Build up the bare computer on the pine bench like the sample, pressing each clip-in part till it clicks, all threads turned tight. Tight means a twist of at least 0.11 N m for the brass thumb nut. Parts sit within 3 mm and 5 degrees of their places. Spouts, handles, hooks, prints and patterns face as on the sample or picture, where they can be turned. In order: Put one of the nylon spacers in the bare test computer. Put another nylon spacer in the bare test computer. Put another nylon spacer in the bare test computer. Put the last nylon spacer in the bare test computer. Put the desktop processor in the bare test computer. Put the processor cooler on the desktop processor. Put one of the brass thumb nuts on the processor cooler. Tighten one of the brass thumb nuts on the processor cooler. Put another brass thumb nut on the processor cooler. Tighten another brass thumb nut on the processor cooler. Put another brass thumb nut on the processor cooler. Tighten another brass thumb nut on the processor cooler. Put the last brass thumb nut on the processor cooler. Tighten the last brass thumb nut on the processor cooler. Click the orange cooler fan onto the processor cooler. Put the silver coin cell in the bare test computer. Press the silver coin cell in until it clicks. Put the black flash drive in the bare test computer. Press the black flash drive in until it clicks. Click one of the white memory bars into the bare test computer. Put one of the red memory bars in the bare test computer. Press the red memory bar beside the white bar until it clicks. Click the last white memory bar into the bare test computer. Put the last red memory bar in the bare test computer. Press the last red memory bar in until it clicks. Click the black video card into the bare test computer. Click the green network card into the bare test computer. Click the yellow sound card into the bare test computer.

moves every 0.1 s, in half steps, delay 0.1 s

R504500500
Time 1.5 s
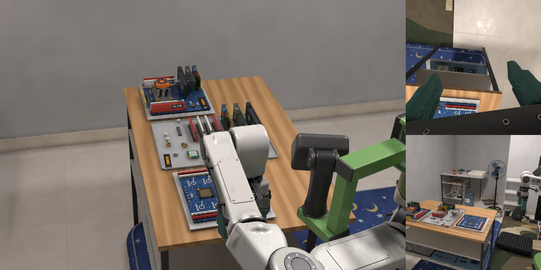C534 R528716478500600500413500450094e540671397

E506501
R504500500 E522503
E546507
E573511
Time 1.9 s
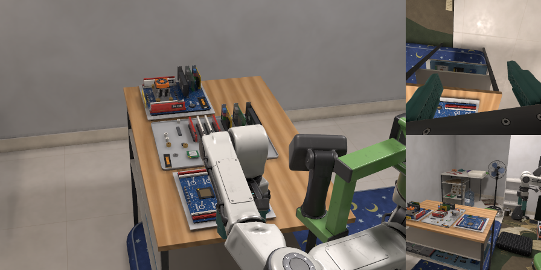C534 R528716478500600500413500450094e539671397

E599516
E623520
E643523
R503500499 E659525
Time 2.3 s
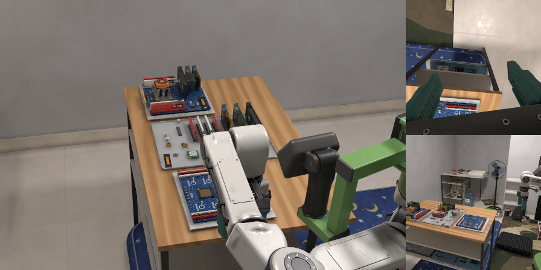C534 R528716478500600500413500450094e540671397

E669526
E674527
E674527
E668526
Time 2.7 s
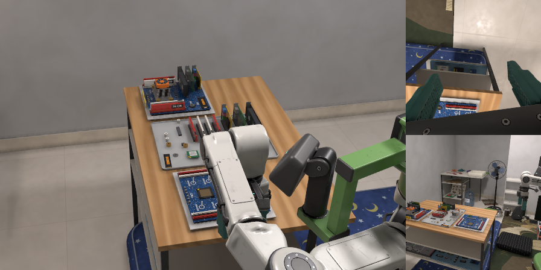C534 R528716478500600500413500450094e540671397

E656524
E639522
E618519
E593515
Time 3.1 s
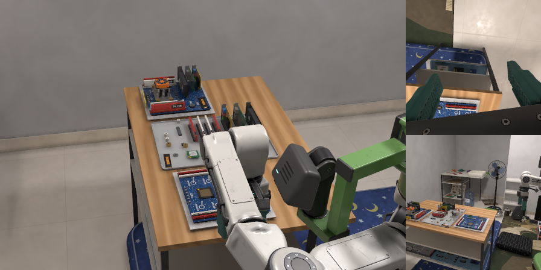C534 R528716478500600500413500450094e540671397

E565510
E537506
hold
hold
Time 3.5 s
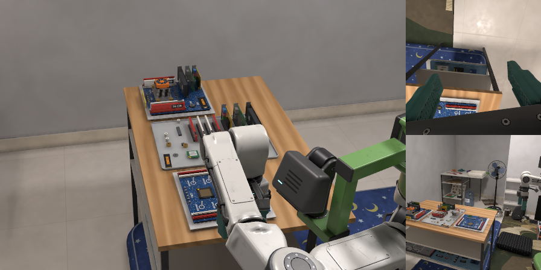C534 R528716478500600500413500450094e540671397

hold
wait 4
R503490499e500488500
R503476499e500474500
R503460499e500458500
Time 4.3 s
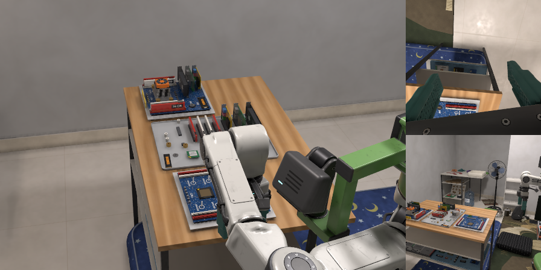C534 R528716478500600500413500450094e540670397

R503450499e502450501
R503446499e502450501
R503456499e500458500
R504460500e500458500
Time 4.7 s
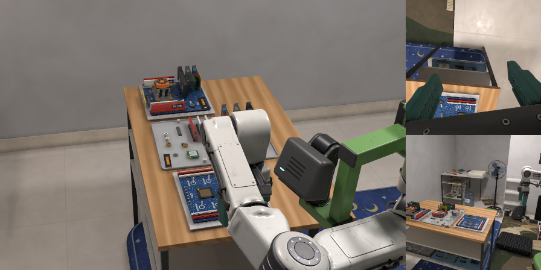C534 R528706478500600500413500450094e540661397

R505462499e500458500
R504458498e501456498
R503458499e501454498
R503460499e500456500
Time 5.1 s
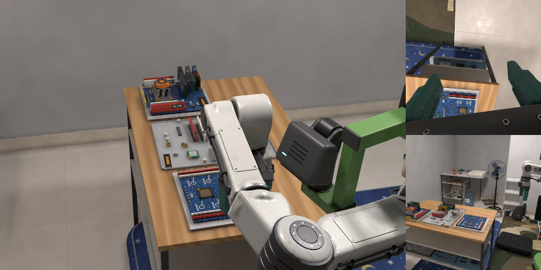C534 R528697478500600500413500451094e540653397

R503470499e498462499
Re500478496
R503498499
hold
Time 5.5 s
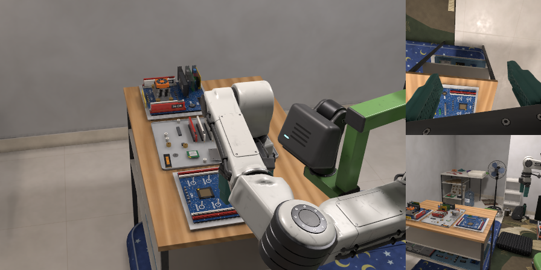C534 R528691478500600500413500451094e540645397

hold
hold
hold
hold
B503501500
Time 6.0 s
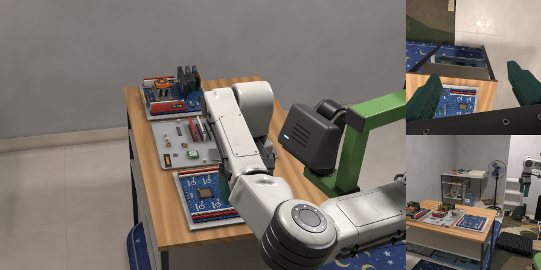C534 R528691478500600500413500450094e540645397

B507503500
B511505500
B514507500
B518509500
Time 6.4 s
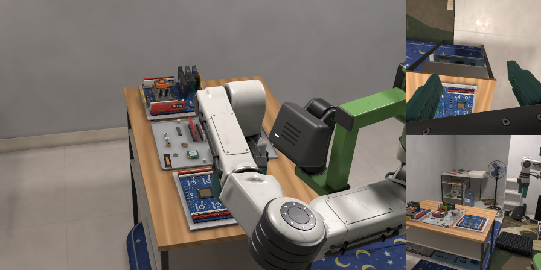C534 R524691480501600500413501450094e537645399

B521510500
B524512500
B528514500
B531516501
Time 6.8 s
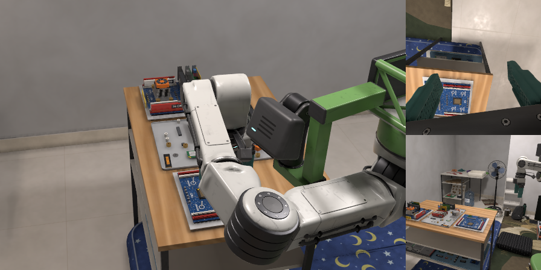C534 R516691486500600500413500451094e530644404

B534517501
B536518500
B538519500
B539520500
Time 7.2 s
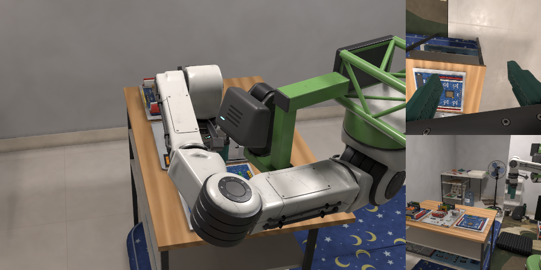C534 R502691496500600500413500450094e517644413

B541520500
B543520500
B544521501
B544521500
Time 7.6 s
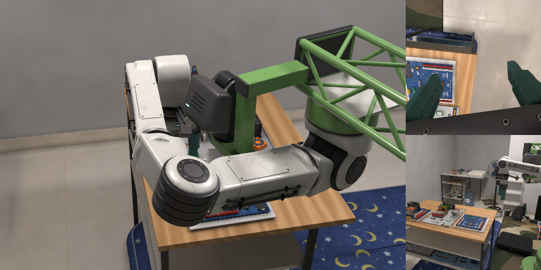C534 R486691507500600500413500450094e500644424

B544521500
B544521500
B544522500
B544521500
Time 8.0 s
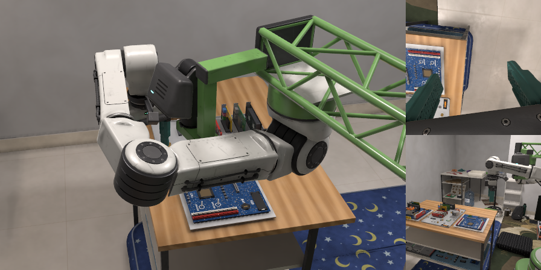C534 R468691519500600500413500450094e483644437

B543520501
B541520501
B539520500
B538518500
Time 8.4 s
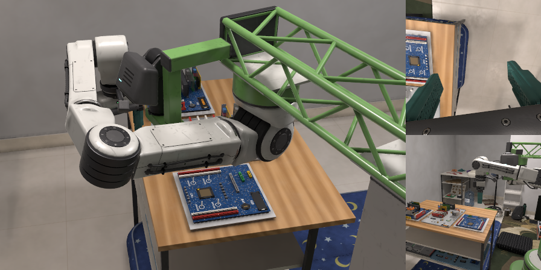C534 R451691530500600500413500450094e466644448

B536517500
B533516500
B530515500
B527513501
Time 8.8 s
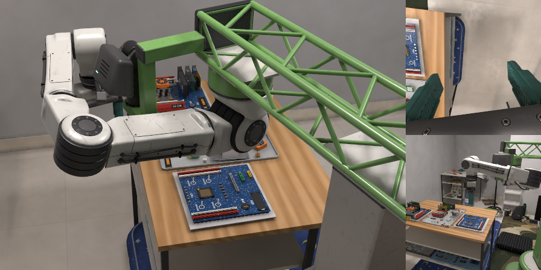C534 R438690537500600501413500450094e450644459

B525511500
B522510500
B518509500
B515507500
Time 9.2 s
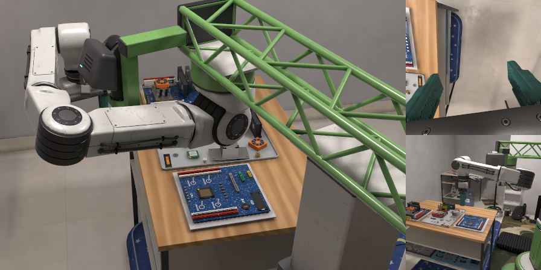C534 R428690546500600500413500450094e439644468

B511505500
B506503500
B503502500
B501502499
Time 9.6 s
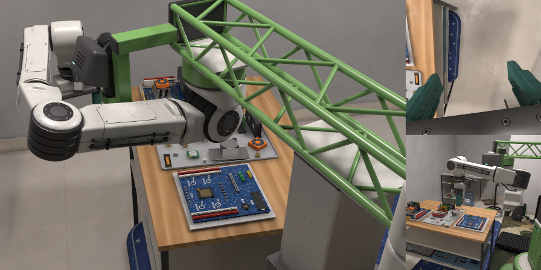C534 R424691549500600500413500450094e435644471

B501504496
B502508493
B503511491
B504514488
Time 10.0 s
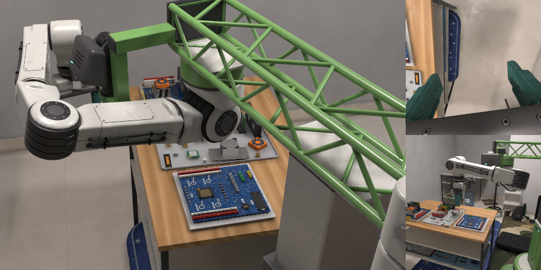C534 R423691550500600500413500451094e433644472

B504518485
B505522482
B507524479
B508526476
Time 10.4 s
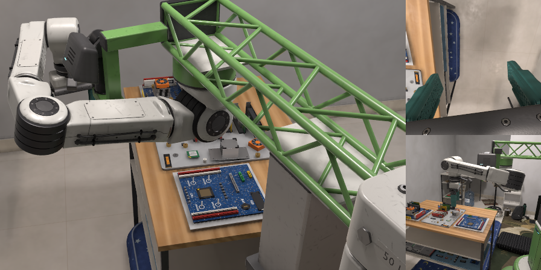C534 R420691555500600500410500456094e426644474

B509529473
B509535472
B510538470
B511540467
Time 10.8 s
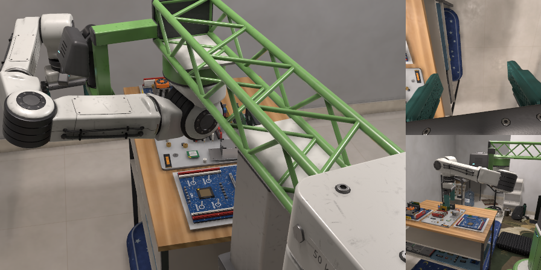C534 R415691562500600500407500463094e417645479

B512543464
B513545462
B514547460
B515550459
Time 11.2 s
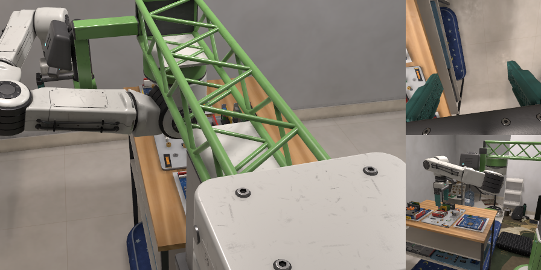C534 R410691572500600500404500474094e402645489

B515552457
R500500500 B516553455
B517555453
B517557452
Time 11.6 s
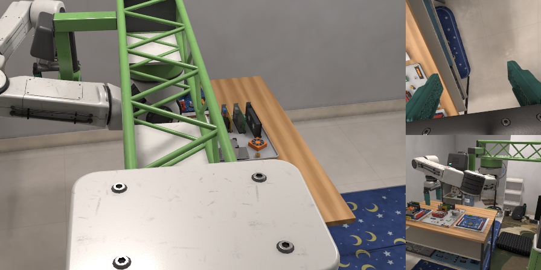C534 R404691585500600500401500487094e386645504

B517558451
B518559449
B519561448
B519562448
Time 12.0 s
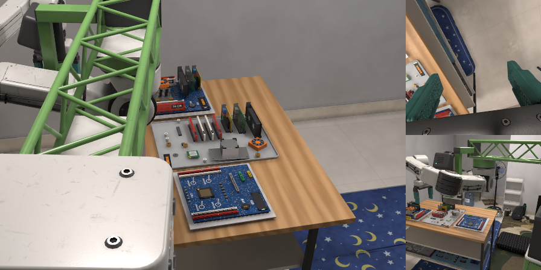C534 R401691601500600500400500502094e371645523

B519562448
B519563447
B519563446
B519563446
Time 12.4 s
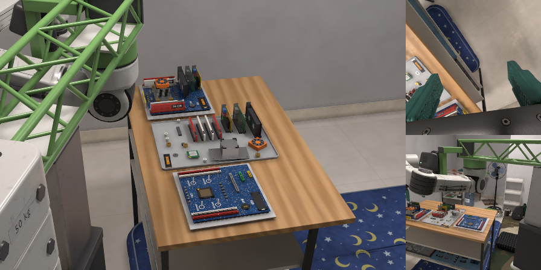C534 R399691618500600500402500518094e357645546

B519563447
B519563447
B519563447
B519562447
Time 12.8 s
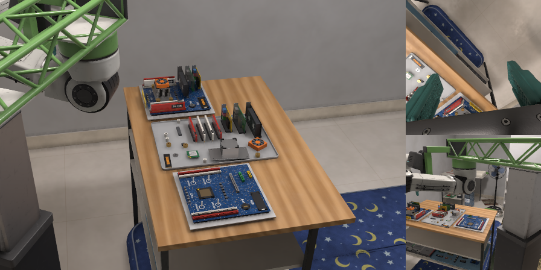C534 R400691635500600500406500534094e347645571

B519561448
B519560449
B518559450
B517558451
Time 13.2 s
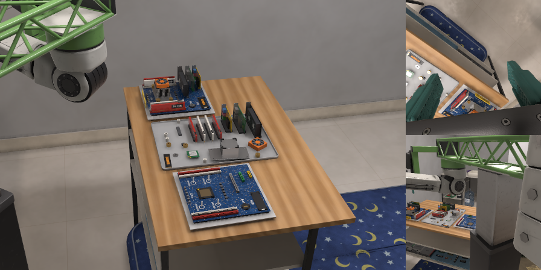C534 R405691652500600500412500548094e342645597

B517556453
B516555454
B516553455
B515551457
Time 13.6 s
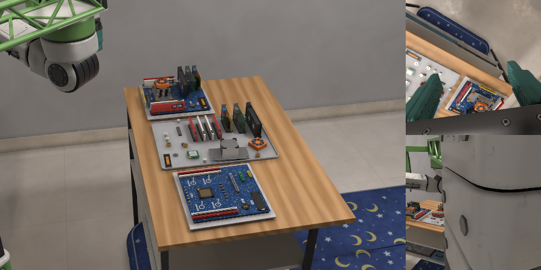C534 R410691666500600500420500560094e341645621

B514548459
B513546461
B513544463
B512541465
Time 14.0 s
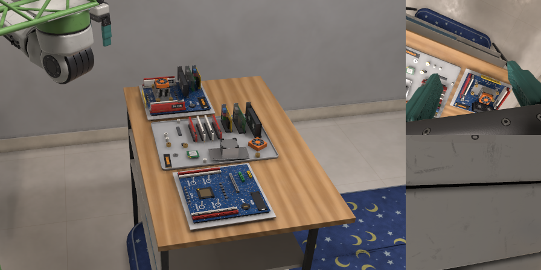C534 R417691677500600500428500570094e342645642

B511538468
B510536470
B509533472
B508530475
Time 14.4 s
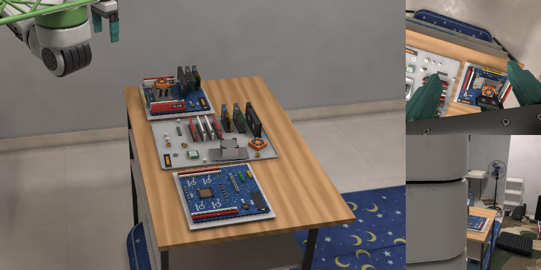C534 R423691686500600500436500576094e346645658

B508526478
B507523480
B505520483
B504517486
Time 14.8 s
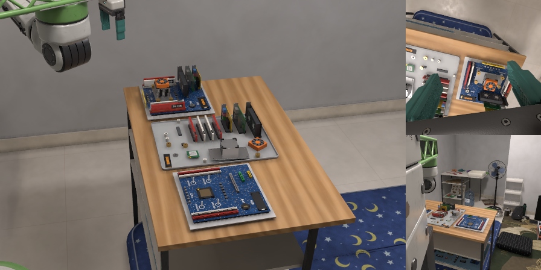C534 R428691691500600500441500581094e349645669

B503514489
B503510492
B502506495
hold
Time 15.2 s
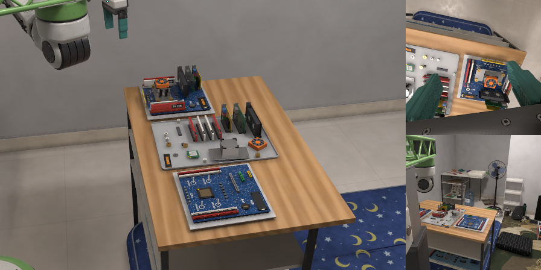C534 R430691694500600500443500582094e351645675

hold
hold
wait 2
E493499
E477496
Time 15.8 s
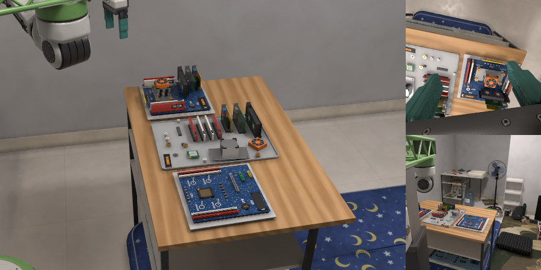C534 R430691694500600500443500582094e351645675

E454493
E429490
E404487
E382485
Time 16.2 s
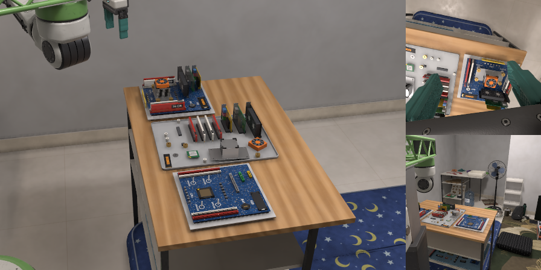C534 R430691694500600500443500582094e351645675

E362482
E346480
E333478
E325477
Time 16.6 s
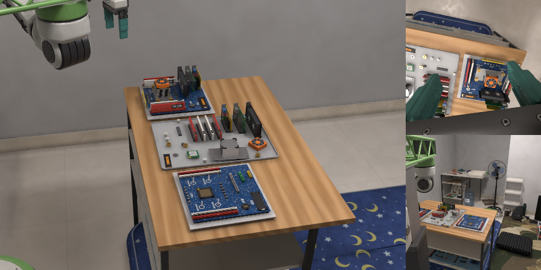C534 R430691694500600500443500582094e351645675

E321476
E321476
E326477
E335478
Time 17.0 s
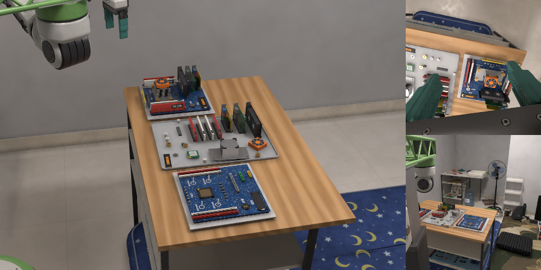C534 R430691694500600500443500582094e351645675

E348480
E365482
E385484
E407487
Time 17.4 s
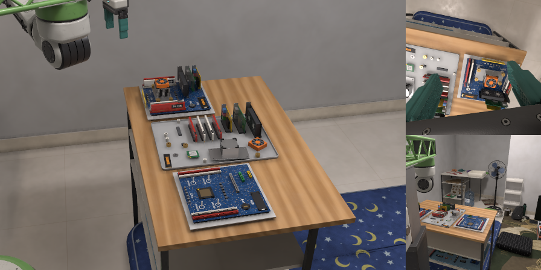C534 R430691694500600500443500582094e351645675

E433491
E459495
hold
hold
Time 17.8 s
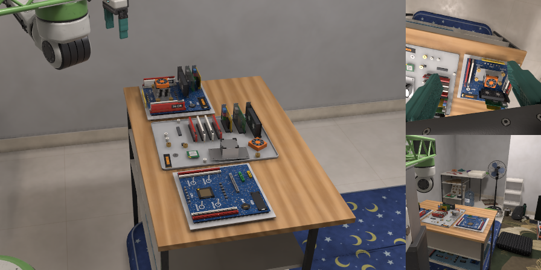C534 R430691694500600500443500582094e351645675

hold
hold
hold
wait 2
Re501512504
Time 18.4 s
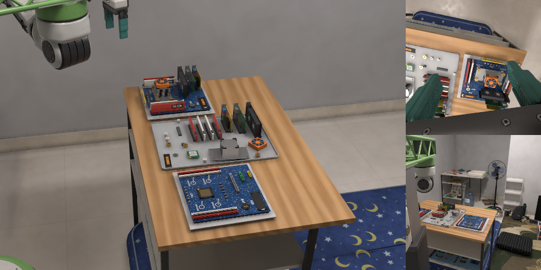C534 R430691694500600500443500582094e351645675

Re503530509
Re507544514
R500504500500500500460e509544514
R502524499500498500460
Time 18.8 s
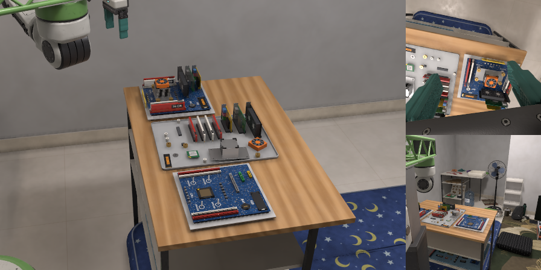C534 R430691694500600500443500582094e352650677

R507548495500496500460
R525574487500488500500
R546590475500478500500
R573586461500464500460e568590541
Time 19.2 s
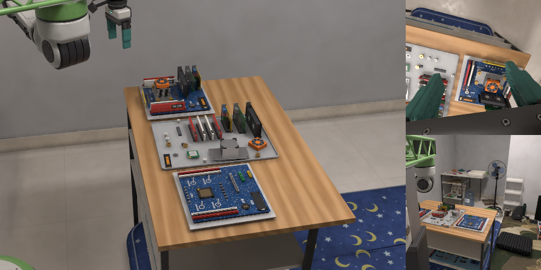C534 R434703692500600500438500579084e353659679

R592572449500454500460e590588548
R598570443500450500460
R589574440500450500460e590530536
R580584439500452500468e579524529
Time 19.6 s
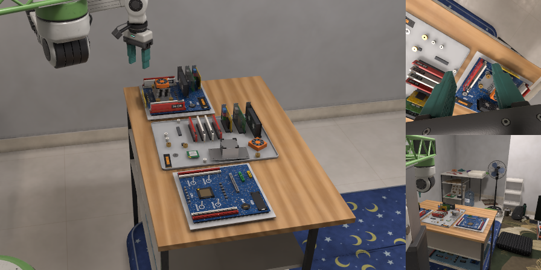C534 R452719681499600500417500555048e369674688

R572590440500456500500e576534521
R566594436499458498500e576554511
R560598436499458498500e571568502
R552602439500462500500
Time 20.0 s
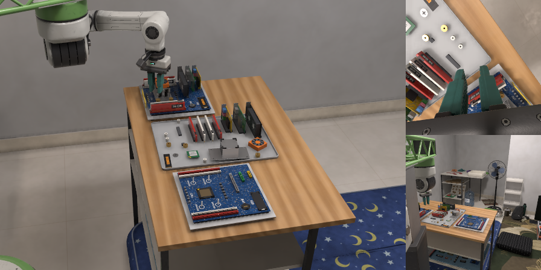C534 R467738668500600499404500527021e386682693

R543608448500468500500
R529614464502478499500
R516612479501486497500
R505588492
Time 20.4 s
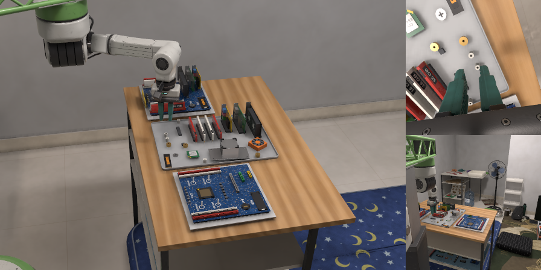C534 R475761659499600500400499507021e398698690

R499560498
R500528500
hold
R500498500
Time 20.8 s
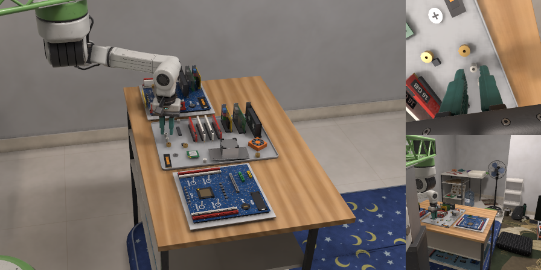C534 R475772658500600500400500505021e397706686

hold
hold
R498508501
R498520501
R501528502
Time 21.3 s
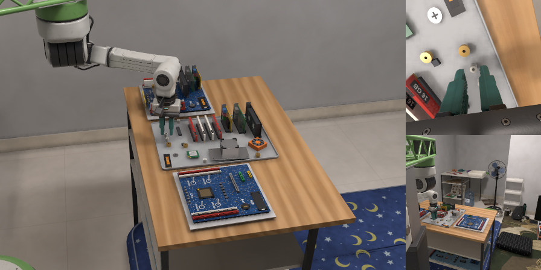C534 R475773659500600500400500505021e397706686

R501528502
R500526500
R500522500
R500514500
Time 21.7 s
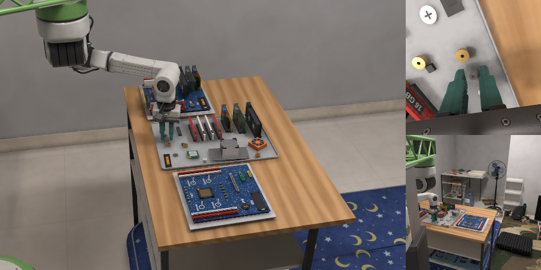C534 R475779659500600500400500505021e397709684

R500506500
hold
hold
R500498500500500500488
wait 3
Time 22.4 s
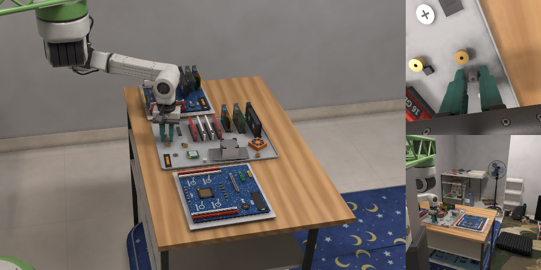C534 R475780659500600500400500505021e397710684

hold
hold
hold
R502488493
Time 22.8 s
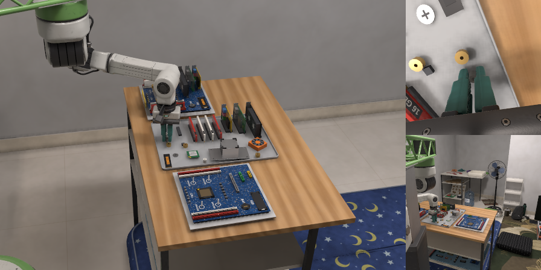C534 R475780659500600500400500505011e397710684

R505472483
R514462457500504500500
R526466420501508502500
R537472391501510502500e585520493
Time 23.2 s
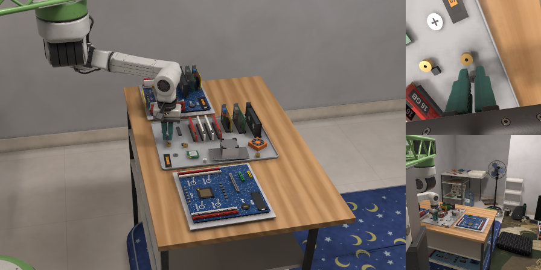C534 R476776655500600500400500506011e399709684

R538480378500508500500e598526483
R540482375500508500500e603528473
R541484372498510501500e610530462
R542484374500510500500e613528453
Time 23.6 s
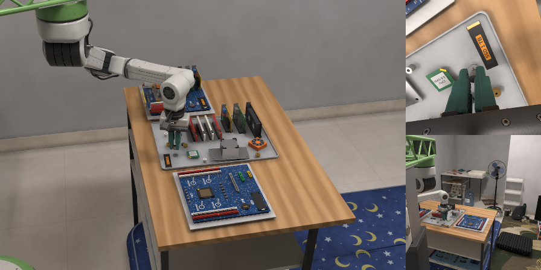C534 R484771631500600500401500512011e419714681

R540486375500510500500e614526444
R540484375500510500500e619510440
R542484374499510498500e625488440
R542484374499510498500e621484429
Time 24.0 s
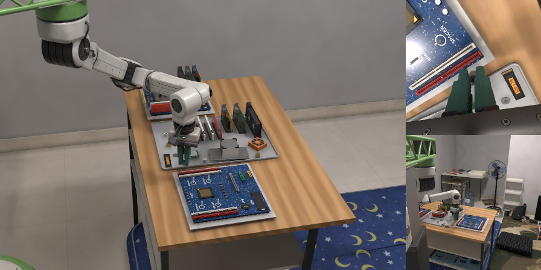C534 R493768605499600500402499519011e443719670

R542484374498510501500e609494414
R540486377498510501500e596498406
R539490379499510498500e584494404
R530500402499508498500e560494419
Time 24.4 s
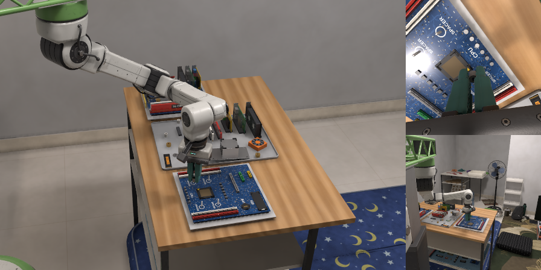C534 R502765579499600500404499526011e467716653

R520512433499506498500e535500443
R513516465
hold
hold
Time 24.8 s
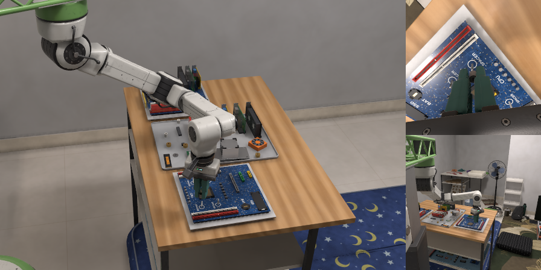C534 R506766564500600500405499530011e476716640

R500500500
hold
R500502500
R499512504
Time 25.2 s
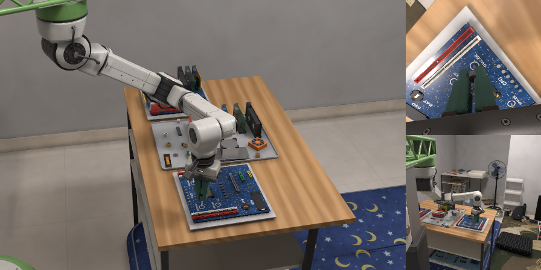C534 R507767563500600500405500530011e476716639

R501524508
R500530506
R499532503
R500532500
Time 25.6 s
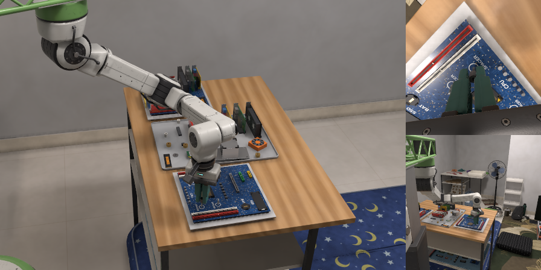C534 R507772564500600500405500531011e474718640

R500528500
R500516500
R500506500
hold
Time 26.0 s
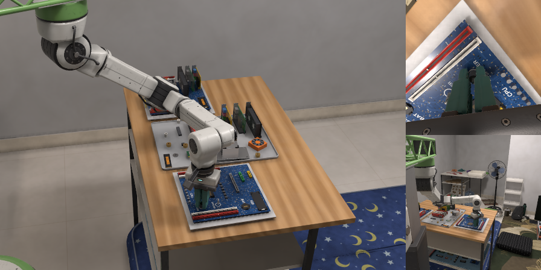C534 R507776564500600500405500530011e472720640

hold
R500502500500500500510
hold
hold
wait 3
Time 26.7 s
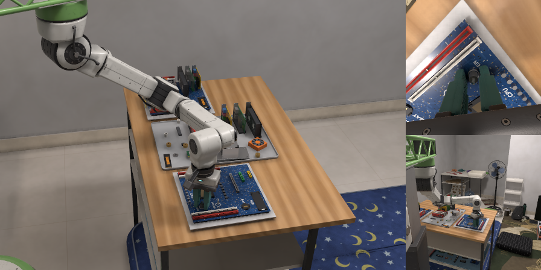C534 R507777564500600500405500530021e472720640

R500494500
R500476500e510486505
R496454508e513478512
R488434532e502474533
R480430563e483476557
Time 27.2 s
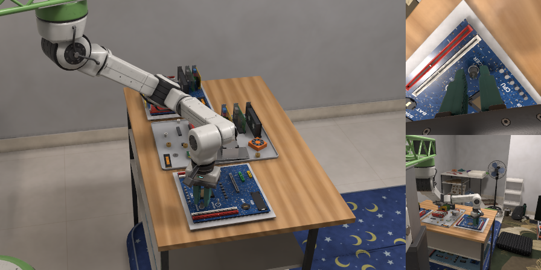C534 R506772565500600500405500531021e473718641

R470458594e453486581
R463490615e426496595
R458506626e408498599
R458508626e400492594
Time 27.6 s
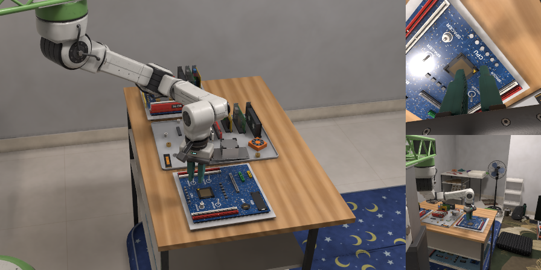C534 R501763582500600500405500530021e464715656

R458510626e395484587
R459510628e391478580
R459510628e387476571
R460510625e386470561
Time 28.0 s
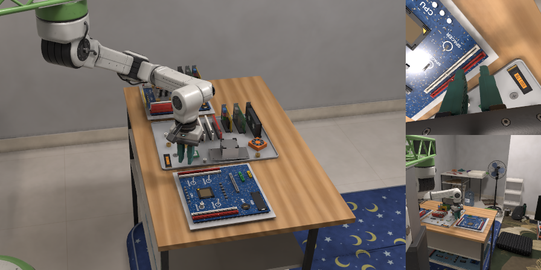C534 R492765609500600500405501530021e443712675

R460510625e386468550
R458508626e389464540
R458508626e393464533
R460510625e400464524
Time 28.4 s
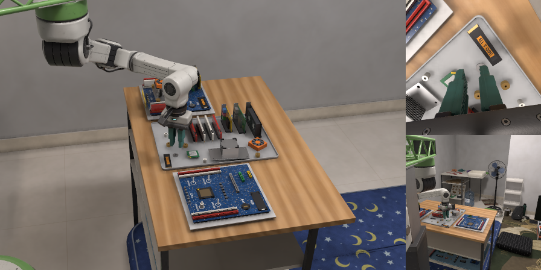C534 R484767635500600499405500530021e418706686

R461512622e409468514
R464512611e424474506
R474518582e448486502
R484522550
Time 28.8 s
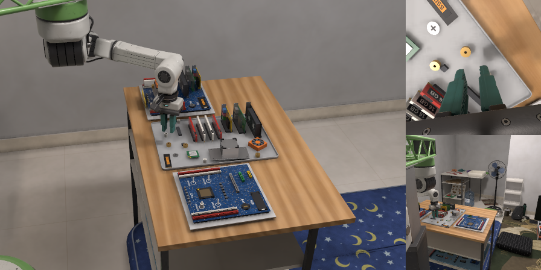C534 R476769660500600499405500530021e399699689

R493514522
R498504507
R500500500
hold
hold
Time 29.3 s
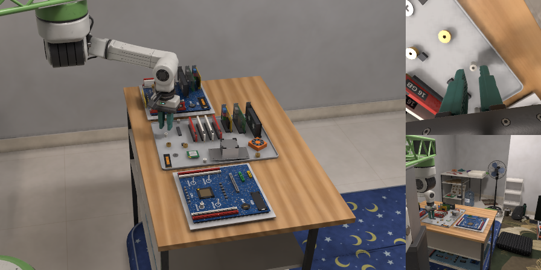C534 R474772667500600500405500530021e395699689

R499512498
R499530498
R499540498
R500536500
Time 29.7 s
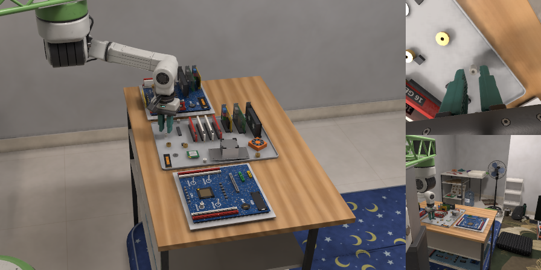C534 R474776666500600500405500530021e395701688

R500524500
hold
hold
hold
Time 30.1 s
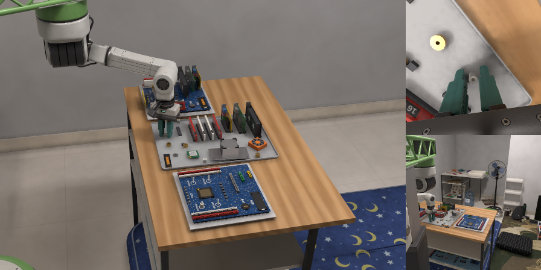C534 R474781666500600500405500530021e396704687

hold
R500500500500502500488
hold
hold
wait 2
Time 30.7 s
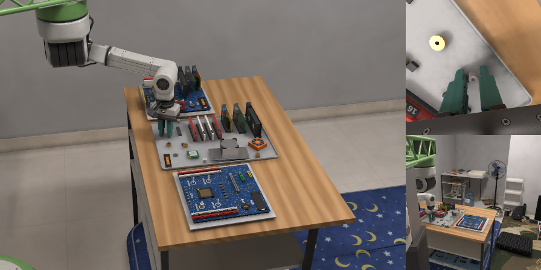C534 R474781666500600500405500531021e396703687

hold
R500498500
R502488495
R507474485
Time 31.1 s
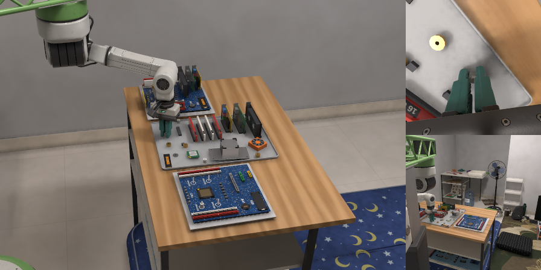C534 R474781666500600500405500531011e396703687

R520468456e530494506
R534472424e556504503
R547478400e579518495
R551484390e593528486
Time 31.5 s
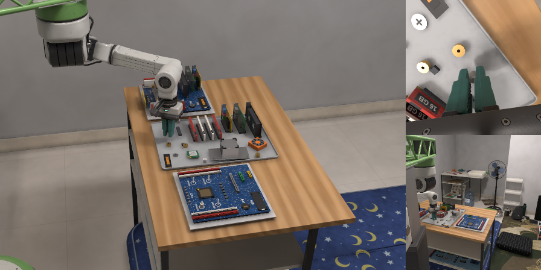C534 R478775658500600500405500531011e402703688

R552486385e601530478
R551488383e605530473
R551486384e608528463
R554486385e609526454
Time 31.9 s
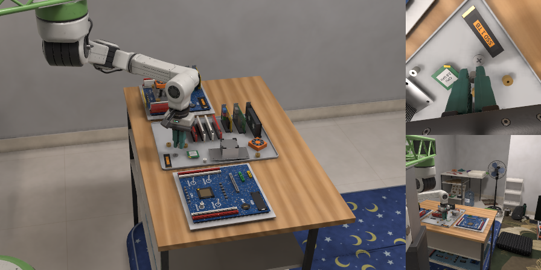C534 R488772635500600500405500531011e422709684

R552486385e610522445
R552488385e607520438
R552488385e604514430
R552488385e602508425
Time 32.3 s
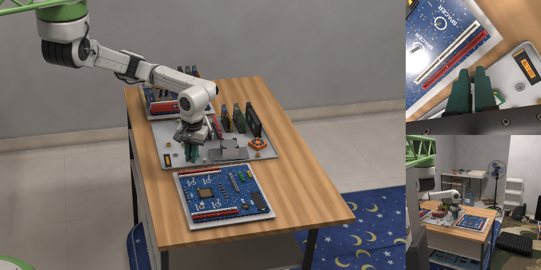C534 R499770611500600500405500531011e445713673

R552486385e598504418
R552486385e592500413
R551488388e584494410
R548492393e574490409
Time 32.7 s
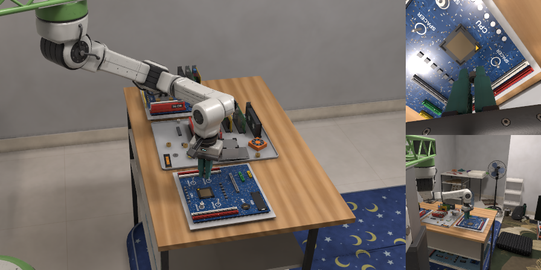C534 R510767587499600500405499531011e466714656

R541500413e556490425
R528512441
R516514469
hold
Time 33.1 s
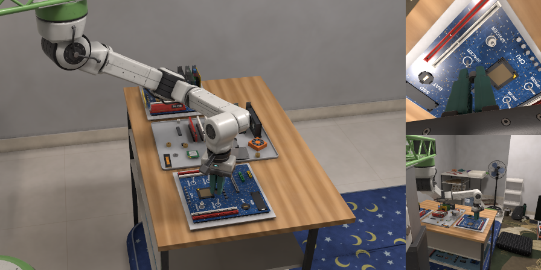C534 R518767569499600500405499531011e478713640

hold
hold
hold
R500512500
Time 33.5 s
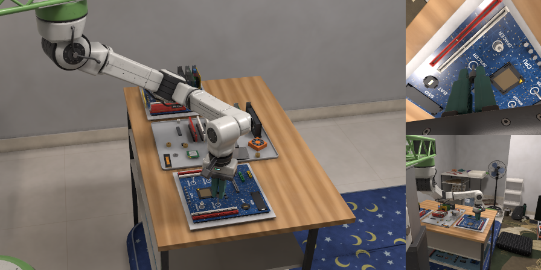C534 R519768567500600500405500531011e478713639

R500524500
R500530500
R500528500
R498526501
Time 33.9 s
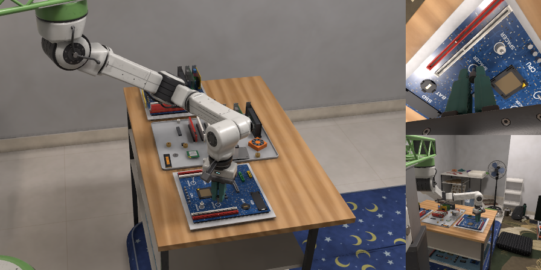C534 R519772567500600500405500531011e477715638

R500522500
R500514500
hold
hold
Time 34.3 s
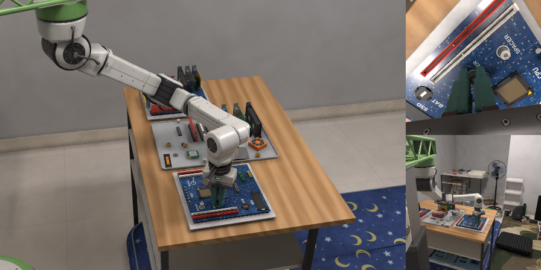C534 R519776567500600500405500531011e476717638

R498502501500498500510
hold
hold
hold
R500500500
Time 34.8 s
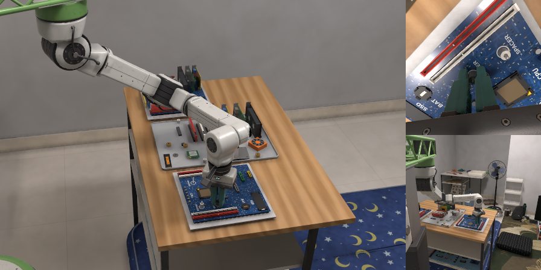C534 R519777567500600500405500530017e476717638

hold
R500488500
R500468500
R498444511e511474517
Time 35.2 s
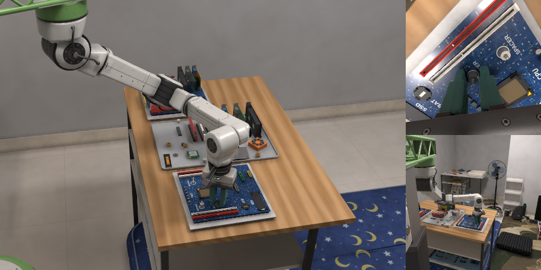C534 R519776567500600500405500530021e476717638

R495424532e509464535
R492432565
R486468597
R481500618
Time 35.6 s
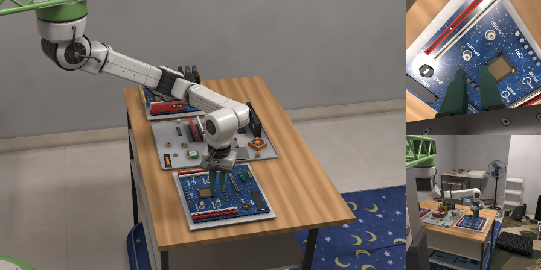C534 R518763574500600500405500530021e476711645

R477514625e425502587
R480516626e423496581
R480516626e421494575
R480518622e421494565
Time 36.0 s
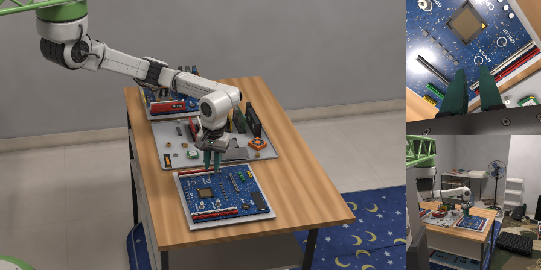C534 R514765599500600499405500531021e461712663

R481520618e424492555
R485522599
R489524568
R494520536
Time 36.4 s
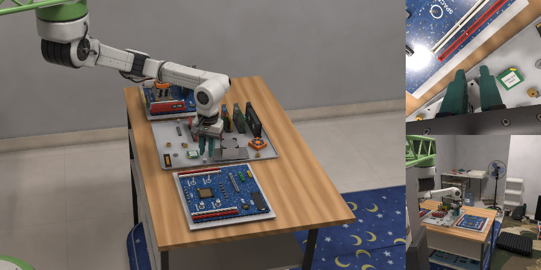C534 R510769623500600499405500530021e445711674

R498510513
hold
hold
hold
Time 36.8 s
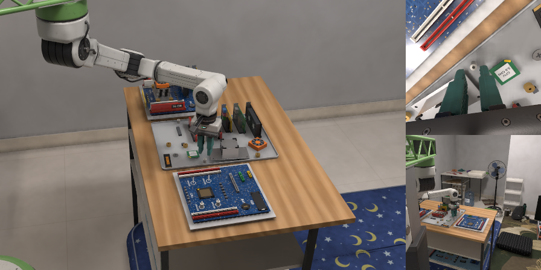C534 R510771628500600500405500530021e442712676

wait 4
R499518498
R499536498
R498542501
R498534501
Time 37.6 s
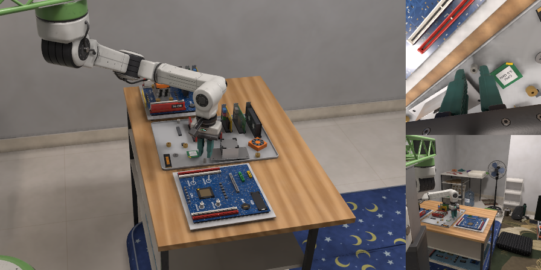C534 R510775627500600500405500530021e442713675

R500520500
hold
R500500500
hold
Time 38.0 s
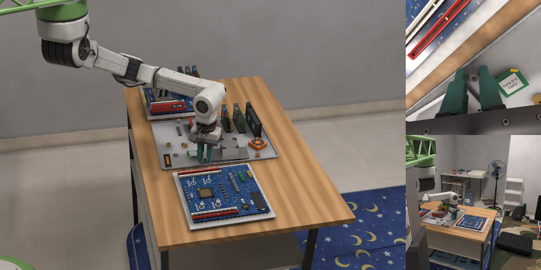C534 R510780627500600500405500530021e441715673

hold
R500500500502500499488
hold
hold
hold
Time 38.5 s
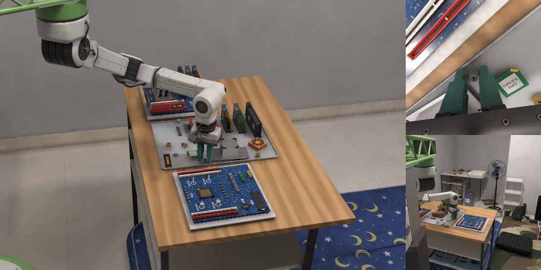C534 R510780627500600500405500531021e441715673

hold
hold
R499492496e504492505
R497478491
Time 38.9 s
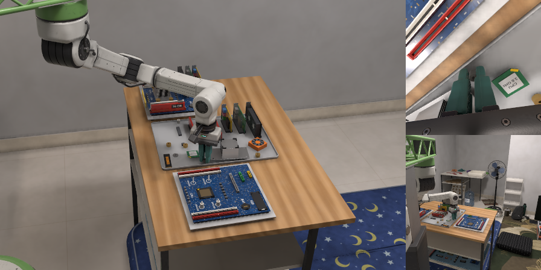C534 R510780628500600500405500530011e441715673

R492464471
R483458442
R476458417
R471462402e539506473
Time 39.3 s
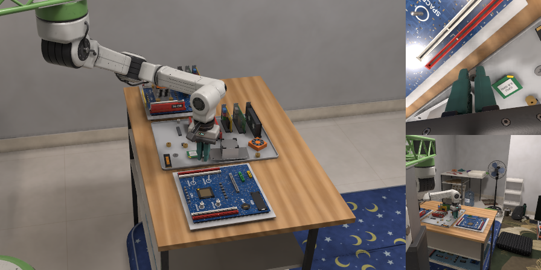C534 R507772619500600500405500530011e443714673

R469468398e545508467
R472474404e546510462
R478484421
R484498444
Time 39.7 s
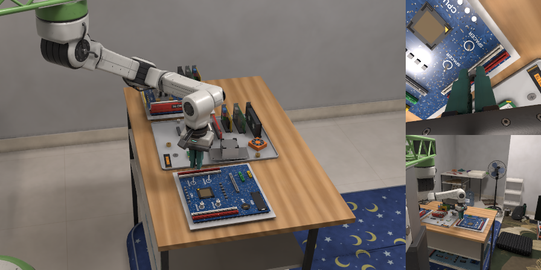C534 R501766599500600501405500531011e452716667

R490506467
R495506487498502501500
hold
hold
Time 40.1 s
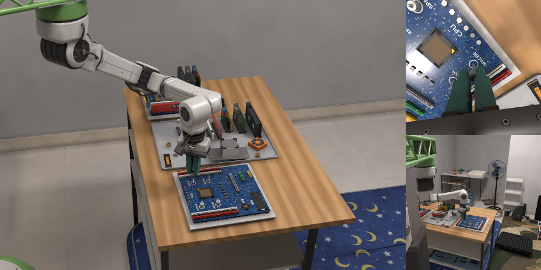C534 R500767593500600500405500531011e455718662

hold
R500512500
R500522500
R500528500
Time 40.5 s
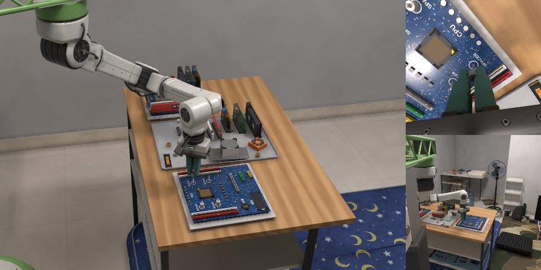C534 R500769593500600500405500531011e455718662

R500528500
R500526500
R500522500
R500514500e500500500
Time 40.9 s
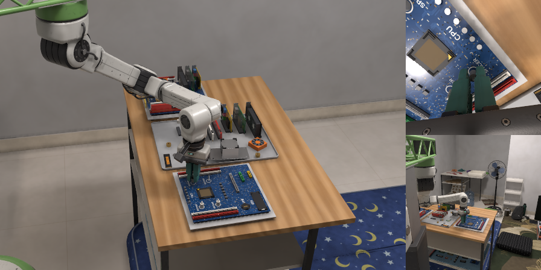C534 R500774593500600500405500531011e453721662

hold
hold
R500502500500498500511
hold
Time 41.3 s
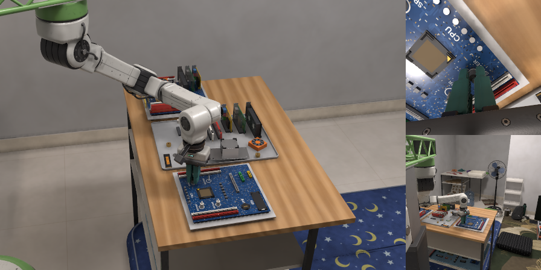C534 R500775593500600500405500531011e453721662

hold
hold
hold
R498498501
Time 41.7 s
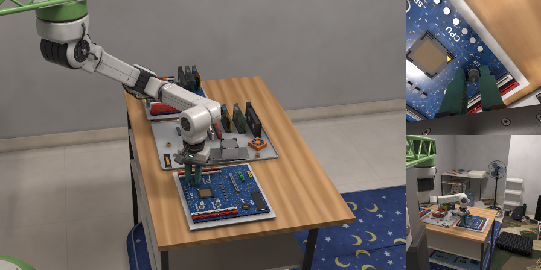C534 R500776593500600500405500530022e453721662

R498494501
R500476500
R500454506
R494438536500498500500
R489436574500494500500e476446562
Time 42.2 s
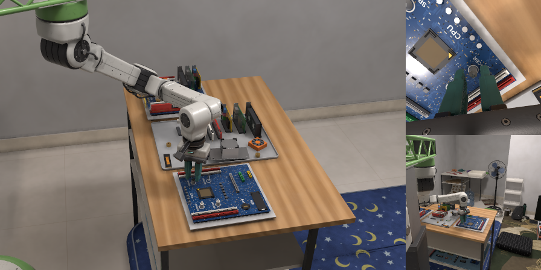C534 R500771594500600500405500530022e453719662

R483460606500492500500e451434582
R481490624501490502500e422452577
R478508633501490502500e400474564
R479510635500490500500e396478553
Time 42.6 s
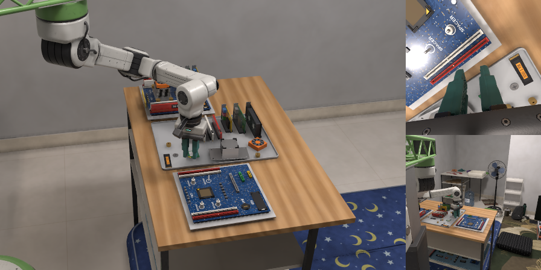C534 R497763614500600500403500525022e443709677

R479508635500490500500e401476542
R479508635500490500500e408476533
R478508633500490500500e416476526
R479510635502490499500e423484517
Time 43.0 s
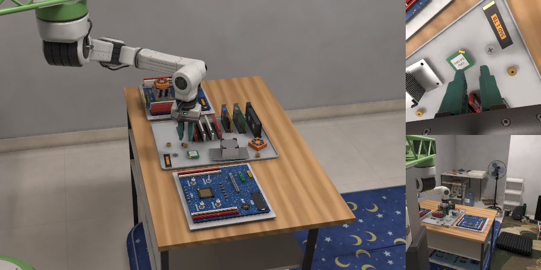C534 R492765642500600499402500518022e422705686

R479508635502490499500e431492508
R479508635500490500500
R479510631501490502500
R482512621503490501500
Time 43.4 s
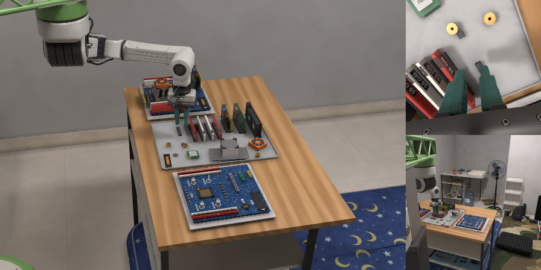C534 R488767670500600499401500511022e407702688

R486518590502492499500
R489522557
R495516527500498500500
hold
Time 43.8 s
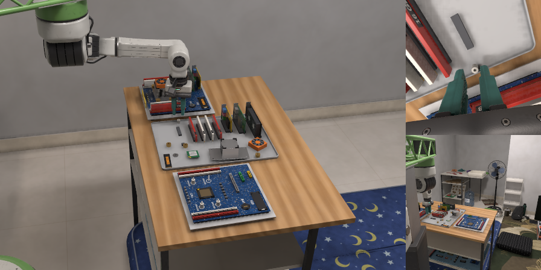C534 R485771689500600500400500506022e403702688

hold
hold
R501520497e502502499
R501538497
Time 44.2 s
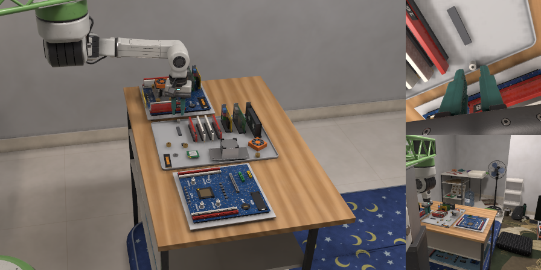C534 R484771691500600500400500505022e403702688

R501542497
R500532500
R500520500
hold
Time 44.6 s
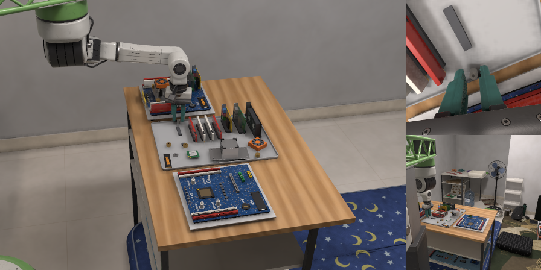C534 R485779690500600500400500505022e404705687

hold
hold
R500498500500500500487
hold
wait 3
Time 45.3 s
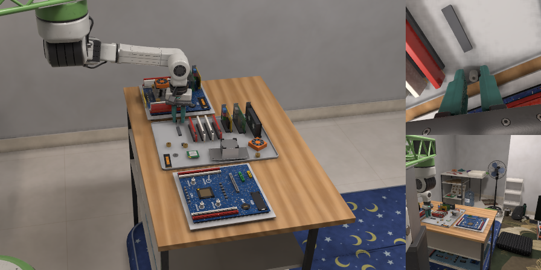C534 R485780690500600500400500505022e404705687

hold
hold
hold
R499488498
R501468496
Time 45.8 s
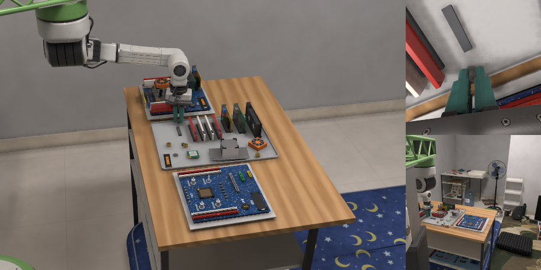C534 R485780690500600500400500505011e404705687

R506448476
R517436443e512478510
R529446409e528486507
R533470386e544504499
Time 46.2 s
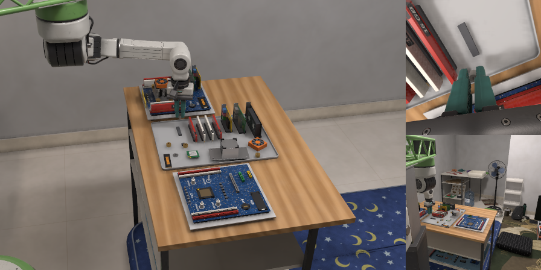C534 R487769683500600500400500505011e404702688

R536490372500500500500e558520490
R538496369e569522486
R538496369e578522480
R538496371e584524474
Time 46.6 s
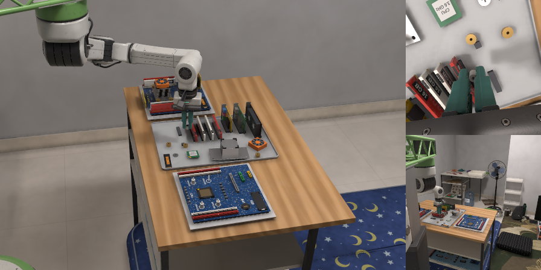C534 R495766657500600500400500505011e416704687

R538494371e588524468
R538496369e594522460
R538496371e596520453
R538496371e597520444
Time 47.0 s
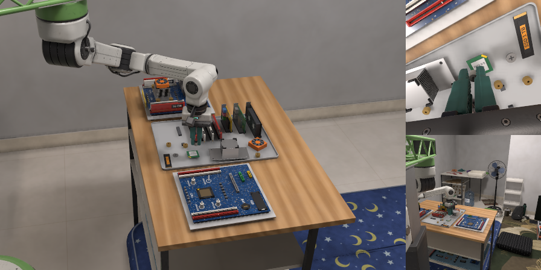C534 R503765630500600500400500505011e434709681

R539496373e596518437
R536498376e592514432
R530504395e574510439
R520514427
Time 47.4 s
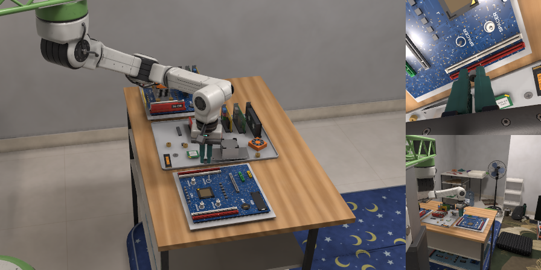C534 R510765604500600501400500505011e454712668

R512514457
R505508483
hold
hold
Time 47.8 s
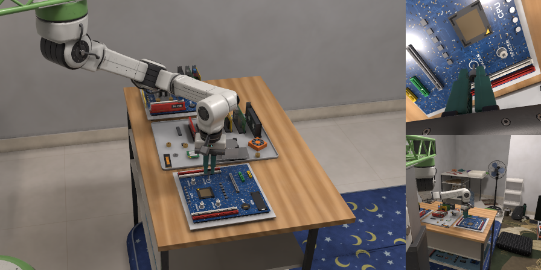C534 R512767596500600500400500505011e461714660

hold
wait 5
R499512503
R499524503
R500528500
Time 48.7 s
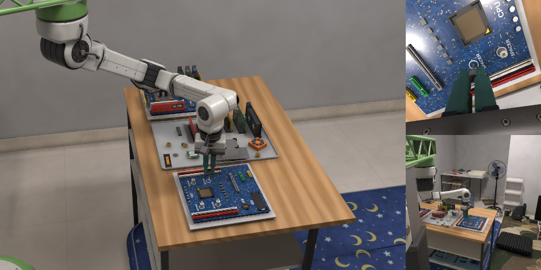C534 R512768596500600500400500505011e461715661

R500526500
R500526500
R500524500
R500514500
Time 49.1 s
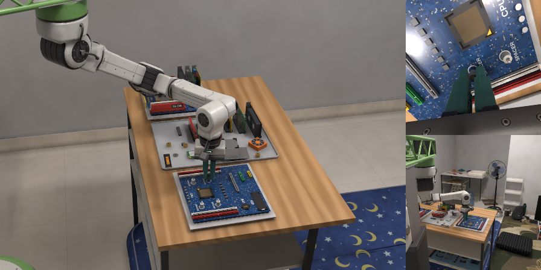C534 R512774597500600500400500505011e459717660

hold
hold
R500504500500500500526
hold
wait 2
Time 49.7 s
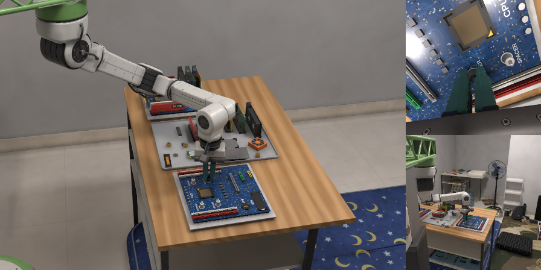C534 R512775597500600500400500505011e459718659

hold
hold
hold
hold
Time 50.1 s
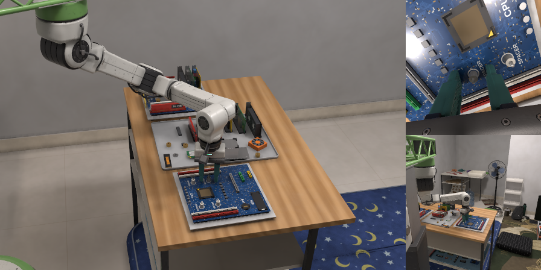C534 R512776597500600500400500505037e458718659

R498486501e505490507
R498464501e508482510
R493448522500496500500e496478523
R483440557500488500500e470478545
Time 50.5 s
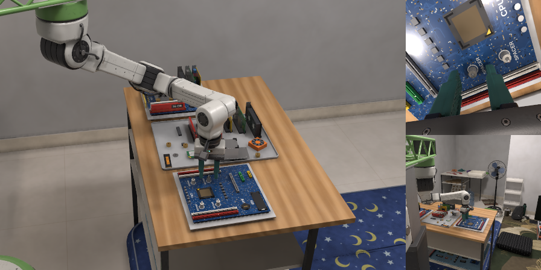C534 R512771597500600500400500505037e459716660

R470456594500482500500e439484560
R461486614500478500500e411494566
R458510624500478500500e398500558
R458518624501478502500e396500548
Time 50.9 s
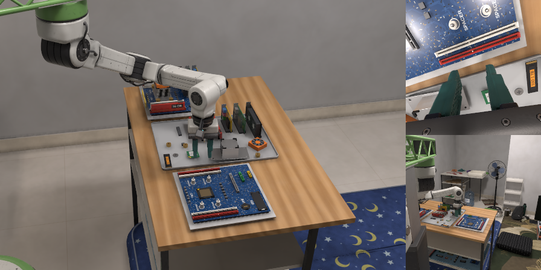C534 R506765617501600500400501492037e448713671

R465522604501480502500e412500534
R475528573500486500500e438502518
R486522539
R495510515500498500500
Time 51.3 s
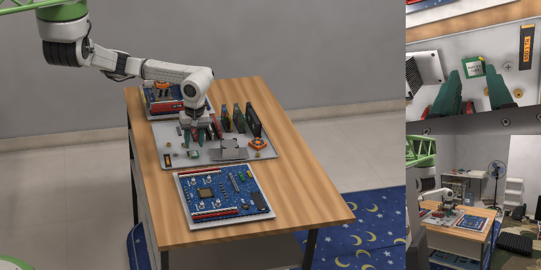C534 R499770636500600500402500480037e430714679

R499502503
R500500500
hold
R500502500
R500518500
R500534500
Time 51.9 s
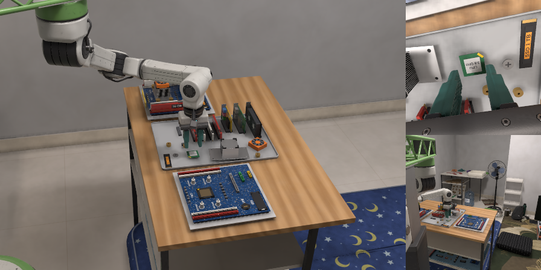C534 R499771637500600500402500480037e428714679

R499542498
R499538498
R500524500500498500500
hold
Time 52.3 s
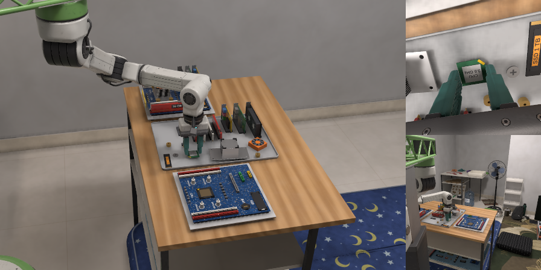C534 R499779637500600500402500480037e427717677

R500500500
hold
hold
hold
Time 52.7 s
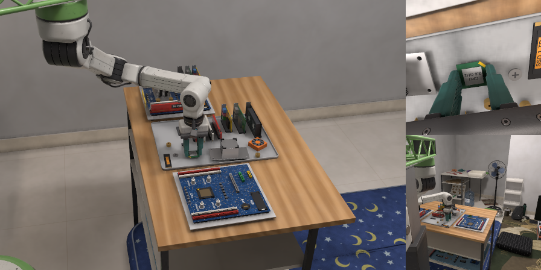C534 R499780637500600500402500479037e426718677

hold
hold
R499500498
hold
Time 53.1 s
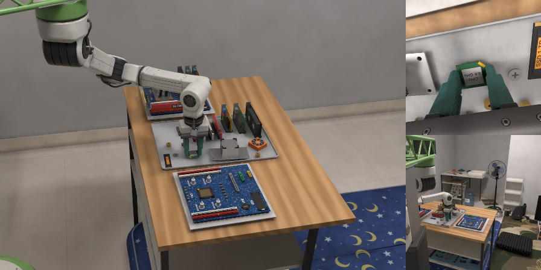C534 R499780637500600500402500479037e426718677

hold
hold
R500500500500500500485
hold
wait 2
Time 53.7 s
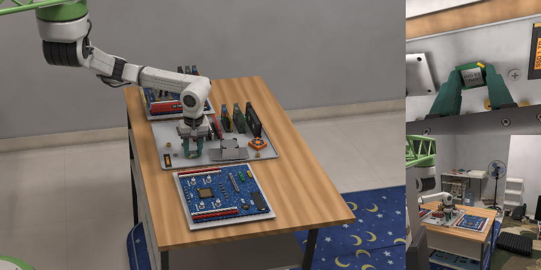C534 R499780636500600500402500479037e426718677

hold
hold
hold
hold
R502492495500504500500
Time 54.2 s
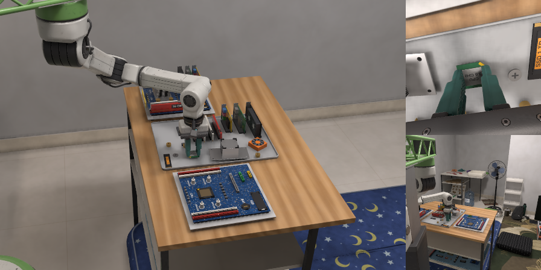C534 R499780637500600500402500479026e426718677

R503476486500512500500
R507464466500526500500e532478507
R509462443500544500500e551472505
R514466427500558500500e564474496
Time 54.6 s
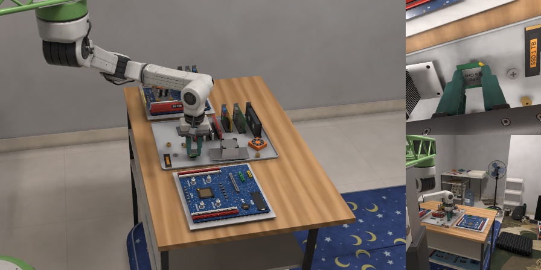C534 R500775632500600500400500492026e430716677

R515468418500564500500e572476489
R514472416500566500500e576476481
R514476416500566500500e577476476
R516482415500566500500e575478471
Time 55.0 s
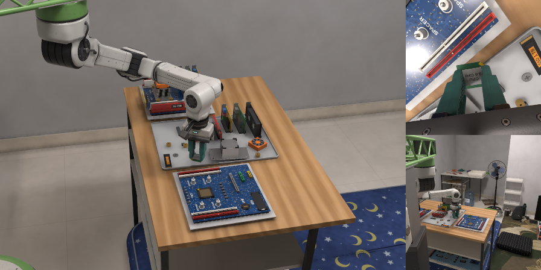C534 R503769615500600500407500537026e444710676

R516492415500566500500e574482463
R514500416500566500500e570486458
R514504416500566500500e568488452
R515506418498564501500e564488449
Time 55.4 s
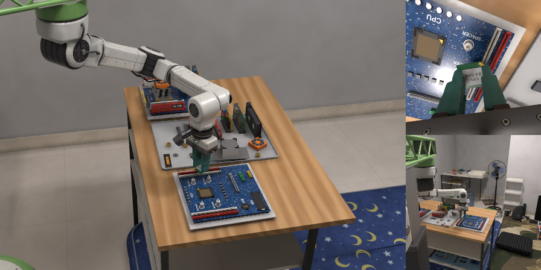C534 R506767598500600501435499576026e460706668

R516510420498562501500e561488446
R512516434499552498500
R508520452499538498500
R504518475500522500500
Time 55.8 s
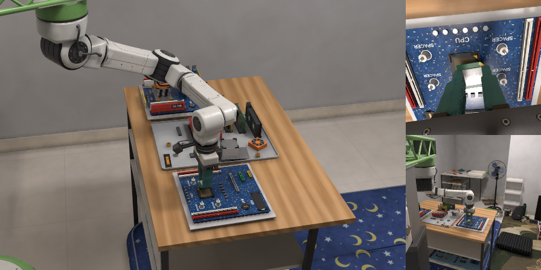C534 R509770583500600500471500596026e472704657

R503510490
hold
hold
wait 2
R498510501
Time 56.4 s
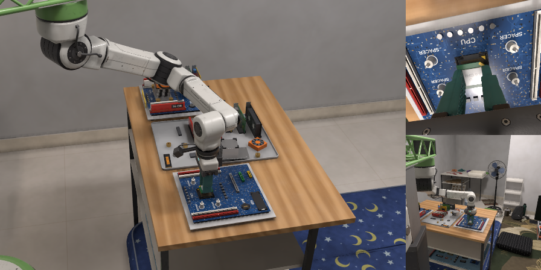C534 R510772580500600500477500597026e474705654

R498520501
R498522501
R500516500
hold
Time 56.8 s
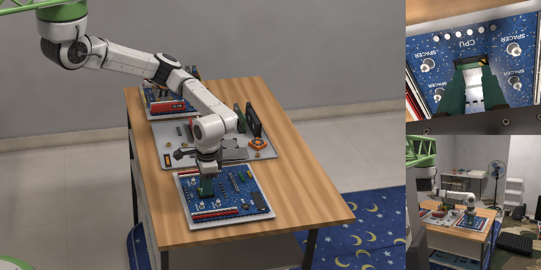C534 R509775581500600500477499597026e473707654

hold
R500502500500500500540
R500502500500500500540
R500502500500500500540
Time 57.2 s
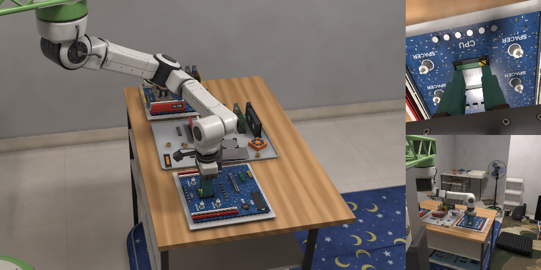C534 R509776581500600500477500597026e473707654

R498502501500500500540
R499502503500500500533
hold
hold
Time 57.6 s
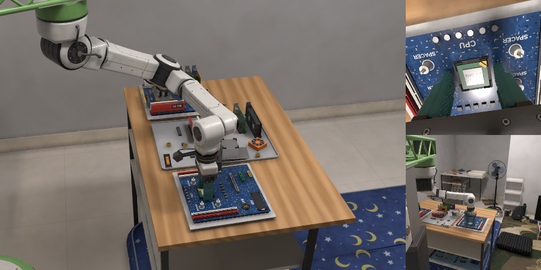C534 R509776581500600500477500597062e473707654

hold
R500496500
R502478506
R505460519
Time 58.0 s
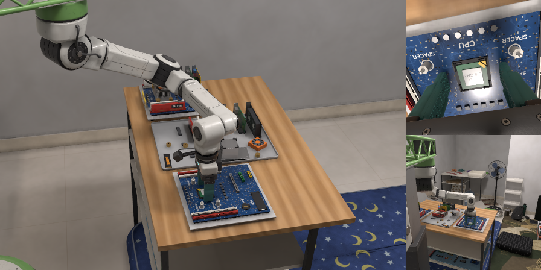C534 R509776581500600500477500597072e473707654

R516452556500504500500e488464543
R527456592500506500500e473456561
R534464617500506500500e461458567
R534472624500506500500e454464566
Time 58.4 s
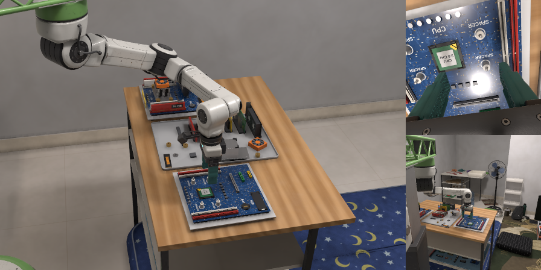C534 R513767594500600500480500598072e470701662

R536476629500508500500
R536476629500508500500
R537478625500506500500
R533482616502506499500e471472532
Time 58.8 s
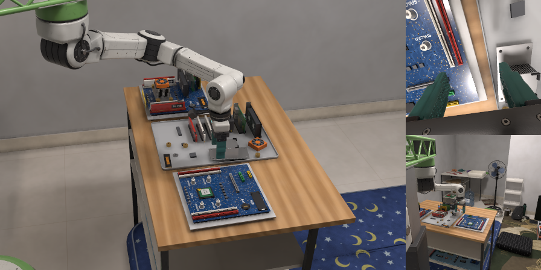C534 R521762621500600499485501599072e460694674

R524496589e480482520
R517508560502504499500e488496509
R508510529500502500500e496502501
hold
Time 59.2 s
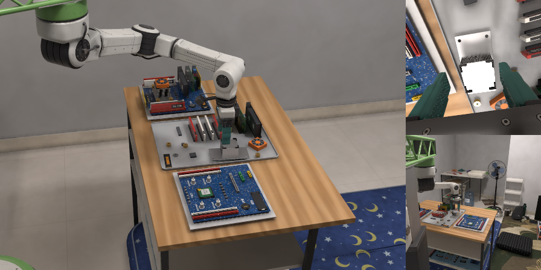C534 R526761638500600500488500599072e455691679

hold
hold
R511508500
R520516503500502500500
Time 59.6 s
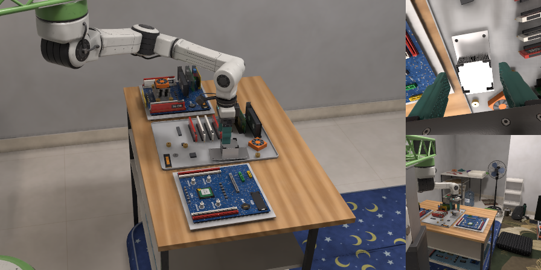C534 R526762638500600500488500599072e455691679

R524524502
R520526503
R513532500
R504536501
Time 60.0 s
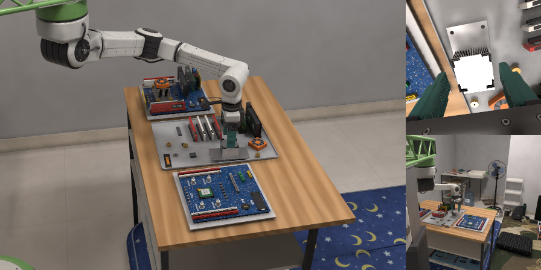C534 R531767639500600500489500599072e458693676

R500538500
R500534500
R500520500
R500506500
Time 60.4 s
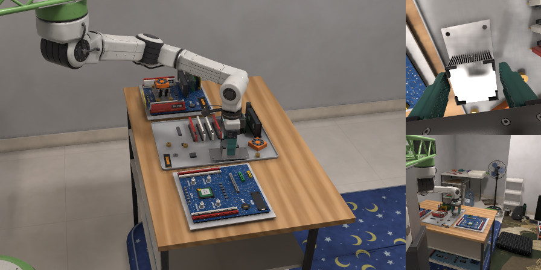C534 R531774639500600500489500599072e458697674

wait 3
R500500500500502500460
R500500500500502500460
R500498500500500500460
hold
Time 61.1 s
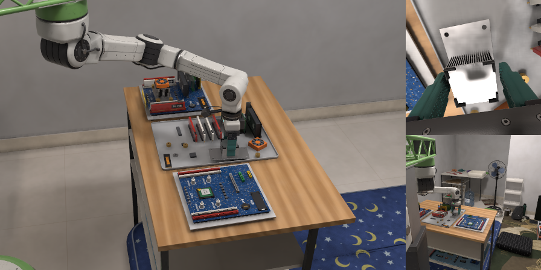C534 R531775639500600500490500599072e458698674

hold
R500500500500500500460
R500500500500500500490
R500500500500500500490
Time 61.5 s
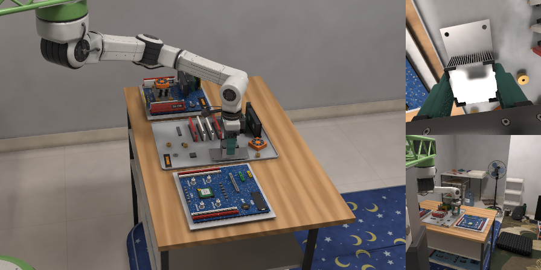C534 R531775639500600500489500599057e458698674

R499490496500502500490e503488503
R497472492500504500500
R491458476500518500500
R479454448500538500500
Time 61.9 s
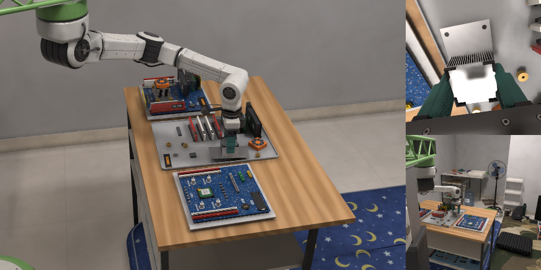C534 R531771638500600500492500600057e459696675

R473462425500552500500
R469474414500560500500e523482492
R467484410500564500500e529484485
R465486410500564500500e531486480
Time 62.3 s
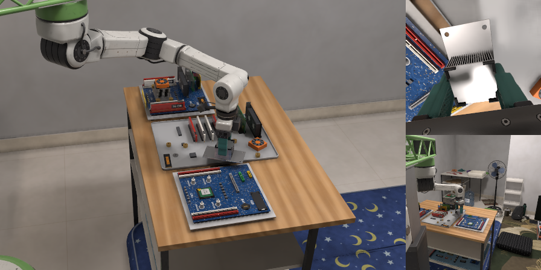C534 R525765622500600500530500595057e461692674

R467484410500564500500
R465486410500564500500
R465486410500564500500
R465484410500564500500
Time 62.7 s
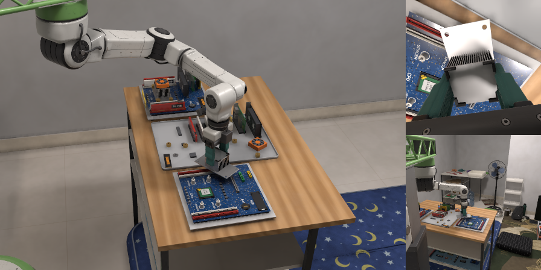C534 R518762603500600500570500572057e468690670

R468486412500562500500e546486458
R469490415500560500500e547486453
R475500430501550502500e537494457
R480512452501534502500e524506466
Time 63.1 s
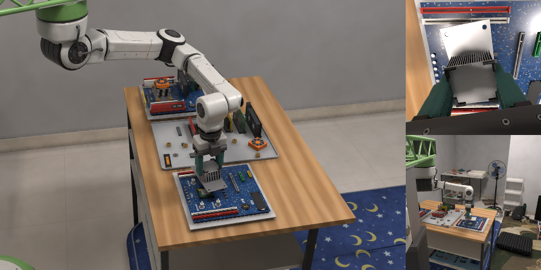C534 R511761586500600500594500535057e477688661

R490514472500518500500e511506483
hold
hold
R500498500500500500500
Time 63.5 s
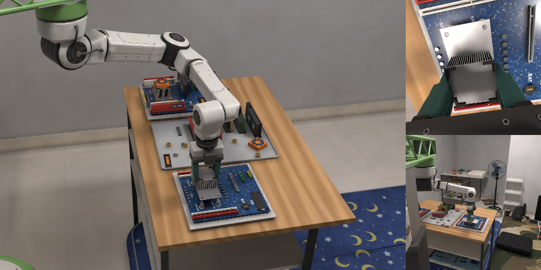C534 R509763581500600500597500523057e481688656

hold
R500500500
R499510503
R499518503
R498518501
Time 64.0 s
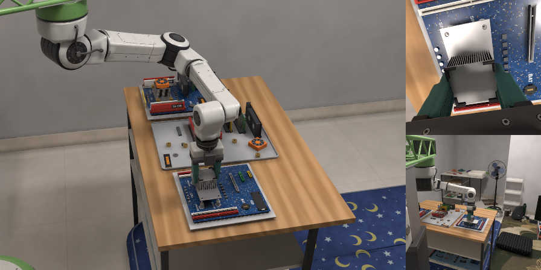C534 R509764581500600500597500523057e480689656

R500514500
R500512500
R500512500
hold
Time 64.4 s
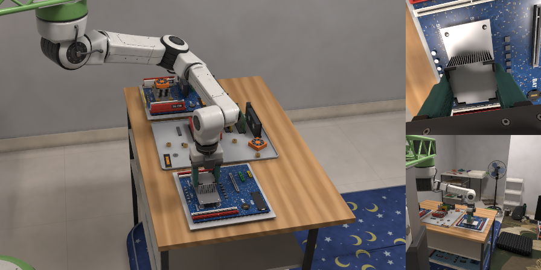C534 R509768581500600501597500523057e480691656

R500502500500500500500
hold
hold
R500504500500500500510
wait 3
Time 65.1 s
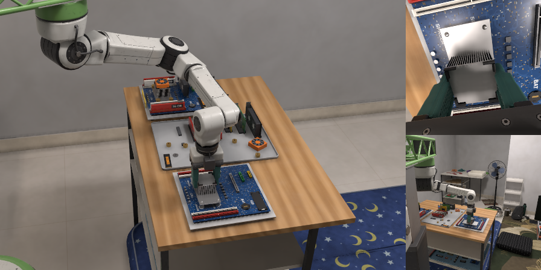C534 R509768581500600500597500523057e480692656

hold
hold
R500490500
R500476500
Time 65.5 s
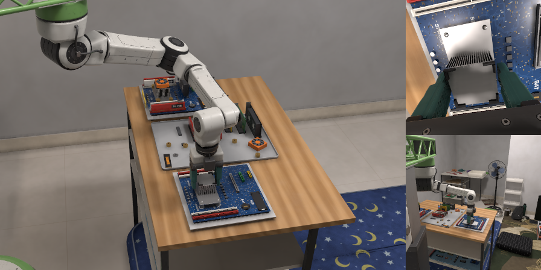C534 R509769581500600500597500523067e480692656

R500464500
R498460501
R500468500
R500482500
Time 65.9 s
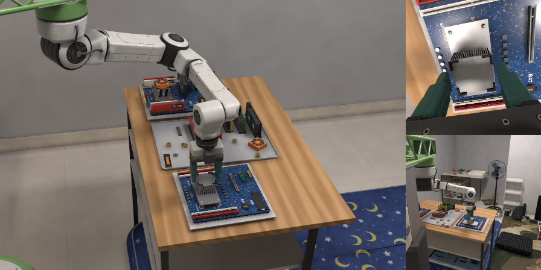C534 R509762581500600500597500523067e480689657

hold
hold
hold
R504488511500498500460
R511480530500492500460e489480523
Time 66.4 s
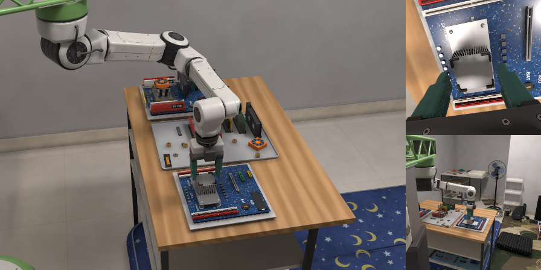C534 R509760581500600500597500523067e480688657

R523486562500482500460e475480541
R533502592500474500500
R540512609500470500465
R542518615500468500500
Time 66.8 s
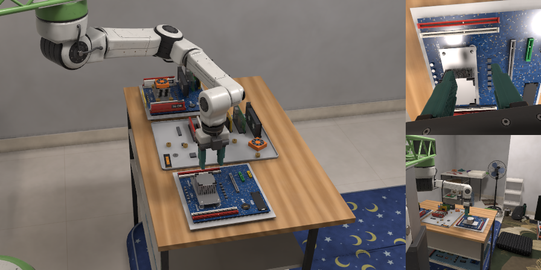C534 R515759596500600500593500537046e475685664

R542520617500466500500e451502546
R543520618500466500500e458500537
R543520618502468499500e462502531
R543520618501468497500e466510523
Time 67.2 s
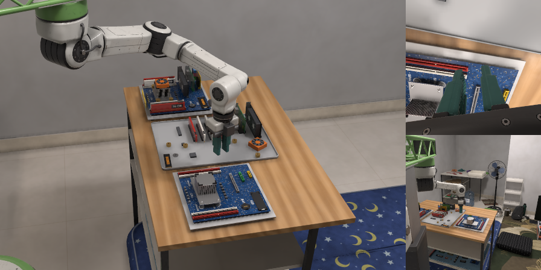C534 R524763620499600500582501558025e465686673

R541520619501466497500e473506518
R540520617500466500500
R540522611500468500500
R537522602500472500500
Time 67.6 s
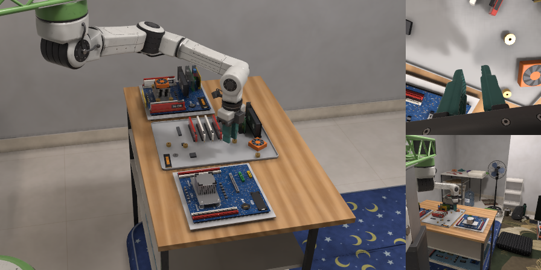C534 R532767644500600500566501576025e460688677

R527524575502478499500
R517524547502486499500
R509516520
hold
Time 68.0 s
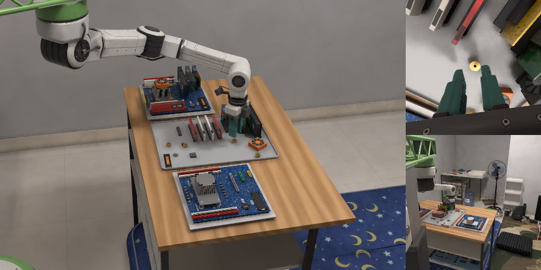C534 R537772659499600500554500584025e460691676

hold
hold
hold
R497514499
R497526499
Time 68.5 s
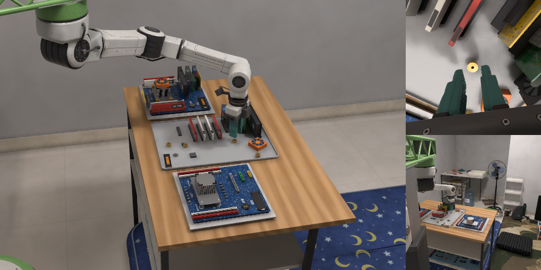C534 R538773659500600500554500584025e460691676

R497532499e502512493
R498528501e502512493
R498526501e504508494
R500522500e500512494
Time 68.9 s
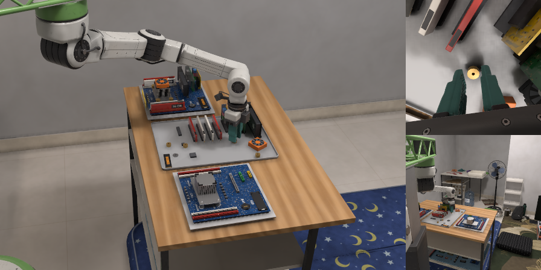C534 R537778659500600500555500584025e460694674

R500510500e503504497
Re502500499
hold
hold
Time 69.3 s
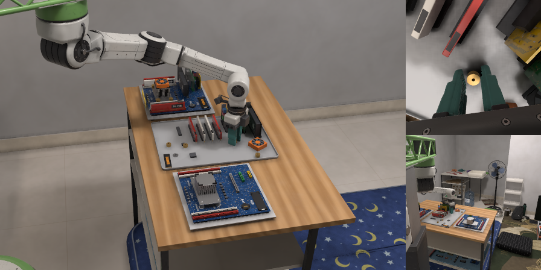C534 R537781659500600500555500584025e461695674

R500500500500500500475
hold
hold
hold
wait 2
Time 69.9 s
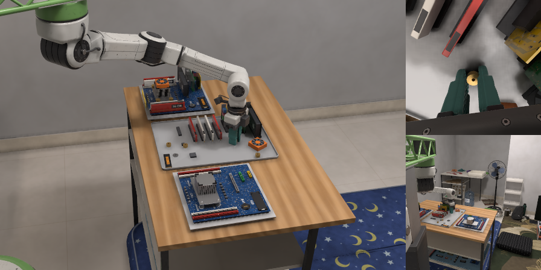C534 R537782659500600500555500584017e461695673

R499488496500498500500
R497470491500494500500
R490454467499480498500
R479452437500458500500
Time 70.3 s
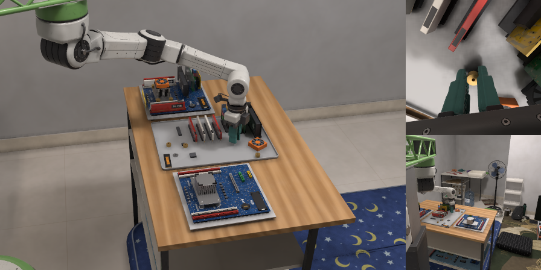C534 R537778657500600500552500586017e460694674

R469458409500444500500
R467466397498436501500e503492501
R464470396498432501500
R466474393499430503500
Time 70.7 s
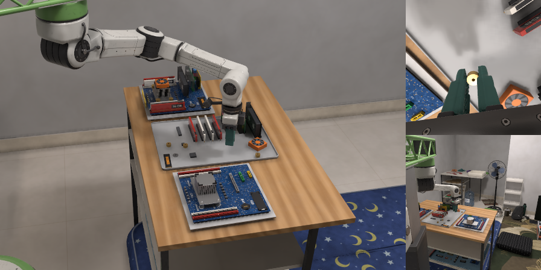C534 R531769639501600500514500599017e459692676

R465474391499430503500
R465474391500432500500
R466474393500432500500e527512473
R466474393498430501500e531514468
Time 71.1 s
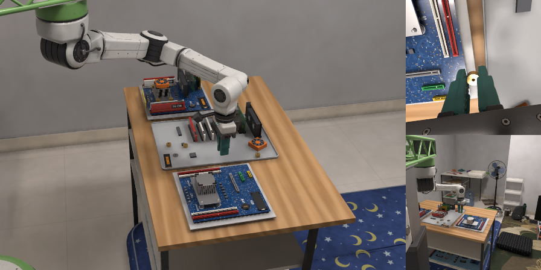C534 R523764616500600500465500594017e462694673

R466472393498430501500e534518460
R466474393500430500500e536522453
R466472393500432500500e540524445
R466474393500432500500e540524441
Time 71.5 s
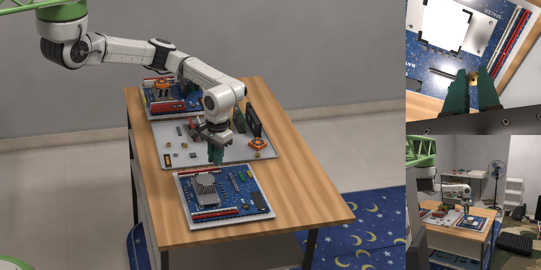C534 R516759594500600500425500566017e470697665

R464476394498430501500e540524434
R466478393500430500500
R470506407500438500500
R476552428500452500500
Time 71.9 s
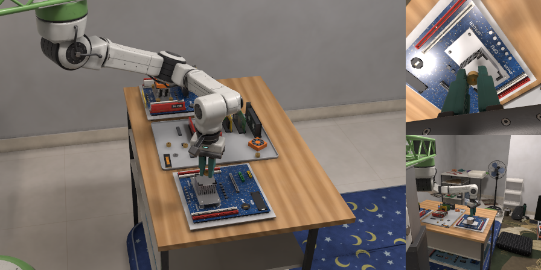C534 R509754572500600500403500523017e478702651

R486576456498470501500
R493570479e486534484
R499544496499498498500
R501520502
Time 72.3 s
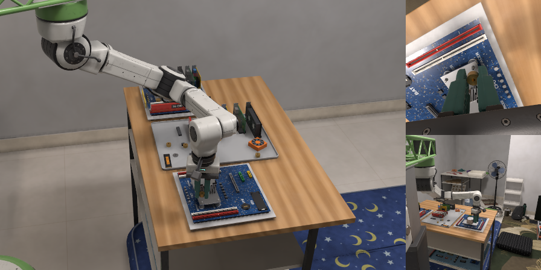C534 R506768565499600500400499505017e478712642

hold
hold
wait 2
R499508498
R499516498
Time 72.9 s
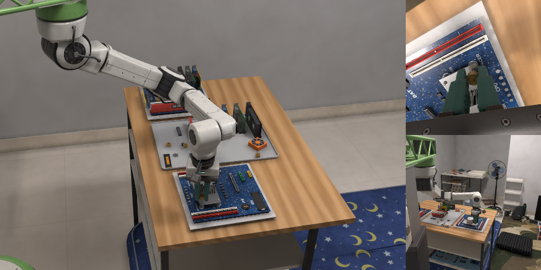C534 R507769565500600500400500505017e477712642

R499518498
R500514500
hold
hold
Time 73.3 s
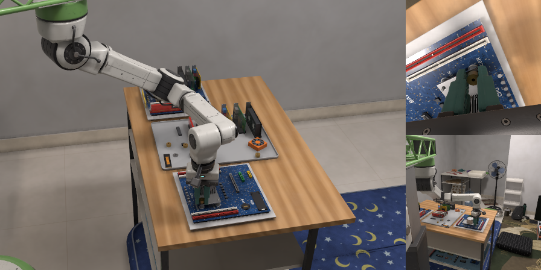C534 R507772564500600500400500505017e476714641

R499502498500546500500
R499502498500592500500e524464506
R499502498500616500500
R499502498500618500500e527454503
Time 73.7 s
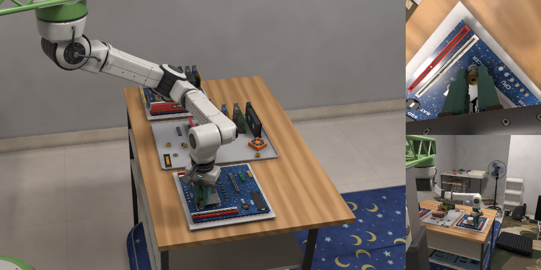C534 R507772564500600500411500545017e478711642

R499502498500618500500
R499502498500618500500e523456500
R499502498500618500500
R499502498500618500500
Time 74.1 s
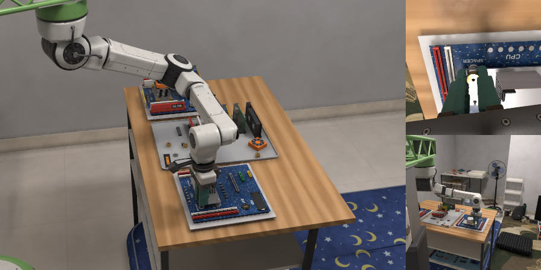C534 R507772564500600500474500596017e483702643

R499500498502618499500e519462495
R499500498502618499500
R499500498500618500500e519460493
R499500498500618500500
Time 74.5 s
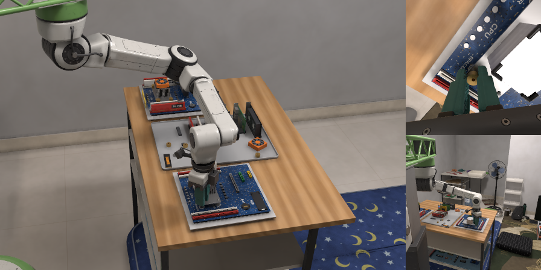C534 R507772564500600500554500584017e487694642

R499500498500618500500
R499500498500618500500e512474491
R499500498500618500500
R499500498500618500500e513470489
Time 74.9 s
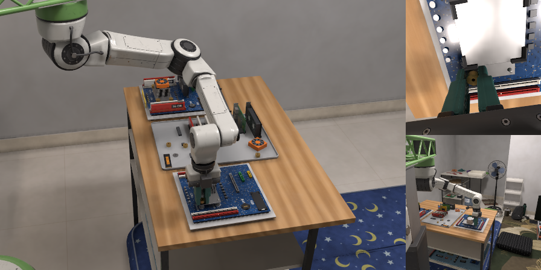C534 R507772565500600500599500515017e490688641

R499500498500618500500
R499500498500618500500e511474490
R499500498500618500500
R499500498500618500500e509476490
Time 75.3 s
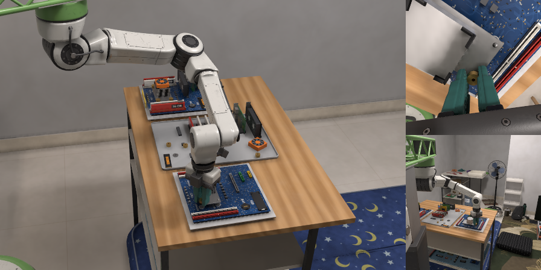C534 R507772565500600500577500436017e492682639

R499500498500618500500
R499500498500618500500e507478491
R499500498500616500500
R499500498500618500500e507482489
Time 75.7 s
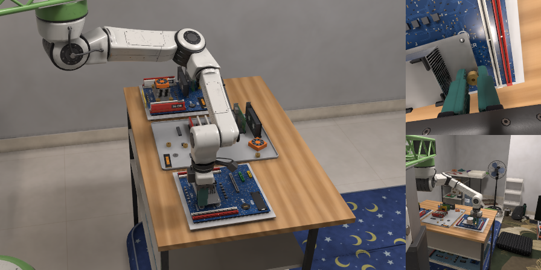C534 R507773565500600500504500400017e493678637

R499500498500618500500
R499500498500610500500e505484492
R499500498500570500500
R499500498500528500500
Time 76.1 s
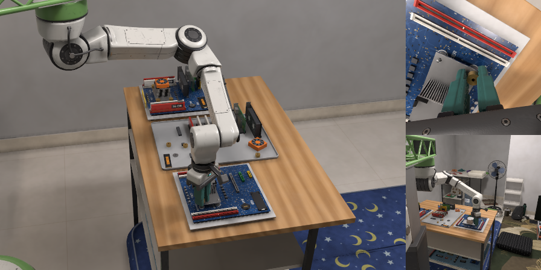C534 R507773564500600500432500427017e495674636

hold
hold
R499500498500500500510
R499500498500500500506
hold
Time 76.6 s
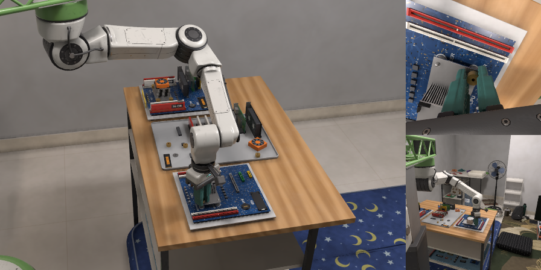C534 R507773564500600500428500431017e495674636

hold
R500500500500490500500
R500500500500450500500
R501500502500406500500e496508508
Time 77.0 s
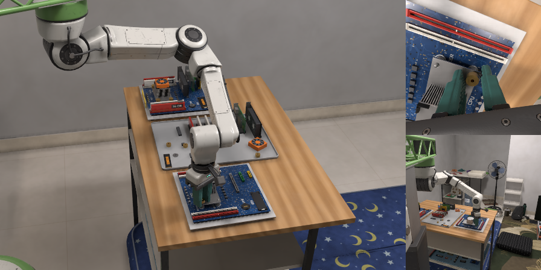C534 R507773564500600500429500429023e495674635

R501498502500384500500
R500498500500378500500
R497500499500378500500e494520506
R500500500500378500500
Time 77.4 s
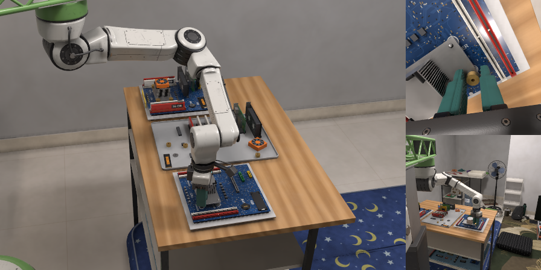C534 R507773564500600500496500400023e494677637

R500500500500378500500e494518506
R500500500500378500500
R500498500500378500500e492522507
R498500501500378500500
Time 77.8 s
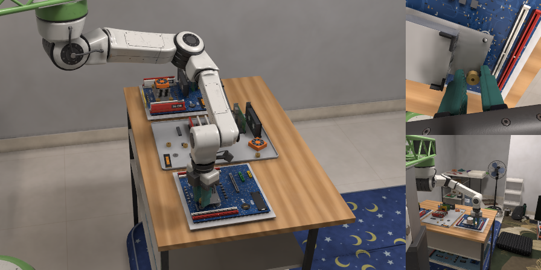C534 R507773564500600500574500433023e492681639

R500500500500378500500e491524505
R500500500500378500500
R500498500500378500500e491522505
R497500499500378500500
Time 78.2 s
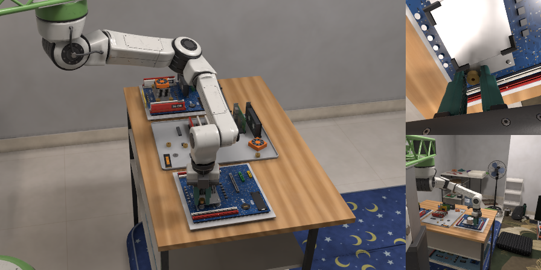C534 R507773564500600500599500514023e490687641

R500500500500378500500
R500500500500378500500e486532507
R500498500500378500500
R500498500500378500500e486530503
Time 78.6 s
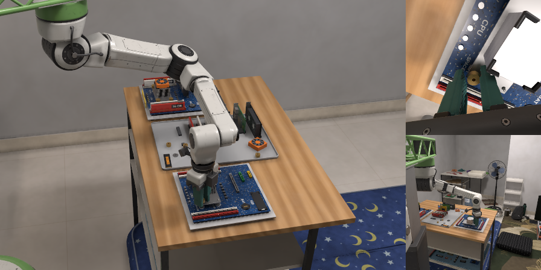C534 R507773564500600500553500585023e487693642

R498500501500378500500
R500500500500378500500e482538502
R499500498500378500500
R500500500500378500500e478540499
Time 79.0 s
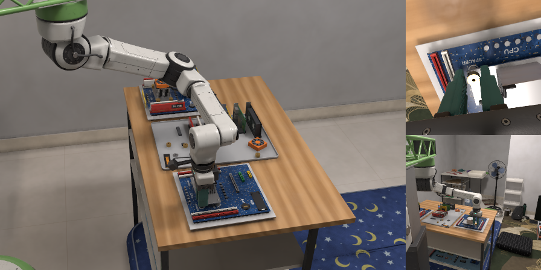C534 R507773564500600500469500595023e484701643

R500500500500380500500
R500500500500388500500e478538497
R500500500500426500500
R500500500499470498500
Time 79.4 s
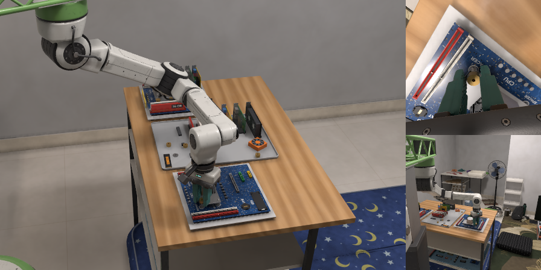C534 R507773564500600500408500540023e479709642

hold
hold
hold
R500498500500500500477
hold
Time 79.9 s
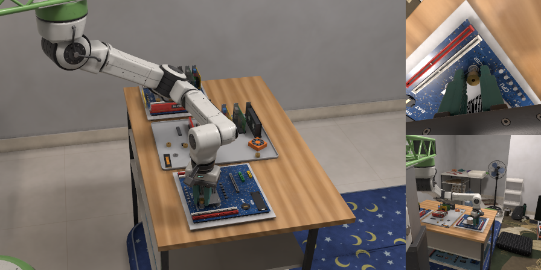C534 R507773564500600500404500527023e478711642

hold
hold
hold
hold
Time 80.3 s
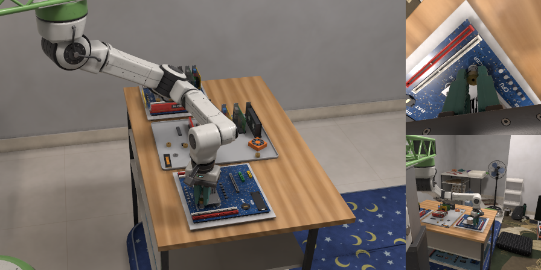C534 R507773564500600500404500527016e478711642

R499500498500526500500
R499500498500574500500e518472502
R499500498500610500500
R500500500500620500500e526454501
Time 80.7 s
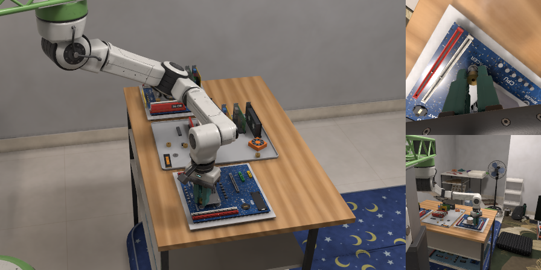C534 R507773564500600500418500557016e480708642

R500500500500622500500
R500500500500622500500e523456498
R499500498500622500500
R499500498502624499500
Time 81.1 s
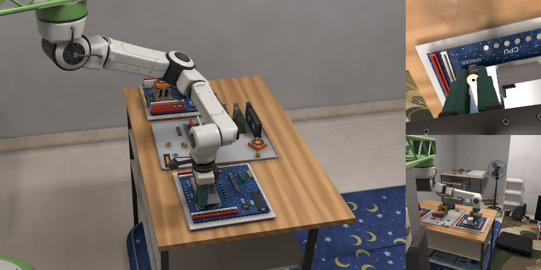C534 R507773564500600500491500600016e484699643

R499500498499624498500e519460493
R499500498500622500500
R499500498500622500500
R499500498500624500500e512470493
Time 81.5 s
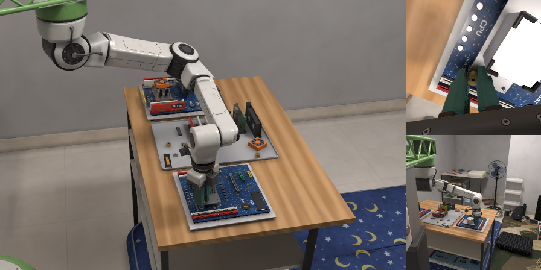C534 R507773565500600500571500571016e488691642

R499500498500624500500
R499500498500622500500e512468493
R499500498500622500500
R499500498500624500500e510474492
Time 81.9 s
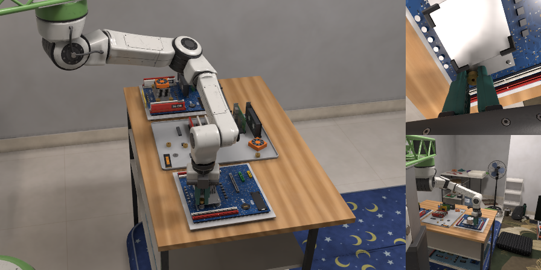C534 R507773565500600500600500490016e491685640

R499500498500624500500
R499500498500622500500e509476490
R499500498500622500500
R499498498500624500500e507480491
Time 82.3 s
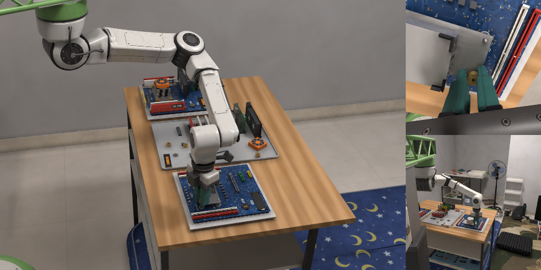C534 R507773565500600500556500417016e493680638

R499498498500624500500
R499498498500622500500e506480494
R499498498500622500500
R499498498500624500500e507480489
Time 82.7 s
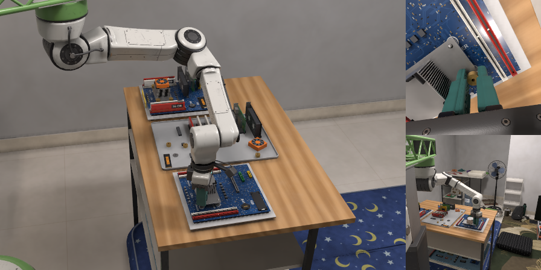C534 R507773564500600500472500404016e494676637

R499498498500598500500
R499498498500550500500
hold
hold
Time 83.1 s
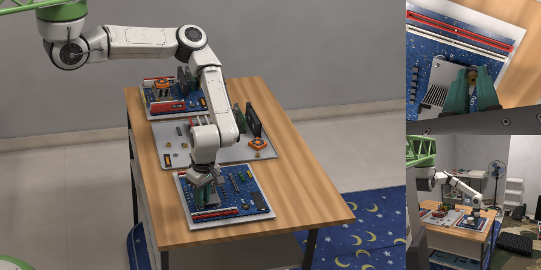C534 R507773564500600500426500433016e495674636

hold
R499498498500498500510
R499498498500498500507
hold
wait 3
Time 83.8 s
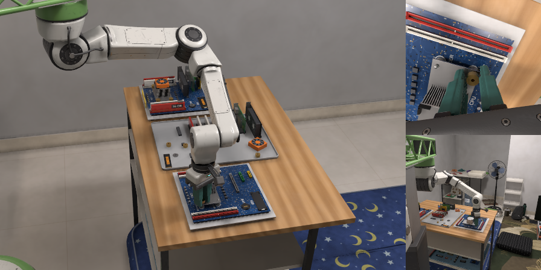C534 R507773564500600500426500433026e495674635

R500500500500474500500
R500500500500428500500e498506505
R501500502500392500500
R501498502500380500500e495516508
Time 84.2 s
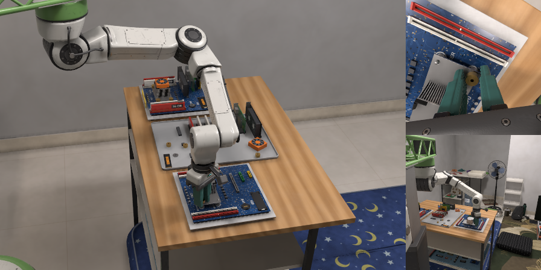C534 R507773564500600500443500418023e495675636

R498500501500378500500
R497500499500378500500e496514506
R500500500500378500500
R500500500500378500500e494518506
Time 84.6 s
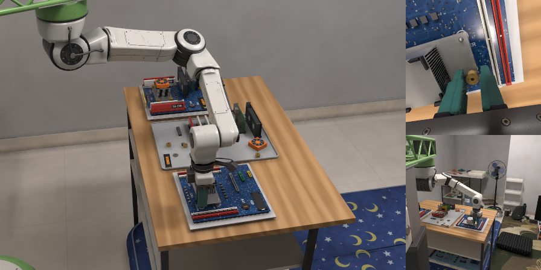C534 R506773564500600500525500403023e493678638

R500500500500378500500
R500498500500378500500e492520507
R500500500500378500500
R500500500500378500500e490526508
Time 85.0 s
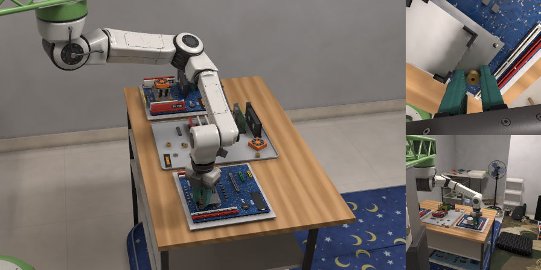C534 R507773564500600500590500457023e492683639

R500500500500378500500
R500498500500378500500e490524508
R497500499500378500500
R500500500500378500500e488528507
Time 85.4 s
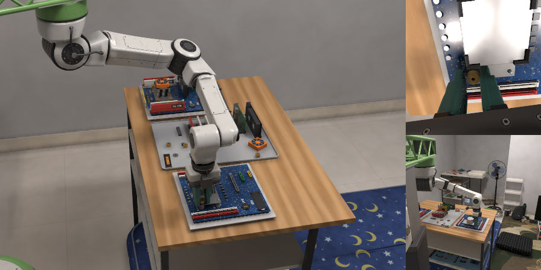C534 R507773564500600500591500542023e489688641

R500500500500378500500
R500498500500378500500e485532505
R500500500500378500500
R500500500500378500500e482536504
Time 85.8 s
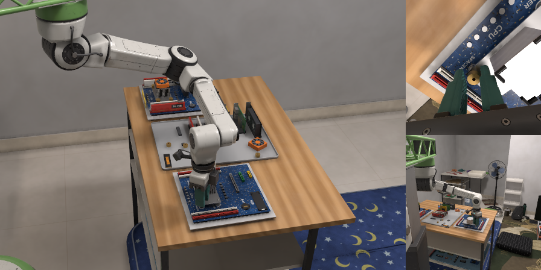C534 R507773564500600500526500596023e487695642

R500500500500378500500
R500498500500380500500e482536502
R498500501500378500500
R500500500500378500500e478538499
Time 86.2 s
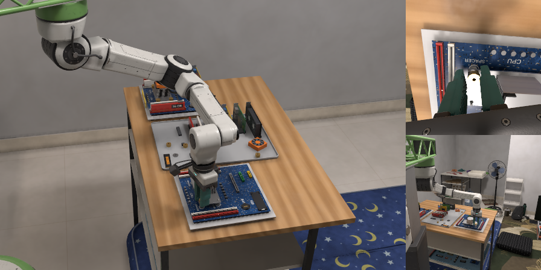C534 R507773564500600500443500582023e483703642

R499500498500404500500
R500500500499450498500
hold
R500498500
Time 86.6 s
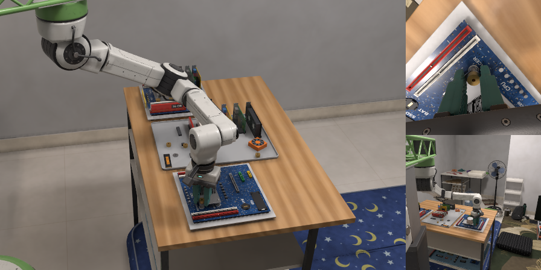C534 R507773564500600500405500531023e479710642

hold
R500498500500502500477
R500500500
hold
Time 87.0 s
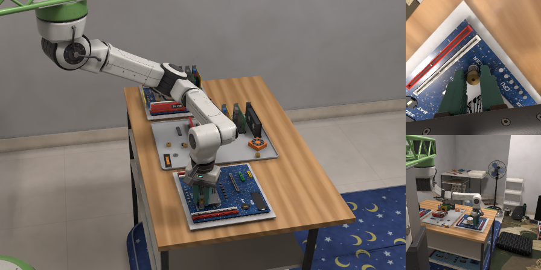C534 R507773564500600500405500531023e479709642

hold
hold
hold
R499500498500508500500
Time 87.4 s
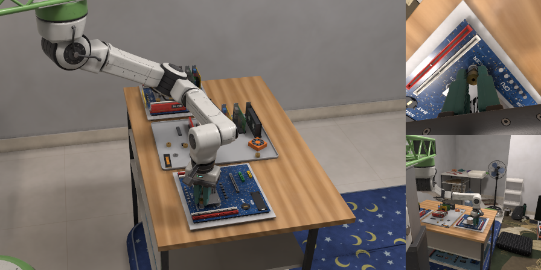C534 R507773564500600500405500531016e479709642

R499500498500548500500
R499500498500592500500e522464501
R499500498500616500500
R499500498500622500500e525454499
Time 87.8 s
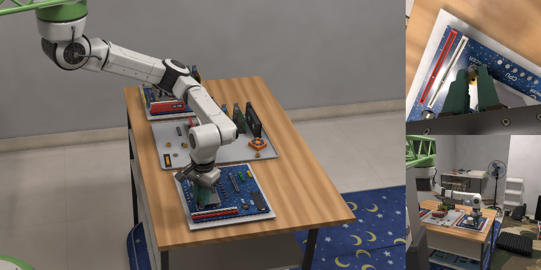C534 R507773564500600500427500568016e481706643

R499500498500624500500
R499500498502624499500
R499500498502622499500e521460492
R499500498500622500500
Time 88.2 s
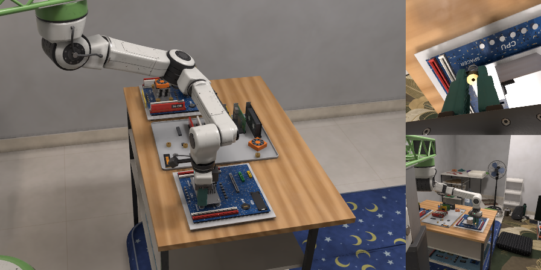C534 R507773564500600500505500600016e485698643

R499500498500622500500e517464494
R499500498500622500500
R499500498500622500500e516466490
R499498498500622500500
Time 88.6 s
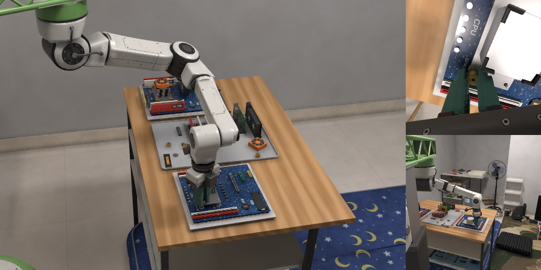C534 R507773565500600500580500560016e488690642

R499498498500622500500e514468491
R499498498500624500500
R499498498500624500500e511472490
R499498498500622500500
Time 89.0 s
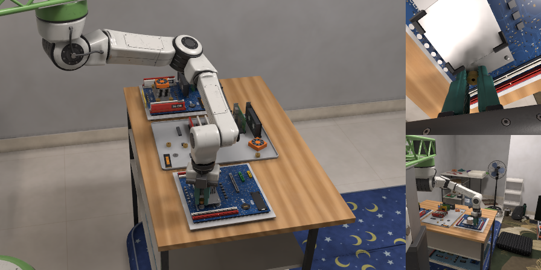C534 R507773565500600500597500477016e491684640

R499498498500622500500e509476490
R499498498500622500500
R499498498500622500500e509474490
R499498498500622500500
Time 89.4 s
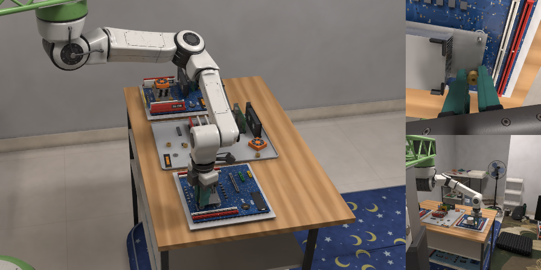C534 R507773565500600500545500411016e493680638

R499498498500622500500e506480494
R499498498500622500500
R499498498500624500500e507480489
R499498498500616500500
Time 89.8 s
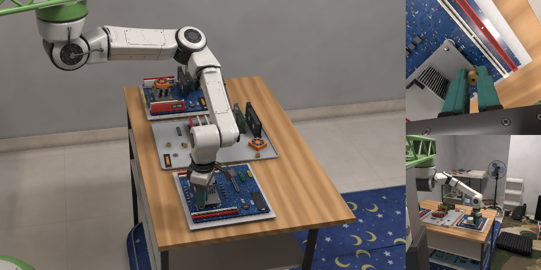C534 R507773564500600500460500408016e494676636

R499498498500574500500
R499498498500528500500
hold
hold
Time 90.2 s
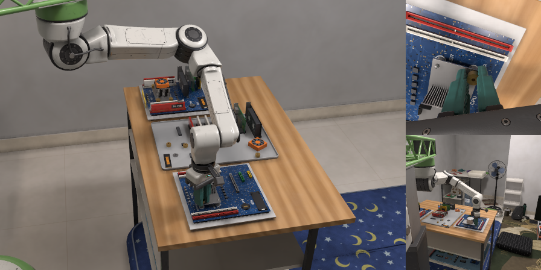C534 R507773564500600500425500434016e495674635

R499498498500500500510
R499498498500500500506
hold
hold
R500500500500490500500
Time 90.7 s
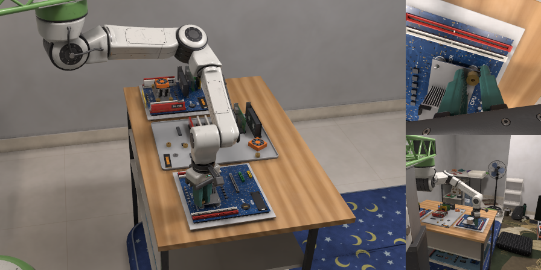C534 R507773564500600500424500435026e495674635

R500500500500450500500e499502503
R500500500500406500500
R501500502500384500500e495510510
R499500503500378500500
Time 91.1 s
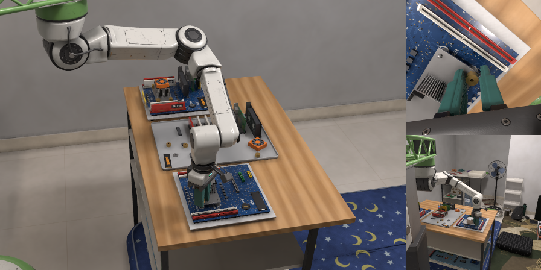C534 R507773564500600500460500408022e495675636

R500498500500378500500
R499500498500378500500e495516508
R500500500500378500500
R498500501500378500500
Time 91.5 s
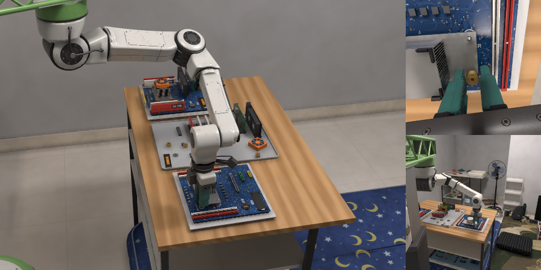C534 R507773564500600500544500410022e493678638

R498498501500378500500e492522507
R500498500500378500500
R500500500500378500500e493520505
R500500500500378500500
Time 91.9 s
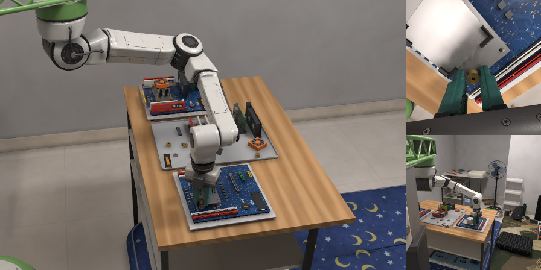C534 R507773564500600499597500477022e492683640

R500500500500378500500
R500500500500378500500e489528506
R500500500500378500500
R500498500500378500500e489526504
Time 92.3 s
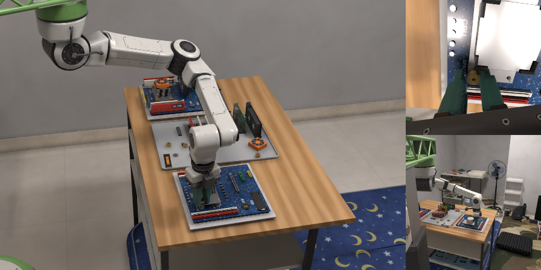C534 R507773564500600500581500559022e489689641

R500500500500378500500
R499500498500378500500e486532503
R499500498500378500500
R500498500500378500500e482536504
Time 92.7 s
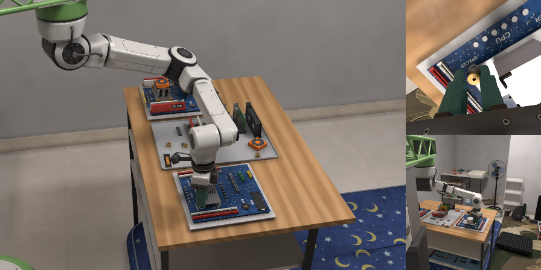C534 R507773564500600500506500600022e486695642

R500500500498378501500
R500500500500380500500e480538503
R498500501500380500500
R500498500500386500500e480536499
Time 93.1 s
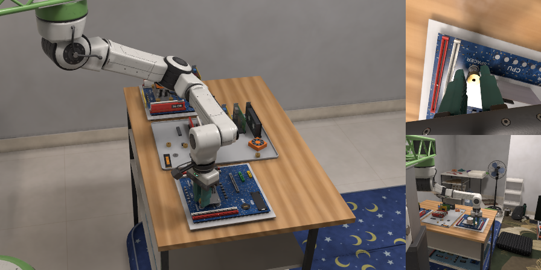C534 R507773564500600500428500569022e482703643

R500500500500426500500
R500500500500470500500
hold
hold
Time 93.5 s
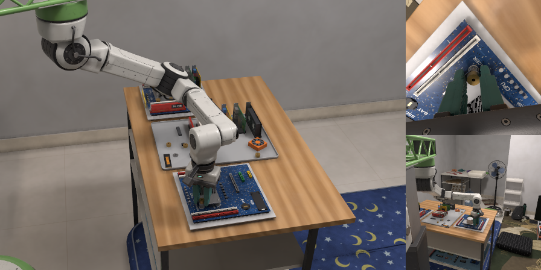C534 R507773564500600500405500531022e480709642

hold
R500498500500502500478
hold
hold
hold
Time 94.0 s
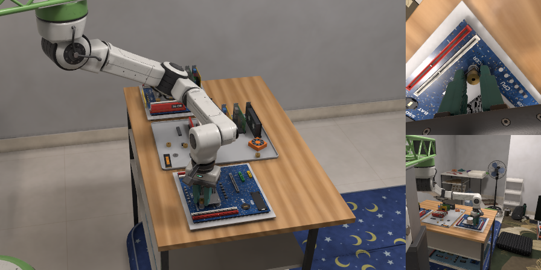C534 R507773564500600500405500532022e480709642

hold
hold
R499500498500526500500
R499500498500572500500e515472501
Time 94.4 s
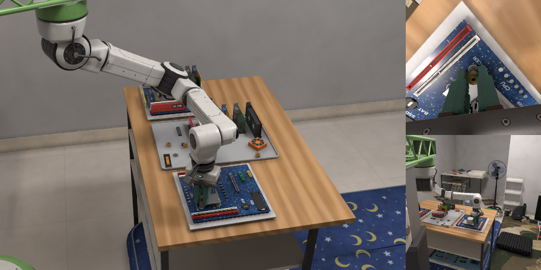C534 R507773564500600500406500534017e480709642

R499500498500610500500
R500500500500622500500e524454502
R500500500500624500500
R499500498499624498500e521458499
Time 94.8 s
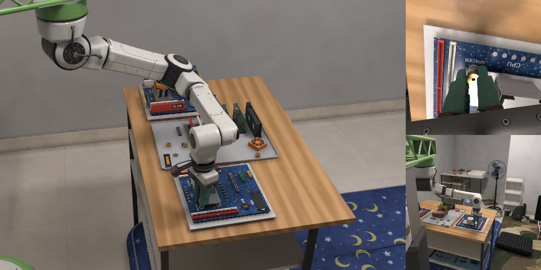C534 R507773564500600500455500589017e483702643

R499500498499624498500
R499500498500624500500e519462493
R499500498500626500500
R499500498500626500500e516466492
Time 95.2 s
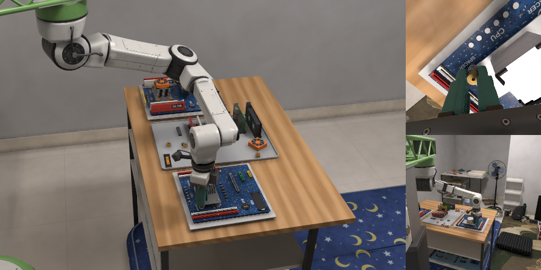C534 R507773565500600500541500591017e487694642

R499500498500624500500
R499500498500624500500e514468491
R499500498500624500500
R499500498500624500500e512470491
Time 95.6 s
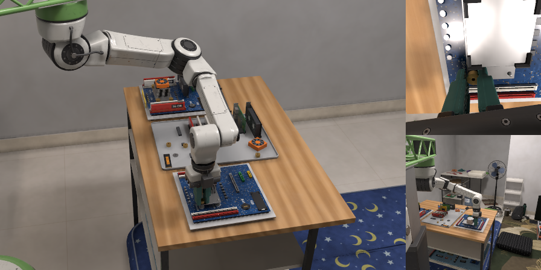C534 R507773565500600500597500526017e490687641

R499500498500624500500
R499500498500626500500e510472492
R500500500500626500500
R500500500500626500500e507480491
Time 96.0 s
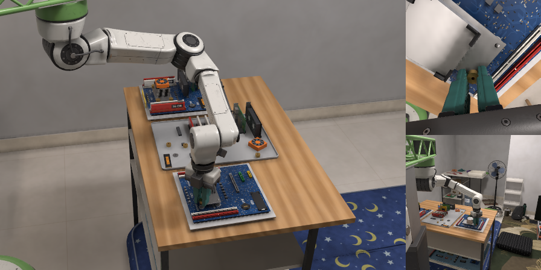C534 R506773564500600500581500441016e492681639

R502500499499598498500
R502500499499552498500
hold
hold
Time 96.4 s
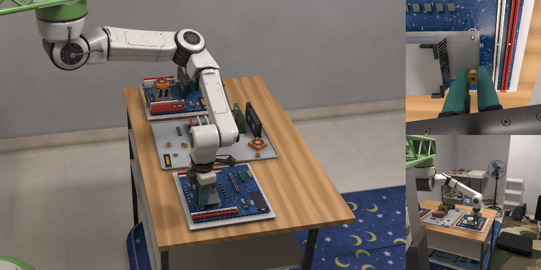C534 R506773564500600500539500408016e493678638

hold
R502500499500502500510
R502500499500502500509
hold
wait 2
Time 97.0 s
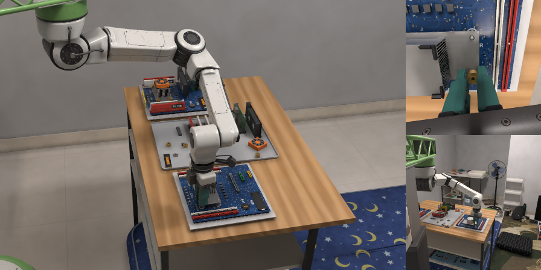C534 R506773564500600500538500408016e493678638

hold
R498486501
R498466501e502474506
R498434505500496500500e501452515
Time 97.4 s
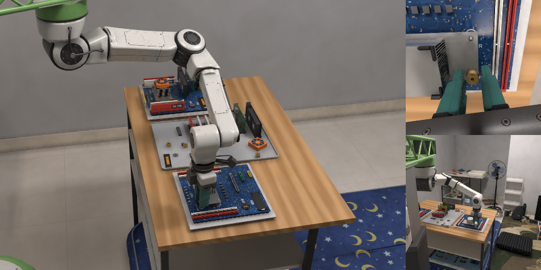C534 R507772564500600500538500407025e493678638

R497404514500490500500e496436525
R488410536500474500500
R476450568500450500500
R470492592500434500500
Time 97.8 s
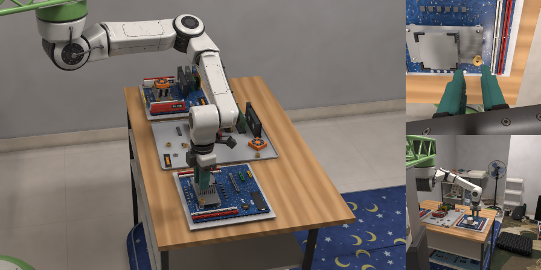C534 R505756568500600500545500411025e492667643

R466512600500430500500e445498588
R465520598501430502500e441502583
R465520598501428502500e434506581
R467520597500428500500e428508577
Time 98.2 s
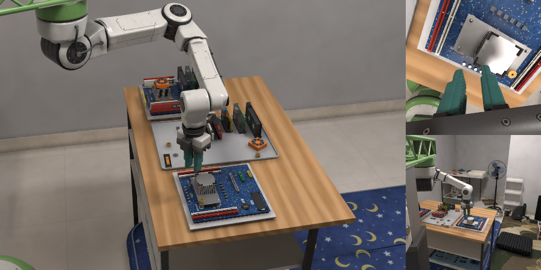C534 R499756587500600500582500443025e481666661

R465520598500430500500e421506575
R465520598500430500500e416508569
R467520597500430500500e408508569
R467520597500430500500e407508559
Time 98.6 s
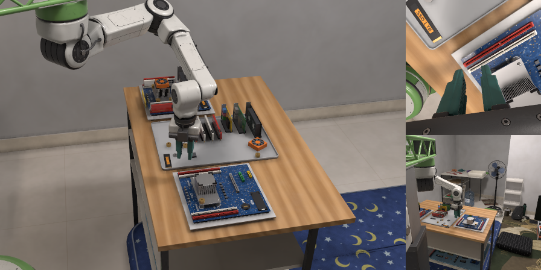C534 R492760608500600500600500490025e464667678

R465520598501430502500e403508554
R465520598501430502500e400510547
R467520597500430500500e396510542
R466520595500430500500e395514534
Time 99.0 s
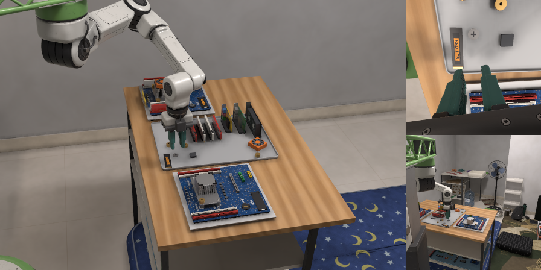C534 R485765628500600500592500540025e444669690

R468522593500432500500e388534526
R474524580500442500500e402538517
R480528556500460500500e434532507
R488524532502478499500
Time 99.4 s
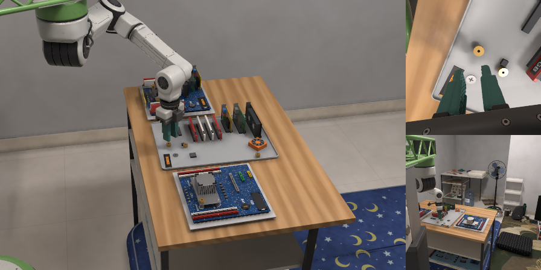C534 R478769647500600499563501578025e422675695

R496512512502490499500
hold
hold
R500500500
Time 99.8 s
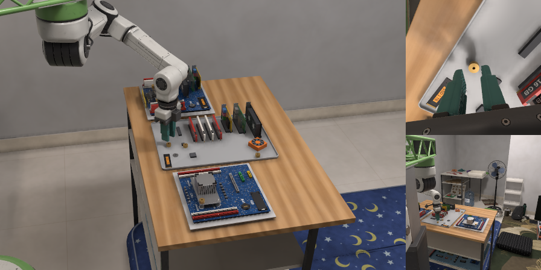C534 R477773651500600500554500584025e417677695

R500502500
R500512500
R500524500
R500530500
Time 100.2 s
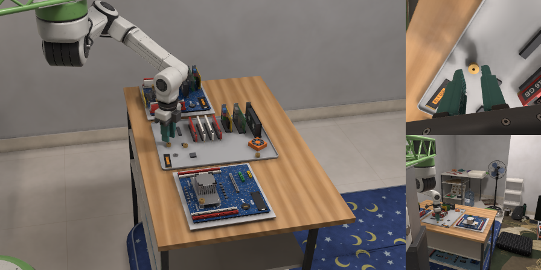C534 R477774651500600500554500584025e418678695

R500530500
R500526500
R500520500
R500512500
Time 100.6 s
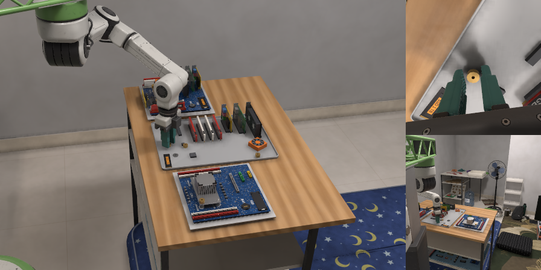C534 R477780651500600500554500584025e418682694

hold
R500500500
hold
hold
R500498500500500500475
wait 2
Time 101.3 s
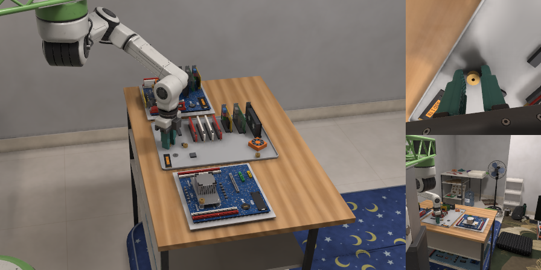C534 R477781651500600500554500584025e418683694

hold
hold
hold
R501490496500498500500
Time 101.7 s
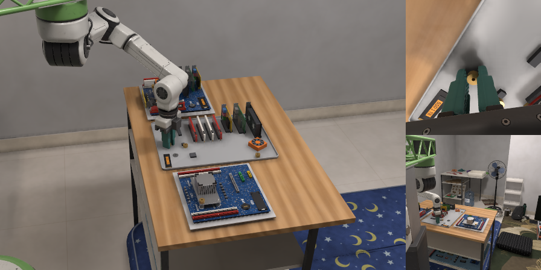C534 R477781651500600500554500584017e418683694

R505472490500492500500
R515458471500478500500
R527458446500458500500e536508493
R537464427500442500500e557522486
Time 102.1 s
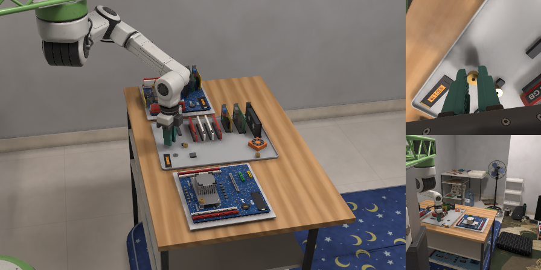C534 R479775647500600500544500590017e419682694

R540470417500434500500e566534478
R541474415498432501500e568542471
R541476415498432501500e569544467
R544476416500432500500e571544461
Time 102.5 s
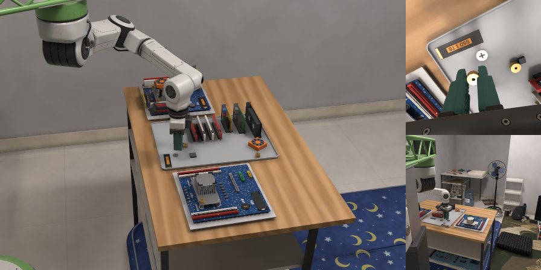C534 R487769630500600500499500600017e432688690

R542476417500432500500e573542454
R542476417500432500500e571540451
R542476417500432500500e572536446
R542476417500432500500e571532442
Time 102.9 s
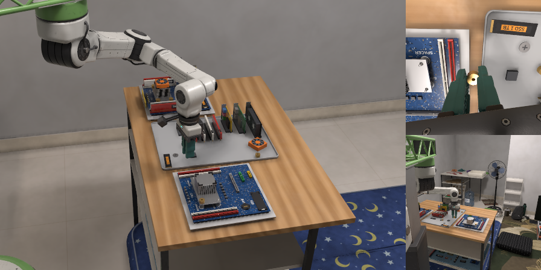C534 R496764613499600500453500588017e447697681

R541476415499432498500e569528439
R541476415499430498500e568526435
R541474415500430500500
R542474417500432500500
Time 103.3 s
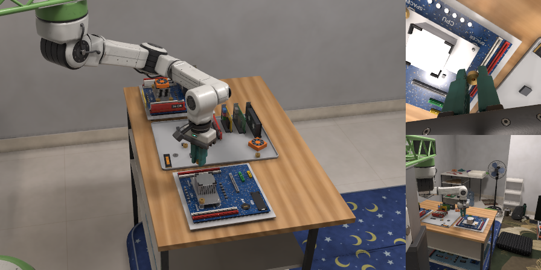C534 R505759595500600500416500555017e462703668

R542476417499432498500
R542478417499432498500e555508423
R542480417500432500500e554502421
R539508426500440500500e539512426
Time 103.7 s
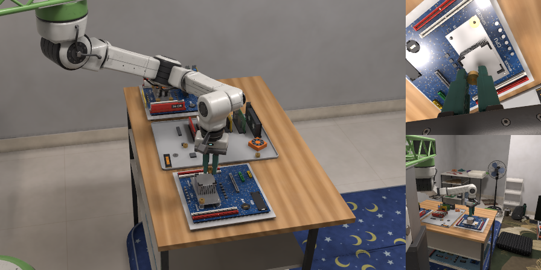C534 R514754578499600500400499509017e474707652

R530554442499452498500e516530439
R517576464499470498500
R507570485
R501546497499496498500
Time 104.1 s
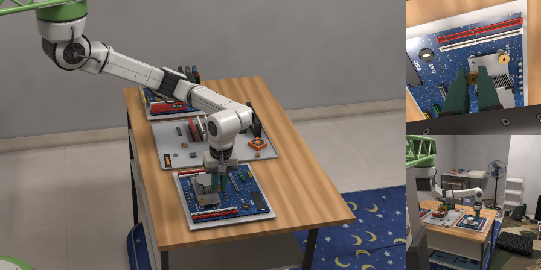C534 R519765567499600500402499480017e479711640

R500520500
R498504501
hold
hold
R500508500
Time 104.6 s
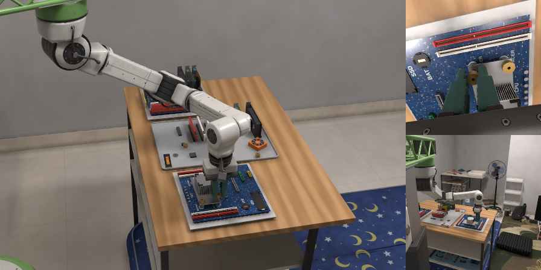C534 R519769567500600500402500479017e477714639

R500518500
R500520500
R500514500
R500508500
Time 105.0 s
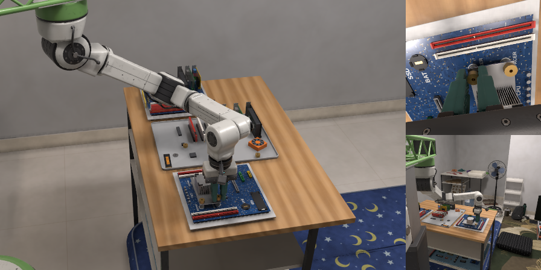C534 R519772567500600500402500479017e477715638

hold
hold
R500504500500548500500e513480506
R500504500500596500500
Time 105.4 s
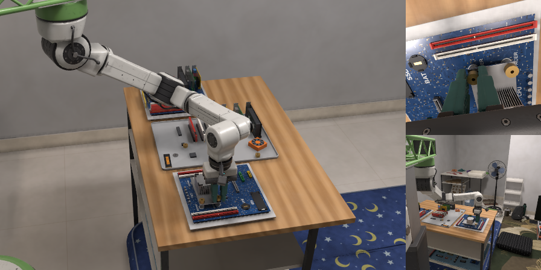C534 R519772567500600500402500482017e477716638

R500504500500618500500
R500504500500620500500e520462508
R500504500500622500500
R500504500500622500500
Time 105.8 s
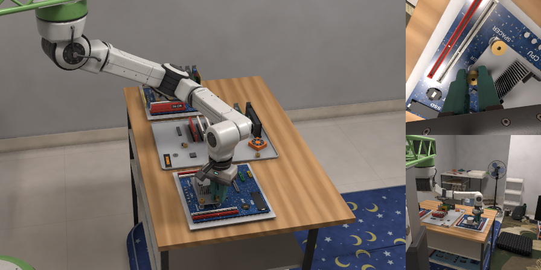C534 R519772567500600500420500559017e480709640

R500504500500620500500e518468502
R500504500500620500500
R500504500500622500500e519464500
R500504500500622500500
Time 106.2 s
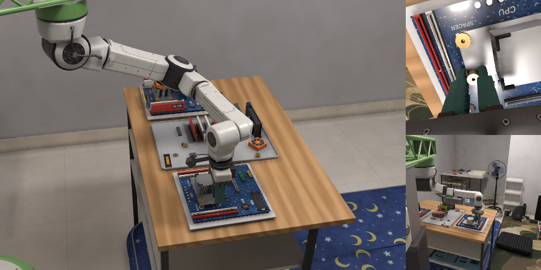C534 R519772567499600500492500600017e484702641

R500504500499622498500
R500504500499620498500e512472498
R499504498500620500500
R499504498500622500500
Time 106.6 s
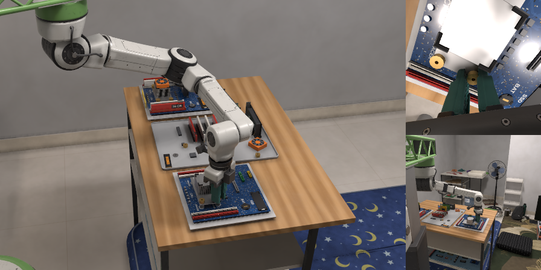C534 R519772567500600500570500571017e487695641

R499504498500622500500e511476496
R499504498500622500500
R499502498500620500500e511478494
R499502498500620500500
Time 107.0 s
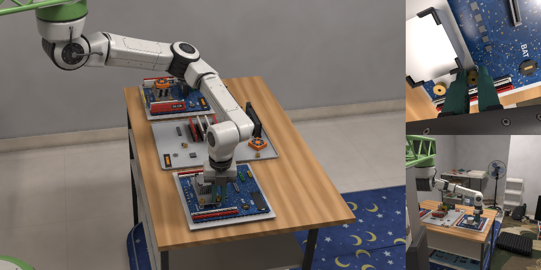C534 R519772568500600500600500494017e489690641

R499502498500622500500e509478495
R499502498500622500500
R499502498500622500500e508482493
R499502498500620500500
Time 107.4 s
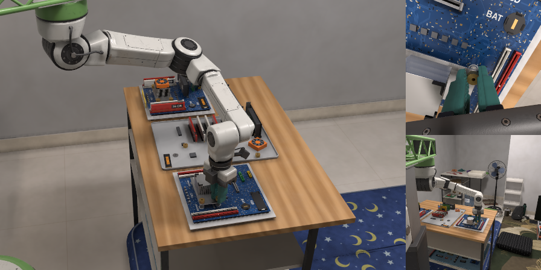C534 R519772568500600500561500421017e491686640

R499502498500620500500e508480493
R499502498500622500500
R499502498500622500500
R499502498500612500500e505486496
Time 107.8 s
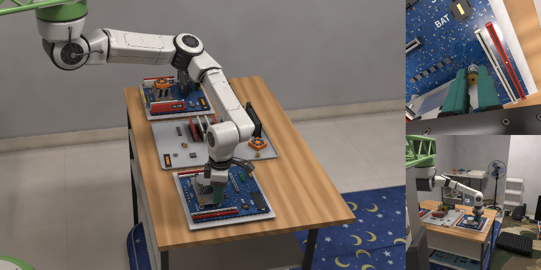C534 R519772567500600500479500402017e492682639

R499502498500572500500
R499502498500530500500
hold
hold
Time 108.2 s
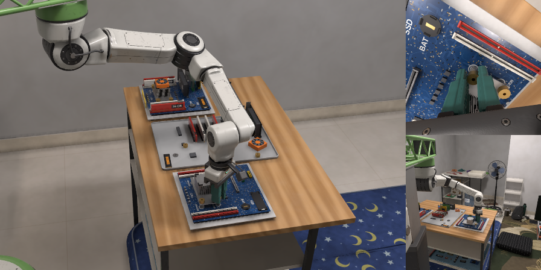C534 R519772567500600500441500420017e493680638

R499502498500500500510
R499502498500500500506
hold
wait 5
R500500500500492500500
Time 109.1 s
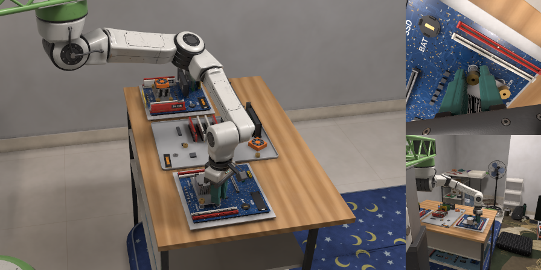C534 R519773567500600500440500420023e493681638

R500500500500452500500
R501500502500406500500e496508506
R498500501500382500500
R500498500500378500500
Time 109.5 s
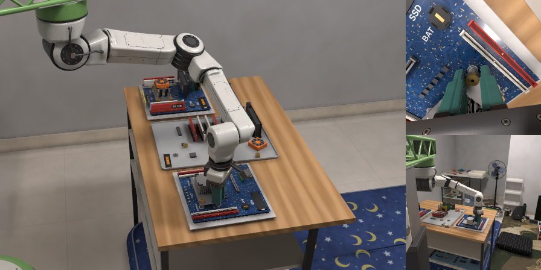C534 R519773567500600500470500405023e492682638

R499498498500378500500e495514504
R500500500500378500500
R500500500500378500500
R498500501500378500500e493516505
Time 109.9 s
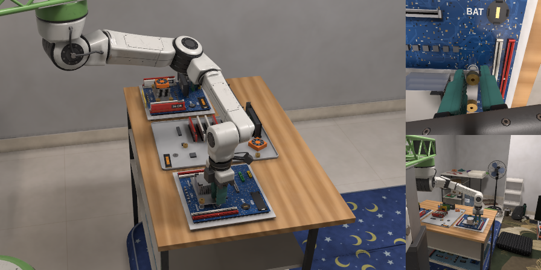C534 R519773567500600500553500415023e491685639

R500500500500378500500
R500498500500380500500
R500500500500378500500e492520503
R499498498500378500500
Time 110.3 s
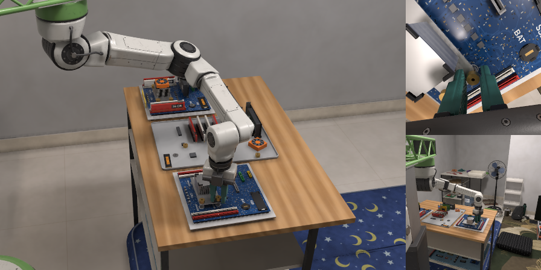C534 R519773567500600500599500486023e489690640

R500500500500378500500e492520501
R500500500500378500500
R500500500501378502500e490524502
R498500501500378500500
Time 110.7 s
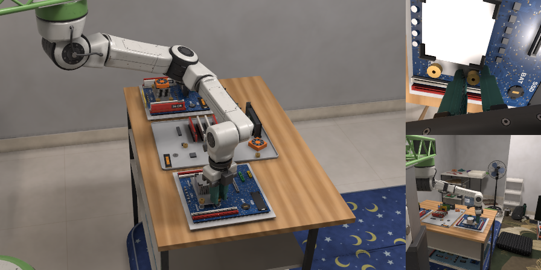C534 R519773567500600500574500567023e487694641

R500500500500378500500
R500500500500378500500e487528500
R500500500500378500500
R500498500500378500500e487528498
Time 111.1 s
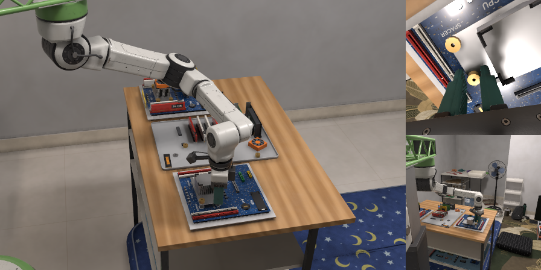C534 R519773567500600500496500600023e485700641

R498500501500378500500
R500500500500378500500e483532495
R499500498500378500500
R500498500500386500500
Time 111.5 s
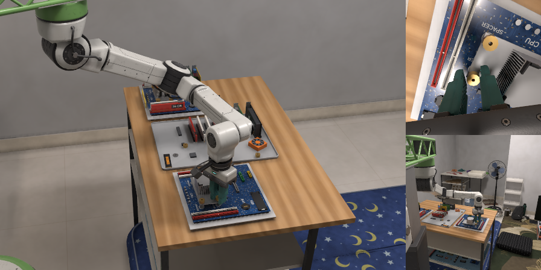C534 R519773567500600500421500561023e481707641

R498500501500428500500e488522496
R500500500500472500500
hold
hold
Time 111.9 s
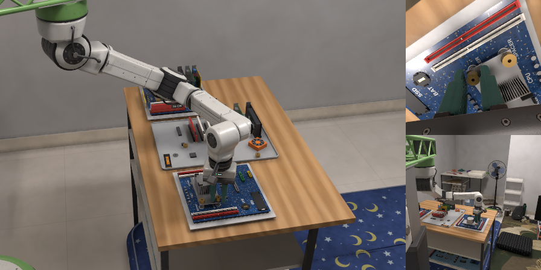C534 R519773567500600500401500511023e479712640

hold
R500498500500500500477
hold
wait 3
R500500500
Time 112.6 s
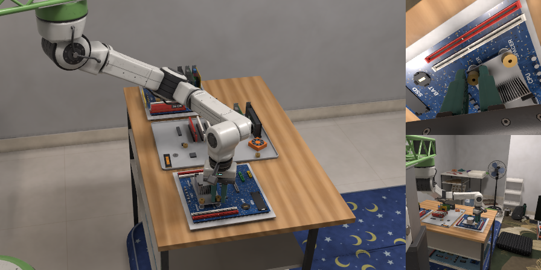C534 R519773567500600500401500511017e479712639

hold
hold
R500500500500526500500
R500500500500572500500
R500500500500608500500e519464506
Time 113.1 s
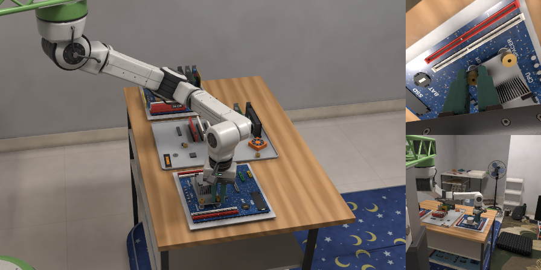C534 R519773567500600500402500518016e479711640

R500500500500622500500
R500500500500624500500e519462506
R500500500499622498500
R500500500499622498500e518464502
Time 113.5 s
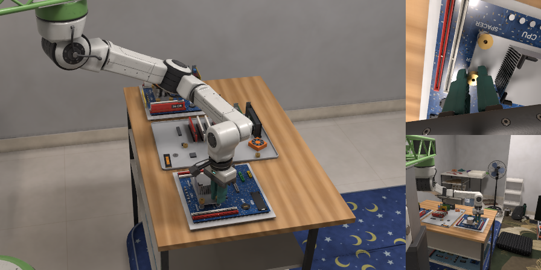C534 R519773567499600500446500584016e483704641

R500500500499622498500
R500500500500622500500
R500500500502622499500e514472497
R499500498499624498500
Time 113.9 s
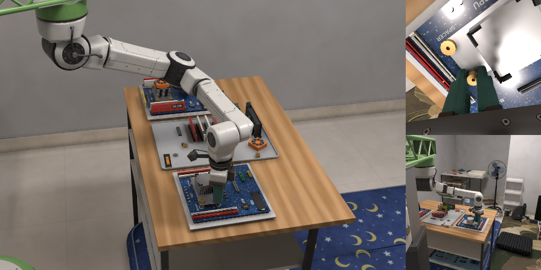C534 R519773567499600500529500596016e486698641

R499500498500624500500e514468497
R499500498500624500500
R499500498500622500500e511474496
R499500498500622500500
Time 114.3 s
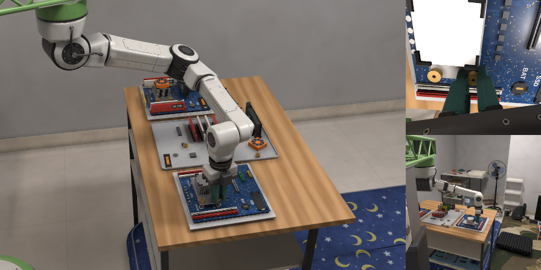C534 R519773568500600500592500538016e488692641

R499500498500622500500e509476497
R499500498500624500500
R499500498500624500500e507482495
R499500498500622500500
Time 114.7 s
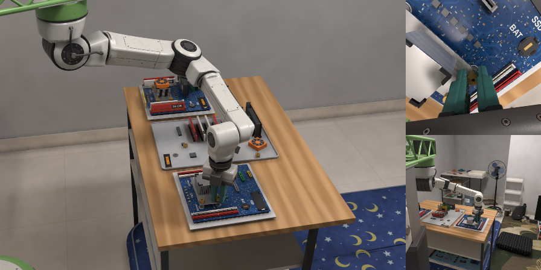C534 R519773568500600500589500453016e490687640

R499500498500622500500e507480495
R499500498498622501500
R499500498498622501500e507480495
R499500498500624500500
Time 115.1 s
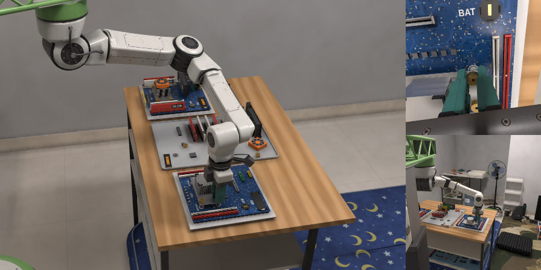C534 R519773567500600500521500402016e492684639

R499500498500624500500
R499500498500596500500
R499500498500550500500
hold
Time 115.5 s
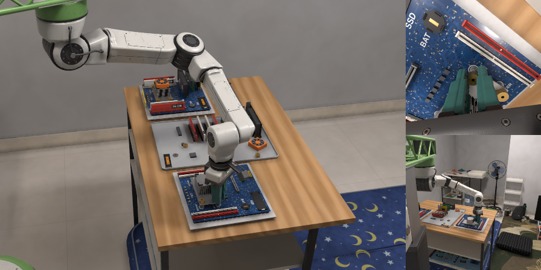C534 R519773567500600500443500418016e493681638

hold
hold
R499498498500498500510
R499498498500498500507
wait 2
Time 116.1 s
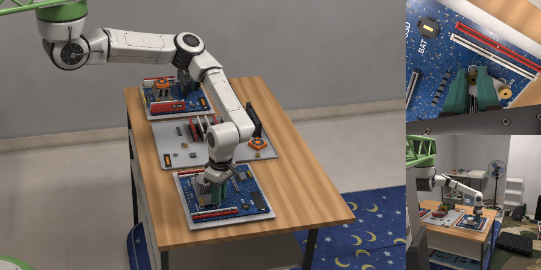C534 R519773567500600500438500422016e493681638

R501500502500500500500
hold
R501500502500474500500e501494502
R500500500500426500500
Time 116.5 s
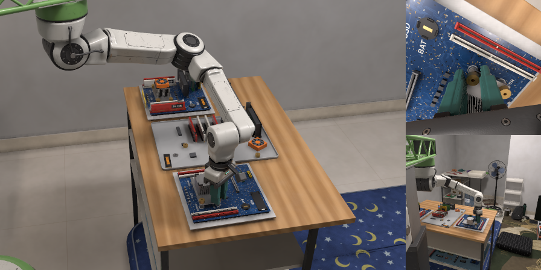C534 R519773567500600500438500422023e493681638

R500500500500392500500
R498500501500380500500e495514504
R500498500500378500500
R499498498500378500500e495512504
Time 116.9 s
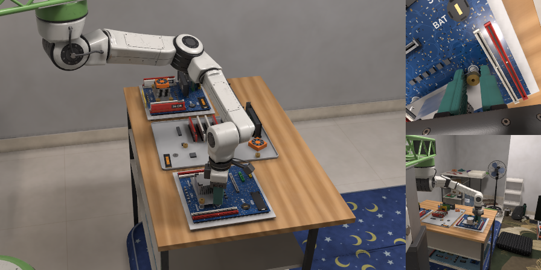C534 R519773567500600500498500400023e492683639

R500500500500378500500
R500500500500378500500e493518505
R500500500500378500500
R500500500500378500500e494516502
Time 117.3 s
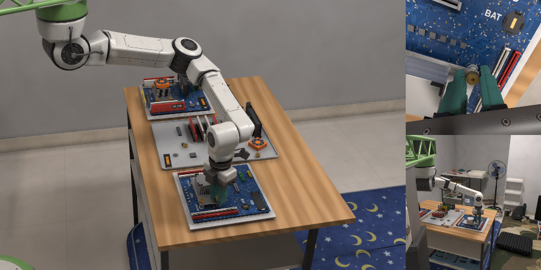C534 R519773567500600500576500435023e491686640

R500498500500378500500
R498498501500378500500
R497500499500378500500e492522501
R500500500501378502500
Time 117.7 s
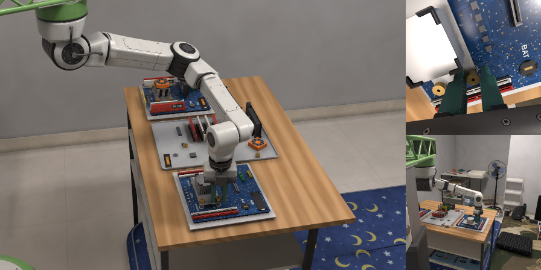C534 R519773567500600500599500516023e489691641

R500500500501378502500e492522501
R501500502500378500500
R500498500500378500500e490524502
R499498498500378500500
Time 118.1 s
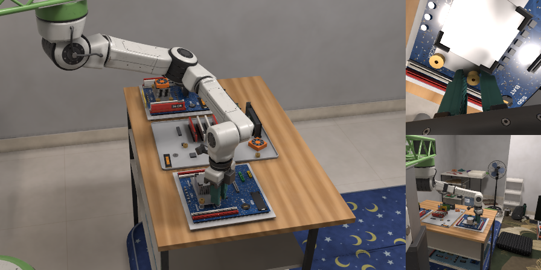C534 R519773567500600500551500586023e487696641

R500500500500378500500
R500500500500378500500e487530498
R500500500500378500500
R500500500500378500500e485530495
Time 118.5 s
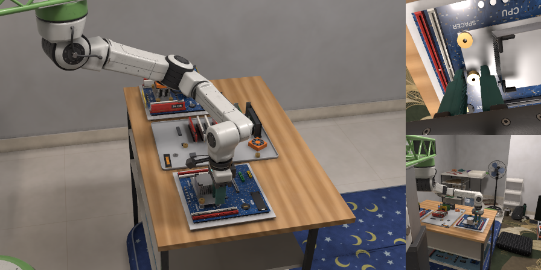C534 R519773567500600500467500594023e484702641

R500500500500378500500
R500498500500378500500e483534493
R497500499500406500500
R500500500500452500500
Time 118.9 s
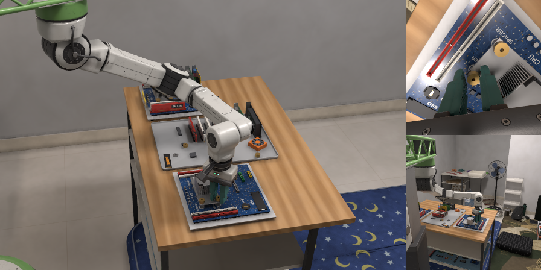C534 R519773567500600500406500535023e480709640

R500500500500486500500
hold
hold
R500498500500500500477
hold
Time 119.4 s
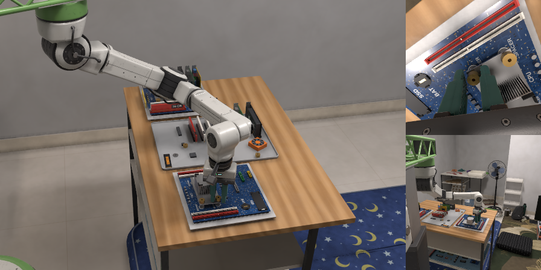C534 R519773567500600500401500514023e479711640

hold
hold
hold
R500500500
R500500500500508500500
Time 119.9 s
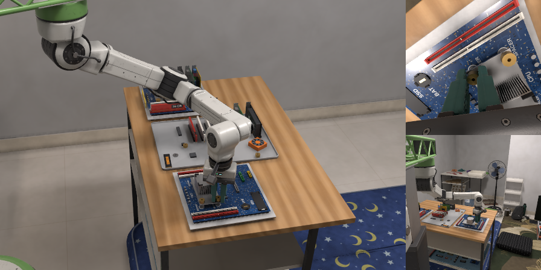C534 R519773567500600500401500514016e479711640

R500500500500550500500e510482503
R500500500500594500500
R500500500500616500500e519462506
R500500500500620500500
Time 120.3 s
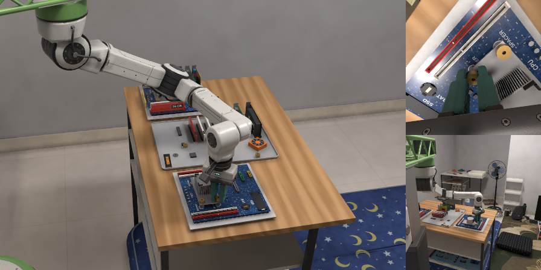C534 R519773567500600500411500546016e481708640

R500500500500622500500e518464504
R500500500499622498500
R500500500499622498500e515468501
R500500500500622500500
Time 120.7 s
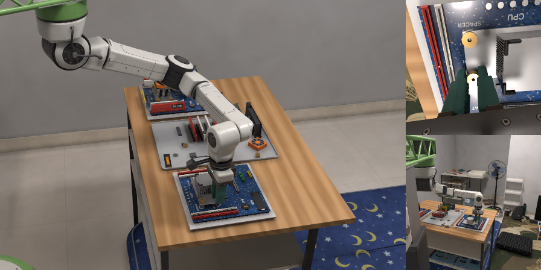C534 R519773567499600500478500597016e484701641

R499500498500622500500e516468496
R499500498500622500500
R499500498500622500500
R500500500500622500500e510474498
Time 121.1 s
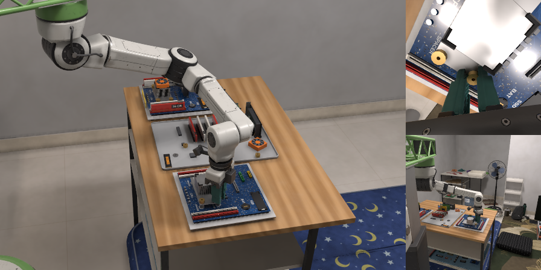C534 R519773567500600500560500580016e487695641

R500500500500622500500
R500500500500622500500e511474496
R499500498500622500500
R499500498500622500500e508478497
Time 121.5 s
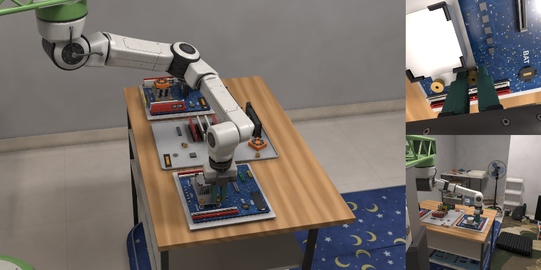C534 R519773567500600500600500505016e489690640

R499500498500622500500
R499500498500624500500e507480495
R499500498500624500500
R499500498500622500500e507482495
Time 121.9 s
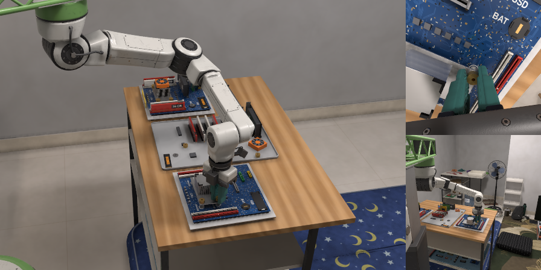C534 R519773567500600500568500427016e491686639

R499500498500622500500
R499500498500622500500e506486494
R499500498500622500500
R499500498500614500500e505484496
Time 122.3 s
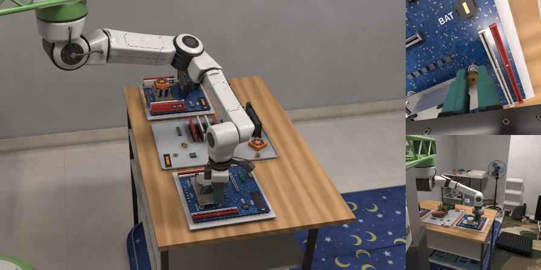C534 R519773567500600500487500401016e492682638

R499500498500574500500
R499500498500530500500
hold
hold
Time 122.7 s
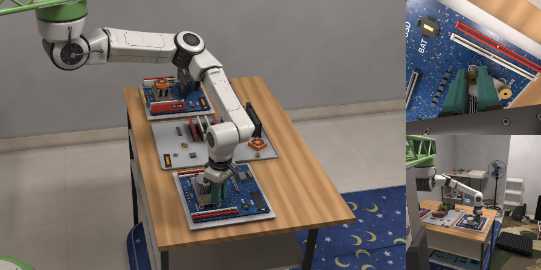C534 R519773567500600500437500422016e493680638

R499500498500498500510
R499500498500498500506
hold
hold
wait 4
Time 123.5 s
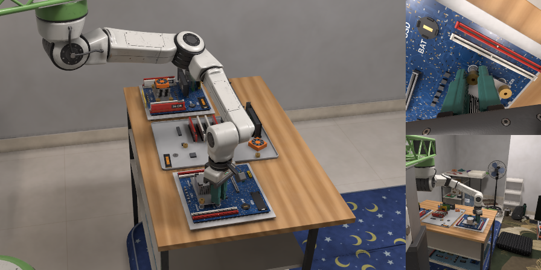C534 R519773567500600500437500422022e493680638

R501498502500492500500
R501498502500452500500
R500498500500406500500e497508503
R500500500500384500500
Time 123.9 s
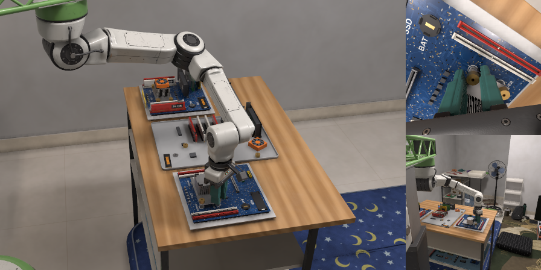C534 R519773567500600500448500414022e493681638

R500500500500380500500e495514504
R500500500500378500500
R500498500500378500500e495514504
R498500501500378500500
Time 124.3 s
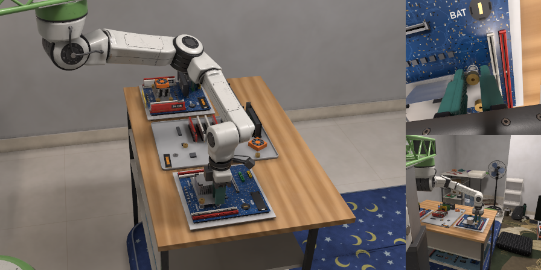C534 R519773567500600500530500405022e491684639

R500498500500378500500e495514504
R500500500500378500500
R500500500500378500500e494516502
R498500501500378500500
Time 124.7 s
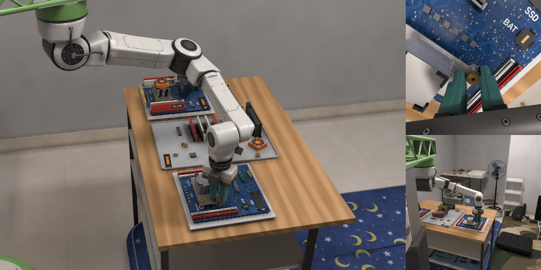C534 R519773567500600500592500462022e490688640

R500500500500378500500e492520503
R499500498500378500500
R500498500500378500500e492522501
R500498500500378500500
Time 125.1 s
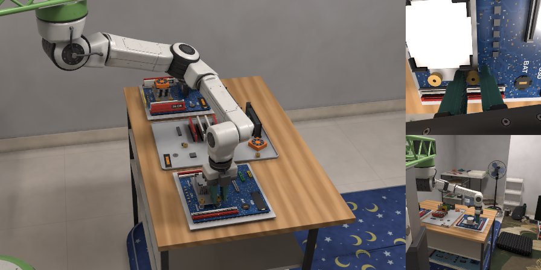C534 R519773567500600500589500546022e488692641

R500500500500378500500e490524502
R497500499500378500500
R500500500500378500500e487528500
R500500500500378500500
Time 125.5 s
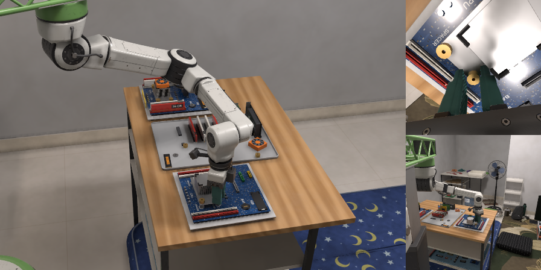C534 R519773567500600500522500598022e486697641

R500500500500378500500e485530499
R500500500500378500500
R500500500500378500500e484530497
R500500500500378500500
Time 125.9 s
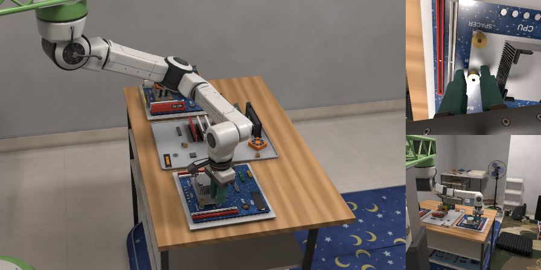C534 R519773567500600500439500579022e483704641

R500498500500386500500e483532495
R500500500500426500500
hold
hold
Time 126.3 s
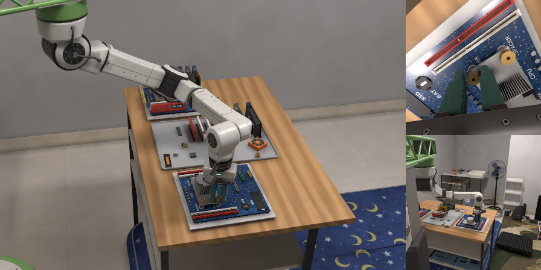C534 R519773567500600500401500517022e480710640

R497500499500500500500
hold
hold
R500498500500500500478
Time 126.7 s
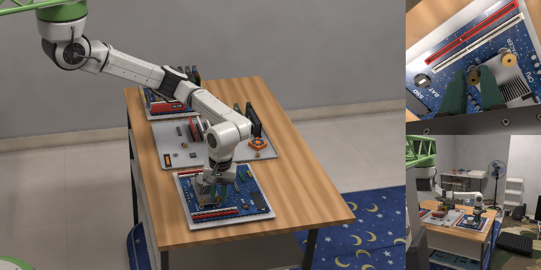C534 R519773567500600500401500515022e480710640

hold
hold
R500500500
hold
hold
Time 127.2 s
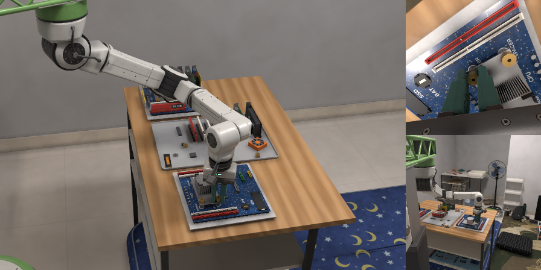C534 R519773567500600500401500515017e480710640

R500500500500526500500
R500500500500574500500e513476506
R500500500500608500500
R500500500500620500500e519462506
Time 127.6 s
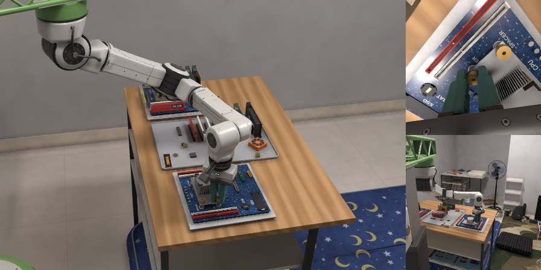C534 R519773567500600500411500546017e481708640

R500500500500620500500
R500500500500622500500e516464503
R500500500500622500500
R500500500500622500500e515468501
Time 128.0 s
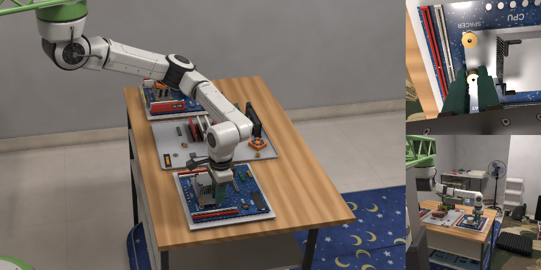C534 R519773567500600500478500598017e484701641

R502500499500622500500
R502500499500622500500e513470500
R501500497500622500500
R501500497500622500500e510474498
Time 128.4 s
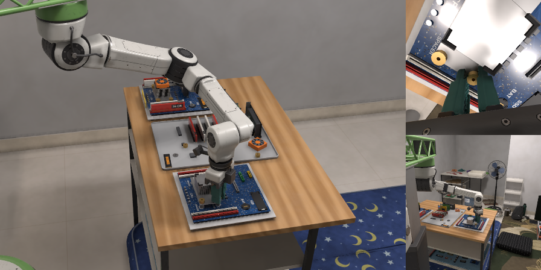C534 R519773568500600500560500580017e487695641

R499500498497620499500
R499500498498620501500e508476499
R499500498500622500500
R499500498500624500500e511474494
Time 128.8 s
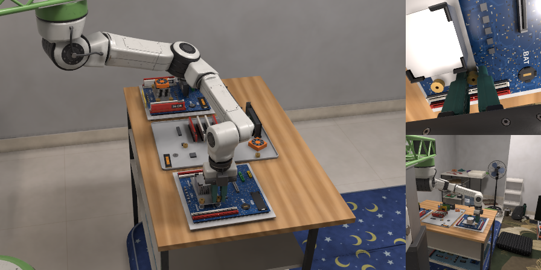C534 R519773568500600500600500506017e489690640

R499500498500622500500
R500500500500622500500
R500500500500598500500e504488499
R500500500500552500500
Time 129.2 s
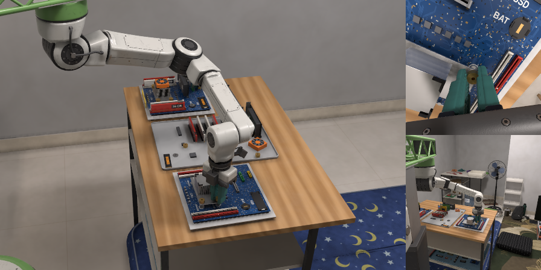C534 R519773567500600500570500429016e491686639

hold
hold
R502500499500504500510
R502500499500502500509
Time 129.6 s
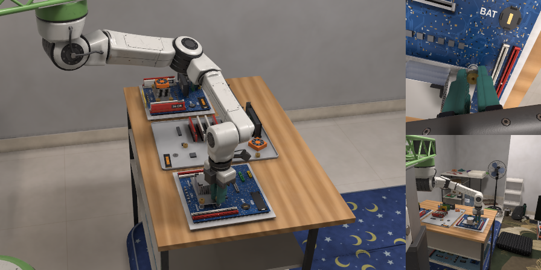C534 R519773567500600500561500421016e491685639

hold
hold
R498494501
R498476501
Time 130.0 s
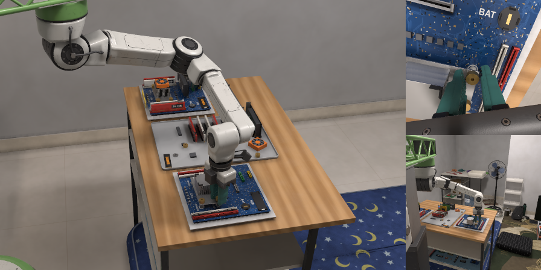C534 R519773567500600500560500420025e491685639

R501454504
R511430517500488500500e499458522
R519420536500472500500e492452537
R529446557500454500500e484468544
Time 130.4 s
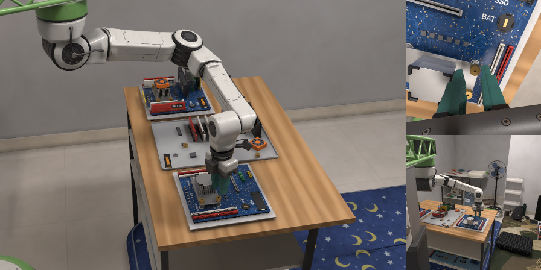C534 R521762570500600500565500424025e491680642

R540486575500440500500e477494547
R546510585500432500500e474504546
R547514587500430500500
R547516587500432500500
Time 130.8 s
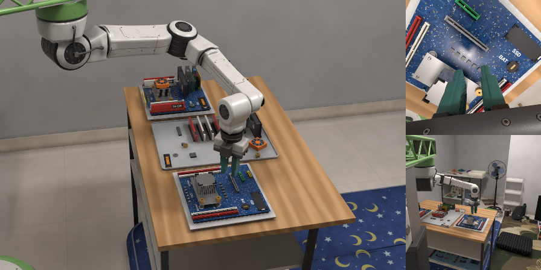C534 R529759585500600500591500458025e487677651

R547516587500432500500
R545516588500432500500e480510526
R545514588500432500500e484506521
R546514585502432499500
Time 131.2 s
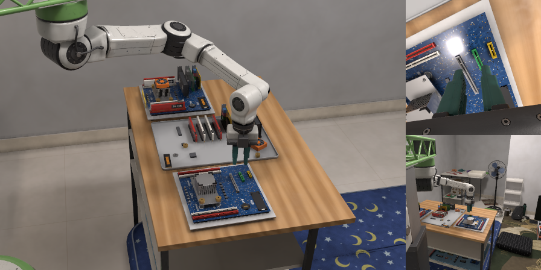C534 R539762603499600500600501506025e482679658

R546516585502432499500
R546516585500432500500
R547514587499432498500
R545516584502434499500e502510493
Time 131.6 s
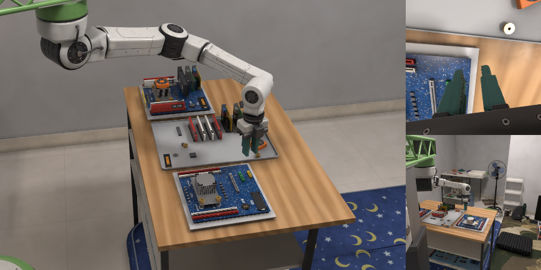C534 R548765622499600500585501553025e480682660

R541518577502438499500e505506490
R532522559500454500500
R519526540500470500500
R511516517502486499500
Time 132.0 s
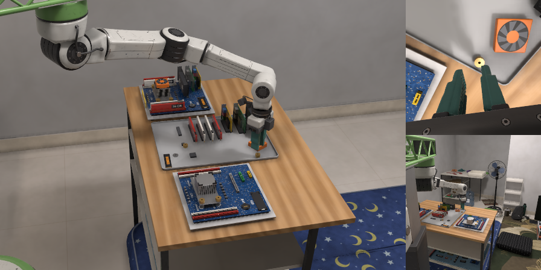C534 R556770636499600500558501582025e480685658

R504506505501496497500
hold
R498500501500500500500
R499498498
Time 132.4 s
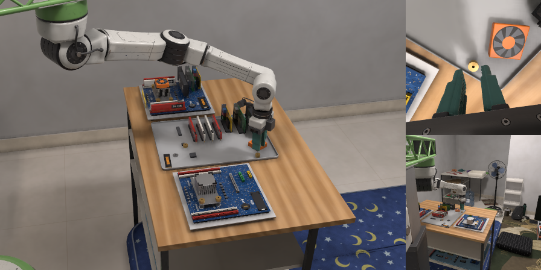C534 R557771637500600500555500584025e481687657

hold
R500508500
R500526500
R500538500
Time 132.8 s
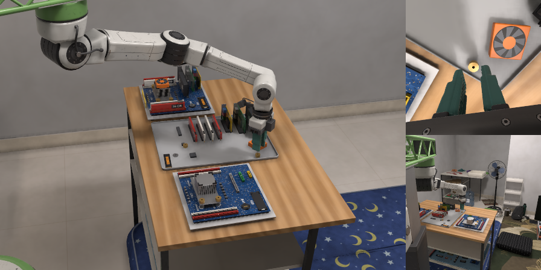C534 R557773637500600500555500584025e481687657

R499540498
R500530500
hold
R500502500
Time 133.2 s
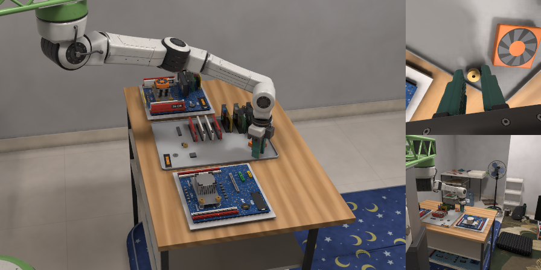C534 R557780637500600500555500584025e481692654

hold
hold
R500500500500500500475
hold
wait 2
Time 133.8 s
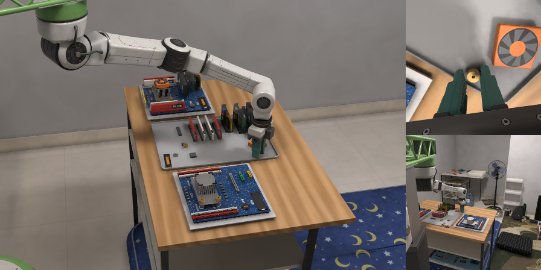C534 R557780637500600500555500584019e481692653

hold
hold
R497490497500496500500
R489472493500488500500
R477464483500474500500
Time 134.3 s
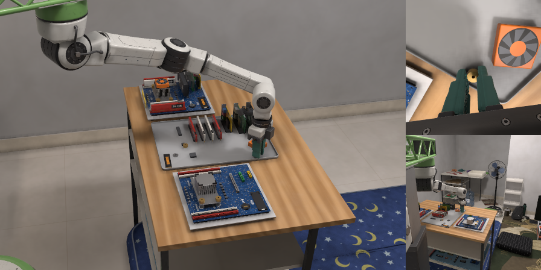C534 R556779637500600500554500584016e481692654

R461470469500454500500e479476537
R450480461500440500500e476478539
R444484458500434500500e476486534
R442488457498432501500e479492529
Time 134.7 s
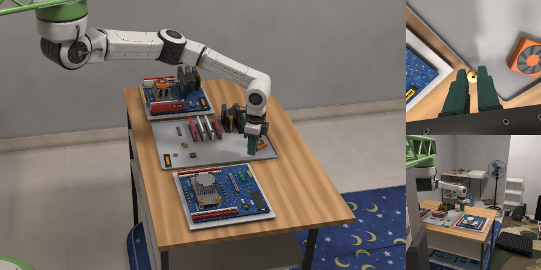C534 R549773632500600500527499596016e477687661

R441488455498430501500
R441490455498430501500
R441490455499430503500
R443488455501430502500e488498513
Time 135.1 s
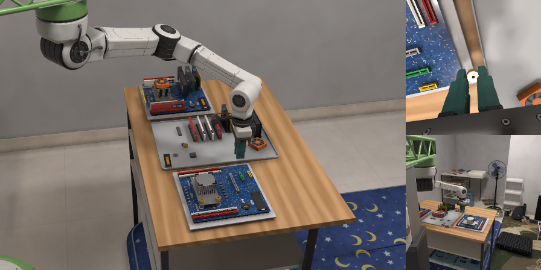C534 R537771623501600500478500598016e472686667

R443488455500430500500e490494512
R441488455500430500500
R442488457498430501500
R443488455498430501500
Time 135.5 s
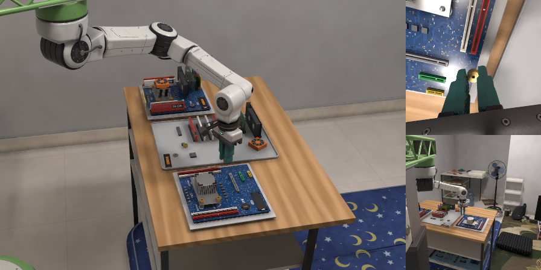C534 R525769613500600500434500575016e470686670

R443490455500432500500e492512503
R441490455501432502500e496512499
R442488457501430502500e495518498
R442490457500430500500e494524496
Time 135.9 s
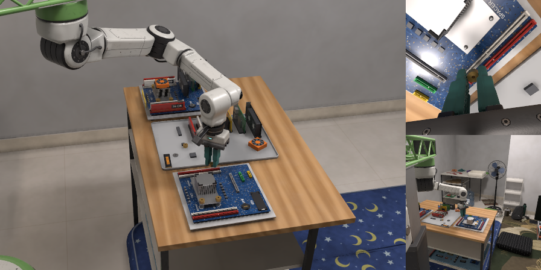C534 R513767604500600500407500536016e468689670

R444492458500434500500e494526494
R453498464498444501500e495528491
R467510474498458501500e495526491
R482514485500476500500e497522492
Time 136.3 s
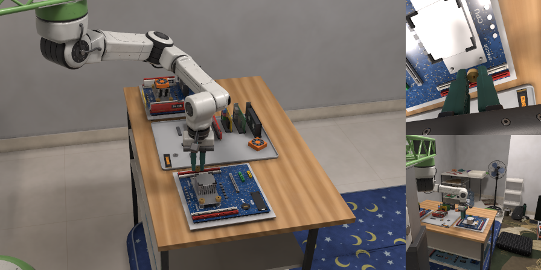C534 R502765596500600500400500490016e467694669

R492508495500490500500e499510496
hold
hold
hold
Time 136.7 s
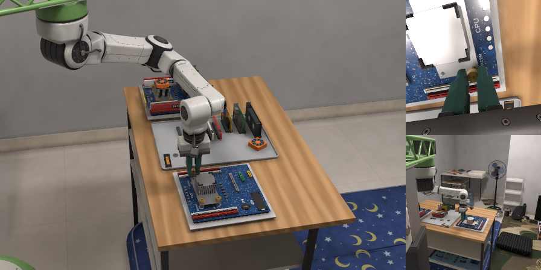C534 R500767594500600500402500479016e466697668

R500508500
R500518500
R499520498
R499514498
R500506500
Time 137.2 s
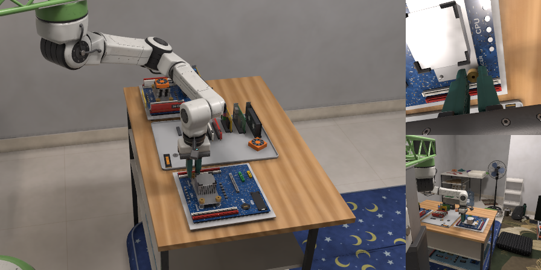C534 R500770594500600500402500479016e466698668

hold
hold
R500502500500548500500
R500502500500596500500e523460498
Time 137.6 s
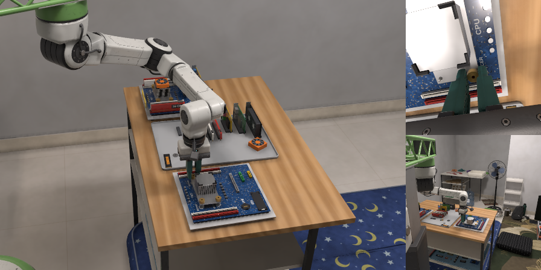C534 R500771594500600500402500482016e465699668

R500502500500620500500
R500502500502622499500e528450496
R500502500502622499500
R500500500500622500500e523456494
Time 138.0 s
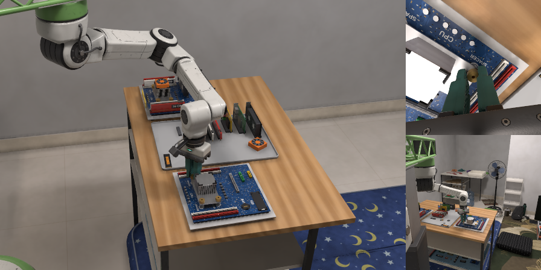C534 R500771594500600500421500561016e470690668

R500500500500622500500
R498500501500622500500e521456492
R498500501500624500500
R498500501500622500500e519460489
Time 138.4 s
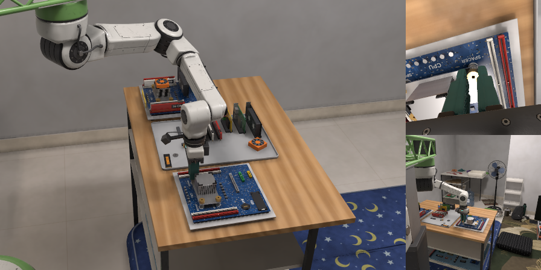C534 R500771594500600500496500600016e475682666

R498500501500622500500
R498500501500622500500
R498500501500622500500e516470486
R498500501502622499500
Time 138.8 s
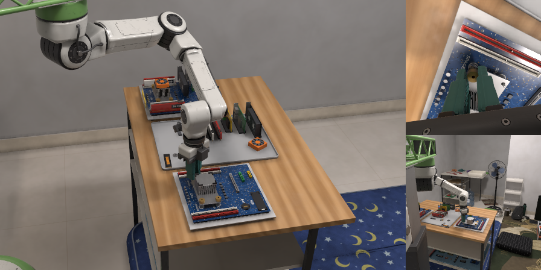C534 R500771594500600499574500567016e478675664

R498500501502622499500e517468483
R500500500500622500500
R498500501500622500500e514472484
R500500500500622500500
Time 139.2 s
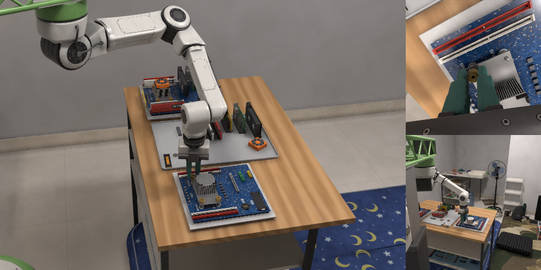C534 R500771594500600500599500486016e481669661

R501500502502622499500
R500500500502622499500e512478487
R501500502500622500500
R500500500500622500500e510478486
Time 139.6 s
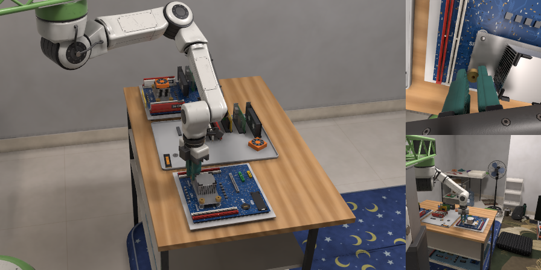C534 R500771594500600500553500415016e483664659

R500500500500622500500
R500500500499622498500e508482487
R500500500499622498500
R500500500500614500500e508486487
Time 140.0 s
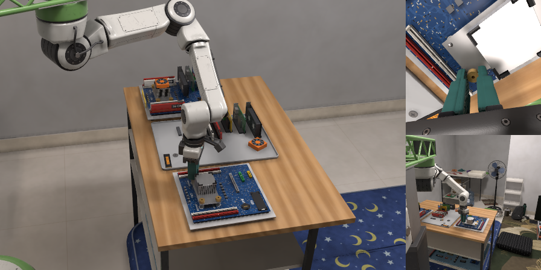C534 R500771594500600500469500405016e485660656

R500500500500574500500
R500500500500530500500
hold
hold
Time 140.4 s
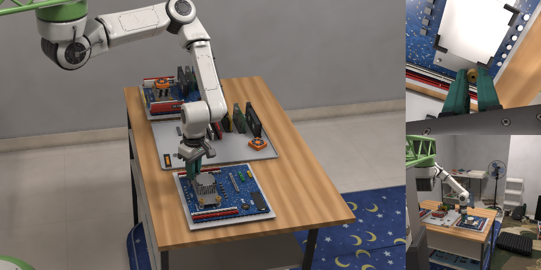C534 R500771594500600500432500427016e486658655

R500500500500500500510
R500500500500500500507
hold
hold
R500500500500492500500
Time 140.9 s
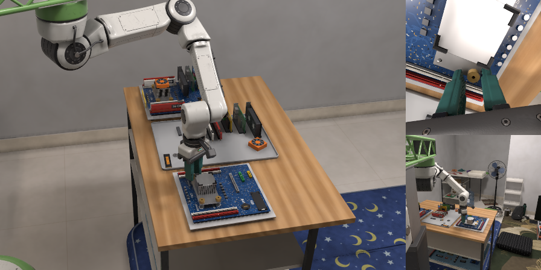C534 R500771594500600500432500427026e486658655

R500500500500452500500e499504503
R500500500500406500500
R500500500500384500500e493516511
R500500500500378500500
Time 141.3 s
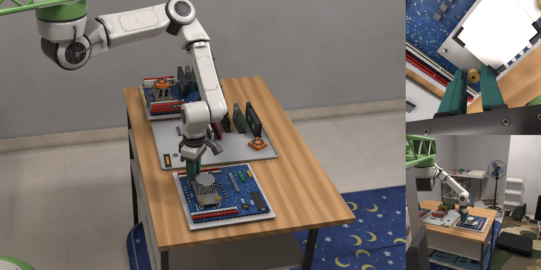C534 R500771594500600500469500405023e485659655

R499500498500378500500e495516508
R499500498500378500500
R500500500500378500500e491518512
R498502501500378500500
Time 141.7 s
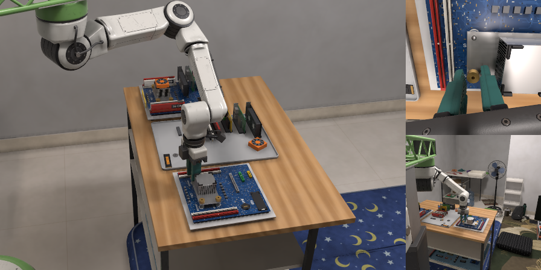C534 R500771594500600500553500415023e484663658

R500502500500378500500e493518509
R500500500500378500500
R500500500500378500500
R500500500500378500500e488526513
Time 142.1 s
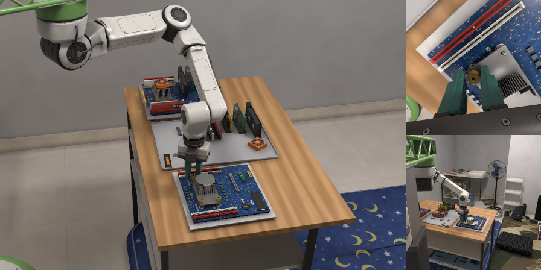C534 R500772594500600500599500486023e482668660

R500502500500378500500
R500500500500378500500e488528509
R497502499500378500500
R500500500500378500500e486530509
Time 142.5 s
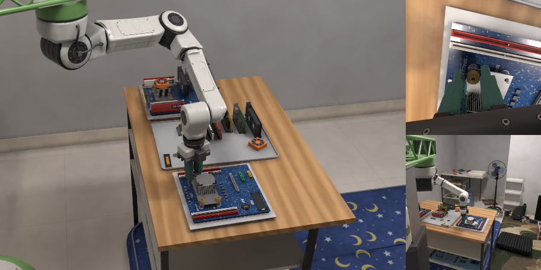C534 R500772594500600500574500567023e479674663

R500500500500378500500
R500500500500378500500e483534511
R500502500500378500500
R500502500500378500500e481538507
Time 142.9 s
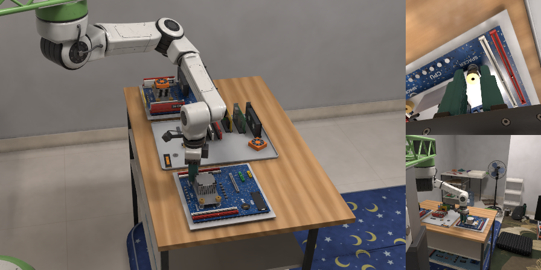C534 R500772594500600500496500600023e475681666

R500502500500378500500
R498500501500380500500e479540506
R500500500500380500500
R500500500500386500500e480538503
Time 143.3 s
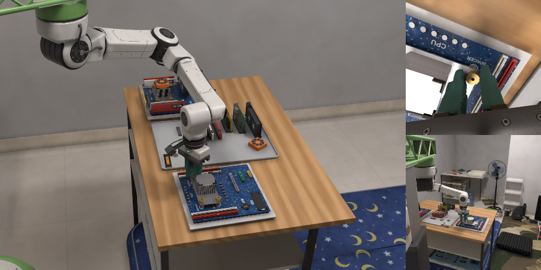C534 R500772594500600500421500562023e471689667

R500500500500426500500
R500500500500470500500
hold
hold
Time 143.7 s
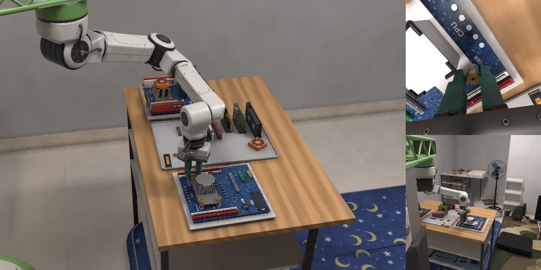C534 R500773594500600500402500522023e468695668

hold
R499498498500502500477
hold
hold
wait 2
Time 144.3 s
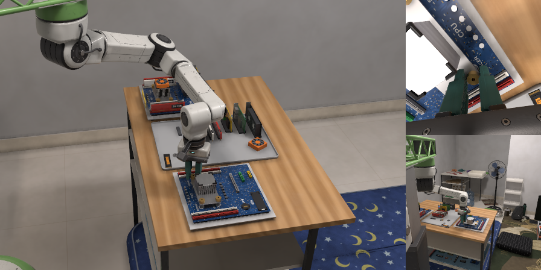C534 R500772594500600500403500523018e468695667

hold
R500500500500526500500
R500500500500572500500e515472499
R500500500500608500500
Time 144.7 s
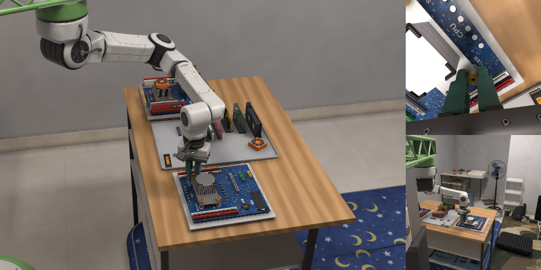C534 R500772594500600500404500529017e468694667

R500500500500620500500e524454496
R500500500500622500500
R500500500499622498500e523456492
R500500500499622498500
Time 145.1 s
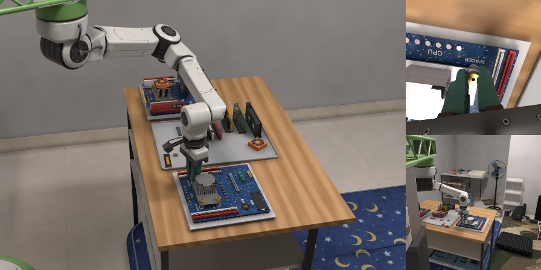C534 R500772594499600500455500589017e473686666

R500500500500622500500e520462491
R500500500500622500500
R500500500500624500500e517464489
R500500500500624500500
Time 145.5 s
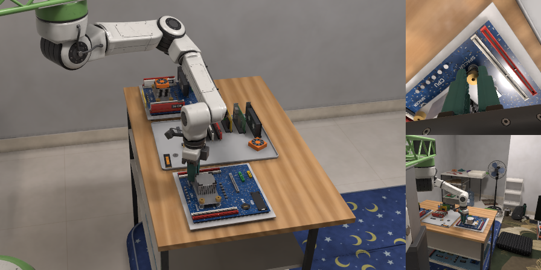C534 R500772594500600500540500592017e477678664

R500500500500622500500e518464485
R500500500500622500500
R500500500500622500500
R500500500500622500500e512476487
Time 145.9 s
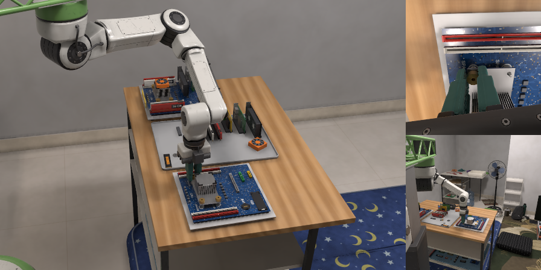C534 R500773594500600500596500528017e481671662

R500500500500622500500
R500500500500622500500e512472487
R500500500500624500500
R500500500500624500500e510478488
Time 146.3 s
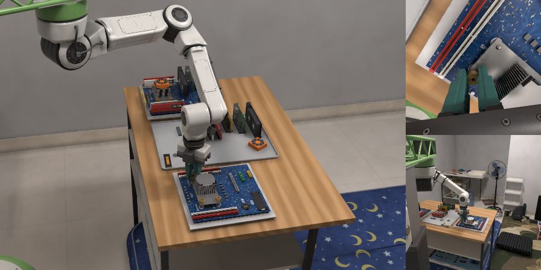C534 R500773594500600500583500444017e483666659

R500500500500622500500
R500500500500622500500
R500500500500622500500e511478483
R500500500500622500500
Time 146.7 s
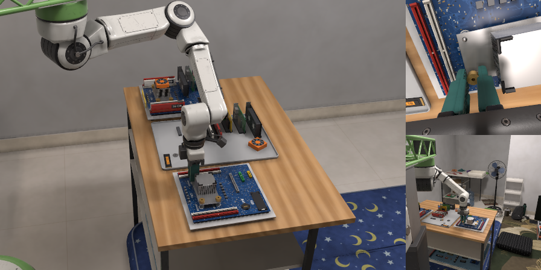C534 R500773594500600500510500401017e485663657

R500500500500624500500
R500500500500598500500e505488490
R500500500500550500500
hold
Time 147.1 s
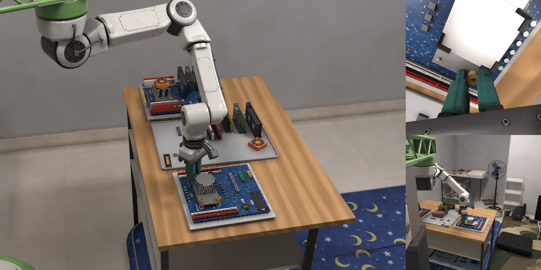C534 R500773594500600500434500425017e486659654

hold
R500498500500500500510
R500498500500500500506
hold
hold
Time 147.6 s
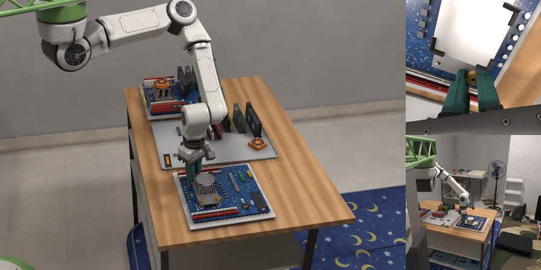C534 R500773594500600500430500429017e487658653

hold
hold
R500500500500492500500
R498500501500452500500e489528517
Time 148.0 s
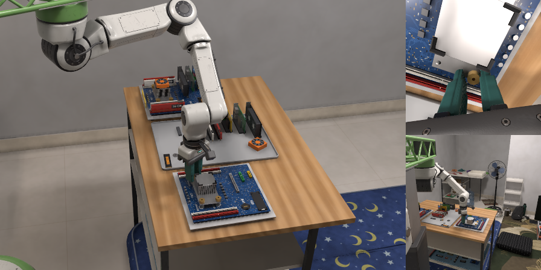C534 R500772594500600500430500428023e486658653

R498500501500408500500
R498500501500384500500
R502498499500378500500
R500500500500376500500
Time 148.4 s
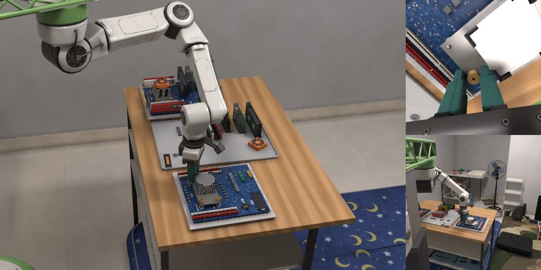C534 R500772594500600500487500401023e484664657

R500500500500378500500e490524512
R499500498500378500500
R500500500500378500500e491518510
R500500500500378500500
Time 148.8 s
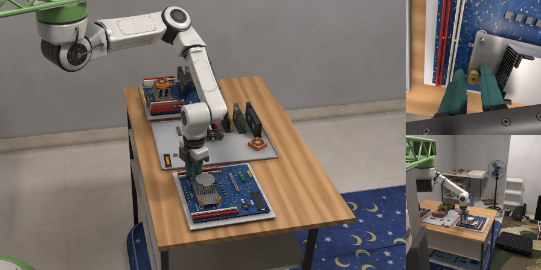C534 R500772594500600500568500427023e481669661

R500500500500378500500
R500500500500378500500e487530511
R500500500500378500500
R500498500500378500500e486528509
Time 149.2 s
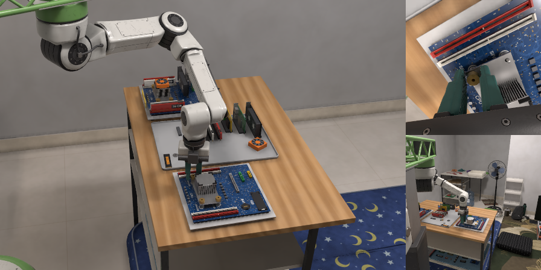C534 R500773594500600500600500505023e479675663

R498500501500378500500
R499500498500378500500e486532507
R500500500500378500500
R500498500501380502500e482536509
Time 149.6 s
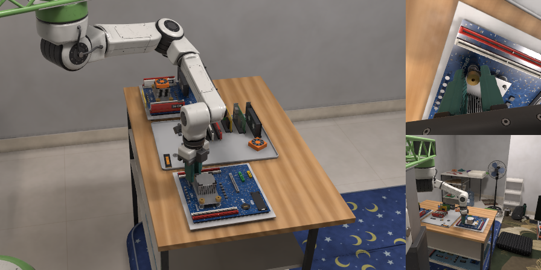C534 R500773594500600500560500580023e475681666

R498500501500378500500
R500500500500378500500e481540505
R500500500500378500500
R500498500500378500500e478540504
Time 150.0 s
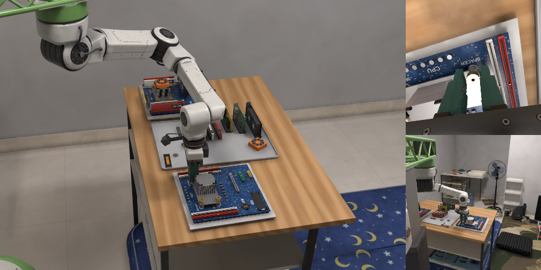C534 R500773594500600500478500597023e471689667

R499500498500378500500
R500500500500378500500e476546498
R500500500500386500500
R498498501500428500500
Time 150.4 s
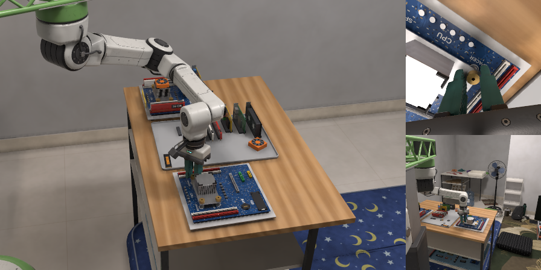C534 R500773594500600500411500546023e466699668

R500500500500472500500
hold
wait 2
R500500500500500500477
hold
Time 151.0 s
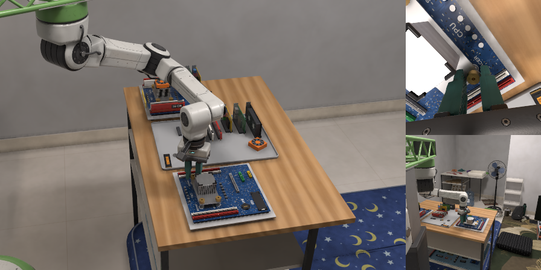C534 R500773594500600500403500525023e464703667

hold
hold
hold
hold
hold
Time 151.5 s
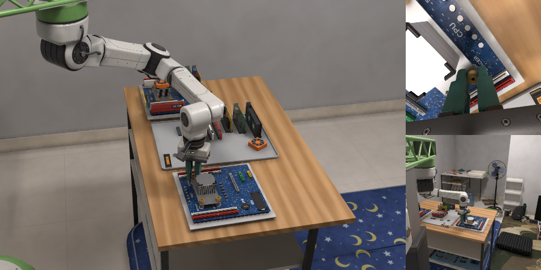C534 R500773594500600500403500525016e464703667

hold
R500498500500526500500e509484501
R499498498500572500500
R499498498500606500500e528452501
R499498498500618500500
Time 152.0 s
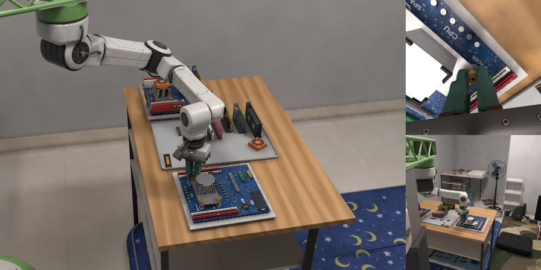C534 R500773594500600500411500546016e465700668

R498498501500620500500e527448499
R498498501500622500500
R498498501500622500500
R498498501500620500500e523458492
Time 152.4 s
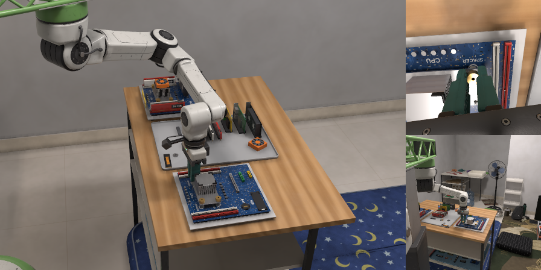C534 R500773594500600500477500597016e471690667

R498498501500620500500
R498498501500620500500e520460491
R498498501500622500500
R498498501500622500500e517464489
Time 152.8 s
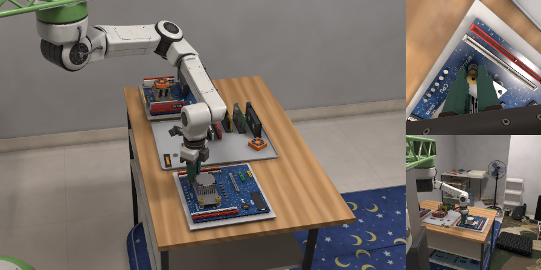C534 R500773594500600500558500581016e475682666

R499498503500620500500
R499498503500620500500e517464488
R499498503500622500500
R499498503500622500500e513470489
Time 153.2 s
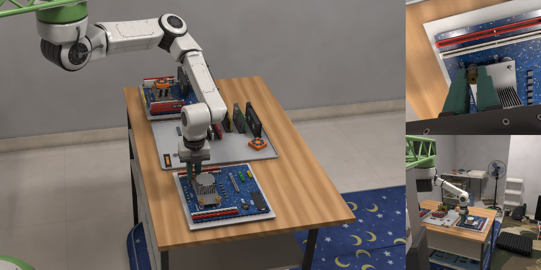C534 R500773593500600500600500508016e479675663

R501498502500620500500
R501498502500620500500e512472487
R501498502500620500500
R501498502499622498500e510472488
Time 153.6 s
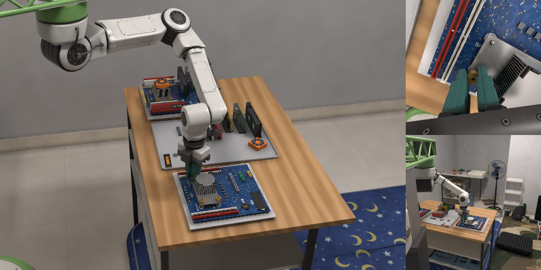C534 R500773594499600500571500429016e481670661

R501498502499622498500
R501498502500620500500e510476488
R501498502500620500500
R502498499500622500500e510478486
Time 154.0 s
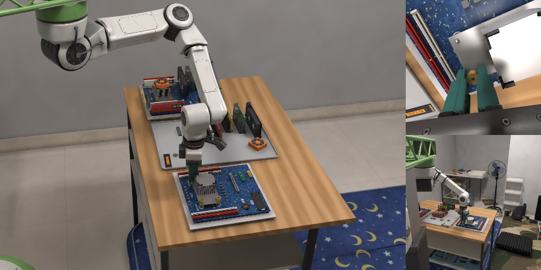C534 R500773594499600500492500400016e484665658

R502498499500596500500
R502498499499548498500
R500498500500514500500
hold
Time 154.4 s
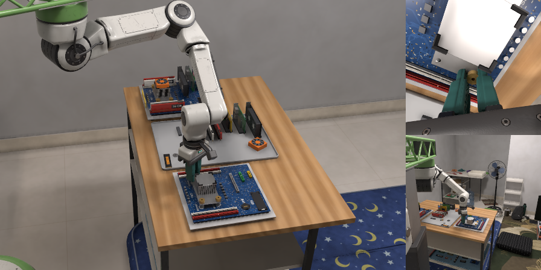C534 R500773594500600500434500425016e485662656

hold
R502498499500500500510
R502498499500500500507
hold
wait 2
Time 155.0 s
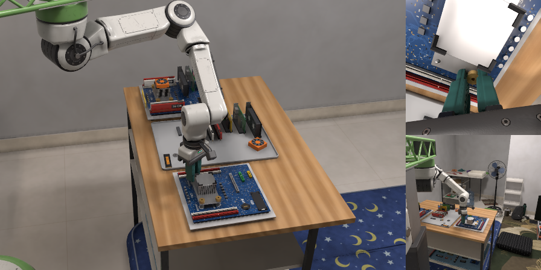C534 R500773594500600500433500426018e485662656

hold
R498500501500492500500
R498500501500452500500
R497498499500410500500e495512508
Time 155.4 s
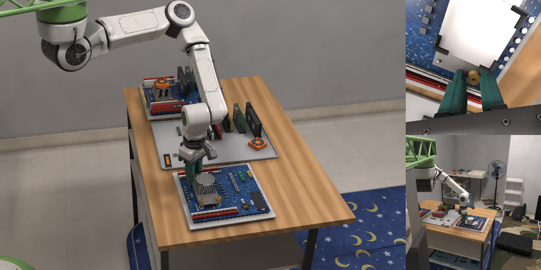C534 R500773594500600500437500422023e485662656

R499498498500388500500
R500498500500384500500e491516512
R500500500500384500500
R500500500500384500500e491516512
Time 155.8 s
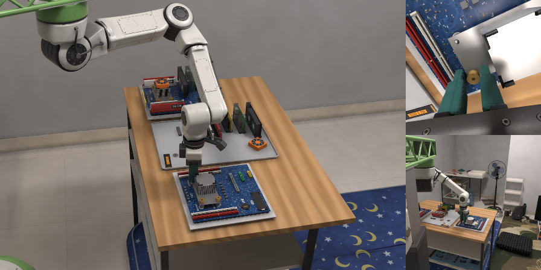C534 R500772594499600500511500401023e483665659

R500500500500382500500
R500500500502382499500
R500500500502384499500e490522512
R498500501500384500500
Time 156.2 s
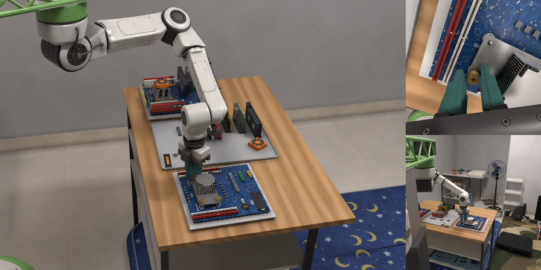C534 R500773594500600500581500442023e481670661

R500498500500382500500e489522510
R499500498500382500500
R500498500500384500500
R500500500500384500500e485528512
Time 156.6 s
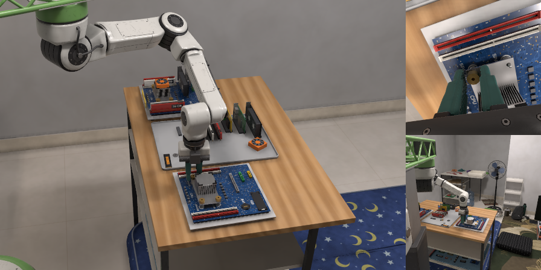C534 R500772594500600500598500521023e479675663

R500500500500384500500
R500500500500382500500
R500500500500382500500e484534508
R499500498500382500500
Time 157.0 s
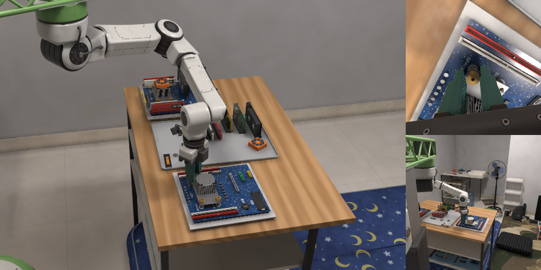C534 R500773594500600500549500587023e475682666

R500498500500384500500e483532506
R498498501500392500500
R500500500500430500500
R500502500500472500500
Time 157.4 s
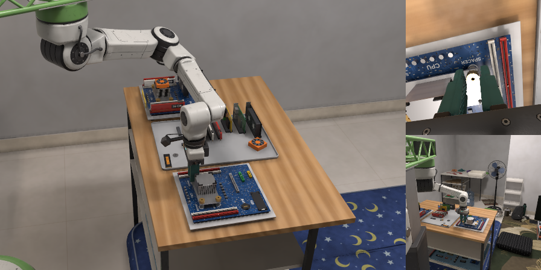C534 R500772594500600500474500597023e471689667

hold
hold
R499498498500500500477
hold
hold
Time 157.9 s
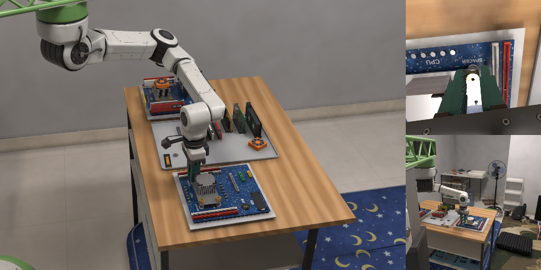C534 R500772594500600500468500595023e470691668

R500500500
hold
hold
R500500500500508500500
R500500500500548500500
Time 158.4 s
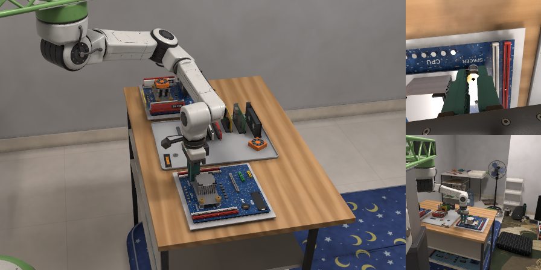C534 R500772594500600500469500595017e470691668

R500500500500592500500e519466493
R500500500500614500500
R500500500500618500500e522460490
R500500500500620500500
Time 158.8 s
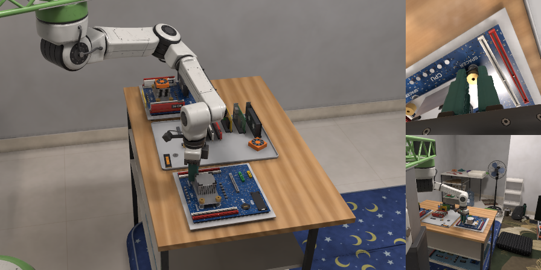C534 R500772594500600500522500598017e473685667

R500500500500620500500e519462489
R500500500500620500500
R500500500500620500500e517468488
R500500500500620500500
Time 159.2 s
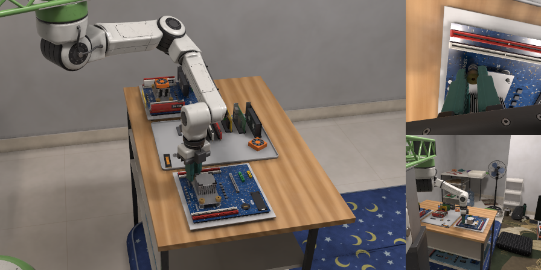C534 R500772594500600500588500548017e477678665

R500500500500620500500e515470488
R500500500500620500500
R500500500500620500500e514472486
R500500500500620500500e513470489
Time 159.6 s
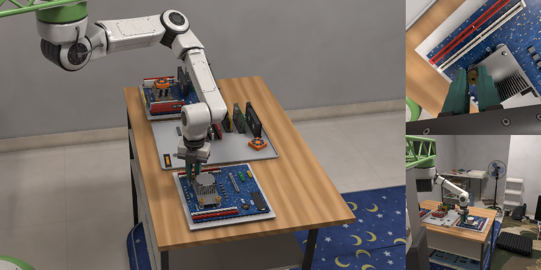C534 R500772594500600500594500465017e480672662

R500500500500620500500
R500500500500620500500e510478488
R500500500500620500500e514472484
R500500500500620500500
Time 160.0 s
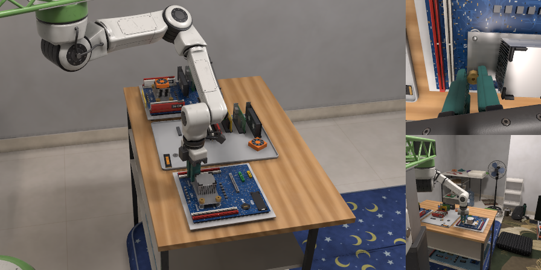C534 R500773594500600500535500406016e483667659

R500500500500614500500
R500500500500576500500
hold
R498500501500508500500
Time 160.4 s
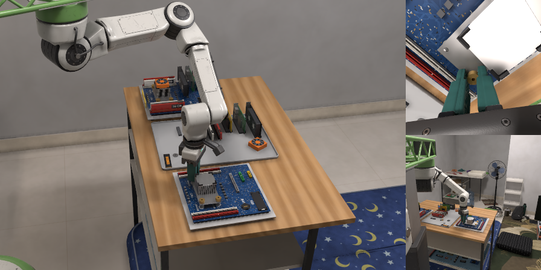C534 R500773594500600500464500407016e484664657

Re503496497
hold
hold
R498500501500502500510
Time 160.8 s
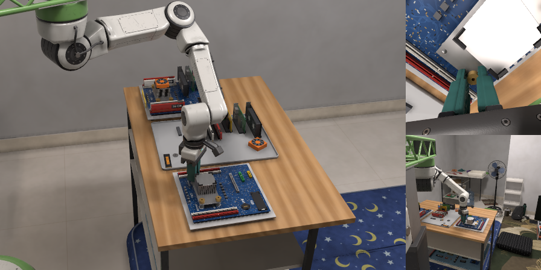C534 R500773594500600500462500408016e484663657

R498500501500502500509
hold
hold
hold
R500498500
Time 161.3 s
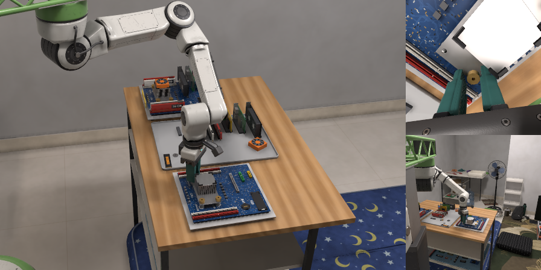C534 R500773594500600500461500408025e484663657

R500488500
R501470502500498500500
R498458518500486500500
R495454540500466500500e469460537
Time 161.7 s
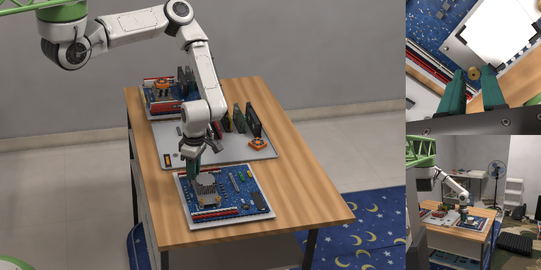C534 R500769594500600500462500407025e484661658

R492466560500450500500e458466547
R491486569500440500500e451480554
R489502574500436500500e451494552
R489508576500436500500e448500551
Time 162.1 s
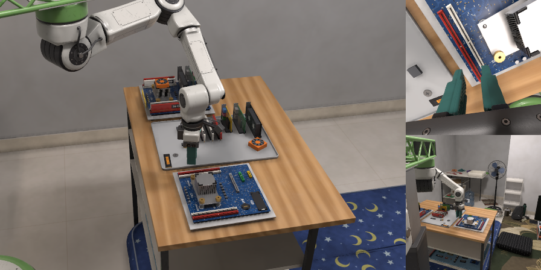C534 R498763607500600500498500400025e476655667

R489508576500436500500e446498550
R489508576500436500500e447500543
R489508576500436500500e447498541
R489508576500436500500
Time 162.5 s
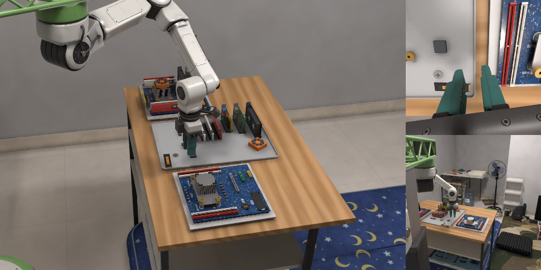C534 R496765623500600500543500410025e465655677

R489506576500436500500
R489508574500436500500
R491508574500438500500
R492510571500440500500e434526535
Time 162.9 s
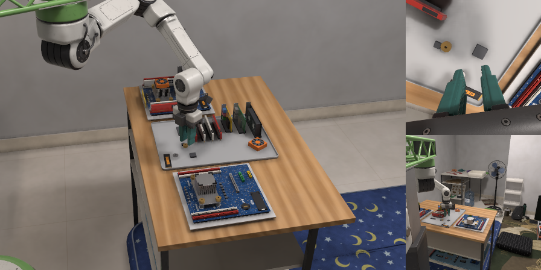C534 R494767638500600500579500439025e453655685

R491514558500450500500e448530525
R494520543501464502500e466524517
R497518522502480499500
R499510509502492499500
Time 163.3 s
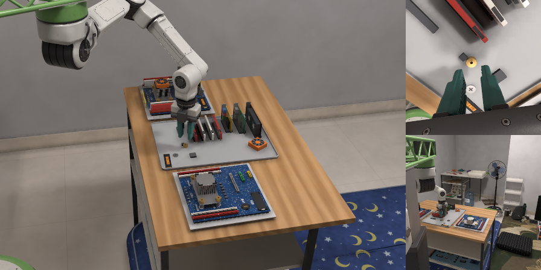C534 R492770649500600500595500467025e442660690

hold
hold
R500518500
R500534500
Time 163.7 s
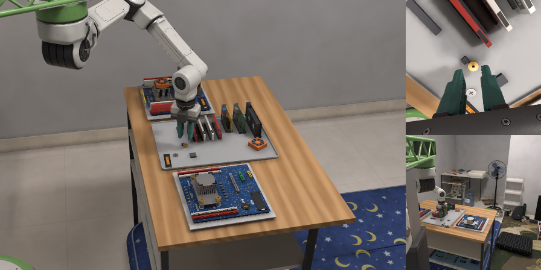C534 R492771650500600500595500469025e442661691

R500542500
R500538500e496538501
R500524500
hold
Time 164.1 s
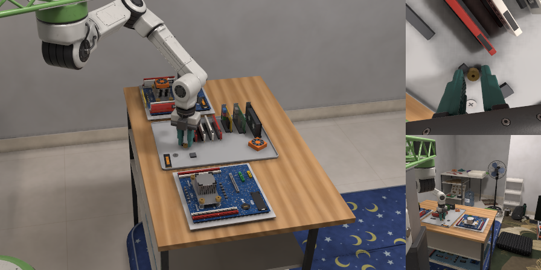C534 R492780650500600500595500469025e442668690

hold
hold
R499500498500500500475
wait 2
R500498500
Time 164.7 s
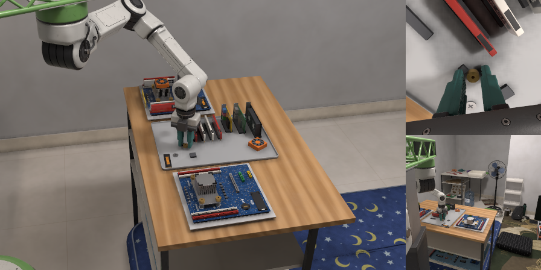C534 R492780650500600500595500469021e442669690

hold
hold
R500496500
R499478498500496500500
R502458493500488500500
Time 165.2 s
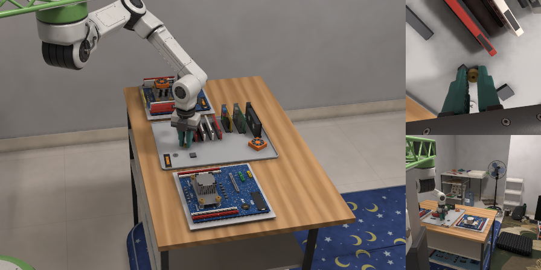C534 R492780650500600500595500469017e442669690

R507456483500466500500
R511466472500446500500
R513480465500434500500e517500494
R512490464500430500500e521504492
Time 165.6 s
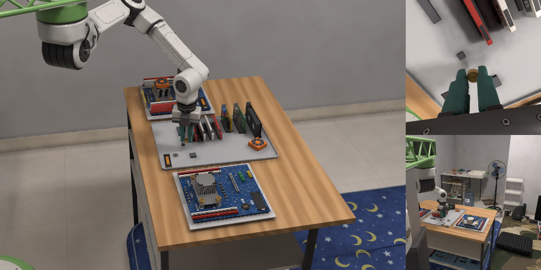C534 R493772647500600500600500491017e442666690

R512494464500430500500e524510489
R513494465500430500500e522512490
R514496463498430501500e520516491
R514494463500430500500e520516491
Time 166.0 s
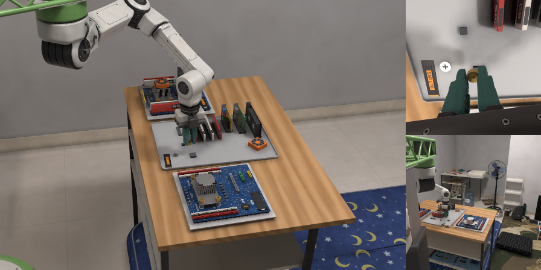C534 R496770639500600500592500540017e447667688

R514494463500428500500e523516487
R512496464500428500500e523514487
R513494465500428500500
R513494465500430500500
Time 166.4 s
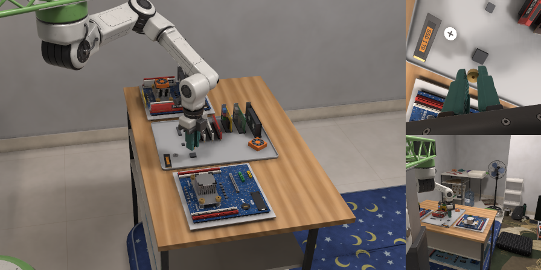C534 R499769632500600500561500580017e451671686

R514494463500430500500
R512494464500430500500e522514485
R512494464500430500500e524516483
R513494465500428500500e522518484
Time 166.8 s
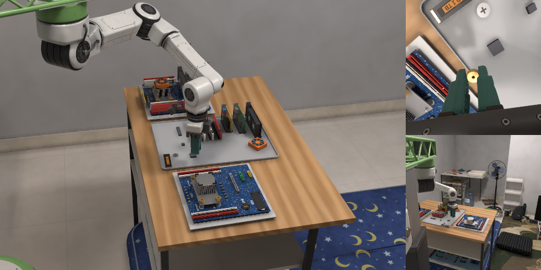C534 R502768624500600500515500599017e456675683

R514496463500428500500e520522484
R514494463499430498500e521520482
R512494464500430500500e521518482
R513494465500428500500e521516482
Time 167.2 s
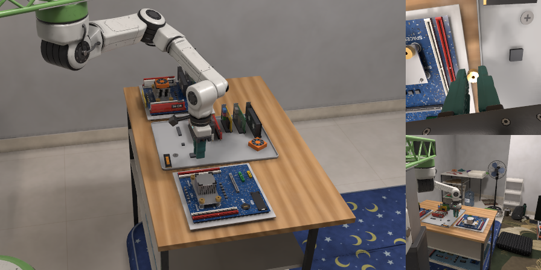C534 R505767617500600500464500593017e460679680

R512494464500428500500
R514494463500430500500
R512494464500430500500
R513494465499430498500e520518478
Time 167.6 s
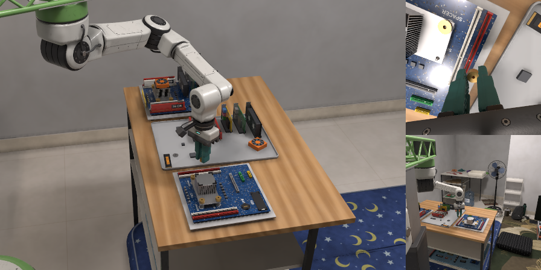C534 R507766609500600500423500564017e465683675

R512494464499430498500e520516478
R513494465500430500500e521518475
R513496465500430500500e520522474
R512500468500434500500e517520477
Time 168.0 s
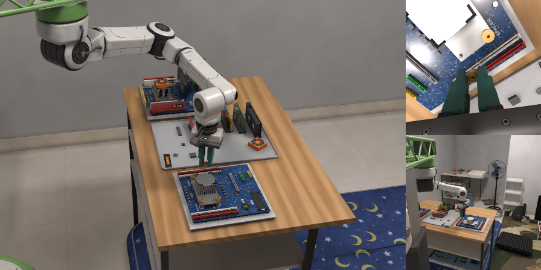C534 R510765602500600500402500519017e469687671

R509508473500450500500
R507516483500466500500
R503514490
R499504498499494498500
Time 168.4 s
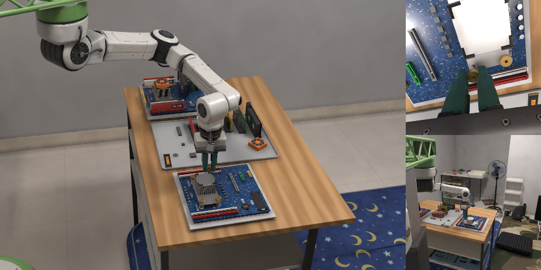C534 R512767597500600500402500482017e471691666

hold
hold
R500500500
R500506500
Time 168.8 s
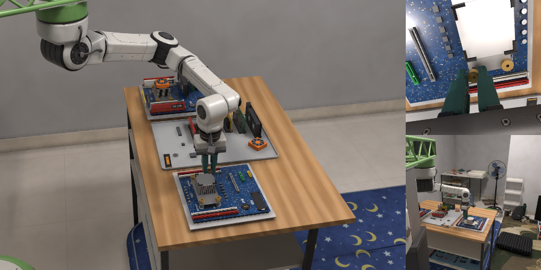C534 R512767596500600500402500479017e471692666

R500514500501500502500
R500518500
R500516500
R500510500
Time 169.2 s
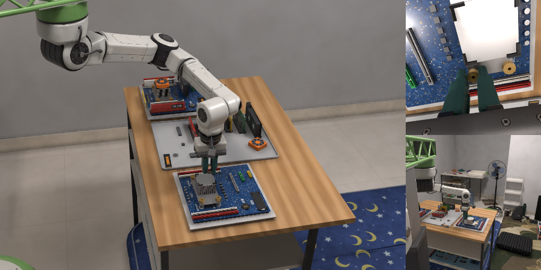C534 R512770596499600500402500479017e471694666

hold
hold
hold
R499502498500548500500e508484499
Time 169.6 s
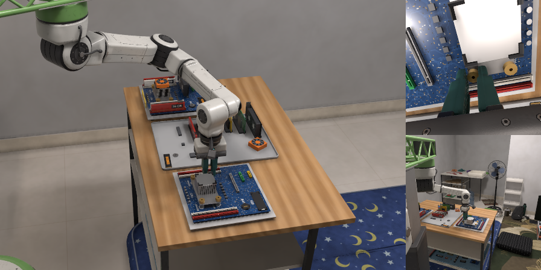C534 R512771597500600500402500479017e471694665

R499502498500596500500
R501502497500618500500e515468499
R501502497500620500500
R499502498498622501500e516466496
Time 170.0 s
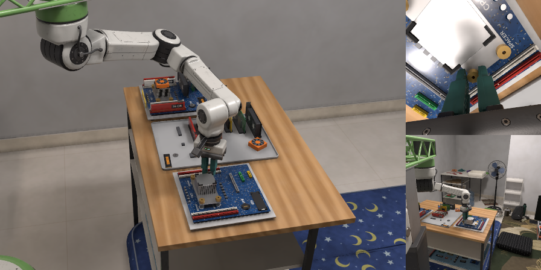C534 R512771597500600501409500541017e473690665

R499502498498622501500
R499502498500622500500
R499502498500620500500e512476493
R501502497500620500500
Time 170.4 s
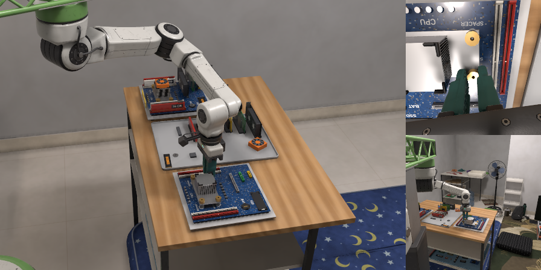C534 R512771597500600500472500596017e475684665

R499502498500622500500e512474493
R499502498500622500500
R499502498500620500500e511476494
R499502498500620500500
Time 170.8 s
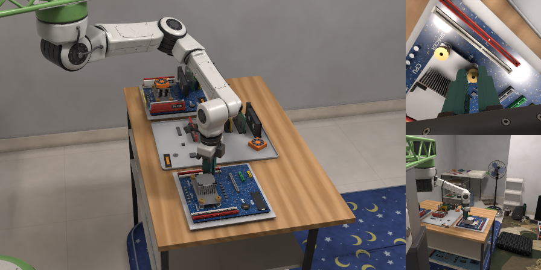C534 R512771597500600500554500584017e478679664

R499502498498622501500e507484495
R499500498498622501500
R499500498500620500500e508484493
R499500498500620500500e508484493
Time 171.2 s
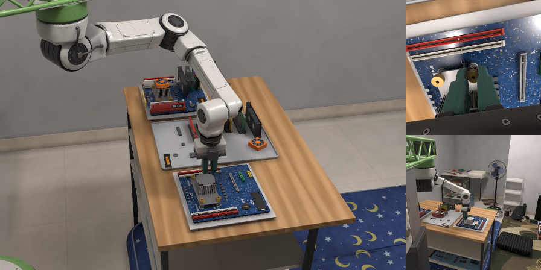C534 R512771597500600500599500514017e479675662

R501500497500620500500e508484493
R501500497500620500500e508482493
R499500498498620501500
R499500498500620500500e506488494
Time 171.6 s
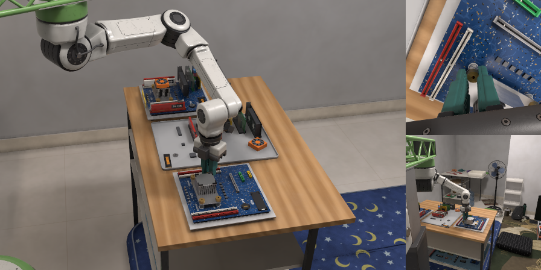C534 R512771597500600500575500434017e481672661

R499500498500620500500
R501500497500620500500e506488494
R501500497500620500500
R501500497500620500500e504492494
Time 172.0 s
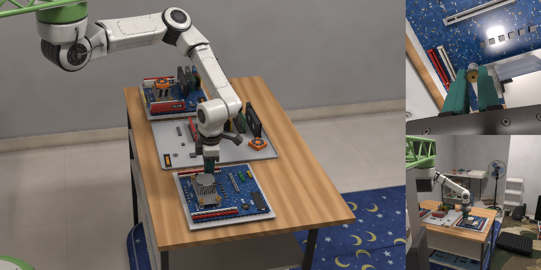C534 R512771597500600500500500400017e482670660

R501500497500612500500
R499500498500572500500e504494494
R501500497500530500500
hold
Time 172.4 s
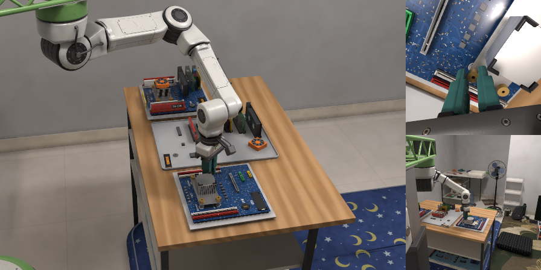C534 R512771597500600500440500420017e482668659

hold
R501500497500498500510
R501500497500498500506
hold
hold
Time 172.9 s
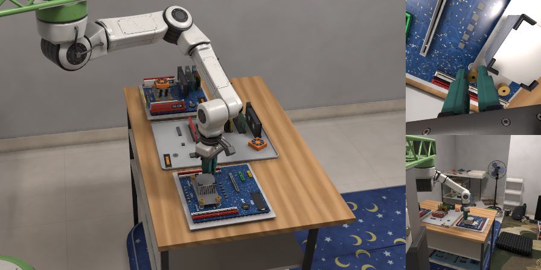C534 R512771597499600501439500421017e483668659

hold
hold
R498500501500492500500
R498500501500452500500e499500503
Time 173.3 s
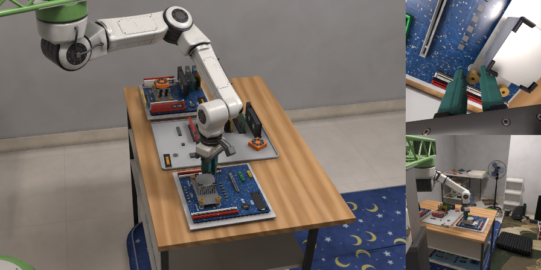C534 R513771596500600501440500420023e483668659

R500500500500406500500
R500500500500382500500e496508506
R500498500499378498500
R500502500500378500500e497508503
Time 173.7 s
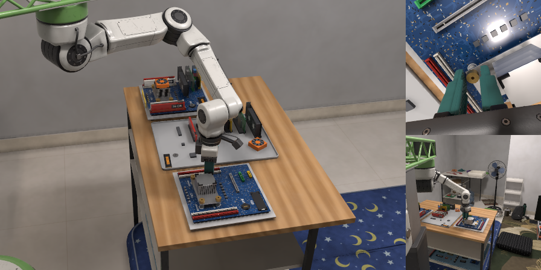C534 R513771596500600500501500400023e482669660

R500502500500378500500
R499500498500378500500
R499500498500378500500e495514504
R500500500500378500500
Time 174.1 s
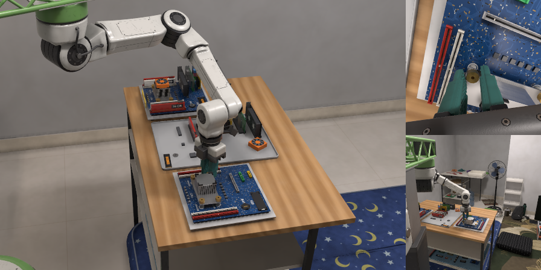C534 R512771596500600500577500436023e481672661

R500502500500378500500e496514501
R498502501500378500500
R500500500500378500500e493518505
R500500500500378500500
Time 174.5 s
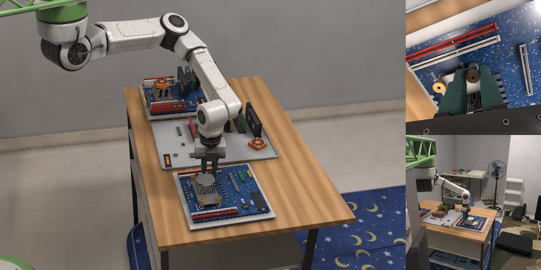C534 R512772596500600500598500518023e480675662

R500500500501378502500e493518505
R500502500500378500500
R500500500500378500500e491520505
R500500500500378500500
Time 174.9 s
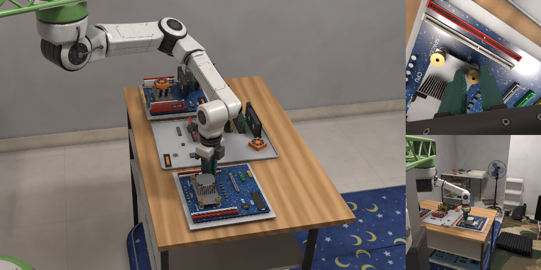C534 R513772596500600500549500587023e478679663

R500500500500380500500e492520503
R500502500500378500500
R497500499500378500500e491522503
R500500500500378500500
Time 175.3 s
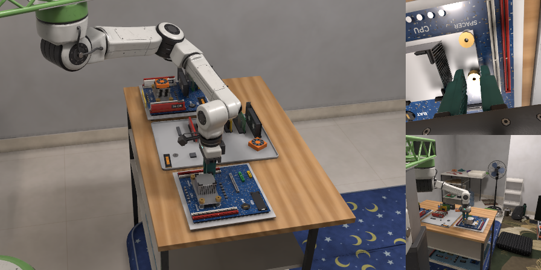C534 R512772596500600500465500594023e476684664

R500500500500378500500e488528502
R500502500500378500500
R500502500500386500500e487530500
R500500500500426500500
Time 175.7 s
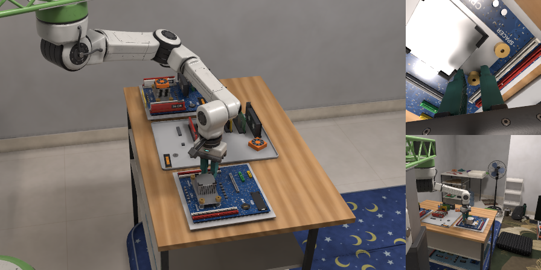C534 R512773596500600500406500534023e473690665

hold
R499500498500496500500
hold
hold
R500498500500500500477
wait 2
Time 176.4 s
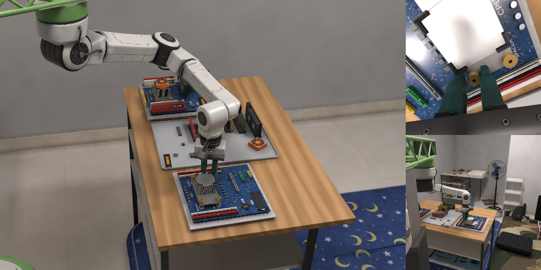C534 R513773596500600500401500512023e472693665

hold
hold
R500500500
R500500500500526500500
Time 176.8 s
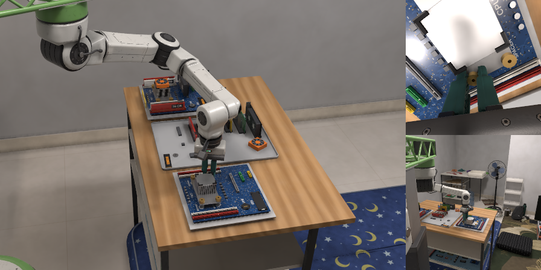C534 R512773596500600500401500512016e472693665

R500500500500572500500e510478498
R500500500500608500500
R500500500500620500500e516468496
R502500499500622500500
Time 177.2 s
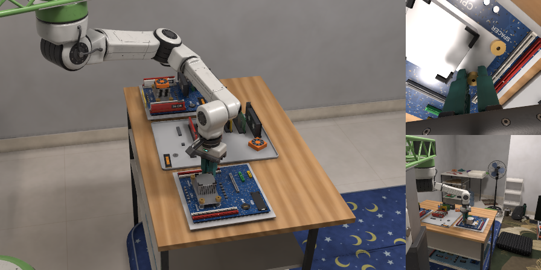C534 R512773596500600500422500562016e474689665

R502500499500622500500e513472495
R502500499500622500500
R502500499500622500500e514470493
R501500497500622500500
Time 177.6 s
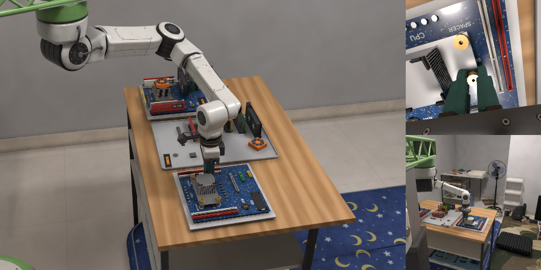C534 R512773597500600500497500600016e476684664

R501500497500622500500e512474493
R501500497500624500500
R501500497500624500500e510482492
R501500497500622500500
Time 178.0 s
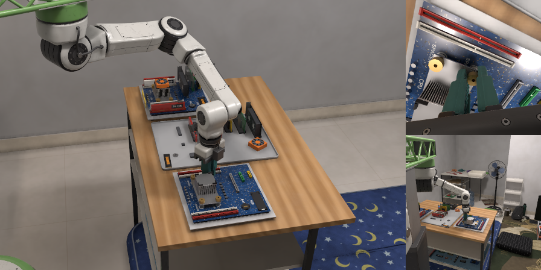C534 R512773597500600500575500566016e478678663

R501500497500622500500e510480492
R501500496500622500500
R501500496500622500500e511480490
R501500496500622500500
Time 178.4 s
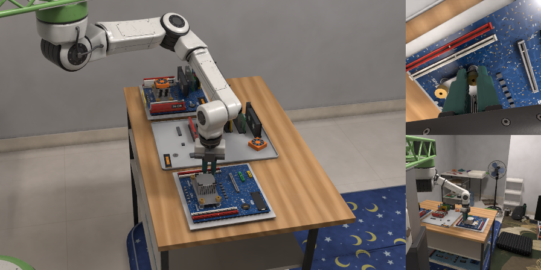C534 R512773597500600500599500485016e480675662

R501500496500622500500
R499500496500622500500e506490494
R499500496500622500500
R499498496500624500500e507488491
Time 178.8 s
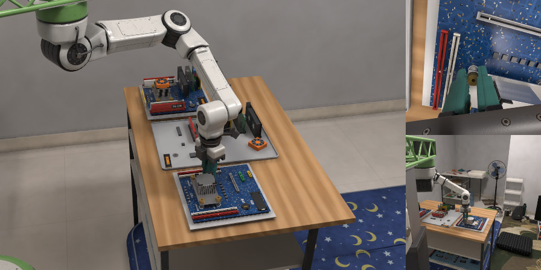C534 R513773597500600500552500415016e481672661

R499498496500624500500e507488491
R499498496500622500500e507488491
R499498496501622502500
R499498498500596500500e504492494
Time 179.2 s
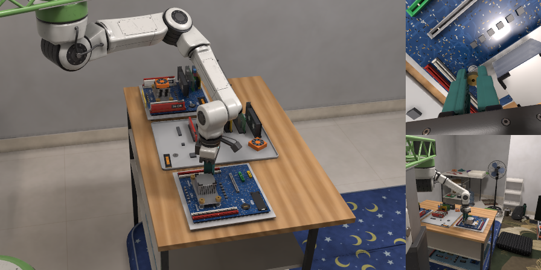C534 R513773597500600500468500405016e482670659

R499498498500550500500
hold
hold
hold
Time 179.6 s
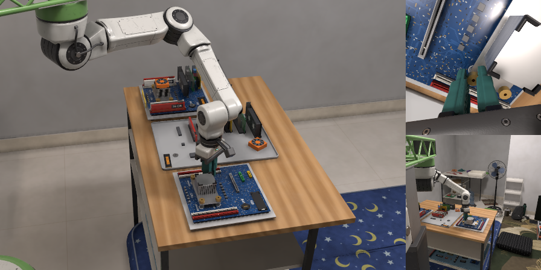C534 R513773597500600500439500421016e483668659

R499498498500500500510
R499498498500500500507
hold
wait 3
R498500501500474500500
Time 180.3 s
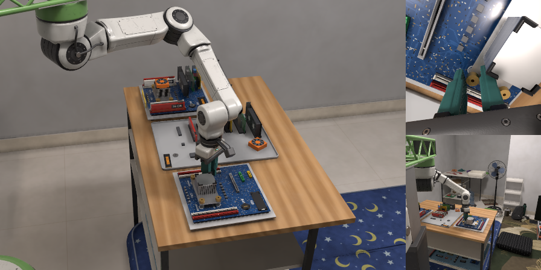C534 R513773596500600500439500421023e483668659

R498500501500428500500e499502503
R500500500500392500500
R500500500500380500500e497508503
R502498499500378500500
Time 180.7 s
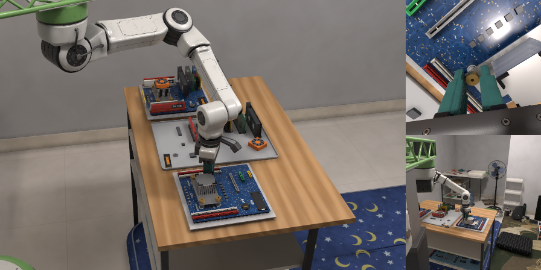C534 R512773596500600500489500401023e483669659

R500500500500378500500e495514504
R500500500500378500500e494514506
R500498500500378500500e494512506
R500500500500378500500e495514504
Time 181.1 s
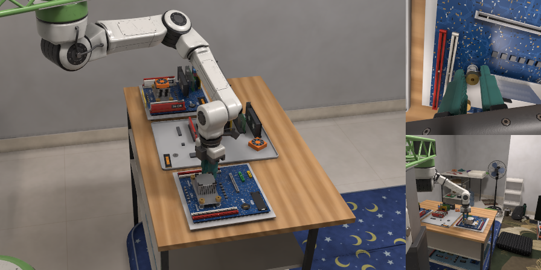C534 R512773596500600500569500427022e482672660

R500500500500378500500
R500500500500378500500e495514504
R498498501500378500500
R500498500500378500500e495512504
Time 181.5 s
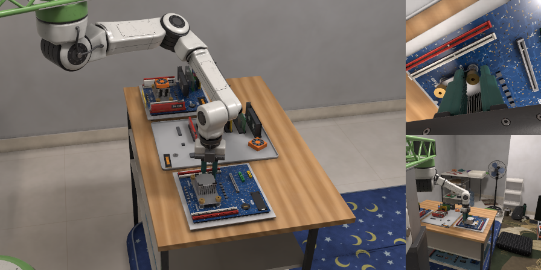C534 R513773596500600500600500506023e480675662

R500500500500378500500
R500500500501378502500e493516505
R499500498500378500500
R500500500500378500500e491520505
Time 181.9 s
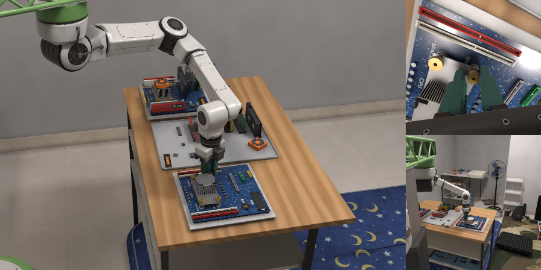C534 R513773596500600500559500580023e479678663

R498500501500378500500
R500498500500378500500e489522506
R499498498500378500500
R499500498500378500500e489524504
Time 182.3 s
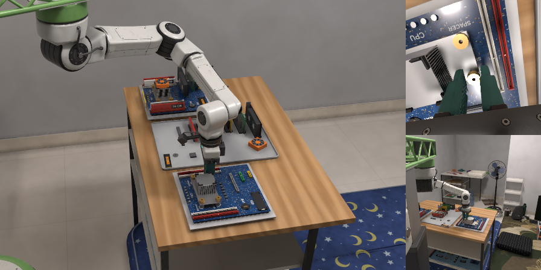C534 R513773596500600500477500597023e476683664

R500500500500378500500
R500500500500378500500e487526505
R500500500500378500500
R500498500500404500500e490522502
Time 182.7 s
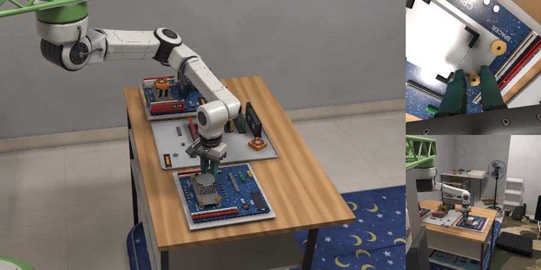C534 R513773596500600500410500545023e474689665

R500498500500450500500
hold
hold
hold
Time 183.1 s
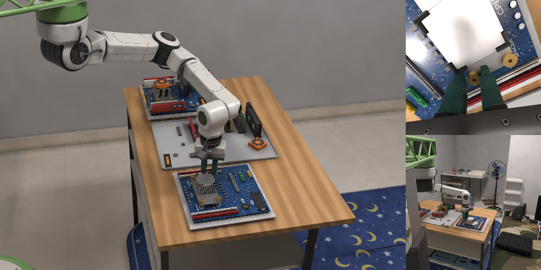C534 R513773596500600500401500513023e472692665

R498500501500500500477
hold
hold
hold
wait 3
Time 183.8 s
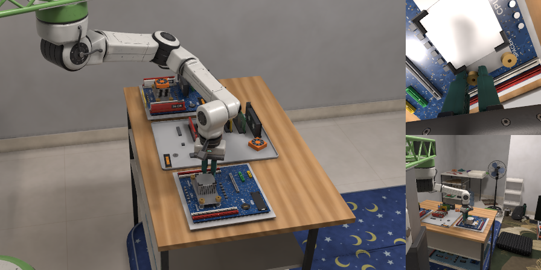C534 R512773597500600500401500513017e472692665

hold
R499500498500526500500
R499500498500572500500e511480496
R499500498500608500500
R499500498500620500500e516468496
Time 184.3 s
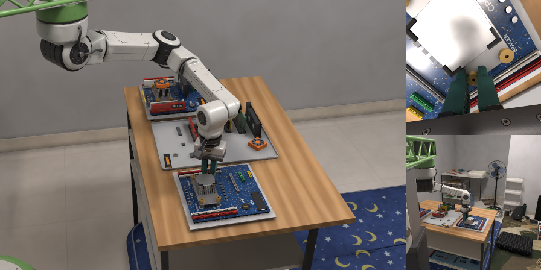C534 R512773597500600500406500535016e473690665

R499500498500622500500
R501500497500622500500e513472495
R501500497500622500500
R501500497500622500500e512474493
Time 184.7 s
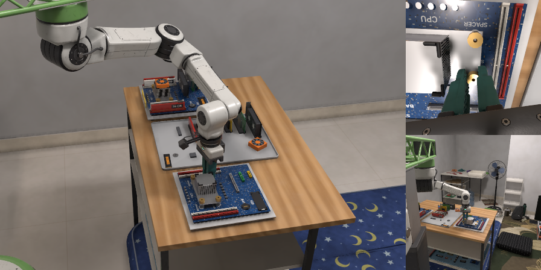C534 R512773597500600500466500594016e476684664

R501500497500622500500
R501498497500622500500e511478494
R501498497500622500500e511478494
R501498497500622500500e512476491
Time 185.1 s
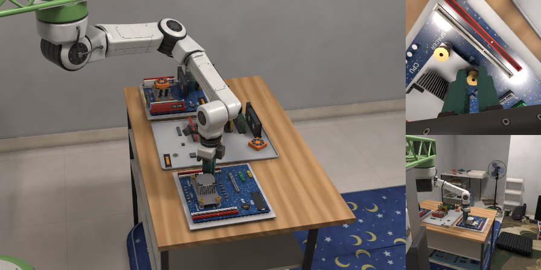C534 R512773597500600500550500587016e478680663

R501498497500622500500
R501498497498622501500e510478492
R501498497498622501500
R501498497500624500500
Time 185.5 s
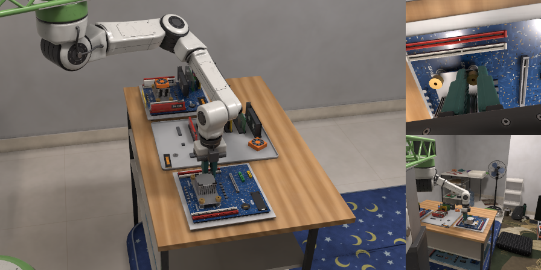C534 R512773597500600500598500518016e480675662

R501498497500622500500e506488494
R501498496498622501500e508482493
R499498498498622501500
R499498498500622500500e506488494
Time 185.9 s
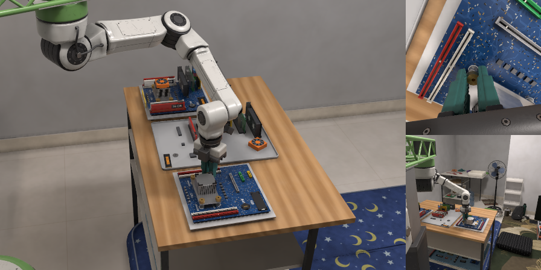C534 R512773597500600500577500436016e481672660

R499498498500622500500
R499498496500622500500e506486494
R499498498498622501500
R499498498498622501500e504492494
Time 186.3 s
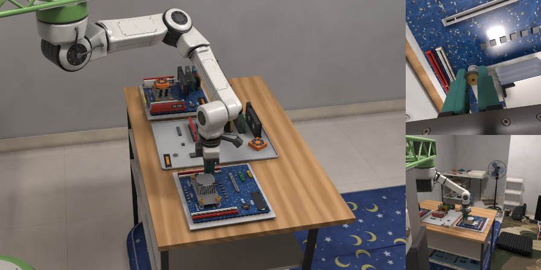C534 R512773597500600500500500400016e483670659

R499498498500596500500
R499498498500550500500
hold
hold
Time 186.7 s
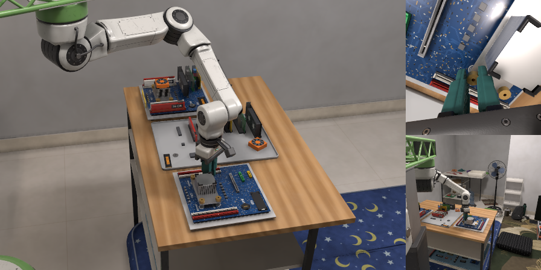C534 R512773597500600500439500421016e483668659

hold
R499498498500500500510
R499498498500500500506
hold
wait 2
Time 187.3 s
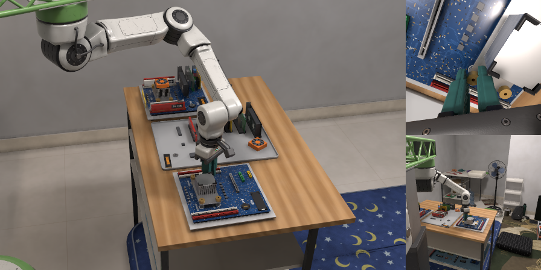C534 R512773597500600500438500421016e483669659

hold
hold
R500500500500498500500
R500500500500472500500
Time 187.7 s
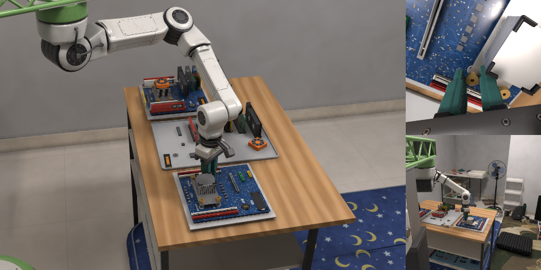C534 R512773596500600500438500421022e483668658

R500500500500426500500e499500503
R501500502500392500500
R500498500500380500500e497506503
R500498500500378500500
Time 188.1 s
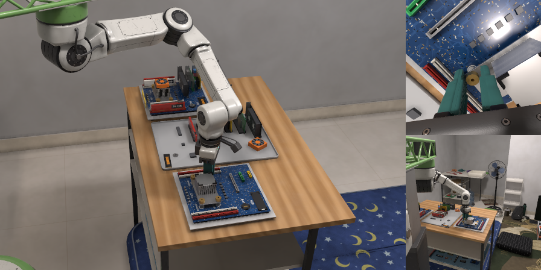C534 R512773596500600500489500401022e483669659

R500500500500378500500e495512504
R500500500500378500500
R500498500500378500500e497508503
R500500500500378500500
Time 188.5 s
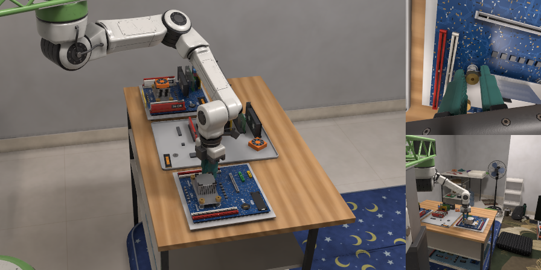C534 R512773596500600500569500428022e481672660

R500498500500378500500
R500498500500378500500e493516505
R500500500501378502500
R499500498501378502500e496514501
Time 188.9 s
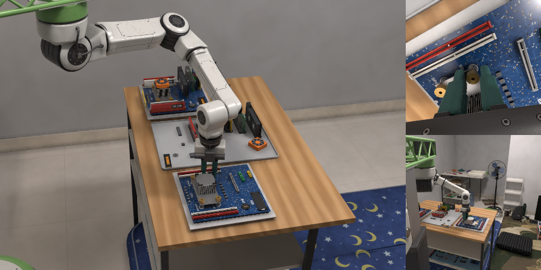C534 R513772596500600500600500506022e480675662

R498502501500378500500
R500500500502378499500e495512504
R500500500500378500500
R500498500500378500500e491518505
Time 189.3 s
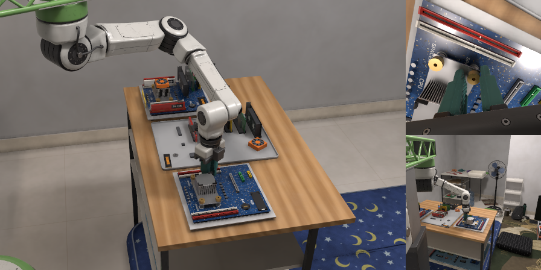C534 R513773596500600500559500580022e479678663

R498498501500378500500
R499498498500378500500e492520503
R500500500500378500500
R500500500500378500500e489526504
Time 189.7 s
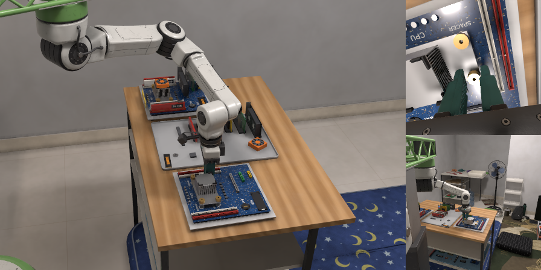C534 R513773596500600500476500597022e477682664

R500500500500378500500
R500500500500378500500e489524504
R500500500500378500500
R500498500500404500500
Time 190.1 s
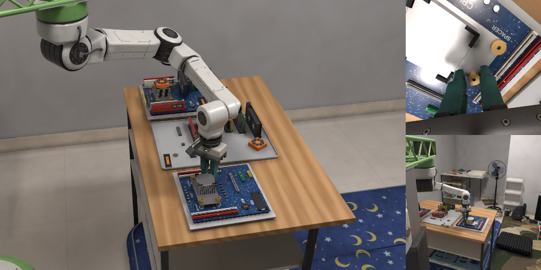C534 R513773596500600500410500544022e474688665

R497498499500452500500
R500500500500486500500
R500500500
hold
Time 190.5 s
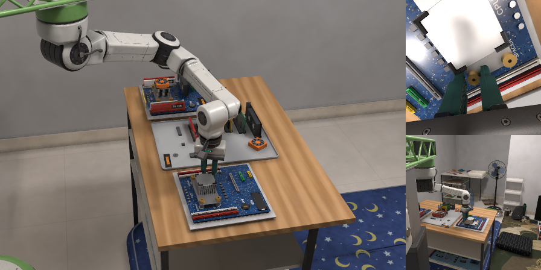C534 R513773596500600500401500513022e472692665

R499500498500502500478
hold
hold
hold
hold
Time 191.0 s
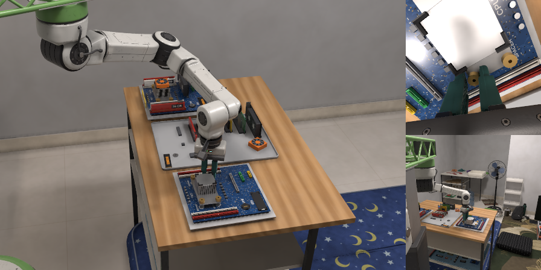C534 R512773596499600500401499514018e472692665

hold
R500498500500508500500
R500498500500548500500e508480499
R500498500499592498500
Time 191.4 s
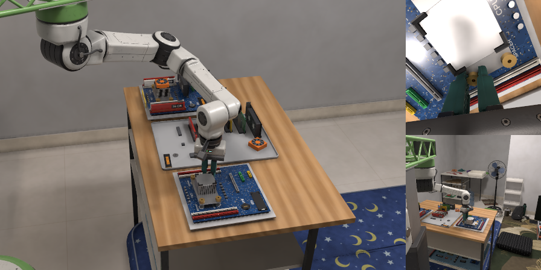C534 R512773596499600500401499515017e473692665

R500498500499616498500e514468497
R502498499500622500500
R502498499500622500500e515470495
R502498499499622498500
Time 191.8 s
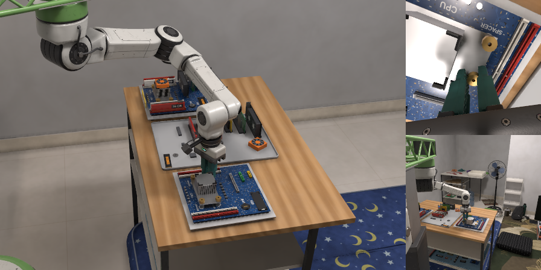C534 R512773596499600500438500578017e475686664

R502498499499622498500e512474493
R502498499499622498500
R504498499500622500500e512474493
R503498497500622500500
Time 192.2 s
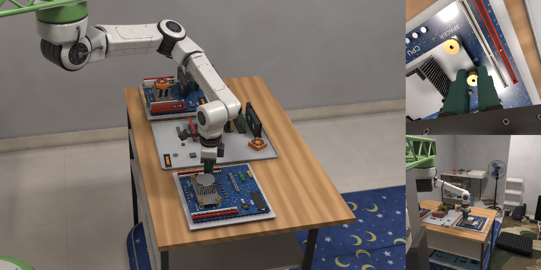C534 R512773597499600500520500598017e477681664

R503498497499622498500e512476491
R503498497497624499500
R502498495497624499500e508482493
R501498496498622501500
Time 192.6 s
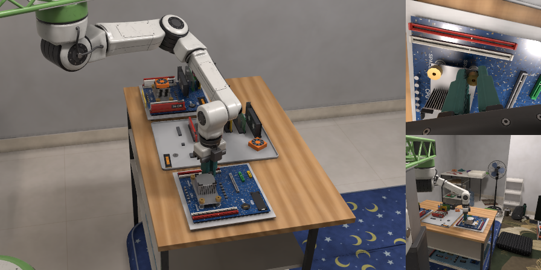C534 R512773597499600501588500548017e480676662

R501498496498622501500e508482493
R501498496498622501500
R501498497499622498500e505486496
R501498497499616498500
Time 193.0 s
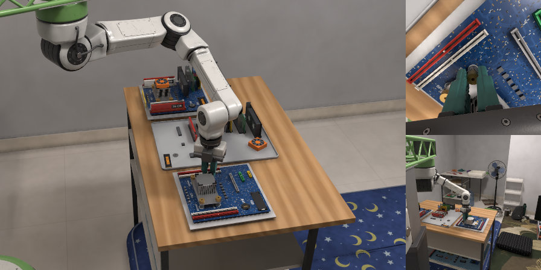C534 R512773596499600500593501463016e481673661

R502498499500576500500e505486496
R502498499500532500500
hold
hold
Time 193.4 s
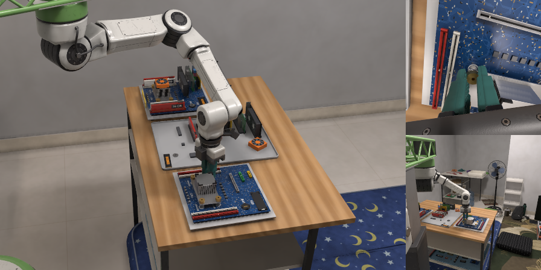C534 R512773597499600500561501421016e482671660

R502498499499502498510
R502498499499502498509
hold
hold
hold
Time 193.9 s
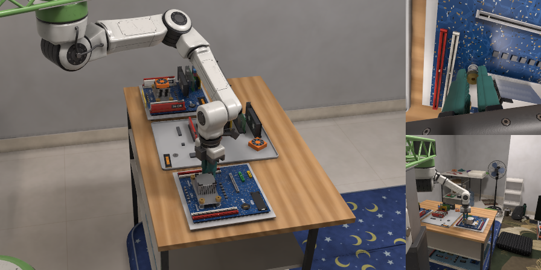C534 R512773596500600500560500420020e482671660

hold
R499498498
R499488498
R499474498
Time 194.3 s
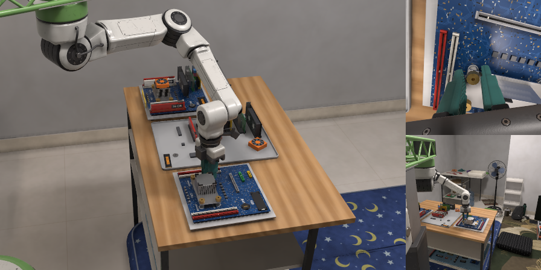C534 R512772597500600500560500420025e482671660

R499458498
R499448498
R500452500
R500466500
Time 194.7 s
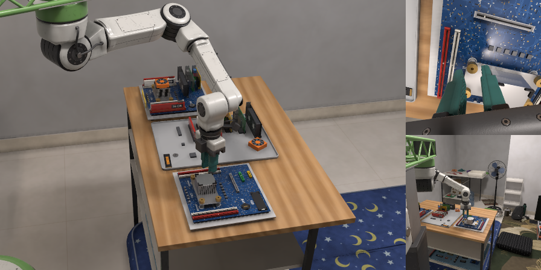C534 R512764596500600500560500420025e481666661

R500482500
hold
hold
hold
R511494513500500500539e497490503
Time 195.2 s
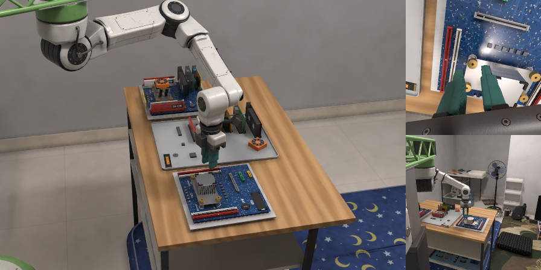C534 R513761596500600500560500420025e480664662

R524488532e490488512
R545494560500498500500e483498519
R563506581500496500500e479512525
R575514594500494500500e480520522
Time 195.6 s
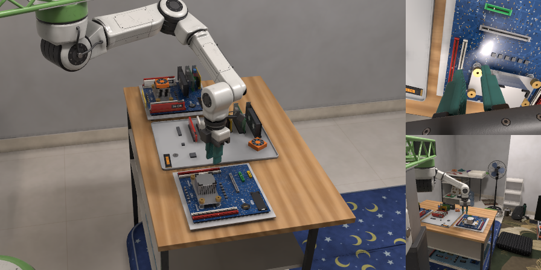C534 R518759603500600500560500420026e479662664

R579516599
R579518601500496500500
R579514601500496500500e498528501
R579514601500496500500e505528492
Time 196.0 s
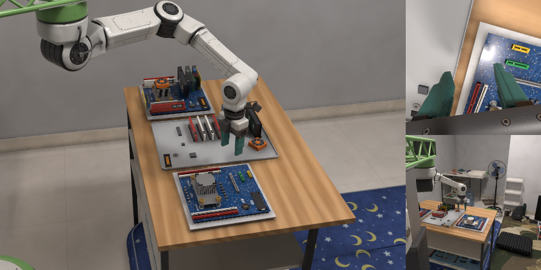C534 R534763623499600500563500422062e475668668

R580516598501496497500e515532482
R578518597501496497500
R573518589502496499500
R552524566
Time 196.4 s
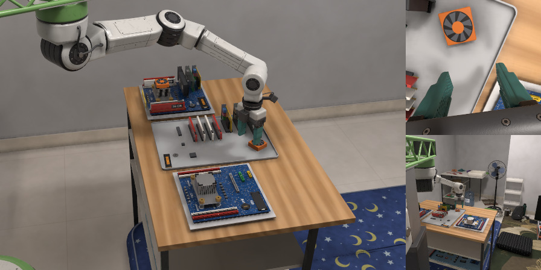C534 R550766644500600500565500424064e477675665

R533526539
R517518517
hold
hold
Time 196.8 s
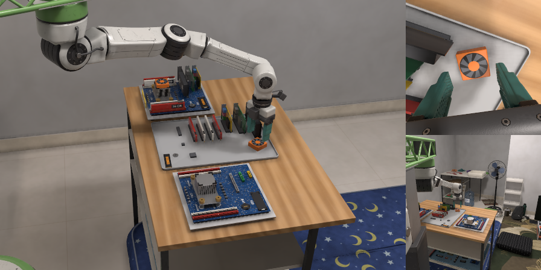C534 R558771654499600500566501425064e481683658

hold
hold
R500520500
R500540500
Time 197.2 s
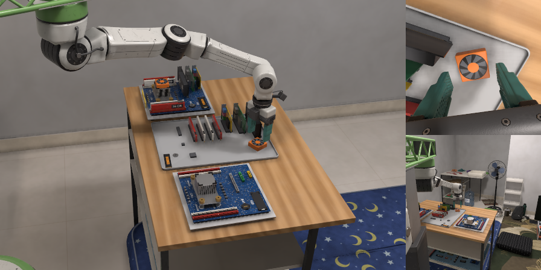C534 R558771654499600500566501425064e481683658

R497548499
R498540501499500498500
R500524500
hold
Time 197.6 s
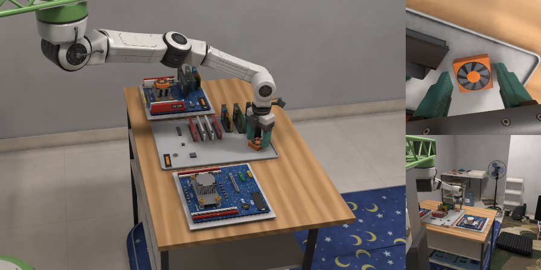C534 R558779654500600500566500425064e482689655

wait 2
R500500500500500500460
R500500500500500500460
R499500498500500500460
hold
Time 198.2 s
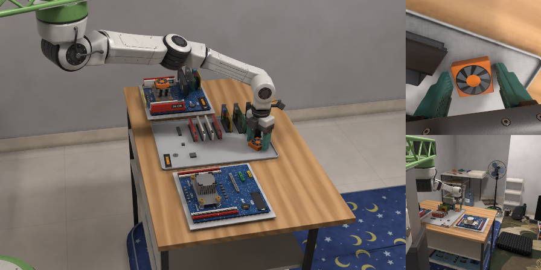C534 R558780654500600500566500425064e482690654

hold
R500498500500498500460
R500498500500500500490
R500498500500500500490
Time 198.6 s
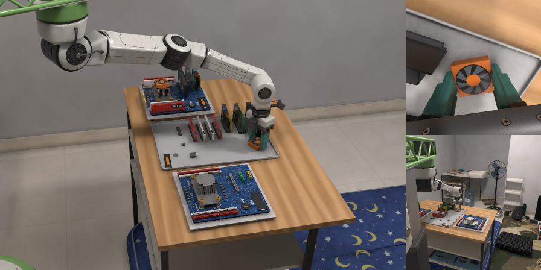C534 R558780654500600500567500425049e482690655

R496490495500498500490
R489474483500492500500e494470524
R472460459500482500500e487450541
R451456429500470500500e479442548
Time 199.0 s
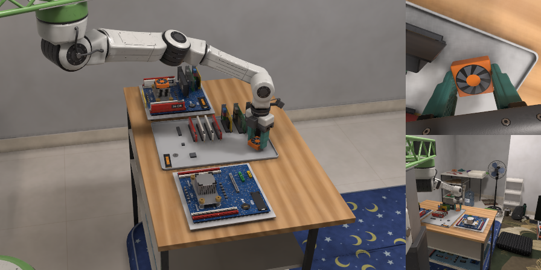C534 R557777651500600500569500428049e481687657

R435458404498460501500e479442542
R429460392499456503500e486442526
R426462389499454503500e500448511
R426462389501452502500e504446501
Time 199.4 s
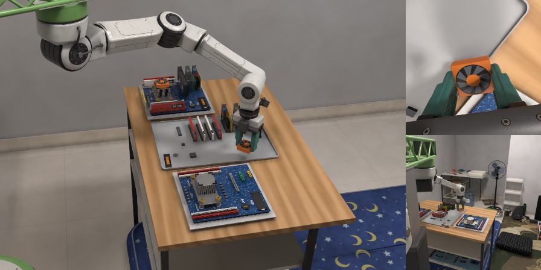C534 R544769632500600500587500450049e477675665

R426462389498452501500e512454491
R427460386498452501500e517458483
R427462386498454501500
R429458385500454500500e528460464
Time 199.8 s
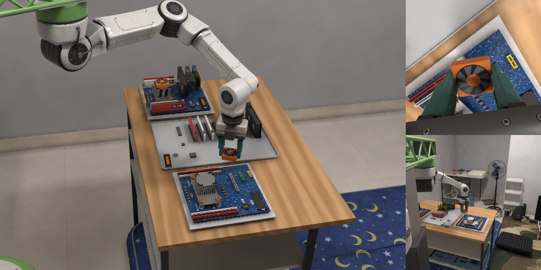C534 R528761609500600500598500482049e479665664

R428464390501454502500e531466457
R429468392501454502500e535472449
R440486411498462501500e530490453
R461510440498474501500e524502461
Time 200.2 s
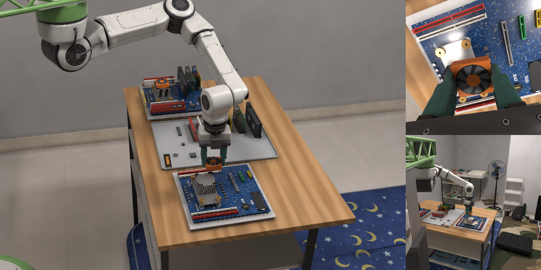C534 R513754586500600500599500514049e485658655

R478522468498486501500e515518476
R491512486500494500500
hold
hold
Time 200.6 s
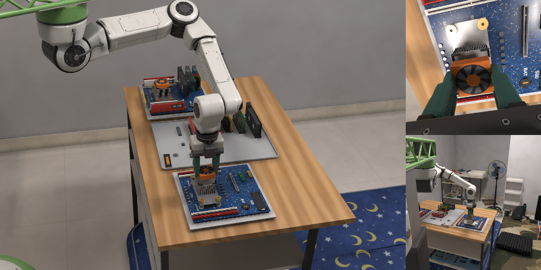C534 R509757580500600500597500523049e488659650

hold
R501512502
R501522504
R501524502e504510494
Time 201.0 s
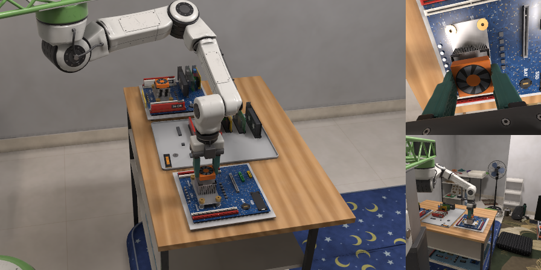C534 R509758581500600500597500523049e489660650

R500518500
hold
hold
hold
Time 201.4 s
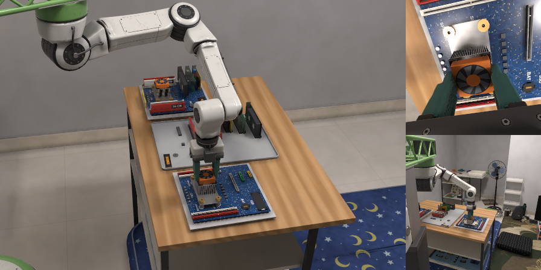C534 R509761581500600500597500523049e489661649

hold
R501506502
R501512502
R501518502
R501522502
R501522502
R501524502
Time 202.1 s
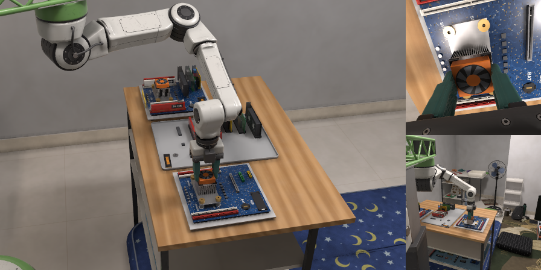C534 R509762581500600500597500523049e489662649

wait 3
R501518502
R501514502
R501504502
R501498502
R501496502
hold
hold
R501496502500500500510
R501496502500500500509
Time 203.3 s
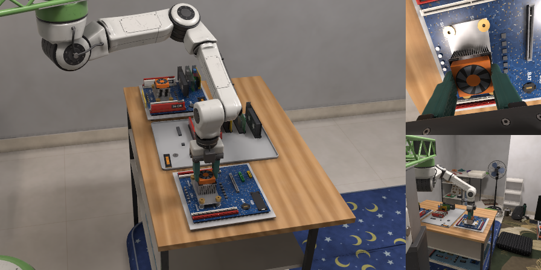C534 R509762581500600500597500523049e489662649

hold
hold
R500498500
hold
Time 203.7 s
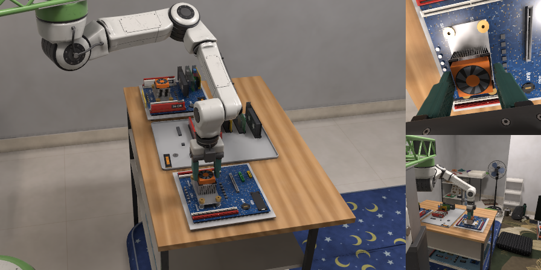C534 R510761581500600500597500523058e489662650

R500496500
R500488500
R500482500
R499482498
R499486498
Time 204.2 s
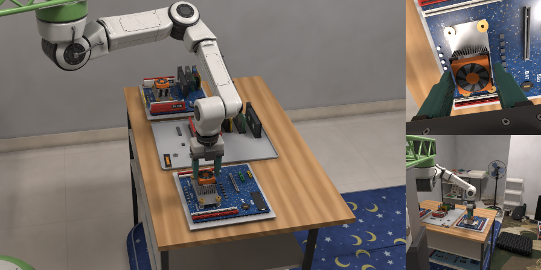C534 R510759581500600500597500523058e489661650

hold
hold
hold
R495486510500504500472e493484511
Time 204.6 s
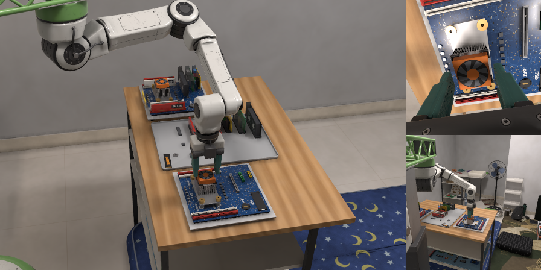C534 R510757581500600500597500523058e489659650

R489476523500512500500e487474517
R476486551500528500500e472476540
R464506577500542500500e457486563
R454518597500552500500e443492576
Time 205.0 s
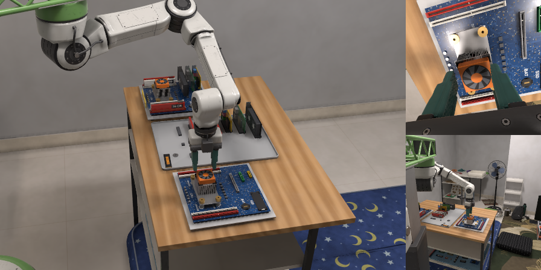C534 R507755586500600500599500513044e486656655

R452526602500556500500e437494574
R451532605500558500500e432494571
R453530604500558500500e430494566
R451530605500558500500e425492563
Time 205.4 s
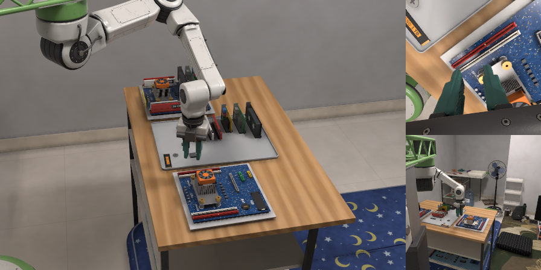C534 R498760607500600500597500475030e473654670

R452532602500558500500e422496560
R454534597501554502500e417520558
R459536587501548502500e415534554
R471538561500534500500e431546540
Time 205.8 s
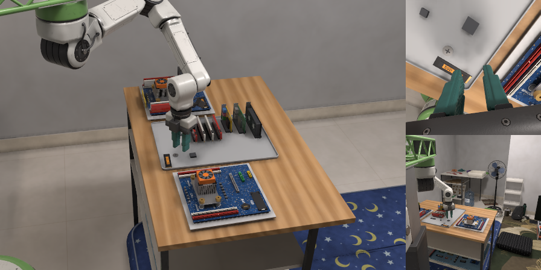C534 R488766628500600500579500438030e456654683

R485534535502520499500e461540523
R494522513e489524506
R499508503500502500500
hold
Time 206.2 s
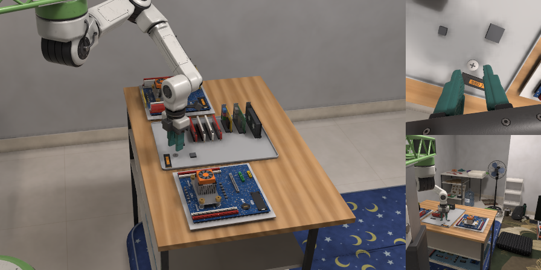C534 R484773637500600500567500426030e447662688

hold
hold
R500516500
R500534500
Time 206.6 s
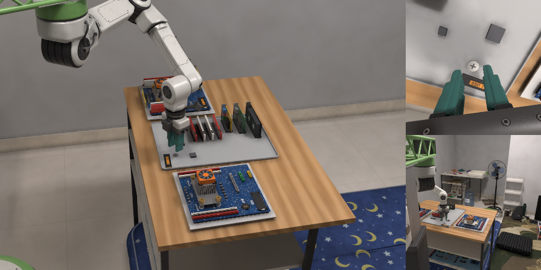C534 R484773637500600500567500426030e447662689

R500542500e494544502
R500536500e486552503
R500522500e484540504
R500508500
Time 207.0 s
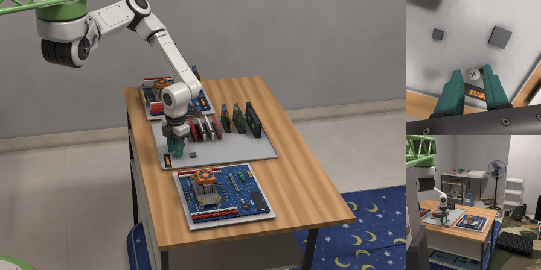C534 R484781637500600500567500426030e446670689

hold
hold
R500504500
hold
hold
R498504501499500498486
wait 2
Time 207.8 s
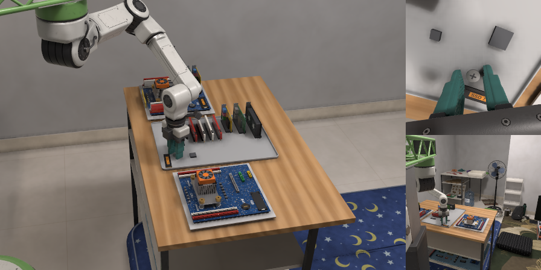C534 R484781637500600500567500426029e445672689

hold
R503506497
hold
R501494497
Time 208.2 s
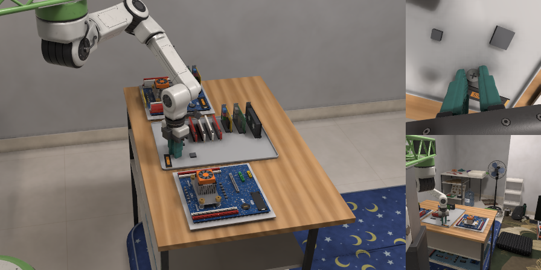C534 R484782637500600500567500426019e444672689

R502472495
R516446479
R537426455
R556426431501498502500
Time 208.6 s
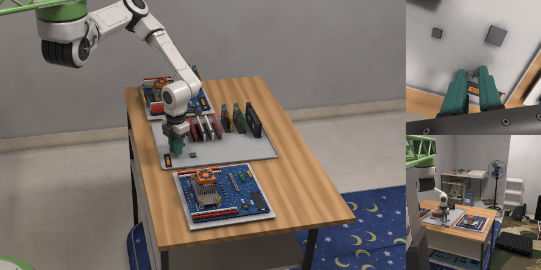C534 R485776635501600500567499426019e445669689

R569436413501496502500e587476453
R574446405500496500500e596482442
R577448402
R579454401500496500500
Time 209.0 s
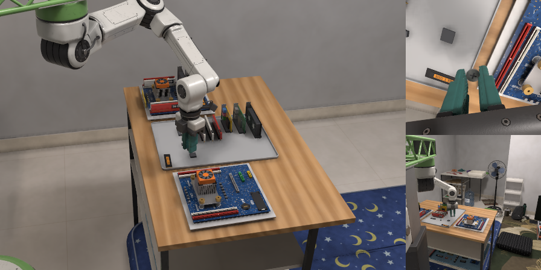C534 R498763619500600500569500427019e461663680

R580466399500496500500e587502422
R581484396500496500500
R583502395499496498500e577524406
R582524398e570536400
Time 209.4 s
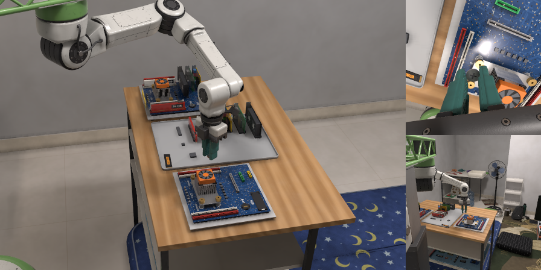C534 R515755598499600500570501429019e479664664

R579542401499498498500e561542397
R575554407499496498500e554552391
R572556410e543550391
R559556428
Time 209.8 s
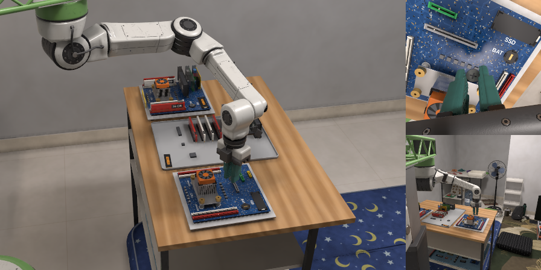C534 R531763577499600500572500431019e492673642

R540548452501498497500
R522534477
R510516492
hold
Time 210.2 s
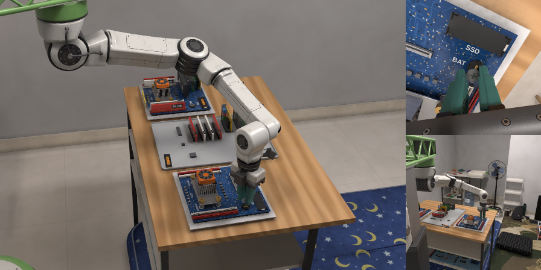C534 R540772566500600500573500432019e496681627

hold
hold
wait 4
R500500500500506500500
R500500500498510501500
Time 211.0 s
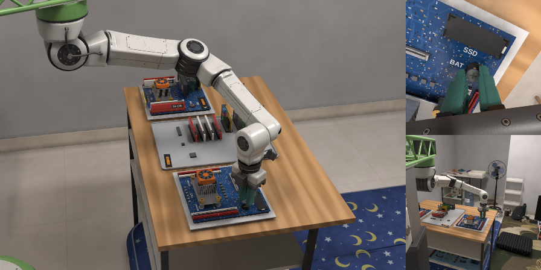C534 R541773566500600500573500432019e496681627

R500500500498514501500
R500502500500516500500
R500506500500514500500
R498512501
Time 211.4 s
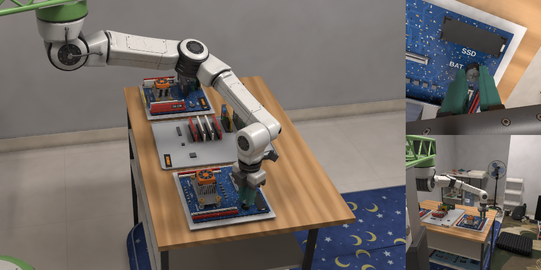C534 R541773566500600500567500425019e496682627

R500514500
R500514500
hold
hold
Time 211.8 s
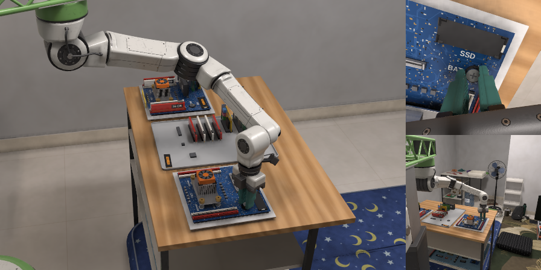C534 R541776566500600499564500423019e496684627

hold
R500500500502500499510
R500500500500500500506
R499500498500500500500
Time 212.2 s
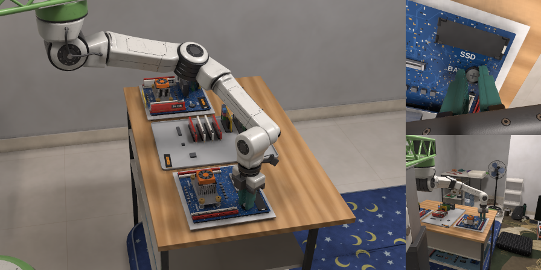C534 R541776566500600500564500423019e496684626

hold
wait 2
R501498502
R500494500
R500492500
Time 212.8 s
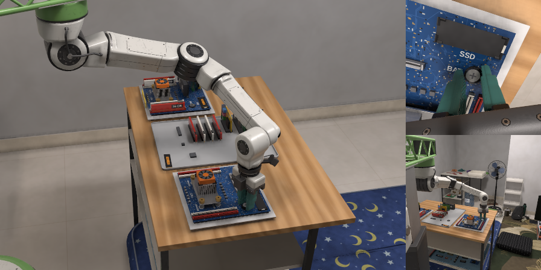C534 R541776566500600500564500423025e496684626

hold
R498496501
hold
R500498500
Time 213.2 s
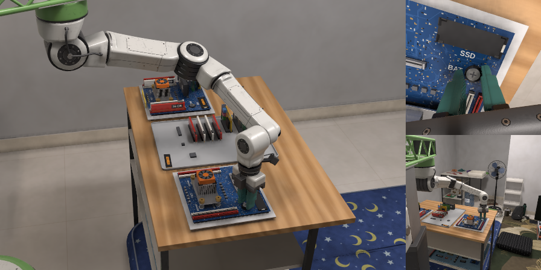C534 R541775566500600500564500423025e496684627

hold
R500500500500500500475
hold
hold
hold
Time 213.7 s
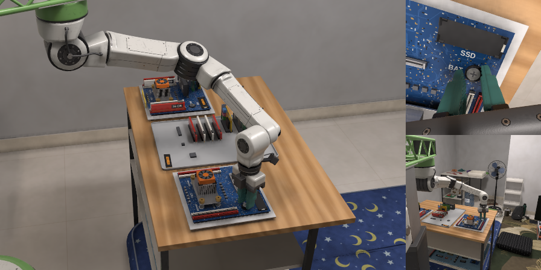C534 R541775566500600500564500423020e496684627

hold
hold
hold
hold
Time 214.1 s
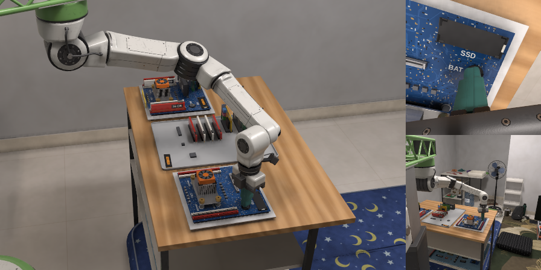C534 R541775566500600500564500423000e496684627

R499500498
R499504498
R500506500
hold
R500502500
hold
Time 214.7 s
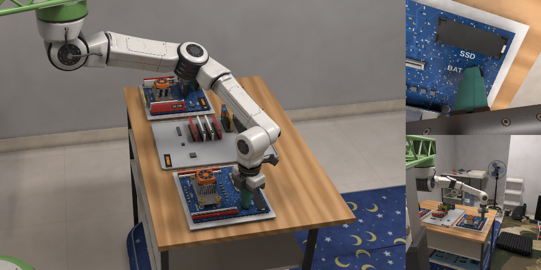C534 R541776566500600500564500423000e496684626

hold
R500504500
R500506500
R500508500
R500510500
R500512500
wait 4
R500514500
R500516500
hold
hold
hold
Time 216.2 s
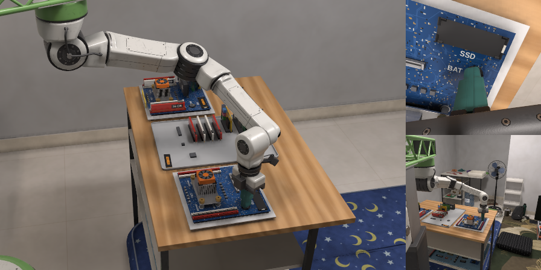C534 R541776566500600500565500424000e496684626

R500518500
R500520500
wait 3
R500522500e500508494
R500524500e501508491
hold
hold
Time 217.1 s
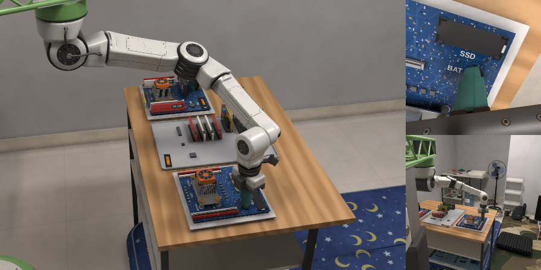C534 R541776565500600500565500424000e496684626

hold
R500528500
hold
R500530500
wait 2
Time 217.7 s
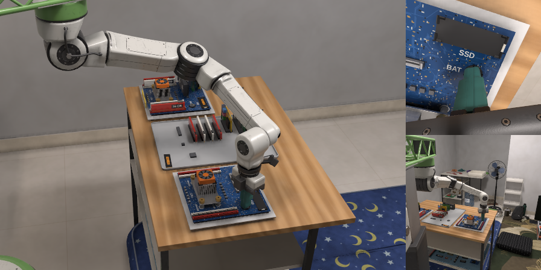C534 R541776565500600500564500424000e496684626

R501520504
R501512504
R501506504
R501502504
R501500504
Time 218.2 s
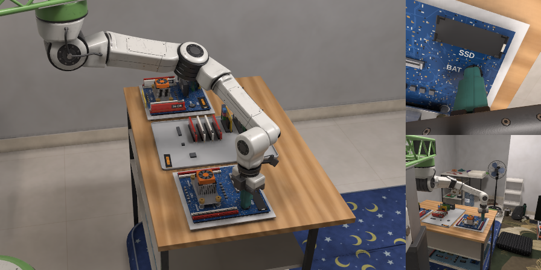C534 R541776565500600500564500423000e496684626

hold
hold
hold
hold
hold
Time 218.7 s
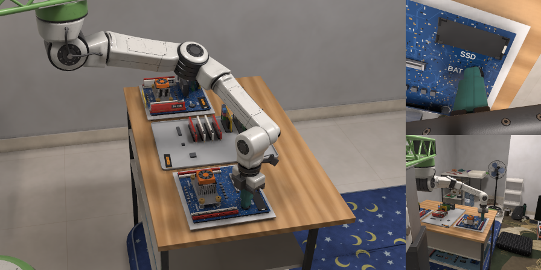C534 R541776566500600500564500424000e496684626

R499502498
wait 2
R493484505500498500500
R485464512500494500500
R465442534500484500500e493452556
R445434554500474500500
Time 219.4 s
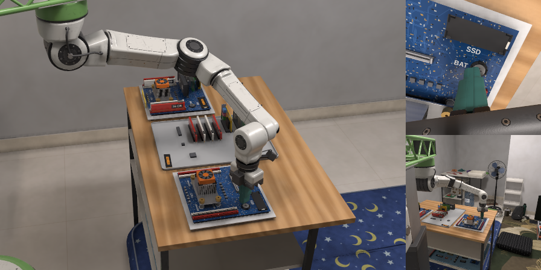C534 R539771567500600500567500426000e496682629

R430432572500468500500
R422436577501464502500e457444603
R416448584501462502500e449450599
R412462587501460502500
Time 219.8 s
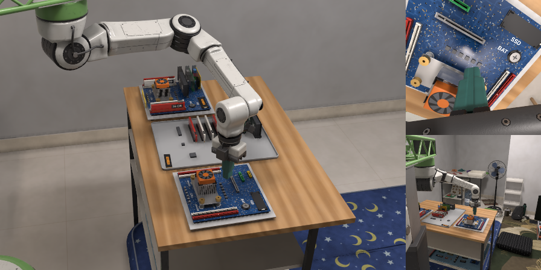C534 R524758582501600500582500443000e490670647

R409484588499458503500e434468594
R408500591499458503500
R408520591501458502500
R411534588501460502500e421504575
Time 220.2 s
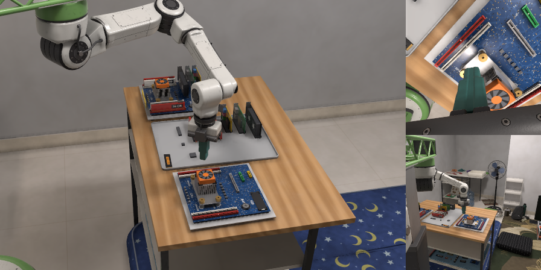C534 R506755601500600500595500470000e476663667

R412544585501460502500
R414546585500460500500
R417546581500462500500e407516559
R424546572500466500500
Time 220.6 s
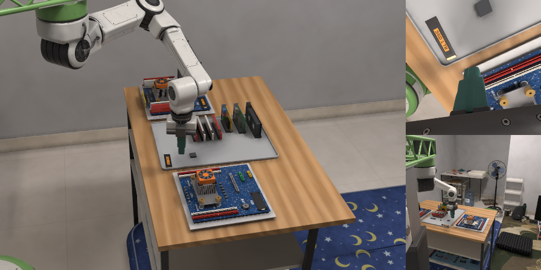C534 R487764618500600500600500498000e458665682

R445544554501476502500
R467536533501486502500
R486522516
R495508504500498500500
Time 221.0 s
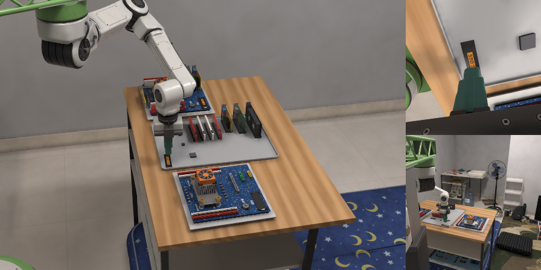C534 R477773628500600500599500514000e444669689

hold
R500498500
hold
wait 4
R502518499
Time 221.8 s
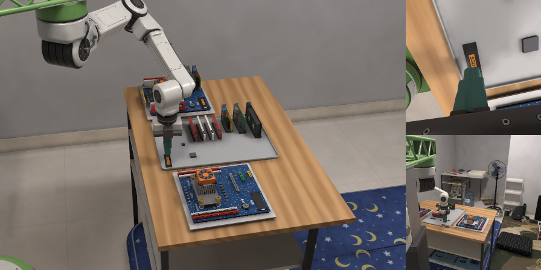C534 R477773629500600500599500514000e443670690

R502538499
R501542497
R502532499
R507518502
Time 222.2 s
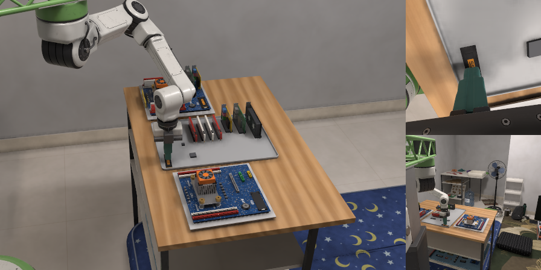C534 R477779628500600499599500514000e444675689

R511506502
R516502503
R514502503
R511502502
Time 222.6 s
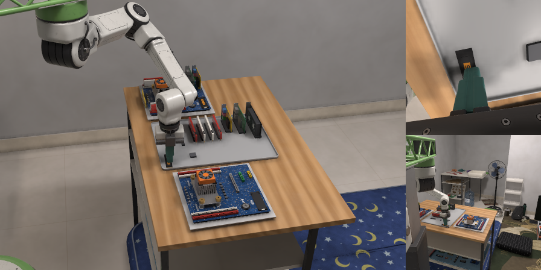C534 R479781629499600500599501514000e445676688

hold
hold
hold
R504502501
R509502501
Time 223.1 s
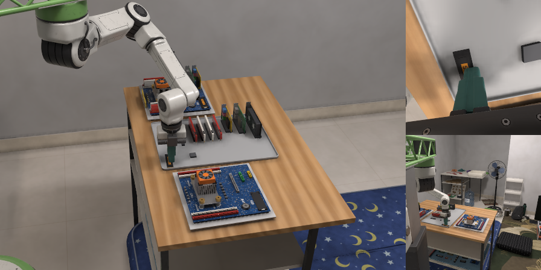C534 R480781629499600500599501514000e446676688

R511502502
R512502504
hold
hold
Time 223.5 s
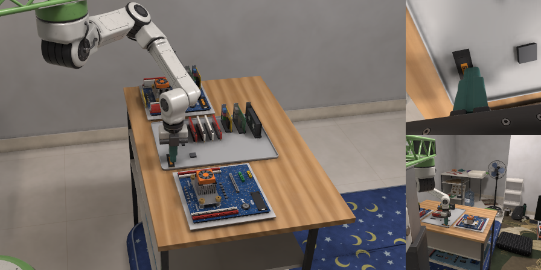C534 R482781629499600500599501514000e446676688

hold
R503492501501500497531e504490499
R502482499e503482501
R495482498500498500500e501484502
R490490497e496496501
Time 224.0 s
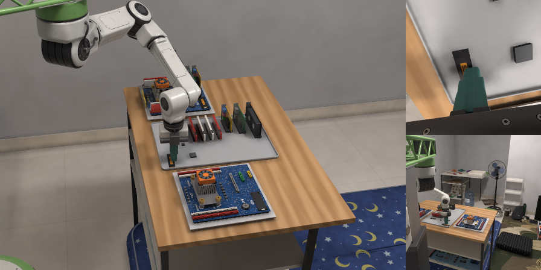C534 R482780629500600500599500514000e447674688

R489496498500498500500e494500502
R490498497500498500500
R493498498
hold
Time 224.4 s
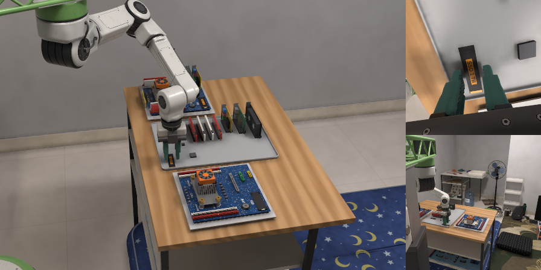C534 R480778629500600500599500516031e446674688

hold
hold
R500508500
R500516500
R500520500
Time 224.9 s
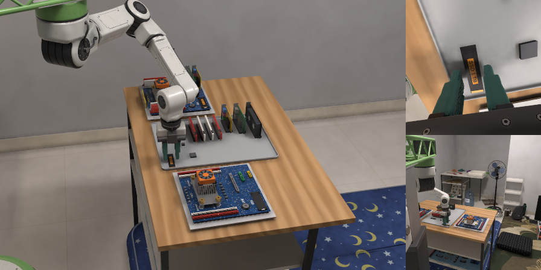C534 R480779629500600500599500516031e446674688

R500516500
hold
hold
R499500498
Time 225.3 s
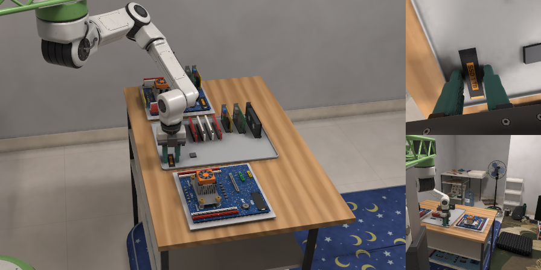C534 R480782629500600500599500516031e446677688

hold
hold
hold
R498500501
hold
hold
hold
R500500500500500500469
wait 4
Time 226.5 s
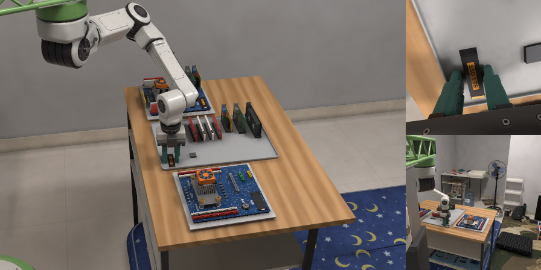C534 R480782629500600500599500516031e446677688

hold
hold
hold
R500498500
R503482497
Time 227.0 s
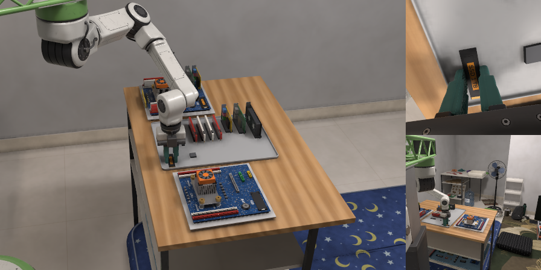C534 R480782629500600500599500516021e446677688

R510460492
R520430484
R532408476500498500500e526444490
R545400465e539434486
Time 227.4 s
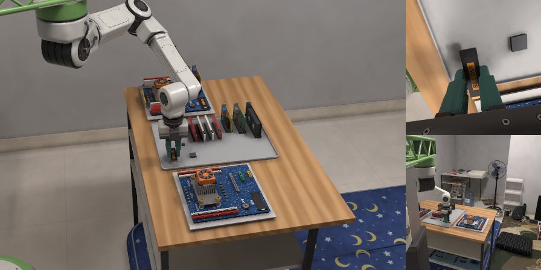C534 R483772626500600500599500516021e447672688

R558406454500498500500
R574434439
R587464430500498500500
R595488423500498500500e591512435
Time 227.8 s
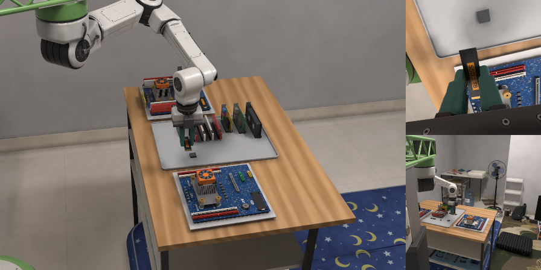C534 R496755616500600500599500517021e457662683

R599496421500496500500e590514425
R598504420e581522424
R597514422499496498500e574532418
R596526425e569534413
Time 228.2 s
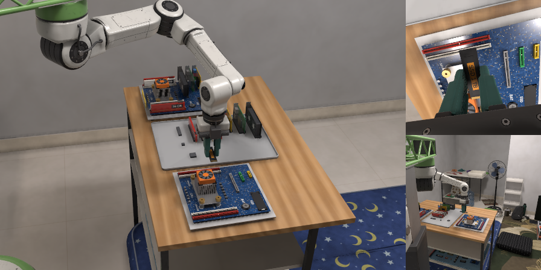C534 R516755600499600500598501519021e476665668

R594536425499498498500e561542410
R592542426499498498500e553544406
R591546429499496498500e550546397
R588548432e541546396
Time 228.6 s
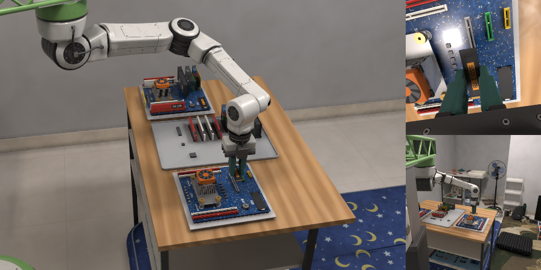C534 R536762584499600500598501521021e489674649

R580546439501498497500e533544397
R558542455501498497500
R535536474
R516522492
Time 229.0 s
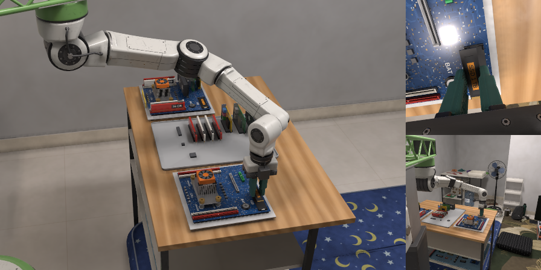C534 R550771573499600500597501523021e496683628

R506508498
hold
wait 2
R500508500
R500516500
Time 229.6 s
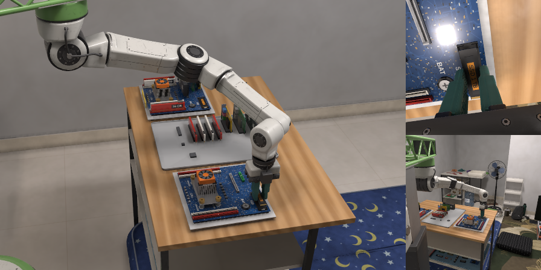C534 R552773572500600500597500523021e496685625

R497518499
R498512501
R500506500
R500502500
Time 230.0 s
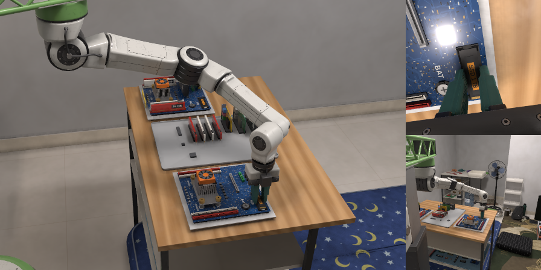C534 R551776572500600500597500523021e496687624

hold
hold
R500500500500500500510
R500500500500500500506
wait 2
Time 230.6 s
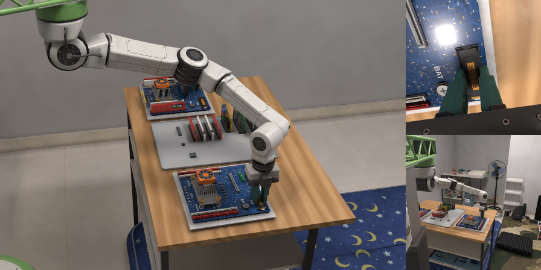C534 R552777572500600500597500523021e496687624

hold
hold
R500496500
R500490500
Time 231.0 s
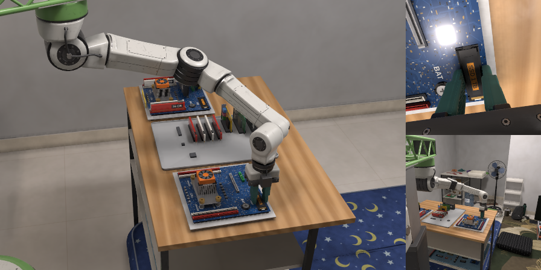C534 R552777572500600500597500523027e496687624

R500488500
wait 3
R500498500500500500473
hold
hold
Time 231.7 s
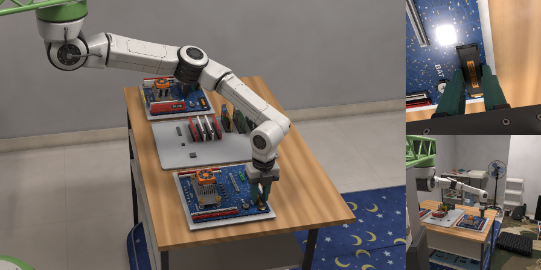C534 R552775572500600500597500523027e496686625

hold
hold
hold
hold
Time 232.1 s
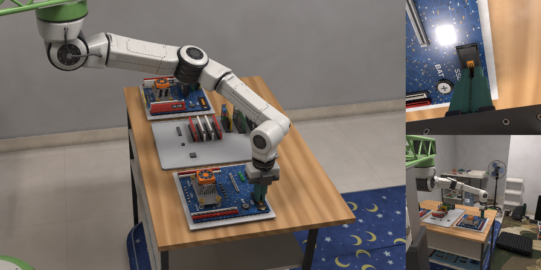C534 R552775572500600500597500523001e496686625

hold
R497502499
R497504499
R500506500
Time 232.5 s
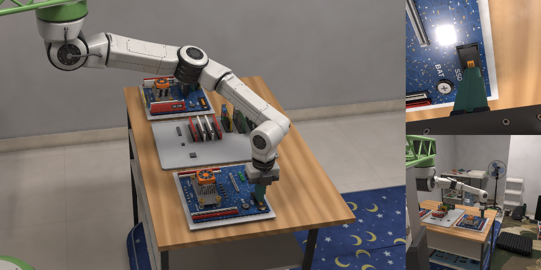C534 R551775572500600500597500523000e496686625

hold
R500502500
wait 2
R500508500
R500514500
R500520500
R500524500
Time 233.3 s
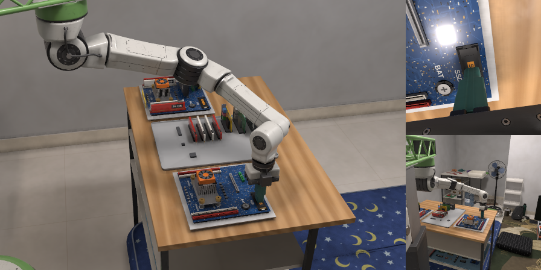C534 R552776572500600500597500523000e496687624

R500526500
R500528500
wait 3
R500520500
R500514500
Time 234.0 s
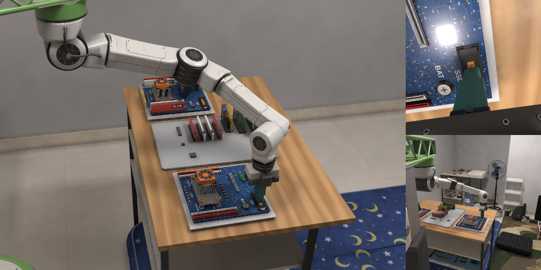C534 R551776572499600500597501523000e496687624

R500508500e500498500
R500502500e502494499
hold
hold
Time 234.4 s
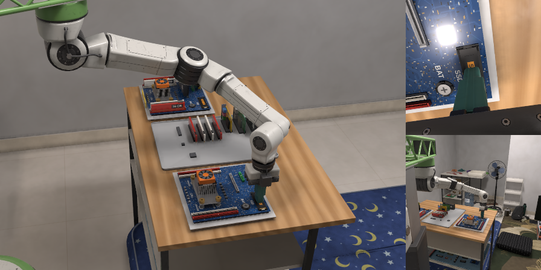C534 R551776572500600500597500523000e496686624

R498482507499500498522
R492464520
R479458552500500500500
R462468584e475468594
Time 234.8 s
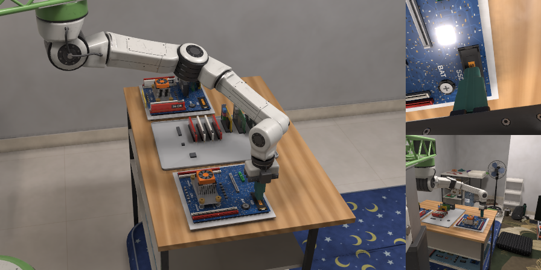C534 R551773574500600500597500523000e495684628

R452480609e461470610
R449488616e452476609
R447494617e443482606
R446496620e436486600
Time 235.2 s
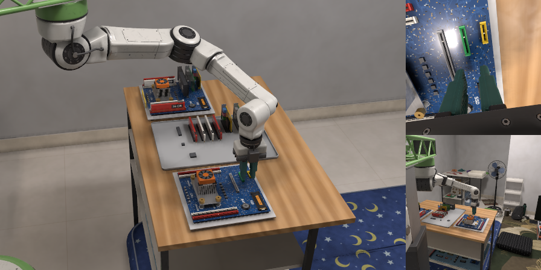C534 R542768594500600500597500523022e488678649

R446494620e432484593
R447492619e427484586
R447494617e424486579
R447494617500502500500e418482574
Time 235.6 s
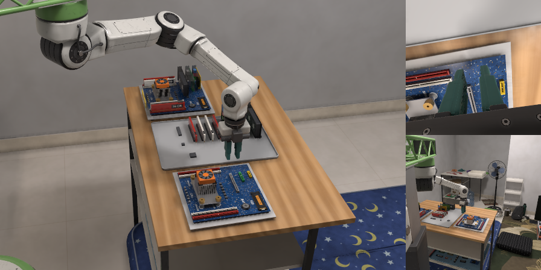C534 R531767619500600500597500523022e474675669

R447494619e419482565
R447494619e414482561
R447494617e417488552
R447494617e415488546
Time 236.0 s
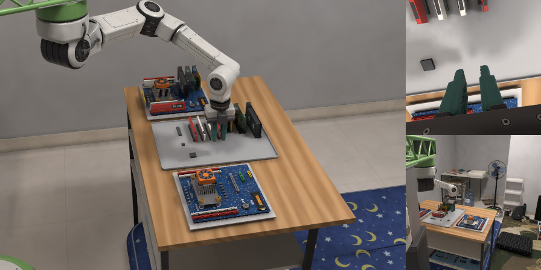C534 R520766643501600500598500522022e456671683

R448496615e418492538
R452500607e430494530
R465508581e447502519
R478516551
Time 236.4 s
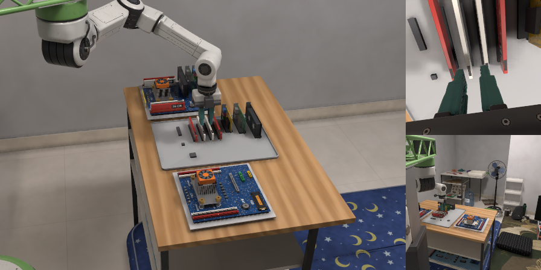C534 R509765667500600500598500522022e439669691

R489512523
hold
hold
hold
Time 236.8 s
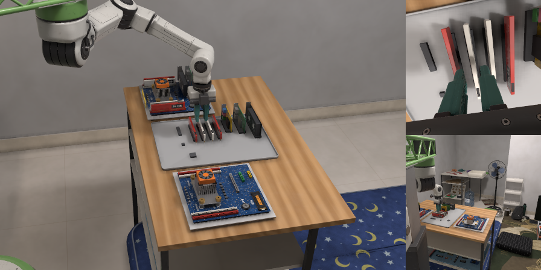C534 R506767674500600500598500522022e435671693

R500510500
R500524500500502500500
R500534500
R500534500
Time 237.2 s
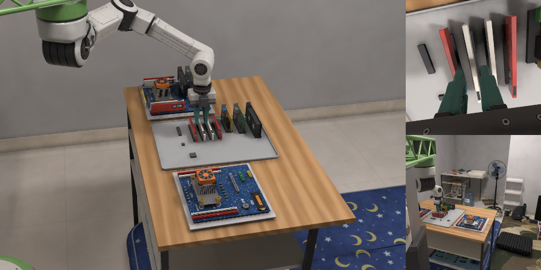C534 R506770674500600500598500521022e435672692

R500530500
R500524500
R500514500
hold
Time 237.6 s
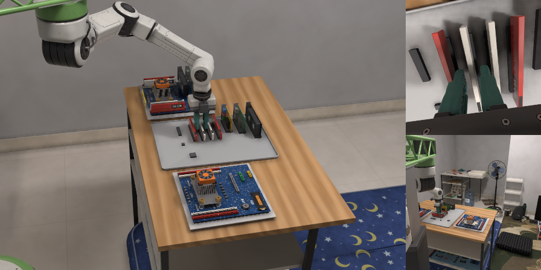C534 R506776674500600500598500521022e436677692

hold
R500500500500500500478
hold
hold
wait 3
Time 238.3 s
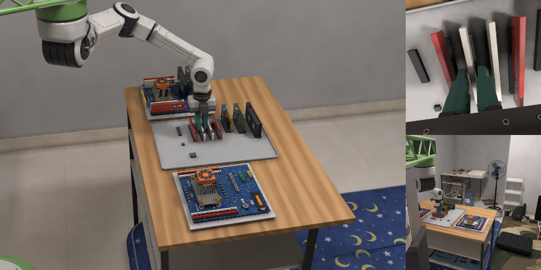C534 R506777674500600500598500521011e436678691

hold
hold
R499496498
R501480491503498501500e503480501
R501460478502492499500e505468502
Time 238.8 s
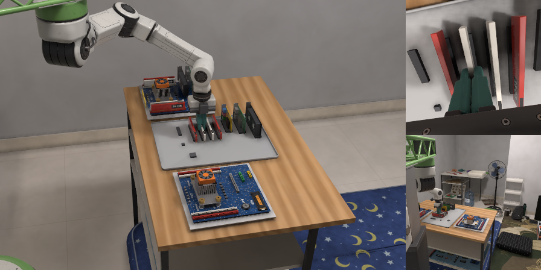C534 R506777674500600500598500521006e436678691

R504444447500480500500e515456501
R508438416498468501500
R510436394498460501500
R510438386500454500500
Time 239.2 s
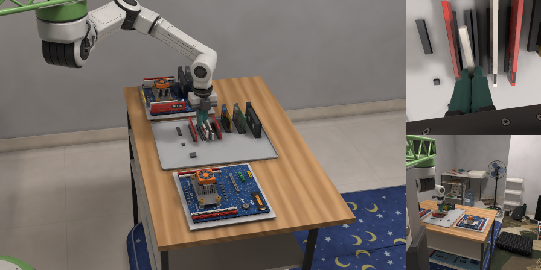C534 R507767664500600500594500534006e439670691

R510442381500452500500e556466478
R511446379498452501500e566470470
R510460375499452503500e572482465
R511474371498450501500e580496456
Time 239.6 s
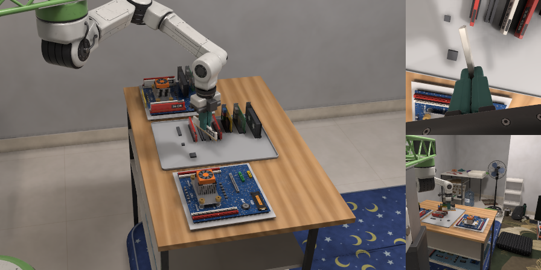C534 R509754640500600500578499563006e450663687

R510488369500448500500e586504443
R511496371500446500500e584512438
R512498368500448500500e585516429
R512500368500448500500e581518424
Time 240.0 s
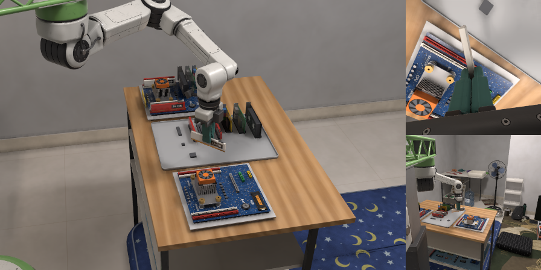C534 R512751613500600500550500586006e467663676

R512500368498448501500e577520414
R511502371498446501500e573518408
R511514371500448500500
R510528375499450498500
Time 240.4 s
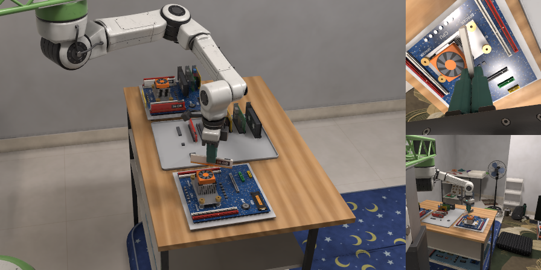C534 R514751586499600500515500599006e484667658

R509550390499456498500
R506570411499464498500e531552414
R503568439500476500500e517544436
R502552465500486500500
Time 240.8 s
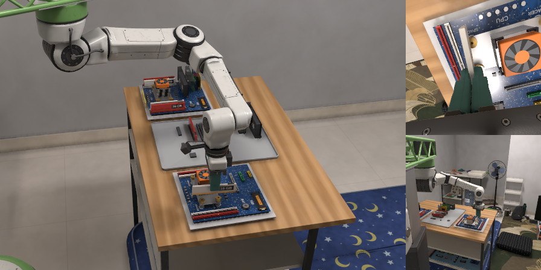C534 R516761563500600500484500599006e494677637

R502530487
R501510497499498498500
hold
hold
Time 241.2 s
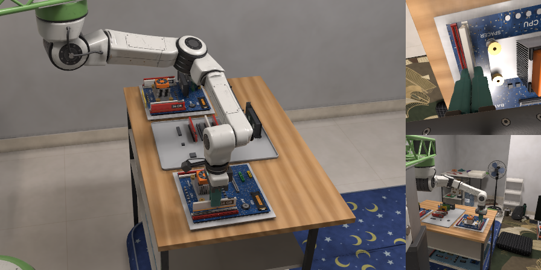C534 R516768558500600500477500597006e495681632

R500498500
R500502500
R500512500
R500518500500502500500
R500516500
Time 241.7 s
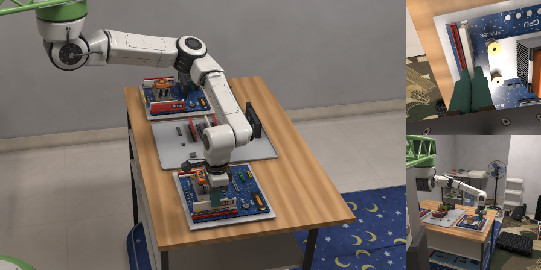C534 R516769558500600500477500597006e495682632

R500510500
hold
hold
hold
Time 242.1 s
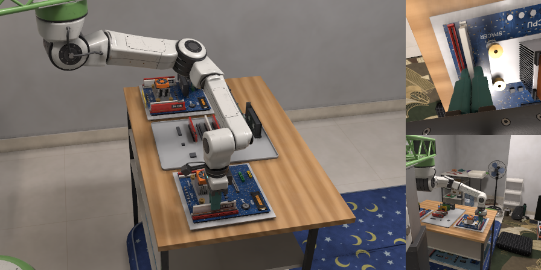C534 R516772558500600500478500597006e494684632

R499508498
R499514498
R498522501
R498528501
R498530501
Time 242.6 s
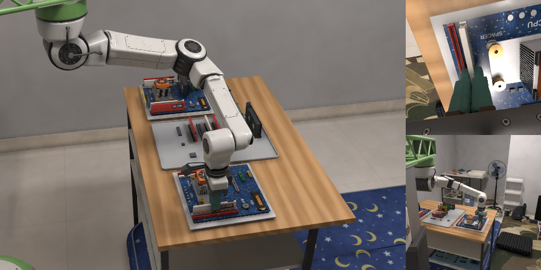C534 R516772558500600500477500597006e494684632

R498532501
hold
R498534501
hold
hold
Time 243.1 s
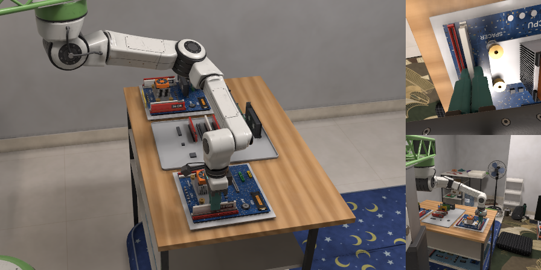C534 R516772558500600500477500597006e494684632

R500522500e501506496
R500512500e501500497
R500504500e500498500
R500496500
R499494498
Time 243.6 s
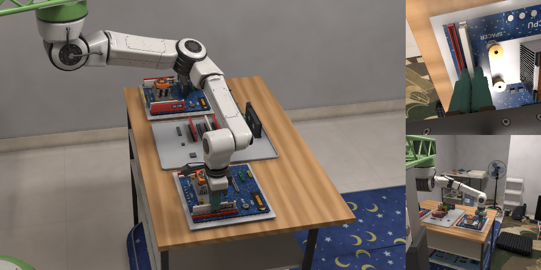C534 R516772558500600500477500597006e494683632

hold
hold
R499494498500500500516
hold
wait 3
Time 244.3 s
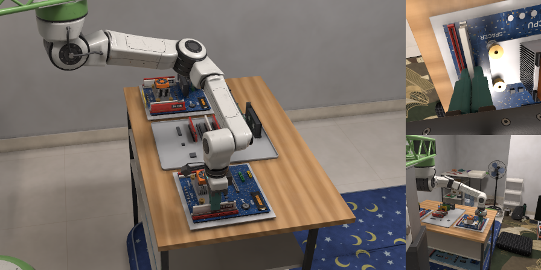C534 R516772558500600500477500597008e494683632

hold
hold
hold
Re495516504
Re487536511
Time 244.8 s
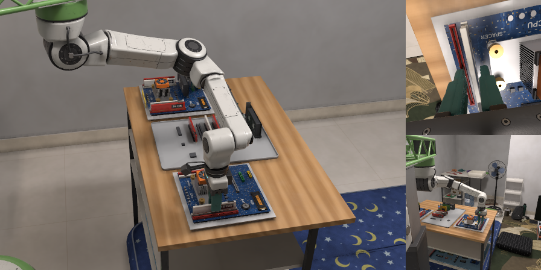C534 R516771558500600500477500597022e494683632

Re479556514
Re478560510
Re475562507
Re474558505
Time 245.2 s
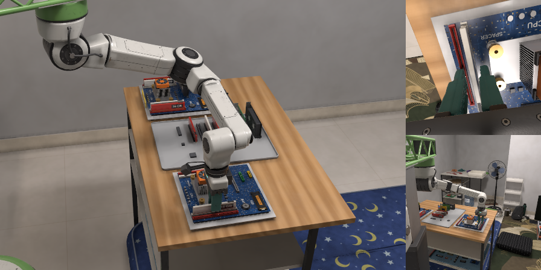C534 R516771558500600500477500597022e491693634

R500494500e477548502
R499476503500502500500e489518506
R498454511500504500500
R495432534500514500500
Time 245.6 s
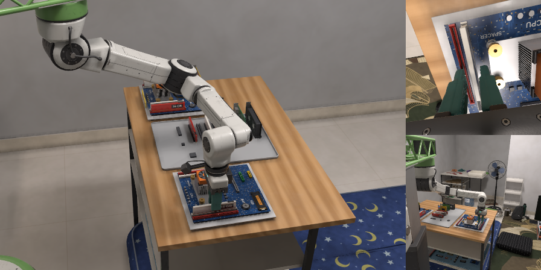C534 R516769558500600500478500598022e487702635

R492426560500524500500
R487444592500536500500
R482470615500546500500e455466599
R480488626501550502500e442468604
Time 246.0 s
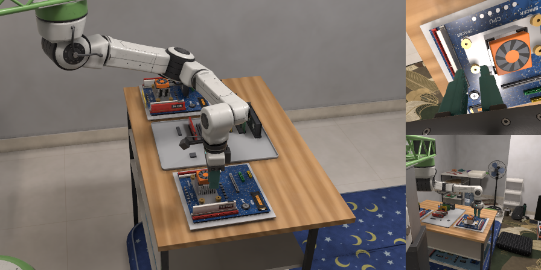C534 R514756570500600500494500600022e484695647

R480496626501550502500e434470599
R480500626500550500500e425474593
R480500626502552499500e421474586
R480500626502552499500e416472579
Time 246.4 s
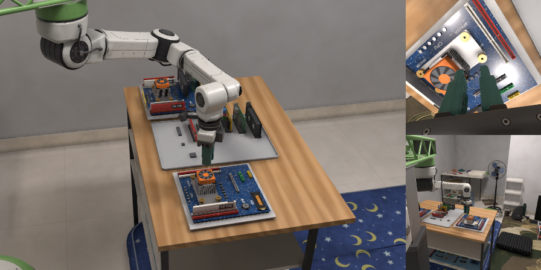C534 R510755596500600500530500596022e470689668

R480502626501550502500e413470572
R481508628501550502500e411472564
R482512626500552500500e413476553
R482516626500552500500e415478546
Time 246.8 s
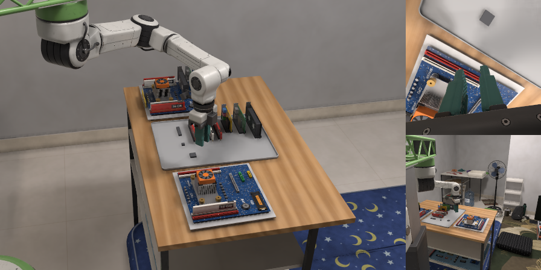C534 R506755622500600500562500579022e452683683

R481518624500550500500
R481520624502550499500
R481520624502550499500
R482522619500548500500e440490517
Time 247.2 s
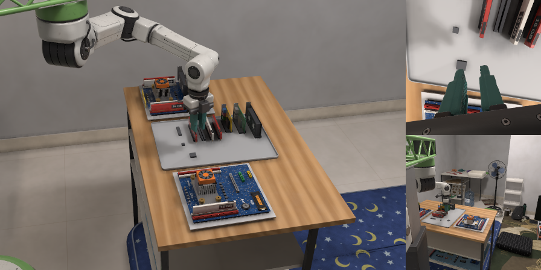C534 R502759648500600500586500552022e435680691

R483522606500544500500
R487526577502532499500
R492524543502520499500
R498514518
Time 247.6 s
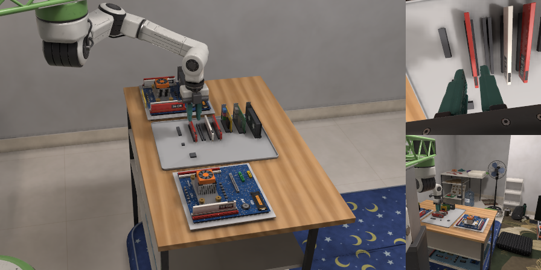C534 R499764670500600500597500524022e424679694

hold
hold
R499516498
R500532500
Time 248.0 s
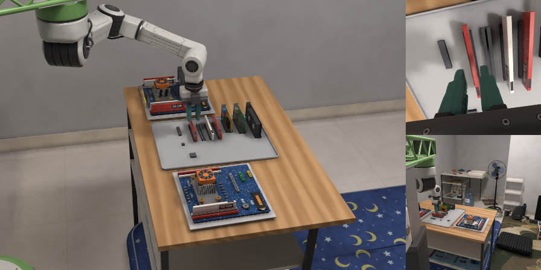C534 R499766672500600500598500521022e424680694

R500540500
R500534500
R499520498
hold
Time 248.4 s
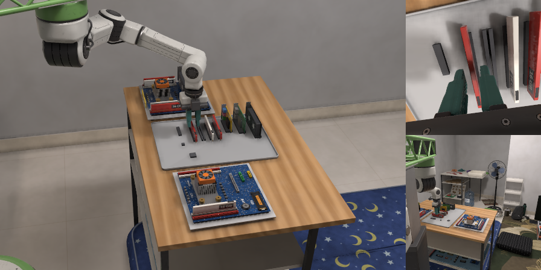C534 R499773672500600500598500521022e424685693

R500500500
hold
hold
R500498500500500500478
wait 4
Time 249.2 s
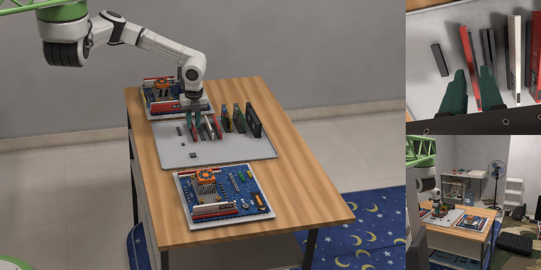C534 R499774672500600500598500521022e425685693

hold
hold
hold
R501490496
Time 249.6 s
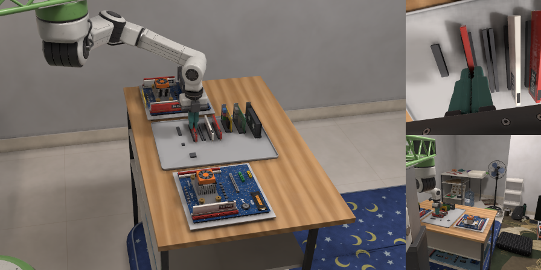C534 R499774672500600500598500521006e425685693

R500470489500496500500e506476504
R506452464500486500500
R512444428500472500500
R516444396498462501500
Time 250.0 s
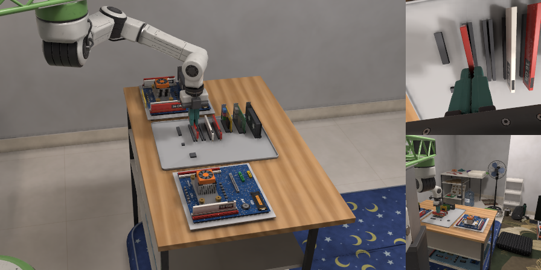C534 R500767667500600500596500527006e426681693

R518448381498456501500
R519454376500452500500e568492482
R519456376500452500500e580494473
R519456376500452500500e582498468
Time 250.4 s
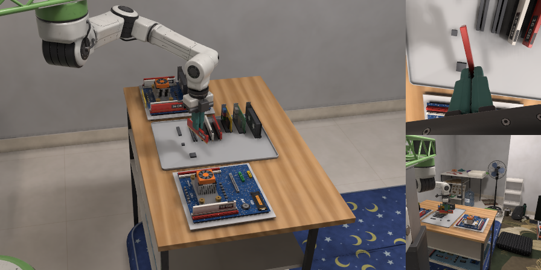C534 R503757643500600501583499556006e436680691

R520460374498450501500e589506457
R519466372498450501500e592506449
R519478370498450501500
R521488369500448500500
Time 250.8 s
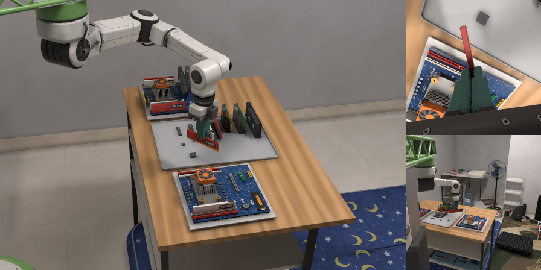C534 R507749617500600500559500581006e455680683

R521496369500448500500
R520498367500448500500e589522410
R520500367500448500500e583520402
R521508369500448500500e575522396
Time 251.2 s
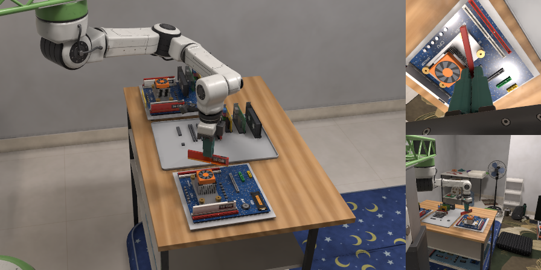C534 R512748589500600500525500597006e474685666

R520522374499450498500e562528395
R518542381499454498500e547536396
R516562392497458499500e533542403
R511568419497468499500
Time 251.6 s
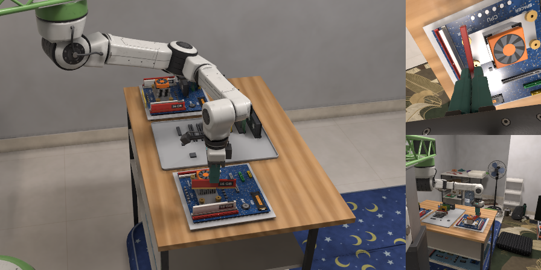C534 R516755563499600501491499600006e488690644

R508560450499480498500
R504540477500490500500
R502518493500496500500
hold
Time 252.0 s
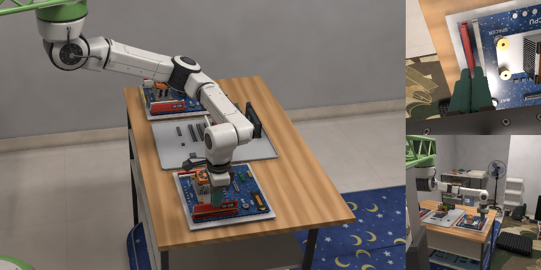C534 R517765554499600500478499597006e490698631

hold
hold
R500508500
R500514500500498500500
R500516500
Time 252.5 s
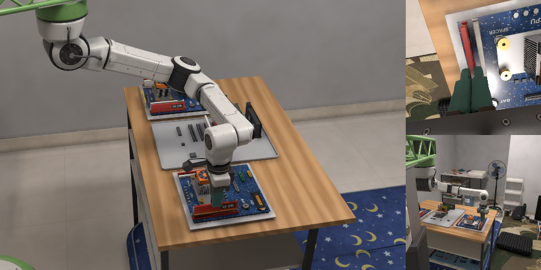C534 R517766554500600500478500597006e490698631

R500512500
hold
R500502500
hold
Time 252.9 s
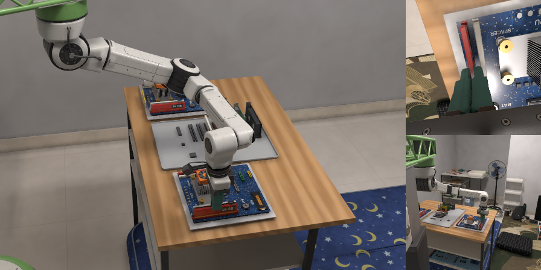C534 R517769554500600500477500597006e489700631

hold
R500502500500500500510
hold
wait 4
R499498503
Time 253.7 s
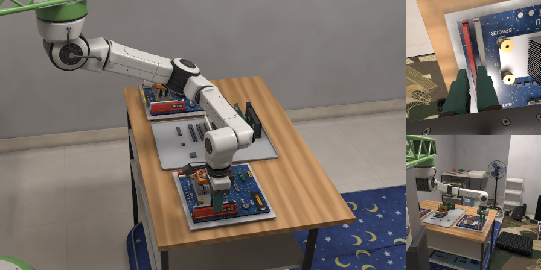C534 R517769554500600500477500597015e489700631

R499494503
R500492500
hold
hold
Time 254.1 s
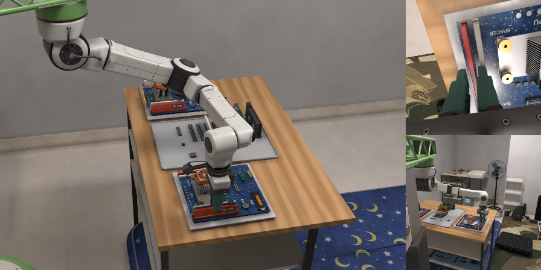C534 R517768554500600500477500597016e489699631

hold
R500500500500500500484
hold
hold
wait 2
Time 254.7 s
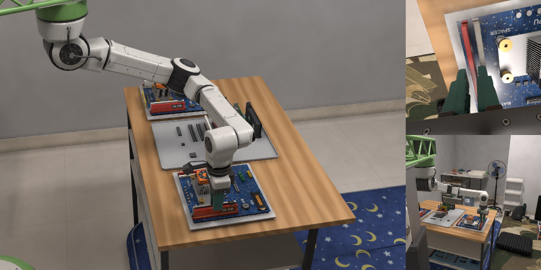C534 R517768554500600500477500597011e489699631

hold
hold
hold
R498504501
hold
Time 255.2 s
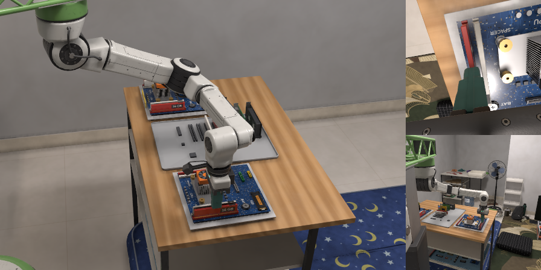C534 R517768554500600500477500597000e489699631

R500504500
hold
R500504500
hold
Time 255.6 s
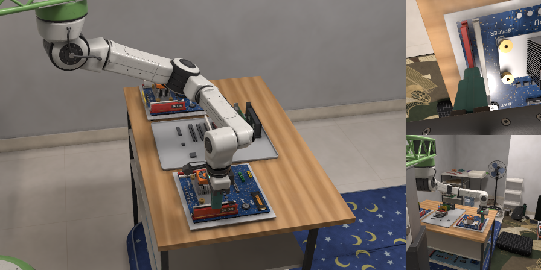C534 R517768554500600500477500597000e489700631

hold
R500510500
R500518500
R500524500
R500530500
R499532503
R499534503
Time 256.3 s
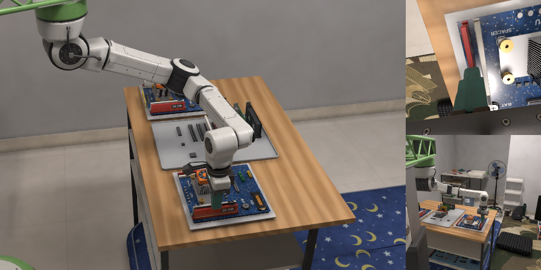C534 R517768554500600500477500597000e489700631

R501534502
hold
hold
R501524502e498504501
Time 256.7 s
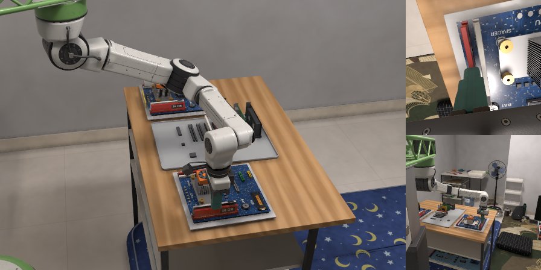C534 R517769554500600500477500597000e489700631

R501516502
R500508500
R500504500
R500502500
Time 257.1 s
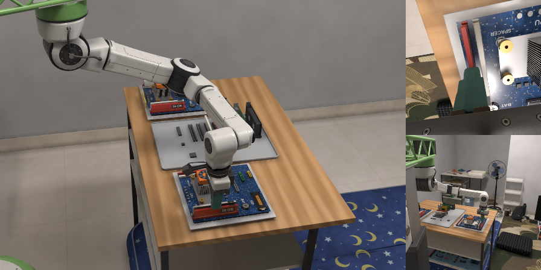C534 R517769554500600500477499597000e489699631

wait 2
R500482506500504500522
R501462519500508500500
R499444549499518498500
R498442582500530500500e484460578
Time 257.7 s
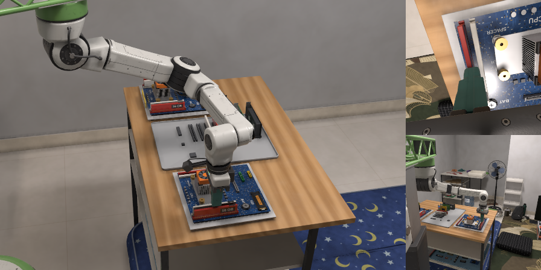C534 R517765556500600500480500598000e489698633

R498452607500540500500e469460596
R497470620500544500500e456464601
R495486627501546502500e443474601
R496496629501548502500e437478595
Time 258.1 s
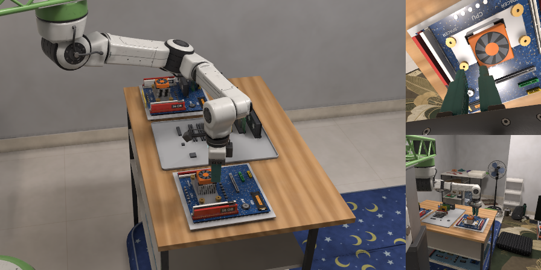C534 R517755576501600500505500600022e483690651

R496500629500550500500e432476588
R497500631500550500500e429476581
R496502629500548500500e427476573
R496504629500548500500
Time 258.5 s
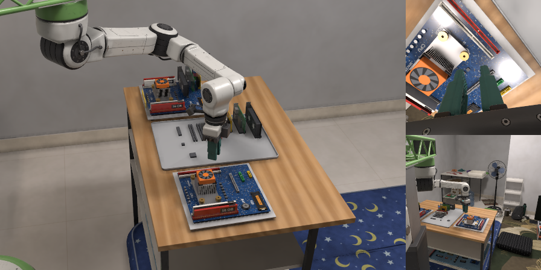C534 R516755603500600500539500592022e469685670

R496508629502550499500
R498514628502550499500
R497518627500548500500e436486540
R495520627501548502500
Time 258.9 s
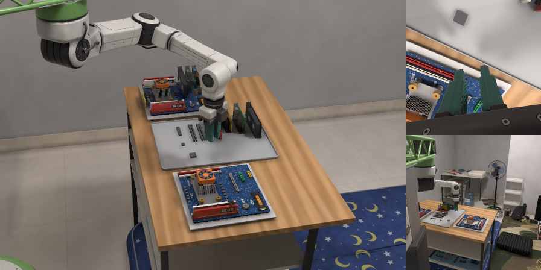C534 R515756630500600500568500573022e454682683

R497520627502548499500
R497522627502548499500
R496524623500548500500e459498517
R496524612500544500500
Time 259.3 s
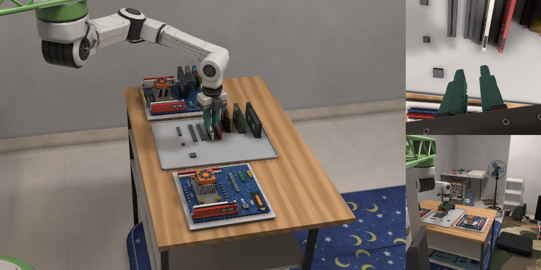C534 R514761656500600500589500546022e442681689

R497526584502532499500
R498526552502520499500
R500518523500510500500
R501506508500504500500
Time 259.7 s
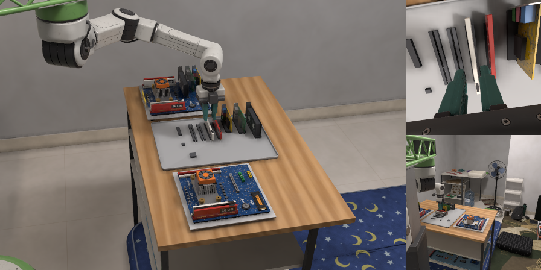C534 R514766674500600500597500524022e437682690

hold
hold
hold
R499510498
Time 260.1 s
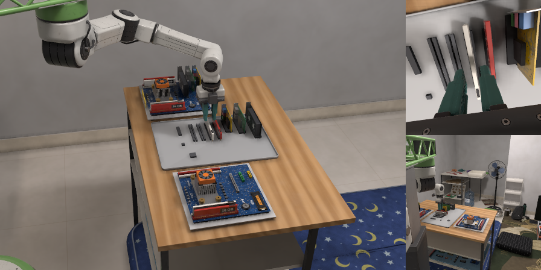C534 R514767676500600500598500522022e437683690

R499522498500502500500
R499532498
R500534500
R500532500
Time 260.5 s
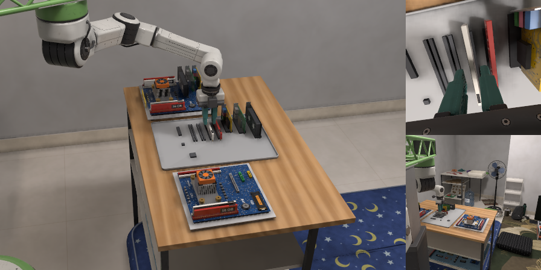C534 R514772675500600500598500521022e437685689

R499526498
R499514498
hold
hold
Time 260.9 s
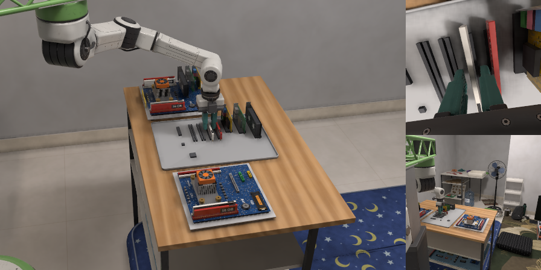C534 R514777675500600500598500521022e438689688

hold
R500498500500500500478
hold
hold
R500500500
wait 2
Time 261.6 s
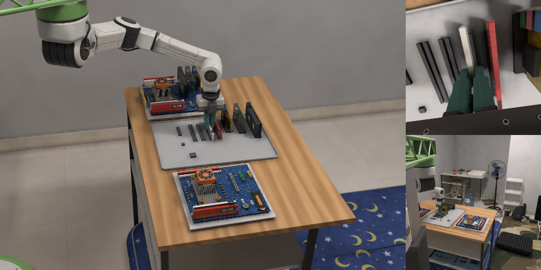C534 R514777675500600500598500521007e438689688

hold
hold
R499488496500498500500
R498470490500494500500e498476507
R497458467500480500500
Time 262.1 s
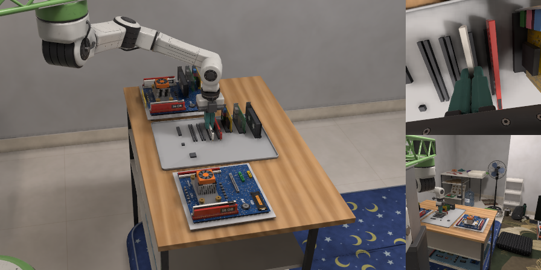C534 R514775675500600500598500522006e438688688

R493462433500458500500
R489474404500440500500
R487484394500432500500
R488490391500430500500e524508489
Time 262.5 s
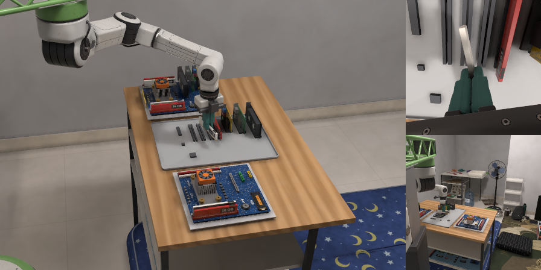C534 R512768660500600500586500552006e438685689

R488492391500430500500e531512485
R488494390498430501500e535520479
R488494390498430501500
R486494392500430500500
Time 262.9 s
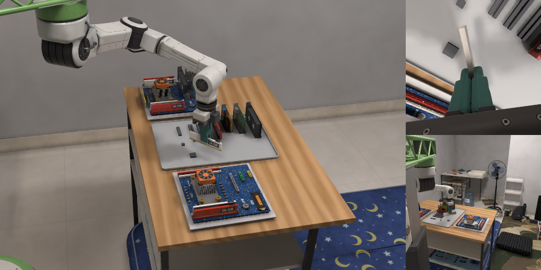C534 R510767638500600500550500586006e444688686

R486494392500430500500
R489494393498430501500
R488496396498432501500e548536455
R489502412500444500500
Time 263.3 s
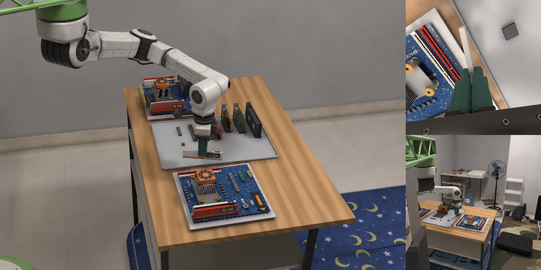C534 R507766615500600500503500600006e453695679

R492512437500460500500
R495514463500476500500
R498508484500488500500
hold
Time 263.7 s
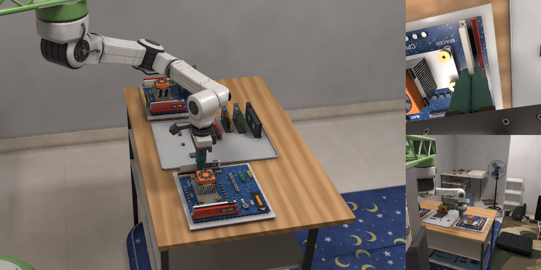C534 R506768604500600500478500597006e459701672

hold
hold
R498508501
R499518503
R499520503
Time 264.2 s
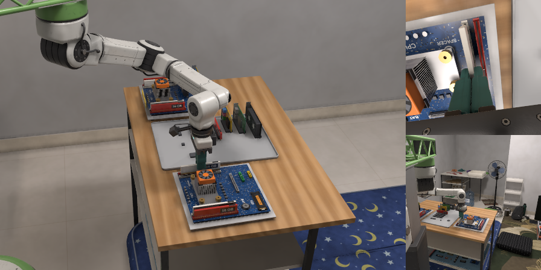C534 R505769604500600500477500597006e459702671

R500514500
R500508500
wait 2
R500510500
R500516500
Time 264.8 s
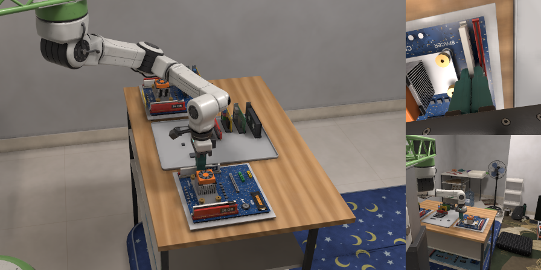C534 R505772604500600500477500597006e458704671

R500520500
R500526500
R500528500
R500530500
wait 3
R500522500
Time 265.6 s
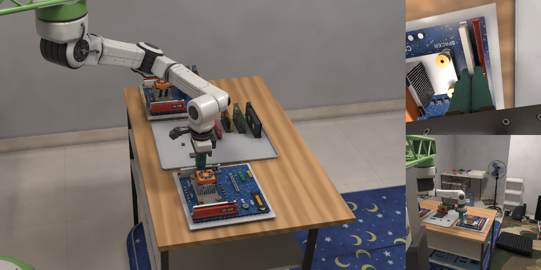C534 R505772604500600500477500597006e458704671

R500514500
R500504500e501496502
R500496500
hold
hold
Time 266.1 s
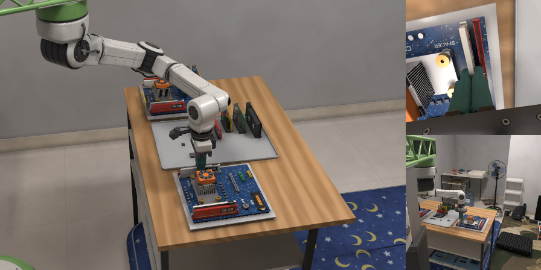C534 R505772604500600500477500597006e458703671

R500496500500500500516
hold
hold
hold
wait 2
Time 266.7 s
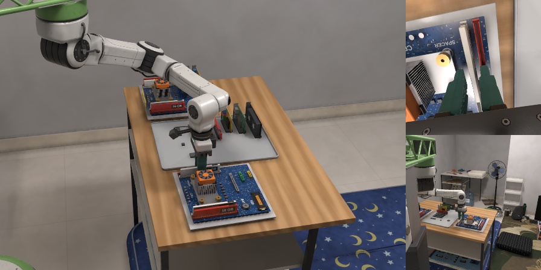C534 R505771604500600500477500597022e458703671

R500496500
R501480502
R500462506500504500500
R506444528500518500500
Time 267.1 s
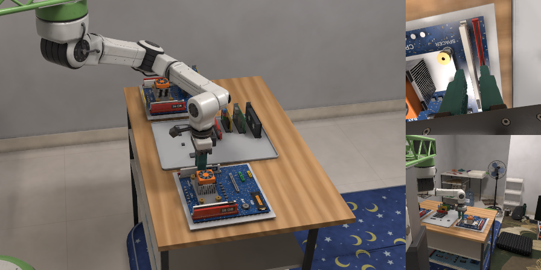C534 R506769604500600500477500597022e459703671

R511438553500534500500
R516460579500548500500
R520488595500558500500e463454543
R522504603500564500500e462460537
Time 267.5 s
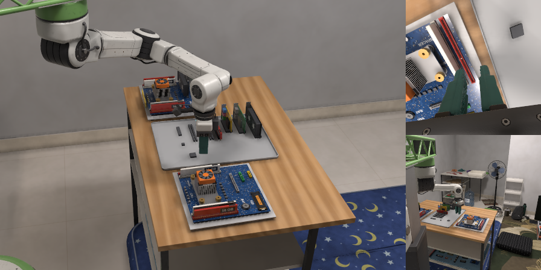C534 R508759616500600500504500600022e455694678

R522506603500566500500e463466533
R522508601500566500500
R522506603500564500500
R522506603500564500500
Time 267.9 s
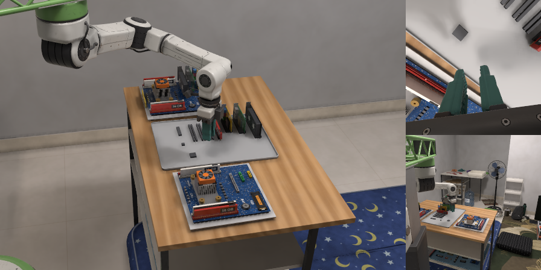C534 R513761638500600500548500588022e448687685

R520506603502566499500
R522508601502566499500e484486510
R522508603502564499500e490484508
R523508598500562500500
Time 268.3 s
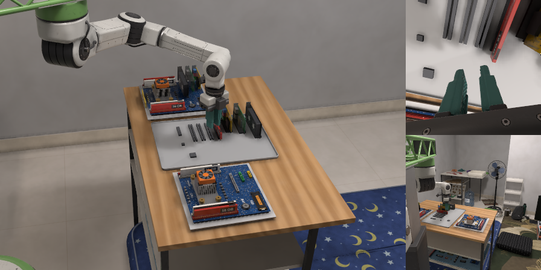C534 R517762659500600500582500557022e443684688

R520510591500558500500
R514516567500544500500
R509520542501528497500
R504514518501514497500
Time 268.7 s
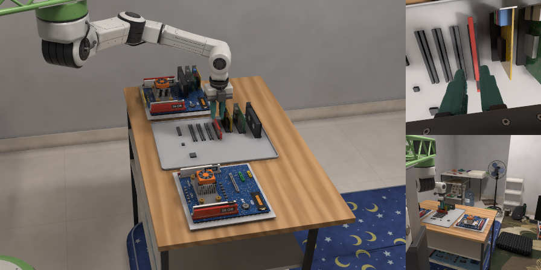C534 R521765676499600499597501525022e443684688

hold
R500500500
R500500500
hold
R500508500
R500522500
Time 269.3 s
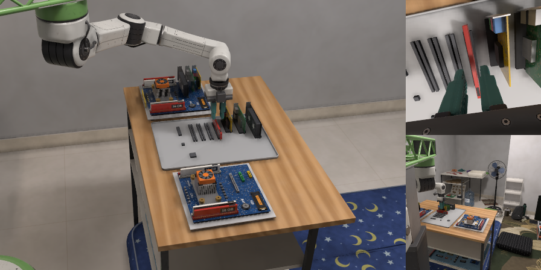C534 R521766677500600500598500521022e442685688

R499534498
R499536498
R500528500e504512494
Re506500498
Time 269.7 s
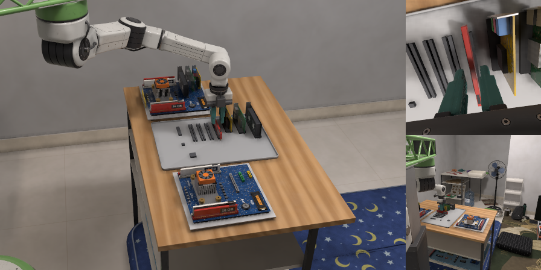C534 R521772677500600500598500521022e443688686

hold
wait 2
R500500500500500500478
hold
hold
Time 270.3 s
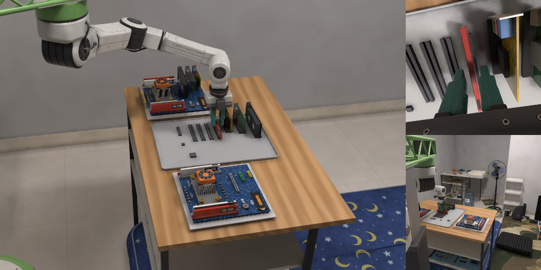C534 R521774677500600500598500521022e444688686

hold
hold
hold
R499496498
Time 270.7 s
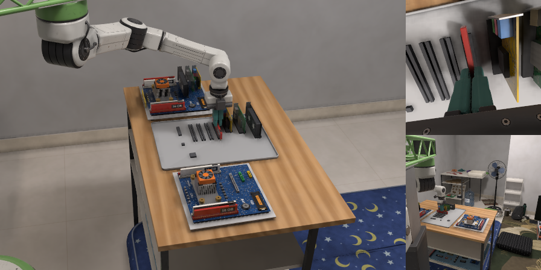C534 R521774677500600500598500521006e444688686

R497478492500496500500
R496460482500488500500
R487458452501468502500
R480466420501448502500
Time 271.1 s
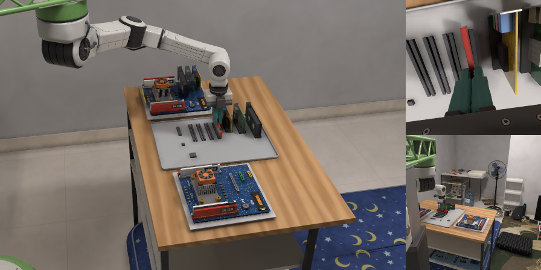C534 R521770676501600500597499525006e443686687

R475480401500436500500e498498501
R473488397498432501500e506500498
R474492394498430501500
R474494394498430501500
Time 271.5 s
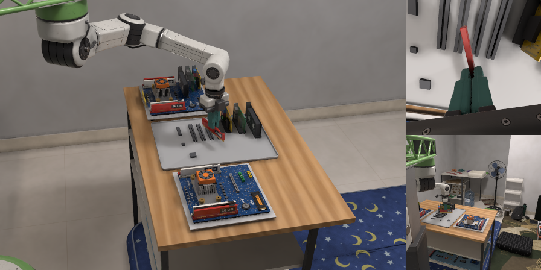C534 R516765657500600500579500562006e443685687

R474492393500430500500
R474494394500430500500
R474492394500430500500
R474494394498430501500e532532471
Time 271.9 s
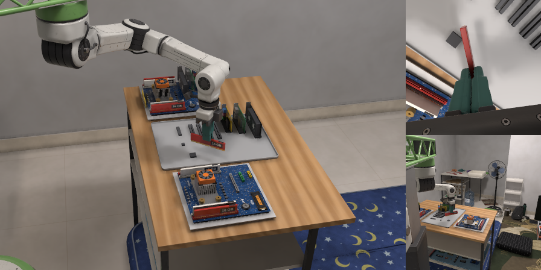C534 R511764635500600501540499592006e447690684

R473496397498432501500e537530467
R477498406500436500500
R482506428500450500500
R489514451498466501500
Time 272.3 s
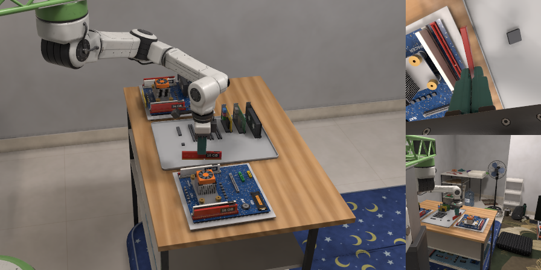C534 R506763614500600500493500600006e454696678

R494512477498482501500
hold
R499500498
hold
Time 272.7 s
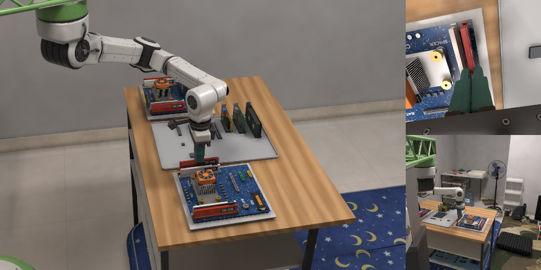C534 R504765608500600500477500597006e456701675

hold
R500508500
R500514500
R500516500
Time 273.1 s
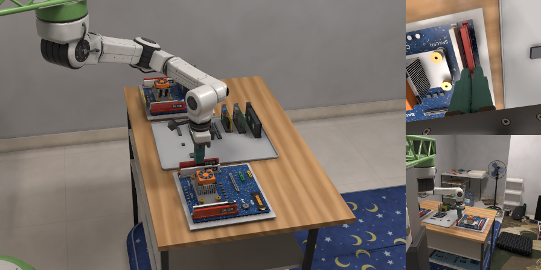C534 R504767608500600500477500597006e456701674

R500512500
R500506500502500499500
R500502500
hold
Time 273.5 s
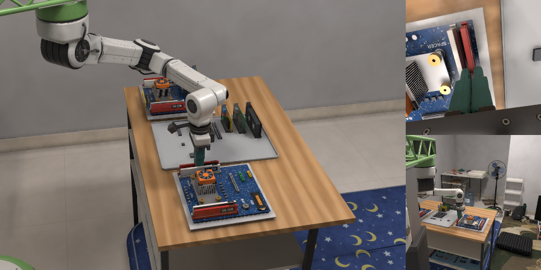C534 R504769608500600500477500597006e455702674

hold
R500502500500500500510
hold
hold
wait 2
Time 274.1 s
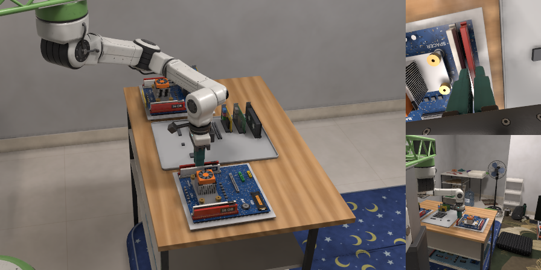C534 R504769608500600500477500597014e455702674

hold
R499498498
R499494498
R499492498
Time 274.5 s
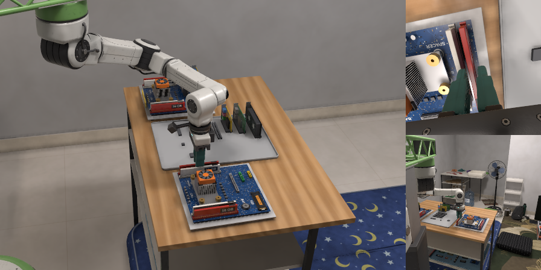C534 R504768608500600500477500597016e455702674

hold
hold
hold
R500500500500500500484
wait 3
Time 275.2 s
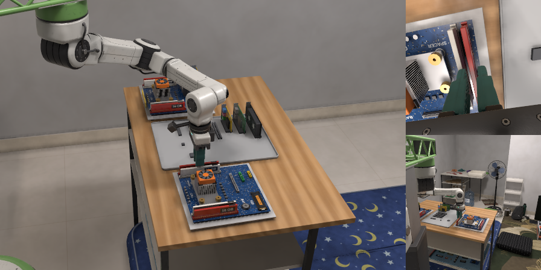C534 R504768608500600500477500597016e456702674

hold
hold
hold
R500500500
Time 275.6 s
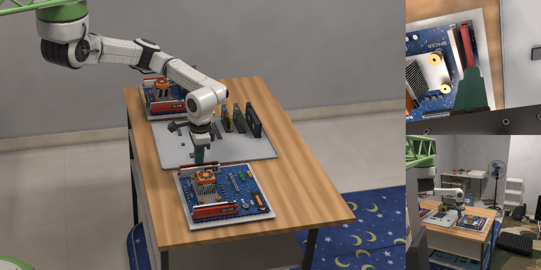C534 R504768608500600500477500597000e455702674

R500504500
R500506500
hold
R500502500
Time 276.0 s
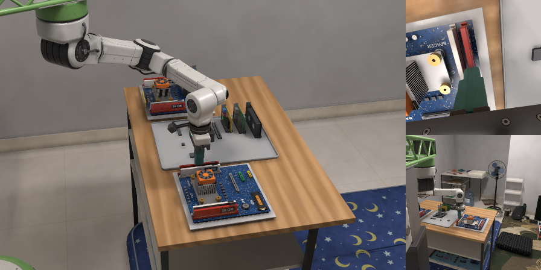C534 R504768608500600500477500597000e455702674

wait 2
R500510500
R500516500
R500520500
R500526500
R500528500e499508496
R500530500e499508496
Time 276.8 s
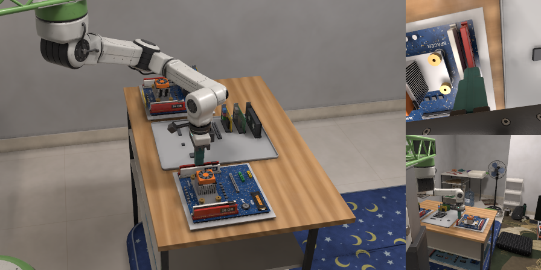C534 R504768608500600500477500597000e455703674

Re497510497
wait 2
R498532501
R498534501
hold
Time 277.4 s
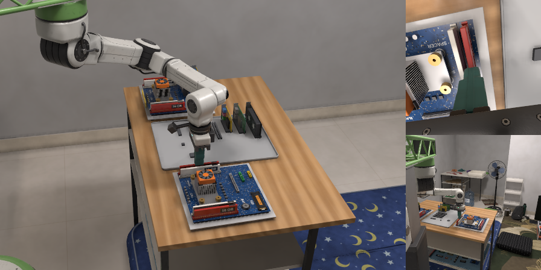C534 R504768607500600500477500597000e456702674

R500532500
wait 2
R500524500
R500514500
R500508500
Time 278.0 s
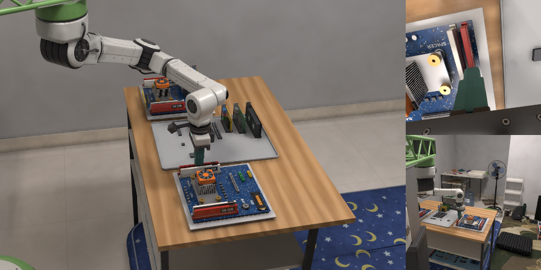C534 R504769608500600500477500597000e456702674

R500502500
hold
hold
R507482508500494500532
R516466522500486500500
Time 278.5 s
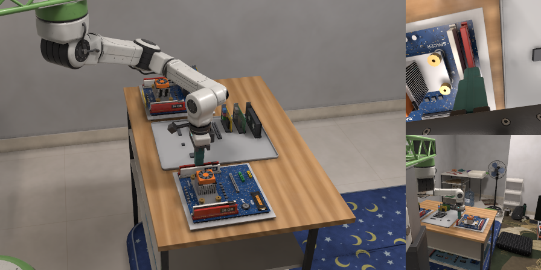C534 R504768608500600500477500597000e456702674

R539462554500468500500e492478518
R560474583500450500500e485482518
R573482601500438500500e486486516
R577488606500434500500e493490509
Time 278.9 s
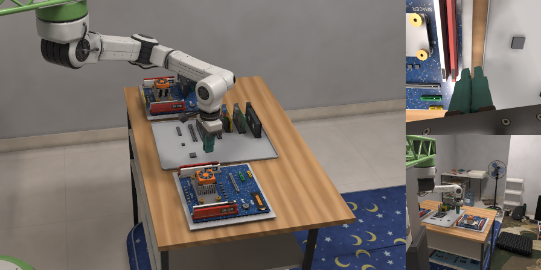C534 R514762620500600500452500588010e454699677

R580490609500434500500e503490503
R580490609501434497500e512488498
R579490607501434497500e521486492
R580490609502432499500e531482487
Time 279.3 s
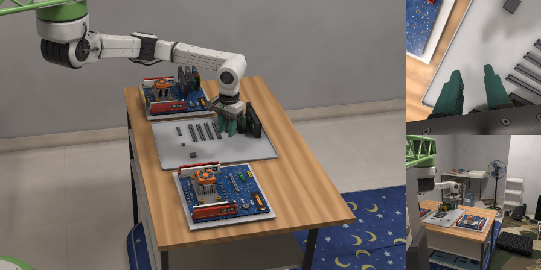C534 R530760643500600500417500555032e455696677

R580490609502432499500e541482479
R579490605501434497500e550476473
R572492597501440497500e556472467
R566494587502446499500e559470457
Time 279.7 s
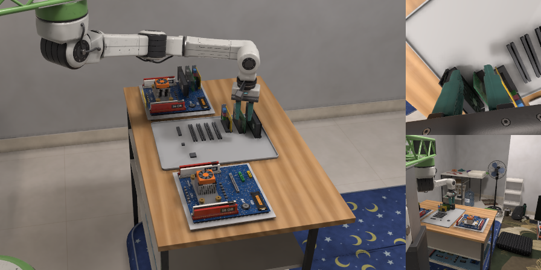C534 R546758665500600500401500510032e463692673

R556500571502456499500e559474451
R543512553502468499500e556480448
R525514534502480499500
R512508515
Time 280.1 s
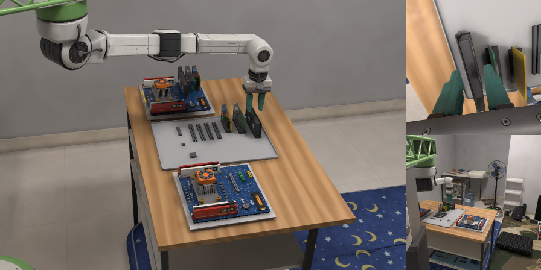C534 R556759679499600499402499481032e475687663

hold
R502500499
hold
hold
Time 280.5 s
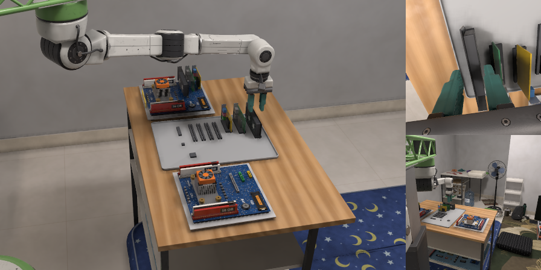C534 R557759680499600500402500480032e478686661

hold
R497512499
R497524497
R497534497
R499536498
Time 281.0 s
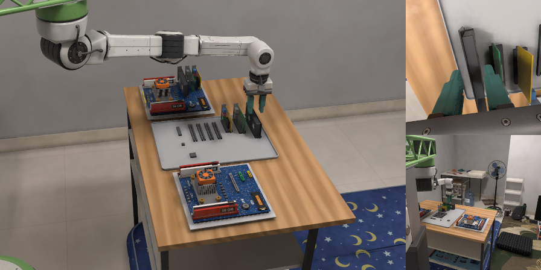C534 R556762680499600500402500480032e478687660

R500534500
R500530500
R500520500
hold
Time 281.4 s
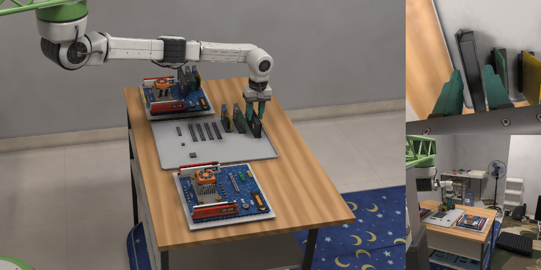C534 R556769680500600500402500480032e480690657

hold
hold
R498498501499498498468
hold
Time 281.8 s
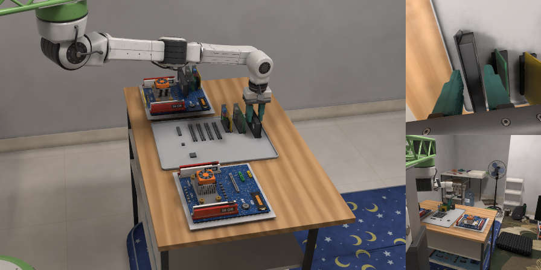C534 R556770680500600500402500480032e480690656

R498500501500500500500
hold
hold
hold
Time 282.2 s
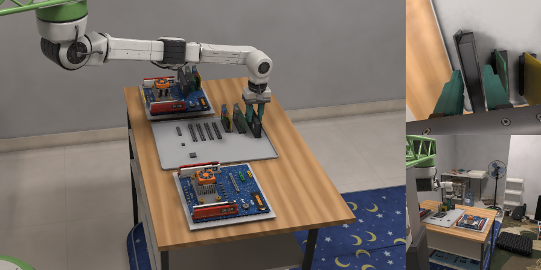C534 R556770680500600500402500479026e480690657

hold
hold
R501488497
R501466496
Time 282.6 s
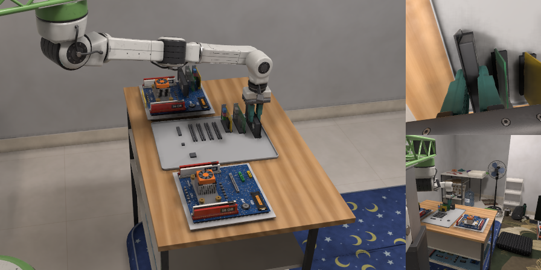C534 R556770680500600500402500479018e480690657

R496438484
R489414464
R479414435e456482554
R470430407e461490544
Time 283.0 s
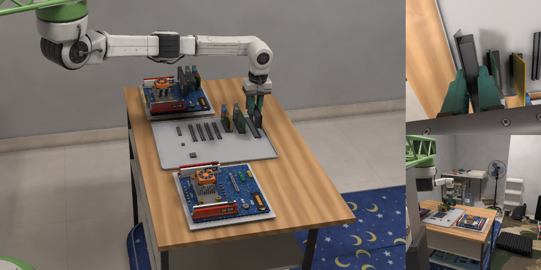C534 R555756674500600500402500479018e474688664

R464458383e469508526
R462482373498498501500e481518511
R461496369e492518501
R461502369
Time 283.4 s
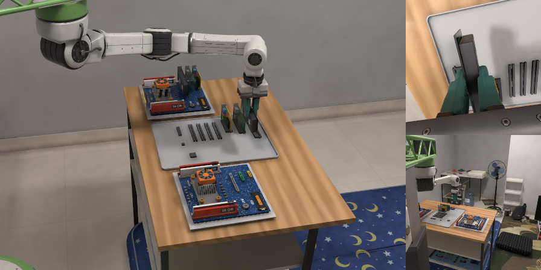C534 R548749651501600501402501479018e468689670

R461506369
R462512371498498501500
R462520373
R463526373e523524464
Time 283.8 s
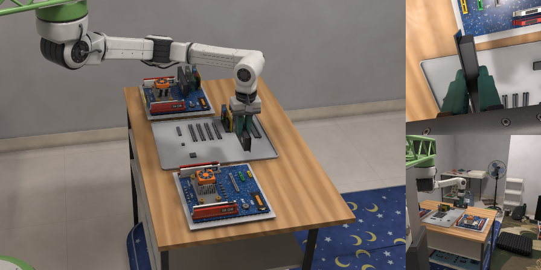C534 R540751625500600500403500478018e468694668

R464528377
R464528383
R471530402500498500500
R480530433
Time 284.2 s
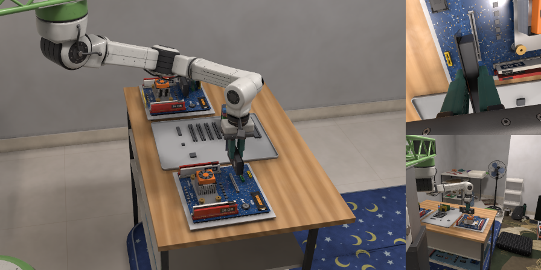C534 R533757600500600500403500478018e473700659

R489524464
hold
hold
hold
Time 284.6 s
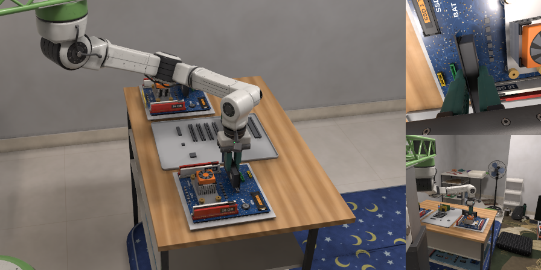C534 R531761593500600500403500477018e475704654

R501508502
R501518502
R500520500
R500514500
hold
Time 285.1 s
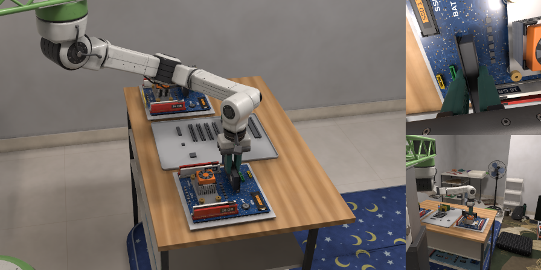C534 R531764593500600500403500477018e474705654

R500502500
hold
hold
R500510500e502498499
R500516500
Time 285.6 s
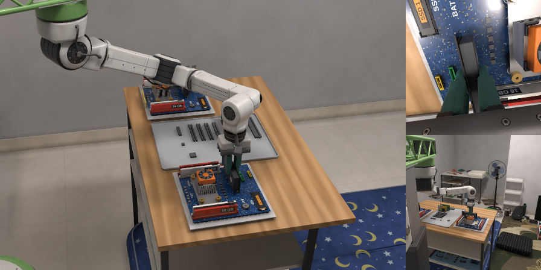C534 R531765593500600500403500477018e474706653

R500522500
R500528500
R500532500
R500534500
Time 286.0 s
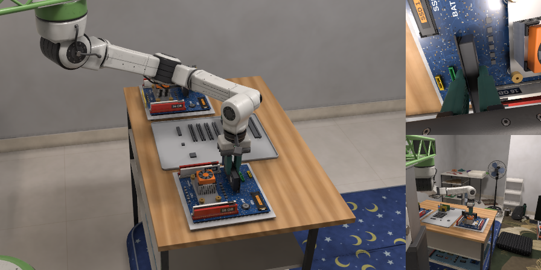C534 R531765593500600500403500477018e474705653

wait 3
R500524500
R500514500
R500504500
R500498500
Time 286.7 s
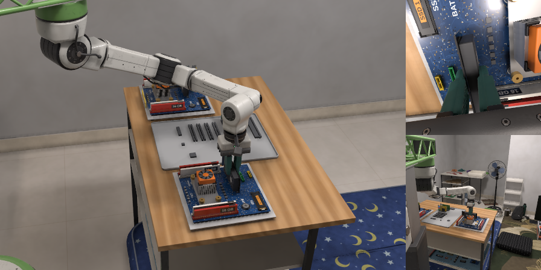C534 R531765593500600500403500477018e474705653

R500496500
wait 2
R499496498500502500510
R499496498500500500508
hold
R500496500
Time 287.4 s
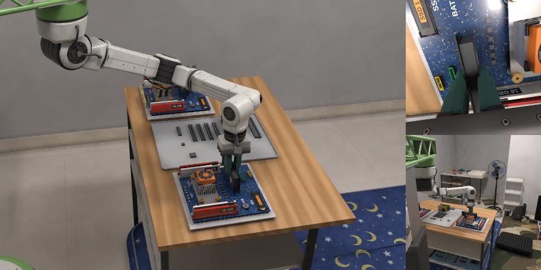C534 R531765593500600500403500477018e474706653

hold
hold
R500490500
R500468500e506482506
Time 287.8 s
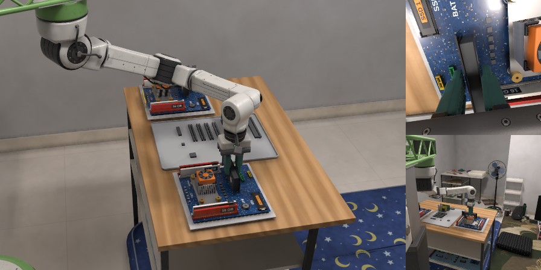C534 R531765593500600500403500477026e474705654

R502444512e506468517
R506422534e502458529
R512432568500500500500
R515466601500502500500
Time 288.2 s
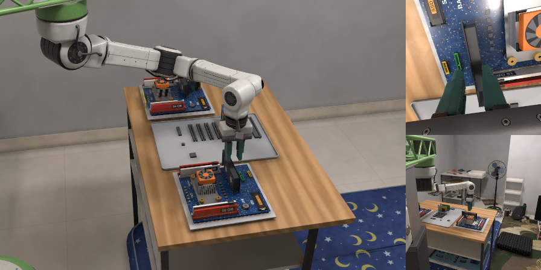C534 R532752598500600500403500477026e475700657

R520498625
R522508630e458488549
R522512630e463484543
R522512630
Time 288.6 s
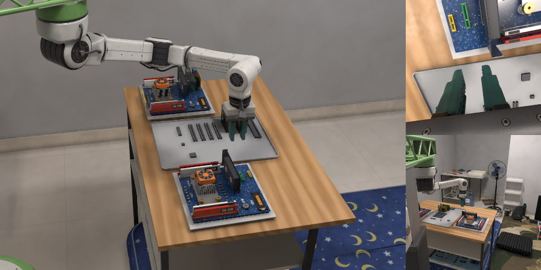C534 R536751623500600500403500478026e468696667

R522512630
R521512629
R521512629502502499500
R521512629e494482513
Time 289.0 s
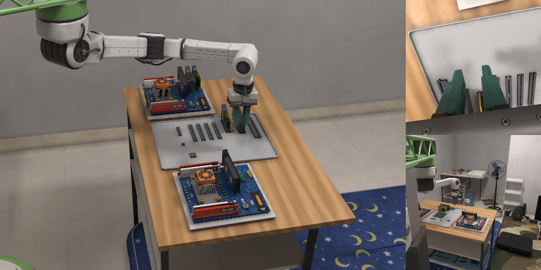C534 R540754650500600500403500478026e462694673

R520512627e503478508
R519514623
R517516600
R512522568
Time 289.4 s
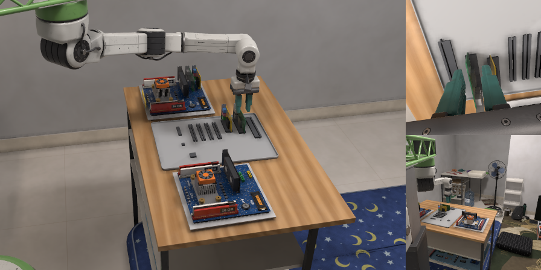C534 R544757676500600500402500478026e462691675

R507520538
hold
hold
hold
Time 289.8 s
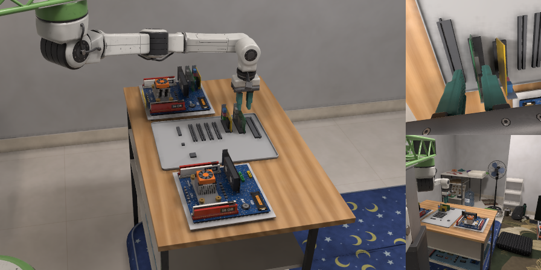C534 R546760683500600500402500478026e464690673

hold
R497512499500502500500
R496522499
R497530499
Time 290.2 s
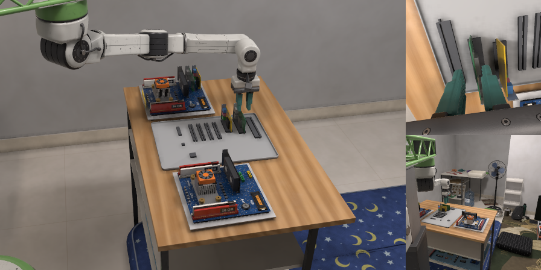C534 R545761683500600500402500479026e464691673

R499532498
R499532498
R498528501
R498516501
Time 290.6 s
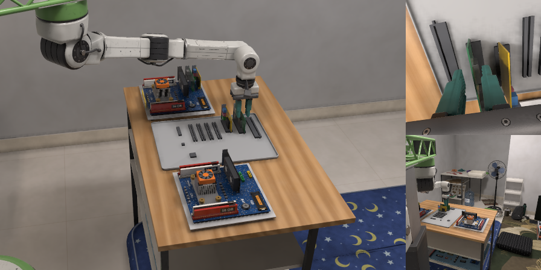C534 R545768683500600500402500479026e465694671

hold
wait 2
R500500500500500500474
hold
hold
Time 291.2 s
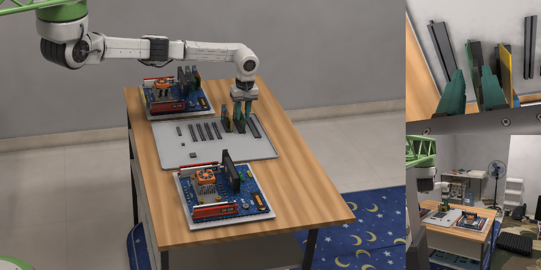C534 R545770683500600500402500479026e465695670

hold
hold
hold
hold
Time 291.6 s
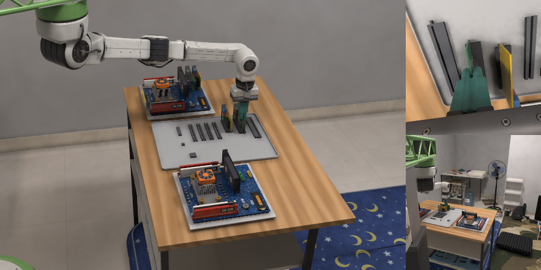C534 R545770683500600500402500479002e465695670

hold
R500494500
R499476498
R499452492
R498426467e487470524
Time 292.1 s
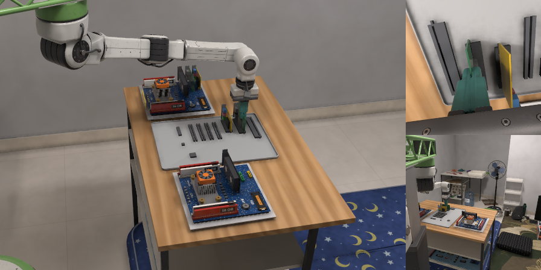C534 R545768683500600500402500479001e465694671

R498414435e487468524
R494426400e490480514
R490450378e499496503
R489474366e509506490
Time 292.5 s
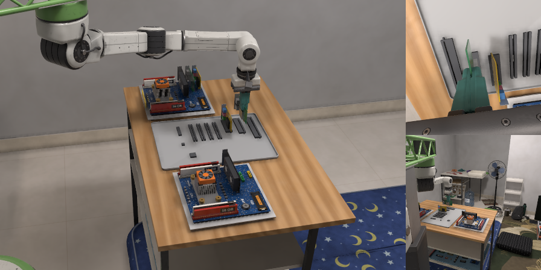C534 R545752671500600500402500479001e462689675

R491490363498498501500e518512481
R492502360e526518471
R490510361e533524462
R490520361e536524457
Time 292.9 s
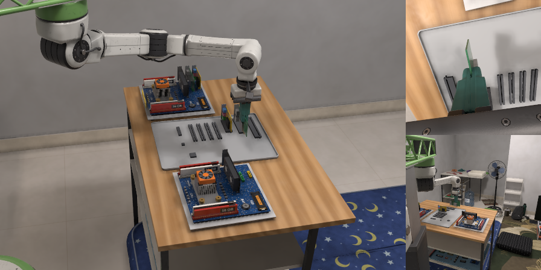C534 R543749643500600500402500478001e465691672

R489526366500498500500e537526450
R491532369e538526446
R492532379e537524444
R493534409e528522454
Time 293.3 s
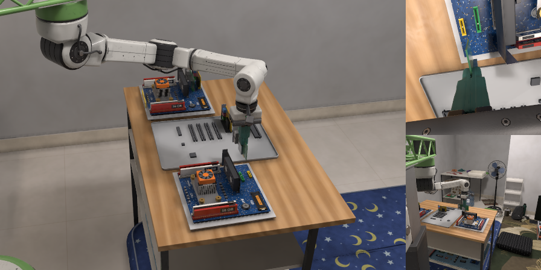C534 R541755615500600500403500477001e473697662

R495530444e514518469
R497520474
hold
hold
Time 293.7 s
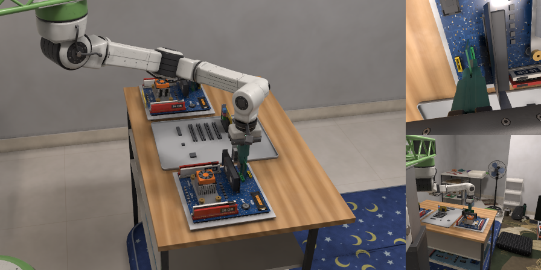C534 R539761601500600500403500477001e476700655

hold
hold
R500508500
R500516500
R500520500
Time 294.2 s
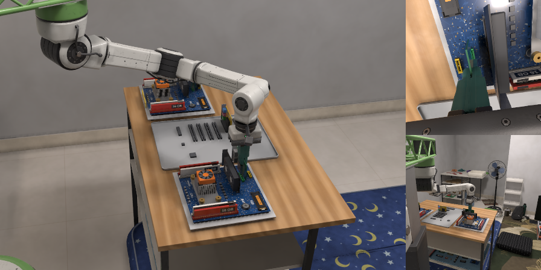C534 R540761601500600500403500477001e476701654

R500514500
R500508500
hold
hold
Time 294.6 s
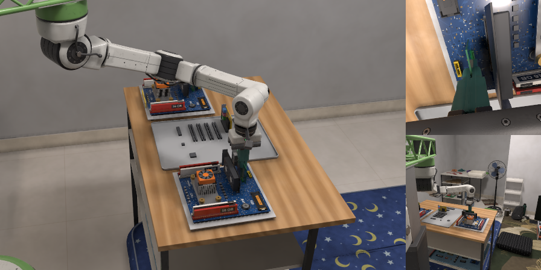C534 R540765601500600500403500478001e476702654

R500508500
R500516500
R500524500
R500530500
R500534500
R500536500
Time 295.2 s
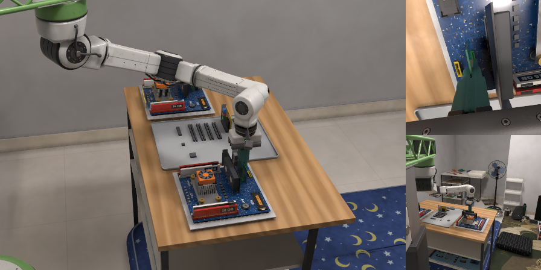C534 R540765601500600500403500477001e476702653

R500534500
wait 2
R500524500
R500514500
R500504500
R500496500e501492504
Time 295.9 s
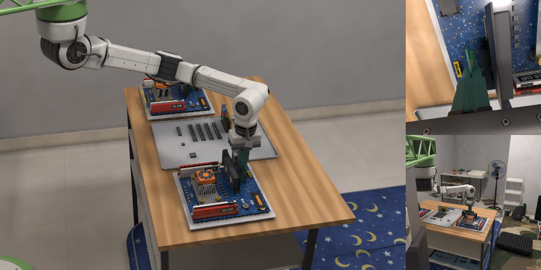C534 R540765601500600500403500478001e476703654

R500494500
hold
hold
R499494498500500500523
hold
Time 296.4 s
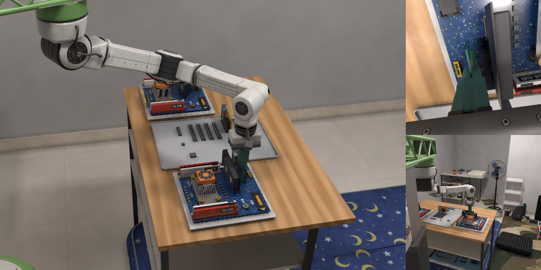C534 R540765601500600500403500477001e476702654

hold
R500494500
hold
hold
hold
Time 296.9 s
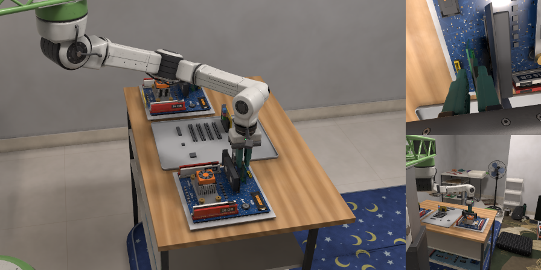C534 R540764601500600500403500478020e476702654

hold
R500490500
R500470500
R499448520
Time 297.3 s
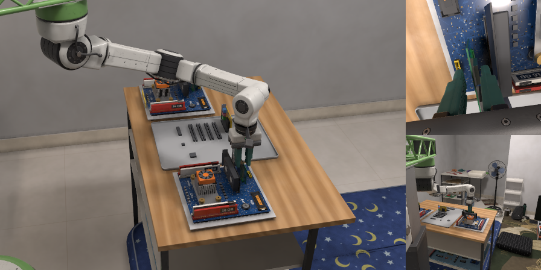C534 R540763601500600500403500477024e476701654

R494438555
R493450592e469472556
R490478614e453480564
R489502627e445492560
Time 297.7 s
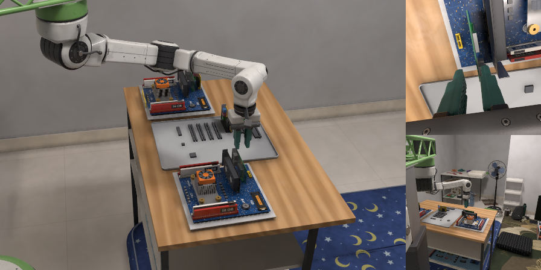C534 R539752614500600500403500477024e473697661

R488510632500502500500e441496555
R488508632
R488508632
R490510631
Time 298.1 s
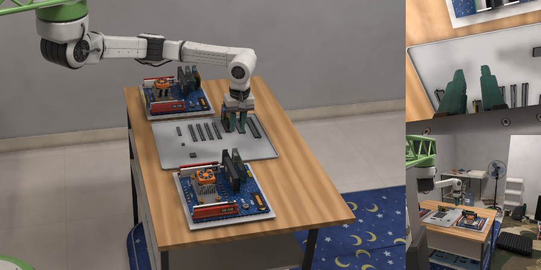C534 R536754642500600500402500478024e462695673

R490508631e462488531
R490508629500502500500e469484526
R490510625e473488520
R491516603e483494512
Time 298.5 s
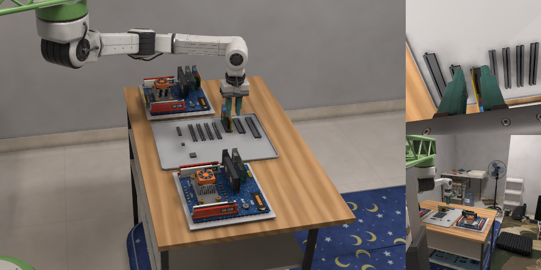C534 R534756669500600499402500479024e453693679

R494520572
R497518539
R499510515
R499502503
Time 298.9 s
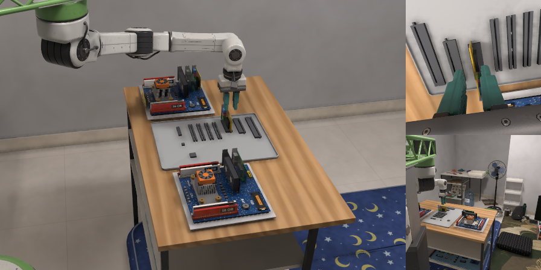C534 R533760682500600499402500479024e451693681

hold
hold
R499512498
R499526498
R499534498
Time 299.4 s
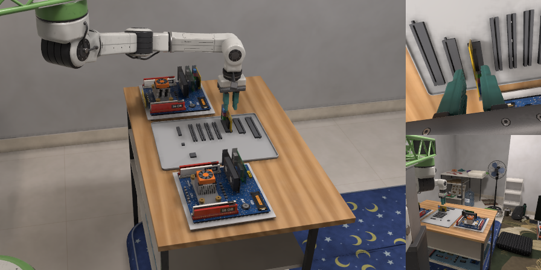C534 R533760682500600500402500479024e451694681

R500532500
R500530500
R500526500
R500514500
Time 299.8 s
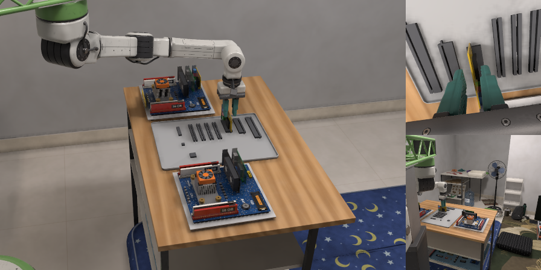C534 R533767682500600500402500479024e451697679

R500504500
hold
hold
R500500500500500500476
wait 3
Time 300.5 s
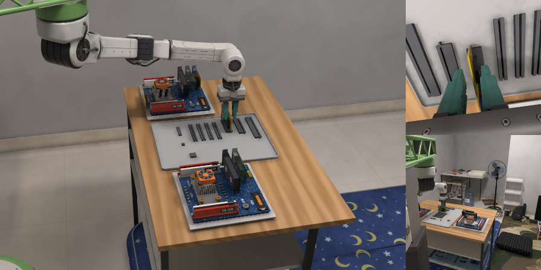C534 R533770682500600500402500479024e451698678

hold
hold
hold
hold
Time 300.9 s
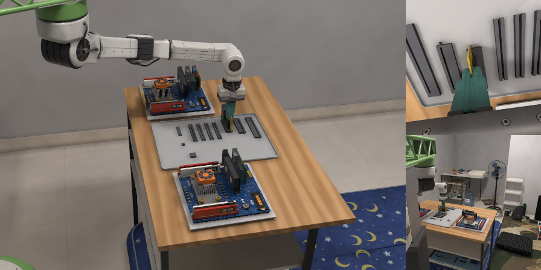C534 R533769682500600500402500479001e451698678

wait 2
R499488498
R501468496
R504446477
R510434445e507472508
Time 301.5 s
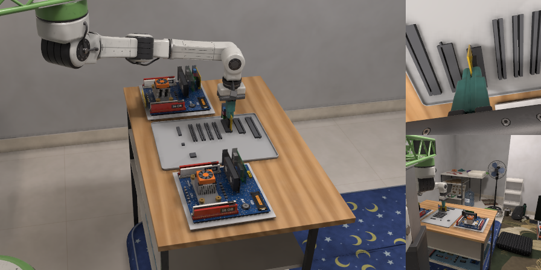C534 R533767682500600500402500479001e451697679

R514444410e519478499
R518468385e531492485
R522488373500498500500e539506473
R522492368e547506466
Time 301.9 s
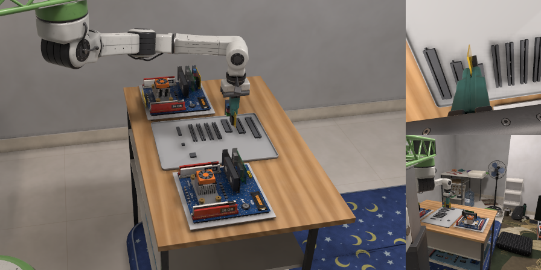C534 R536756665500600500402500479001e454693679

R521492369
R521492371
R521494371
R523492370500498500500e562500441
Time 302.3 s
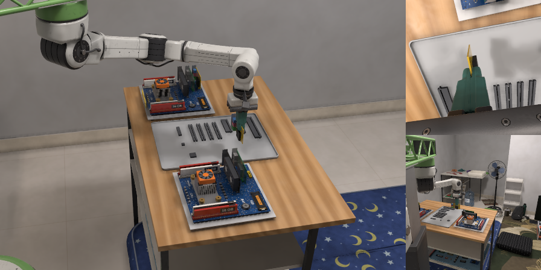C534 R540755638500600500402500478001e464695671

R522498373e560496438
R520508380e555502435
R516522405e541512443
R509536443e522518460
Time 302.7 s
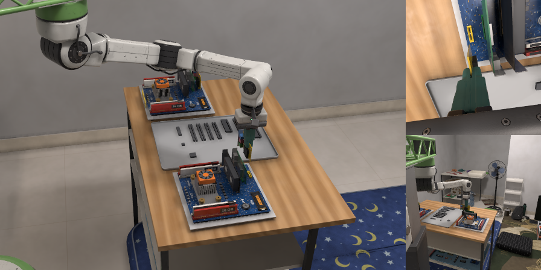C534 R545755612500600501403500478001e476695658

R504532475
R500518494
hold
hold
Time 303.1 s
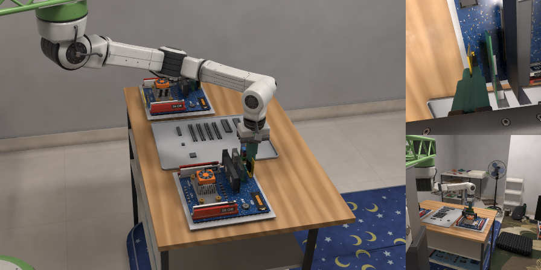C534 R546761604500600500403500477001e479698652

hold
R497506499
R495514498
R497518499
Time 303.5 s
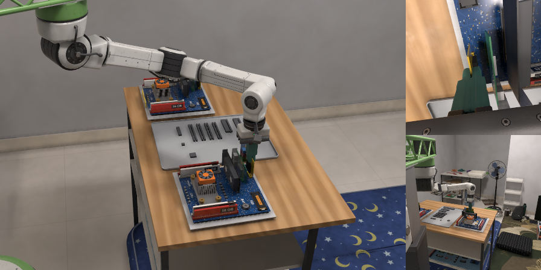C534 R546762604500600500403500478001e479699652

R500516500
R500510500
hold
hold
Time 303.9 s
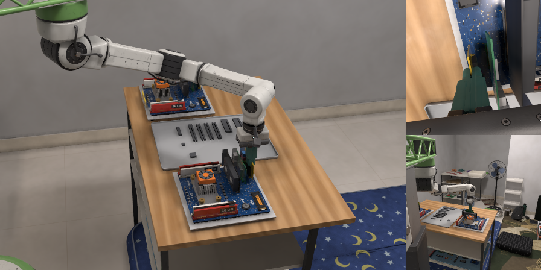C534 R546764604501600500403501477001e479700652

R497510499
R497518499
R496524499
R496532499
R496534499
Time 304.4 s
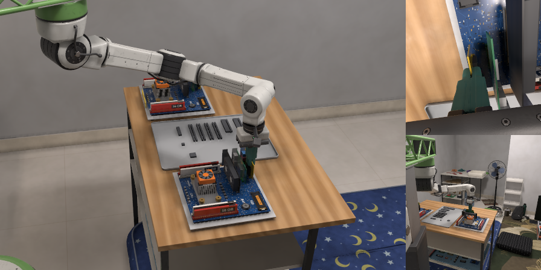C534 R546765604501600500403501477001e478700652

R495536498
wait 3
R495524498
R495514498
R495504498
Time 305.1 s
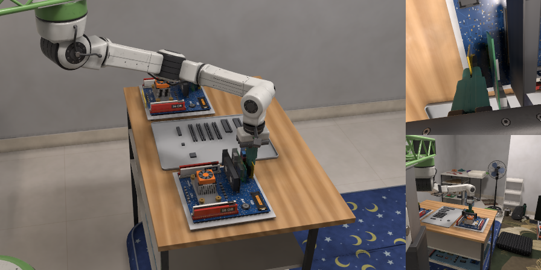C534 R547765604501600500403501477001e478701651

R495496498e501492504
hold
R495494498
hold
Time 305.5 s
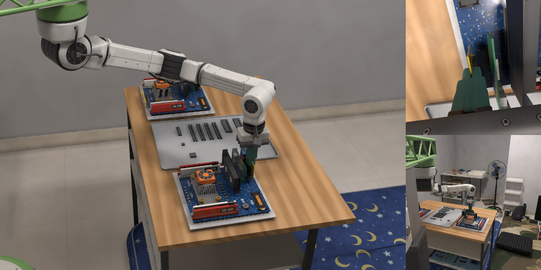C534 R547765604500600500403500477001e479700652

hold
R495494498501500502512
hold
hold
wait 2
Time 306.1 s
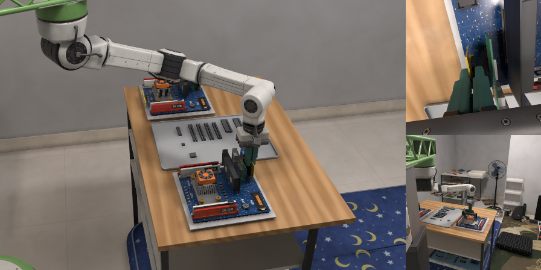C534 R546764604500600500403500477012e479700652

hold
R500492500
R500474500
R500460500
R500456500
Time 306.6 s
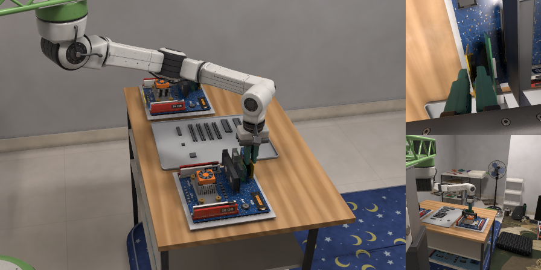C534 R546762604500600500403500477013e479699652

R500468500
R500484500
hold
hold
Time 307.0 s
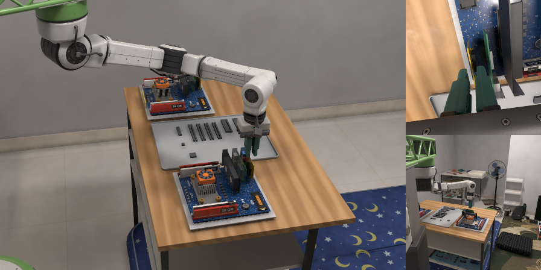C534 R546755604500600500403500477013e480696653

R499482498500500500540
R497460492500500500540
R491440476500500500540e510470503
R484434457500500500540e515470495
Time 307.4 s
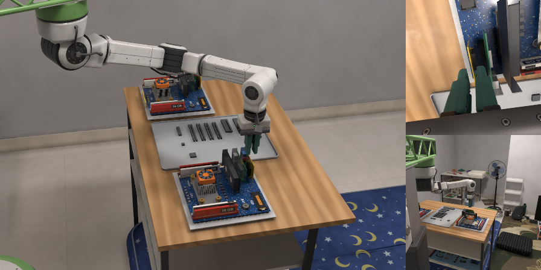C534 R546752604500600500403500477013e480695653

R476442434500500500540e521476482
R471460419500500500540e523488470
R467472410500500500540e525492463
R465478409500500500540
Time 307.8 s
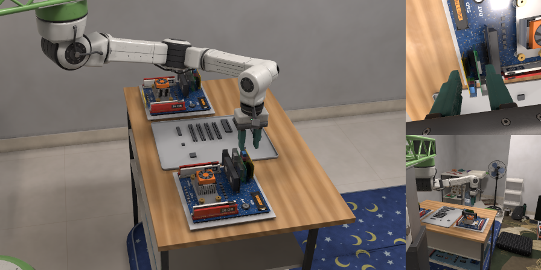C534 R541740591500600500403500477041e484690650

R465480409500500500540
R467482408500500500536
R467482410
R469482414e524492444
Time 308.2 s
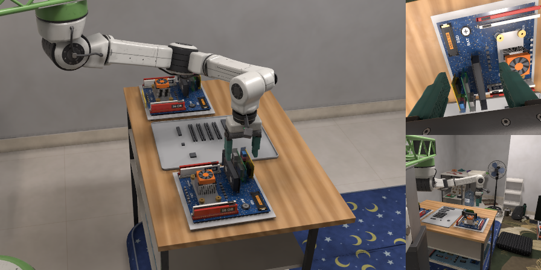C534 R534736572500600500403500477077e489690640

R475484430e520490455
R482488451e514492467
R491494476
hold
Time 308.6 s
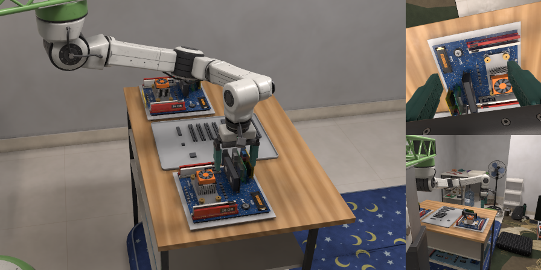C534 R529733558500600501403500477094e493688631

hold
hold
hold
hold
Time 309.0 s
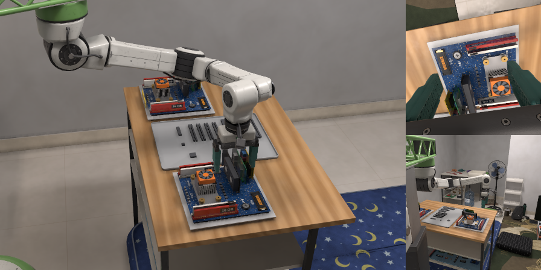C534 R529733557500600500403500477094e494688630

hold
hold
hold
hold
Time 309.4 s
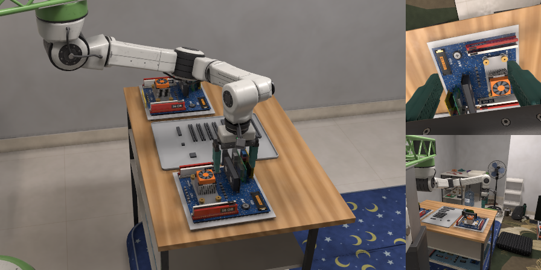C534 R529733557500600500403500477094e494688630

done
